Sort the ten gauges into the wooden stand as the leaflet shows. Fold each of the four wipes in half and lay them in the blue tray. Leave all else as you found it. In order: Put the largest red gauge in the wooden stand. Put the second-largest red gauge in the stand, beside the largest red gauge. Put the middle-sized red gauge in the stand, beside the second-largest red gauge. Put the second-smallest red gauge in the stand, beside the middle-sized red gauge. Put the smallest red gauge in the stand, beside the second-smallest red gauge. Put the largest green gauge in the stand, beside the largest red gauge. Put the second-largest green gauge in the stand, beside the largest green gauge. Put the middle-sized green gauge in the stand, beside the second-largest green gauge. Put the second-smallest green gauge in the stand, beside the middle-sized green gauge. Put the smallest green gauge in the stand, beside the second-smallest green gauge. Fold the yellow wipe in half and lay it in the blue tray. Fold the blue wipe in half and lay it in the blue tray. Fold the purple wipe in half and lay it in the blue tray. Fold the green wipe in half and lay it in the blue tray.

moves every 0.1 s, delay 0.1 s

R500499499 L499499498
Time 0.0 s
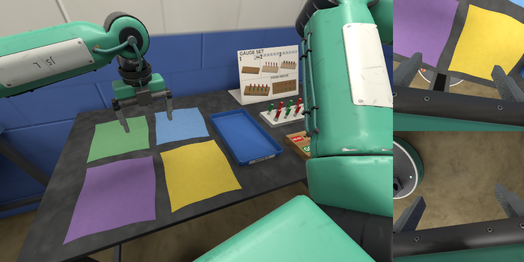C543 R645580306499600500590501543110e561508340 L463573333500600500591500542110e385531283 E474542

B500498500
R499499498 L500499499 B499491498
B499483496
B498474495
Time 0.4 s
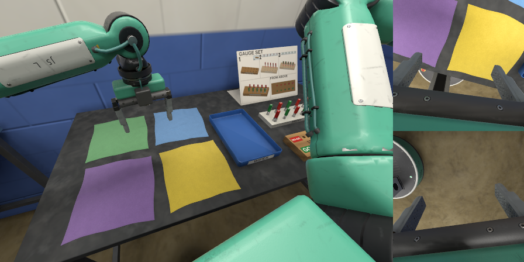C543 R645579306500600500590500543110e563508341 L463573333500600500591499542110e386532284 E474542

B498466494
B497458492
B496452491
B495446490
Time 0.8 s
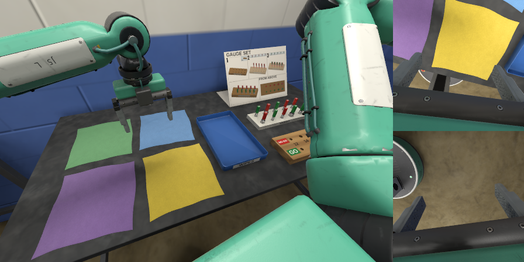C543 R645580306499600500590501543110e559508340 L463573333500600500591500542110e383531282 E474542

B495440488
B495436487
B495434487
B495432487
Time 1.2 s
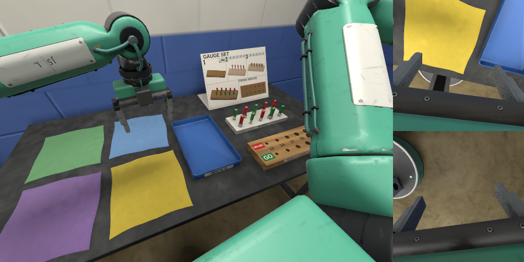C543 R645580306499600500590501543110e558508339 L463573333500600500591500542110e381531282 E474542

B495432487
B495431487
B495433487
B495437487
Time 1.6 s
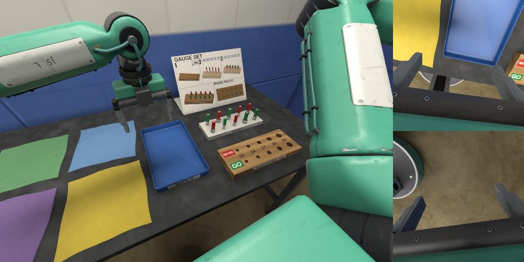C543 R645580306499600500590501543110e561508340 L463573333500600500591500542110e384531283 E474542

B495441488
B496446490
B496451491
B497458491
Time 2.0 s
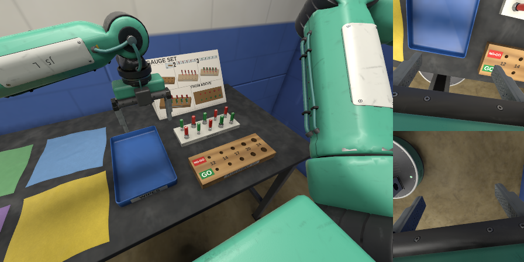C543 R645580306499600500590501543110e558508339 L462573333500600500591500542110e381531282 E474542

B497466493
B498474495
B499482497
B500491498
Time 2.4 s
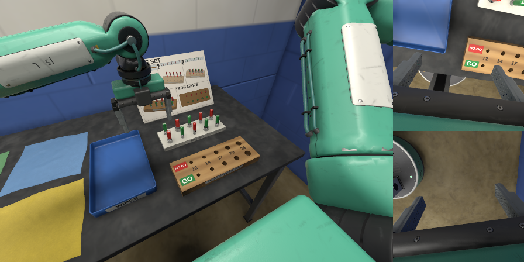C543 R644580306499600500590501543110e559508340 L462573333500600500591500542110e382532282 E474542

hold
hold
hold
hold
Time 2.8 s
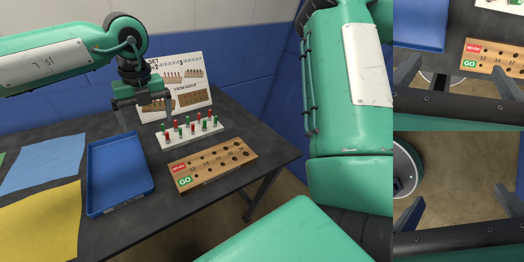C543 R645580306499600500590501543110e561508340 L462573333500600500591500542110e385532283 E474542

hold
hold
hold
hold
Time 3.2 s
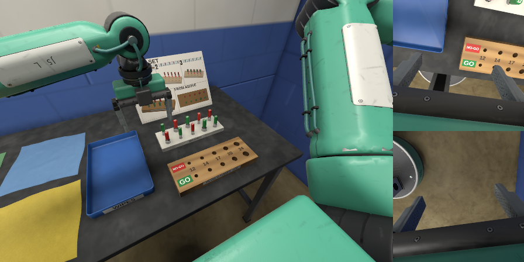C543 R645580306499600500590501543110e561508340 L463573333500600500591500542110e385531284 E474542

L499500498500500499500
L499501497501501497500
L497503495501501494500
L495504492502501491500
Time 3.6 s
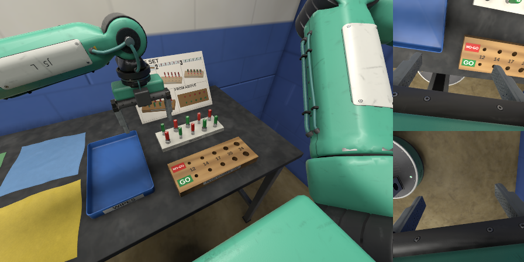C543 R645580306499600500590501543110e561508340 L462573332504600501591496541110e382534282 E474542

L493506491503502488500
L492507489503503486500
L492507489503503485500
L492507488503503484500
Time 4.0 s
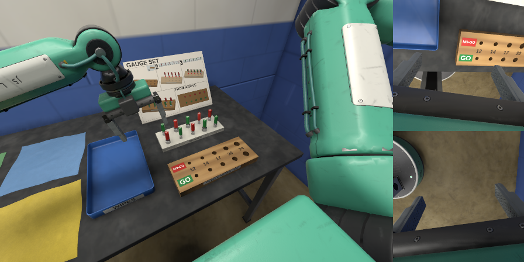C543 R645580306499600500590501543110e562508340 L460576329521598504590479538110e373540278 E474542

L492507488503503483500
L492507488503503483500
L491507488503503484500
L491507488503503484500
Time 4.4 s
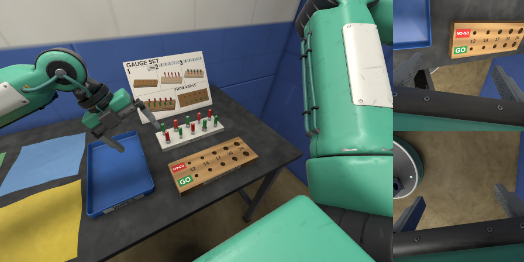C543 R645580306499600500590501543110e562508340 L456580324547588507582453532110e358557266 E474542

L492506488503503484500
L491506488503503484500
L491506488503503484500
L491506488503503483500
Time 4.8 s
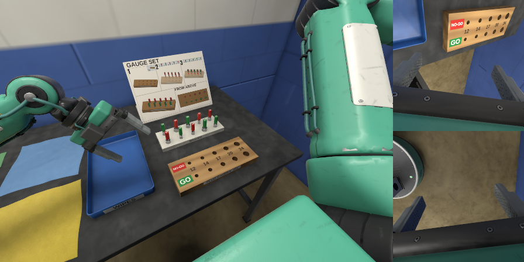C543 R645580306499600500590501543110e562508340 L452583320567574508570433526110e351571255 E474542

L491506488503503484500e489528472
L491505489503503485500
L492504490503503487500
L494503492502502490500
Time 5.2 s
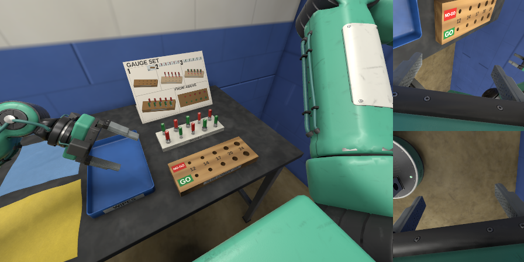C543 R645580306499600500590501543110e562508340 L449585316581558508556420520110e347580246 E474542

L496502494501501493500
L498501496501501496500
L499500497
L500499499500500499500
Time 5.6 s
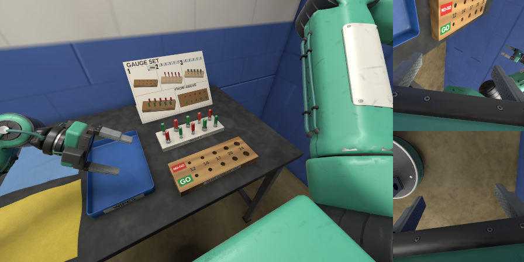C543 R645580306499600500590501543110e562508340 L447586314586551507549415518110e346586240 E474542

L500499499
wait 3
L500499498
L500499497
hold
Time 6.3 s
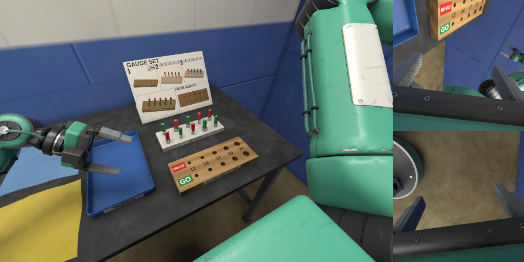C543 R645580306499600500590501543110e562508340 L447586314586550507548414518110e346586240 E474542

hold
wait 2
R501498498500501500500
R502496495501503499500
R503494493502505497500e500506504 L500499499
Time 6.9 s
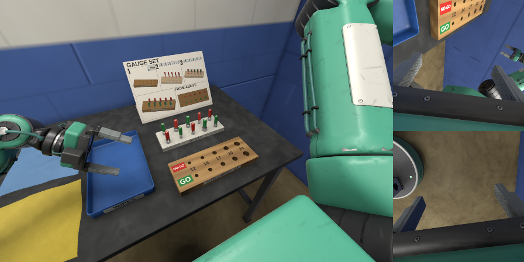C543 R645580306499600500590501543110e562508340 L447586314586550507548414518110e346586239 E474542

R505491491502507496500e500510507
R506489489502509495500e502512507
R507485487503511494500e502513507
R508481486504513493500e503515507
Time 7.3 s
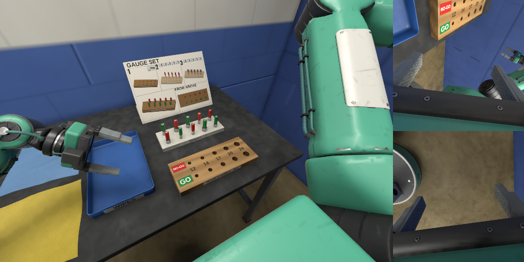C543 R647577303505600502594495533110e563512342 L447586314586550507548414518110e346586239 E474542

R509478485505514491500e504517508
R510474485506515489500e505519509
R510468485507515487500e506521509
R509463484508515485500e506523510
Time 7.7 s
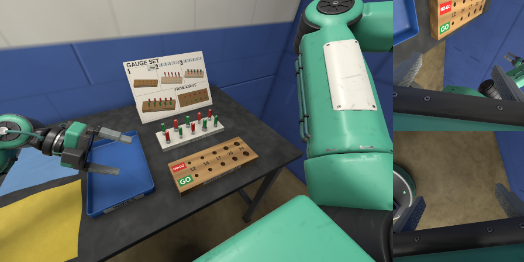C543 R652566296521597507597478509110e566521346 L447586314586550507548414518110e346586239 E474542

R507457485508514482500e507525509
R506450488508513479500e508528509
R503444491509512477500e510530508
R501436495509511474500e514533507
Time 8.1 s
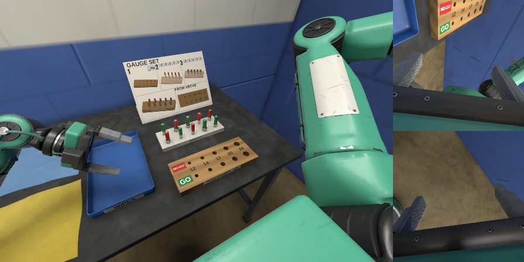C543 R655550291545588511589456488110e569529349 L447586314586550507548414518110e346586239 E474542

R499429500508509470500e518536505
R498423506506507467500e524541503
R496421514504505466500e532543498
R495421522502504466500e537543493
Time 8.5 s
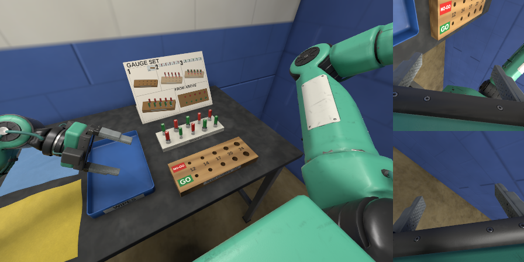C543 R655520292579560510560426470110e578543351 L447586314586550507548414518110e346586239 E474542

R494423528501502466500e545540485
R492429531502500468500e548535480
R488436532503498470500e548528475
R484443530505497472500e548521470
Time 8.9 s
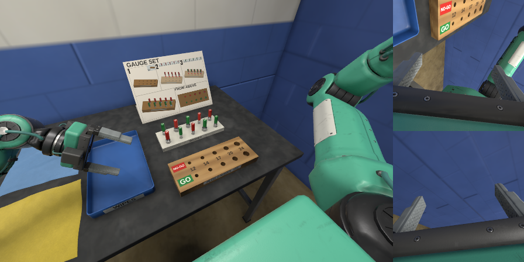C543 R652488303599516507517407467110e597559344 L447586314586550507548414518110e346586239 E474542

R480448527508495474500e549513465
R476454523510493476500e547504461
R473460520510490478500e544498459
R470465519510488479500e540494457
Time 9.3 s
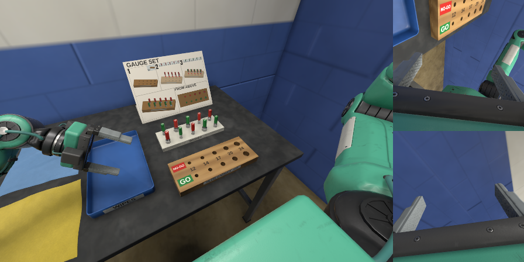C543 R644466316597477511484411457110e617564329 L447586314586550507548414518110e346586239 E474542

R468471520509486481500e538490454
R468478523507485484500e535485452
R468485526505483487500e531482451
R470492528503482490500e526479451
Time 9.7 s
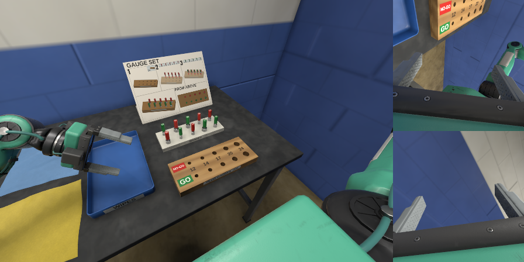C543 R631454326583450523470424442110e633561310 L447586314586550507548414518110e346586239 E474542

R473500530500482493500e522476451
R477507531498482496500e519474449
R481513531497482499500e515472449
R486519529495483502500e510472452
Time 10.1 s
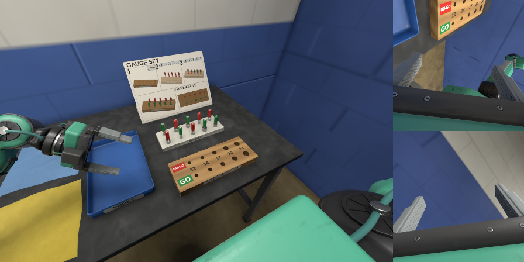C543 R620453340569441541477428434110e643550289 L447586314586550507548414518110e346586239 E474542

R490524526494485505500e504469455
R495526523494487507500e501469456
R498528519494489509500e498468458
R502530514494491511500e495468460
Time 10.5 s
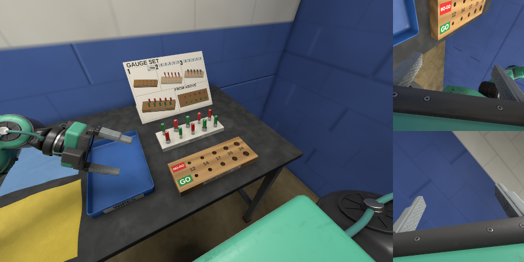C543 R615464353561448560496423437110e645538269 L447586314586550507548414518110e346586240 E474542

R505530509495493512500e492469462
R508530505496494514500e489471465
R509528502497496514500e488472468
R510527498497498514500e486473471
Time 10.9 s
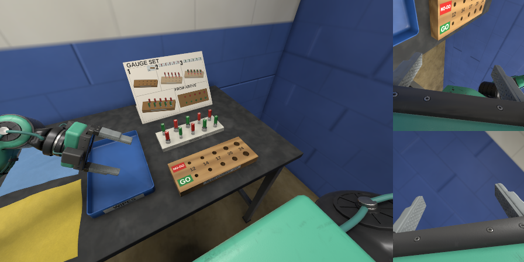C543 R617477358562463569517420442110e642525253 L447586314586550507548414518110e346586240 E474542

R511525495498499514500e486475473
R511523493499500513500e485477475
R510521492500500512500e485479478
R510519491500501512500e486482481
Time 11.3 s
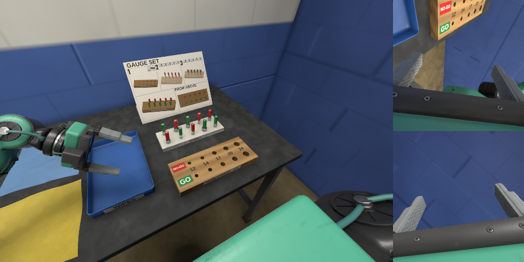C542 R622489357566477571534424444110e636514241 L447586314586550507548414518110e346586240 E474542

R510516490500502511500e486484484
R508514490501502510500e487486486
R507512490501502508500e488488489
R506509491501502507500e490489491
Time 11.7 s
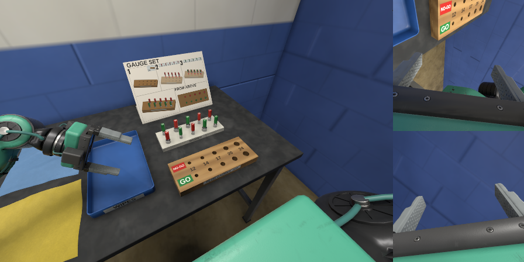C542 R626496354570487570544431443110e630508233 L447586314586550507548414518110e346586240 E474542

R505507492501502506500e491491493
R504505494501502504500e493493495
R503503496500501503500e496496498
R501501497e498498499
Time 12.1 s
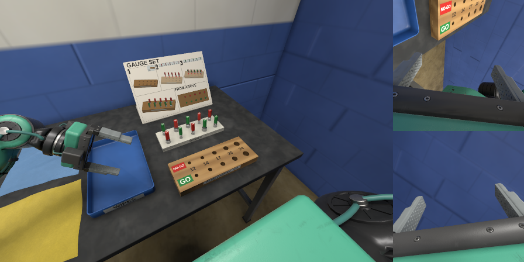C542 R628500352573492568548436440110e626504229 L447586314586550507548414518110e346586240 E474542

Re499499500
R500499498
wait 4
R500498497
hold
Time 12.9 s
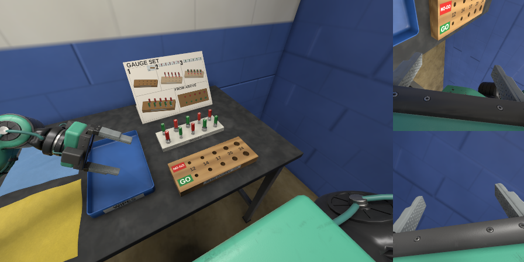C542 R628500351573493568549437440110e625504228 L447586314586550507548414518110e346586240 E474542

hold
hold
hold
R501502499500500501500
R503508500500500504500
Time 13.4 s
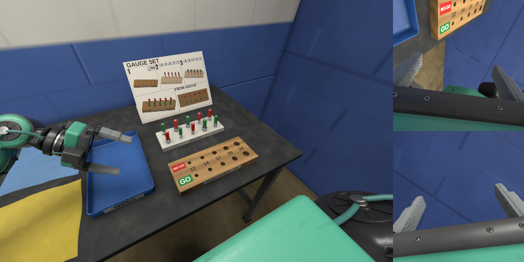C542 R628500351573493568549437440110e625504228 L447586314586550507548414518110e346586240 E474542

R505515502499500506500e509508507
R506522504498500509500e513513510
R507530507497500511500e515517513
R505537509496499514500e517521516
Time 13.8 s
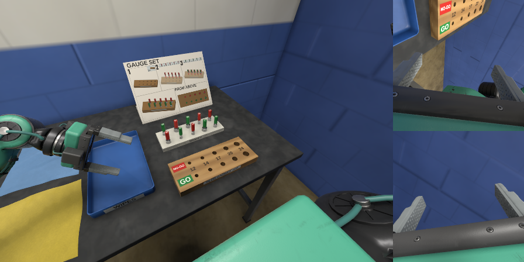C542 R631508353573502568556441442110e629507230 L447586314586550507548414518110e346586240 E474542

R502542510495499516500e519524519
R499548512494499518500e520527523
R493554514493498519500e520531527
R485557516492497520500e520534530
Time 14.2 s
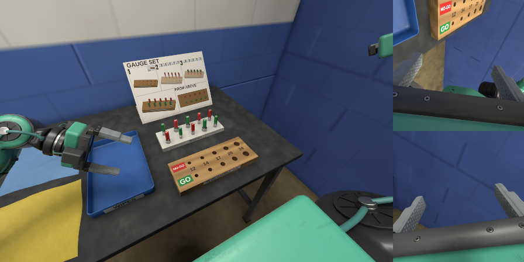C542 R631528358569525568570453447110e637518238 L447586314586550507548414518110e346586240 E474542

R477559516490496521500e518536535
R468560516489495521500e515537540
R459559516488494521500e512538544
R450556514486493520500e509539548
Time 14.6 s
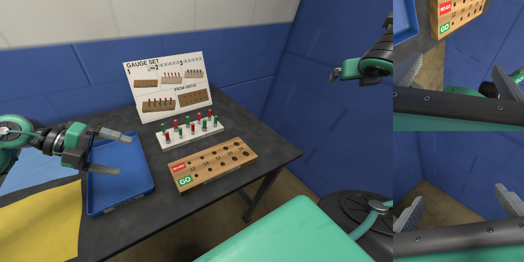C543 R618558367548558566587473460110e646537256 L447586314586550507548414518110e346586240 E474542

R442551512485491519500e503535552
R436546509485490518500e498534554
R431540504484489516500e493531556
R427534499484487513500e488527557
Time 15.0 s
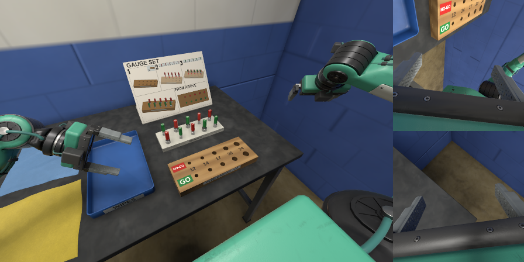C543 R595577372524579557596489475110e647549273 L447586314586550507548414518110e346586240 E474542

R426527494484486511500e484521556
R428520489484486509500e479516555
R430515485484485507500
R434510481486485504500
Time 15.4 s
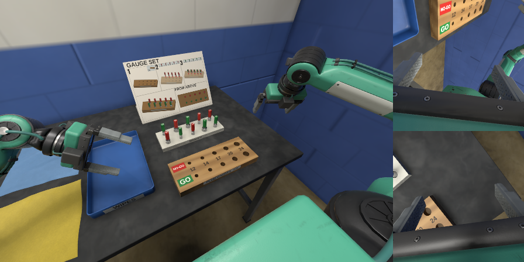C543 R559589369499593536600501500110e638560302 L447586314586550507548414518110e346586239 E474542

R440505479487485502500e471504547 Le500499501
R446502477488486501500e470498542
R451499475489486499500e468495539
R458499475490487498500e468494535
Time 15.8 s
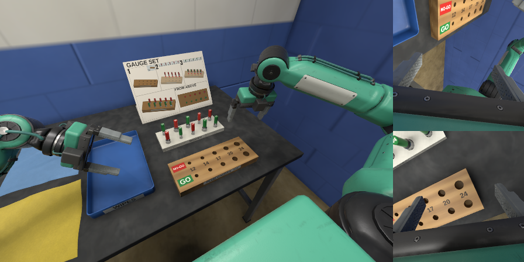C543 R535591360492598517598504520110e625560321 L447586314586550507548414518110e346586239 E474542

R465497477491489497500e470491530
R470496478492490496500e472491527
R476496480494491496500e475492522
R481496483495492497500e478492517
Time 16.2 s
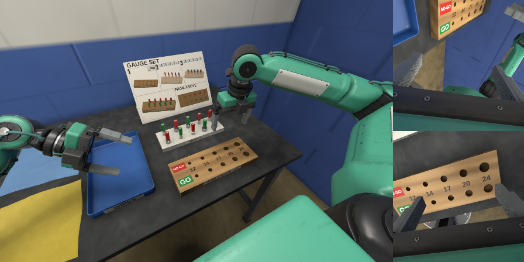C543 R523590352495600506594502534110e616557330 L447586314586550507548414518110e346586239 E474542

R486496485496494497500e481494514
R490496488497496497500e484494511
R493498492498497498500e490495507
R496499495
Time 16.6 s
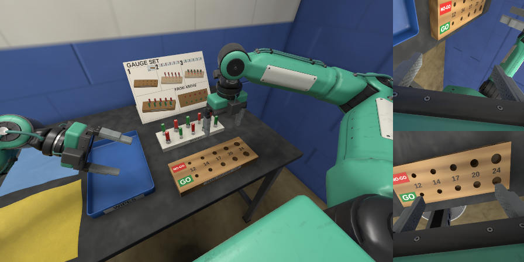C543 R517589347500600500591500541110e609554336 L447586314586550507548414518110e346586239 E474542

R499499498500499500500
R500499499
hold
hold
R497500501
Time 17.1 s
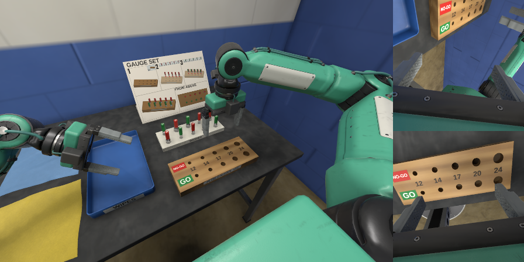C543 R517588346500600500591500542110e607553337 L447586314586550507548414518110e346586239 E474542

R494500504500500500490
R487501510
R481502515500500500487
R475503520
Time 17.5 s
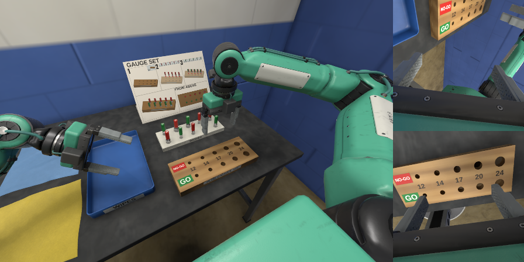C543 R514589349500600500591500542100e604553339 L447586314586550507548414518110e346586239 E474542

R470504524501500500488
R467504527
R466504528501500500488e465498516
R466504529e465497514
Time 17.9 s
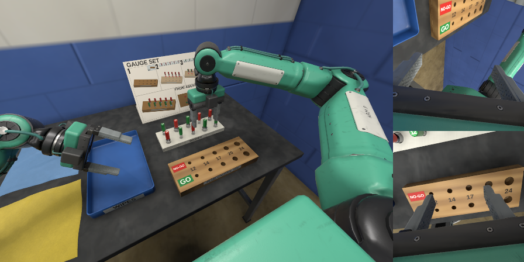C543 R502591359500600500591500542077e592553346 L447586314586550507548414518110e346586239 E474542

R466504528501500501488
R465505529
R466505528501500500489
R468510526
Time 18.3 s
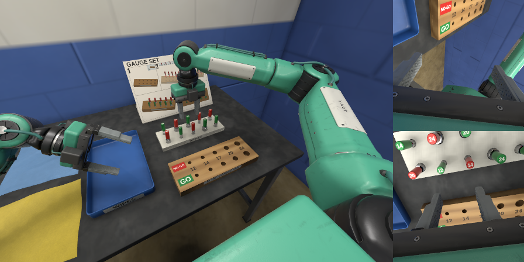C543 R487593372500600500591500542053e577553352 L447585314586550507548414518110e346585239 E474542

R472515524501500501497
R480520518
R488520511e484508503
R494516506e490505502
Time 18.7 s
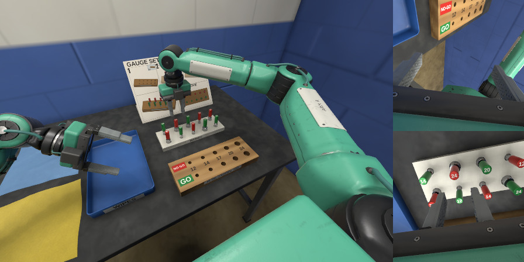C543 R475599382500600500591500542039e564555355 L447585314586550507548414518110e346585239 E474542

R497509503
R499504500
R500501499500500500500
hold
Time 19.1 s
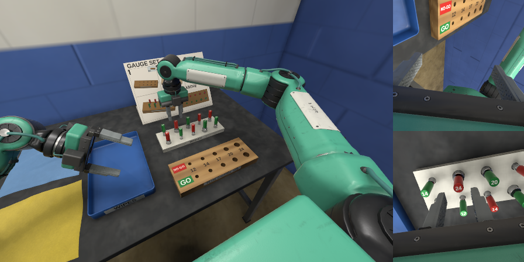C543 R473606385500600500591500542039e562559356 L447587314586550507548414518110e346586239 E474542

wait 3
R501499500
hold
hold
R501499499
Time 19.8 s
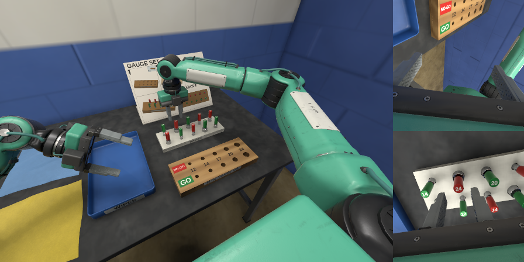C543 R473606385500600500591500542039e562559355 L447587314586550507548414518110e346586239 E474542

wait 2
R501500499
R500502500500500500497
R500505500
R500508500
R500511500
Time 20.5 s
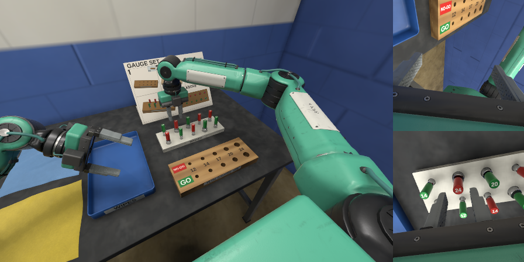C543 R473607385500600500591500542036e562559355 L447587314586550507548414518110e346586239 E474542

R500514500
R500515500
R501515499500500500497
R501512499
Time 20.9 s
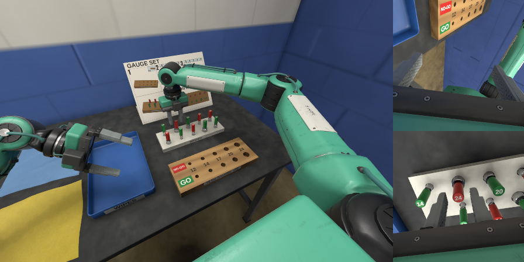C543 R473613385500600500591500542036e562562356 L447587314586550507548414518110e346586239 E474542

R501510499
R500506499
R500503499
hold
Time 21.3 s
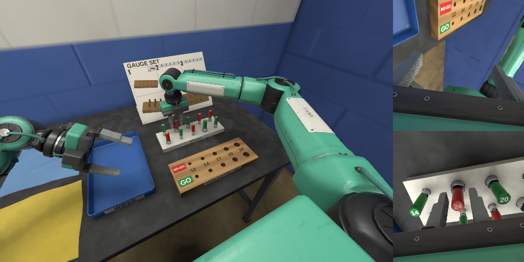C543 R473618385500600500591500542033e562565355 L447587314586550507548414518110e346586239 E474542

hold
hold
R501499499500500500495
hold
R501499499500500500495
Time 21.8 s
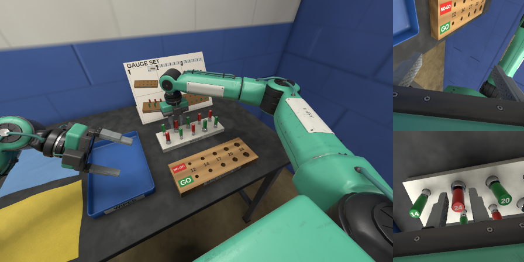C543 R473618385500600500591500542029e562565355 L447587314586550507548414518110e346586239 E474542

hold
R500499499500500500495
hold
R500499499500500500495
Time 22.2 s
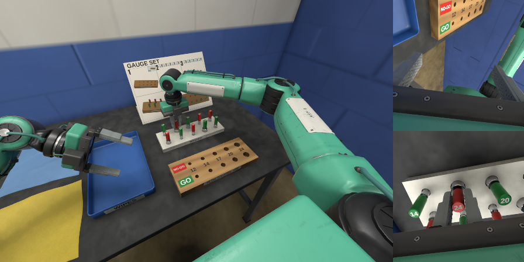C543 R473618385500600500591500542019e562565355 L447587314586550507548414518110e346586239 E474542

R501499499
hold
hold
R501499499500500500495
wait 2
R501497499
R501495499
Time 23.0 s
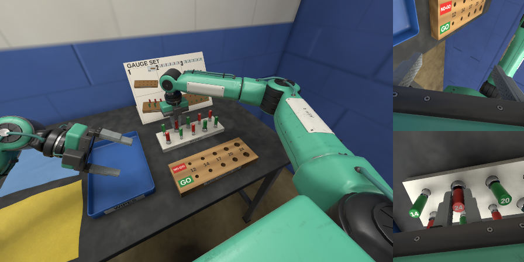C543 R473618385500600500591500542017e562565355 L447587314586550507548414518110e346586239 E474542

R500492499
R500488499
R500481499e498490501
R500474499e498486500
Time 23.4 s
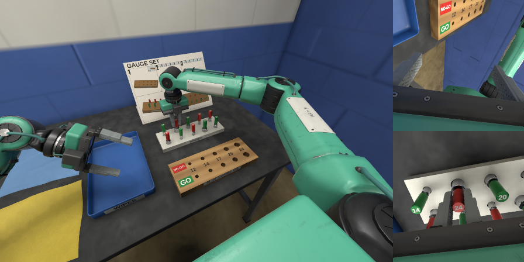C543 R473615385500600499591500542017e562564355 L447587314586550507548414518110e346586239 E474542

R500466500e496484500
R501460499
R508461496
R517466493
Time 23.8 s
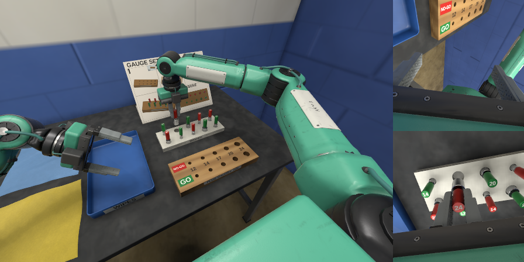C543 R473601385500600499591500542017e561556355 L447586314586550507548414518110e346586239 E474542

R531480488
R543492484 L501499499
R548499482e546502489
R548499481e547501486
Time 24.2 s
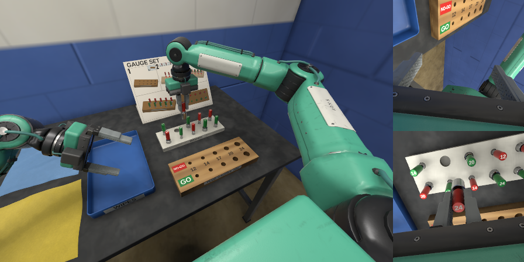C543 R488592380500600500591500542017e579553351 L447586314586550507548414518110e346586239 E474542

R548499481
R547499481
R548499481
R548499481
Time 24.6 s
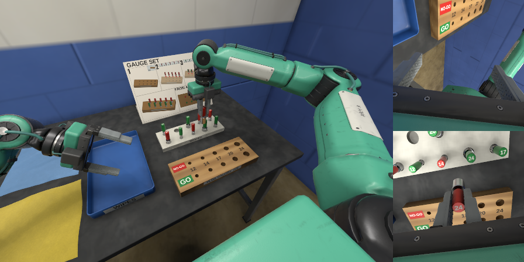C543 R505592373500600500591500542017e594554346 L447586314586550507548414518110e346586239 E474542

R548499481
R547500481
R545504482
R541509484
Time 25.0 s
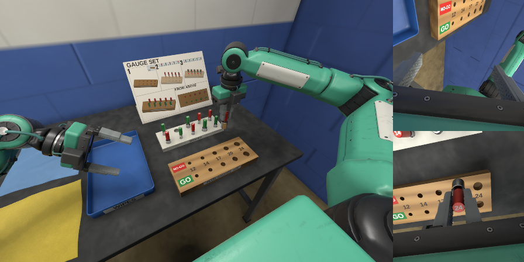C543 R528592364500600500591500542017e616557330 L447586314586550507548414518110e346586239 E474542

R528517488
R513523494
R504524497
R500519499
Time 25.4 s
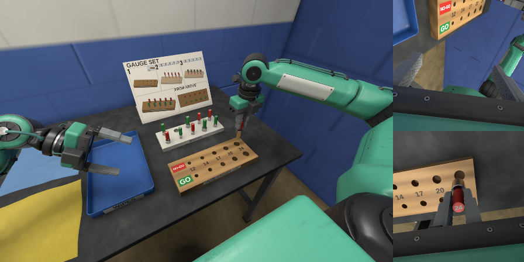C543 R538600361500600500591500542017e622559324 L447586314586550507548414518110e346586239 E474542

R500512498
R500506498
R500502498
hold
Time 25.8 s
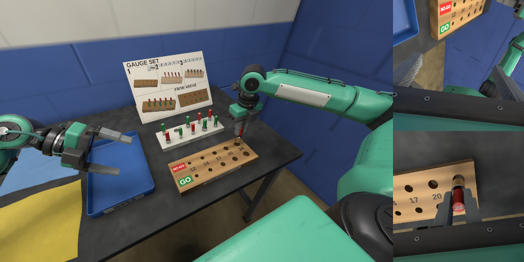C543 R539606360500600500591500542017e623561323 L447586314586550507548414518110e346586239 E474542

hold
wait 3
R499498499
hold
hold
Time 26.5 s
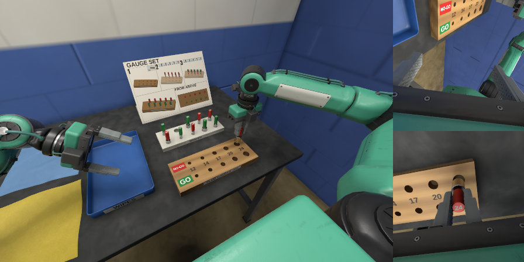C543 R538606360500600500591500542017e623561323 L447586314586550507548414518110e346586239 E474542

hold
R500500498
R500502498
R500504499
R500505499
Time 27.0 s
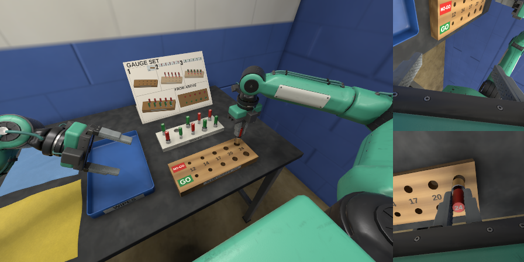C543 R538608360500600500591500542017e623561323 L447586314586550507548414518110e346586239 E474542

R501504499
R501502499
R500500499
hold
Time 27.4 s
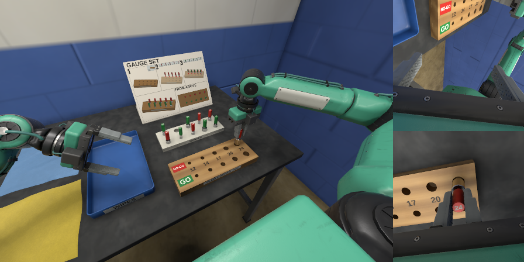C543 R539609360500600500591500542017e624562323 L447586314586550507548414518110e346586239 E474542

hold
R500500499
R500501499e499497501 Le501502501
R500502499
R499503499
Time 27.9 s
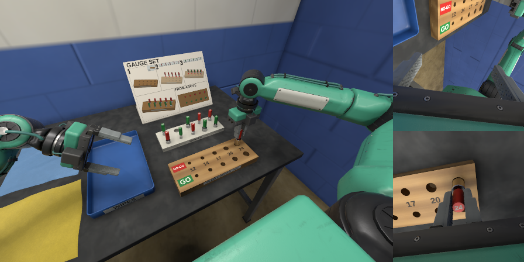C543 R539610360500600500591500542017e624561323 L447586314586550507548414518110e346586239 E474542

R500505498
R500505498
R500505499
R500505499
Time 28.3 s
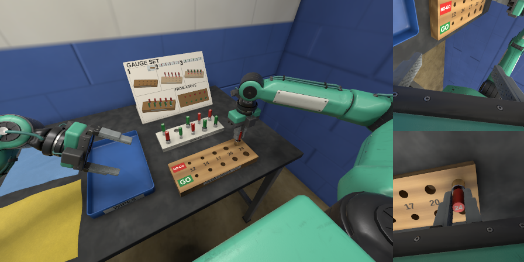C543 R539612360500600500591500542017e624561322 L447586314586550507548414518110e346586239 E474542

R500505499
R500504499
R499502498
R499501498
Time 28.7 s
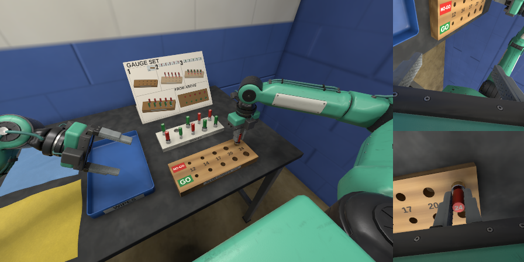C543 R539615361500600500591500542017e624562322 L447586314586550507548414518110e346586239 E474542

hold
R500499499
hold
R500498499
R500498499500500500516
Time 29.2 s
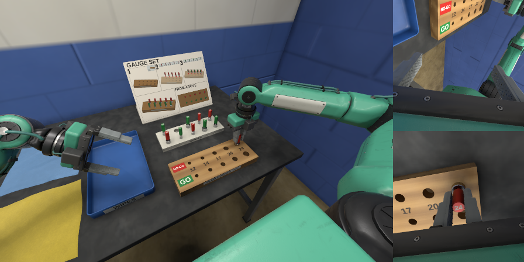C543 R539616360500600500591500542017e624562322 L447586314586550507548414518110e346586239 E474542

hold
hold
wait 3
R500497499
R500494499
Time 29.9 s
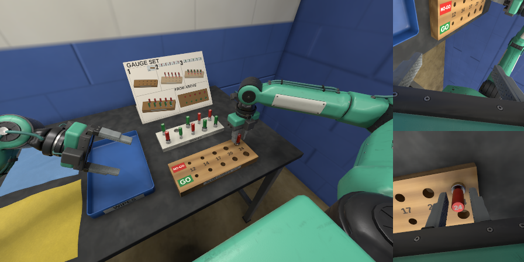C543 R539616361500600500591500542033e624562323 L447586314586550507548414518110e346586239 E474542

R499488499
R499482499
R500476499
R498473499
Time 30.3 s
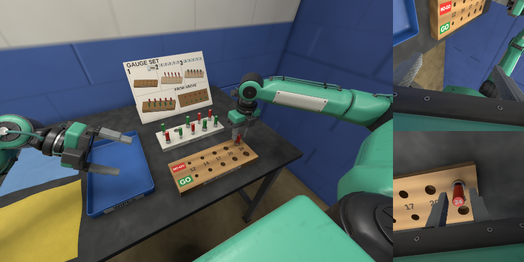C543 R539611361500600500591500542033e624561323 L447586314586550507548414518110e346586239 E474542

R487474500
R473478501
R460487502e469492529
R453495502
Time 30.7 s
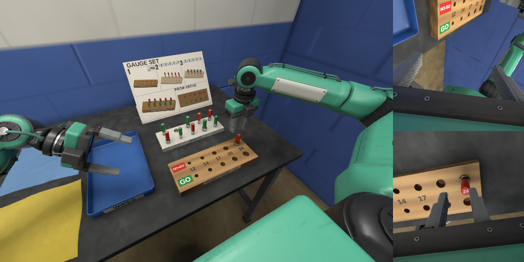C543 R533601361500600500591500542033e619559328 L447586314586550507548414518110e346586239 E474542

R450498502
R449499502
R450499502
R450499502
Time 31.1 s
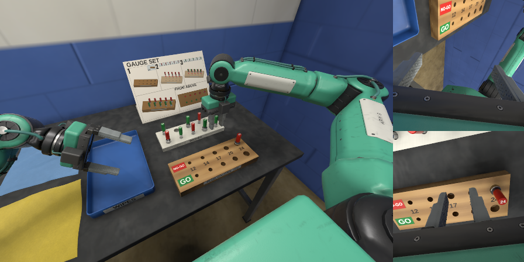C543 R512599363501600499591500542033e602557341 L447586314586550507548414518110e346586239 E474542

R450500502
R450500503e453495518
R450499503
R450499502
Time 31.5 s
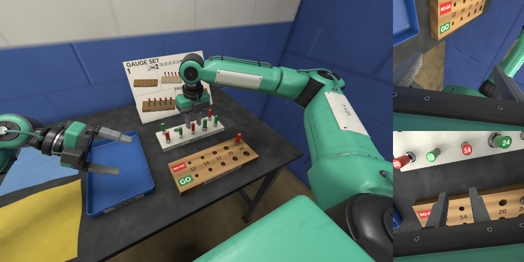C543 R490599364500600499591500542033e582555351 L447585314586550507548414518110e346586239 E474542

R452500502
R456502502
R470508501
R485513500
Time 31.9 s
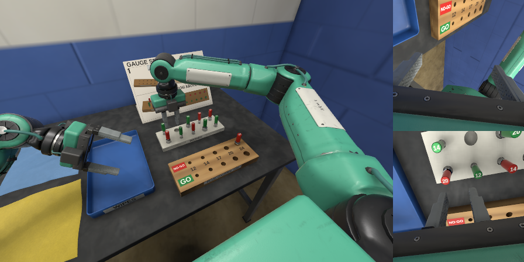C543 R470600366501600499591500542033e562555355 L447585314586550507548414518110e346586239 E474542

R496512500501500501500
R500507500
hold
R501500499
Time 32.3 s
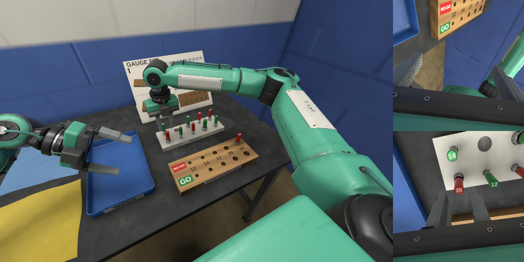C543 R465604366500600500591500542033e558557356 L447585314586550507548414518110e346586239 E474542

hold
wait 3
R501500500
R502500500
hold
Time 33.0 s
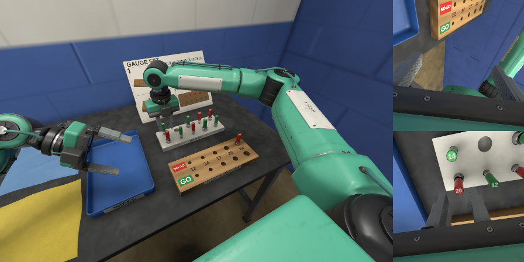C543 R465605366500600500591500542033e558558356 L447585314586550507548414518110e346586239 E474542

hold
hold
R500501499
R500503499
R501507499
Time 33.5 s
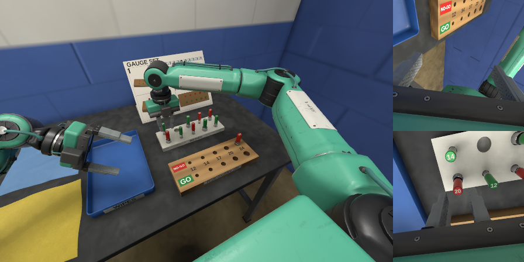C543 R466605366500600500591500542033e558558356 L447585314586550507548414518110e346586239 E474542

R501511499
R500515499
R500517499e498506501
R501516499
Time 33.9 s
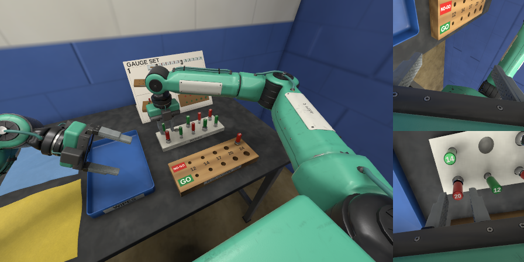C543 R466610366500600500591500542033e559560356 L447585314586550507548414518110e346586239 E474542

R501512499
R501508498
R500505499
hold
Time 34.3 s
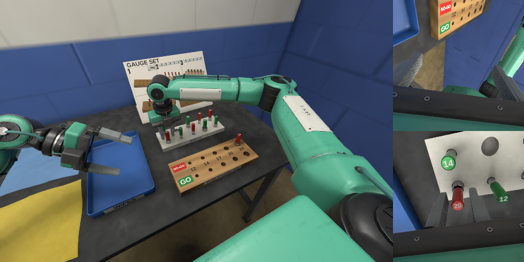C543 R466616366500600500591500542033e559563356 L447586314586550507548414518110e346586239 E474542

hold
hold
R501499499500500500495
hold
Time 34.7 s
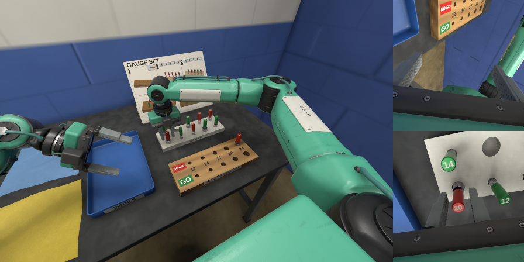C543 R466617366500600500591500542028e559563356 L447586314586550507548414518110e346586239 E474542

R501499499500500500495
hold
R500499499500500500495
hold
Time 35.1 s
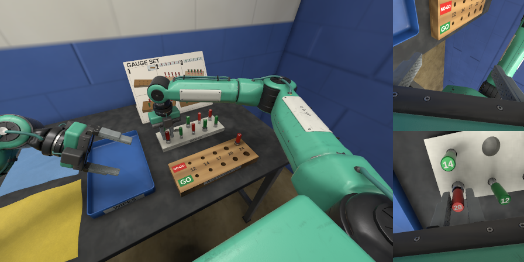C543 R466617366500600500591500542018e559563356 L447586314586550507548414518110e346586239 E474542

R501499499500500500495
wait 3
R500499499500500500495
hold
hold
R501498499
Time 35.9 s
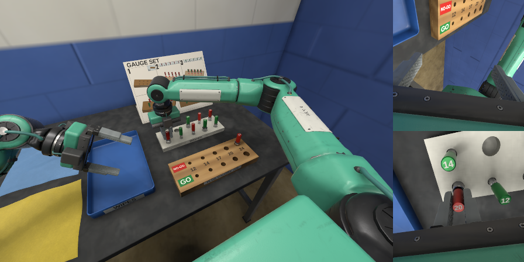C543 R466617366500600500591500542016e558563356 L447586314586550507548414518110e346586239 E474542

R501496499
R501492500
R500488500
R500483499
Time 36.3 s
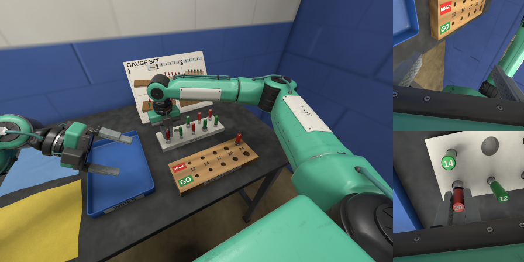C543 R466615366500600500591500542016e559563356 L447586314586550507548414518110e346586239 E474542

R500477499
R500468499
R501462499e497480499
R502460499
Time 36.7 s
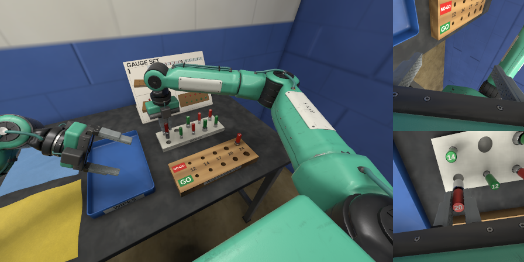C543 R465604366500600500591500542016e558559356 L447586314586550507548414518110e346586239 E474542

R507461499
R522472496
R538485492
R548495490
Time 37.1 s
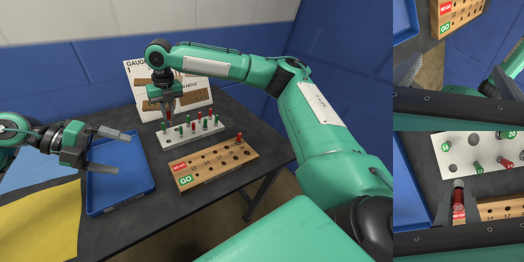C543 R472590365500600500591500542016e562550355 L447584314586550507548414518110e347585239 E474542

R549498490
R549499490e546501488
R548499490
R549499490
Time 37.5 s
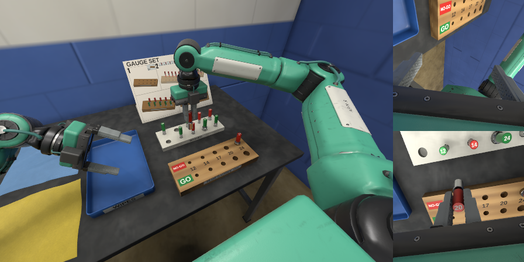C543 R492590361500600500591500542016e581552350 L447585314586550507548414518110e346586239 E474542

R549500490
R548499490
R547500490
R544505491
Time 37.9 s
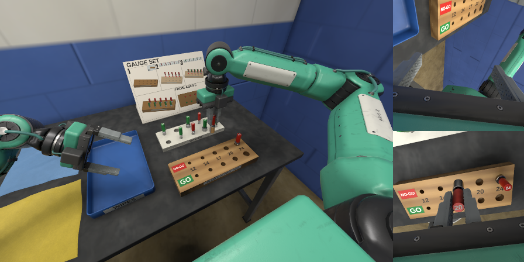C543 R513590357500600500591500542016e601554341 L447586314586550507548414518110e346586239 E474542

R538512492
R524522495
R509529497
R501528498
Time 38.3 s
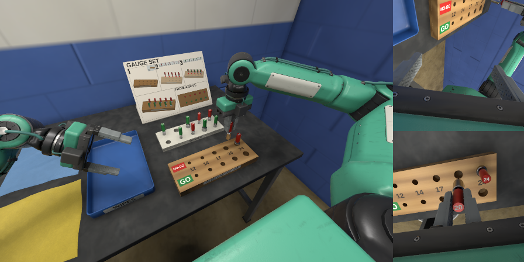C543 R526598355500600500591500542016e615558331 L447586314586550507548414518110e346586239 E474542

R500522498e500503499
R500515499
R500510499
R500507499
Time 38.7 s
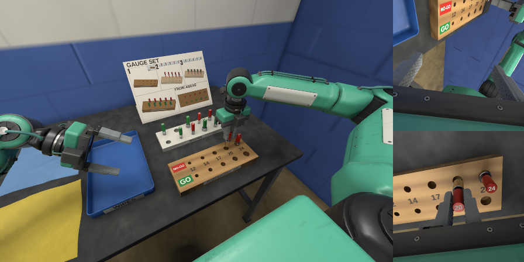C543 R527607355500600500591500542016e616560330 L447586314586550507548414518110e346586239 E474542

R500503499
hold
hold
hold
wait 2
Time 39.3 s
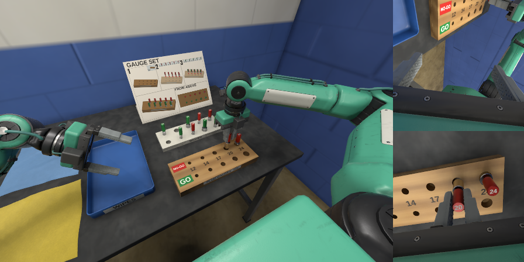C543 R527609355500600500591500542016e616560330 L447586314586550507548414518110e346586239 E474542

R499499498
hold
R499498499
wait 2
R500500498
hold
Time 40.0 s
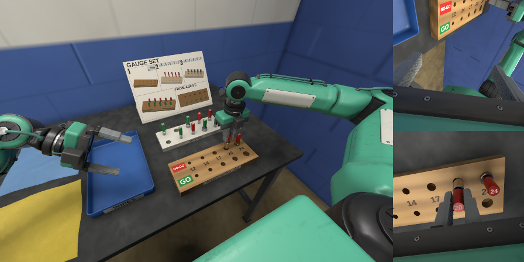C543 R526609355500600500591500542016e616560330 L447586314586550507548414518110e346586239 E474542

R500502499
R499504499
R499505498
R500506498
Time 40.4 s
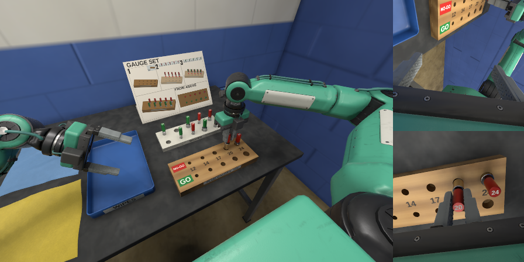C543 R526610354500600500591500542016e616561330 L447586314586550507548414518110e346586239 E474542

R500506499
R500506499
R500506499
R500505499
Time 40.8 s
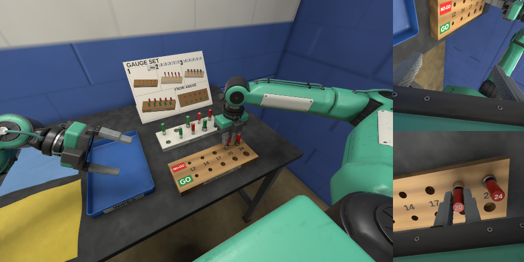C543 R526613354500600500591500542016e616562330 L447586314586550507548414518110e346586239 E474542

R500503499
R500501499
R500500498
hold
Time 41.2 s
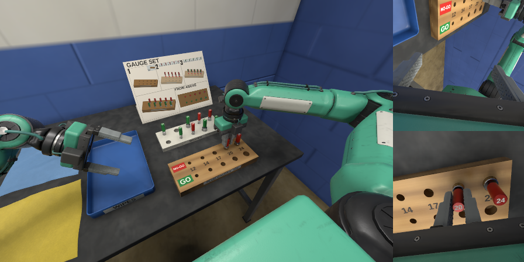C543 R526615354500600500591500542016e616562330 L447586314586550507548414518110e346586239 E474542

hold
hold
R500499499500500500517
hold
hold
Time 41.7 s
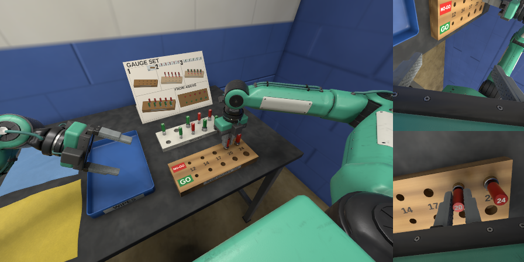C543 R526615354500600500591500542032e616563330 L447586314586550507548414518110e346586239 E474542

hold
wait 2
R500496499
R500493499
R500488499
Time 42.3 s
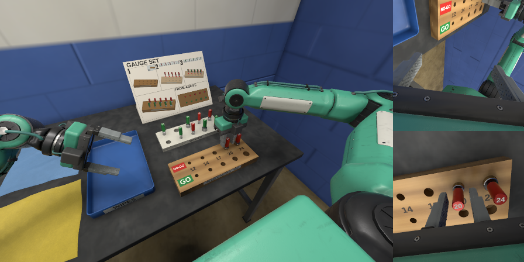C543 R526615354500600500591500542033e616562330 L447586314586550507548414518110e346586239 E474542

R500483499
R500477499
R499472502
R496473513
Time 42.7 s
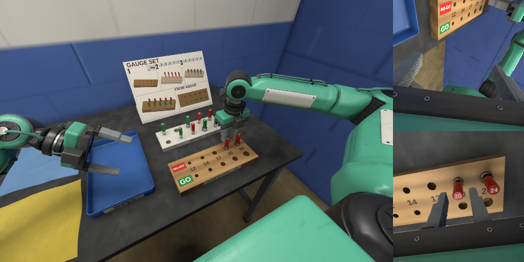C543 R526605355500600500591500542033e616560331 L447586314586550507548414518110e346586239 E474542

R492479526e486493512
R489489537e480495516
R487496545e476497518
R487499548e475499518
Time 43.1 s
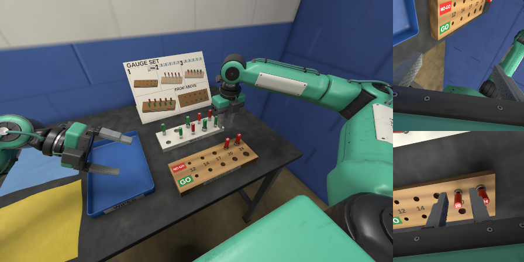C543 R522600370500600499591500542033e608558337 L447586314586550507548414518110e346586239 E474542

R486499548e473500518
R486499548e472499517
R487500548e469497517
R487500547502500500500
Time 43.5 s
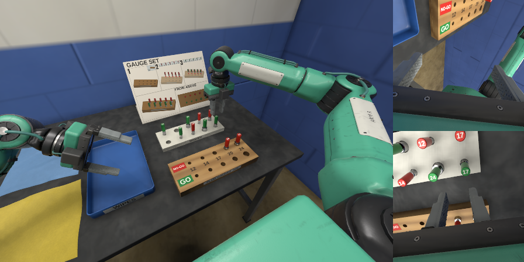C543 R517599388500600499591501542033e600557342 L447585314586550507548414518110e346586239 E474542

R488502543
R492508529
R496513515
R499512505
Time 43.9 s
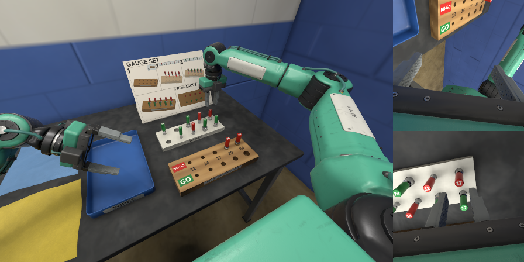C543 R513602404500600499591500542033e588558348 L447585314586550507548414518110e346586239 E474542

R500507501
R500503499
hold
hold
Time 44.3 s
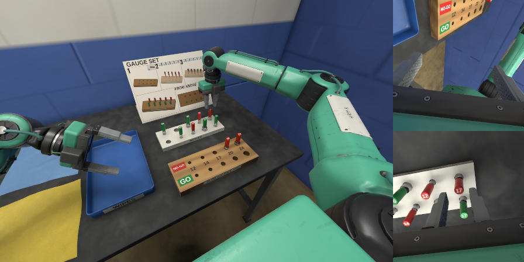C543 R513605405500600500591500542033e588558348 L447585314586550507548414518110e346586239 E474542

hold
R500501499
R500503499
R501507499
R501511499
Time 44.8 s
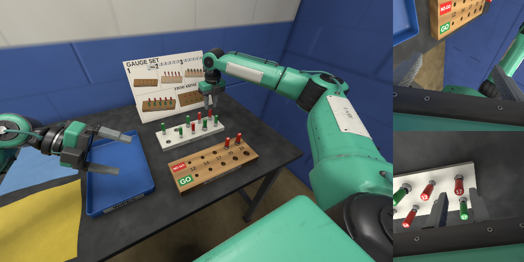C543 R513606405500600500591500542033e588559348 L447585314586550507548414518110e346586239 E474542

R501515499
R500516499
R500515499
R500512499
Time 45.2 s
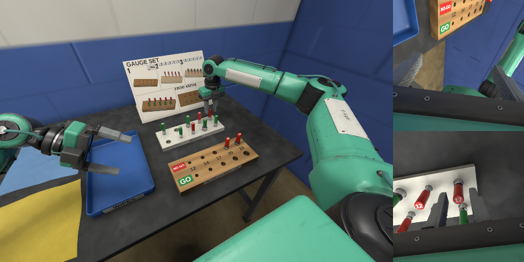C543 R513613405500600500591500542033e588562348 L447585314586550507548414518110e346586239 E474542

R500508499
R500505499
hold
hold
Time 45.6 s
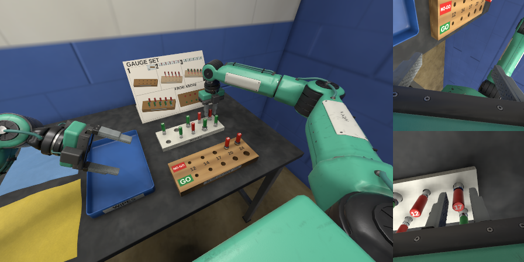C543 R513616405500600500591500542033e588563348 L447585314586550507548414518110e346586239 E474542

hold
R500499499500500500495
hold
R500499499500500500495
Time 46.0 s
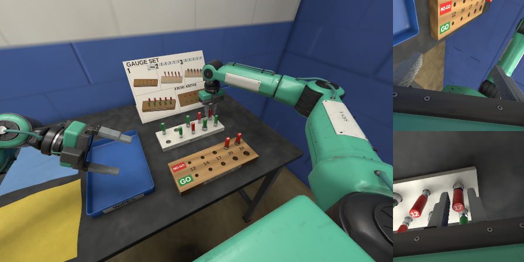C543 R513617405500600500591500542028e588563348 L447585314586550507548414518110e346586239 E474542

hold
R500499499500500500495
hold
R500499498500500500495
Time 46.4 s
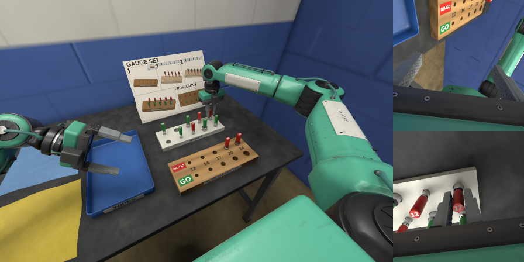C543 R513617405500600500591500542018e588564348 L447585314586550507548414518110e346586239 E474542

hold
R500498499500500500495
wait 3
R500497499
R500495499
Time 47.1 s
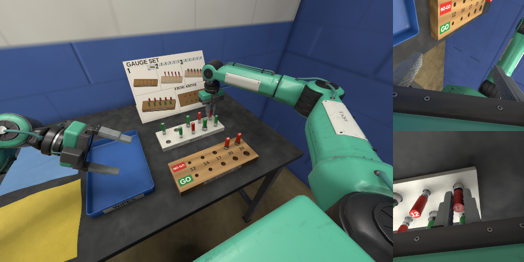C543 R513616405500600500591500542016e588564348 L447585314586550507548414518110e346586239 E474542

R500492499
R500488498
R500481498e497491502
R500474499e497488501
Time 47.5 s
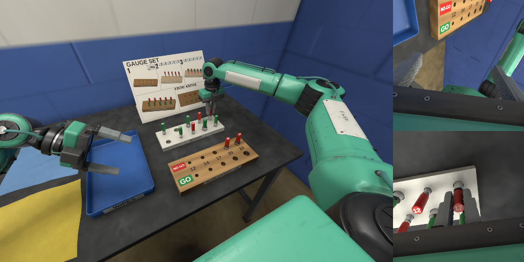C543 R513614405500600500591500542016e588563348 L447585314586550507548414518110e346586239 E474542

R500466499e495487502
R500462498e496486501
R500459495
R500462489
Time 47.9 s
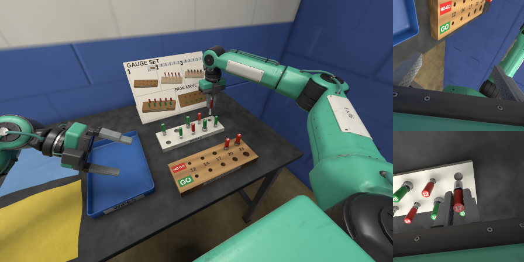C543 R513602405500600500591500542016e588558348 L447586314586550507548414518110e346586239 E474542

R500474472
R501488456
R502497449
R502499448e518500491
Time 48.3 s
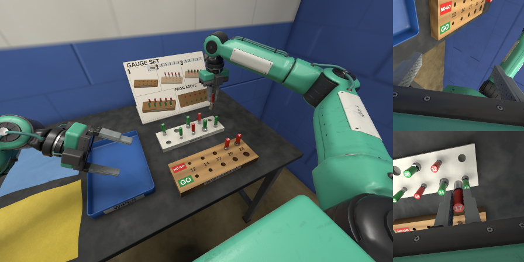C543 R514590391500600501591500542016e594555345 L447586314586550507548414518110e346586239 E474542

R501500447e517499491
R500499447e514499492
R500499447
R501500448
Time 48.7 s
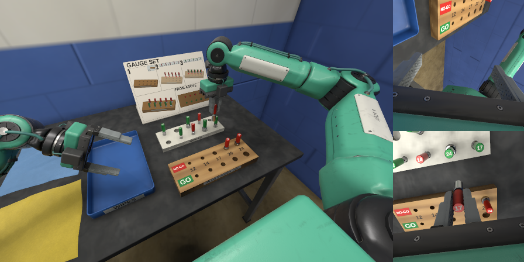C543 R514590372500600501591500542016e600554342 L447586314586550507548414518110e346586239 E474542

R501504450
R501510454
R501520469
R500529485
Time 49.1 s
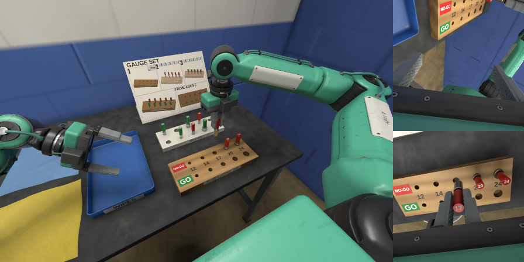C543 R514593350500600501591500542016e605556339 L447586314586550507548414518110e346586239 E474542

R500531495
R500526498e500508500
R500518498e500503500 Le500498500
R500511498
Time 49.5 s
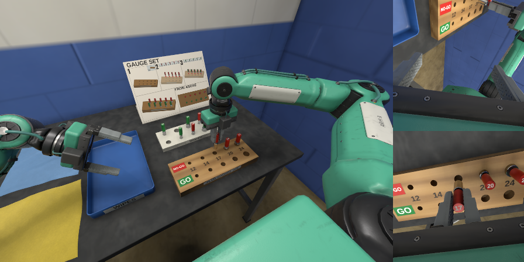C543 R514605348500600500591500542016e606560338 L447586314586550507548414518110e346586239 E474542

R500507499500500500500
R500503499
R500501499
hold
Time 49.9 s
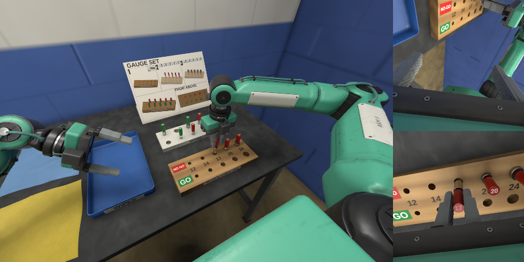C543 R514609348500600500591500542016e606561338 L447586314586550507548414518110e346586239 E474542

hold
R500500499
hold
R500502500
R500504500
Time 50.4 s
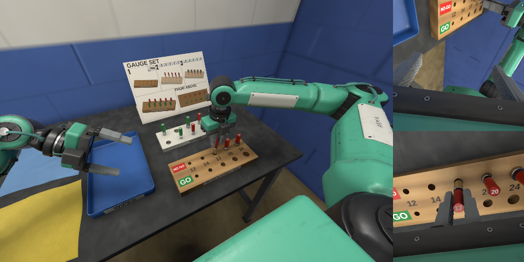C543 R514610348500600500591500542016e606561338 L447586314586550507548414518110e346586239 E474542

R500506499
R500506499
R500506499
R500506499
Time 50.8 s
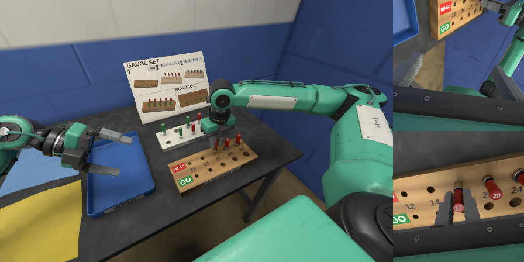C543 R514612349500600500591500542016e606562338 L447586314586550507548414518110e346586239 E474542

R500506498
R500506498
R500504499
R500502499
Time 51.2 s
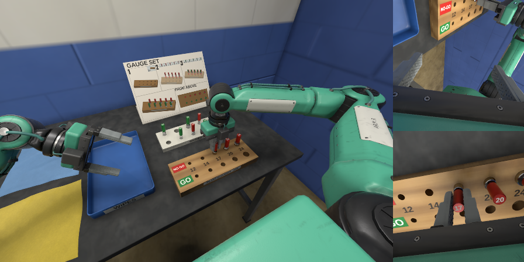C543 R514616349500600500591500542016e606563338 L447586314586550507548414518110e346586239 E474542

hold
hold
hold
R500499499500500500517
hold
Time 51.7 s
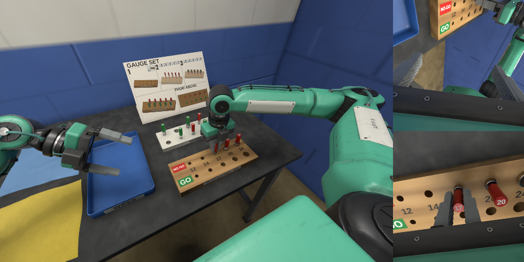C543 R514616349500600500591500542016e606563338 L447586314586550507548414518110e346586239 E474542

hold
hold
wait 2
R500497499
R500494499
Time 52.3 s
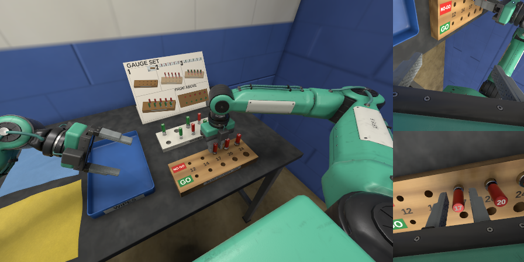C543 R514616349500600500591500542033e606563338 L447586314586550507548414518110e346586239 E474542

R500489499
R500484499
R500478499
R499474501
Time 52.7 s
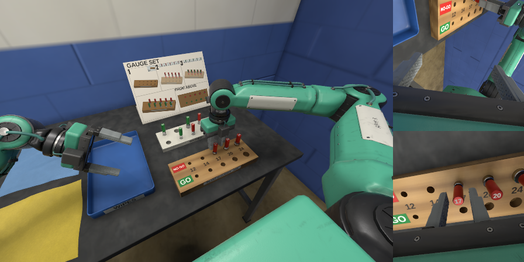C543 R514611349500600500591500542033e606562338 L447586314586550507548414518110e346586239 E474542

R494473508
R488475516
R480484527e476491514
R474495535500500500503
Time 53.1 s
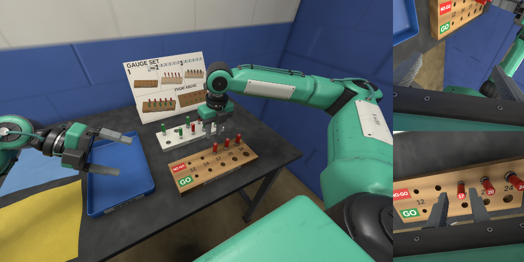C543 R509600356500600500591500542033e600557342 L447586314586550507548414518110e346586239 E474542

R471499538
R472500538501500500500
R473501537
R475504534e469501512
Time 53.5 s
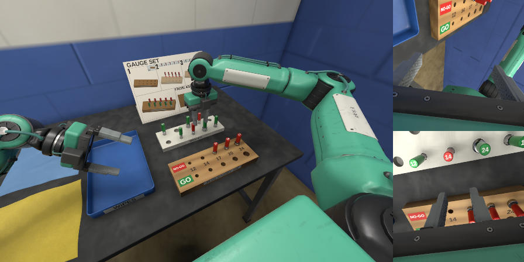C543 R498600371500600499591500542036e590557347 L447586314586550507548414518110e346586239 E474542

R483509523e478502508
R492513511e489505504
R499512502e497505501
R501508499
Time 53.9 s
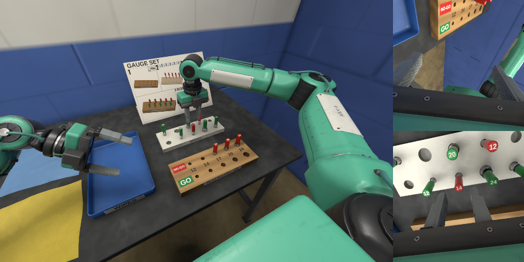C543 R492605379500600499591500542036e581559351 L447587314586550507548414518110e346586239 E474542

hold
hold
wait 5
R501500499
hold
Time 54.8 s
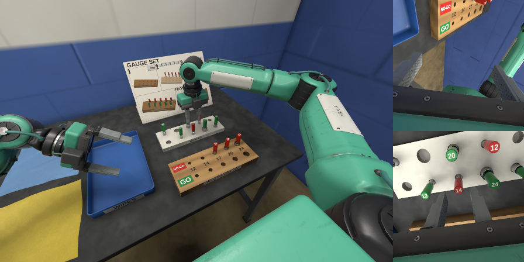C543 R492605379500600500591500542036e581559351 L447586314586550507548414518110e346586239 E474542

R500499499
hold
R500500499
R500502499
R501505499
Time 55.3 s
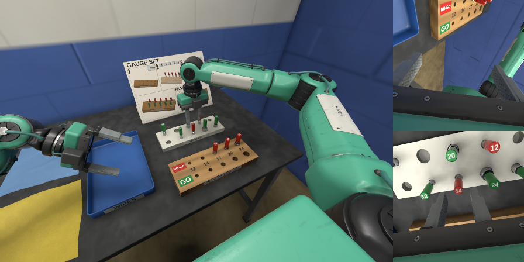C543 R492606379500600500591500542036e581559351 L447586314586550507548414518110e346586239 E474542

R501509499
R501513500500500500497
R500516500
R500516499
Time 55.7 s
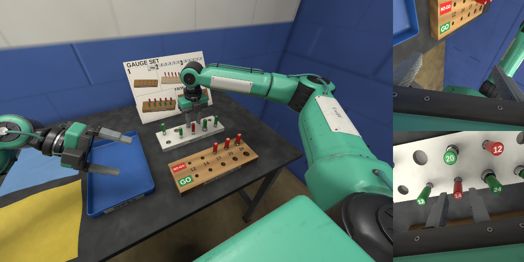C543 R493612380500600500591500542033e582562351 L447586314586550507548414518110e346586239 E474542

R500514498
R500510499
R501507499
R501503499
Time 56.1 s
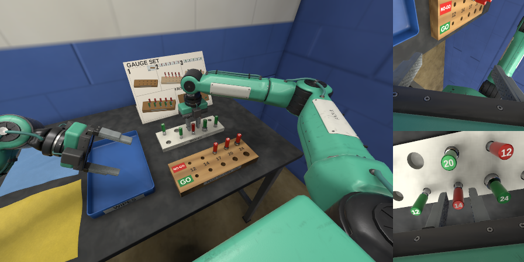C543 R493617379500600500591500542033e582564351 L447586314586550507548414518110e346586239 E474542

hold
R500499499
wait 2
R500499499500500500495
hold
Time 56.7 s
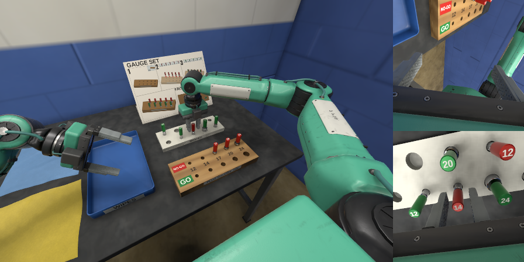C543 R493617379500600500591500542031e582564351 L447586314586550507548414518110e346586239 E474542

R500499499500500500495
hold
R500499499500500500495
hold
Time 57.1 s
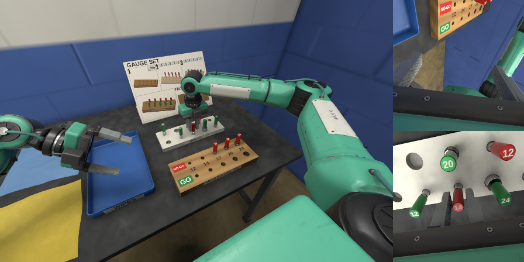C543 R493617379500600500591500542018e582564351 L447586314586550507548414518110e346586239 E474542

R501499499500500500495
hold
R500499499501500500495
hold
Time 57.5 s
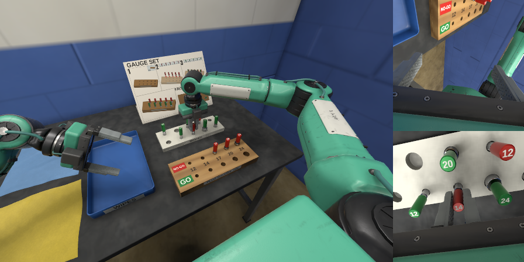C543 R493617379500600500591500542015e582564351 L447586314586550507548414518110e346586239 E474542

R500499499500500500500
hold
hold
R500497499
R500496499
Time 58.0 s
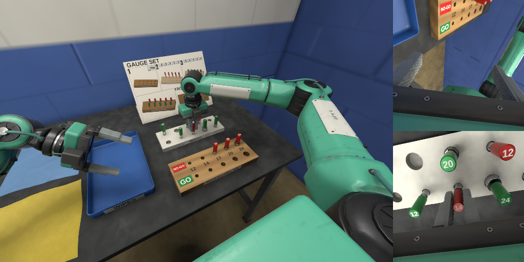C543 R493617379500600500591500542015e582564351 L447586314586550507548414518110e346586239 E474542

R500493499
R500489499
R500484499
R500479499
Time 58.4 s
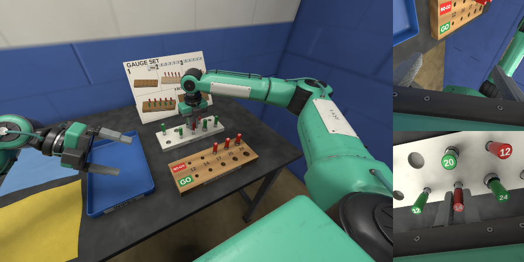C543 R493614379500600500591500542015e582563351 L447586314586550507548414518110e346586239 E474542

R501471499e497486501 Le501501502
R500463499e496483501
R500460499e495483501
R501462495
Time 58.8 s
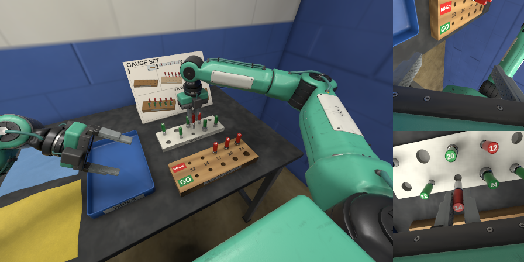C543 R493603379500600500591500542015e581558351 L447586314586550507548414518110e346586239 E474542

R505472481
R509482466
R512491456
R513497453
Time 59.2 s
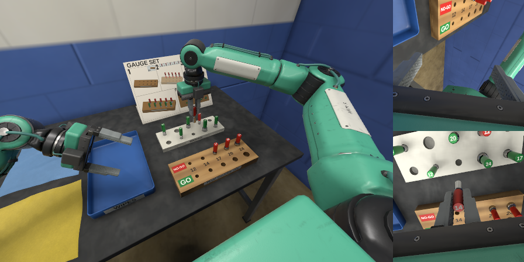C543 R494591372500600500591500542015e584553350 L447586314586550507548414518110e346586239 E474542

R512500452e514498494
R512501453e513498494
R511506457e511502495
R509514463e510505496
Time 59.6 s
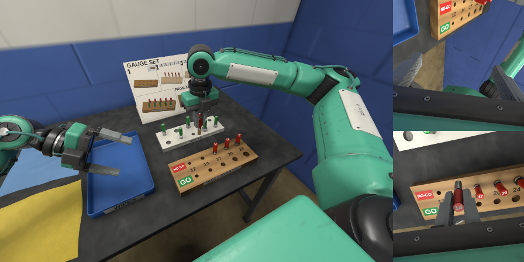C543 R499591352500600501591500542015e591553347 L447586314586550507548414518110e346586239 E474542

R506524478
R503530491
R501527497
R500522498
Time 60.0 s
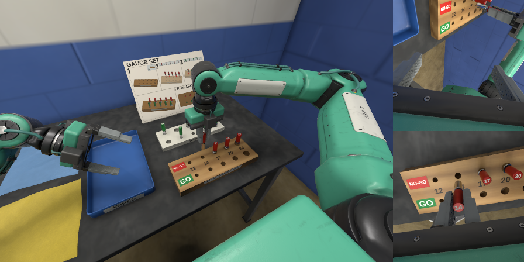C543 R502601342500600500591500542015e594557346 L447585314586550507548414518110e346586239 E474542

R500515499
R500510499
R500506499
R500503499
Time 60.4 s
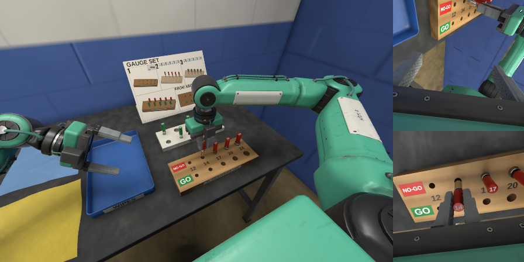C543 R502607342500600500591500542015e594559346 L447585314586550507548414518110e346586239 E474542

R500501499
hold
hold
hold
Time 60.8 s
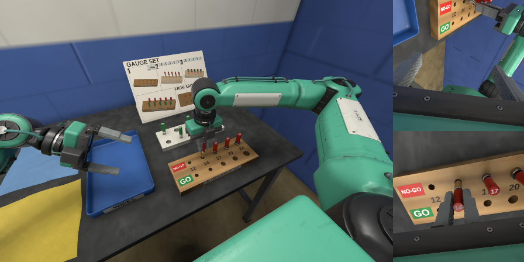C543 R501608342500600500591500542015e594560346 L447585314586550507548414518110e346586239 E474542

R501499499
R501500499
R500502498
R500505498
R500506499
R501506499
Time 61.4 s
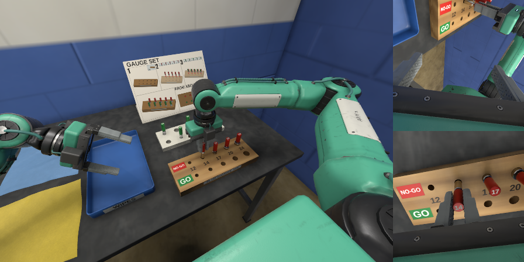C543 R502610342500600500591500542015e594560345 L447585314586550507548414518110e346586239 E474542

R501506499
R500507499
R500506499
R500505499
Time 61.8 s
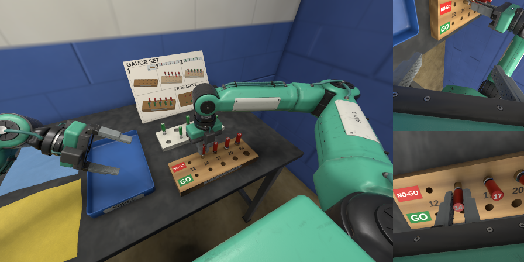C543 R502613342500600500591500542015e595562345 L447585314586550507548414518110e346586239 E474542

R500503499
R500502499
hold
hold
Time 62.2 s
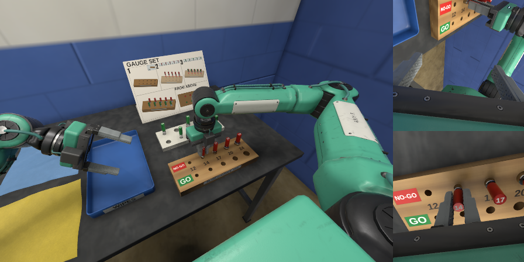C543 R502615342500600500591500542015e595563345 L447585314586550507548414518110e346586239 E474542

hold
R500499499500500500518
hold
hold
hold
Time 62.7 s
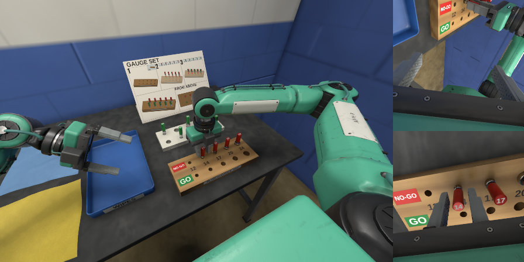C543 R502615342500600500591500542033e595563345 L447585314586550507548414518110e346586239 E474542

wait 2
R501497499
R501494499
R500489499
R500485499
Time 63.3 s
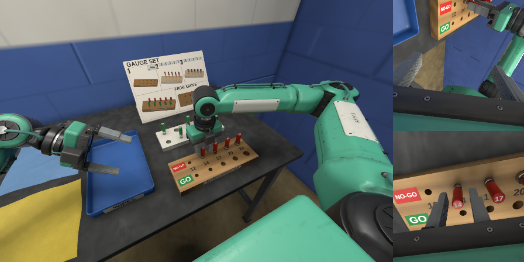C543 R502613342500600500591500542033e595562345 L447585314586550507548414518110e346586239 E474542

R500480499
R500476500e497488501
R499473508e497485501
R499474518e497489501
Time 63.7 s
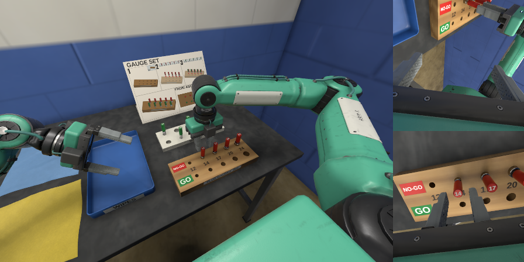C543 R502605343500600500591500542033e594560345 L447586314586550507548414518110e346586239 E474542

R499484531e496497502
R498494542e494501503
R498500546e494500503
R498501547
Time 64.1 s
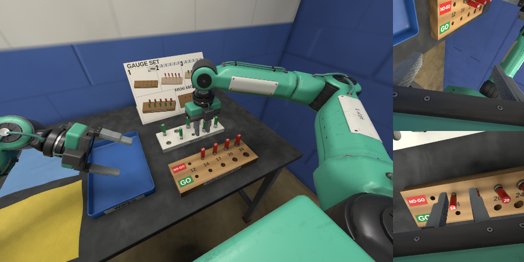C543 R501600358500600499591500542033e593557346 L447587314586550507548414518110e346586239 E474542

R498499547
R498498547
R498499547
R498500547501500500503
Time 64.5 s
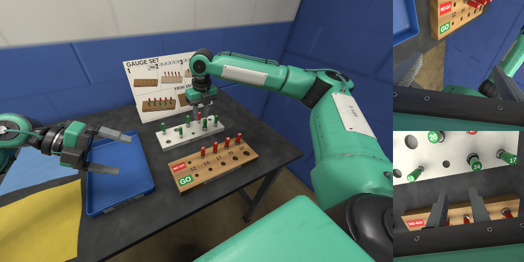C543 R501599378500600499591500542033e589556348 L447585314586550507548414518110e346585239 E474542

R498502545e481499507
R499504540e482498506
R499509526
R500513512
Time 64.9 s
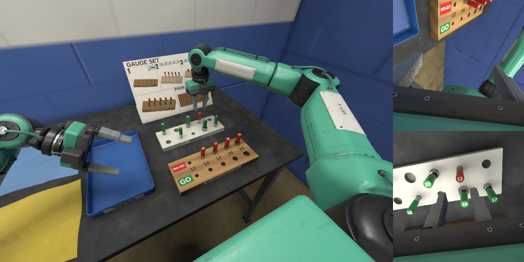C543 R500600396500600499591500542036e582556351 L447585314586550507548414518110e346585239 E474542

R500511503
R500507500
hold
hold
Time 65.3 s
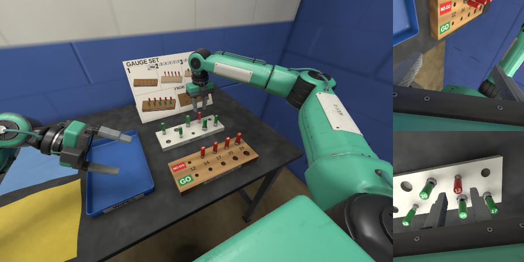C543 R500605398500600499591500542036e580558351 L447585314586550507548414518110e346585239 E474542

hold
R500501498
R500503499500500500497
R500507499
R500511499
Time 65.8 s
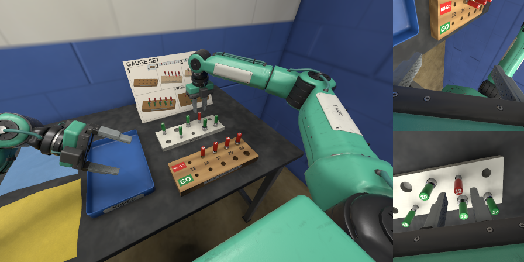C543 R500605398500600500591500542034e580558351 L447585314586550507548414518110e346585239 E474542

R501515499
R501517499
R500515499
R500513499
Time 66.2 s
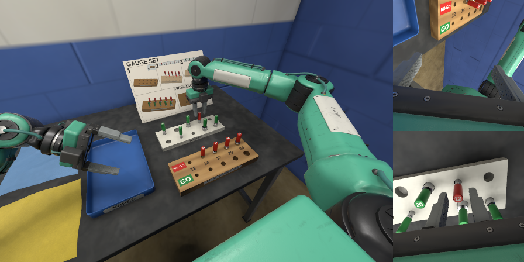C543 R500612398500600500591500542033e581561351 L447585314586550507548414518110e346585239 E474542

R500508499
R500504499
R500501499
hold
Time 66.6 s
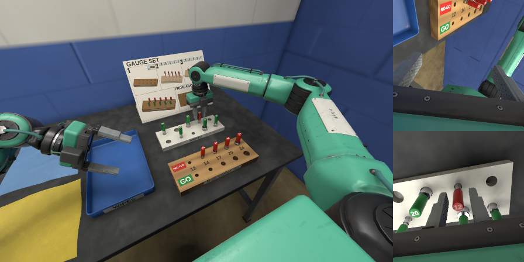C543 R500616399500600500591500542033e581563351 L447585314586550507548414518110e346585239 E474542

hold
R500499499501500500495
hold
R501499499500500500495
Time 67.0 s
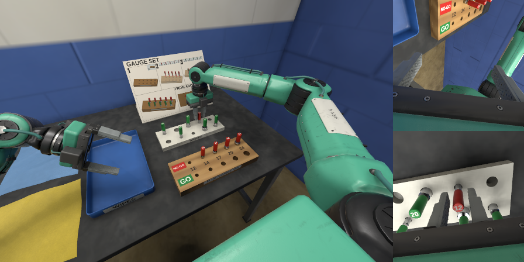C543 R500616399500600500591500542028e581563351 L447585314586550507548414518110e346585239 E474542

hold
R500499499500500500495
hold
R500499498500500500495
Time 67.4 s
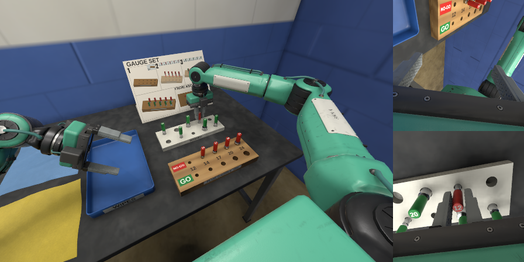C543 R500616399500600500591500542019e581563351 L447585314586550507548414518110e346585239 E474542

hold
R500499499500500500495
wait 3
R500498499
R500496499
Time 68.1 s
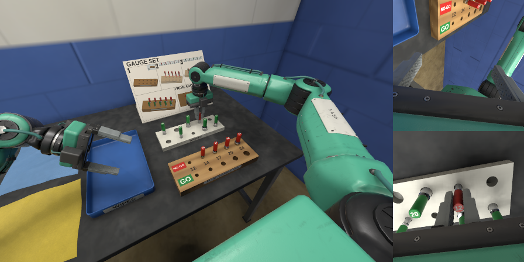C543 R500616399500600500591500542014e581563351 L447585314586550507548414518110e346585239 E474542

R500492499
R501488499
R501482499
R500476499e497490501
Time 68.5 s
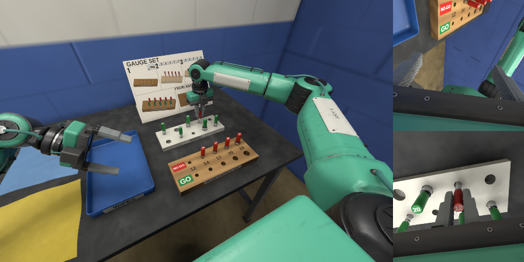C543 R500612399500600500591500542014e581561351 L447585314586550507548414518110e346585239 E474542

R500468499e496485501
R499463498e495483501
R499460497
R499461493
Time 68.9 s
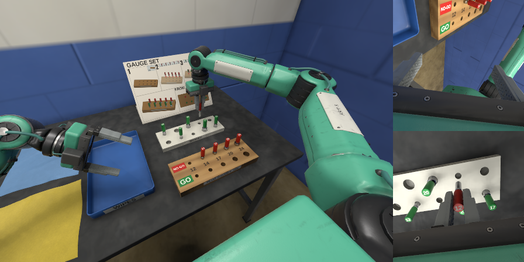C543 R500600398500600500591500542014e580557351 L447586314586550507548414518110e346586239 E474542

R497473477
R494486461
R493495452
R493498450e508497497
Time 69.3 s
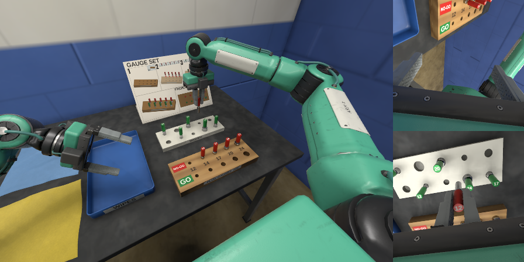C543 R498590387500600500591500542014e582553350 L447586314586550507548414518110e346586239 E474542

R493499450
R492499449
R492499449
R492499449
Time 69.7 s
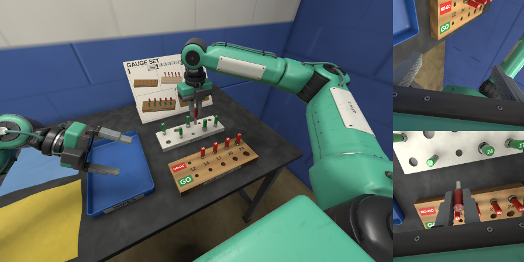C543 R494590366500600501591499542014e585552349 L447586314586550507548414518110e346586239 E474542

R492499450
R492501450
R493506453
R494512459e490500503
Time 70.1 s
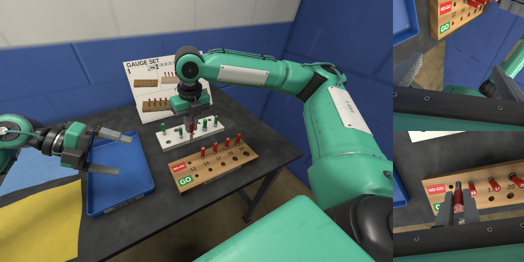C543 R491591345500600501591499542014e583552350 L447586314586550507548414518110e346586239 E474542

R496522474
R499529488
R501529496
R501523499
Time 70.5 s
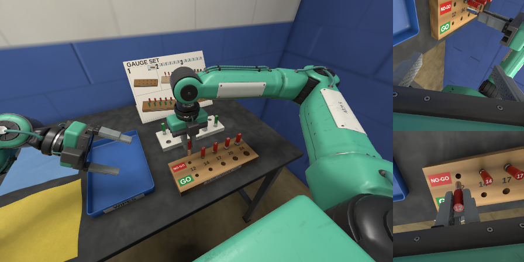C543 R489602336500600500591500542014e581556351 L447585314586550507548414518110e346586239 E474542

R500517499
R500511499
R500506499
R501504499
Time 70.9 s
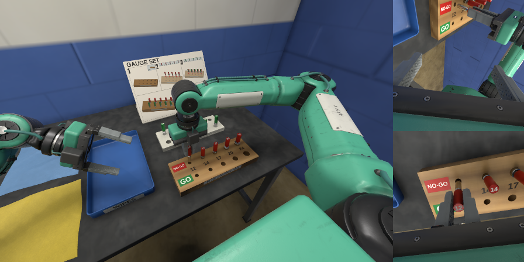C543 R489608336500600500591500542014e581559351 L447585314586550507548414518110e346586239 E474542

hold
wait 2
R500499499
R500500499
R500503499
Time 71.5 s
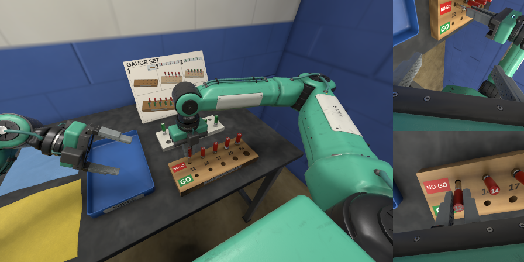C543 R489609336500600500591500542014e581559351 L447585314586550507548414518110e346586239 E474542

R500505499
R500505499
R500506499
R501506499
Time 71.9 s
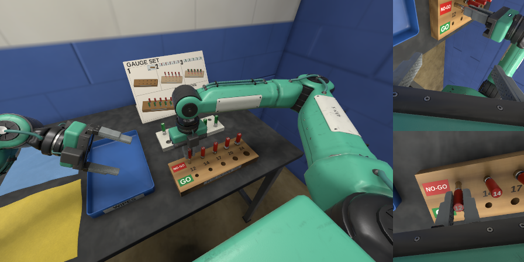C543 R489611336500600500591500542014e581560351 L447585314586550507548414518110e346586239 E474542

R501506499
R500506499
R500506499
R500504499
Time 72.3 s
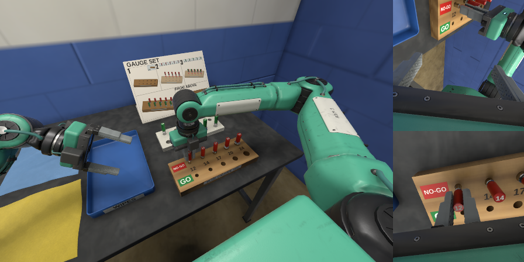C543 R489614336500600500591500542014e581562351 L447585314586550507548414518110e346586239 E474542

R501502499
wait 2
R500499499
hold
R500499499500500500518
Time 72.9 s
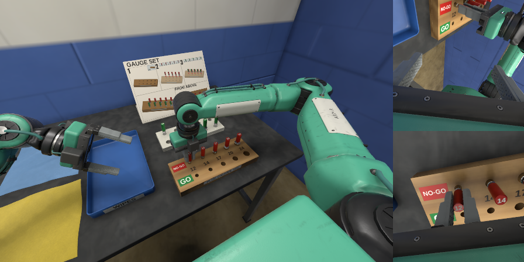C543 R489615336500600500591500542014e581562351 L447585314586550507548414518110e346586239 E474542

hold
hold
hold
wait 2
R501497499
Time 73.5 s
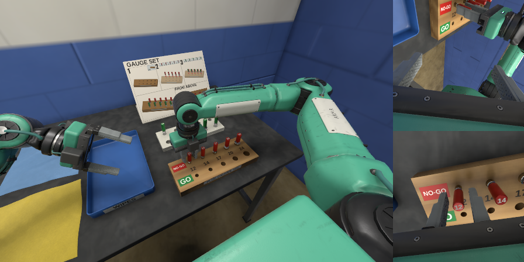C543 R489615336500600500591500542032e581562351 L447585314586550507548414518110e346586239 E474542

R501494499
R500488499
R500482499
R500476499e499487500 Le501500501
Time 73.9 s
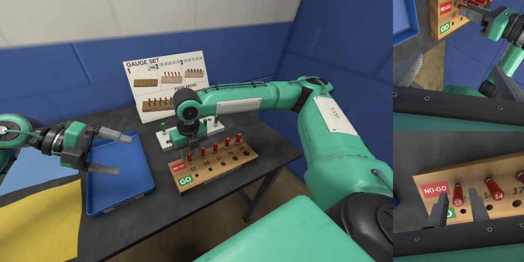C543 R489612336500600500591500542032e581561351 L447585314586550507548414518110e346586239 E474542

R501473502e501486500
R504474513e504487498
R508479525
R513488537
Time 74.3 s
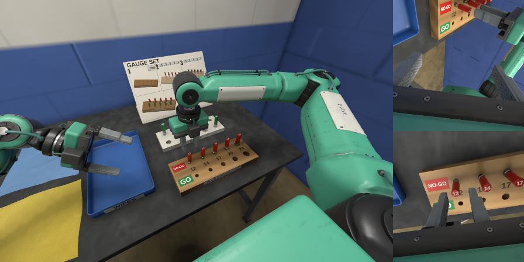C543 R490601340500600500591500542032e582556351 L447586314586550507548414518110e346586239 E474542

R516495545
R516499547
R516500547500500500503
R516500548
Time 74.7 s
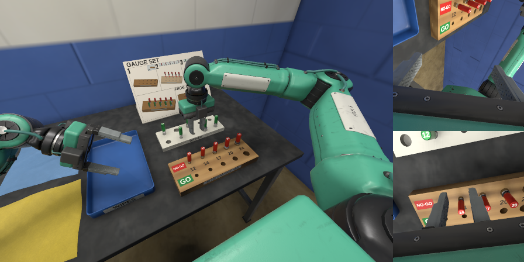C543 R498599362500600499591500542035e589556348 L447585314586550507548414518110e346586239 E474542

R516500548501500500500
R515501546e500499500
R514503542e500498500
R510507529
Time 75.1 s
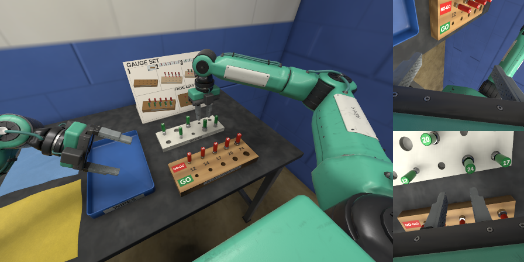C543 R504600380500600499591500542035e591557347 L447586314586550507548414518110e346586239 E474542

R505512514
R501511504
R500508500
hold
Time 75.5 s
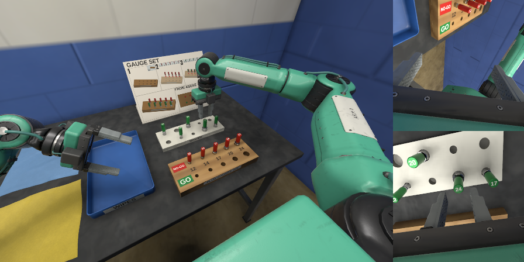C543 R506605386500600499591500542035e591558347 L447586314586550507548414518110e346586239 E474542

hold
hold
R500501499
R500503499
R501507499
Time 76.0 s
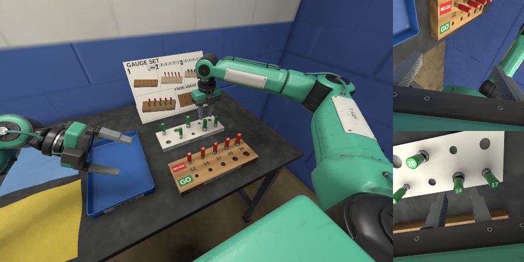C543 R506606386500600500591500542035e591559347 L447586314586550507548414518110e346586239 E474542

R501511500500500500497
R500515500
R500516499
R500516499
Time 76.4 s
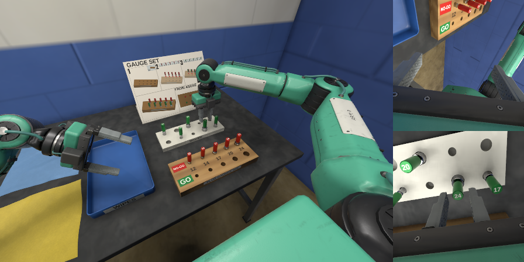C543 R506612386500600500591500542032e591562347 L447586314586550507548414518110e346586239 E474542

R500513499
R500508499
R500504499
R500501499
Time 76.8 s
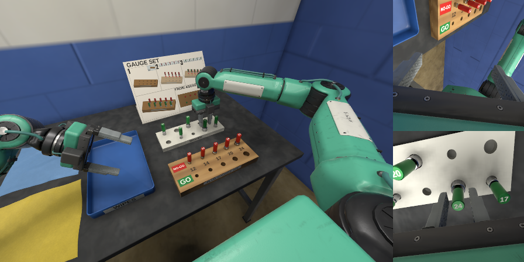C543 R506617386500600500591500542032e591563347 L447586314586550507548414518110e346586239 E474542

hold
hold
R500499499500500500495
hold
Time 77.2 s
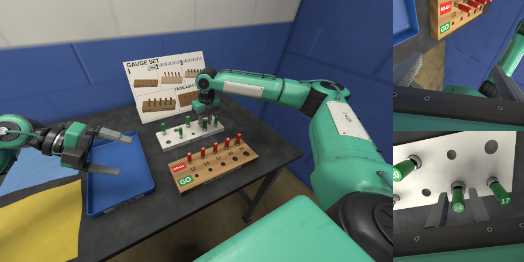C543 R506617386500600500591500542032e591564347 L447586314586550507548414518110e346586239 E474542

R500499499500500500495
hold
R500499499501500500495
hold
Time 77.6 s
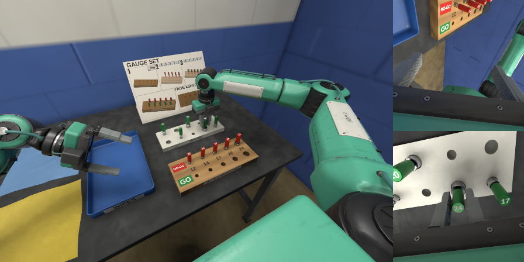C543 R506617386500600500591500542018e591564347 L447586314586550507548414518110e346586239 E474542

R501499499500500500495
hold
hold
hold
R500497499
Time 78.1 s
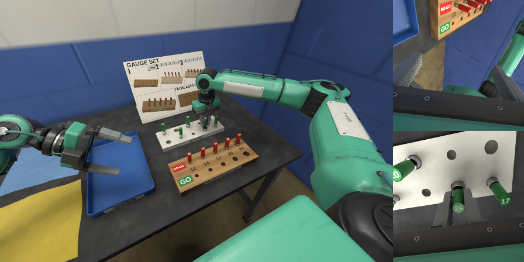C543 R506617386500600500591500542017e591564347 L447586314586550507548414518110e346586239 E474542

R500495499
R500491499
R500488498
R500482498
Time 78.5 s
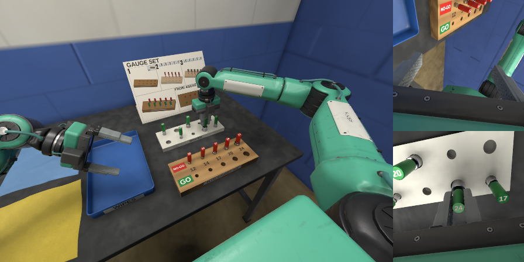C543 R506615386500600500591500542017e591563347 L447586314586550507548414518110e346586239 E474542

R500475499
R500466499e497485501
R500460499
R502458497
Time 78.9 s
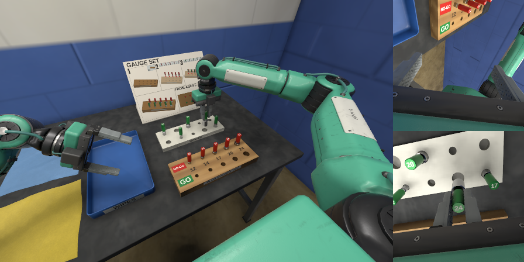C543 R506604386500600500591500542017e591559347 L447586314586550507548414518110e346586239 E474542

R507462493
R518474481
R530488470
R536496464e538501479
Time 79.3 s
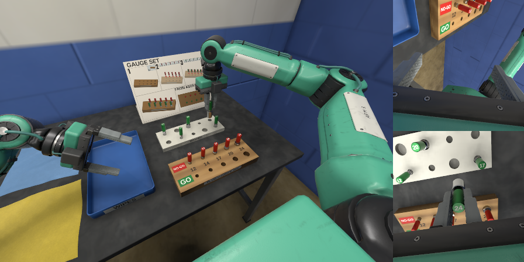C543 R512591381500600500591500542017e594554345 L447586314586550507548414518110e346586239 E474542

R537499463e537501477
R536499463e536502475
R536499463
R536499464
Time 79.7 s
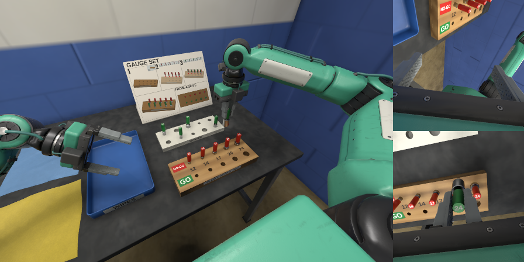C543 R527590365500600501591500542017e611555335 L447586314586550507548414518110e346586239 E474542

R536500463
R534504465
R530510468
R519521479499500500500
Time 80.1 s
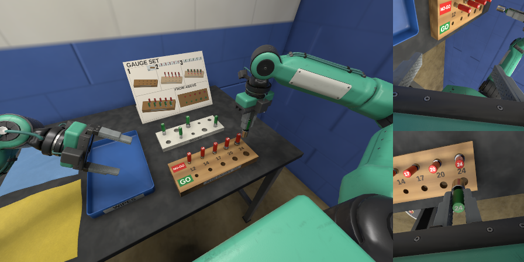C543 R542592351500600501591500542017e625557321 L447586314586550507548414518110e346586239 E474542

R508529490
R502529497
R500524498
R500517498
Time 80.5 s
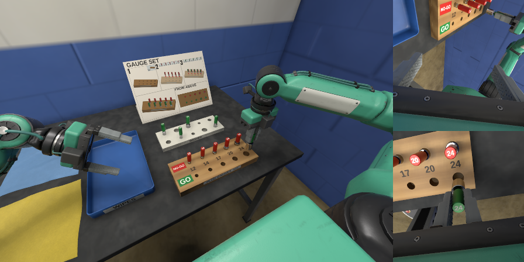C543 R545604347500600500591500542017e631560313 L447586314586550507548414518110e346586239 E474542

R500511498
R500506499
R500503499
hold
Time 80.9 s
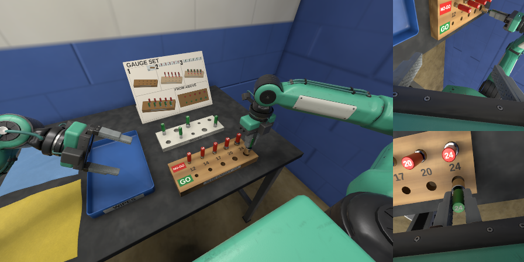C543 R546609347500600500591500542017e632561312 L447586314586550507548414518110e346586239 E474542

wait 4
R499498499
hold
hold
hold
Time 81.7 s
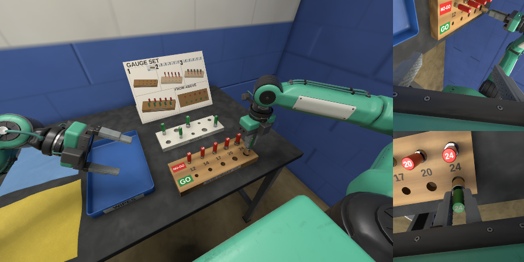C543 R545609347500600500591500542017e632561312 L447586314586550507548414518110e346586239 E474542

R499499499
R499500499
R500502499
R500504499
R500506499
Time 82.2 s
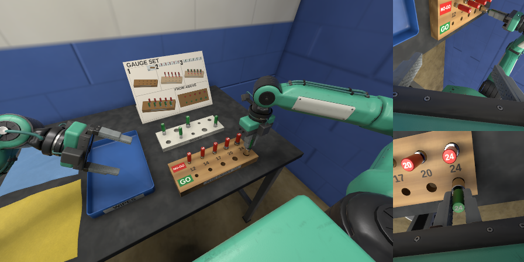C543 R545610347500600500591500542017e632561313 L447586314586550507548414518110e346586239 E474542

R500506499
R500506499
R500506498
R500506498
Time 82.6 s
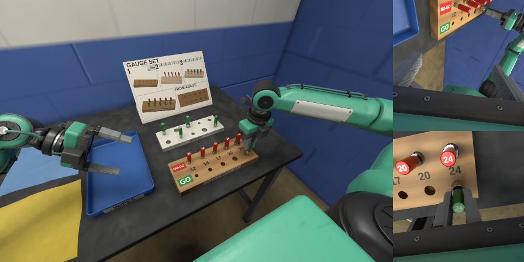C543 R545613347500600500591500542017e632561312 L447586314586550507548414518110e346586239 E474542

R500505499
R499503499
R499502499
hold
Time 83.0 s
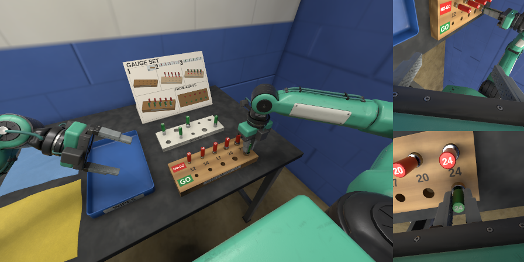C543 R545616347500600500591500542017e632562312 L447586314586550507548414518110e346586239 E474542

hold
hold
R500499499500500500516
hold
hold
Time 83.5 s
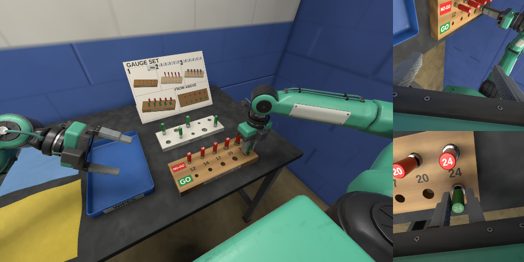C543 R545616347500600500591500542033e632562312 L447586314586550507548414518110e346586239 E474542

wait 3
R500496498
R500494498
R500490499
R500485499
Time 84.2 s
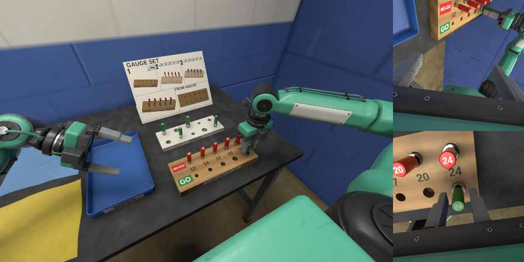C543 R545614347500600500591500542033e632562312 L447586314586550507548414518110e346586239 E474542

R499479499
R498475500
R494473503
R488473508e487493516
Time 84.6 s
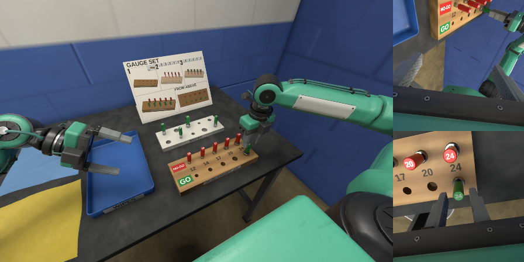C543 R545605348500600500591500542033e631561314 L447586314586550507548414518110e346586239 E474542

R477482516e477492528
R467493524e468494536
R463500527e464496537
R462499527
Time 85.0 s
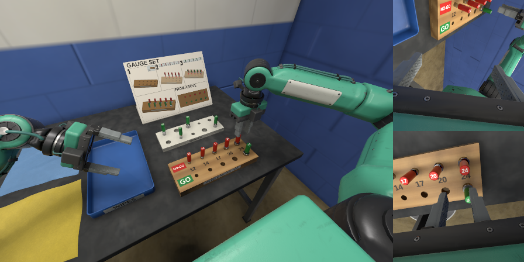C543 R536600354500600499591500542033e623558324 L447586314586550507548414518110e346586239 E474542

R463499526
R462499526
R462499527
R462500527
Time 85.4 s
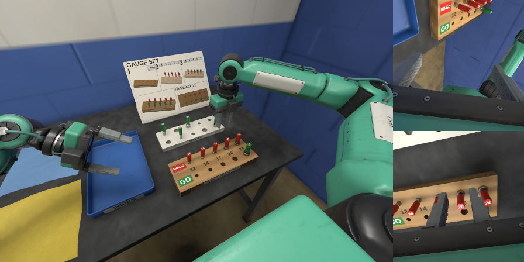C543 R520599366500600499591500542033e607557337 L447586314586550507548414518110e346586239 E474542

R463500527e460498522
R463499527e459497520
R463499527e458498518
R462500527e457498516
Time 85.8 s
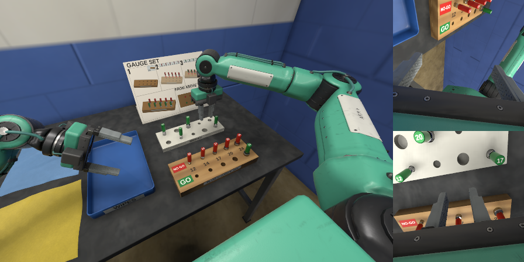C543 R502600380500600499591500542033e586556349 L447586314586550507548414518110e346586239 E474542

R465501525
R469503522
R480509514
R491512506
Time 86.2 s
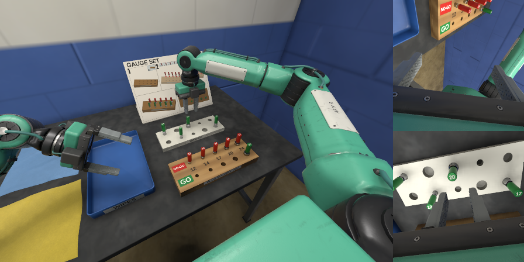C543 R487601391500600499591500542033e572556354 L447586314586550507548414518110e346586239 E474542

R499511502
R501506500
R501503499501500500500
hold
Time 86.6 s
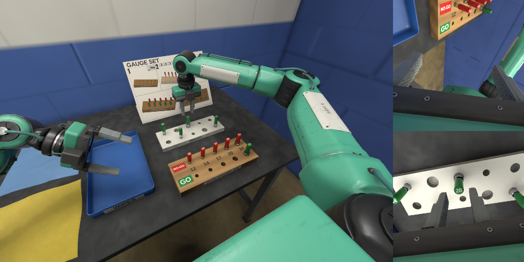C543 R486605392500600499591500542033e571558354 L447586314586550507548414518110e346586239 E474542

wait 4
R501499499
hold
R501499499
hold
hold
R500501499
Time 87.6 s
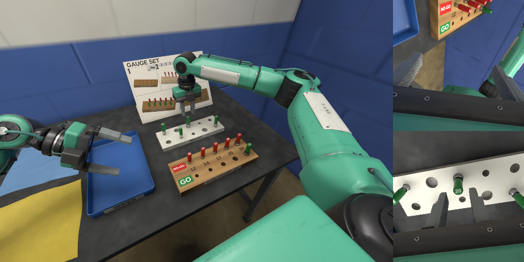C543 R487605392500600500591500542033e572558354 L447586314586550507548414518110e346586239 E474542

R500503499
R500507499
R501511499
R501515499
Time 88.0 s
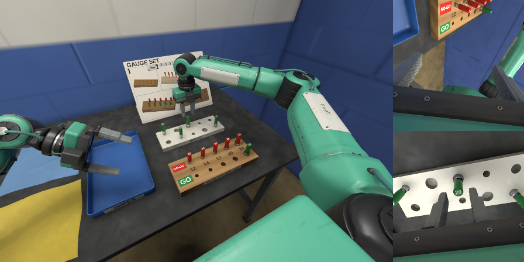C543 R486607392500600500591500542033e572559354 L447586314586550507548414518110e346586239 E474542

R500517499
R500515499
R500512499e499504500
R500508499e499501500
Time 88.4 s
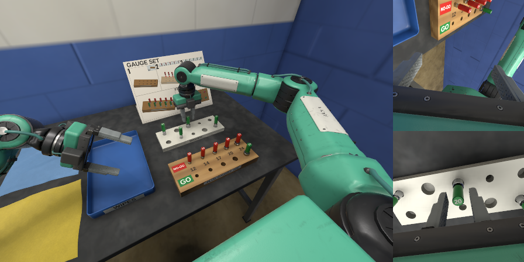C543 R487614392500600500591500542033e572562354 L447586314586550507548414518110e346586239 E474542

R501505499
hold
hold
R500499499
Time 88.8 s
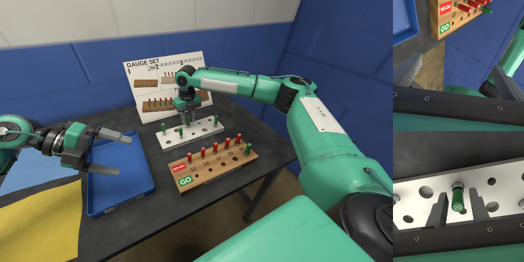C543 R487617392500600500591500542033e572563354 L447586314586550507548414518110e346586239 E474542

hold
R500499499500500500495
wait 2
R500499499500500500495
hold
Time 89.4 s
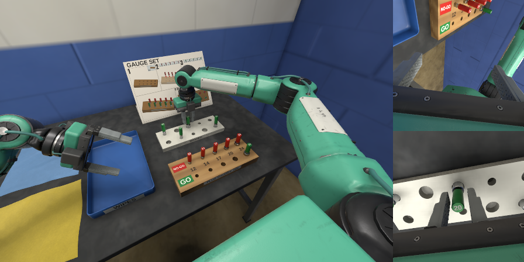C543 R487617392500600500591500542023e572563354 L447586314586550507548414518110e346586239 E474542

R500499499500500500495
hold
R501499499500500500495
hold
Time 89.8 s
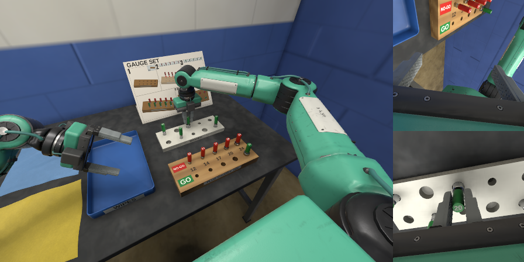C543 R486617392500600500591500542018e572563354 L447586314586550507548414518110e346586239 E474542

hold
hold
R500499499500500500495
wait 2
R500497499
R500496499
R500492499
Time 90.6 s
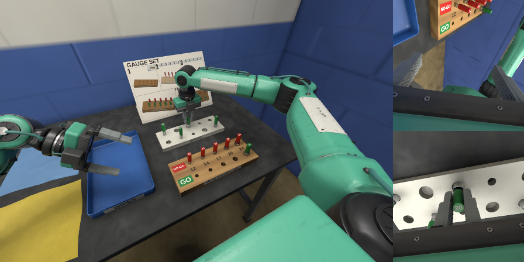C543 R487617392500600499591500542016e572563354 L447586314586550507548414518110e346586239 E474542

R501489498
R501484498
R500478499
R500470500
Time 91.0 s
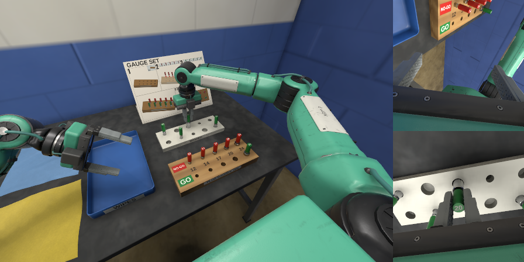C543 R487613392500600500591500542016e572561354 L447586314586550507548414518110e346586239 E474542

R500463499
R500460499e495481500
R503462496
R513471485
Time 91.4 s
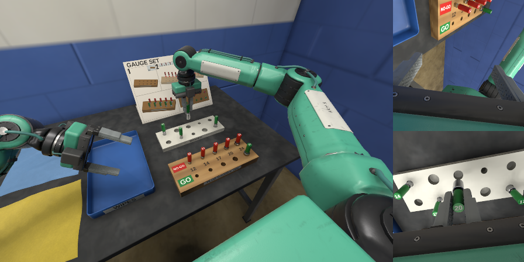C543 R487599392500600500591500542016e571555354 L447586314586550507548414518110e346586239 E474542

R524482474
R531491467
R534497464
R534500463e537501486
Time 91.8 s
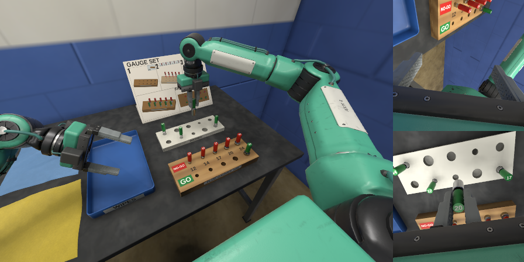C543 R495590383500600500591500542016e581552350 L447585314586550507548414518110e346586239 E474542

R533500464
R533499463
R533499463
R533499464
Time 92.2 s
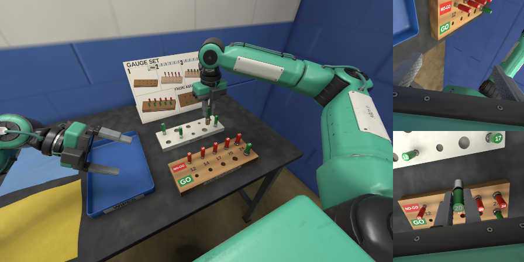C543 R509590367500600500591500542016e598553343 L447586314586550507548414518110e346586239 E474542

R533500463
R533500463
R533500464
R530506467e530503474
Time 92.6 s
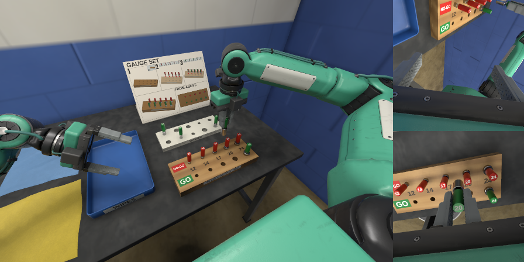C543 R524590350500600500591500542016e616555331 L447586314586550507548414518110e346586239 E474542

R524515472e524504477
R514524483
R506529493
R501527498
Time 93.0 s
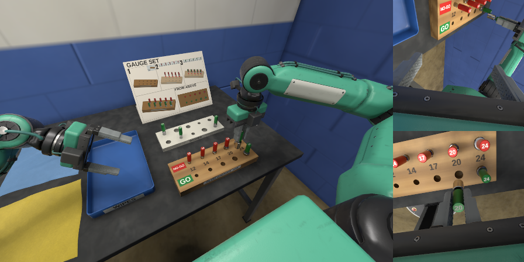C543 R533596342500600500591500542016e623557324 L447586314586550507548414518110e346586239 E474542

R500521499
R500514498
R500509498
R500506498
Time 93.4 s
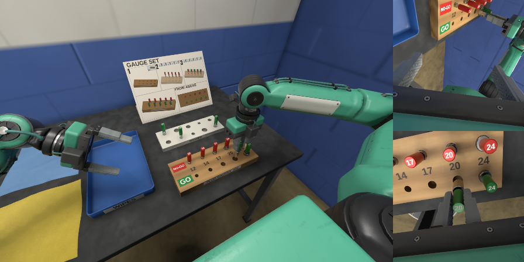C543 R533607341500600500591500542016e624560322 L447586314586550507548414518110e346586239 E474542

R500503499
hold
R499499499
hold
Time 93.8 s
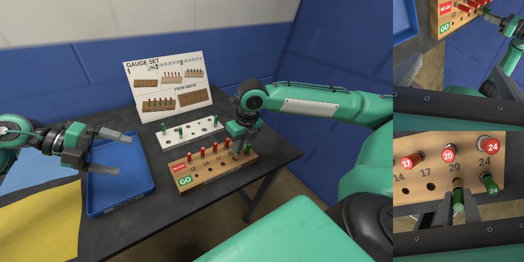C543 R533609341500600500591500542016e624560322 L447586314586550507548414518110e346586239 E474542

hold
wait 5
R499499499
R499500499
R500502499
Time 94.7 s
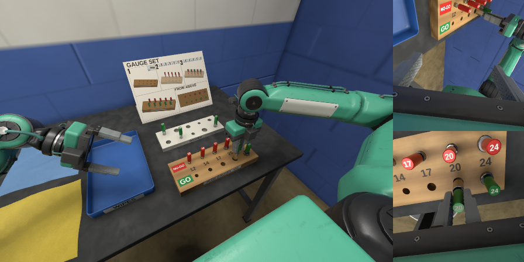C543 R533609341500600500591500542016e624560323 L447586314586550507548414518110e346586239 E474542

R500504499
R500506499
R500506499
R500506498
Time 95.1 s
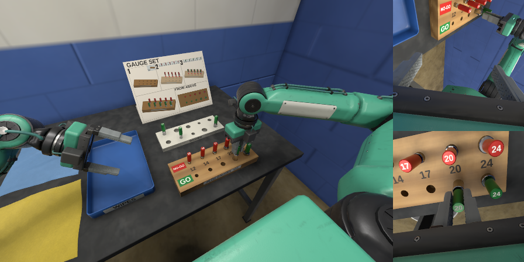C543 R533612341500600500591500542016e624561323 L447586314586550507548414518110e346586239 E474542

R500506498
R500506499
R500505499
R500504499
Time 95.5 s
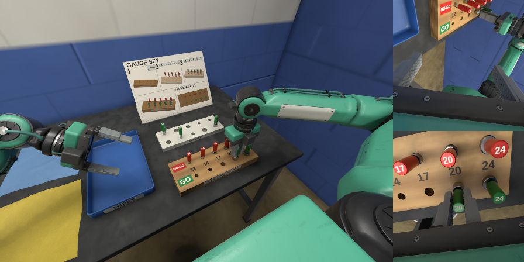C543 R533615341500600500591500542016e624562322 L447586314586550507548414518110e346586239 E474542

R500502499
R500500499
hold
hold
R500499499500500500517
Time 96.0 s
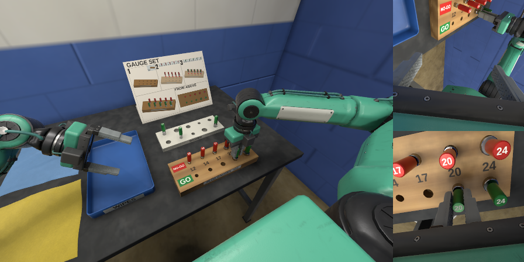C543 R533616341500600500591500542016e624562322 L447586314586550507548414518110e346586239 E474542

hold
hold
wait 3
R500497499
R500494499
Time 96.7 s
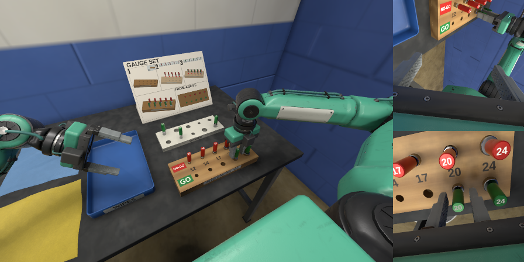C543 R533616341500600500591500542033e624562322 L447586314586550507548414518110e346586239 E474542

R500490499
R500485498
R500480498
R499476500
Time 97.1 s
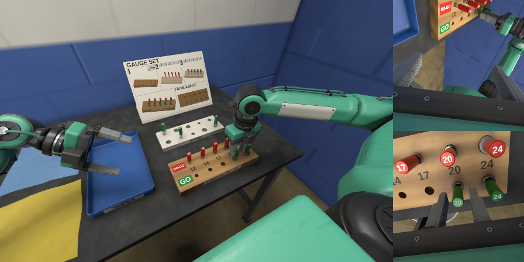C543 R533612341500600500591500542033e624561322 L447586314586550507548414518110e346586239 E474542

R498473506
R496473513e492490508
R492483526
R488493538
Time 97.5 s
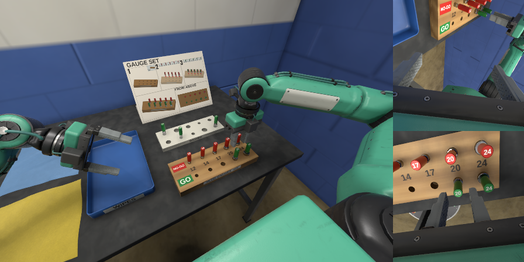C543 R532601344500600500591500542033e622558324 L447586314586550507548414518110e346586239 E474542

R487499543
R487500544
R488500543
R488499544
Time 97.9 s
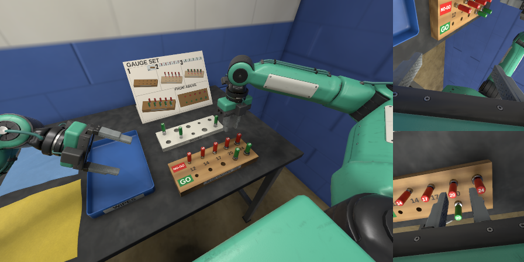C543 R527599362500600499591500542033e614558332 L447586314586550507548414518110e346586239 E474542

R488499544e475496518
R487500544
R488502541
R490504536
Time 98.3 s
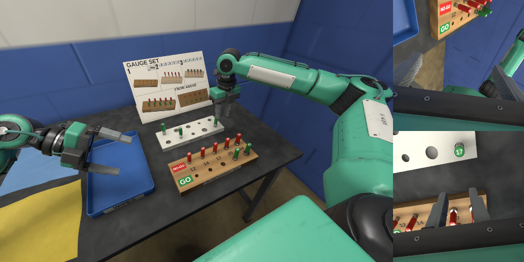C543 R522600381500600499591500542033e605557339 L447586314586550507548414518110e346586239 E474542

R493508523
R497512510
R500511502
R500506499
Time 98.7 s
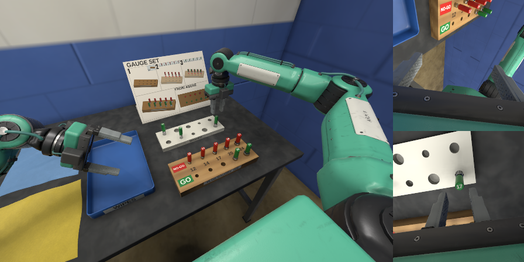C543 R519604392500600499591500542033e598559343 L447586314586550507548414518110e346586239 E474542

R500503499501500500500
hold
hold
hold
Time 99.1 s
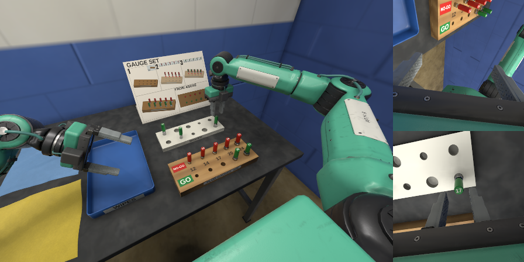C543 R519605392500600500591500542033e599559343 L447586314586550507548414518110e346586239 E474542

R500500499
R500503499
R500507499
R500510500
R501514500
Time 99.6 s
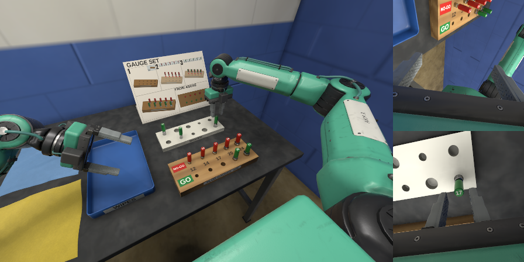C543 R519608392500600500591500542033e599560343 L447586314586550507548414518110e346586239 E474542

R500517499
R500516498
R500512499
R500508499
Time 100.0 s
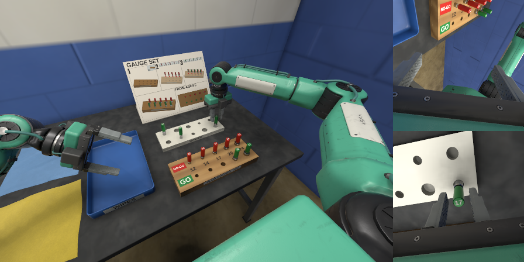C543 R519615392500600500591500542033e599562343 L447586314586550507548414518110e346586239 E474542

R500505499
hold
hold
hold
R500499499500500500495
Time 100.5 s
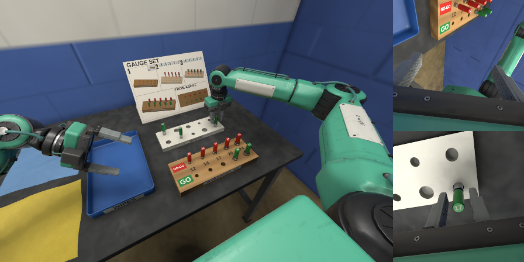C543 R519617393500600500591500542033e599564343 L447586314586550507548414518110e346586239 E474542

hold
R500499499500500500495
hold
R500498498500500500495
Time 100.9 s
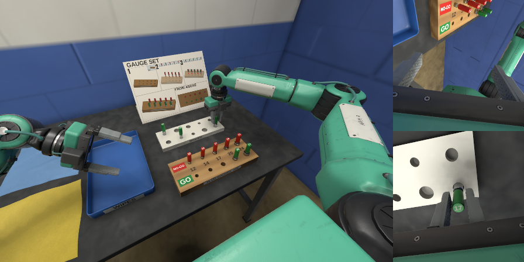C543 R519617393500600500591500542023e599564343 L447586314586550507548414518110e346586239 E474542

hold
R500499499501500500495
hold
R500499499500500500495
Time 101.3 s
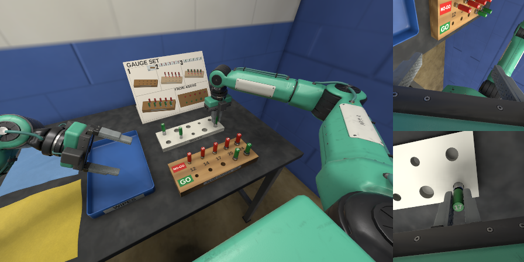C543 R519617393500600500591500542016e599564343 L447586314586550507548414518110e346586239 E474542

hold
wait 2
R500498499
R500496499e499495501
R500493499
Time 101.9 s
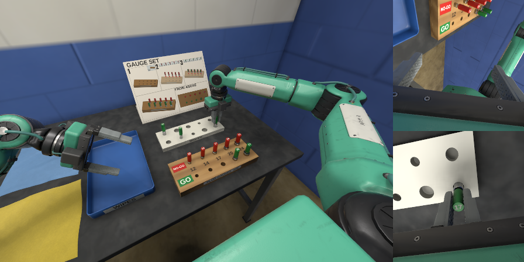C543 R519617393500600500591500542016e599564343 L447586314586550507548414518110e346586239 E474542

R500489499
R500484499
R500479499
R500471499
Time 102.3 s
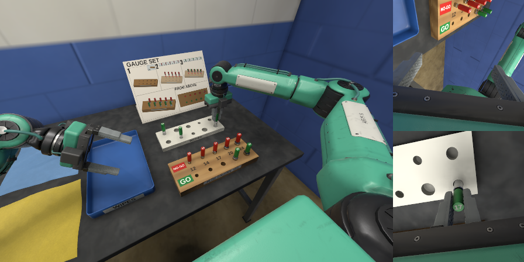C543 R520611393500600500591500542016e599560343 L447585314586550507548414518110e346586239 E474542

R499463499
R499460498
R500462495
R500471481
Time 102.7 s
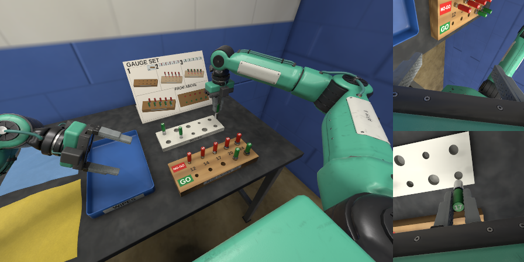C543 R520599392500600500591500542016e598557343 L447585314586550507548414518110e346586239 E474542

R500481466e510493494
R502491456e515495491
R502496452
R501499451
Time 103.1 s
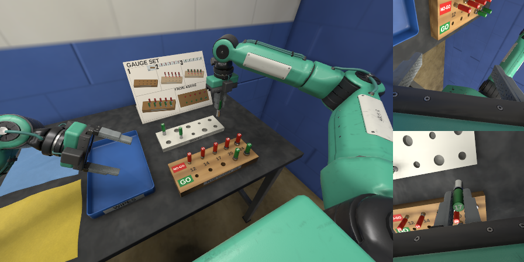C543 R520590380500600501591500542016e602554340 L447586314586550507548414518110e346586239 E474542

R501499451
R501500451
R502500451
R502499450
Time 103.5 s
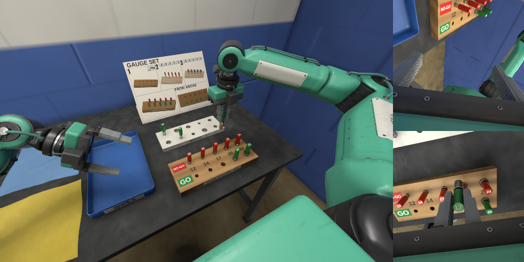C543 R520590360500600501591499542016e608555337 L447586314586550507548414518110e346586239 E474542

R501500451e507497495
R501507456e505498496
R501515464
R501525478
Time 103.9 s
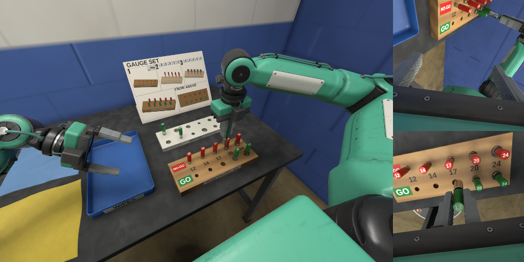C543 R520591341500600501591499542016e612554334 L447586314586550507548414518110e346586239 E474542

R500530491
R500527497
R500520499
R500514499
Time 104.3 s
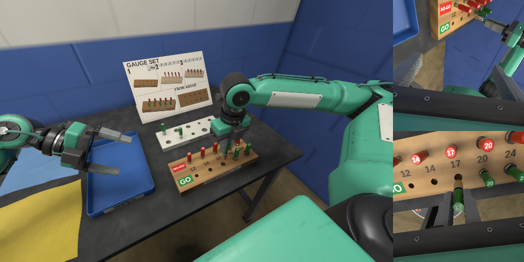C543 R520603335500600500591500542016e613558333 L447586314586550507548414518110e346586239 E474542

R500510498
R500506498
R500503499
hold
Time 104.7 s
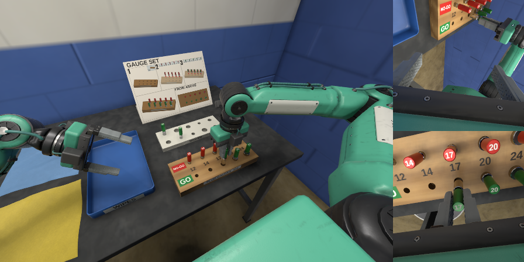C543 R520608335500600500591500542016e613560333 L447586314586550507548414518110e346586239 E474542

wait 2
R500499499
R500501499
R500503498
R500504498
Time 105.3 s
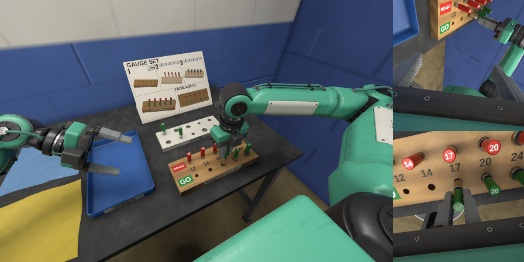C543 R520609335500600500591500542016e613560333 L447586314586550507548414518110e346586239 E474542

R500505499
R500506499
R500506499
R500506499
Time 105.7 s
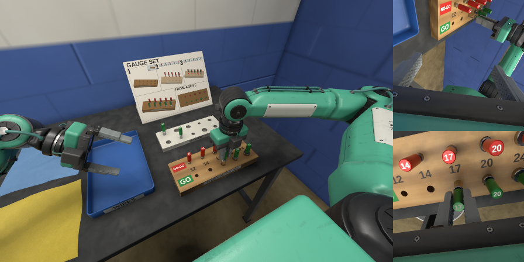C543 R520612335500600500591500542016e613561333 L447586314586550507548414518110e346586239 E474542

R500506499
R500506498
R500504498
R500502499
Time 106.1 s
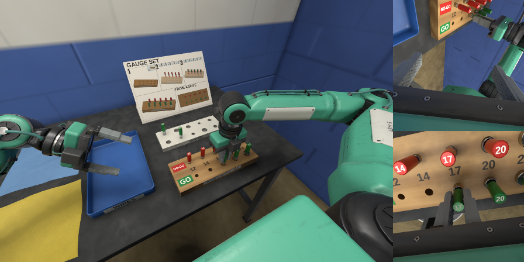C543 R520615335500600500591500542016e613562333 L447586314586550507548414518110e346586239 E474542

hold
hold
hold
R500499499500500500517
hold
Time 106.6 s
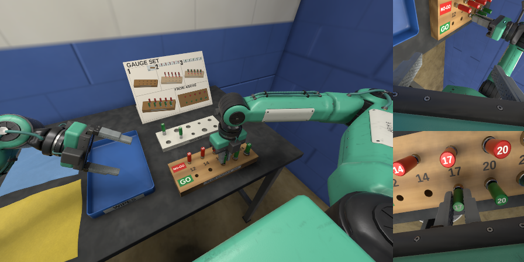C543 R520616335500600500591500542016e613563333 L447586314586550507548414518110e346586239 E474542

hold
hold
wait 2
R500497499
R500494499
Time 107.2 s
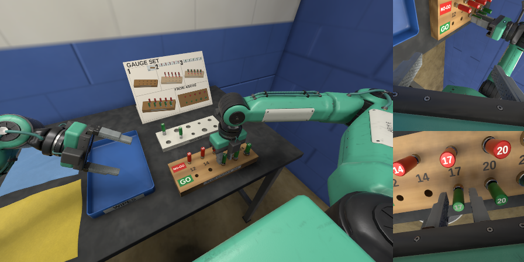C543 R520616335500600500591500542033e613563333 L447586314586550507548414518110e346586239 E474542

R500489499
R500485499
R500480499e499490501 Le500501500
R499476500
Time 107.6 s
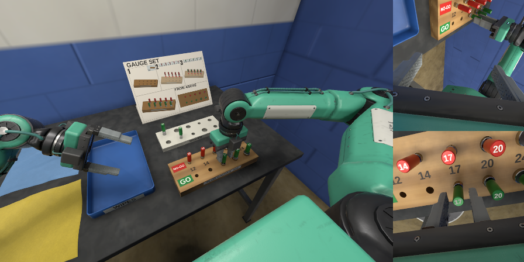C543 R520612335500600500591500542033e613561333 L447586314586550507548414518110e346586239 E474542

R494473503
R486473509
R475483517
R465494523
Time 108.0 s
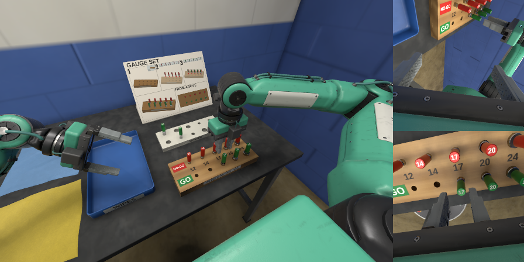C543 R516600338500600500591500542033e607556338 L447586314586550507548414518110e346586239 E474542

R462500526
R462500526e460497521
R462499526e460497519
R461499527e460498517
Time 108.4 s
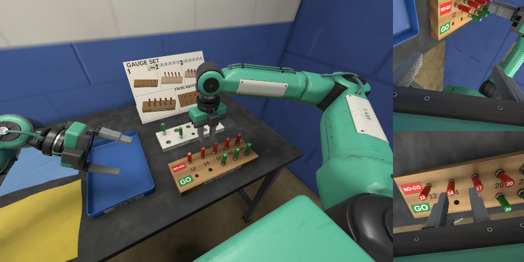C543 R502600348500600499591500542033e595556345 L447586314586550507548414518110e346586239 E474542

R461500527e459499515
R461500527e460499513
R462499527e460499511
R462499527501500501503e461498509
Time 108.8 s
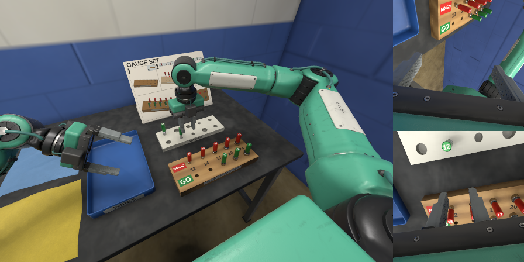C543 R486600360501600499591500542033e578555352 L447586314586550507548414518110e346586239 E474542

R462499527
R462500526
R464502525
R468504523
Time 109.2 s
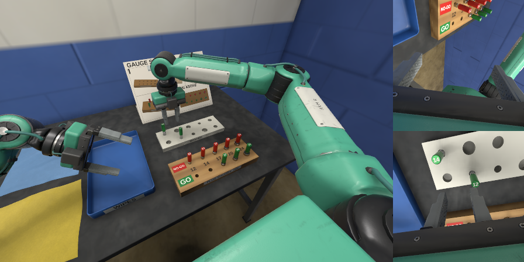C543 R467600373500600499591500542036e557554356 L447586314586550507548414518110e346586239 E474542

R479509515
R490513507
R498511502
R501507500501500500500
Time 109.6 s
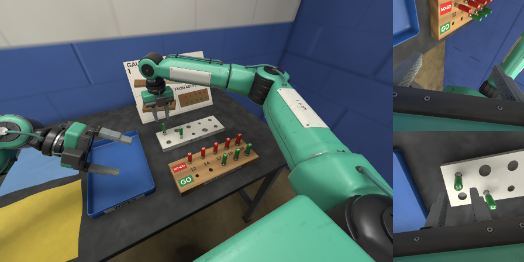C543 R460603379500600499591500542036e550556356 L447586314586550507548414518110e346586239 E474542

hold
hold
hold
hold
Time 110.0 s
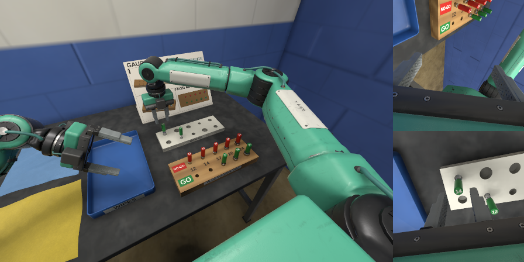C543 R459605379500600500591500542036e550557356 L447586314586550507548414518110e346586239 E474542

hold
R502499499
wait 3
R500501499
R500503499
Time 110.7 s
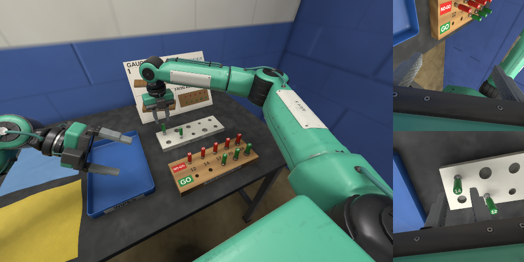C543 R460605379500600500591500542036e550557356 L447586314586550507548414518110e346586239 E474542

R501507499
R501511499500500500497
R501515499
R500517499e497506500
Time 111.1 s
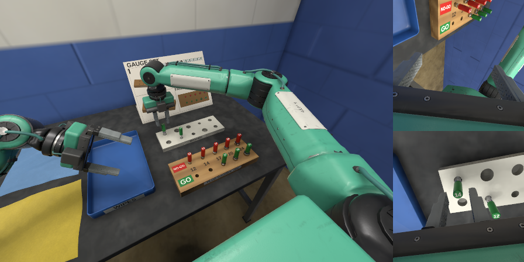C543 R460611379500600500591500542033e550560356 L447586314586550507548414518110e346586239 E474542

R500516499
R501512499
R501508499
R501505499
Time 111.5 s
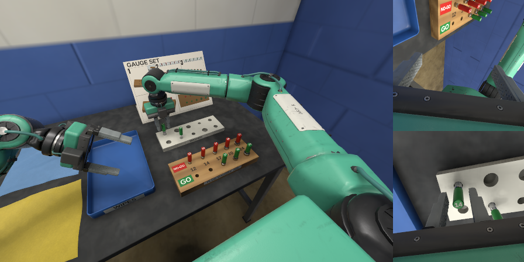C543 R460616379500600500591500542033e550561356 L447586314586550507548414518110e346586239 E474542

hold
R501500499
hold
hold
R500499499500500500495
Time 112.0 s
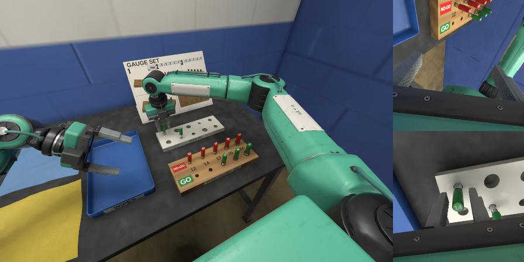C543 R460617379500600500591500542033e551562356 L447586314586550507548414518110e346586239 E474542

hold
R501499499500500500495
hold
R501499499500500500495
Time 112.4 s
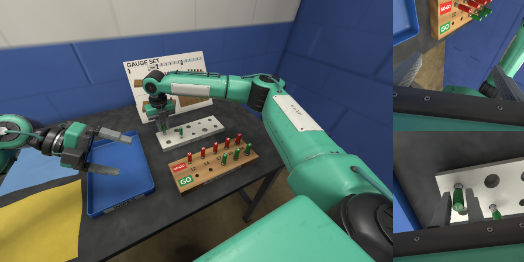C543 R460617379500600500591500542023e550562356 L447586314586550507548414518110e346586239 E474542

hold
R500499500500500501495
hold
R501499499500500500495
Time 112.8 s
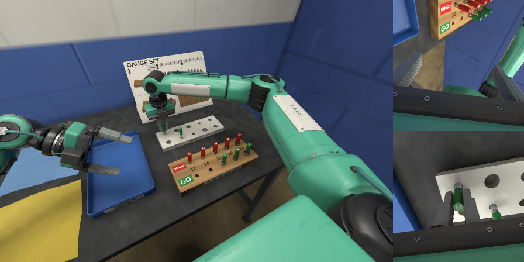C543 R460617379500600500591500542015e551562356 L447586314586550507548414518110e346586239 E474542

hold
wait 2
R501497499
R501496499
R500493499
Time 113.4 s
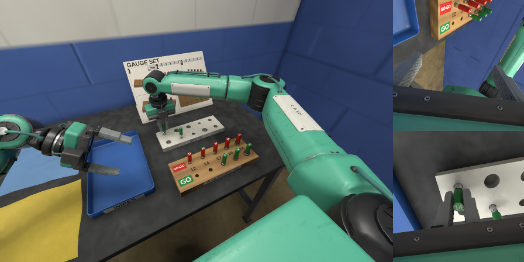C543 R460617379500600500591500542015e551562356 L447586314586550507548414518110e346586239 E474542

R500489499
R500484500
R501479500
R501470499
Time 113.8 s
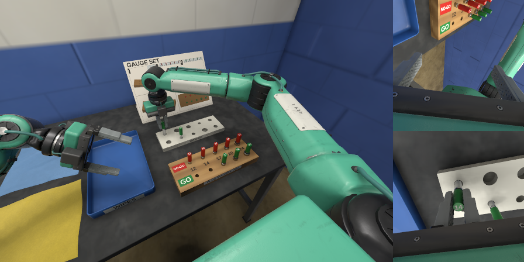C543 R459613379500600500591500542015e550560356 L447586314586550507548414518110e346586239 E474542

R501463499e498482499
R501460498e495479499
R504462496
R514472486
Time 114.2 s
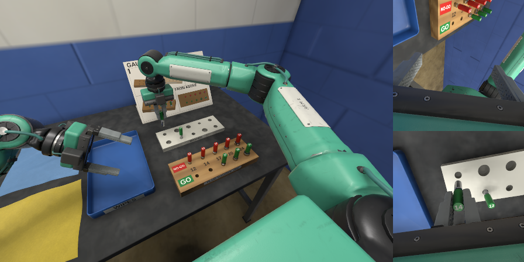C543 R460599379500600500591500542015e550553356 L447586314586550507548414518110e346586239 E474542

R526484475
R533492468
R535496465e535498496
R535499465
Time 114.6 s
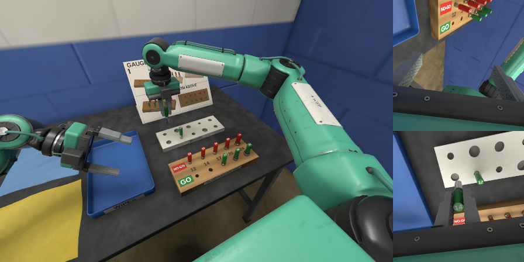C543 R468590370500600500591500542015e560550355 L447586314586550507548414518110e346586239 E474542

R535500465
R535499465
R535499464
R535499464
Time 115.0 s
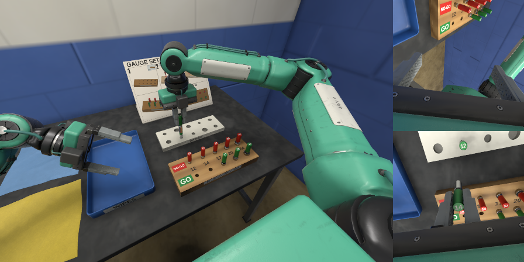C543 R483590355500600500591500542015e575550352 L447585314586550507548414518110e346586239 E474542

R535500464
R535500464e531499488
R534500465
R531506468
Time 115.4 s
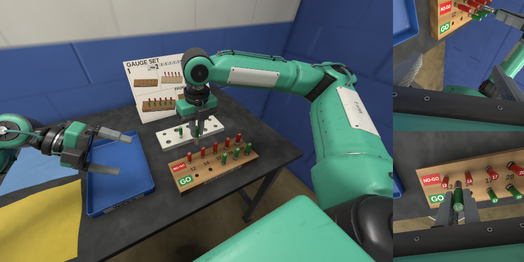C543 R497590340500600501591500542015e589551347 L447586314586550507548414518110e346586239 E474542

R527515473
R516524483
R506529493
R501528498
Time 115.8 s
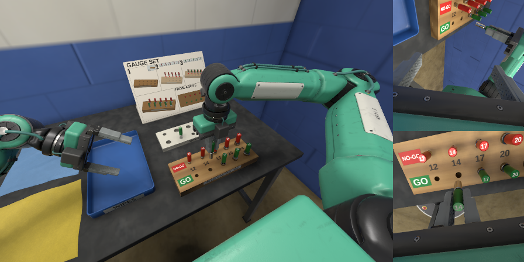C543 R508596329500600500591500542015e599554343 L447586314586550507548414518110e346586239 E474542

R500522498
R501514498
R501510498
R500506499
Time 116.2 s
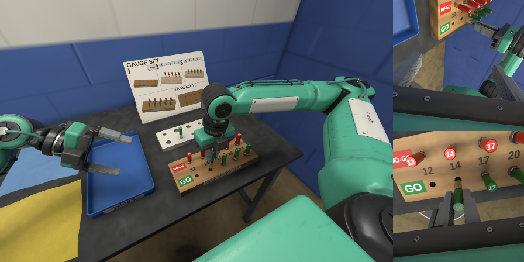C543 R508607329500600500591500542015e600559342 L447586314586550507548414518110e346586239 E474542

R500503499
R500501499
hold
hold
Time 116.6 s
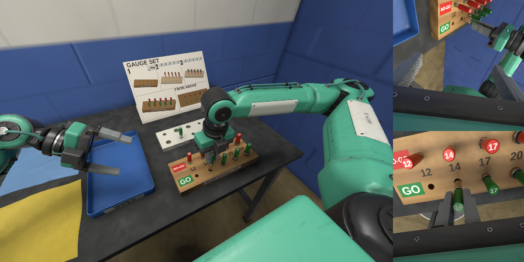C543 R508609329500600500591500542015e600560342 L447586314586550507548414518110e346586239 E474542

hold
hold
hold
R499499499
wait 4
R501500499
R501503499
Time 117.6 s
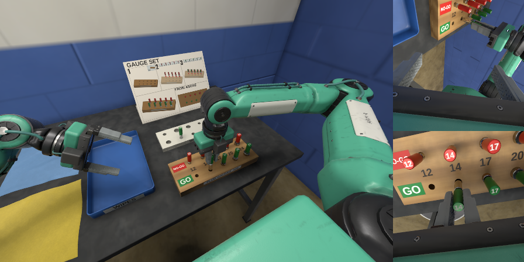C543 R508609329500600500591500542015e600560343 L447586314586550507548414518110e346586239 E474542

R500505499
R500506499
R500506499
R500506498
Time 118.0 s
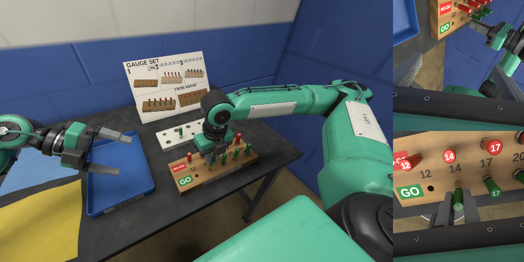C543 R508612329500600500591500542015e600561342 L447586314586550507548414518110e346586239 E474542

R500506498e500500501
R500506499
R501506499
R501504499
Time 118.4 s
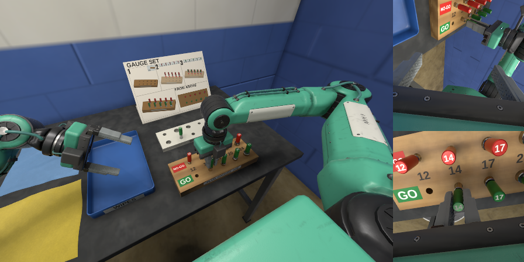C543 R508614329500600500591500542015e600561343 L447586314586550507548414518110e346586239 E474542

R500502499
hold
hold
hold
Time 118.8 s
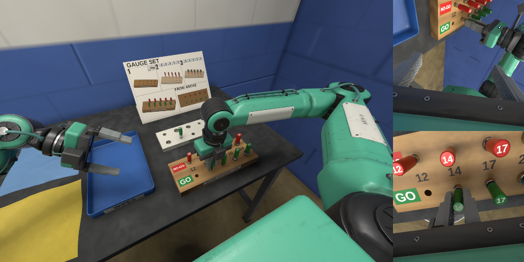C543 R508616329500600500591500542015e600562342 L447586314586550507548414518110e346586239 E474542

R500499499500500500518
hold
hold
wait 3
R501497499
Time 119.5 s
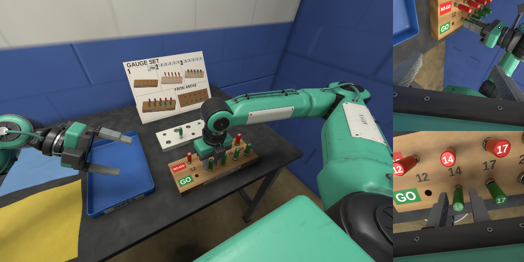C543 R508616329500600500591500542033e600562342 L447586314586550507548414518110e346586239 E474542

R501495499
R500490499
R500485499
R500480499
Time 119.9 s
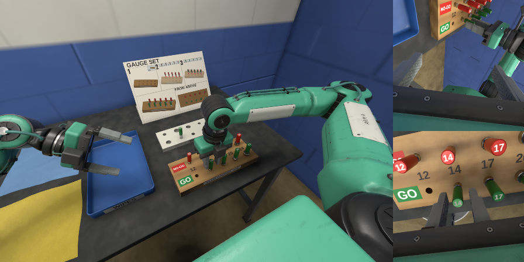C543 R508613329500600500591500542033e600561342 L447586314586550507548414518110e346586239 E474542

R499477500
R496473505
R492473511
R485482522
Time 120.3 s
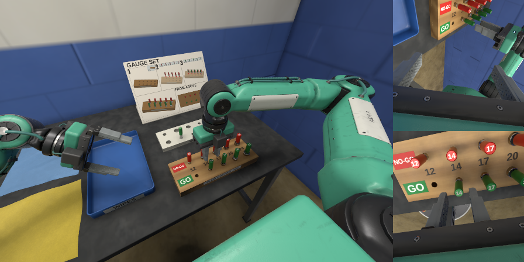C543 R507603330500600500591500542033e599558343 L447586314586550507548414518110e346586239 E474542

R478493532e479494510
R474499537
R473500538
R474500538
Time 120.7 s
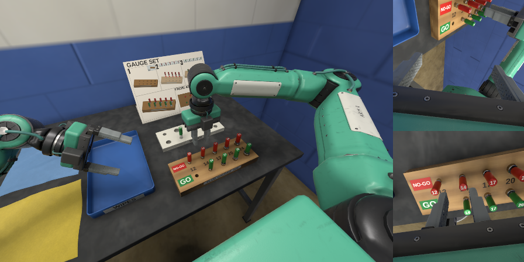C543 R498599345500600499591500542033e592555347 L447586314586550507548414518110e346586239 E474542

R475500537
R474500537
R474500537501500500503
R476502535e471500508
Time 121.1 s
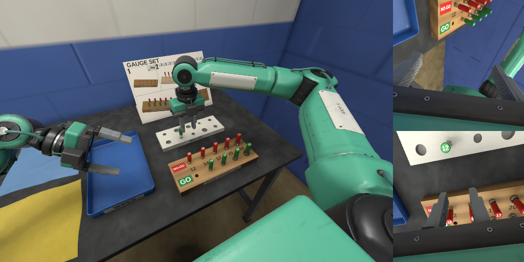C543 R487599361500600499591500542034e580556351 L447586314586550507548414518110e346586239 E474542

R479505531e475499506
R487509520
R494512509
R499511502
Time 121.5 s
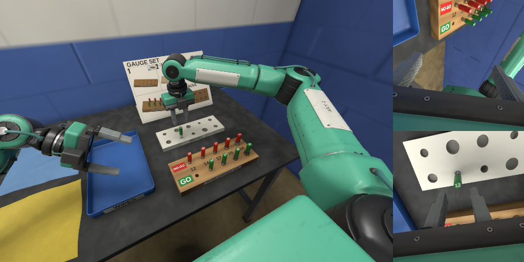C543 R479603373501600499591500542036e570556354 L447586314586550507548414518110e346586239 E474542

R501507499
R501503499
hold
hold
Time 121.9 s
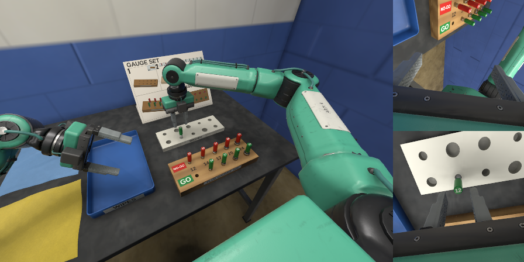C543 R479605373500600500591500542036e570557354 L447586314586550507548414518110e346586239 E474542

hold
R500500499
R500503499500500500497
R500507499
R500511500
R500515499
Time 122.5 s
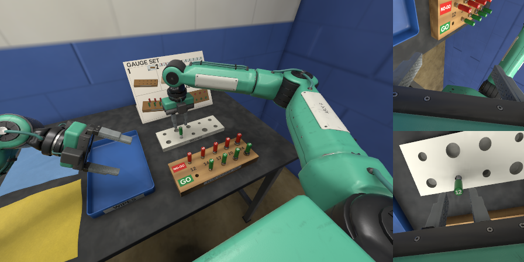C543 R479607373500600499591500542033e570558354 L447586314586550507548414518110e346586239 E474542

R501517499
R501516499
R501513499
R500509499
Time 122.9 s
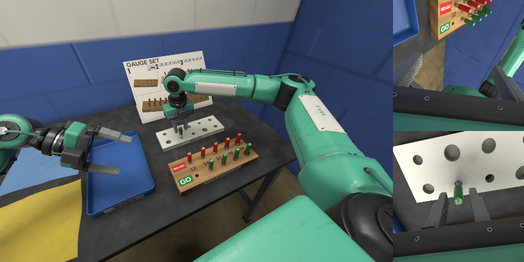C543 R479614373500600499591500542033e570562354 L447586314586550507548414518110e346586239 E474542

R500504499
hold
R501500499
hold
hold
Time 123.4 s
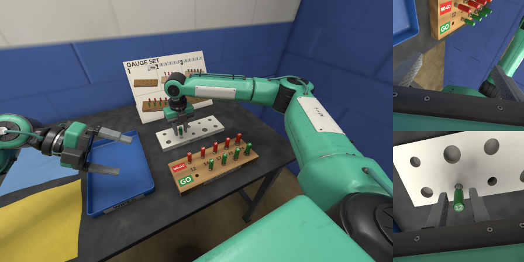C543 R479617373500600500591500542033e570563354 L447586314586550507548414518110e346586239 E474542

R500499499501500501495
hold
R501499499500500500495
hold
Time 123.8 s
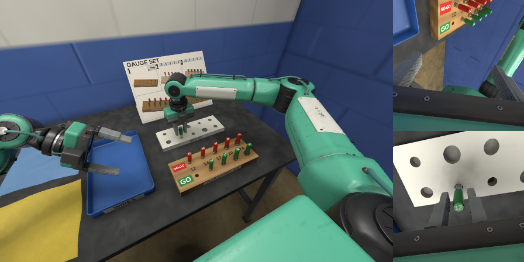C543 R479617373500600500591500542023e571563354 L447586314586550507548414518110e346586239 E474542

R500499499500500500495
hold
R500499499500500500495
hold
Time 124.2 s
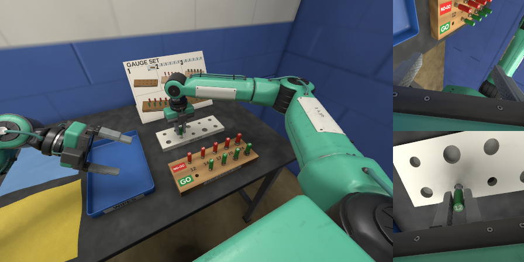C543 R479617373500600500591500542015e571563354 L447586314586550507548414518110e346586239 E474542

R501499499500500500495
hold
hold
R500499499
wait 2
R500498499
R500496499
R501492499
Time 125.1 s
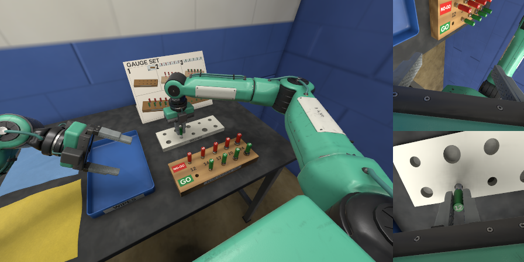C543 R479616373500600500591500542014e571563354 L447586314586550507548414518110e346586239 E474542

R501488499
R501483499e497491501
R500477499e497487501 Le500499500
R500468499
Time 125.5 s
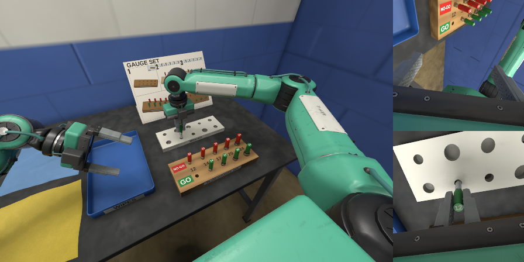C543 R479612373500600500591500542014e571562354 L447586314586550507548414518110e346586239 E474542

R500462499
R500459498
R503462493
R508473478
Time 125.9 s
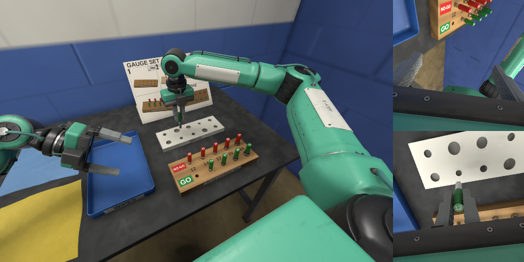C543 R479596372500600500591500542014e570555354 L447586314586550507548414518110e346586239 E474542

R513487462e515493496
R516495454e518494495
R517497452e516499496
R517499452e515500496
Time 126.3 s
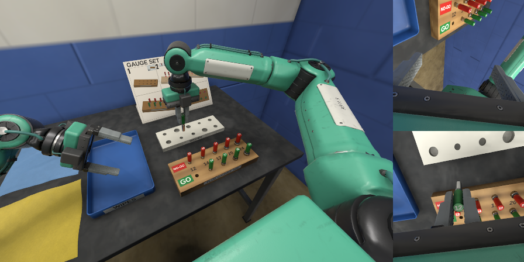C543 R484590357500600501591500542014e576550352 L447586314586550507548414518110e346586239 E474542

R517500452
R517500452
R516500452
R516505454
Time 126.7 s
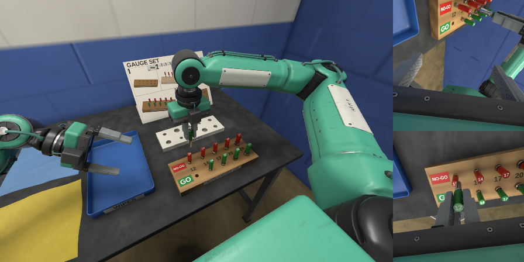C543 R491590337500600501591500542014e582550350 L447586314586550507548414518110e346586239 E474542

R514512460
R509522475
R503530489
R501529496e501514501
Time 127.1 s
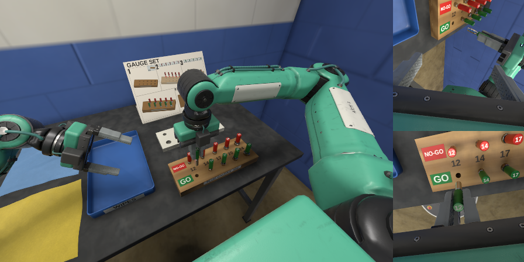C543 R495599323500600500591500542014e584554350 L447586314586550507548414518110e346586239 E474542

R501523498e500511500
R501516498500500500500e500507500
R500512498
R500507499
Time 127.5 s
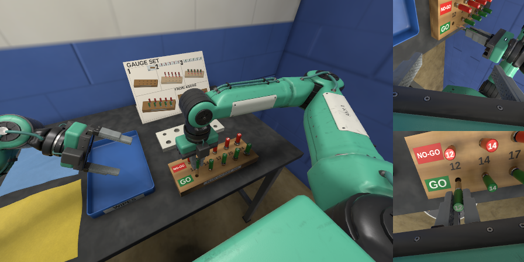C543 R496607323500600500591500542014e584557350 L447586314586550507548414518110e346586239 E474542

R500504499
hold
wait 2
R500500500
hold
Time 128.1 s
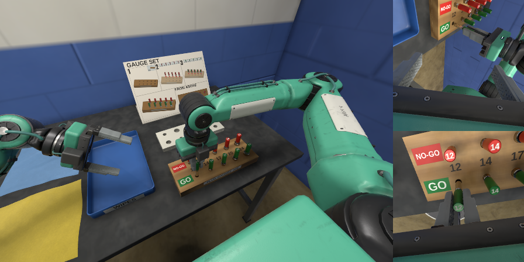C543 R495609323500600500591500542014e584558350 L447586314586550507548414518110e346586239 E474542

R501502499
R501504499
R500506499
R500507499
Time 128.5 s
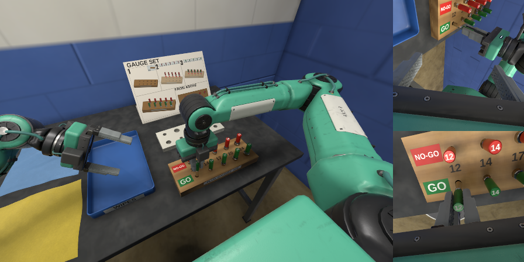C543 R495611323500600500591500542014e584559350 L447586314586550507548414518110e346586239 E474542

R500507499
R501506499
R501506499
R501506499
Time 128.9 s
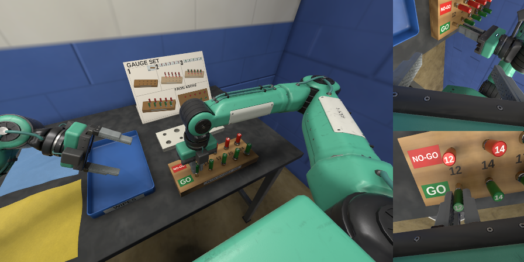C543 R495613323500600500591500542014e584561350 L447586314586550507548414518110e346586239 E474542

R500504499
R500502499
hold
hold
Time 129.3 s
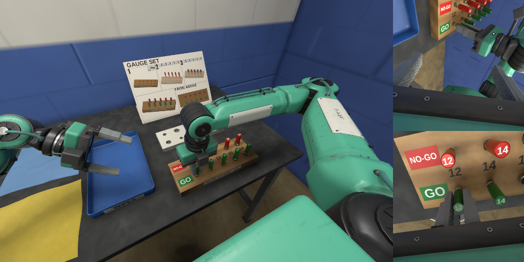C543 R495616323500600500591500542014e584562350 L447586314586550507548414518110e346586239 E474542

hold
R500499500500500500518
hold
hold
hold
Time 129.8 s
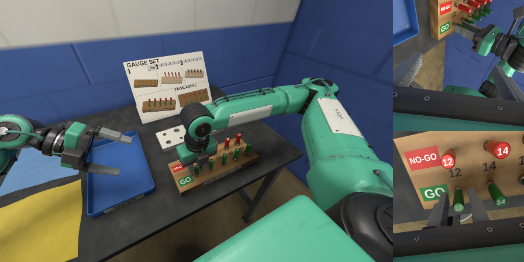C543 R495616323500600500591500542032e584562350 L447586314586550507548414518110e346586239 E474542

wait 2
R501497499 L499499498500499501500
R501494499 L498500497499498501500
R500489499 L495500495497496502500
R500485499 L492501494496494503495
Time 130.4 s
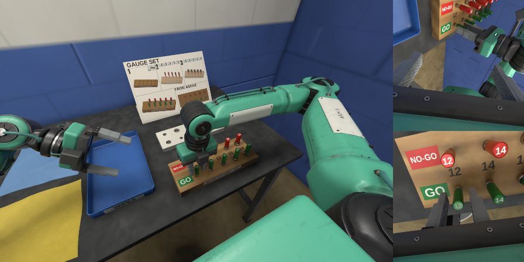C543 R495613323500600500591500542032e584561350 L446586313585552509549416522110e345585237 E474542

R500479499 L490501492495492503500
R500475499 L488502490494490504491
R499470498 L485503487493488505500
R497468498500499500500 L483503486492487505496
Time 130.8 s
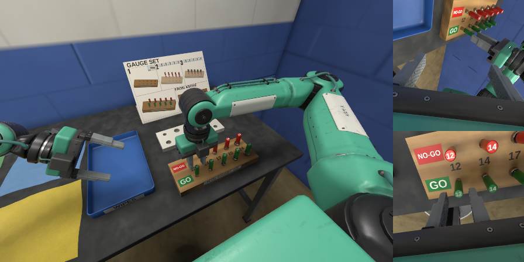C543 R495603323500600500591500542032e584556350 L441587309580558516550421536100e341580230 E474542

R492476495500494500500e489485503 L483503487492486506500
R488486493500489500503 L484503489491486506496
R484494491500486500500 L486503490491486506500
R481498490500484500500 L486503490491486506495
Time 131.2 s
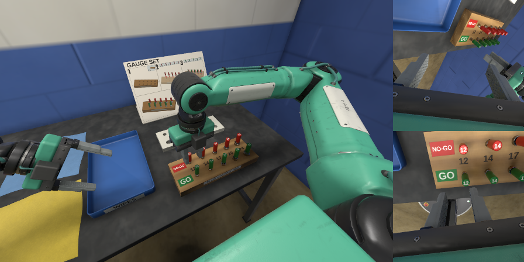C543 R491596321500600500585500552035e580551351 L434589305572566523547430554092e339576223 E474542

R480500489500483500500 L486502489492487506500
R480499489500484500500 L485502488492487506496
R480499489500484501500 L486502488491486506500
R481499489500483501503 L486503488491486506496
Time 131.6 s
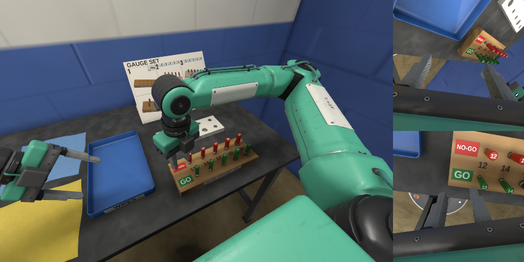C543 R482596317500600500570500571035e568551354 L428590301560575528540442571083e337571216 E474542

R481499489500483500500 L486503488491486506500
R480499489500484500500 L485502488491486506495
R480500489500484501500 L485502488491486506500
R480500490500483501500 L485502488491486506496
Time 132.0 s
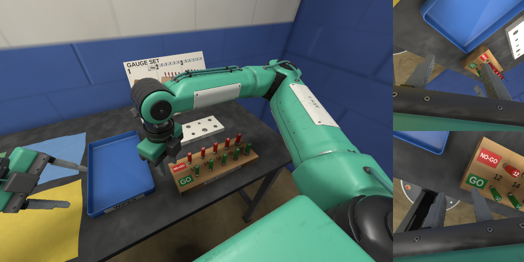C543 R473596312500600500550500586038e556551356 L421592296547583529527455585074e337567211 E474542

R480500490500483500500 L486502487492487506500
R481499489500484500503e474499499 L486502487492487506496
R481499489500484501500e476498498 L486502487491486506500e500491497
R481499489500483501500 L486502487491486506496e500491498
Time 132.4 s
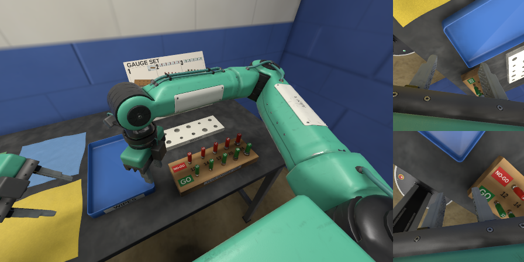C543 R463596308500600500524500597041e542551356 L413593290532591526509470595066e336562208 E474542

R481500489500483500500 L486502487491486506500e501493498
R480500489500484500500 L486502487491486506495
R480499490500484501500 L486502487491486506500
R481499490500484501503 L486502487491486506496
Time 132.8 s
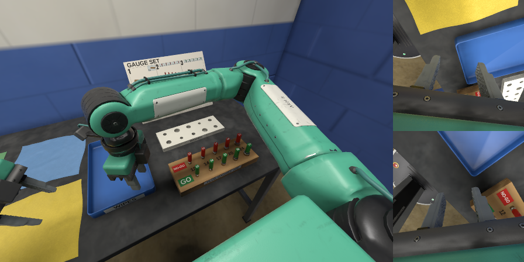C543 R455596304501600500502500600041e534551355 L408594286521596520493481598057e336560206 E474542

R481499489500483501500 L486501487491486506500
R481499489500483501500 L487501486491487506496
R481499490500484500500 L487501486491487506500
R482499490500485500500 L487501487492487506500
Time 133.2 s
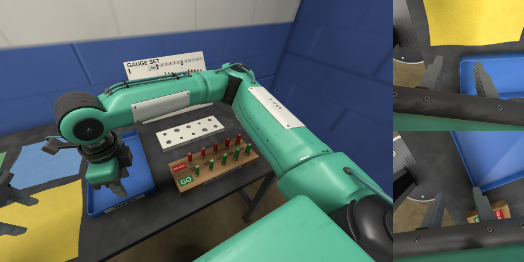C543 R446596300500600500477500597044e523552353 L401595280509599510474492596049e336559206 E474542

R485500491500487501500 L489501489493489505500
R488499493500490501500 L492500491494491504497
R493499496500493500500 L496500494496494503500
R496499497500495500500 L498500496498497502500
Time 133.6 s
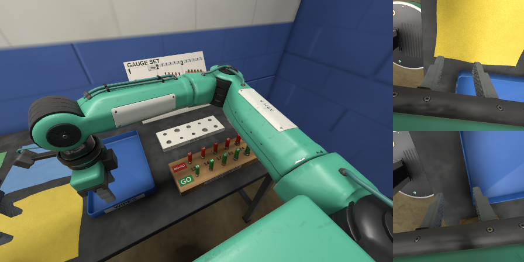C543 R440596296501600500459500591044e515553350 L396596276501600501459499591046e337558206 E474542

hold
hold
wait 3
R502500500 L502499500
R503500500 L503499501
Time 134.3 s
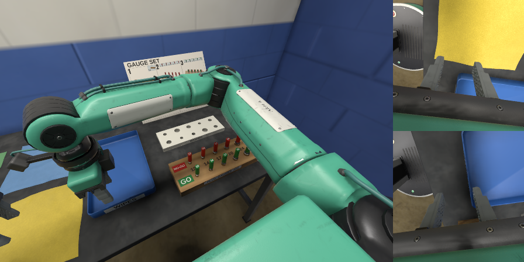C543 R439596296500600500458500591044e514553350 L396596275501600501458500591046e336558205 E474542

hold
hold
hold
hold
B503508500
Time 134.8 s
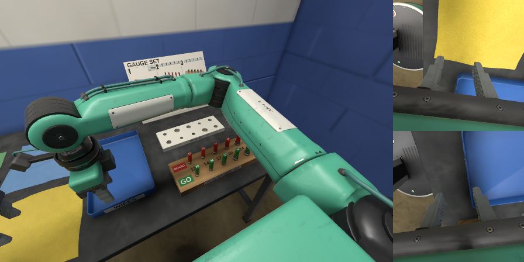C543 R439596296500600500458500591044e514553350 L396596276501600501458500591046e337558206 E474542

B508521500
L498500499500499500500 B514534499
B518544499
B521551499
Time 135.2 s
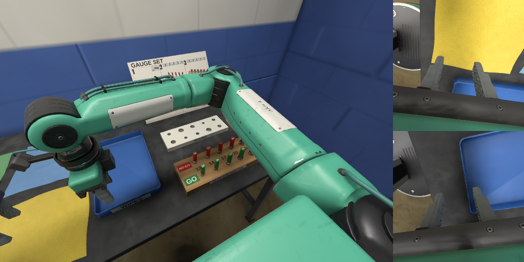C543 R439596296500600500458500591044e510553350 L395596276500600500457500590046e333558206 E474542

B521553499
B520550499
B517543500
B513531500
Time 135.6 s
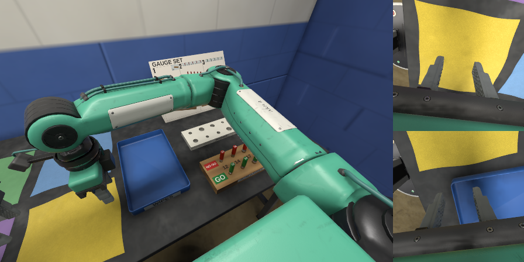C543 R439596296501600500458501591044e515553350 L396596276501600500457500590046e337558206 E474542

B507518500
hold
hold
hold
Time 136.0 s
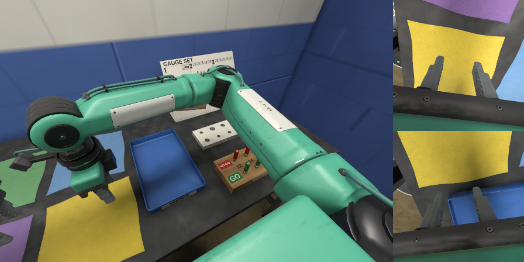C543 R440596296501600500458501591044e516553350 L397596276501600500457500590046e338558207 E474542

hold
hold
E509504
E532514
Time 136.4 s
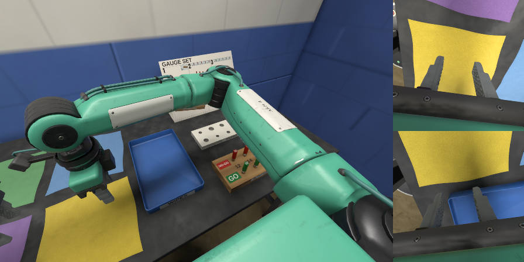C543 R439596296500600500458501591044e514553350 L396596276501600500457500590046e337558206 E474542

E563527
R502499500 E588538
E595541
R501499499 L501499499 E580534
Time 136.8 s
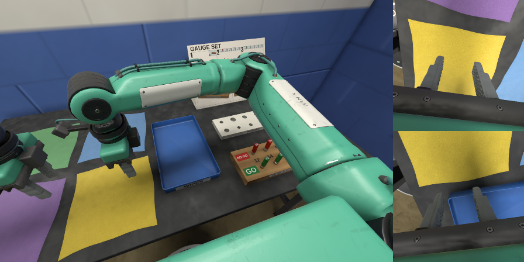C549 R460593309500600500483500599044e546550342 L412593301501600500483500598046e337555249 E489548

hold
hold
hold
hold
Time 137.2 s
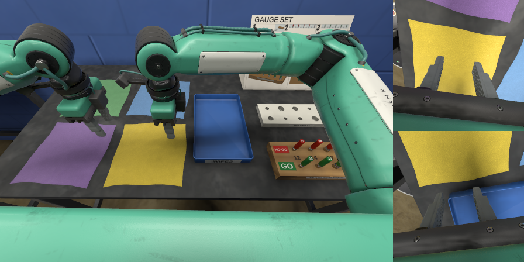C554 R478591316500600500504500600044e569548329 L430591318501600500504500600046e345553284 E501554

hold
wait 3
R501500499 L501500499
R501501499 L501501499
R501502499 L501502499
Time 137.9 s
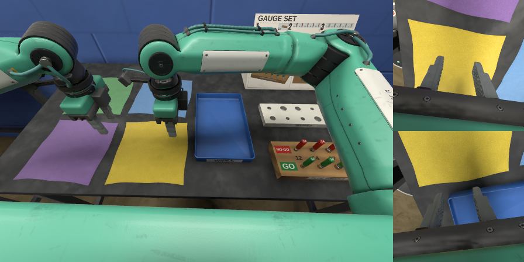C555 R479591316500600500505500600044e570548328 L431592318501600500505500600046e346553285 E502554

R501503499 L501502499
R501503499 L502503499
R501503499 L502503498
R501503499 L501503498
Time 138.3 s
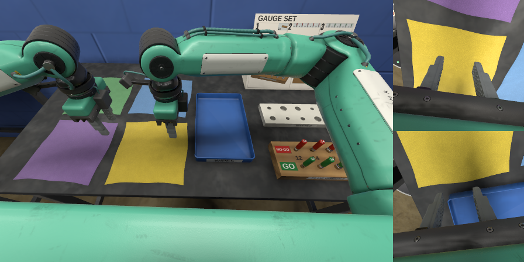C555 R479593316500600500505500600044e570549328 L431593318501600500505500600046e346554285 E502554

R502504499 L500503499
R501504499 L501503499
R501503499 L501503499
R501503499 L501503499
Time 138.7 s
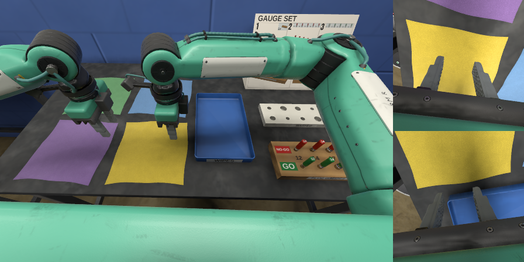C555 R479595316500600499505501600044e570550328 L431595318501600500505500600046e345554285 E502554

R501503499 L501503499
R501503499 L501503499
R501503499 L501503499
R501503499500499500500 L501503499
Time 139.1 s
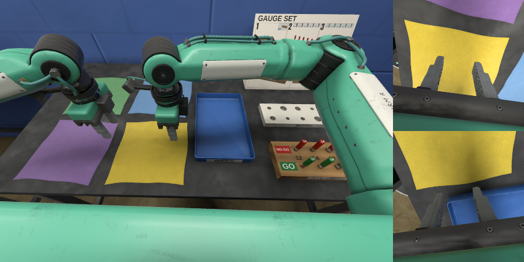C555 R479597316500600500505500600044e571551328 L431597318501600500505500600046e345555285 E502554

R501503499 L501503499
R501504499 L501503499
R501504499 L501503499
R501503499 L501503499
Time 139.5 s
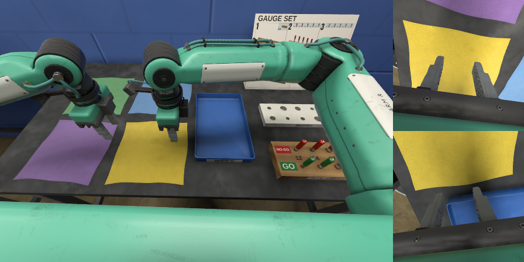C555 R479598316500600499504501600044e571552329 L431598318501600500505500600046e345556284 E502554

R501503499 L501503499500499500500
R501503499 L501503499
R501503499 L501503499
R502503499 L501503499
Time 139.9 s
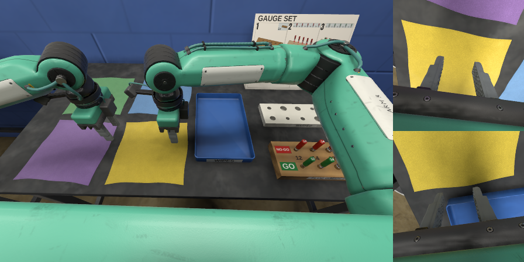C555 R479600316500600499504501600044e571553329 L431600318501600500504500600046e345557284 E502554

R502503499 L501503499
R501503499 L501503499
R501503499 L501503499
R501504499 L501503499
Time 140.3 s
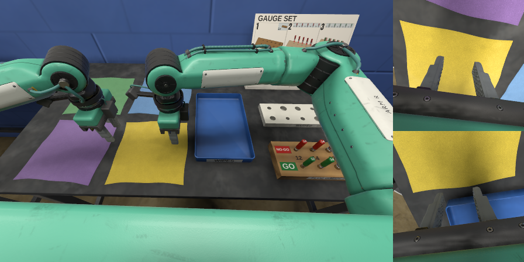C555 R479602316500600499504501600044e571554329 L431602318501600500504500600046e345557284 E502554

R501504499 L502503499
R501503499 L502503499
R501503499 L501503499
R501503499 L500503499
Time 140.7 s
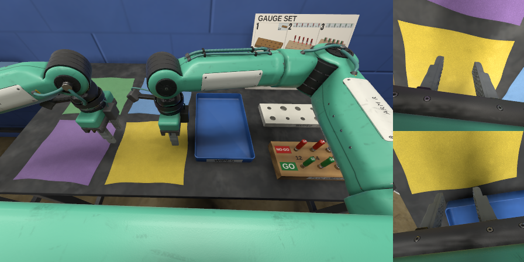C555 R479604316500600499504501600044e571555329 L431604318501600500504500600046e345558284 E502554

R501503499 L501503498
R501503499 L501503498
R501503499 L501503499
R501503499 L501503499
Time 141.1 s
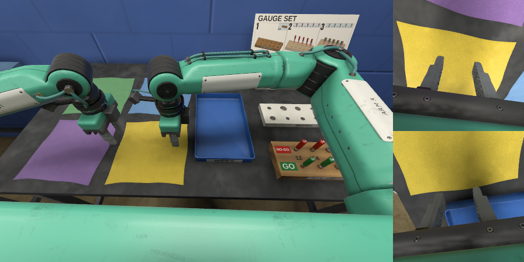C555 R479605316500600500504500600044e571556329 L431605318501600500504500600046e345559284 E502554

R501503499 L501503499
R501503499500499500500 L501503499
R501503499 L501503499
R501504500 L501503499
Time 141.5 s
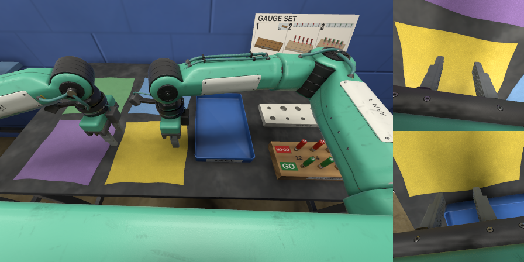C555 R479607316500600499503501600044e571557329 L431607318501600500504500600046e345559284 E502554

R501504500 L501503499
R501503499 L501503499500499500500
R501503499 L501503499
R501503499 L501503499
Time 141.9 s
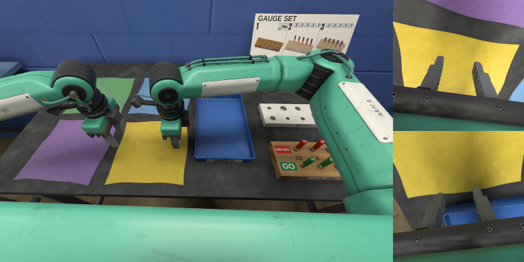C555 R479609317500600499503501600044e571559329 L431609318501600500503500600046e345560284 E502554

R501503499 L501503499
R501503499 L501503499
R501503499 L501503499
R501503499 L501503499
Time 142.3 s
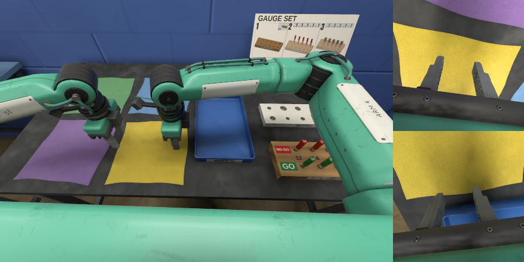C555 R479611317500600499503501600044e571560328 L431611318501600500503500600046e345561284 E502554

R501503499 L501503499
R501504499 L501503499
R501504499 L501503499
R501503499 L501503499
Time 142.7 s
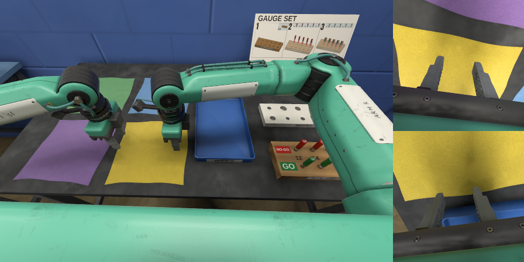C555 R479612317500600499503501600044e571561328 L431612318501600500503500600046e345561284 E502554

R501503499 L501503499
R501503499 L501503499
R501503499 L501503499
R501503499 L501503499
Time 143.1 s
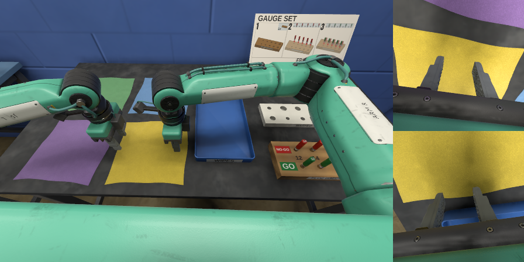C555 R479614317500600499503501600044e571562328 L431614318501600500503500600046e345562284 E502554

R501503499 L501503499
R501503499 L501503499
R501503499 L501503499
R501504500 L501503499
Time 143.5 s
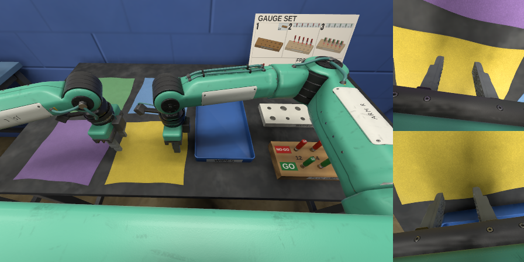C555 R479616317500600499503501600044e572563328 L431616318501600500503500600046e345563284 E502554

R501504500500499500500 L501503499
R501503499 L501503499
R501503499 L501503499
R501503499 L501503499
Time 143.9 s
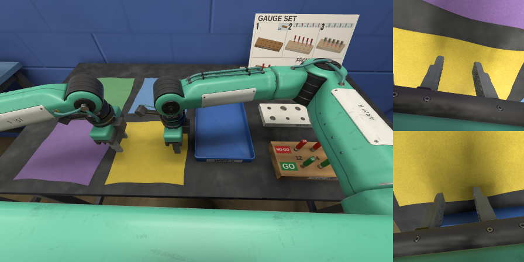C555 R479618317501600499503501600044e572564328 L431618318501600500503500600046e345563283 E502554

R501503499 L501503499500499501500
R501503499 L501503499
R501503499 L501503499
R501503499 L501503499e500497501
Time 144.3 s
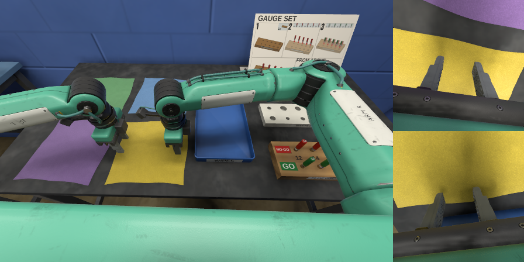C555 R479619317501600499503501600044e572565328 L432619318500600500502500600046e345564284 E502554

R501503499 L501503499e500498501
R501504499 L501502499
R501504499 L501504499
R501504499 L501504499
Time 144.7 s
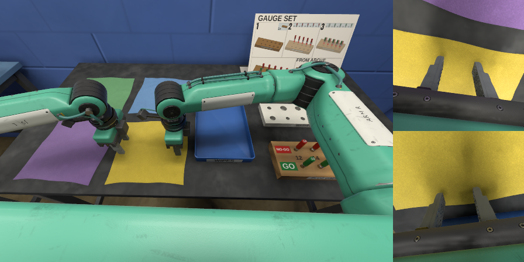C555 R479621317501600499503501600044e572566328 L432621318500600500502500600046e345564284 E502554

R501505499 L501504499
R501505499 L501504499
R501504499 L501504499
R501503499 L501504499
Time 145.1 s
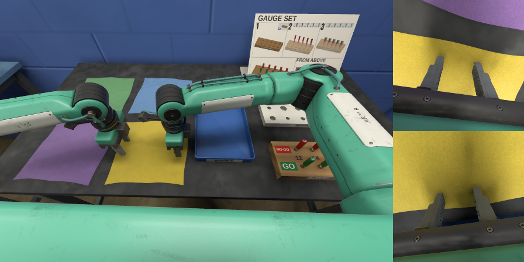C555 R480623317501600499503501600044e572567328 L432623318500600500502500600046e345565284 E502554

R501502499
Re499499500 L500501499
R501500499
L501499499
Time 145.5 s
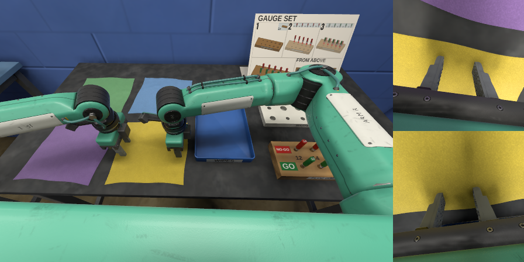C555 R480625317501600499503501600044e572568328 L432625318500600500502500600046e345565284 E502554

hold
hold
L501500499
R500500499 L501501499
L501502499
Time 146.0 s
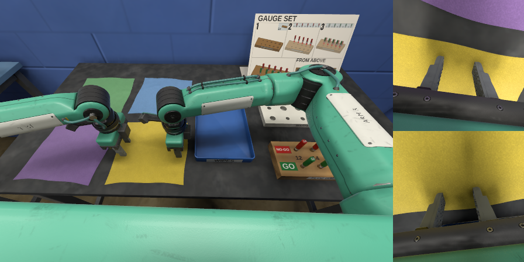C555 R480625317501600499503501600044e572567328 L432625318500600500502500600046e346565284 E502554

R501501500 L500502499
L500503499
hold
L501503499500500500500
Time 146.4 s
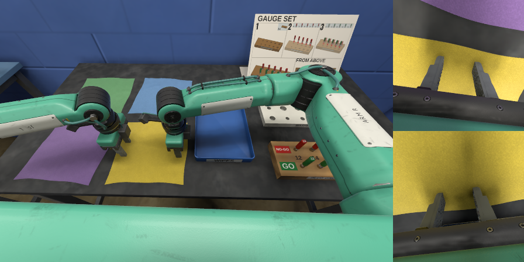C555 R479625317500600499503501600044e572568328 L432625319500600501502499600046e345566284 E502554

hold
hold
R501501499 L500502499
R501501499500500501496 L500501499499500500495
hold
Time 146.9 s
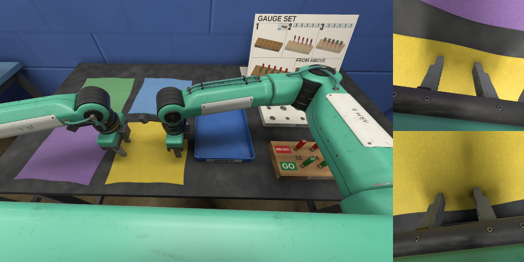C555 R479625317500600500503500600044e572568328 L432625319500600501502499600046e345566284 E502554

R501501499500500500497 L501501499500500500497
R501501498500500500490
hold
R501501498499500500509
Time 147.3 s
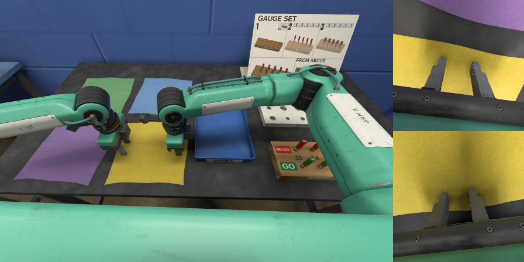C555 R479625317500600500503500600031e572568328 L432625319500600501502499600038e345566284 E502554

R501501498499500500504 L501501498499500500496
hold
hold
hold
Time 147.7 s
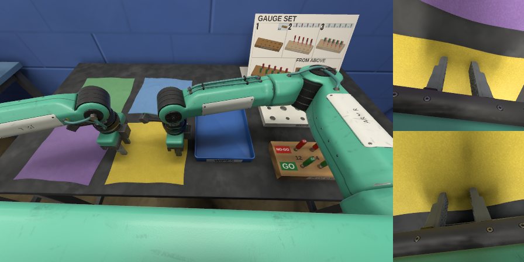C555 R479625317500600500503500600035e572568328 L432625319500600501502499600035e345566284 E502554

R501501498500500500495 L501501498500500500495
hold
hold
R500501498499500500495 L501501498499500500495
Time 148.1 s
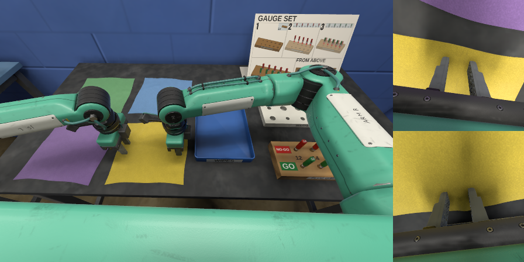C555 R480625317500600500503500600030e572568328 L432625319500600501502499600030e345566284 E502554

hold
hold
R501501498500500500495 L501501498500500499495
hold
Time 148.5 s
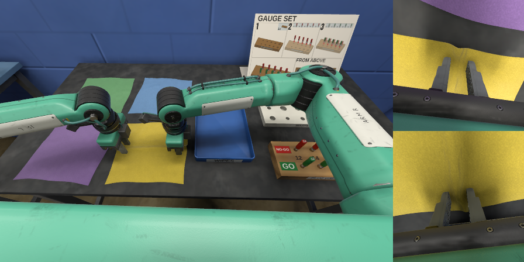C555 R479625317500600500503500600021e572568328 L432625319500600501502499600021e345566284 E502554

R501501498499499500497 L500501498500500500497
L501501498499500500490
L501501499
L501501499500500500509
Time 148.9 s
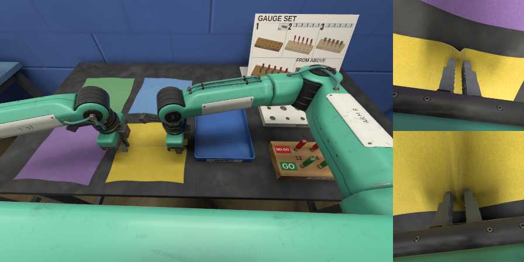C555 R479625317500600500502500600018e572568328 L432625319501600500502500600011e345566284 E502554

hold
hold
R501501498500500500496 L501501499500500500495
hold
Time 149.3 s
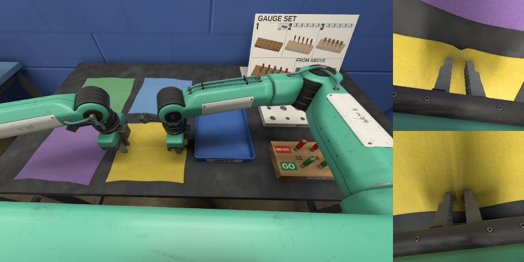C555 R480625317500600500502500600015e572568328 L432625319501600501502499600016e345566284 E502554

hold
hold
R500501498499500500495 L501501499499500500495
hold
L500501498500500500497
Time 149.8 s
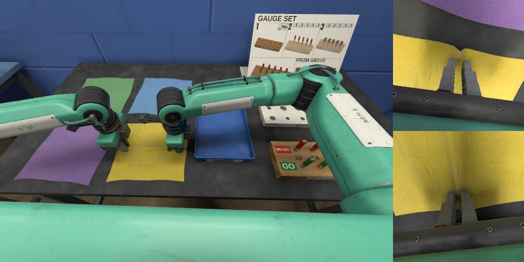C555 R479625317500600500502500600010e572568328 L432625319501600500502499600011e345566284 E502554

hold
R501501498
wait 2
R501499499500500500500 L501499499500500500500
L501499499500500500505
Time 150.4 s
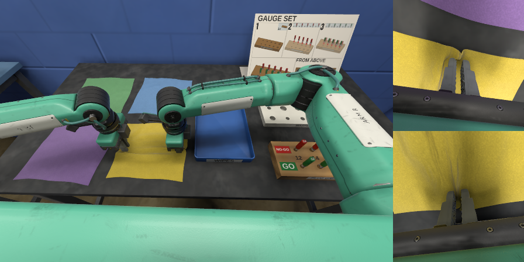C555 R479625317500600500502500600009e572568328 L432625319501600501502499600008e345566284 E502554

hold
L501499499500500500497
hold
hold
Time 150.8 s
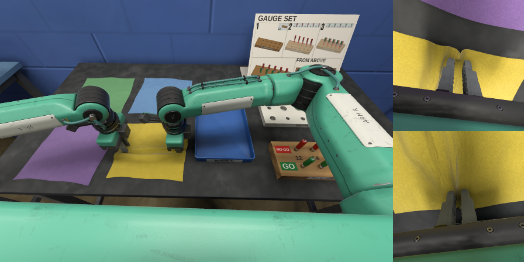C555 R480625317500600500502500600009e572568328 L432625319501600501502499600012e345566284 E502554

hold
R501500499500500500503 L500498499
R501500499500500500497 L500495499500500500505
R501499499500500500497 L501491499
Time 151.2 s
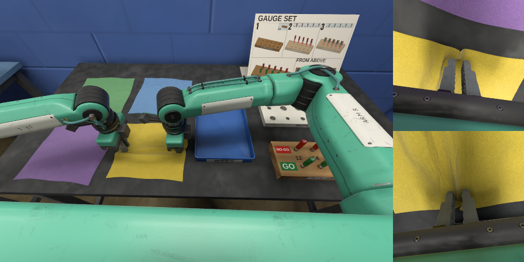C555 R480625317500600499502501600012e572568328 L432624319501600501502499600015e345565283 E502554

L501489499500500500520
R501500499500500500497 L501488499
L501487499500500501520
L501489499
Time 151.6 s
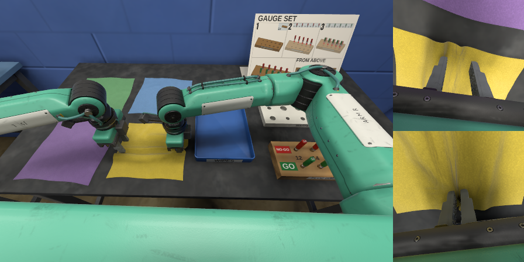C555 R480625317500600499502501600002e572568328 L432620318501600501502499600046e345564283 E502554

R500499499500500500497 L501492499
L501496499
hold
R501500500501500501505
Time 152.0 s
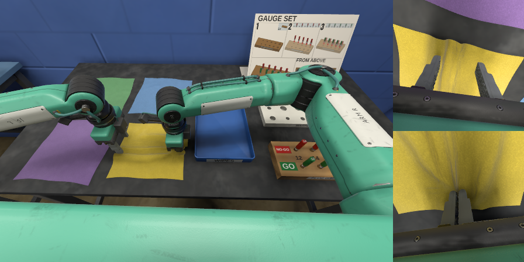C555 R479625317501600499502501600002e572568328 L432618318500600501502499600055e345563284 E502554

hold
R501499499500500500500
hold
hold
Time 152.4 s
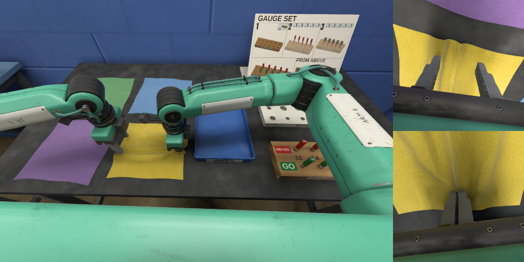C555 R479625317500600500502500600002e572568328 L432618319500600501502499600055e345563284 E502554

L501500499500500500495
L501502498
L501506497500500500495
R501500499 L502508496500500501500
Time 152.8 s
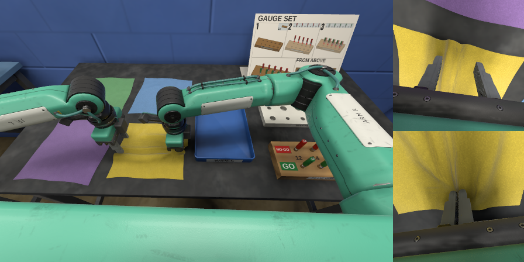C555 R479625317500600500502500600002e572568328 L432619318501600501502499600045e345563284 E502554

L502507497500500501495
L501506498
L501505499500500500495
L501504499
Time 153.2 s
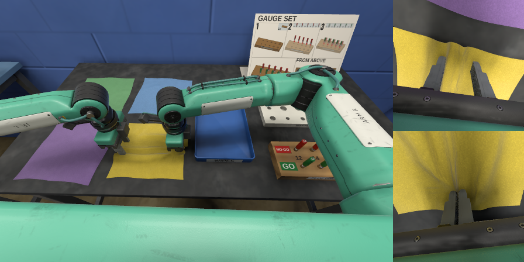C555 R479625317500600500502500600002e572568328 L432622317500600500502500600035e346565284 E502554

L501504499500500500496
L501504499
L501505499
L500506499
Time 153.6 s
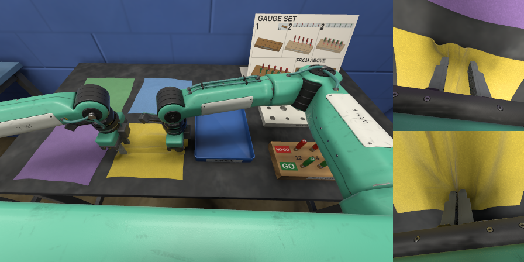C555 R479625317500600500502500600002e572568328 L432624318500600500502500600031e346566284 E502554

L500504499
hold
L501501499
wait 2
L500501499500500500495
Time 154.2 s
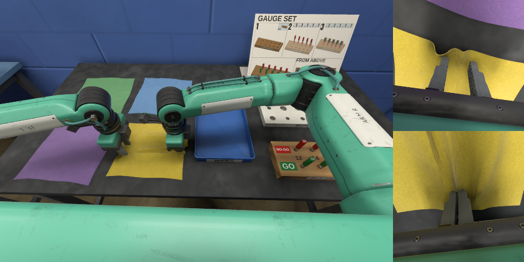C555 R479625317500600500502500600002e572568328 L432625318500600500502500600031e346566284 E502554

hold
hold
hold
L501501499500500500496
hold
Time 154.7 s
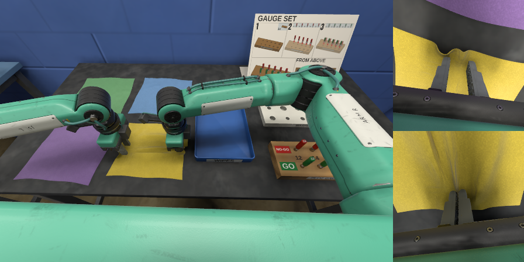C555 R479625317500600500502500600002e572568328 L432625318500600500502500600023e346566284 E502554

hold
hold
L500501500501500501495
hold
hold
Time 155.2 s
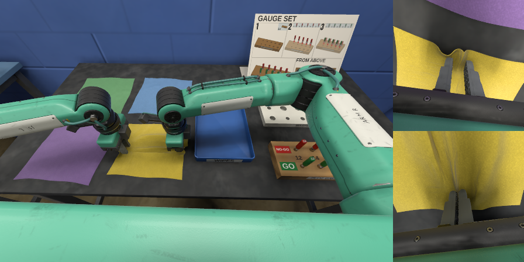C555 R479625317500600500502500600002e572568328 L432625318500600500502500600019e346566284 E502554

hold
L501501500500500500496
hold
hold
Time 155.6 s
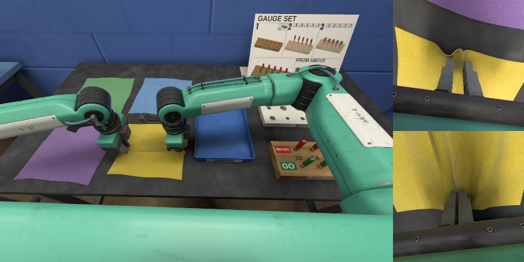C555 R479625317500600500502500600002e572568328 L432625318500600499502501600015e346566285 E502554

hold
L500501500501500500496
hold
hold
hold
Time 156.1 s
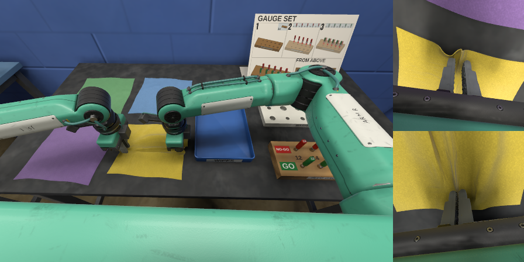C555 R479625317500600500502500600002e572568328 L432625317500600500502500600012e346566284 E502554

L501501500500500500497
L501501500500500500497
hold
hold
L500501501501500501497
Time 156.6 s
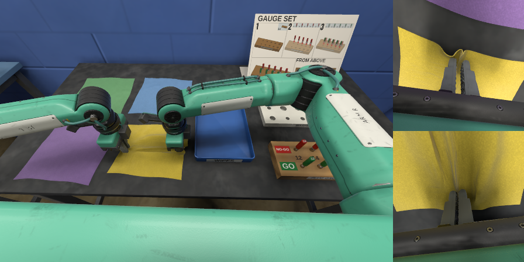C555 R479625317500600500502500600002e572568328 L432625317500600499503501600008e346566284 E502554

hold
L500501500501500500504
hold
L500501500500500500497
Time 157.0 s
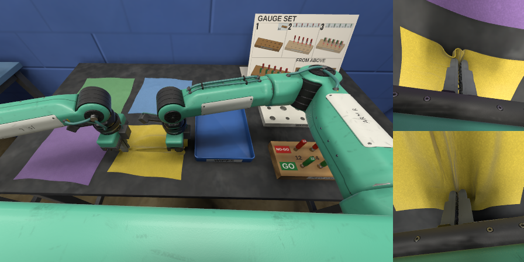C555 R479625317500600500502500600002e572568328 L432625318500600500503500600004e346566284 E502554

hold
hold
hold
hold
L500501500501499501505
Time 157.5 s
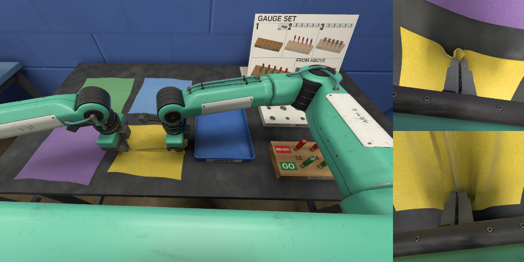C555 R479625317500600500502500600002e572568328 L432625318500600499503501600002e346566284 E502554

hold
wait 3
R501499499 L500500500
R501497499 L500499500
R501495499 L501496500
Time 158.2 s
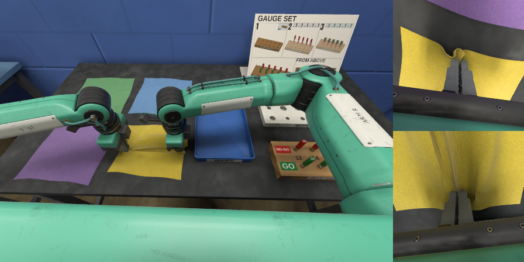C555 R479625317500600500502500600002e572568328 L432625318500600500502500600002e346566284 E502554

R501494499 L501493500
R501492498 L501490500
R501490498 L501488500
R501486498 L501485500
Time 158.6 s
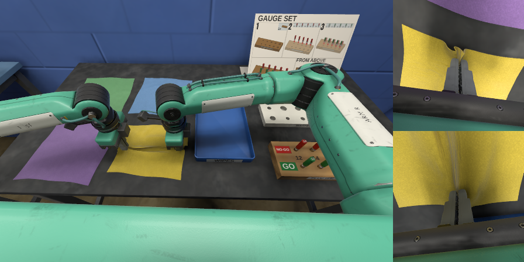C555 R479622317500600500502500600002e572567328 L432622318499600500502500600002e346566284 E502554

R501483499 L501482499
R501480499 L501480499
R501478499 L501478499e500488502
R501477499 L501476500e501488503
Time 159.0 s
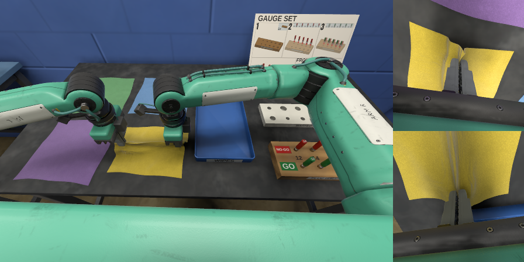C555 R479613317500600500502500600002e572562328 L432613318499600500502500600002e346561285 E502554

R500477499 L501476500
R500477500 L501477499
R501478499 L501478499
R501478499 L502477499
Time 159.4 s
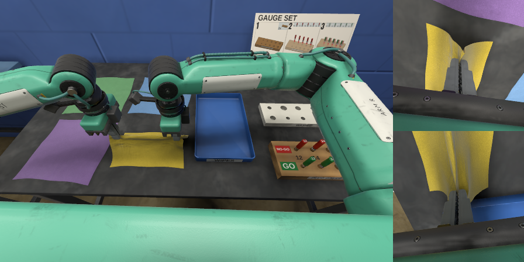C555 R479605317500600500502500600002e571557329 L432604318499600500502500600002e346558285 E502554

R501477499 L502477499
R501477500 L501477499
R501477500 L501477499
R501478499e498484499 L501478499
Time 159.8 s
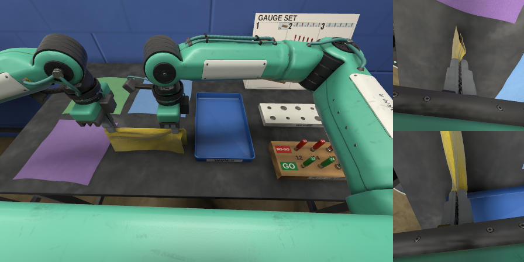C555 R479595317500600500502500600002e571552328 L432595318499600500502500600002e346555286 E502554

R500479499e498484499 L501479499
R500482499e498489499 L501482499
R501486499e500496500 L501485499
R501490499e500497500 L501490499
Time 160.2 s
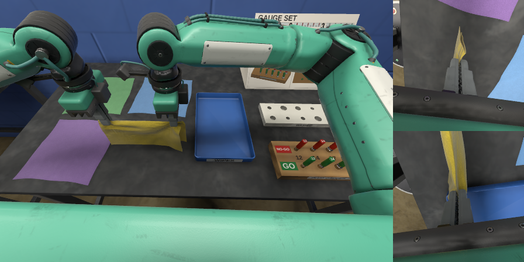C555 R479586317500600499502501600002e571546328 L432586318499600500502500600002e347551288 E502554

R501494499 L501493499
L501497499
hold
hold
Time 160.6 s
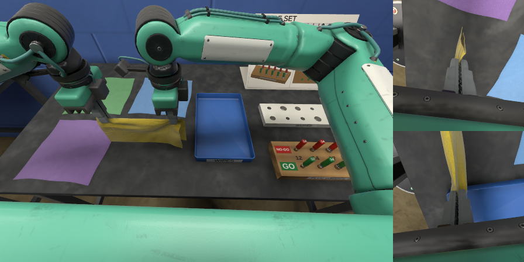C555 R479585317500600499502501600002e570545328 L432585318499600500502500600002e348551288 E502554

hold
R501499499
hold
hold
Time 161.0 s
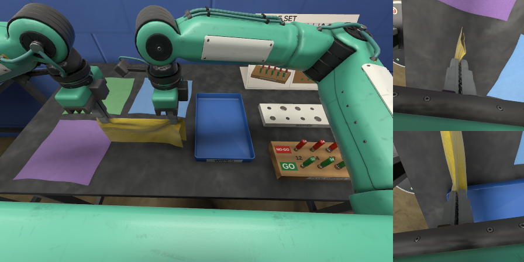C555 R479585317500600499502501600002e570545328 L432585318499600500502500600002e348551288 E502554

hold
hold
hold
hold
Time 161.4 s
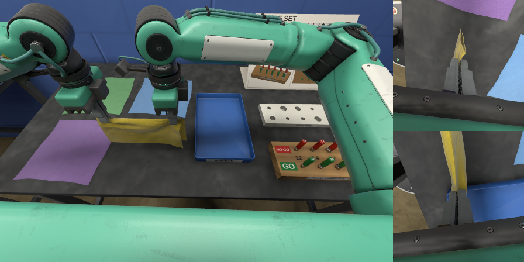C555 R479585317500600499502501600002e570545328 L432585318499600500502500600002e348551288 E502554

hold
hold
hold
R502499499500501500500 L502499500500502500500
R504499498500503500500 L504499503500503500500
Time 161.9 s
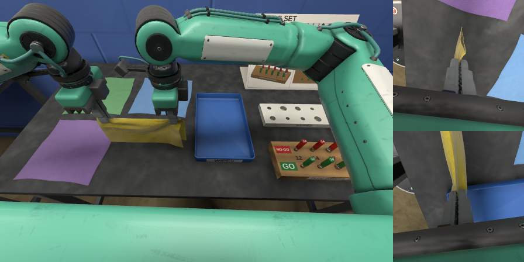C555 R479585317500600499502501600002e570545328 L432585318499600500502500600002e348551288 E502554

R506499498500505500500 L506499507500505500500
R508499498500508500500 L508499510500507500500
R510499497500510500500 L511499513500510500500
R511499496501512500500 L514499517500513500500
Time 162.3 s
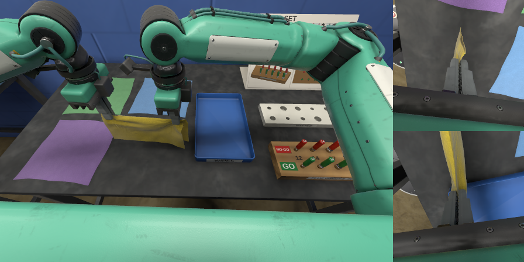C555 R482585317500600499511501599002e572545328 L435585322499600500511500599002e350551291 E502554

R512499497500515500500 L517499520501515500500
R513500497500516500500 L519499522501516500500
R512500496500516500500 L521499522500516500500e519498523
R511499496500516499500 L521499522500516500500
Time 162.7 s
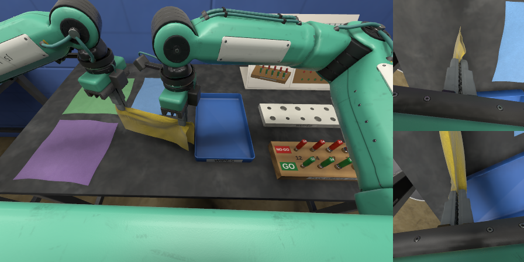C555 R486585315500600500533500594002e577545327 L442585331499600500533500594002e356552300 E502554

R511498497500517499500 L521499521501516500500
R510499498500517500500 L522500521501517499500
R509500498500516500500 L523499521500517499500
R508499498500516500500 L524499520500516500500
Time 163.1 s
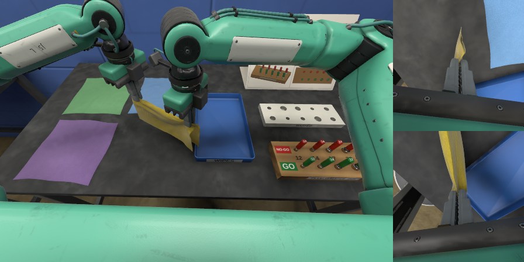C555 R490585315500600500555500583002e581543326 L451585340500600500555500583002e365551309 E502554

R508499499500516500500 L524499520501516500500e524489518
R507499499500516500500 L524499519501516500500e522483515
R507499499500517500500 L525498518501516500500
R506499500500517500500 L526499518501516500500
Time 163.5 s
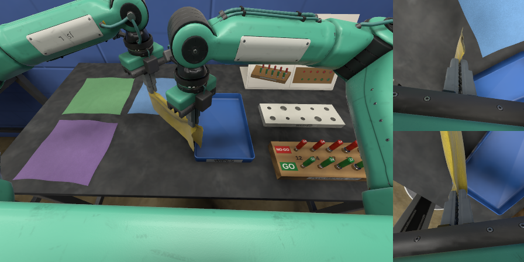C555 R493585314500600499574500567002e584542325 L462585349500600500574500567002e375547317 E502554

R505499502500516500500 L526499518500516500500
R505499502500516500500 L527499517500517500500
R504499503500516500500 L527499516501517500500
R504499503501516500500 L527499515501516500500
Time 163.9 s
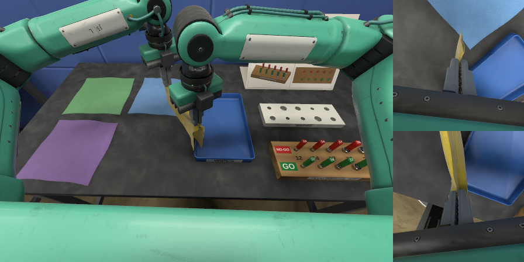C555 R495585316500600499588500547002e587541323 L473585357499600500588501547002e387547324 E502554

R503500504501516500500 L528500514500516500500
R503500505500517500500 L528500514500516500500
R503499506500517500500 L528499513501516499500
R502499506500516500500 L528499512501517499500
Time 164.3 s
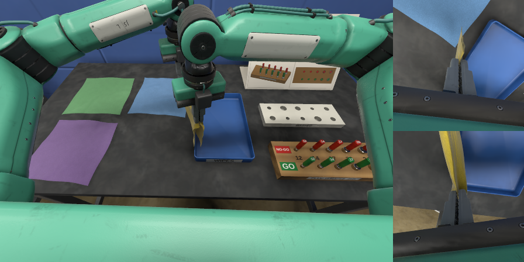C555 R496585318500600500597500524002e588540323 L485585363499600500597501525002e399547329 E502554

R501500507500516500500e501497499 L529499511501517500500
R501501507500516500500e501497499 L527501510500515500500
R503505506500512500500e502501499 L522505507500512500500
R503509503501507500500 L515509504501508500500
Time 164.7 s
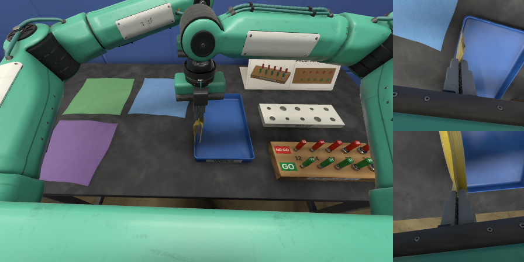C555 R497586321500600499600500501002e589539322 L497586368499600500600501501002e411547332 E502554

R503512501501503500500 L508512501
R503514499500501500500 L504514500
R503514499 L503514499
R505514499 L504514499
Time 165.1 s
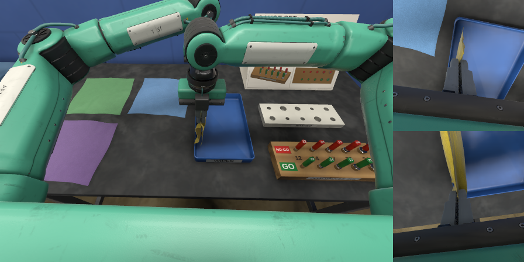C555 R499592322500600500600500496002e591543322 L501593369499600501600501496002e416550333 E502554

R507513498500500501500 L507513498500500501500
R509511498500500502500 L510511498500500502500
R511510498500500502500 L511510498500500502500
R512510498500501503500 L511510499500500502500
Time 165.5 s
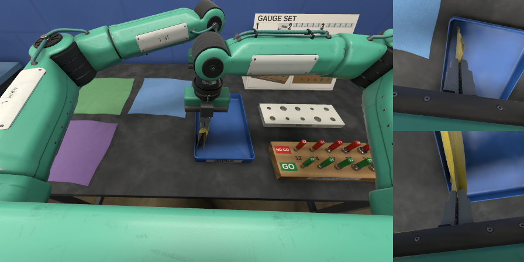C555 R502597322498600500600502497002e595546321 L504597369497600500600503496002e418552334 E502554

R511510498 L511510499500501502500
R511509498500500502500 L511509499501500503500
R511509499500500503500 L511509498501500503500
R511509498500500504500 L511509498500500503500
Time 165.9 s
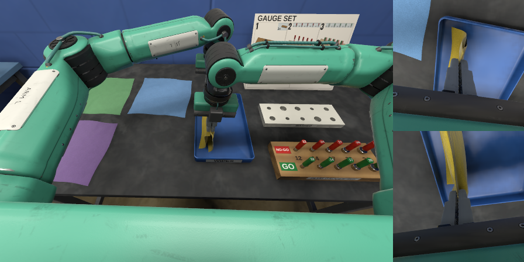C555 R507602322495600500600505496002e601550318 L509602369494600501600506496002e425553335 E502554

R512510498500500504500 L512510499500500504500
R512510498501500504500 L512510499501500505500
R512511498500500505500 L512510499501500505500
R512510498500500506500 L512510499501500505500
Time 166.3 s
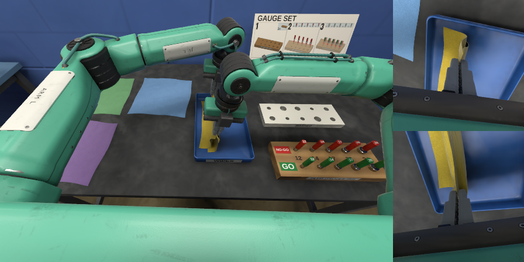C555 R512607321488599500599512496002e610554314 L514607368487599501599513496002e432554335 E502554

R512510499500500506500 L512510499500500505500
R512510499500500505500 L511510498500500505500
R511510498500500505500 L511510498501501505500
R510509498500500504500 L511509499501501505500
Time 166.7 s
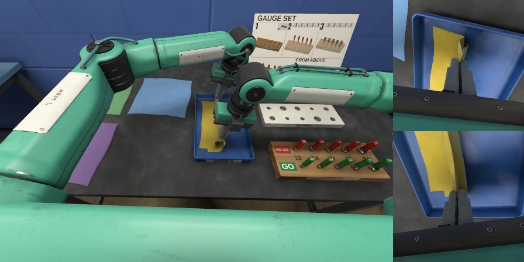C555 R517611321480598500598520496002e619560307 L519612368480598501598520496002e442556334 E502554

R510509498500500504500 L510508499500500504500
R509508498500500504500e515505486 L509508499500500503500
R508507498500501503500 L508507499501500503500
R508507498500500503500 L508507499501500503500
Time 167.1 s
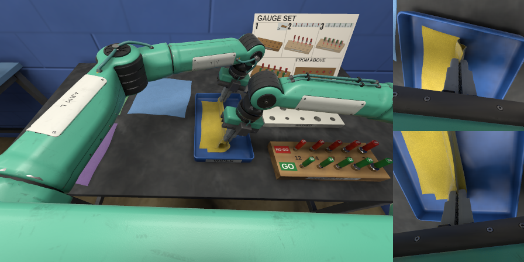C555 R522616321474596501596526496002e627563300 L524616368473596501596527496002e452557333 E502554

R509508498500500503500 L508507499501500503500
R509508499500500503500 L509507499500500503500
R508507499500500503500 L508506499500500503500
R507506499500500503500 L507506499501500503500
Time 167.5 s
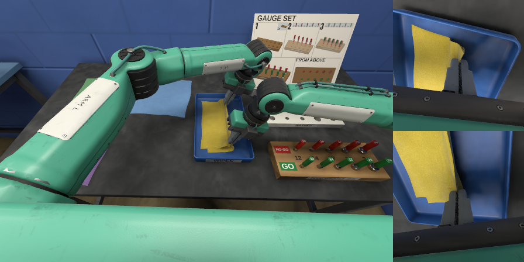C555 R526619321470595500595530496002e631565295 L528619368469595501595531496002e458558332 E502554

R505504499501500503500 L505505499501500502500
R504503498 L504504499500500502500
R502502498500500501500 L502502499
R501501499 L501501499
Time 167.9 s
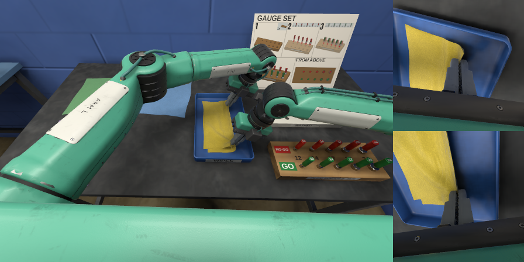C555 R529621321466594501594534496002e635567290 L531622368466594501594534496002e464560330 E502554

R500500499
L499499499
hold
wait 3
R497499499 L497499499
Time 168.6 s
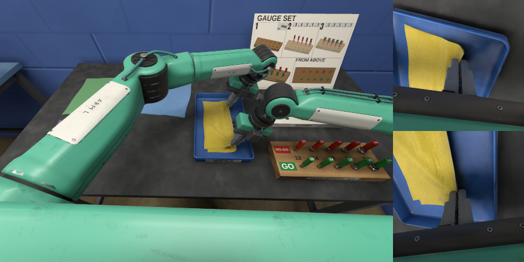C555 R529622321466594501594534496002e635567290 L531622368466594501594534496002e464560329 E502554

hold
hold
hold
R499499499500500500510 L499499499500500500510
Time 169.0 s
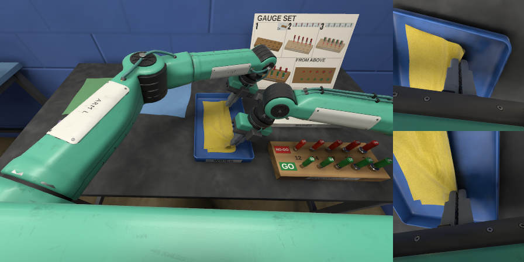C555 R529622321466594501594534496002e635567290 L530622368466594501594534496002e464560330 E502554

hold
hold
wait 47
R499499499500500500512 L498499499500500500512
L499498499
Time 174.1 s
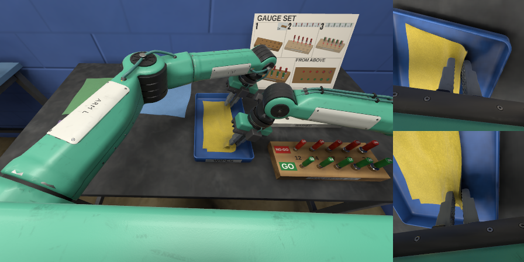C555 R528622321466594501594534496012e635567290 L530622368466594501594534496012e464560330 E502554

L499498499
hold
hold
R500497499 L499497499
R501494499 L500494499
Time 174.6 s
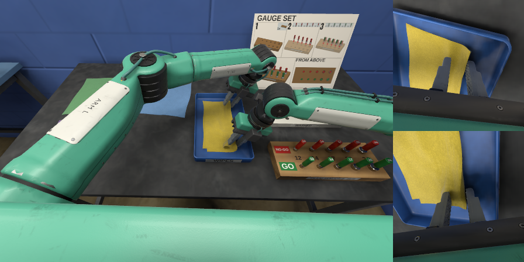C555 R528621321466594501594534496024e635567290 L530622368466594501594534496024e464560330 E502554

R502491499 L502490499
R503488499 L504487498
R504484499 L505484498
R505481499 L506482498
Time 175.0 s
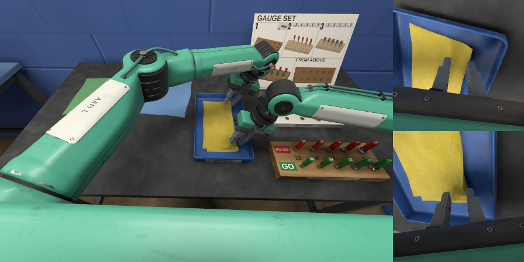C555 R530618321466594501594534496024e636566289 L531618368466594501594534496024e465558329 E502554

R506481499 L506481499
R505483499 L505482499
R503489499 L502488499
L500495499
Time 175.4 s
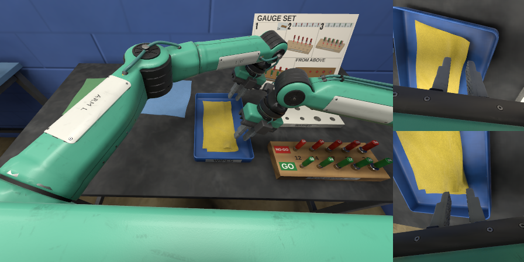C555 R532611321466594501594534496024e638563287 L534611368465594501594535496024e468554328 E502554

L499499499
hold
R499499499
R498498500 L497498499
R497496500500499499503 L495496500501499499503
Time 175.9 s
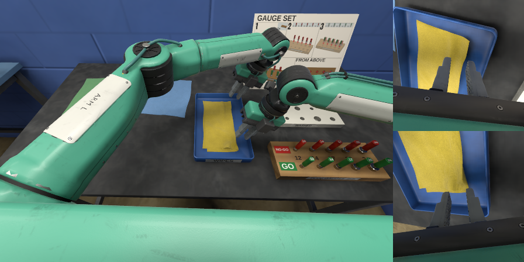C555 R533610321466594501594534496024e638562287 L535610368466594501594534496024e468554328 E502554

R495492502500498497500 L491492502501498497500
R492489503500497495500 L487488503500497495500
R489487505501495494500e483487521 L481486506500495494500
R487486508501493493500 L476486508500493493503
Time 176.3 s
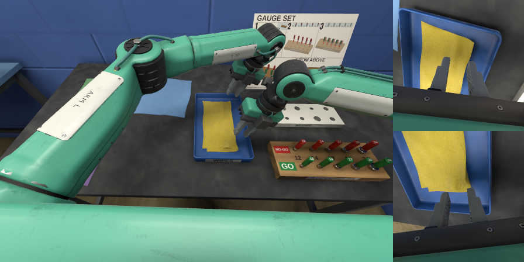C555 R530606322471596500596529500027e633558293 L530606369470595500595530500027e459552331 E502554

R487490511501490494500 L470489509501490494500
R487494513502486496504 L464492510502486496500
R487498515502484497500 L461495510502484497500
R486500517502483498500 L459497511502483497500
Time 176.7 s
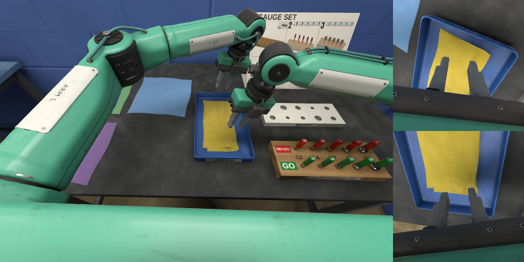C555 R526602326478597498596522514031e627555300 L520602373477597499596523514030e448550334 E502554

R485501518503483498500 L458498510502483498500
R484501519503484497500 L458498509502484498503
R484500520503484497500 L459498509502484497500
R484500521502484498503 L460499508502484497503
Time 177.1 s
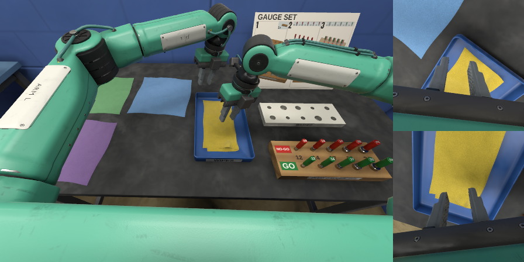C555 R519602336483598495590517541031e615555310 L500601379482598497590517541033e426551335 E502554

R484500522502484498500 L460499507502483498500
R484500522503484497503e474497516 L461499506502483498500
R483499523503484497500e474496515 L462499506502484497500
R482499523503484498500e473495514 L462499505502484497500
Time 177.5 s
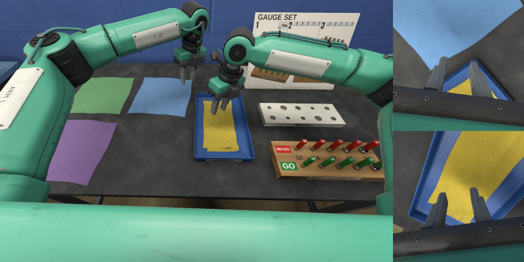C555 R514603344487599495579513560036e608555315 L485601382487599496579513560035e414552333 E502554

R482500524503483498500 L462500505502484497500
R482498526503483498500 L463499505502484498503
R481498526503484497500 L464499504502483498500
R480499526503484497504 L466500503502483497500
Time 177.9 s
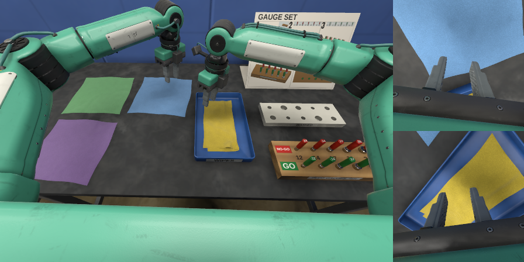C555 R506602355492600495562509578036e596553321 L469601385492600496563508578038e400552330 E502554

R479499527503484498500 L466500503502484497500
R479499528503484498503 L466501502502484498503
R480500527503484498500 L469503502503484498500
R480502526503484498500 L471505501503484498500
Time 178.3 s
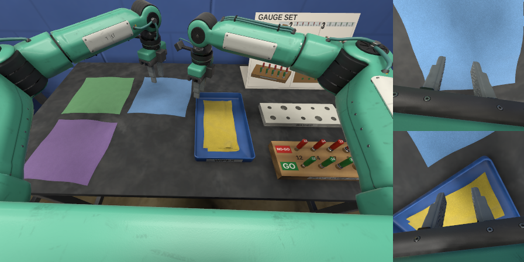C555 R496602369498600498539503592040e579552327 L453602387497600498539503592041e385554323 E502554

R480507524502486498500e464501506 L473508502502486498500
R480512522502489499500e467503504 L475511504500489499500
R482516519501492500500 L479515505500492500500
R484518517501493500500 L481518505500493500500
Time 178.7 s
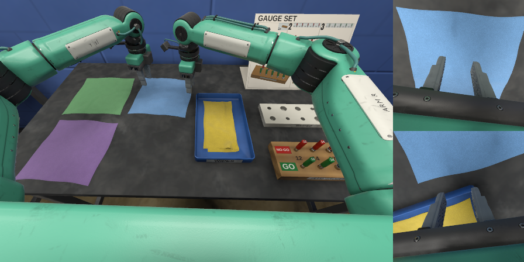C555 R489606379500600499522501598040e568553329 L443606389500600500522500598041e380557320 E502554

R487516514501494500500 L485516504500494500500
R489513510501495501500 L488513502500495500500
R493509507501497501500 L492508501501496501500
R496505504501498500500 L496505500
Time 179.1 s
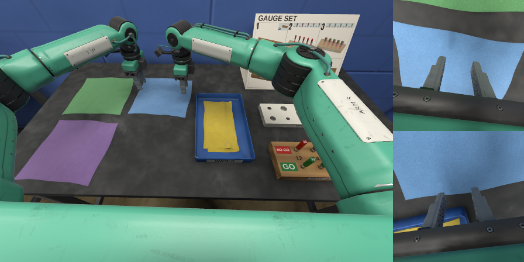C555 R483614385500600499512501599040e558557329 L435613391500600500513500599041e377560318 E502554

R498502501 L499502499500499500500
hold
hold
hold
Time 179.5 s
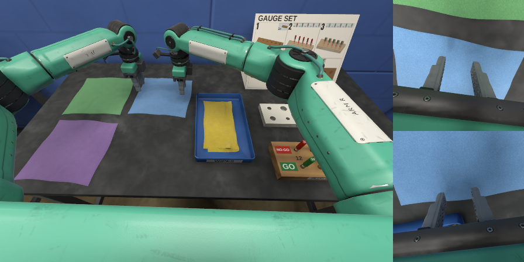C555 R481615386501600500511500599040e555558329 L434615391500600500510500599041e376561318 E502554

hold
hold
R502499499 L502498499
R503498499 L503498499
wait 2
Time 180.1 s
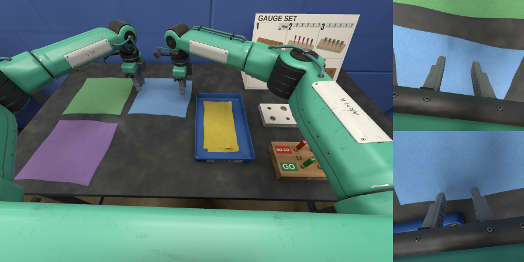C555 R482615387500600500511500599040e556558329 L434615391500600500511500599041e377561318 E502554

hold
R501502499 L501501499
R501505499 L501504499
R501510499 L501510499
R501513499 L501513499
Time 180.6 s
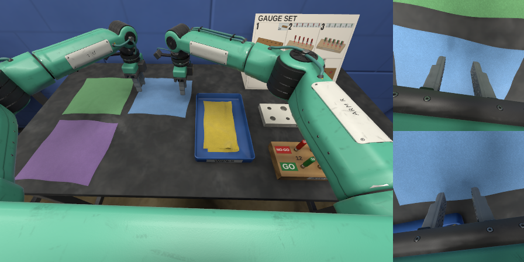C555 R482616387501600500511500599040e556559329 L435616392500600500511500599041e377561318 E502554

R501514499 L500514499
R501513499 L500513499
R501509499 L501510498
R501506499 L501506498
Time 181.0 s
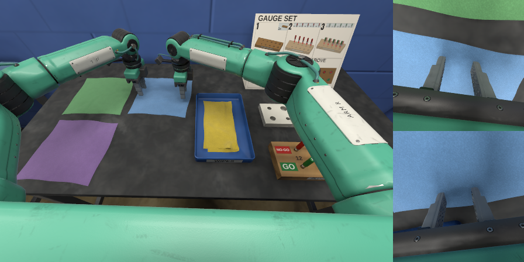C555 R482622387501600500511500599040e555562329 L434622392500600500511500599041e377564318 E502554

R501504499 L501503499
R501504498 L501503499
R501502499 L501502499
R501501499 L501501499
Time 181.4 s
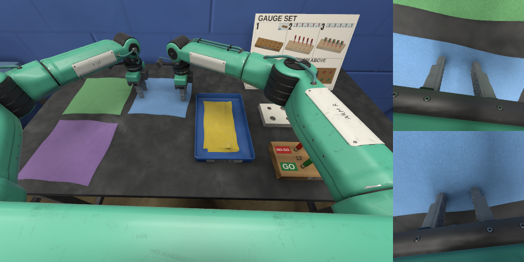C555 R482625387500600500511500599040e555564329 L434625391500600500511500599041e377565318 E502554

hold
R501502499
hold
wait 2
R501502499500500500496 L500500499500500500495
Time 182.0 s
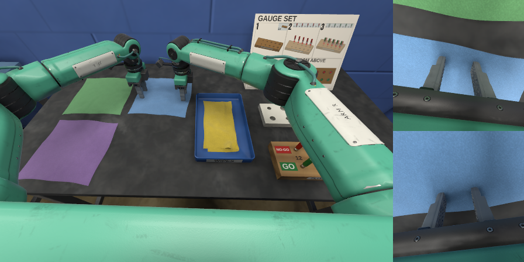C555 R482625387500600500511500599040e555564329 L434625392500600500511500599041e377565318 E502554

hold
R501502499499500500496
hold
hold
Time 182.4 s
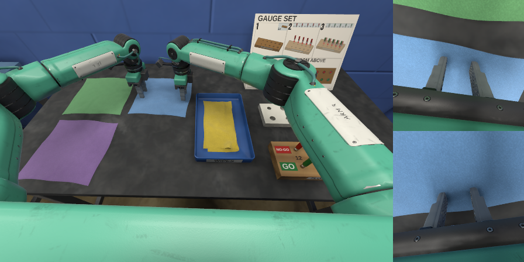C555 R481625387501600500511500599036e554564329 L434625392500600500511500599036e377565318 E502554

R501502498500500500495 L501500499500500501496
hold
L501500499500500500500
R501502498500500500496 L501500499500500500495
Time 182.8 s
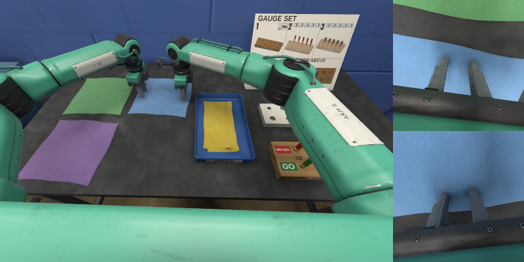C555 R482625387501600500511500599032e555564329 L434625392499600500511500599032e377565318 E502554

Re497500500
hold
hold
hold
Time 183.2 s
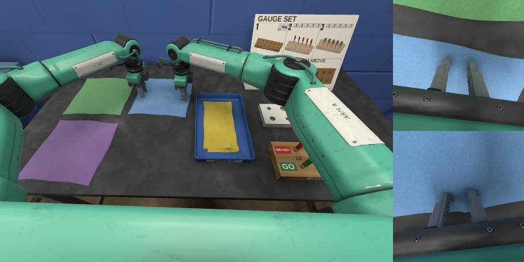C555 R482625387501600500511500599028e555564329 L434626392499600500511500599028e377566318 E502554

R501502498499500501495 L501500499500500500496
hold
hold
hold
R501502498500500500496 L500500499500500500496
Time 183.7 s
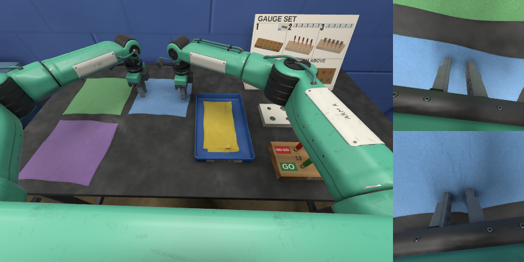C555 R482625387500600500511500599024e555564329 L434626392499600501511500599024e377566318 E502554

hold
hold
hold
R501502498499500500495 L501500499500500500495
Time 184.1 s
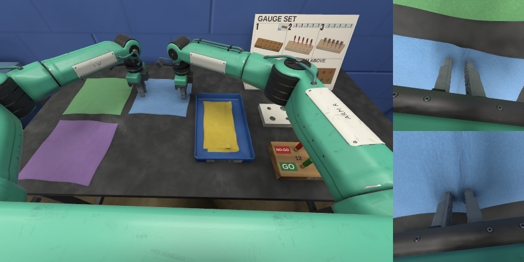C555 R481625387500600500511500599020e555564329 L434626392500600501511500599020e377566318 E502554

hold
hold
hold
R501502498500500500496 L501500499500500500496
hold
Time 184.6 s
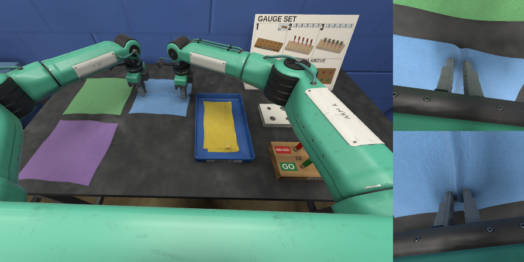C555 R481625387500600500511500599016e555564329 L434626392500600501511500599016e377566318 E502554

hold
hold
R501502498499500500497 L500500499500500500497
R501502498499500500505
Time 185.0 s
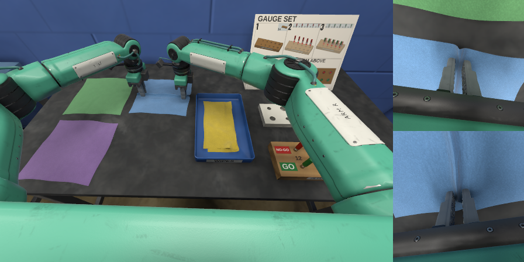C555 R481625387500600500511500599009e555564329 L434626392500600500511500599008e377566318 E502554

R501502499500500500500
hold
R501502498500500500505 L501500500500500500497
hold
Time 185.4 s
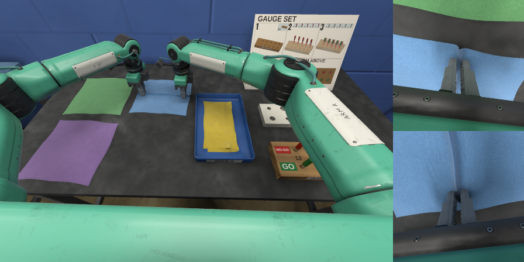C555 R481625387500600500511500599004e555564329 L434626392500600500511500599002e377566318 E502554

L501500500500500500505
hold
R501502499499500500505 L501500499500500500497
hold
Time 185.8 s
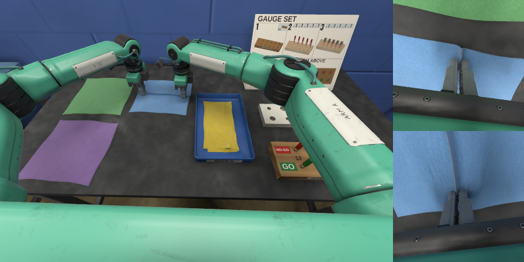C555 R481625387500600500511500599002e555564329 L434626392500600500511500599005e377566318 E502554

R501502499500500500505
hold
hold
L501500499500500500505
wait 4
R501501498 L501499499
R501499499 L501497499
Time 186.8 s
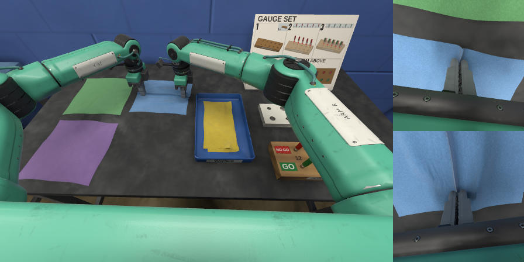C555 R481625387500600500510500599002e555564329 L434626392500600500511500599002e377566318 E502554

R501497499 L501495499
R501494498 L501492499
R501490498 L501489499
R501488498 L501487499
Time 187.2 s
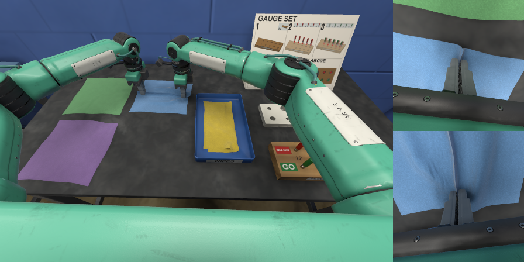C555 R481623387500600500510500599002e555563329 L435623391500600500511500599002e377564318 E502554

R501485499 L501484500
R501481499 L501480500
R501478499 L501478499
R501476499e497486501 L501476498
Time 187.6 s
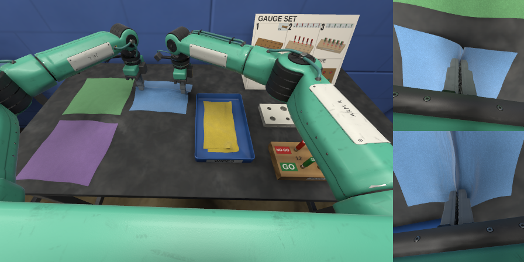C555 R481617387500600500510500599002e555560329 L435617392500600500511500599002e377562318 E502554

R501476499 L501476499
R501476499 L501476499
R501477498 L501476499
R501476498 L502476498
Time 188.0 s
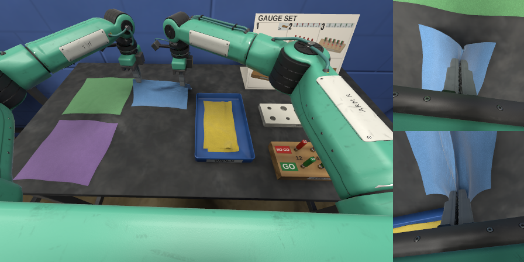C555 R481607387500600500510500599002e555554329 L435606392500600500511500599002e377558318 E502554

R502476497 L502476497
R502476496 L502476495
R503477494 L503477494
R504477493 L504477493
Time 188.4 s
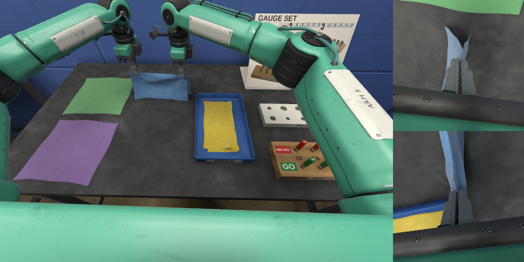C555 R482597386500600500510500599002e556549329 L435597390500600500511500599002e377554318 E502554

R505478492e503487499 L504478493
R504479492 L504479492
R503482493 L504481493
R503485494 L503485494
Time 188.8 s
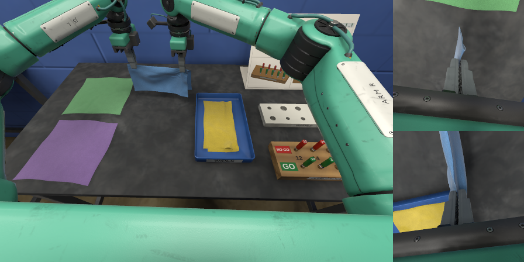C555 R483588383500600500510500599002e558544328 L436588388500600500511500599002e377550318 E502554

R503491496 L503490496e502492500
R502494497 L502494497e502495501
L501496498
hold
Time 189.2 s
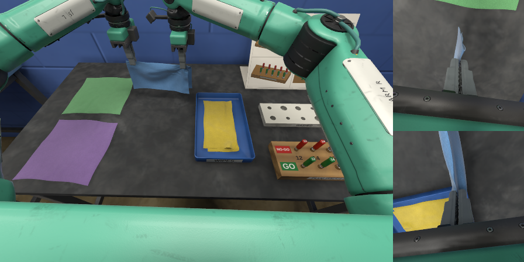C555 R483584382500600500510500599002e559542328 L437584386500600500511500599002e377547317 E502554

hold
hold
hold
hold
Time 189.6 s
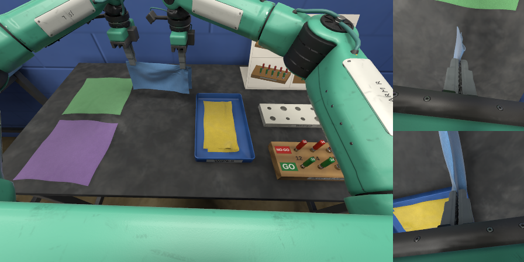C555 R483585382500600500510500599002e559542328 L437584386500600500511500599002e377547317 E502554

hold
hold
hold
hold
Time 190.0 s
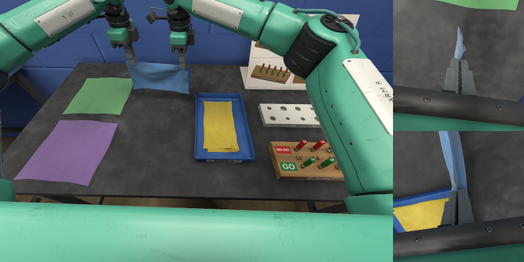C555 R483585382500600500510500599002e559542328 L437584386500600500511500599002e377547317 E502554

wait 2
R502499497500501500500 L502499499500501500500
R504499494500503500500 L504499499500503500500
R506499490500505500500 L507499498500505500500
R507498486500508500500 L509498498500507500500
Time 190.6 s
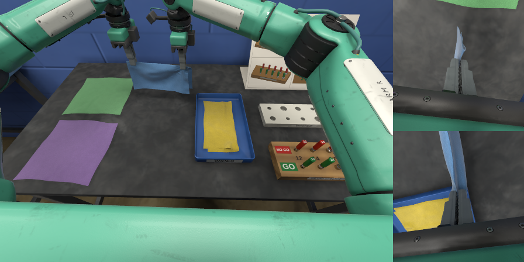C555 R484585381500600500512500599002e561542328 L438584386500600500513500599002e377547318 E502554

R509498481500511500500 L512498498500510500500
R511499476500513500500 L515499498500513500500
R512499474499514500500 L518499497500515500500
R512499472499516500500e521500497 L520499497501516500500
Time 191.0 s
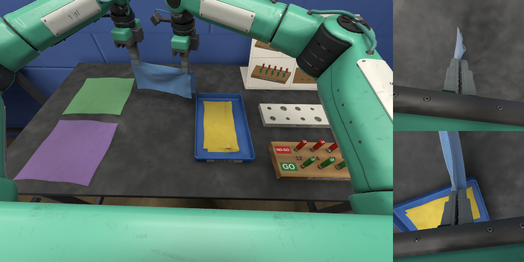C555 R487584373500600500527500596002e568542327 L442584386500600500527500596002e380547319 E502554

R511499471499517500500e518496497 L521499497501517500500
R510498471500517500500e517498497 L522499496500517500500
R510498473500516500500e516500497 L523498496500517500500
R509499473499516500500 L524499496500517500500
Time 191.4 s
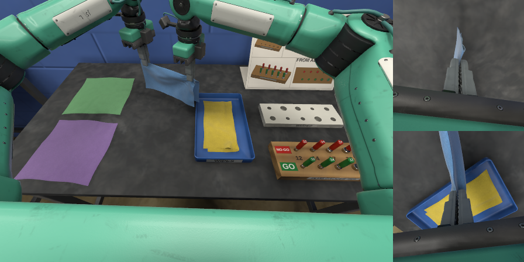C555 R492584360500600500552500585002e579541325 L452584385500600500552500585002e385547323 E502554

R508499473499517500500 L525499495500517500500
R507499474499517500500 L525499494500516500500
R507499474500516500500 L525498494500516500500
R506499475500516499500 L526498493500516500500
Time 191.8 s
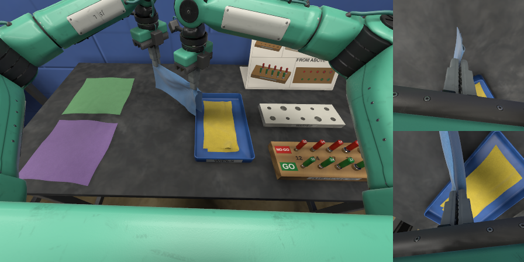C555 R494584351500600500570500572002e583540324 L461584383500600500570500572002e390547325 E502554

R505499476499517499500 L526499493500517500500
R505499477499517500500 L526499492500517500500
R505499477500516500500 L527499492500516500500
R504498477500516500500e506494497 L528499491500516500500
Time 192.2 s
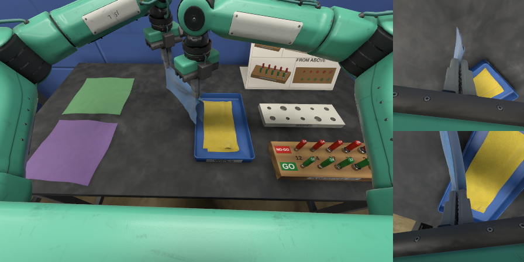C555 R496584341500600500585500552002e587539323 L472584381500600500585500552002e397547328 E502554

R503498479500517500500e505493497 L529499490500517500500
R503499480500517500500 L528499489500517500500
R503499480499516500500 L528499488500516500500
R502499481499516500500 L528499487500516499500
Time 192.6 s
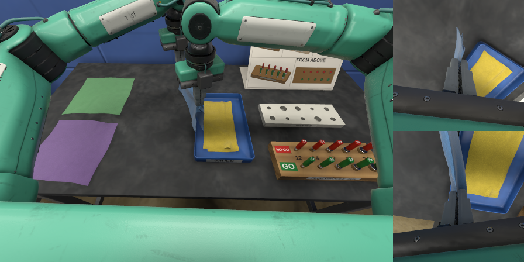C555 R497584332500600500596500529002e590536322 L484584377499600500596501529002e405546331 E502554

R501499482500517500500 L529499487500517499500
R501500483500516499500 L528500487500516500500
R502503486500513500500 L523503488500513500500
R503508490500510500500 L518508491500510500500
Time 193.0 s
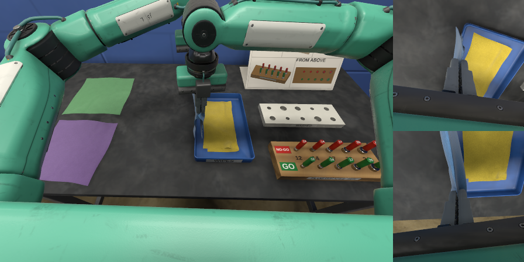C555 R498584324500600500600500503002e591535321 L497584371500600500600500503002e415547333 E502554

R503512495 L511512495
R503514497 L506514498500502500500
R504514498 L504514499
R506513498 L505514498
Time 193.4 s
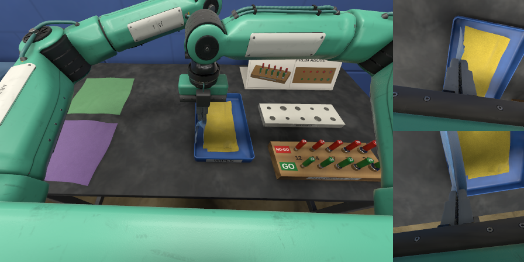C555 R499589322500600500600500497002e592537321 L501589369500600500600500496002e417549334 E502554

R508513498500501501500 L507513498501500501500
R509512498500501502500 L509511499501500502500
R511510499500500503500 L510510499500500503500
R511509499500500503500 L511509499500500503500
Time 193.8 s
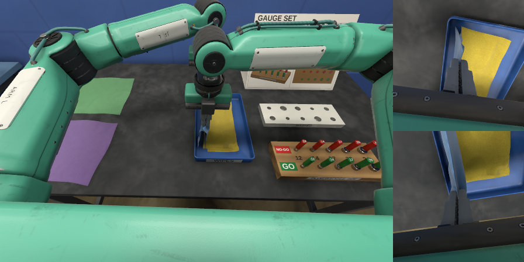C555 R502595322499600500600501496002e596541320 L504595369498600500600502496002e420551334 E502554

R511510498500500503500e517506493 L511509499
R511510498500500502500e517505493 L511510498501500502500
R511509498500500502500e518510493 L510510498501500503500
R511510498500500503500e518511492 L512510499500500503500
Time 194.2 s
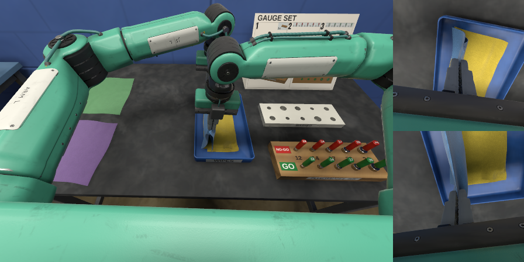C555 R507599322495600500600505496002e603544317 L509600369495600500600505496002e426553335 E502554

R512511498500500504500e521512490 L512510499500500504500
R512511498500500505500e520514489 L512511499501500505500
R512510498500500505500 L512510499501500505500
R512511497500500505500 L511510499501500505500
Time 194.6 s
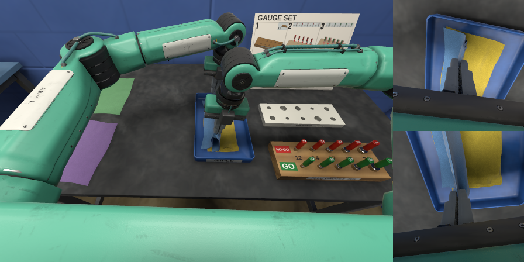C555 R513604322489599500599511496002e611549313 L515604368488599501599512496002e434554335 E502554

R511511498500500505500 L511511499501500505500
R511511498500500505500 L512511499501500505500
R511510498500500505500 L511510499500500505500
R511510498500500505500 L511510499500500504500
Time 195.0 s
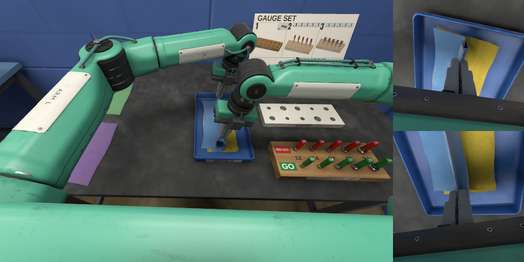C555 R518609321481598500598519496002e620554307 L520610368481598501598519496002e443555334 E502554

R510509498500500504500 L510509499501500504500
R509508498500500503500 L509508499501500504500
R508507498500500503500 L508507499501500503500
R509508498500500504500 L508507499501500503500
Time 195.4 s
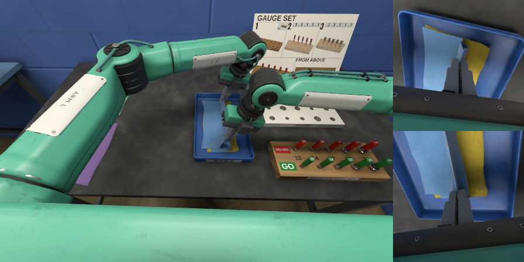C555 R523614321475597501597525496002e627558300 L525614368474597501597526496002e452557333 E502554

R509508498500500504500 L509507499501500503500
R509507498500500503500 L509507499500500503500
R508506498500500503500 L508506499500501503500
R507506498500500503500 L506506499501501503500
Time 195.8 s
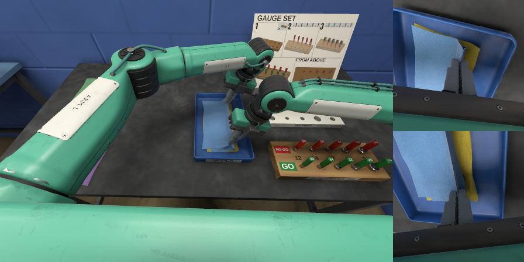C555 R527617321470595501595530497002e632562294 L529618368470595501595530497002e459558331 E502554

R505505498500500502500 L505505499501500503500
R504504498500500501500 L504503500
R502502498500500501500 L503502500500500501500
R501501498
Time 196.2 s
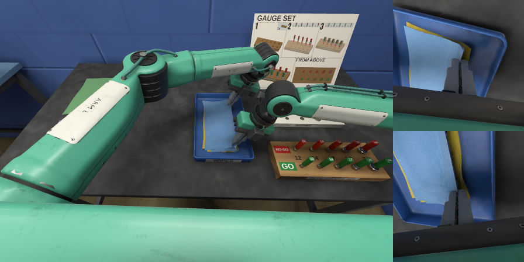C555 R530620321467594501594533496002e636563290 L532620368466594502594534496002e465559329 E502554

L500500499
R499499499499500500500
hold
hold
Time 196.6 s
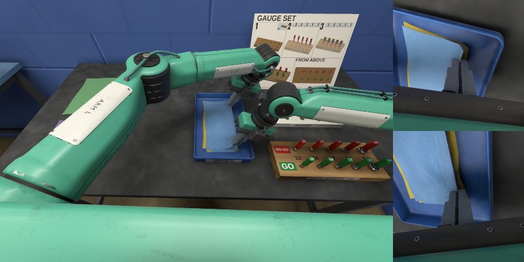C555 R531620321466594501594534496002e636564289 L532621367465594501594535496002e466560329 E502554

R499499498500500500510 L499498500500500500510
hold
hold
hold
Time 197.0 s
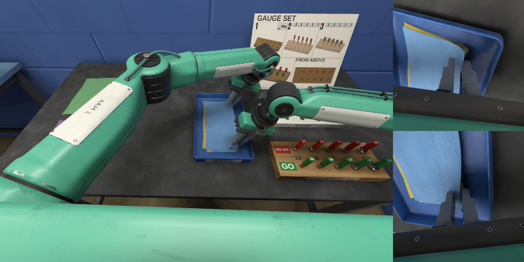C555 R531620321466594501594534496012e636564289 L532621368465594501594535496012e466560329 E502554

hold
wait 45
R499499499500500500512 L499499499500500500512
hold
hold
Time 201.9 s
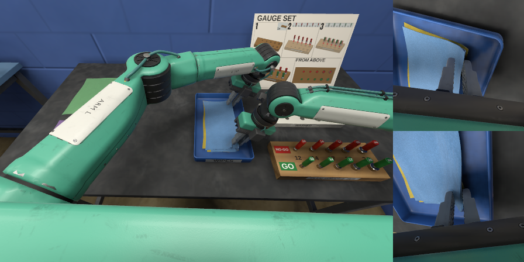C555 R531620321466594501594534496024e636564289 L532621368465594501594535496024e467560329 E502554

hold
R499498499 L499498498
R500496499 L499496498
R501494499 L500493499
R502491499 L502490499
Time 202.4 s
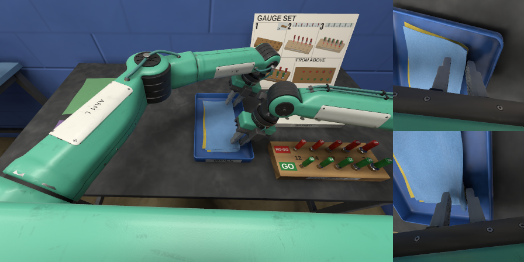C555 R531620321466594501594534496024e637564288 L532620368465594501594535496024e466560329 E502554

R503487499 L504487499
R504483499 L505483499
R505481499 L506481498
R506482499e505489494 L505481498
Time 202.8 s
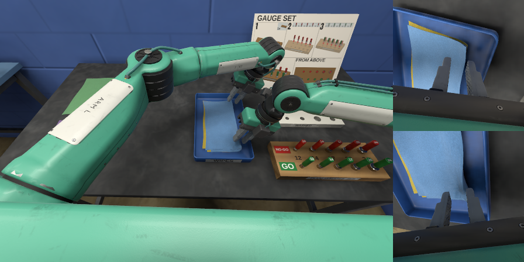C555 R532615320466594501594534496024e638561287 L534615368465594501594535496024e468557328 E502554

R505484500 L504483499
R502490499 L502489499
R500496499
hold
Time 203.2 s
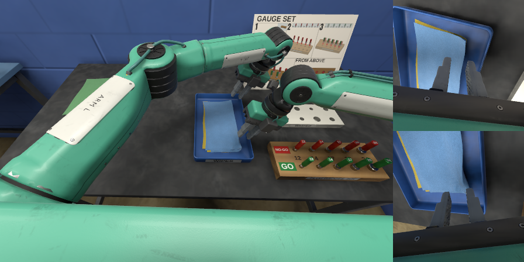C555 R535609321466594501594534496024e639558285 L537609368465594501594535496024e471554327 E502554

L499499499
hold
R499499499
R498499499 L498499499
R497499499 L497499499
L497499498
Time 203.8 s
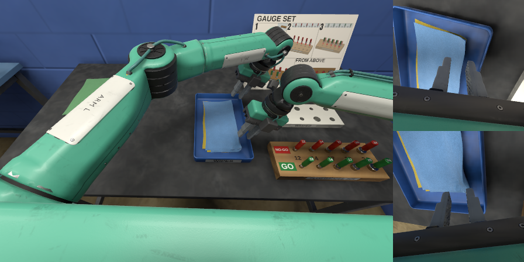C555 R534609320466594501594534496024e639558285 L536609368465594501594535496024e471554327 E502554

hold
L498499499
R499500499
B500502500
B500511500
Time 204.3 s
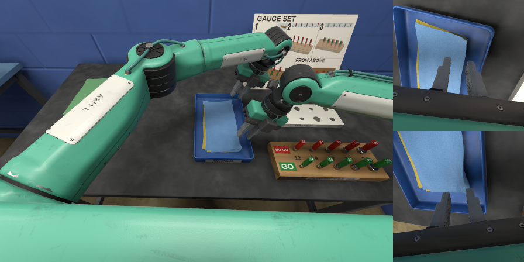C555 R534609320466594501594534496024e639558285 L536609367465594501594535496024e470554327 E502554

B500525500
B500539500
B500550500
B500556500
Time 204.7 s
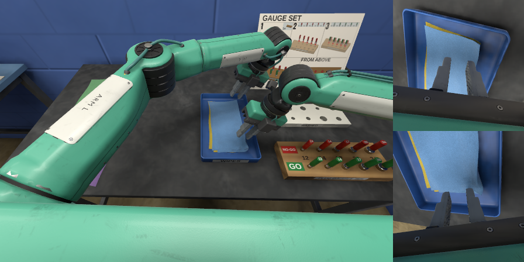C555 R533609321465594501594535496024e637558286 L535609368465594501594535496024e468554328 E502554

R500499499 B501560500
B501559500
B500555499
B500546500
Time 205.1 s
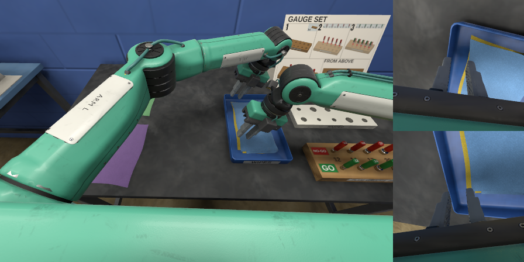C555 R534609320466594501594534496024e637558285 L536609367465594501594535496024e468554327 E502554

B500535500
B500521500
hold
hold
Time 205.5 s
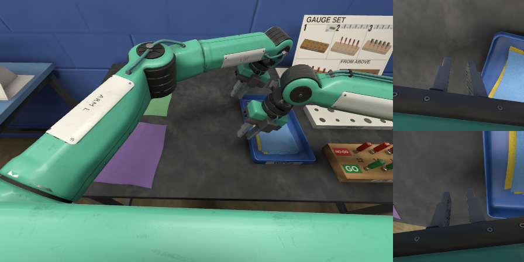C555 R535609320466594501594534496024e641558285 L537609367466594501594534496024e472554327 E502554

hold
hold
hold
hold
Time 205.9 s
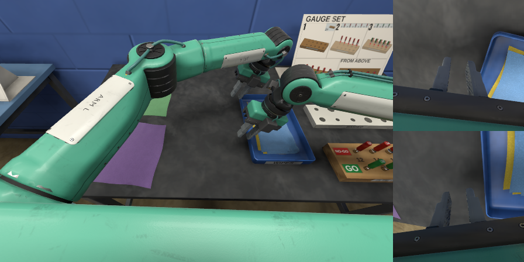C555 R534609320466594501594534496024e639558286 L536609367465594501594535496024e470554327 E502554

hold
hold
R498498498500499499500 L496498498500499499500
R495497497500498499500 L491497497500498499500
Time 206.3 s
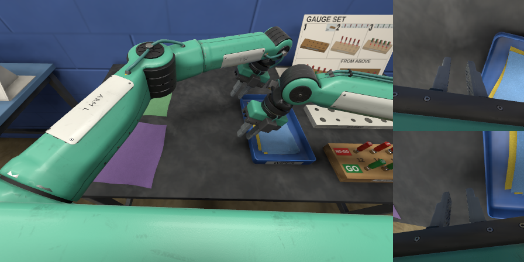C555 R534609320466594501594534496024e639558285 L536609367465594501594535496024e470554327 E502554

R491496496500497498500 L485495496500497498500
R488494494500495496503 L480494495500495496503e474492509
R484492493501493495500 L473493493500493495500e463485510
R481492492501492494505 L467492491500492494505e456485510
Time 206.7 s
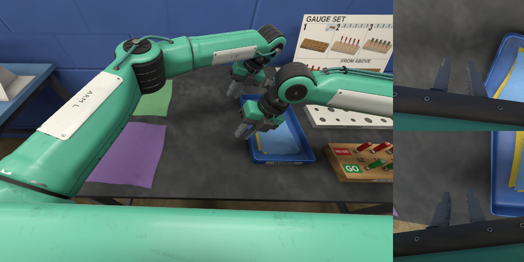C555 R531608319469595499595531501024e636557290 L531608366468595500595532501024e461552330 E502554

R479495491501489495500 L460493489501488495500
R478498491502485497500 L454495487502485496500
R478500491502484497500 L451496485502484497500
R477501492502484497500 L450498484502484498500
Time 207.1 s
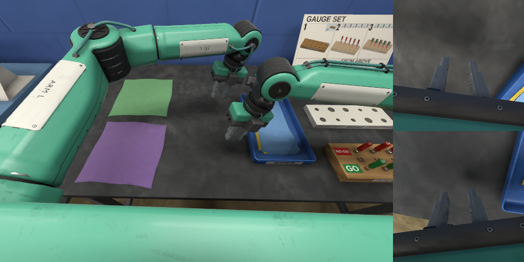C555 R523605316476597496595524517029e627554300 L515605362476597497595524517029e439547334 E502554

R476501493503484498500 L450498484502483498500
R475501494503483498503 L450499483502483497503
R475500494502483497500e471494521 L451499482502483497500
R475500495502484497500e469494520 L451499482502484497500e447500486
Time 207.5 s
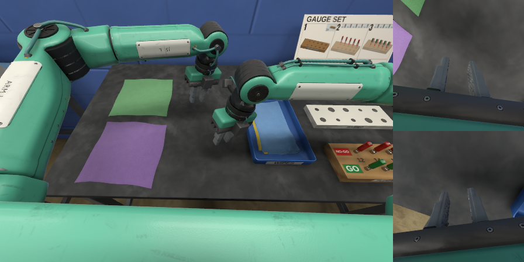C555 R513606313481598495589520541032e616554310 L493605356481598496589519541032e414547333 E502554

R475500496503484498500 L451498481502484498500
R474500496503484498503 L452498481502483498503
R474501497503484497500 L453500480501483497500
R474499499502484497500 L454499480502484497500
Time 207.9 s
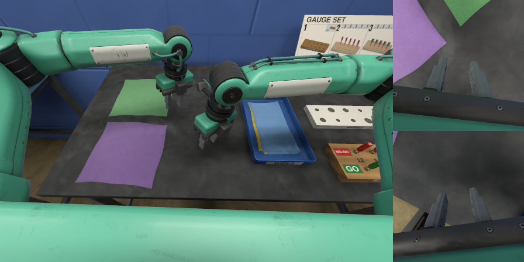C555 R502607312486599494577514562035e602552318 L473605349486599495577514562035e391547326 E502554

R473499500502484498500 L454500479502484498500
R473499499503484498500 L455500478502484498500
R472499500503484498500 L456500477502483498500
R471499500503484498504 L457500477502484497504
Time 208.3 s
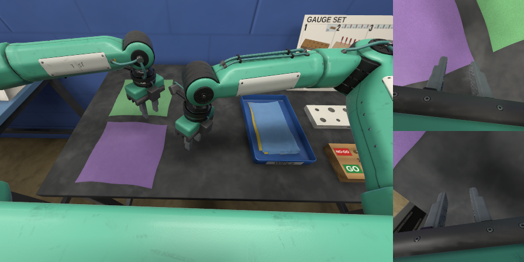C555 R489607312493600495558508581035e583551326 L450605339492600496558508581035e364549308 E502554

R471499501503484498500e463495507 L458500478502484497500e461503457
R471499502503484497500e463494506 L459501477502484498500e463502454
R471500502502484497500e462496504 L461502477502484498500
R471501502502484498500 L463504478502484498500
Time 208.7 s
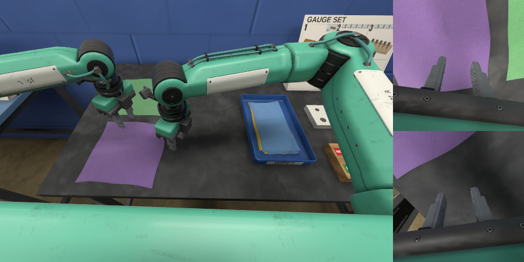C555 R478607313497600497540503592039e571549328 L434606332497600498540503592039e351550294 E502554

R473504502502486499500 L467506480501487499500
R475508500502490500500 L471508482500490499500
R477512499501492500500 L474511485500491500500
R479513499500493501500 L477513487500492500500
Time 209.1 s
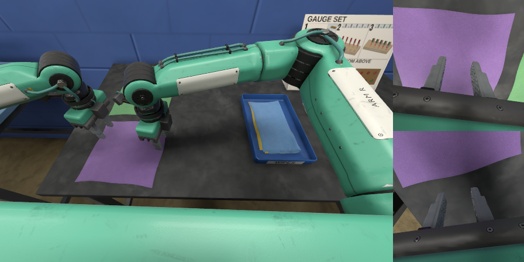C555 R465608314501600499520501598039e557549329 L419608324500600500521500598039e341553274 E502554

R483512499500494501500 L482512489500494500500
R487510499500495501500 L486510491500496501500
R491506499 L491506494500497501500
R496504499501498500500 L495503496500498500500
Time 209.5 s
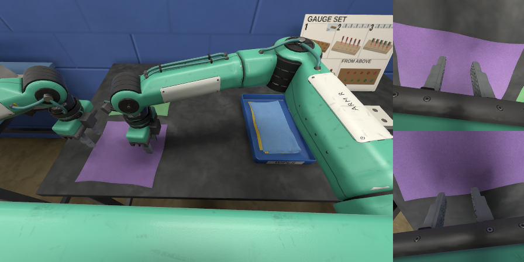C555 R457614314500600499511501599039e549553329 L410613319500600500511500599039e337556263 E502554

hold
R500500499
hold
hold
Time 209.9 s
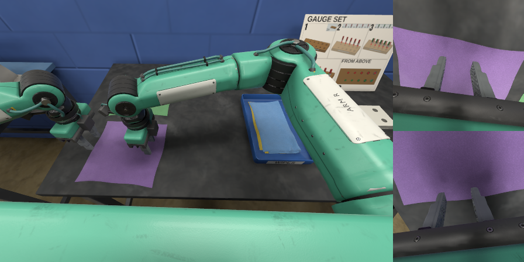C555 R456615314500600500509500600039e548553329 L409614318500600500509500600039e336556261 E502554

hold
hold
R502499499
R503499499 L502499499
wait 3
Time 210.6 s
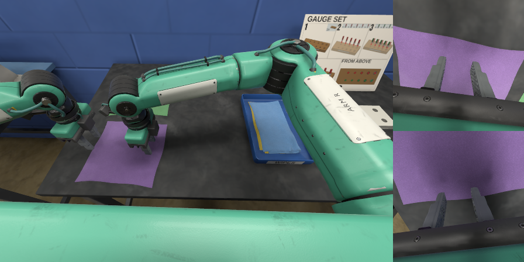C555 R456615314500600500509500600039e548553329 L409614318500600500509500600039e336556261 E502554

R501502499 L501502499
R501505499 L501505499
R501509499 L501509499e501499502
R501513500 L501513499e501499503
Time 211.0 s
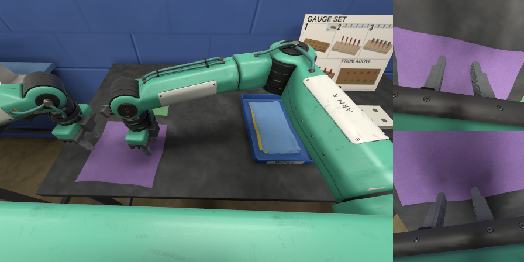C555 R456618314500600500509500600039e548555329 L409617318500600499509501600039e336556261 E502554

R501514500 L502514499
R502513499 L502513499
R502509499 L501509500
R501506499 L501506499
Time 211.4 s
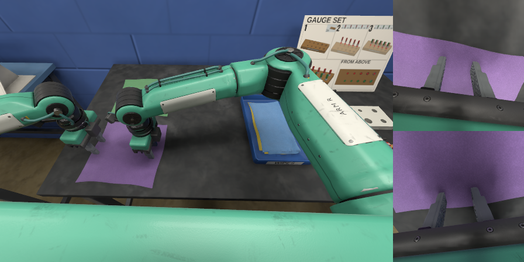C555 R457623314500600500509500600039e548558329 L409623319500600499509501600039e336557262 E502554

R501504499 L501504499
R501504499 L501504499
L501503499
R500501499 L501501499
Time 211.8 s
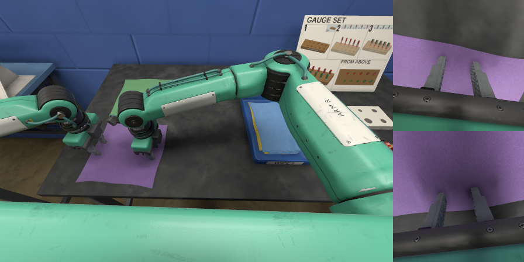C555 R457626314500600500509500600039e548559329 L409626319500600500509500600039e336558263 E502554

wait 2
L500501499
hold
L501501499
R501501499499500500497 L501501499500500500497
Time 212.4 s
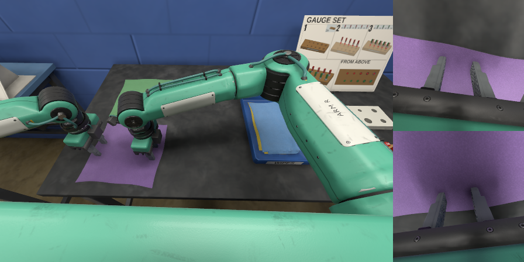C555 R456626315500600500509500600039e548559329 L409626319500600500509500600039e336558263 E502554

hold
hold
hold
R501501499500500500495 L500501498500500500495
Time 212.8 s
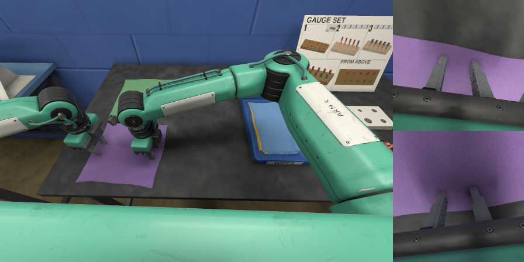C555 R457626315501600500509500600036e548559329 L409626319500600500509500600037e336558263 E502554

hold
hold
R501501498499500500496 L501501498499500501496
hold
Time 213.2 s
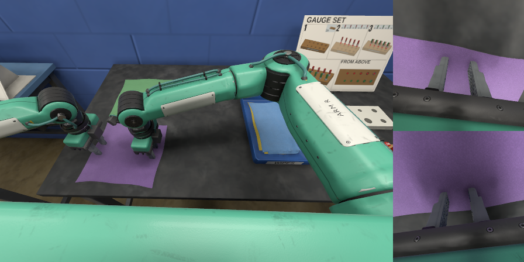C555 R457626315500600500509500600032e548559329 L409626319500600501510499600032e336558262 E502554

hold
hold
R500501498500500500496 L500501498499500500495
hold
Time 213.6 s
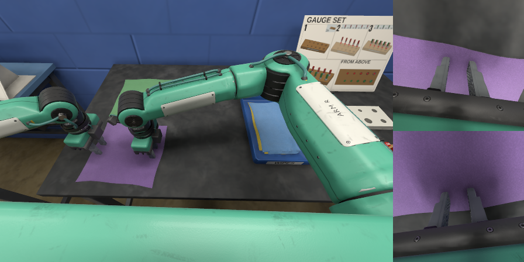C555 R457626315500600500510500600024e548559329 L409626319499600500510500600024e336558263 E502554

hold
hold
R501501498499500501495 L501501498500500500496
hold
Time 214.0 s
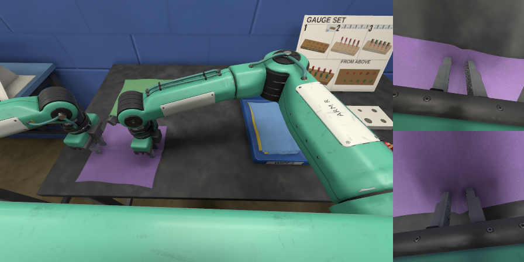C555 R456626315500600500510500600020e547559329 L409626319499600500510500600020e336558263 E502554

hold
hold
R501501498500499500496 L500501498499500500496
hold
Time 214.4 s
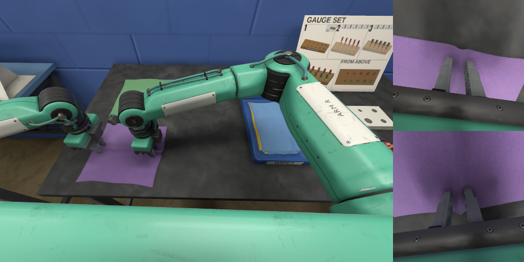C555 R457626315500600500510500600016e548559329 L409626319499600501510500600016e336558263 E502554

hold
hold
R501501498499500500495 L501501498500499500495
hold
L500501498499500500500
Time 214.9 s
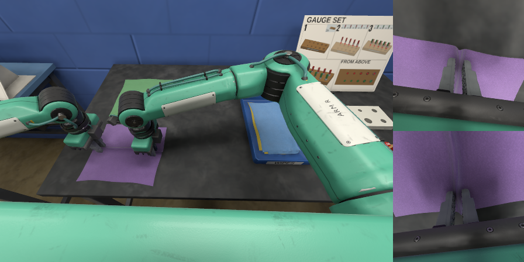C555 R457626315500600500509500600012e548559329 L409626319500600501509500600012e336558263 E502554

hold
R501501498500500500497 L501501499499500500497
hold
L501501498500500500500
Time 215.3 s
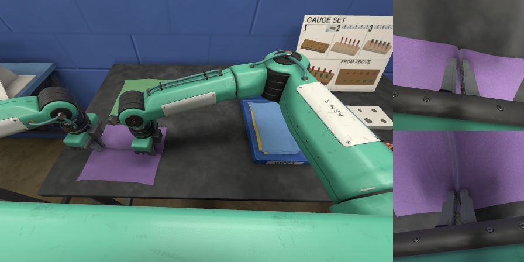C555 R457626315500600500509500600007e548559329 L409626319500600500509500600008e336558263 E502554

hold
R501501498499500500497 L500501498500500500497
hold
R501501498500500500505 L501501498499500500505
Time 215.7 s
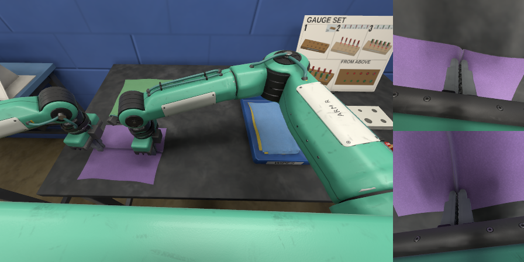C555 R457626315500600500509500600002e548560329 L409626319500600500509500600003e336558262 E502554

hold
R501501499500500500497 L500501499500500500497
hold
hold
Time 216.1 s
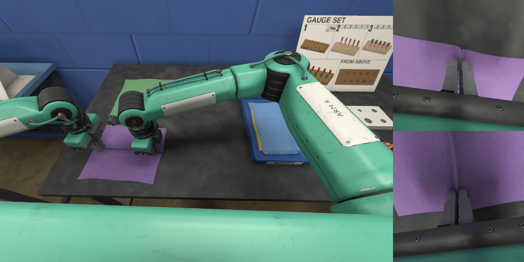C555 R457626315500600500509500600002e548559329 L409626319500600500509500600002e336558263 E502554

hold
hold
R501501499500500500505 L501501499500500500505
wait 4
R501500499 L501500499
R501499499 L501499499
R501497499 L501496499
R500494499 L501493499
R500492499 L501490499
R501490498 L501488499
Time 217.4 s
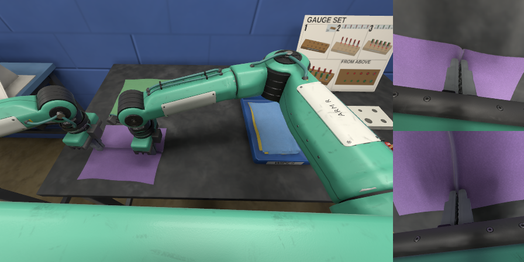C555 R457625314500600500509500600002e548559329 L409625319500600500509500600002e336558262 E502554

R501487499 L501486500
R501484499e499489500 L501483499e500498501
R501481499 L501480499e500496501
R501478499 L501478499e500495501
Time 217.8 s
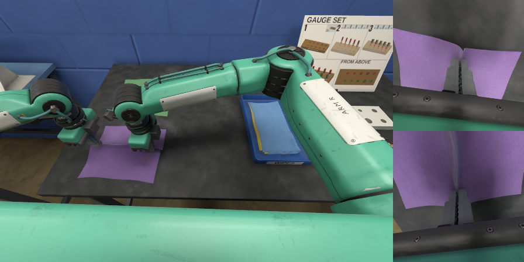C555 R456619314500600500509500600002e548556329 L409619319500600500509500600002e336557262 E502554

R501477500e500493499 L501478499e501495502
R500478499e498490499 L501478499
R501479499e498489499 L502478500
R501477500e499488499 L501477500
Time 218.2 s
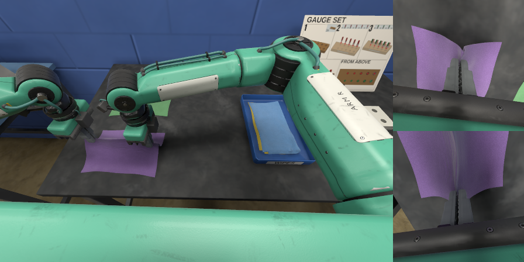C555 R456610314500600500509500600002e549550329 L409610319500600500509500600002e336555261 E502554

R502478500 L502477500
R503478501 L503478500
R504479501 L504478501
R505478502 L505479502
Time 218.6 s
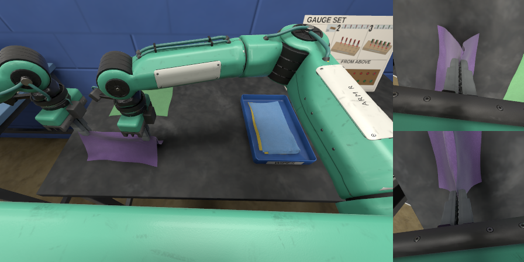C555 R457601315500600500509500600002e549546329 L410600319500600500509500600002e336553263 E502554

R506479503 L506479503
R506479503 L507479503
R507480503 L508479503
R506481503 L507481504
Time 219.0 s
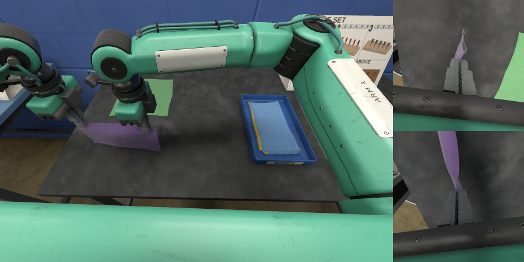C555 R459592316500600500509500600002e552541328 L412592320500600500509500600002e338551266 E502554

R506484503 L506484503
R505487502 L505487502
R504491501 L503491501
R502494500 L503494500
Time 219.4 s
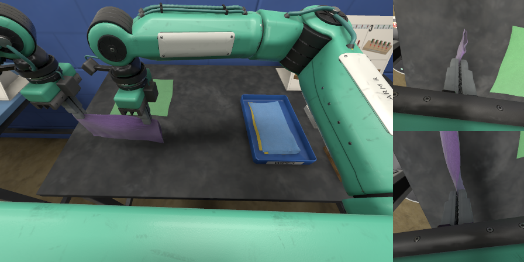C555 R461585318500600499509501600002e554538328 L414585322500600500509500600002e339548270 E502554

hold
R501499499
L501499499
hold
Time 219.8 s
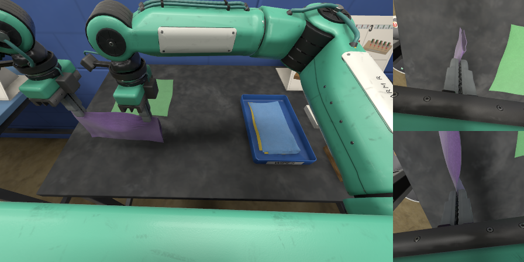C555 R461584318500600500509500600002e554538328 L415583322500600500509500600002e340548271 E502554

hold
B500499500
B500492500
B500478500
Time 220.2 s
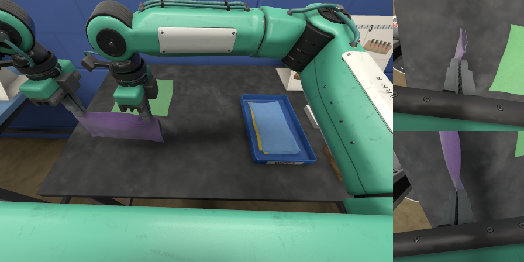C555 R461584318500600500509500600002e554538328 L415583322500600500509500600002e340548271 E502554

B500464500
B500453500
L504497499500500501500 B501444500
L500499499 B501440500
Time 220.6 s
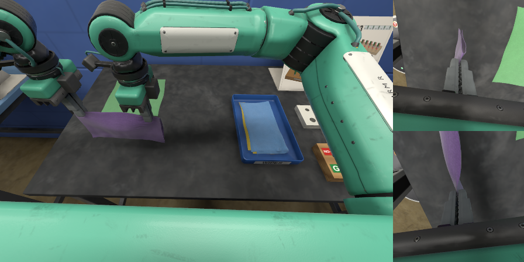C555 R462584318500600500509500600002e556538328 L416583322500600500509500600002e341548272 E502554

B501441500
B500445500
B500452500
B500463500
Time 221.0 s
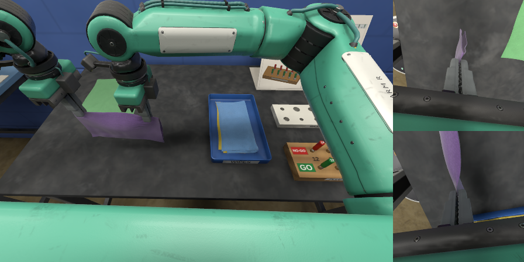C555 R461584318500600499509501600002e555538327 L414583322499600500509500600002e341548271 E502554

B500477499
B500491499
hold
hold
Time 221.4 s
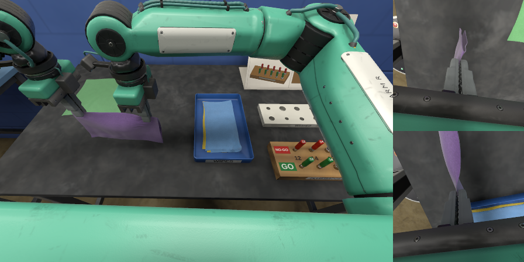C555 R461584318500600500509500600002e553538328 L414583322499600500509500600002e338548271 E502554

hold
hold
hold
hold
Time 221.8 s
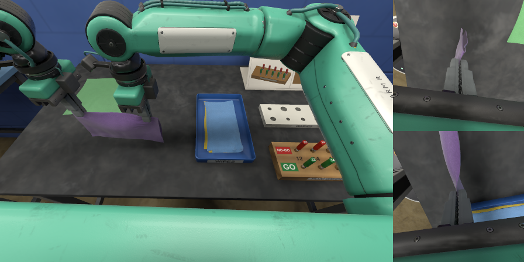C555 R462584318500600500509500600002e554538328 L415583322500600500509500600002e340548272 E502554

hold
hold
hold
R502499499
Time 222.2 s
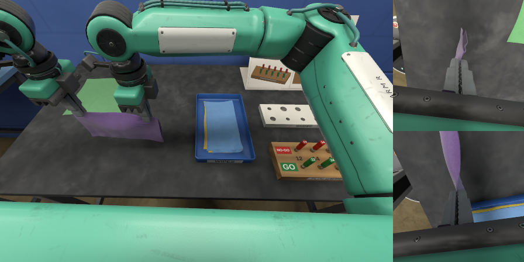C555 R461584318500600500509500600002e554538328 L415583322500600500509500600002e340548271 E502554

hold
hold
hold
hold
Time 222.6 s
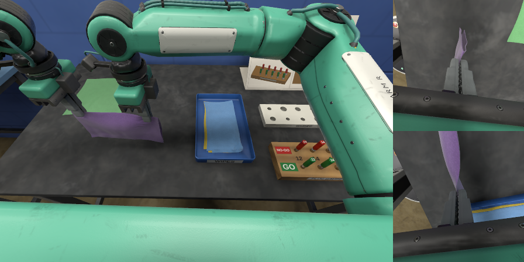C555 R462584318500600500509500600002e554538328 L415583322500600500509500600002e340548271 E502554

hold
hold
R503499499500501500500 L503499500500501500500
R505499498500503500500 L505499503500503500500
R508499498500505500500 L509499506500505500500
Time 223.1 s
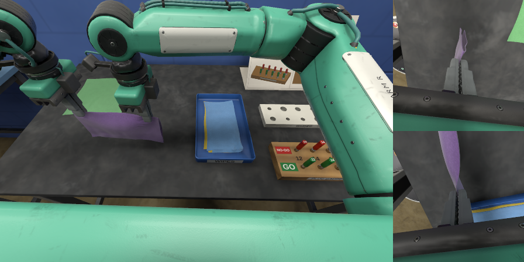C555 R462584318500600500510500599002e554538328 L415583323500600500510500599002e340548272 E502554

R511499498500507500500 L513499510500507500500
R514499497500510500500 L518499514501510500500
R517499496500513500500 L521499517501513500500
R519499496500515500500 L525499519500515500500
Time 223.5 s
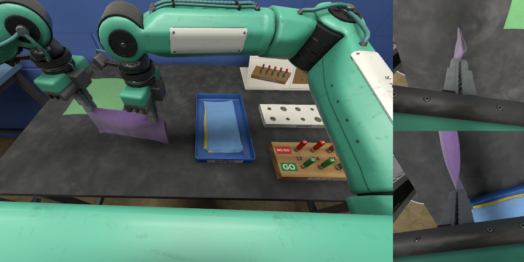C555 R467584317500600500523500597002e558537328 L421584328500600500523500597002e343547279 E502554

R519499496500516500500 L527499521500516500500
R519499496500517500500 L529499522500517500500
R518499496500517500500 L529499521501517500500e524494532
R518499497500516499500 L531499520501516500500e525494531
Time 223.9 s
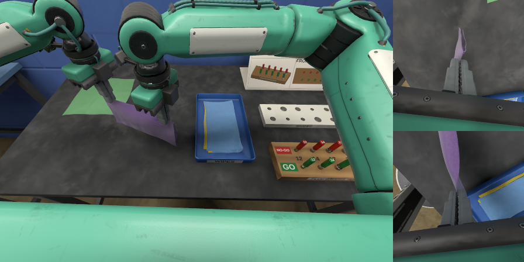C555 R474584316500600500546500589002e566536327 L433583337500600499546501589002e351545292 E502554

R517499497500516499500 L531499520501516500500e526496530
R516499498500516500500 L531499520500517500500e528498530
R516499498500517500500 L532499519500517500500e528497528
R515499499500517500500 L534499518501516500500
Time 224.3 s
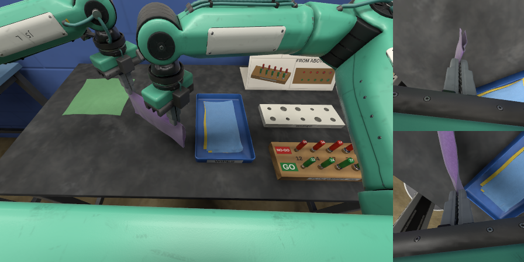C555 R481584315500600500566500575002e573535326 L446583346499600499566501575002e362543305 E502554

R514499499500516500500 L534499518501516500500
R513500500500516500500 L534499518500517500500
R513500501500517500500 L535499517500517499500
R513499501500517500500 L536499516501516499500
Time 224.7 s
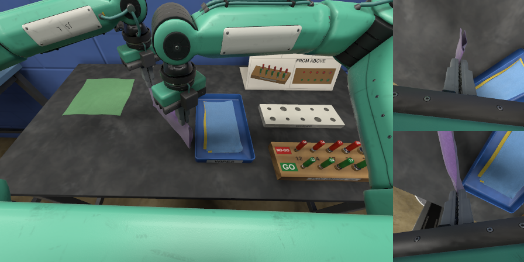C555 R487584315500600500582500557002e579534324 L460584354499600499583501556002e375542316 E502554

R512499502500516500500e513496496 L535499515501516500500
R512499503500516500500e512494495 L536499514501517500500
R512499504500517500500e512498496 L537500514500517500500
R511499504500517500500e511501497 L536500513500516500500
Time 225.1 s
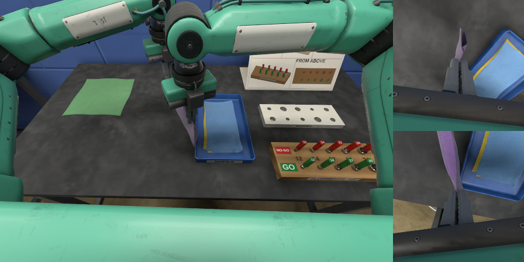C555 R492584317500600500594500534002e584532322 L476584361499600500594501534002e389542324 E502554

R510499505500516500500e510498496 L537499512501516500500
R510499506500516500500e510498496 L536499511501516500500
R510500506500516500500 L535499510501516500500
R509503506500514500500 L531503508500514499500
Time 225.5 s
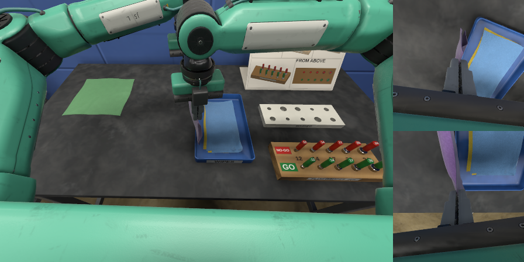C555 R496584320500600500599500510002e589531321 L491584366499600500599501510002e405542330 E502554

R507507505500511499500 L526507506500511499500
R505511503500506499500 L516510503501506500500
R504513500500502500500 L507513500501503500500
R504514498 L504514499
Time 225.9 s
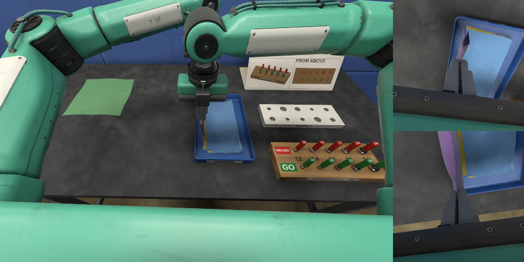C555 R499589322500600499600500497002e592533320 L501588369499600500600501496002e416544333 E502554

R505514498 L505514499500500500500
R507512499500500501500 L507512499500500501500
R510511499500500502500 L509511499500500502500
R511510498500500503500 L511510499500500503500
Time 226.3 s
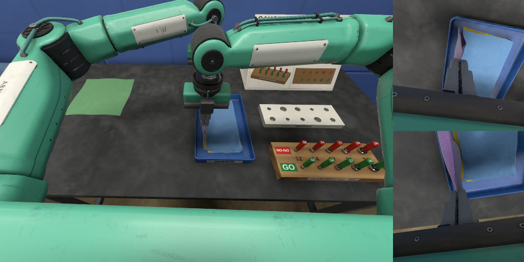C555 R502594322499600499600501497002e594536320 L504594369498600500600502496002e418546333 E502554

R511510498500500503500 L512510498501500503500
R512509498500500503500 L511510498501500502500
R511509498 L511509499500500502500
R511510498500500502500 L511509499500500503500
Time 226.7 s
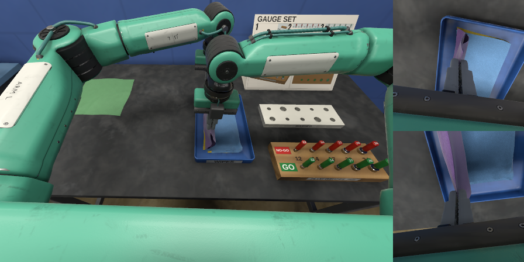C555 R507598321494600499600506497002e601540317 L508598368495600500600505496002e424548334 E502554

R511511498500501503500 L511510499501500503500
R512511498500501505500 L511511499501500504500
R512511498501500505500 L511511498500500505500
R512511498500500505500 L512511498500500505500
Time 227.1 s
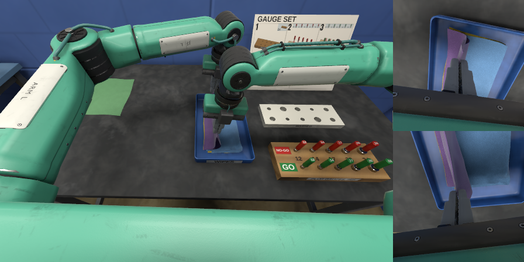C555 R512603321489599500599511496002e609545314 L513603368489599500599511496002e431549335 E502554

R511511498500500505500e521510487 L512511499501500505500
R511511498500500505500 L511511499501500505500
R511510498500500505500 L511510499501500505500
R511510499500500505500 L511510499501500504500
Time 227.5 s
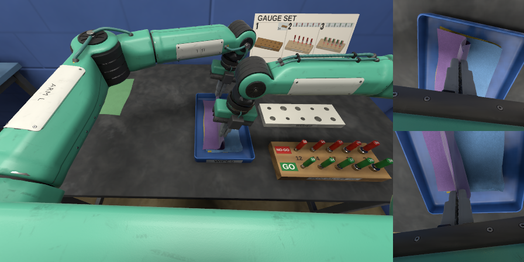C555 R517608321482598500598518497002e618549308 L519608368481598501598519497002e440550334 E502554

R511510498500500504500 L511510499500500504500
R510510498500500504500 L510509499500500504500
R509509498500500504500 L509508499501500504500
R509508498500500503500 L508507499501500503500
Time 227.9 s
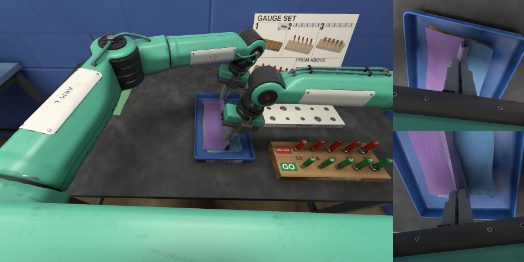C555 R522613321474597500597526497002e627555300 L524613368474597501597526497002e451553333 E502554

R508507498500500503500 L508507499500500503500
R508507499500500503500 L508507499500500503500
R509507498500500503500 L509507499501501503500
R508507498500500503500 L508507499501501503500
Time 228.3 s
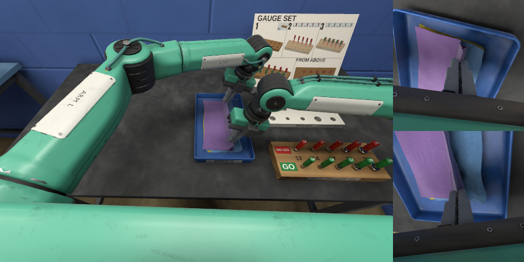C555 R526616321471596501596529497002e631557296 L528616367470596501595530497002e457554332 E502554

R507506498500500503500 L507506499501500503500
R505505498500500503500 L506504499501500503500
R504503499 L504503499500500502500
R503502499500500501500 L502502500500500501500
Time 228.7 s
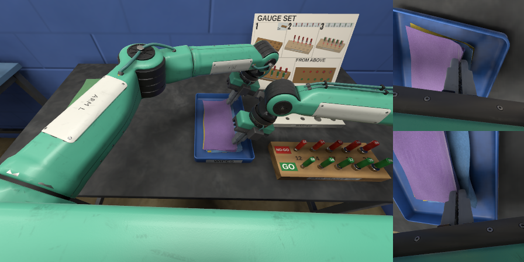C555 R529619320467594501594533497002e635560291 L531619367466594502594534496002e464556330 E502554

L501501500
hold
hold
hold
hold
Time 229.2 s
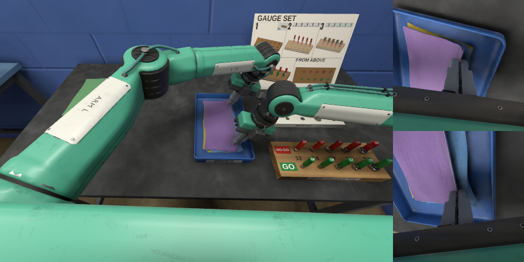C555 R530620320466594501594534497002e636561289 L532620367466594501594534496002e466556329 E502554

hold
R499500499500500500510 L499499499500500500510
hold
R499499499
hold
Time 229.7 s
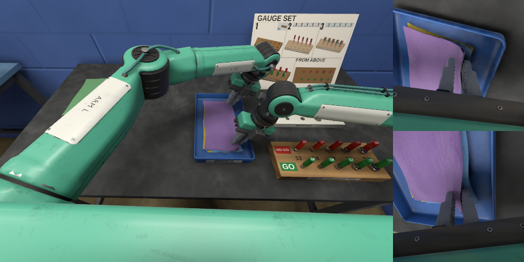C555 R530620320466594501594534497012e636561289 L532620367465594501594535497012e466556329 E502554

R499499499500500500512 L499499499500500500512
R499498499
L499498499
hold
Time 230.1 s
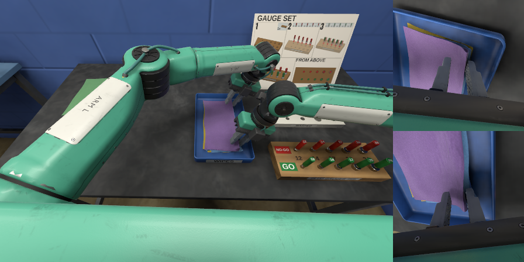C555 R530619320466594501594534497024e636561289 L532620367465594501594535496024e466556329 E502554

R500498499 L499497499
R501496499 L500496499
R502492499 L501492499
R503489499 L503488498
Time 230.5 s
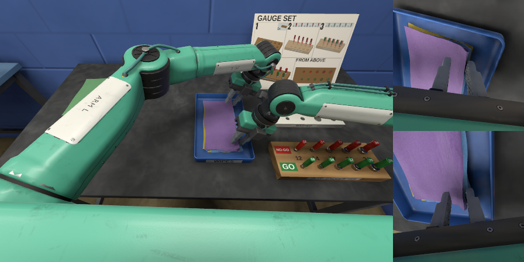C555 R531618320466594501594534497024e637560289 L532618367465594501594535496024e466556329 E502554

R504485499 L504484498
R505482499e504489495 L505482499
R505481499 L505481499
R505482499 L506482498
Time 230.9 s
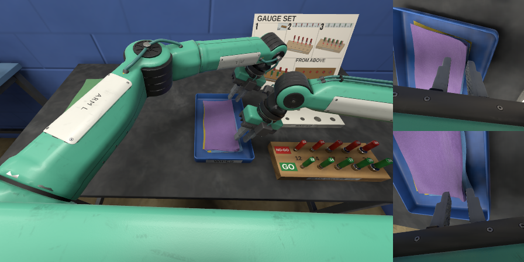C555 R533612320466594501594534497024e638558287 L534612367465594501594535496024e468553328 E502554

R503487499 L504486499
R501493500
hold
hold
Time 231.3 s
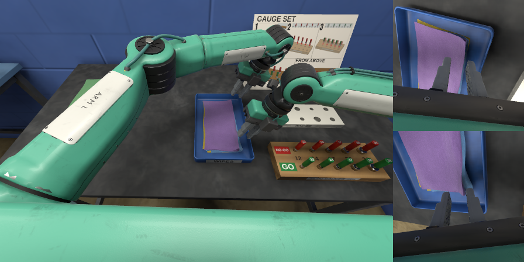C555 R534608320466594501594534497024e639555285 L536608367465594501594535496024e470551327 E502554

hold
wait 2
R498500498 L498499498
hold
hold
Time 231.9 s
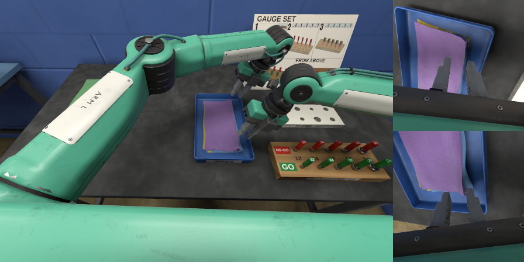C555 R534608320466594501594534497024e639555285 L536608367465594501594535496024e470551327 E502554

L498499499
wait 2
B500507500
B500518500
B500532500
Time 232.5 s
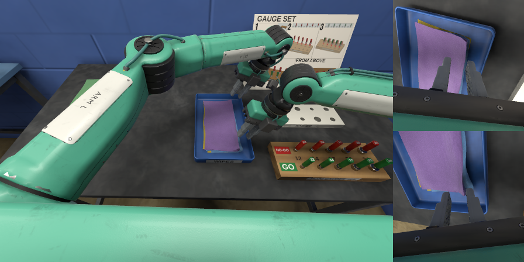C555 R534608320465594501594535497024e638555286 L535608367465594501594535496024e469551327 E502554

B500543501
B500553501
B499559501
R500499499 B499563500
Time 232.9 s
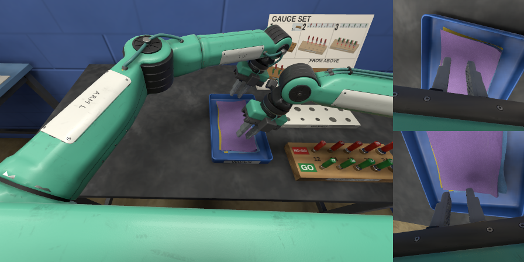C555 R533608320466594501594534497024e638555286 L535608367465594501594535497024e469551328 E502554

B500563500
B500560501
B500556501
B500548501
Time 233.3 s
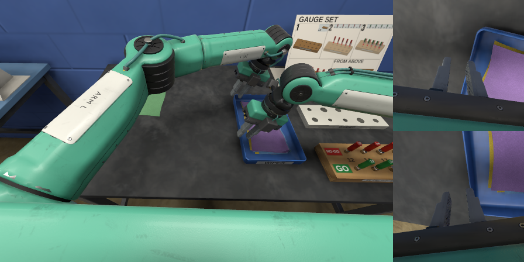C555 R534608320466594501594534497024e639555286 L536608367465594501594535496024e470551327 E502554

B500537501
B500525501
B500512500
hold
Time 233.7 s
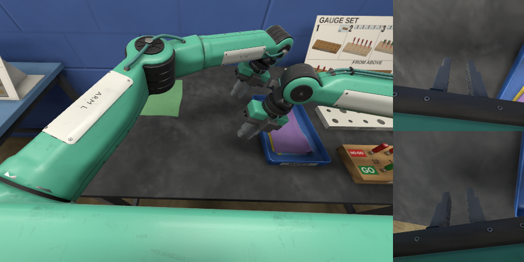C555 R535608320466594501594534497024e641555285 L536608367466594501594534496024e472551327 E502554

hold
hold
hold
hold
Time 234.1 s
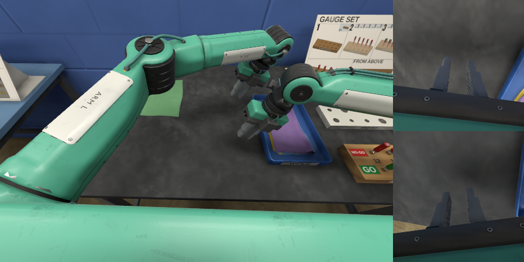C555 R534608320466594501594534497024e639555285 L536608367465594501594535496024e470551327 E502554

hold
hold
R498498500500499499500 L496498500500499499500
R495497501500498498503 L491497501500498498500
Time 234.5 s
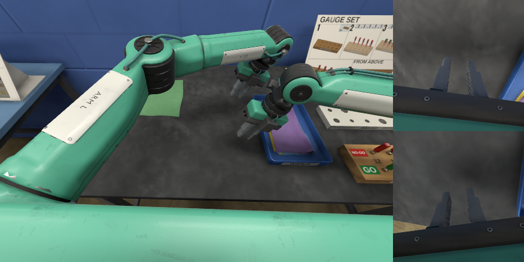C555 R534608320466594501594534497024e639555286 L536608367465594501594535497024e469551328 E502554

R491496504500496497500 L484496504500496497500
R488495507500494496500 L479495506500494496504
R485495509501492495500 L472494509501492495500
R483495511501490494500 L466494511501490494500
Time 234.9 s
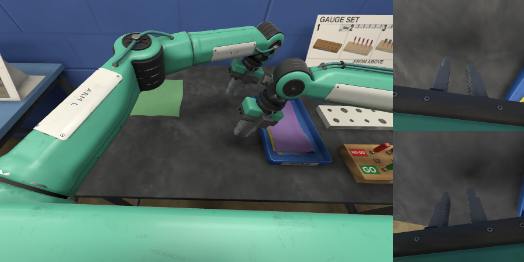C555 R531607322470595498595530502027e635554291 L530607369469595499595531502028e462550330 E502554

R482497514502487495500 L460495512502487495500
R482500516503484497503 L456496511502484496500
R482501517503483498500 L454497510502483497500
R481501518503483497500 L454498510502483497504
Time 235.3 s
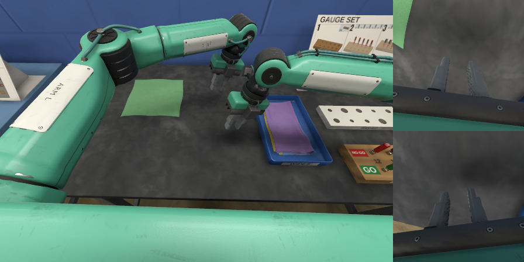C555 R523606329477597496594523524030e623552304 L512605375477597497594523524028e438549334 E502554

R480501520503483497500e471496522 L454499509502483497500
R480501521503483497503 L454499508502483498503
R479500521503484498500 L454498508503483498500
R479500522503484498500 L455498507503483497500
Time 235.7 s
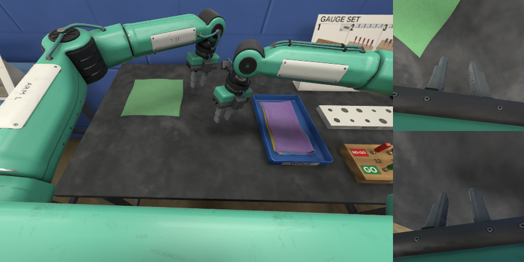C555 R516606337483598494587518546033e614551311 L495605379482598495587519545033e424549334 E502554

R479500523503483497500 L456499506502483497500
R478500524503483497503 L457500506502483497503
R478500524503483497500 L458500505503484497500
R478500525503483497500 L458500504503484497500
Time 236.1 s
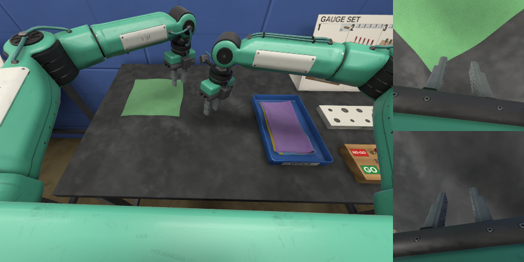C555 R506607349489599494571512569036e598551320 L474604384489599495572512569036e403550330 E502554

R477500526503483497500e463498514 L458500504502483498500
R476499527503483498500e464498512 L459500504502483498503
R476499528504483498500e462498511 L461500503502483497500
R475499528504484498504 L462500502503483497500
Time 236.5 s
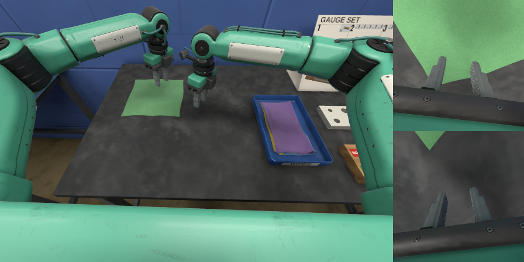C555 R498607359494600495554508584036e587550324 L458605386493600496555507583039e392551326 E502554

R474499528503484498500 L463501502503483497500
R475500527503483498500 L465502502502483498500
R476503526503484498500 L468505501502484498500
R477506525503486499500 L471508501502486499503
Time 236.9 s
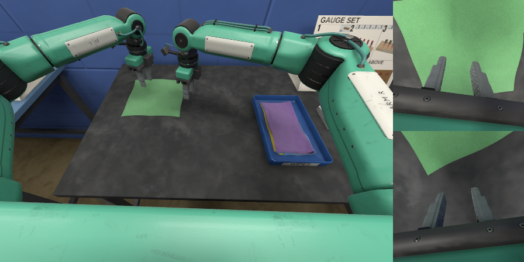C555 R485608373499600498529503596040e566551329 L440607388499600499529502596039e377553318 E502554

R477510522502487500500 L473511500501488500500
R479513520501489500500 L477513500500489500500
R483514516501491500500 L481513500500490500500
R487512512501492500500 L485511500500492500500
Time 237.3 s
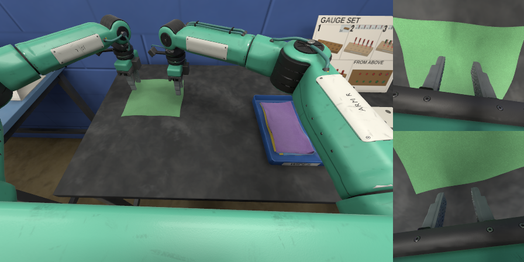C555 R476613383500600498511502599040e551555329 L429612388500600500511500599042e371556314 E502554

R492507508501495501500 L491507499500495500500
R496503505501497501500 L496503499500497500500
R499501502 L499501499
hold
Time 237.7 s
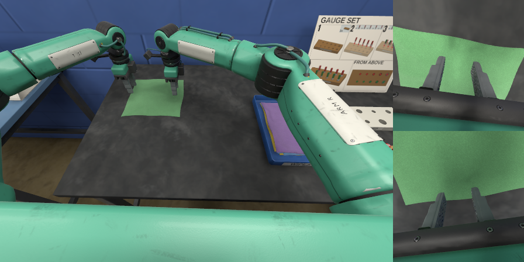C555 R472616386500600499504501600040e546557328 L425615389500600499505501600042e370557313 E502554

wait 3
L501498499
R502498499 L502498499
hold
R502499498 L502498499
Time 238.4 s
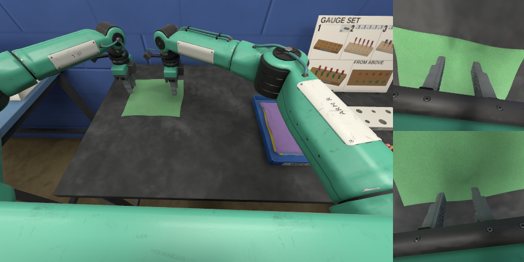C555 R472616387500600499504501600040e546557328 L425616389500600499504501600042e370557313 E502554

hold
hold
R501501499 L501501499
R501504500e496500499 L501505499
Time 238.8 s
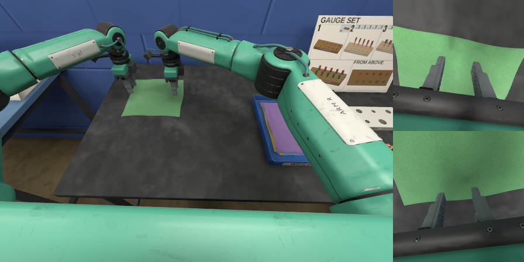C555 R473616386500600499504501600040e546557328 L425615389500600499504501600042e370558313 E502554

R502509500 L501510498501500500500
R502511500501500500500 L501513497
R502513500 L501514496
R502512500 L501513497
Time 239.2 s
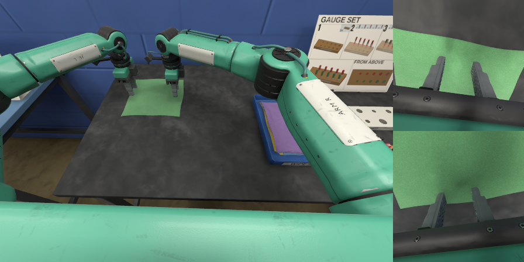C555 R473620387500600500504500600040e546557328 L425619388500600500504500600042e370559313 E502554

R501509500 L501510498
R501505499 L501507498
R501504498 L501505499
R501503498 L501504499
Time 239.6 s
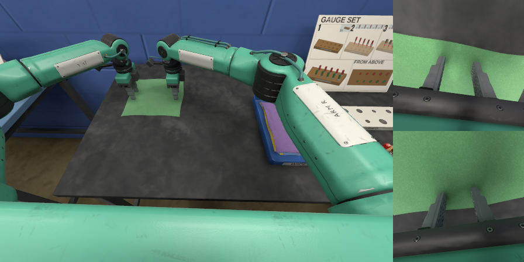C555 R473624387500600500504500600040e546560328 L426624388500600500504500600042e370561313 E502554

R501502499500501500500 L501502499
R501501499 L501501499
L501500499500500501497
L501500499500500501509
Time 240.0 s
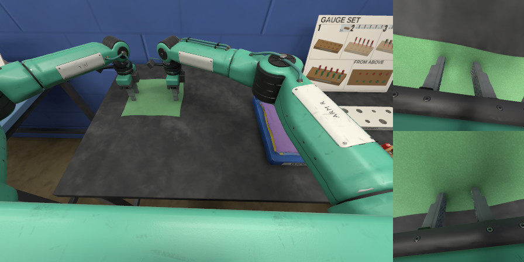C555 R473625387500600500504500600040e545561328 L426626388500600500504500600042e370562313 E502554

hold
hold
hold
hold
R501500499500500500496 L500500499500500500495
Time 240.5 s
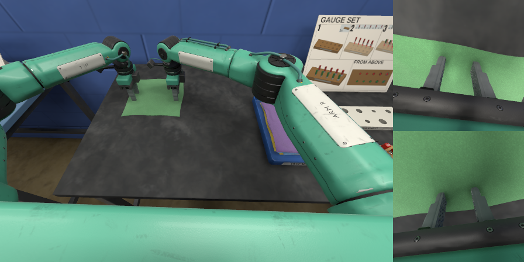C555 R473625387500600500504500600040e545561328 L426626388499600500504500600041e370562313 E502554

hold
hold
hold
R501500499500500500495 L501500499500500500496
hold
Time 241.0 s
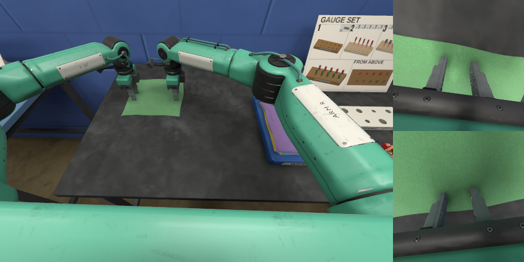C555 R473625388500600500504500600036e545561328 L426626388500600500504500600036e370562313 E502554

hold
hold
R501500498500500500496 L501500499500500500496
hold
hold
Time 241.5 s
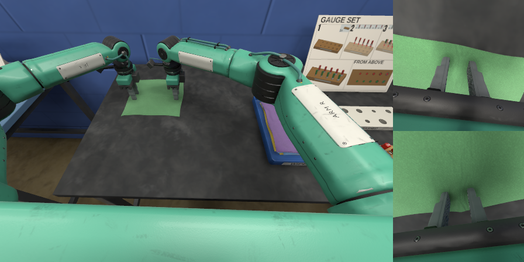C555 R473625387500600500504500600028e545561328 L426626388500600501504499600028e370562313 E502554

hold
R501500499500500500496 L500500499500500500495
hold
hold
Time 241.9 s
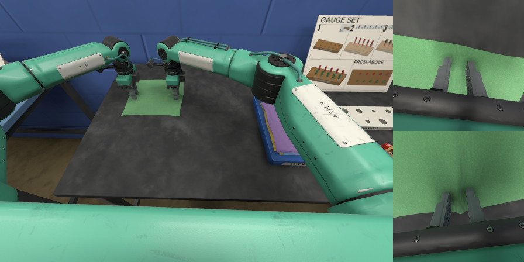C555 R473625388501600500504500600024e545561328 L426626388500600501504499600024e370562313 E502554

hold
R501500498500500500495 L501500499500500500496
hold
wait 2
R501500499500500500496 L500500499500500500496
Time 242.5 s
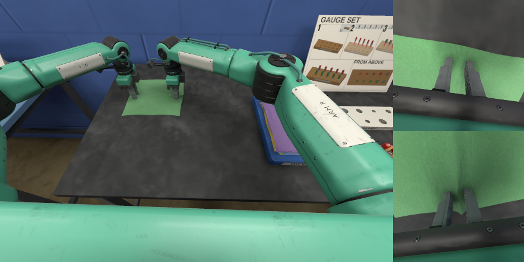C555 R473625387501600500504500600019e545561328 L426626388500600501504499600020e370562313 E502554

hold
hold
hold
R501500499500500501496 L501500499500500501495
hold
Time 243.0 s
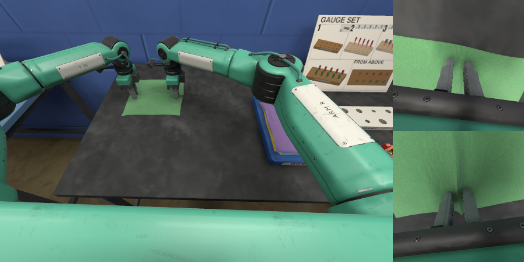C555 R473625387501600500504500600012e545561328 L426626388500600501504499600012e370562313 E502554

hold
hold
R501500499500500500497 L501500499500500500497
hold
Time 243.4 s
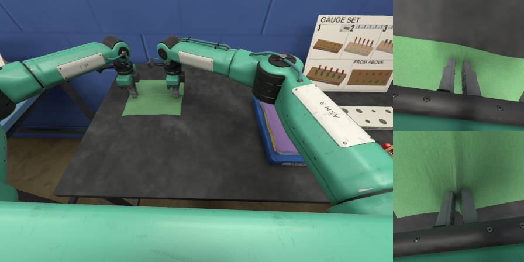C555 R473625388500600500504500600008e546561328 L426626388499600501504499600007e370562313 E502554

hold
hold
R501500498500500500497 L501500499500500500497
hold
R501500499500500500505 L500500499500500500507
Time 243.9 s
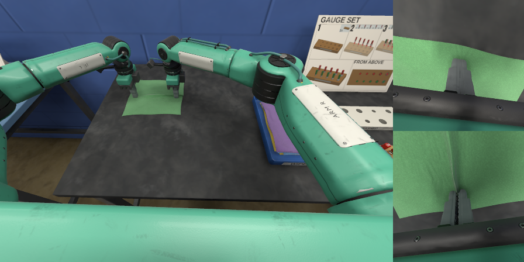C555 R473625387500600500504500600002e545561328 L426626388499600500504500600000e370562313 E502554

hold
hold
R501500498500500500497
hold
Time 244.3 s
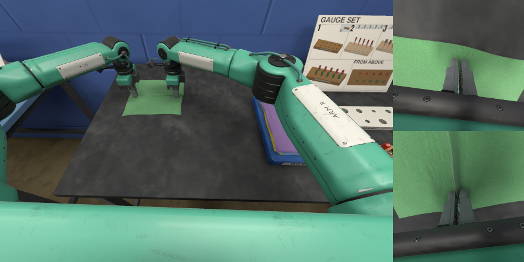C555 R473625388500600500504500600003e545561328 L426626388500600500504500600004e370562313 E502554

R501500499500500500505
R501500499500500500497 L501500499500500500497
R501500499500500500497
hold
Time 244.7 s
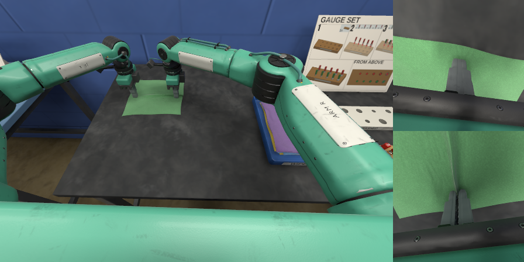C555 R473625388500600500504500600002e545561328 L426626388500600500504500600000e370562313 E502554

hold
hold
R501500498500500500505
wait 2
L501496499
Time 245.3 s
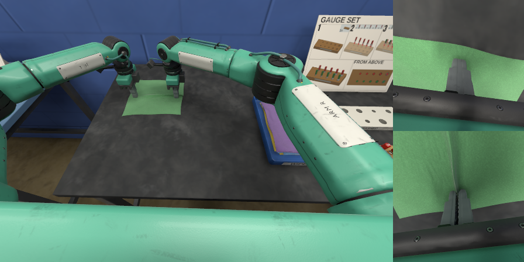C555 R473625387500600501505499600002e545561328 L426626388500600500504500600000e370562313 E502554

L501493499500500500522
L502493499
L502495499500500500540
L502497499
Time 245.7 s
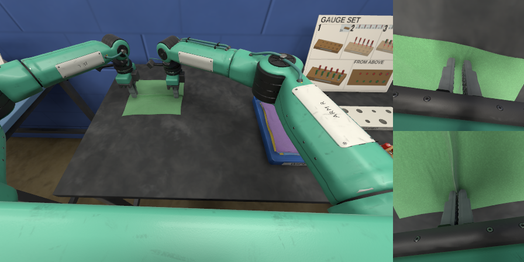C555 R473625387500600500504500600002e545561328 L426624388500600500504500600022e370561313 E502554

hold
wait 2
L501500499
L501501499
L501503499
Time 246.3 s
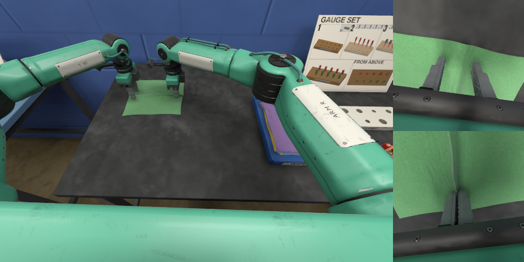C555 R473625387500600500504499600002e545561328 L426624388500600500504500600042e370561313 E502554

L501503499
L501503499
L501503500e502499501
hold
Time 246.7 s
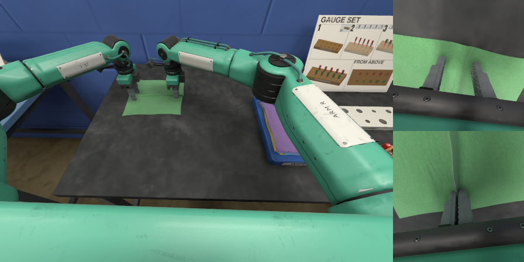C555 R473625387500600500504499600002e545561328 L426625388500600500504500600042e370562313 E502554

hold
hold
L501501499500500500495
hold
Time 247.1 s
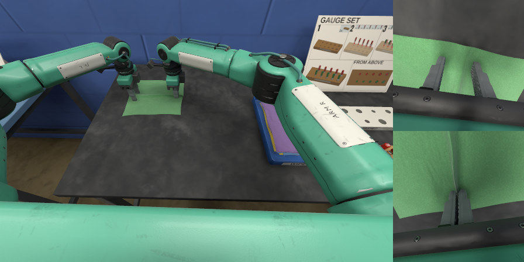C555 R473626387500600501505499600002e545561328 L426626388500600500504500600040e370561313 E502554

R501500499
hold
L500501499500500500496
hold
hold
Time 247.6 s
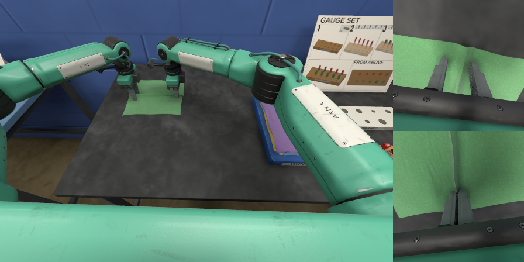C555 R473626387500600500504500600002e545561328 L426626388500600501504499600034e370561313 E502554

hold
L501501499500500500495
hold
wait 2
L501501499500500501495
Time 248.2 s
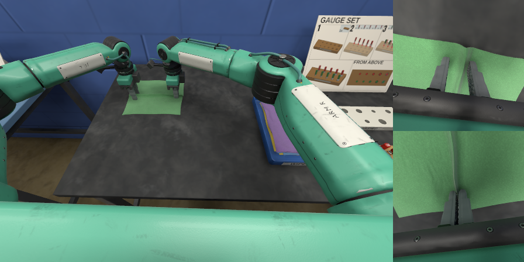C555 R473626387500600500505500600002e545561329 L426626388500600501504499600029e370561313 E502554

hold
L500501499500500500500
hold
L501501499500500500496
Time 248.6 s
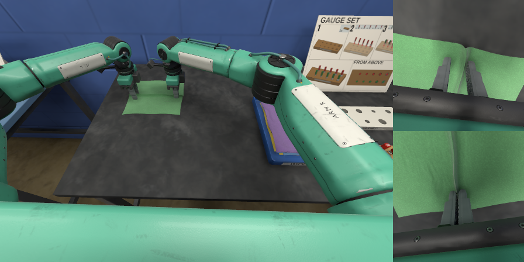C555 R473626387500600500504500600002e545561328 L426626388500600501504499600024e371561314 E502554

hold
hold
hold
L500500499500500500495
hold
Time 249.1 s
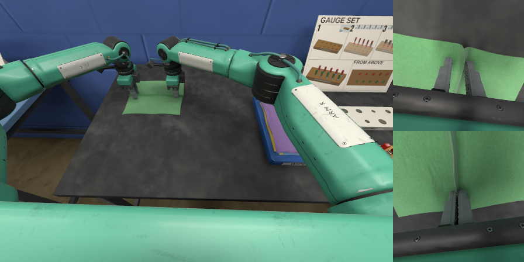C555 R473626387500600500504500600002e545561329 L426626388500600501504499600021e371561314 E502554

hold
hold
L501501499500500500496
hold
hold
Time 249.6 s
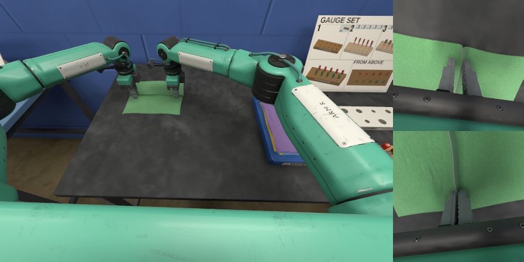C555 R473626387500600500504500600002e545561328 L426626388500600501504499600013e370561313 E502554

hold
L501500498500500500497
L501501498500500500497
L501501499500500500497
hold
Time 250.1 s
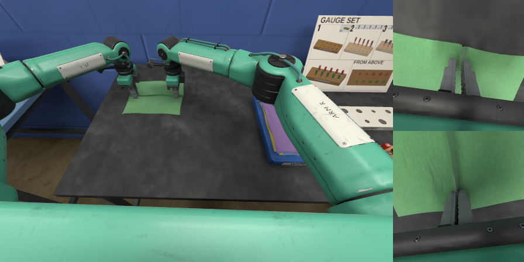C555 R473626387500600500504500600002e545561328 L426626388500600501504499600009e370561313 E502554

L500500498500500500504
hold
L501501499499500500497
hold
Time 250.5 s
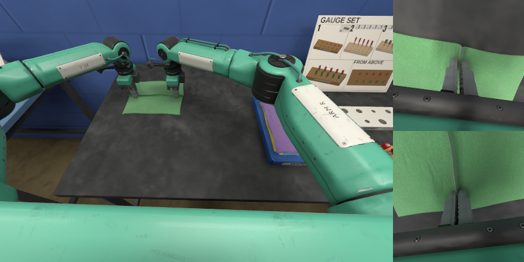C555 R473626387500600500504500600002e545561328 L426626388500600501504499600005e370561313 E502554

hold
hold
hold
L500500498500500501505
hold
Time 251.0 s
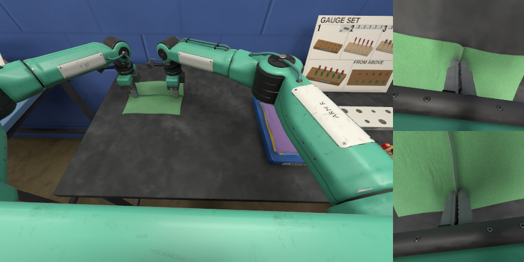C555 R473626387500600500504500600002e545561328 L426626388500600500504500600002e371561314 E502554

L501501498500500500500
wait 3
L501500499
R501498499 L501498499
R501496498 L501496499
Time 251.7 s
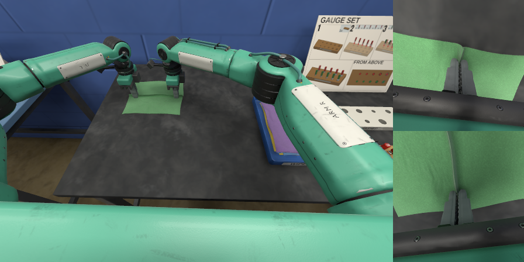C555 R473625387500600500504500600002e545561328 L426626388500600500504500600002e371561313 E502554

R501494498 L501493499
R501491498 L501490500
R500489497 L501488500
R500486497 L502485500
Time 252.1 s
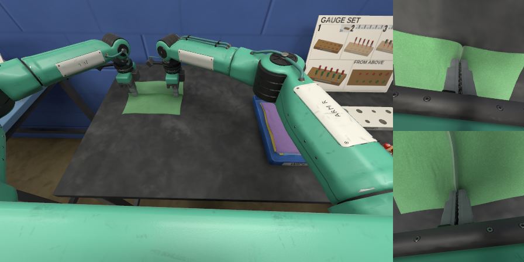C555 R473622387500600500504500600002e546559328 L426623388500600500504500600002e371560313 E502554

R501483498 L501482500
R501480499 L501479499
R501478499 L501478499
R501477499e497489499 L501477499
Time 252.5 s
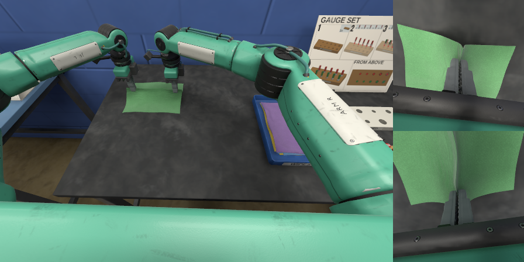C555 R473614387500600500505500600002e546556328 L426615389500600500504500600002e370557313 E502554

R501477499e496488499 L501476499
R501477498e496488499 L502477498
R501478498e496491499 L501477498
R502477498e497489499 L502477498
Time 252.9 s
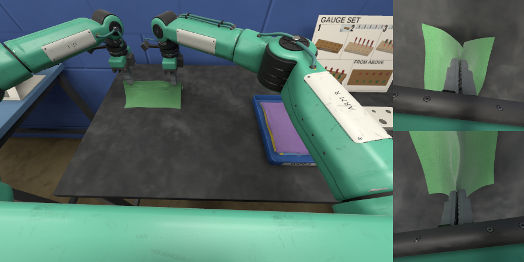C555 R473606386500600500504500600002e546551328 L427606388500600500504500600002e370554313 E502554

R503478496 L503478497
R503477495 L504477495
R504478494 L504478493
R505479492 L504478492
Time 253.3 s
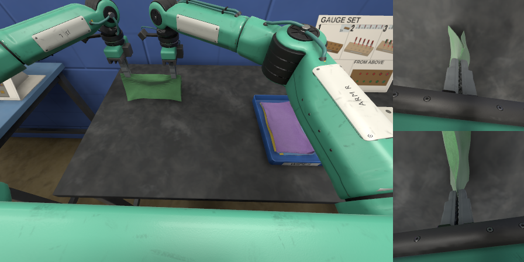C555 R473597385500600500504500600002e548546328 L427597387500600500504500600002e371550313 E502554

R505479491 L504479492
R505480491 L505480492
R505481492 L505481492
R504483493 L505483492
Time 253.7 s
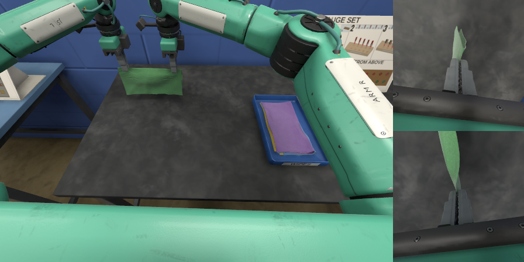C555 R475587382500600501504499600002e552541328 L429587384500600501504499600002e370546312 E502554

R504487493 L504486494
R503491495 L502490496
R502494497 L502494497
hold
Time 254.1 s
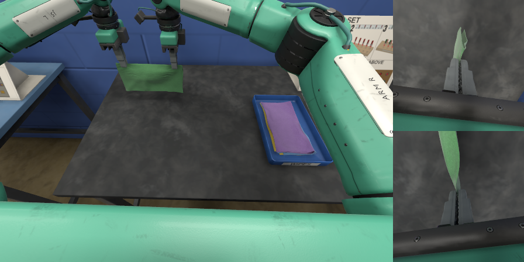C555 R476583380500600500504500600002e553539327 L430583382500600500504500600002e370544312 E502554

hold
hold
hold
B500498500
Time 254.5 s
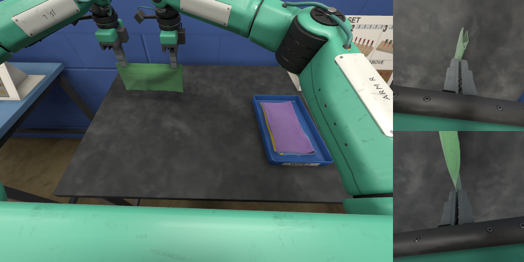C555 R476583380500600500504500600002e553539327 L430583382500600500504500600002e370544312 E502554

B500490500
B500477500
B500464501
B500453500
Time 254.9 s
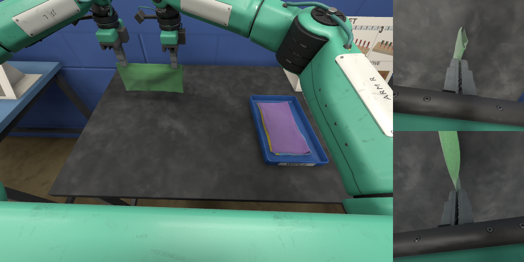C555 R477583380501600500504500600002e553539327 L431584382500600500504500600002e370544312 E502554

B500445500
B500440500
B500437500
B500437500
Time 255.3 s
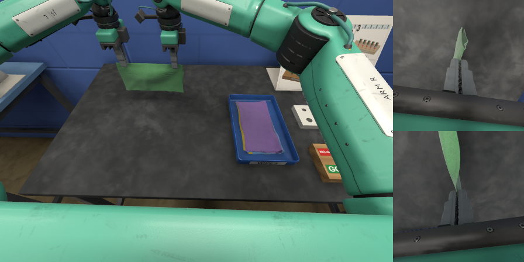C555 R476583380500600500504500600002e550539328 L430583382499600500504500600002e367544312 E502554

B501439500
B501444500
B500452500
B500462500
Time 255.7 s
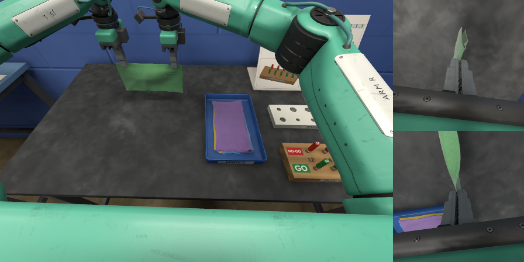C555 R476583380500600500504500600002e549539327 L430583382499600500504500600002e366544312 E502554

B500475500
B500488500
hold
hold
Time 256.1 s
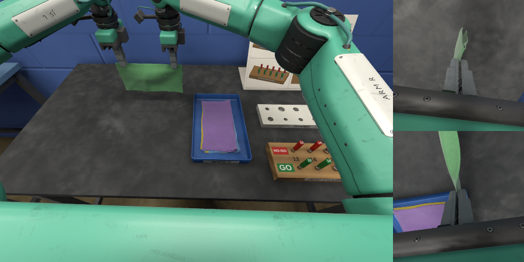C555 R476583380500600500504500600002e552539327 L429583382499600500504500600002e369544312 E502554

R500499499
hold
hold
hold
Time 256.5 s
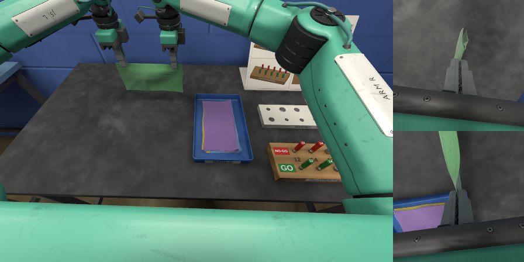C555 R476583380500600500504500600002e553539327 L430583382500600500504500600002e370544312 E502554

hold
hold
hold
hold
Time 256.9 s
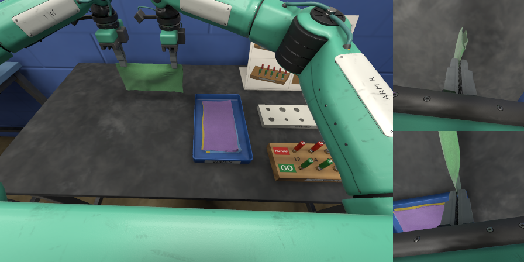C555 R476583380500600500504500600002e553539327 L430583382500600500504500600002e370544312 E502554

hold
R503499497500501500500 L503499499500501500500
R504499495500503500500 L504499499500503500500
R506499491500505500500 L506498499500505500500
R508499487500507500500 L509498499500507500500
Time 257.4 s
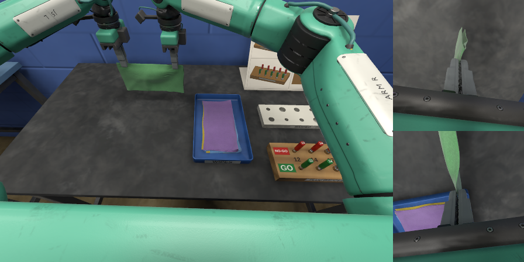C555 R477583378501600500509500600002e555539327 L431583382500600500508500600002e371544313 E502554

R511499482500510500500 L513499498500510500500
R512499479500512500500 L515499498500512500500
R513499476500514500500 L518499499500514500500
R513499474499515500500 L520499499500515500500
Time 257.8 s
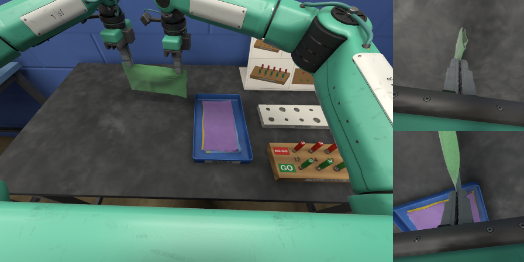C555 R481583371501600501523499597002e562538327 L436583382500600500523500597002e373544314 E502554

R513499474499516500500e521496497 L521499498501516500500
R513499474499516500500 L522499498501516500500
R512498474500516500500 L523498498500516500500
R512499474500516500500 L523498498500516500500
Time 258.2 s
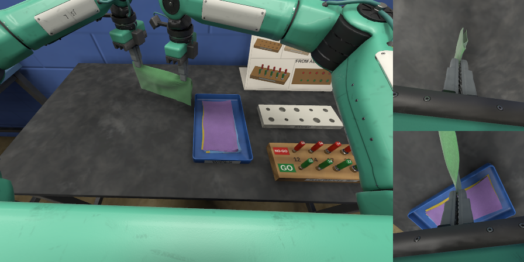C555 R486583361501600501545499589002e571537326 L445583382500600501545499589002e377544318 E502554

R511499475499516500500 L524499497500516500500
R510499475499516500500 L525499497500516500500
R509499476500516500500 L526499496500516500500
R508499477500516500500 L526499496500516500500
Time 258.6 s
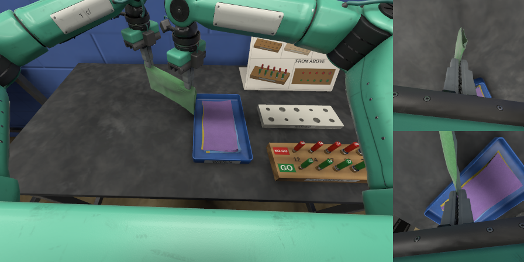C555 R490583350501600501566499576002e578536325 L455583381500600500565500576002e383544321 E502554

R508499477500516500500 L526499495500516500500
R507499477499516500500 L527500495500516500500
R507499478499516500500e510494496 L527500494500516500500
R506499479500516500500 L528499493500516500500
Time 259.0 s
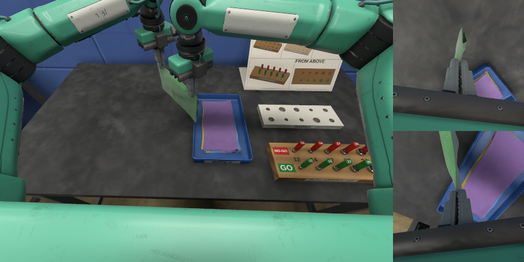C555 R493583341500600500582500558002e583535323 L466583379500600500582500558002e390544325 E502554

R506499480500516500500 L528499493500516500500
R505500480500516500500 L529499492500517500500
R505500481500516500500 L529499491500516500500
R505499482500516500500 L529499491500516500500e522496507
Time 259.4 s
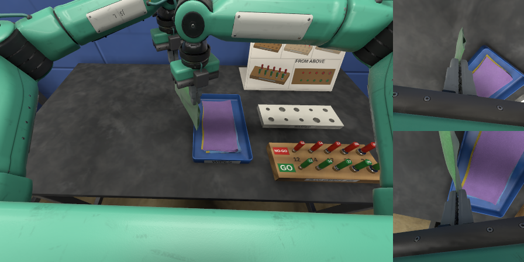C555 R495583333500600501593499536002e587532321 L478583376500600500593500536002e398544328 E502554

R504498483500516500500 L529499490500516500500
R504499483500516500500 L529499489500516500500
R504500484499516500500 L529500488500516500500
R503501486499516500500 L528501489500516500500
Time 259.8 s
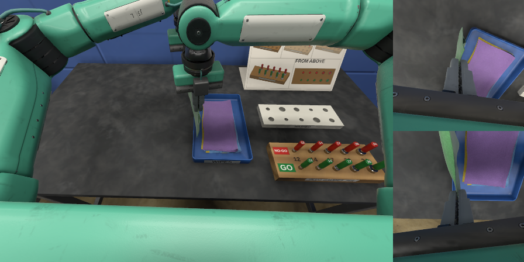C555 R497583325500600500600500510002e589529320 L492583371499600500600501510002e409543331 E502554

R503504489500513500500 L523504490500513500500
R504508491500509500500 L517508492500508500500
R504511495 L510512495500504499500
R503513498 L506514498
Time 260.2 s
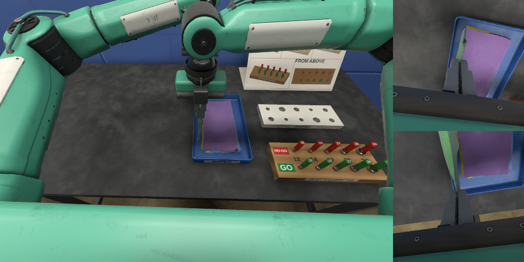C555 R498586322500600500600500496002e590529319 L500586368499600500600501496002e414544333 E502554

R504514498e505505500 L504514499501500500500
R506513498500500501500e508506499 L506513499501500501500
R509511498501500502500 L508511498500500502500
R511511498500500502500 L510510498500500502500
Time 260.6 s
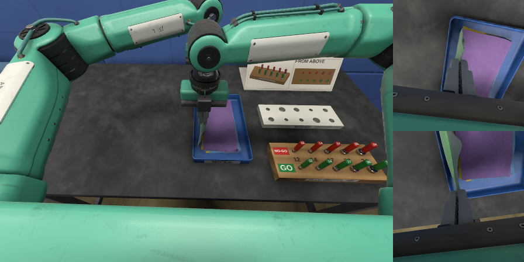C555 R500592322499600500600501496002e593532319 L502593368499600501600501496002e416547333 E502554

R511510499500500502500 L511509499501500502500
R511509498500500502500 L511509499501500502500
R511509498500500502500 L511509499500500503500
R511509498500500503500 L511509499500500503500
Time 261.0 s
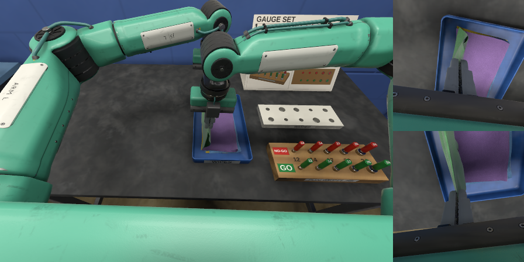C555 R505597321496600500600504496002e599536318 L507597368495600501600505496002e422548334 E502554

R511510498500500503500 L511510499500500503500
R511510498500500503500 L511510499501500503500
R511510498500500504500 L511510499501500504500
R511511498500500505500 L511510498501501505500
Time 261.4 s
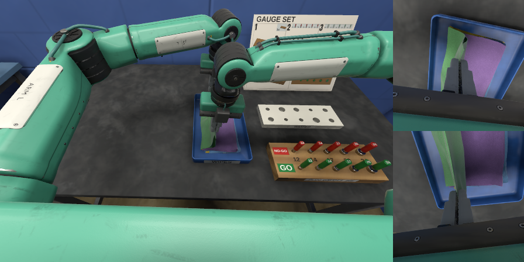C555 R510601321491600500600509496002e606540315 L512602368490600501599510496002e429550335 E502554

R512511498500501505500 L511511499500500505500
R511511498500501505500 L511511499500500505500
R511511499501500505500 L511511499501500504500
R511511498500500505500 L511511499501500504500
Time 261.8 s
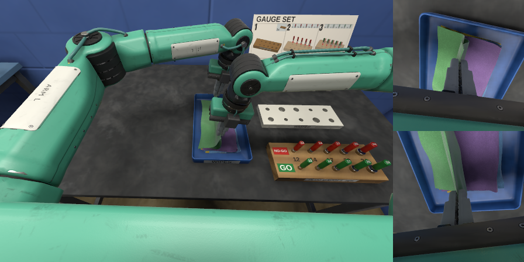C555 R515607321484599501599516495002e615546310 L517607367483599501598517496002e437551335 E502554

R511510498500500505500 L511510499501500505500
R510509498500500504500 L510509499501500505500
R509509498500500504500 L509508499501500504500
R508508498500500504500 L508507499500500503500
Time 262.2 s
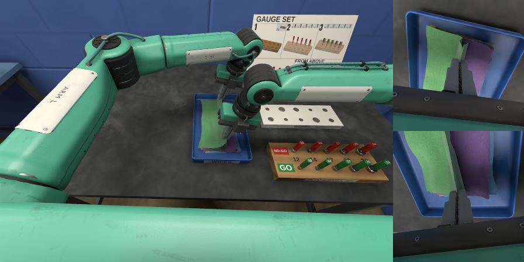C555 R520611321477597501597523496002e623551304 L522612367476597502597524496002e446553334 E502554

R509507498500500503500 L508507499500500503500
R509507498500500503500 L509507499501500503500
R508507498500500504500 L509507499501501503500
R509507498500500504500 L509506499500501503500
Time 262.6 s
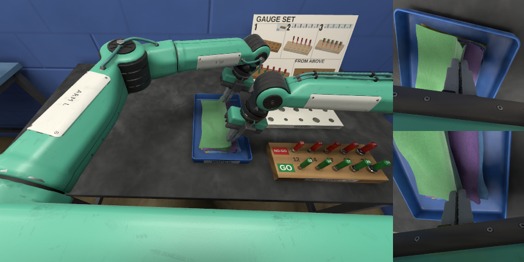C555 R524615321472596502596528496002e629555298 L526615367471596502596529496002e454554333 E502554

R508506498500500503500 L507506499500500503500
R507505498500500502500e509502490 L507505499501500503500
R505504498500500502500 L505504499501500503500
R503503499500500502500 L504503499
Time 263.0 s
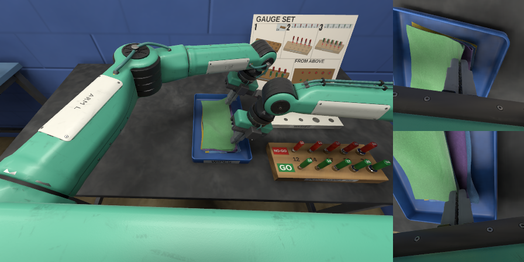C555 R528618320468595502595532496002e633557293 L530618367467594502594533496002e461556331 E502554

R503502499 L502502500
L501501500
hold
hold
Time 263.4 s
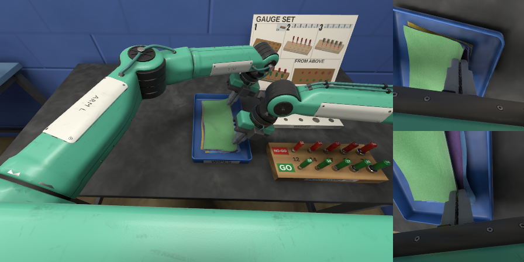C555 R529619320466594502594534496002e635558291 L531619367466594502594534496002e464557330 E502554

L499499499500500501500
hold
hold
R499500499500500501510 L498499500500500500510
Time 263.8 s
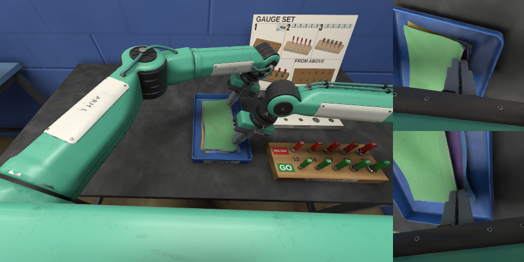C555 R529619320466594502594534496002e635558291 L531619367465594502594535496002e464557330 E502554

hold
R499499499 L499499499
hold
R499499499500500499512 L499499498501500500512
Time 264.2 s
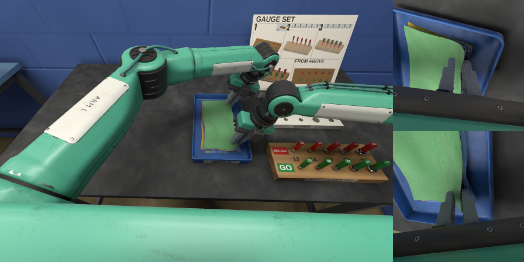C555 R529619320466594502594534496012e636558290 L531619367465594501594535496012e464557330 E502554

R499498499 L499498498
hold
R500497499 L500497499
R500496499 L500496499
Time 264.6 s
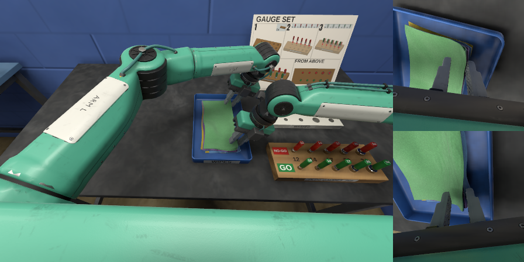C555 R529619320466594501594534496024e635558291 L531619367465594502594535496024e464557330 E502554

R501493499 L501493499
R502490499 L502490499
R504487499 L504486499
R505486499 L505484498
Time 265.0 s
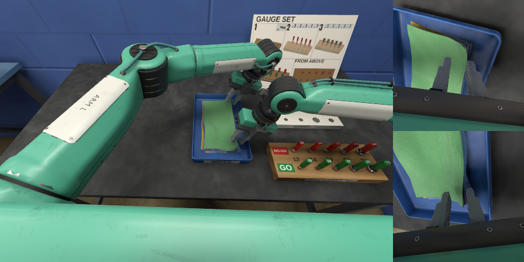C555 R530615320466594502594534496024e636557290 L532616367465594502594535496024e465555329 E502554

R505484499 L505483498
R505482499501500500508 L505482499500500499508
R507478499500500498500 L507478499500500497500
R509474498500500495512 L509474498500500495518
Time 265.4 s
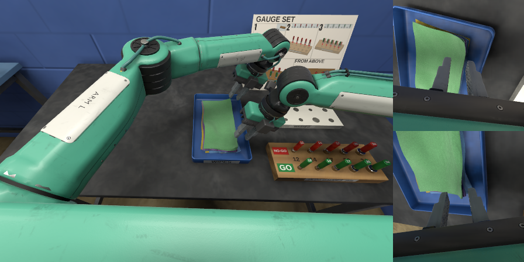C555 R533608320466594502594534496032e638554287 L535609367466594502594534496032e468552328 E502554

R511470498500500493500e501482498 L507472497500500494500
R511470496500500493509e499480498 L501474497500500493509
R508475496499500494500 L487476495499500494500
R505482496499500495506 L473480492499500495507e463487510
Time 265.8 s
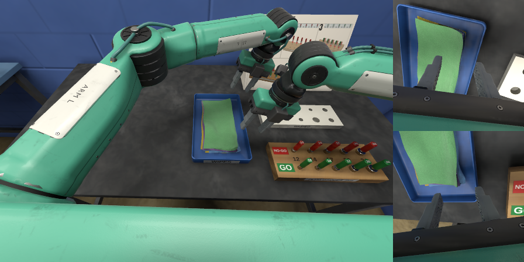C555 R538595319476597502597524495051e638545286 L535596366475597502597525496051e462545330 E502554

R503487496500500495500 L463484491500500496500e454486510
R503489496500500496507 L459488490500500496506e449480506
R503490495500500496500 L458489489499500496500e450481503
R504490495500500497507 L458489489499500497507
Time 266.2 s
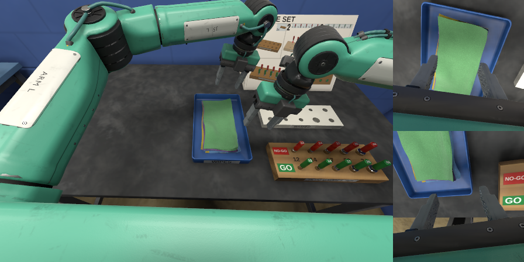C555 R540591318481598501598519495064e638542286 L522591362481598502598519496064e446539332 E502554

R503490496500500497500 L458490490499500497500
R503490496500500496507 L458490490499500497507
R503489495500500496500 L457489490499500497500
R502489495500500496507 L457489489499500497507
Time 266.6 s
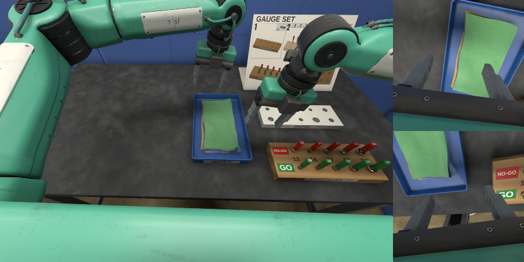C555 R542587316486599501599514495078e637540286 L504587359486599501599515495078e425535333 E502554

R503489495500500496500 L458489489500500497500
R503489495500500497506 L458489490500500497507
R503489495500500497500 L458489490499500497500
R503489495499500496507 L457489489499500497506
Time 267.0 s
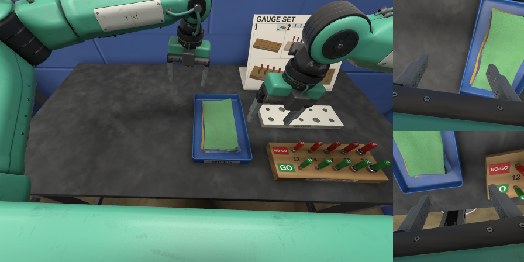C555 R544582314491600501599509495091e637537286 L486582355490600502599510495092e404535329 E502554

R503489495499500496500 L458489489499500497500
R503490495500500497506 L458489490499500497507
R503490494500500497500 L460490490500500497500e462501479
R503490495500500497504 L462490490500500497503e465500478
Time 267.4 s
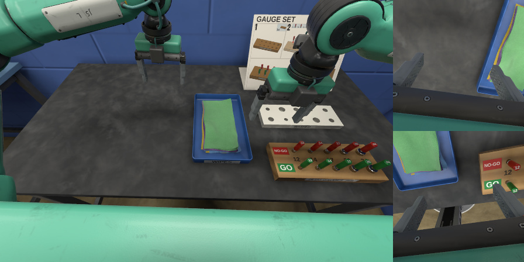C555 R545578312496600501600504495104e636534286 L468578351495600501600505495105e386536322 E502554

R502491496500500497500 L468491492499500497500
R502493497500500497500 L475493494499500498500
R502495498 L483495496500500499500
R501497498 L490497497
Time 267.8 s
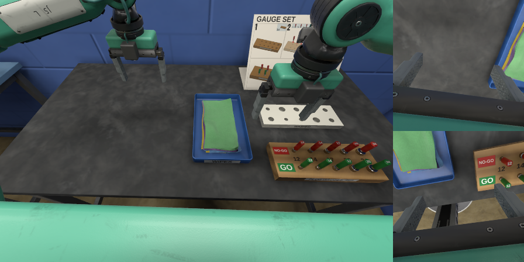C555 R547574311500600500600500495108e636531286 L455575349499600501600501495108e371536312 E502554

L495498497
hold
L500499499
hold
hold
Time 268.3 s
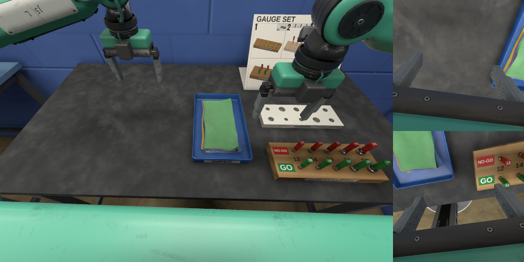C555 R547574311500600500600500495108e635531286 L454574348499600501600501495108e370536311 E502554

hold
hold
L500500499
R499500499
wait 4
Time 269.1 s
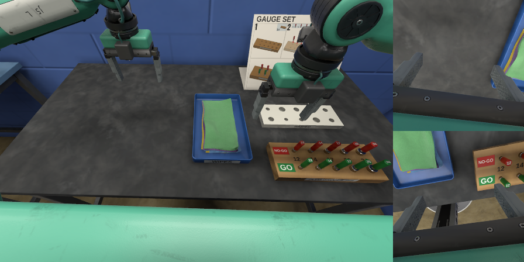C555 R546574311500600500600500495108e635531286 L454575348499600501600501495108e370537311 E502554

hold
R500499499
hold
hold
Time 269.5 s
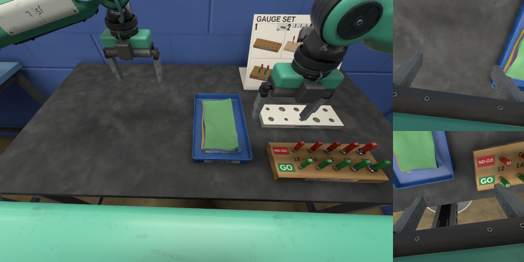C555 R546574311500600500600500495108e635531286 L454575348499600501600501495108e370537311 E502554

hold
hold
hold
hold
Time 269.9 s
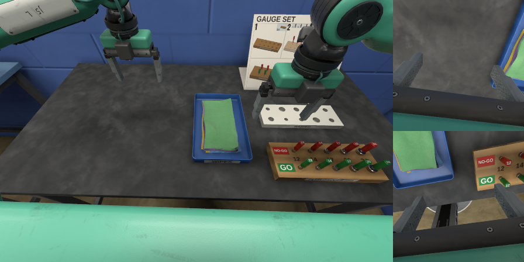C555 R546574311500600500600500495108e635531286 L454575348499600501600501495108e370537311 E502554

done
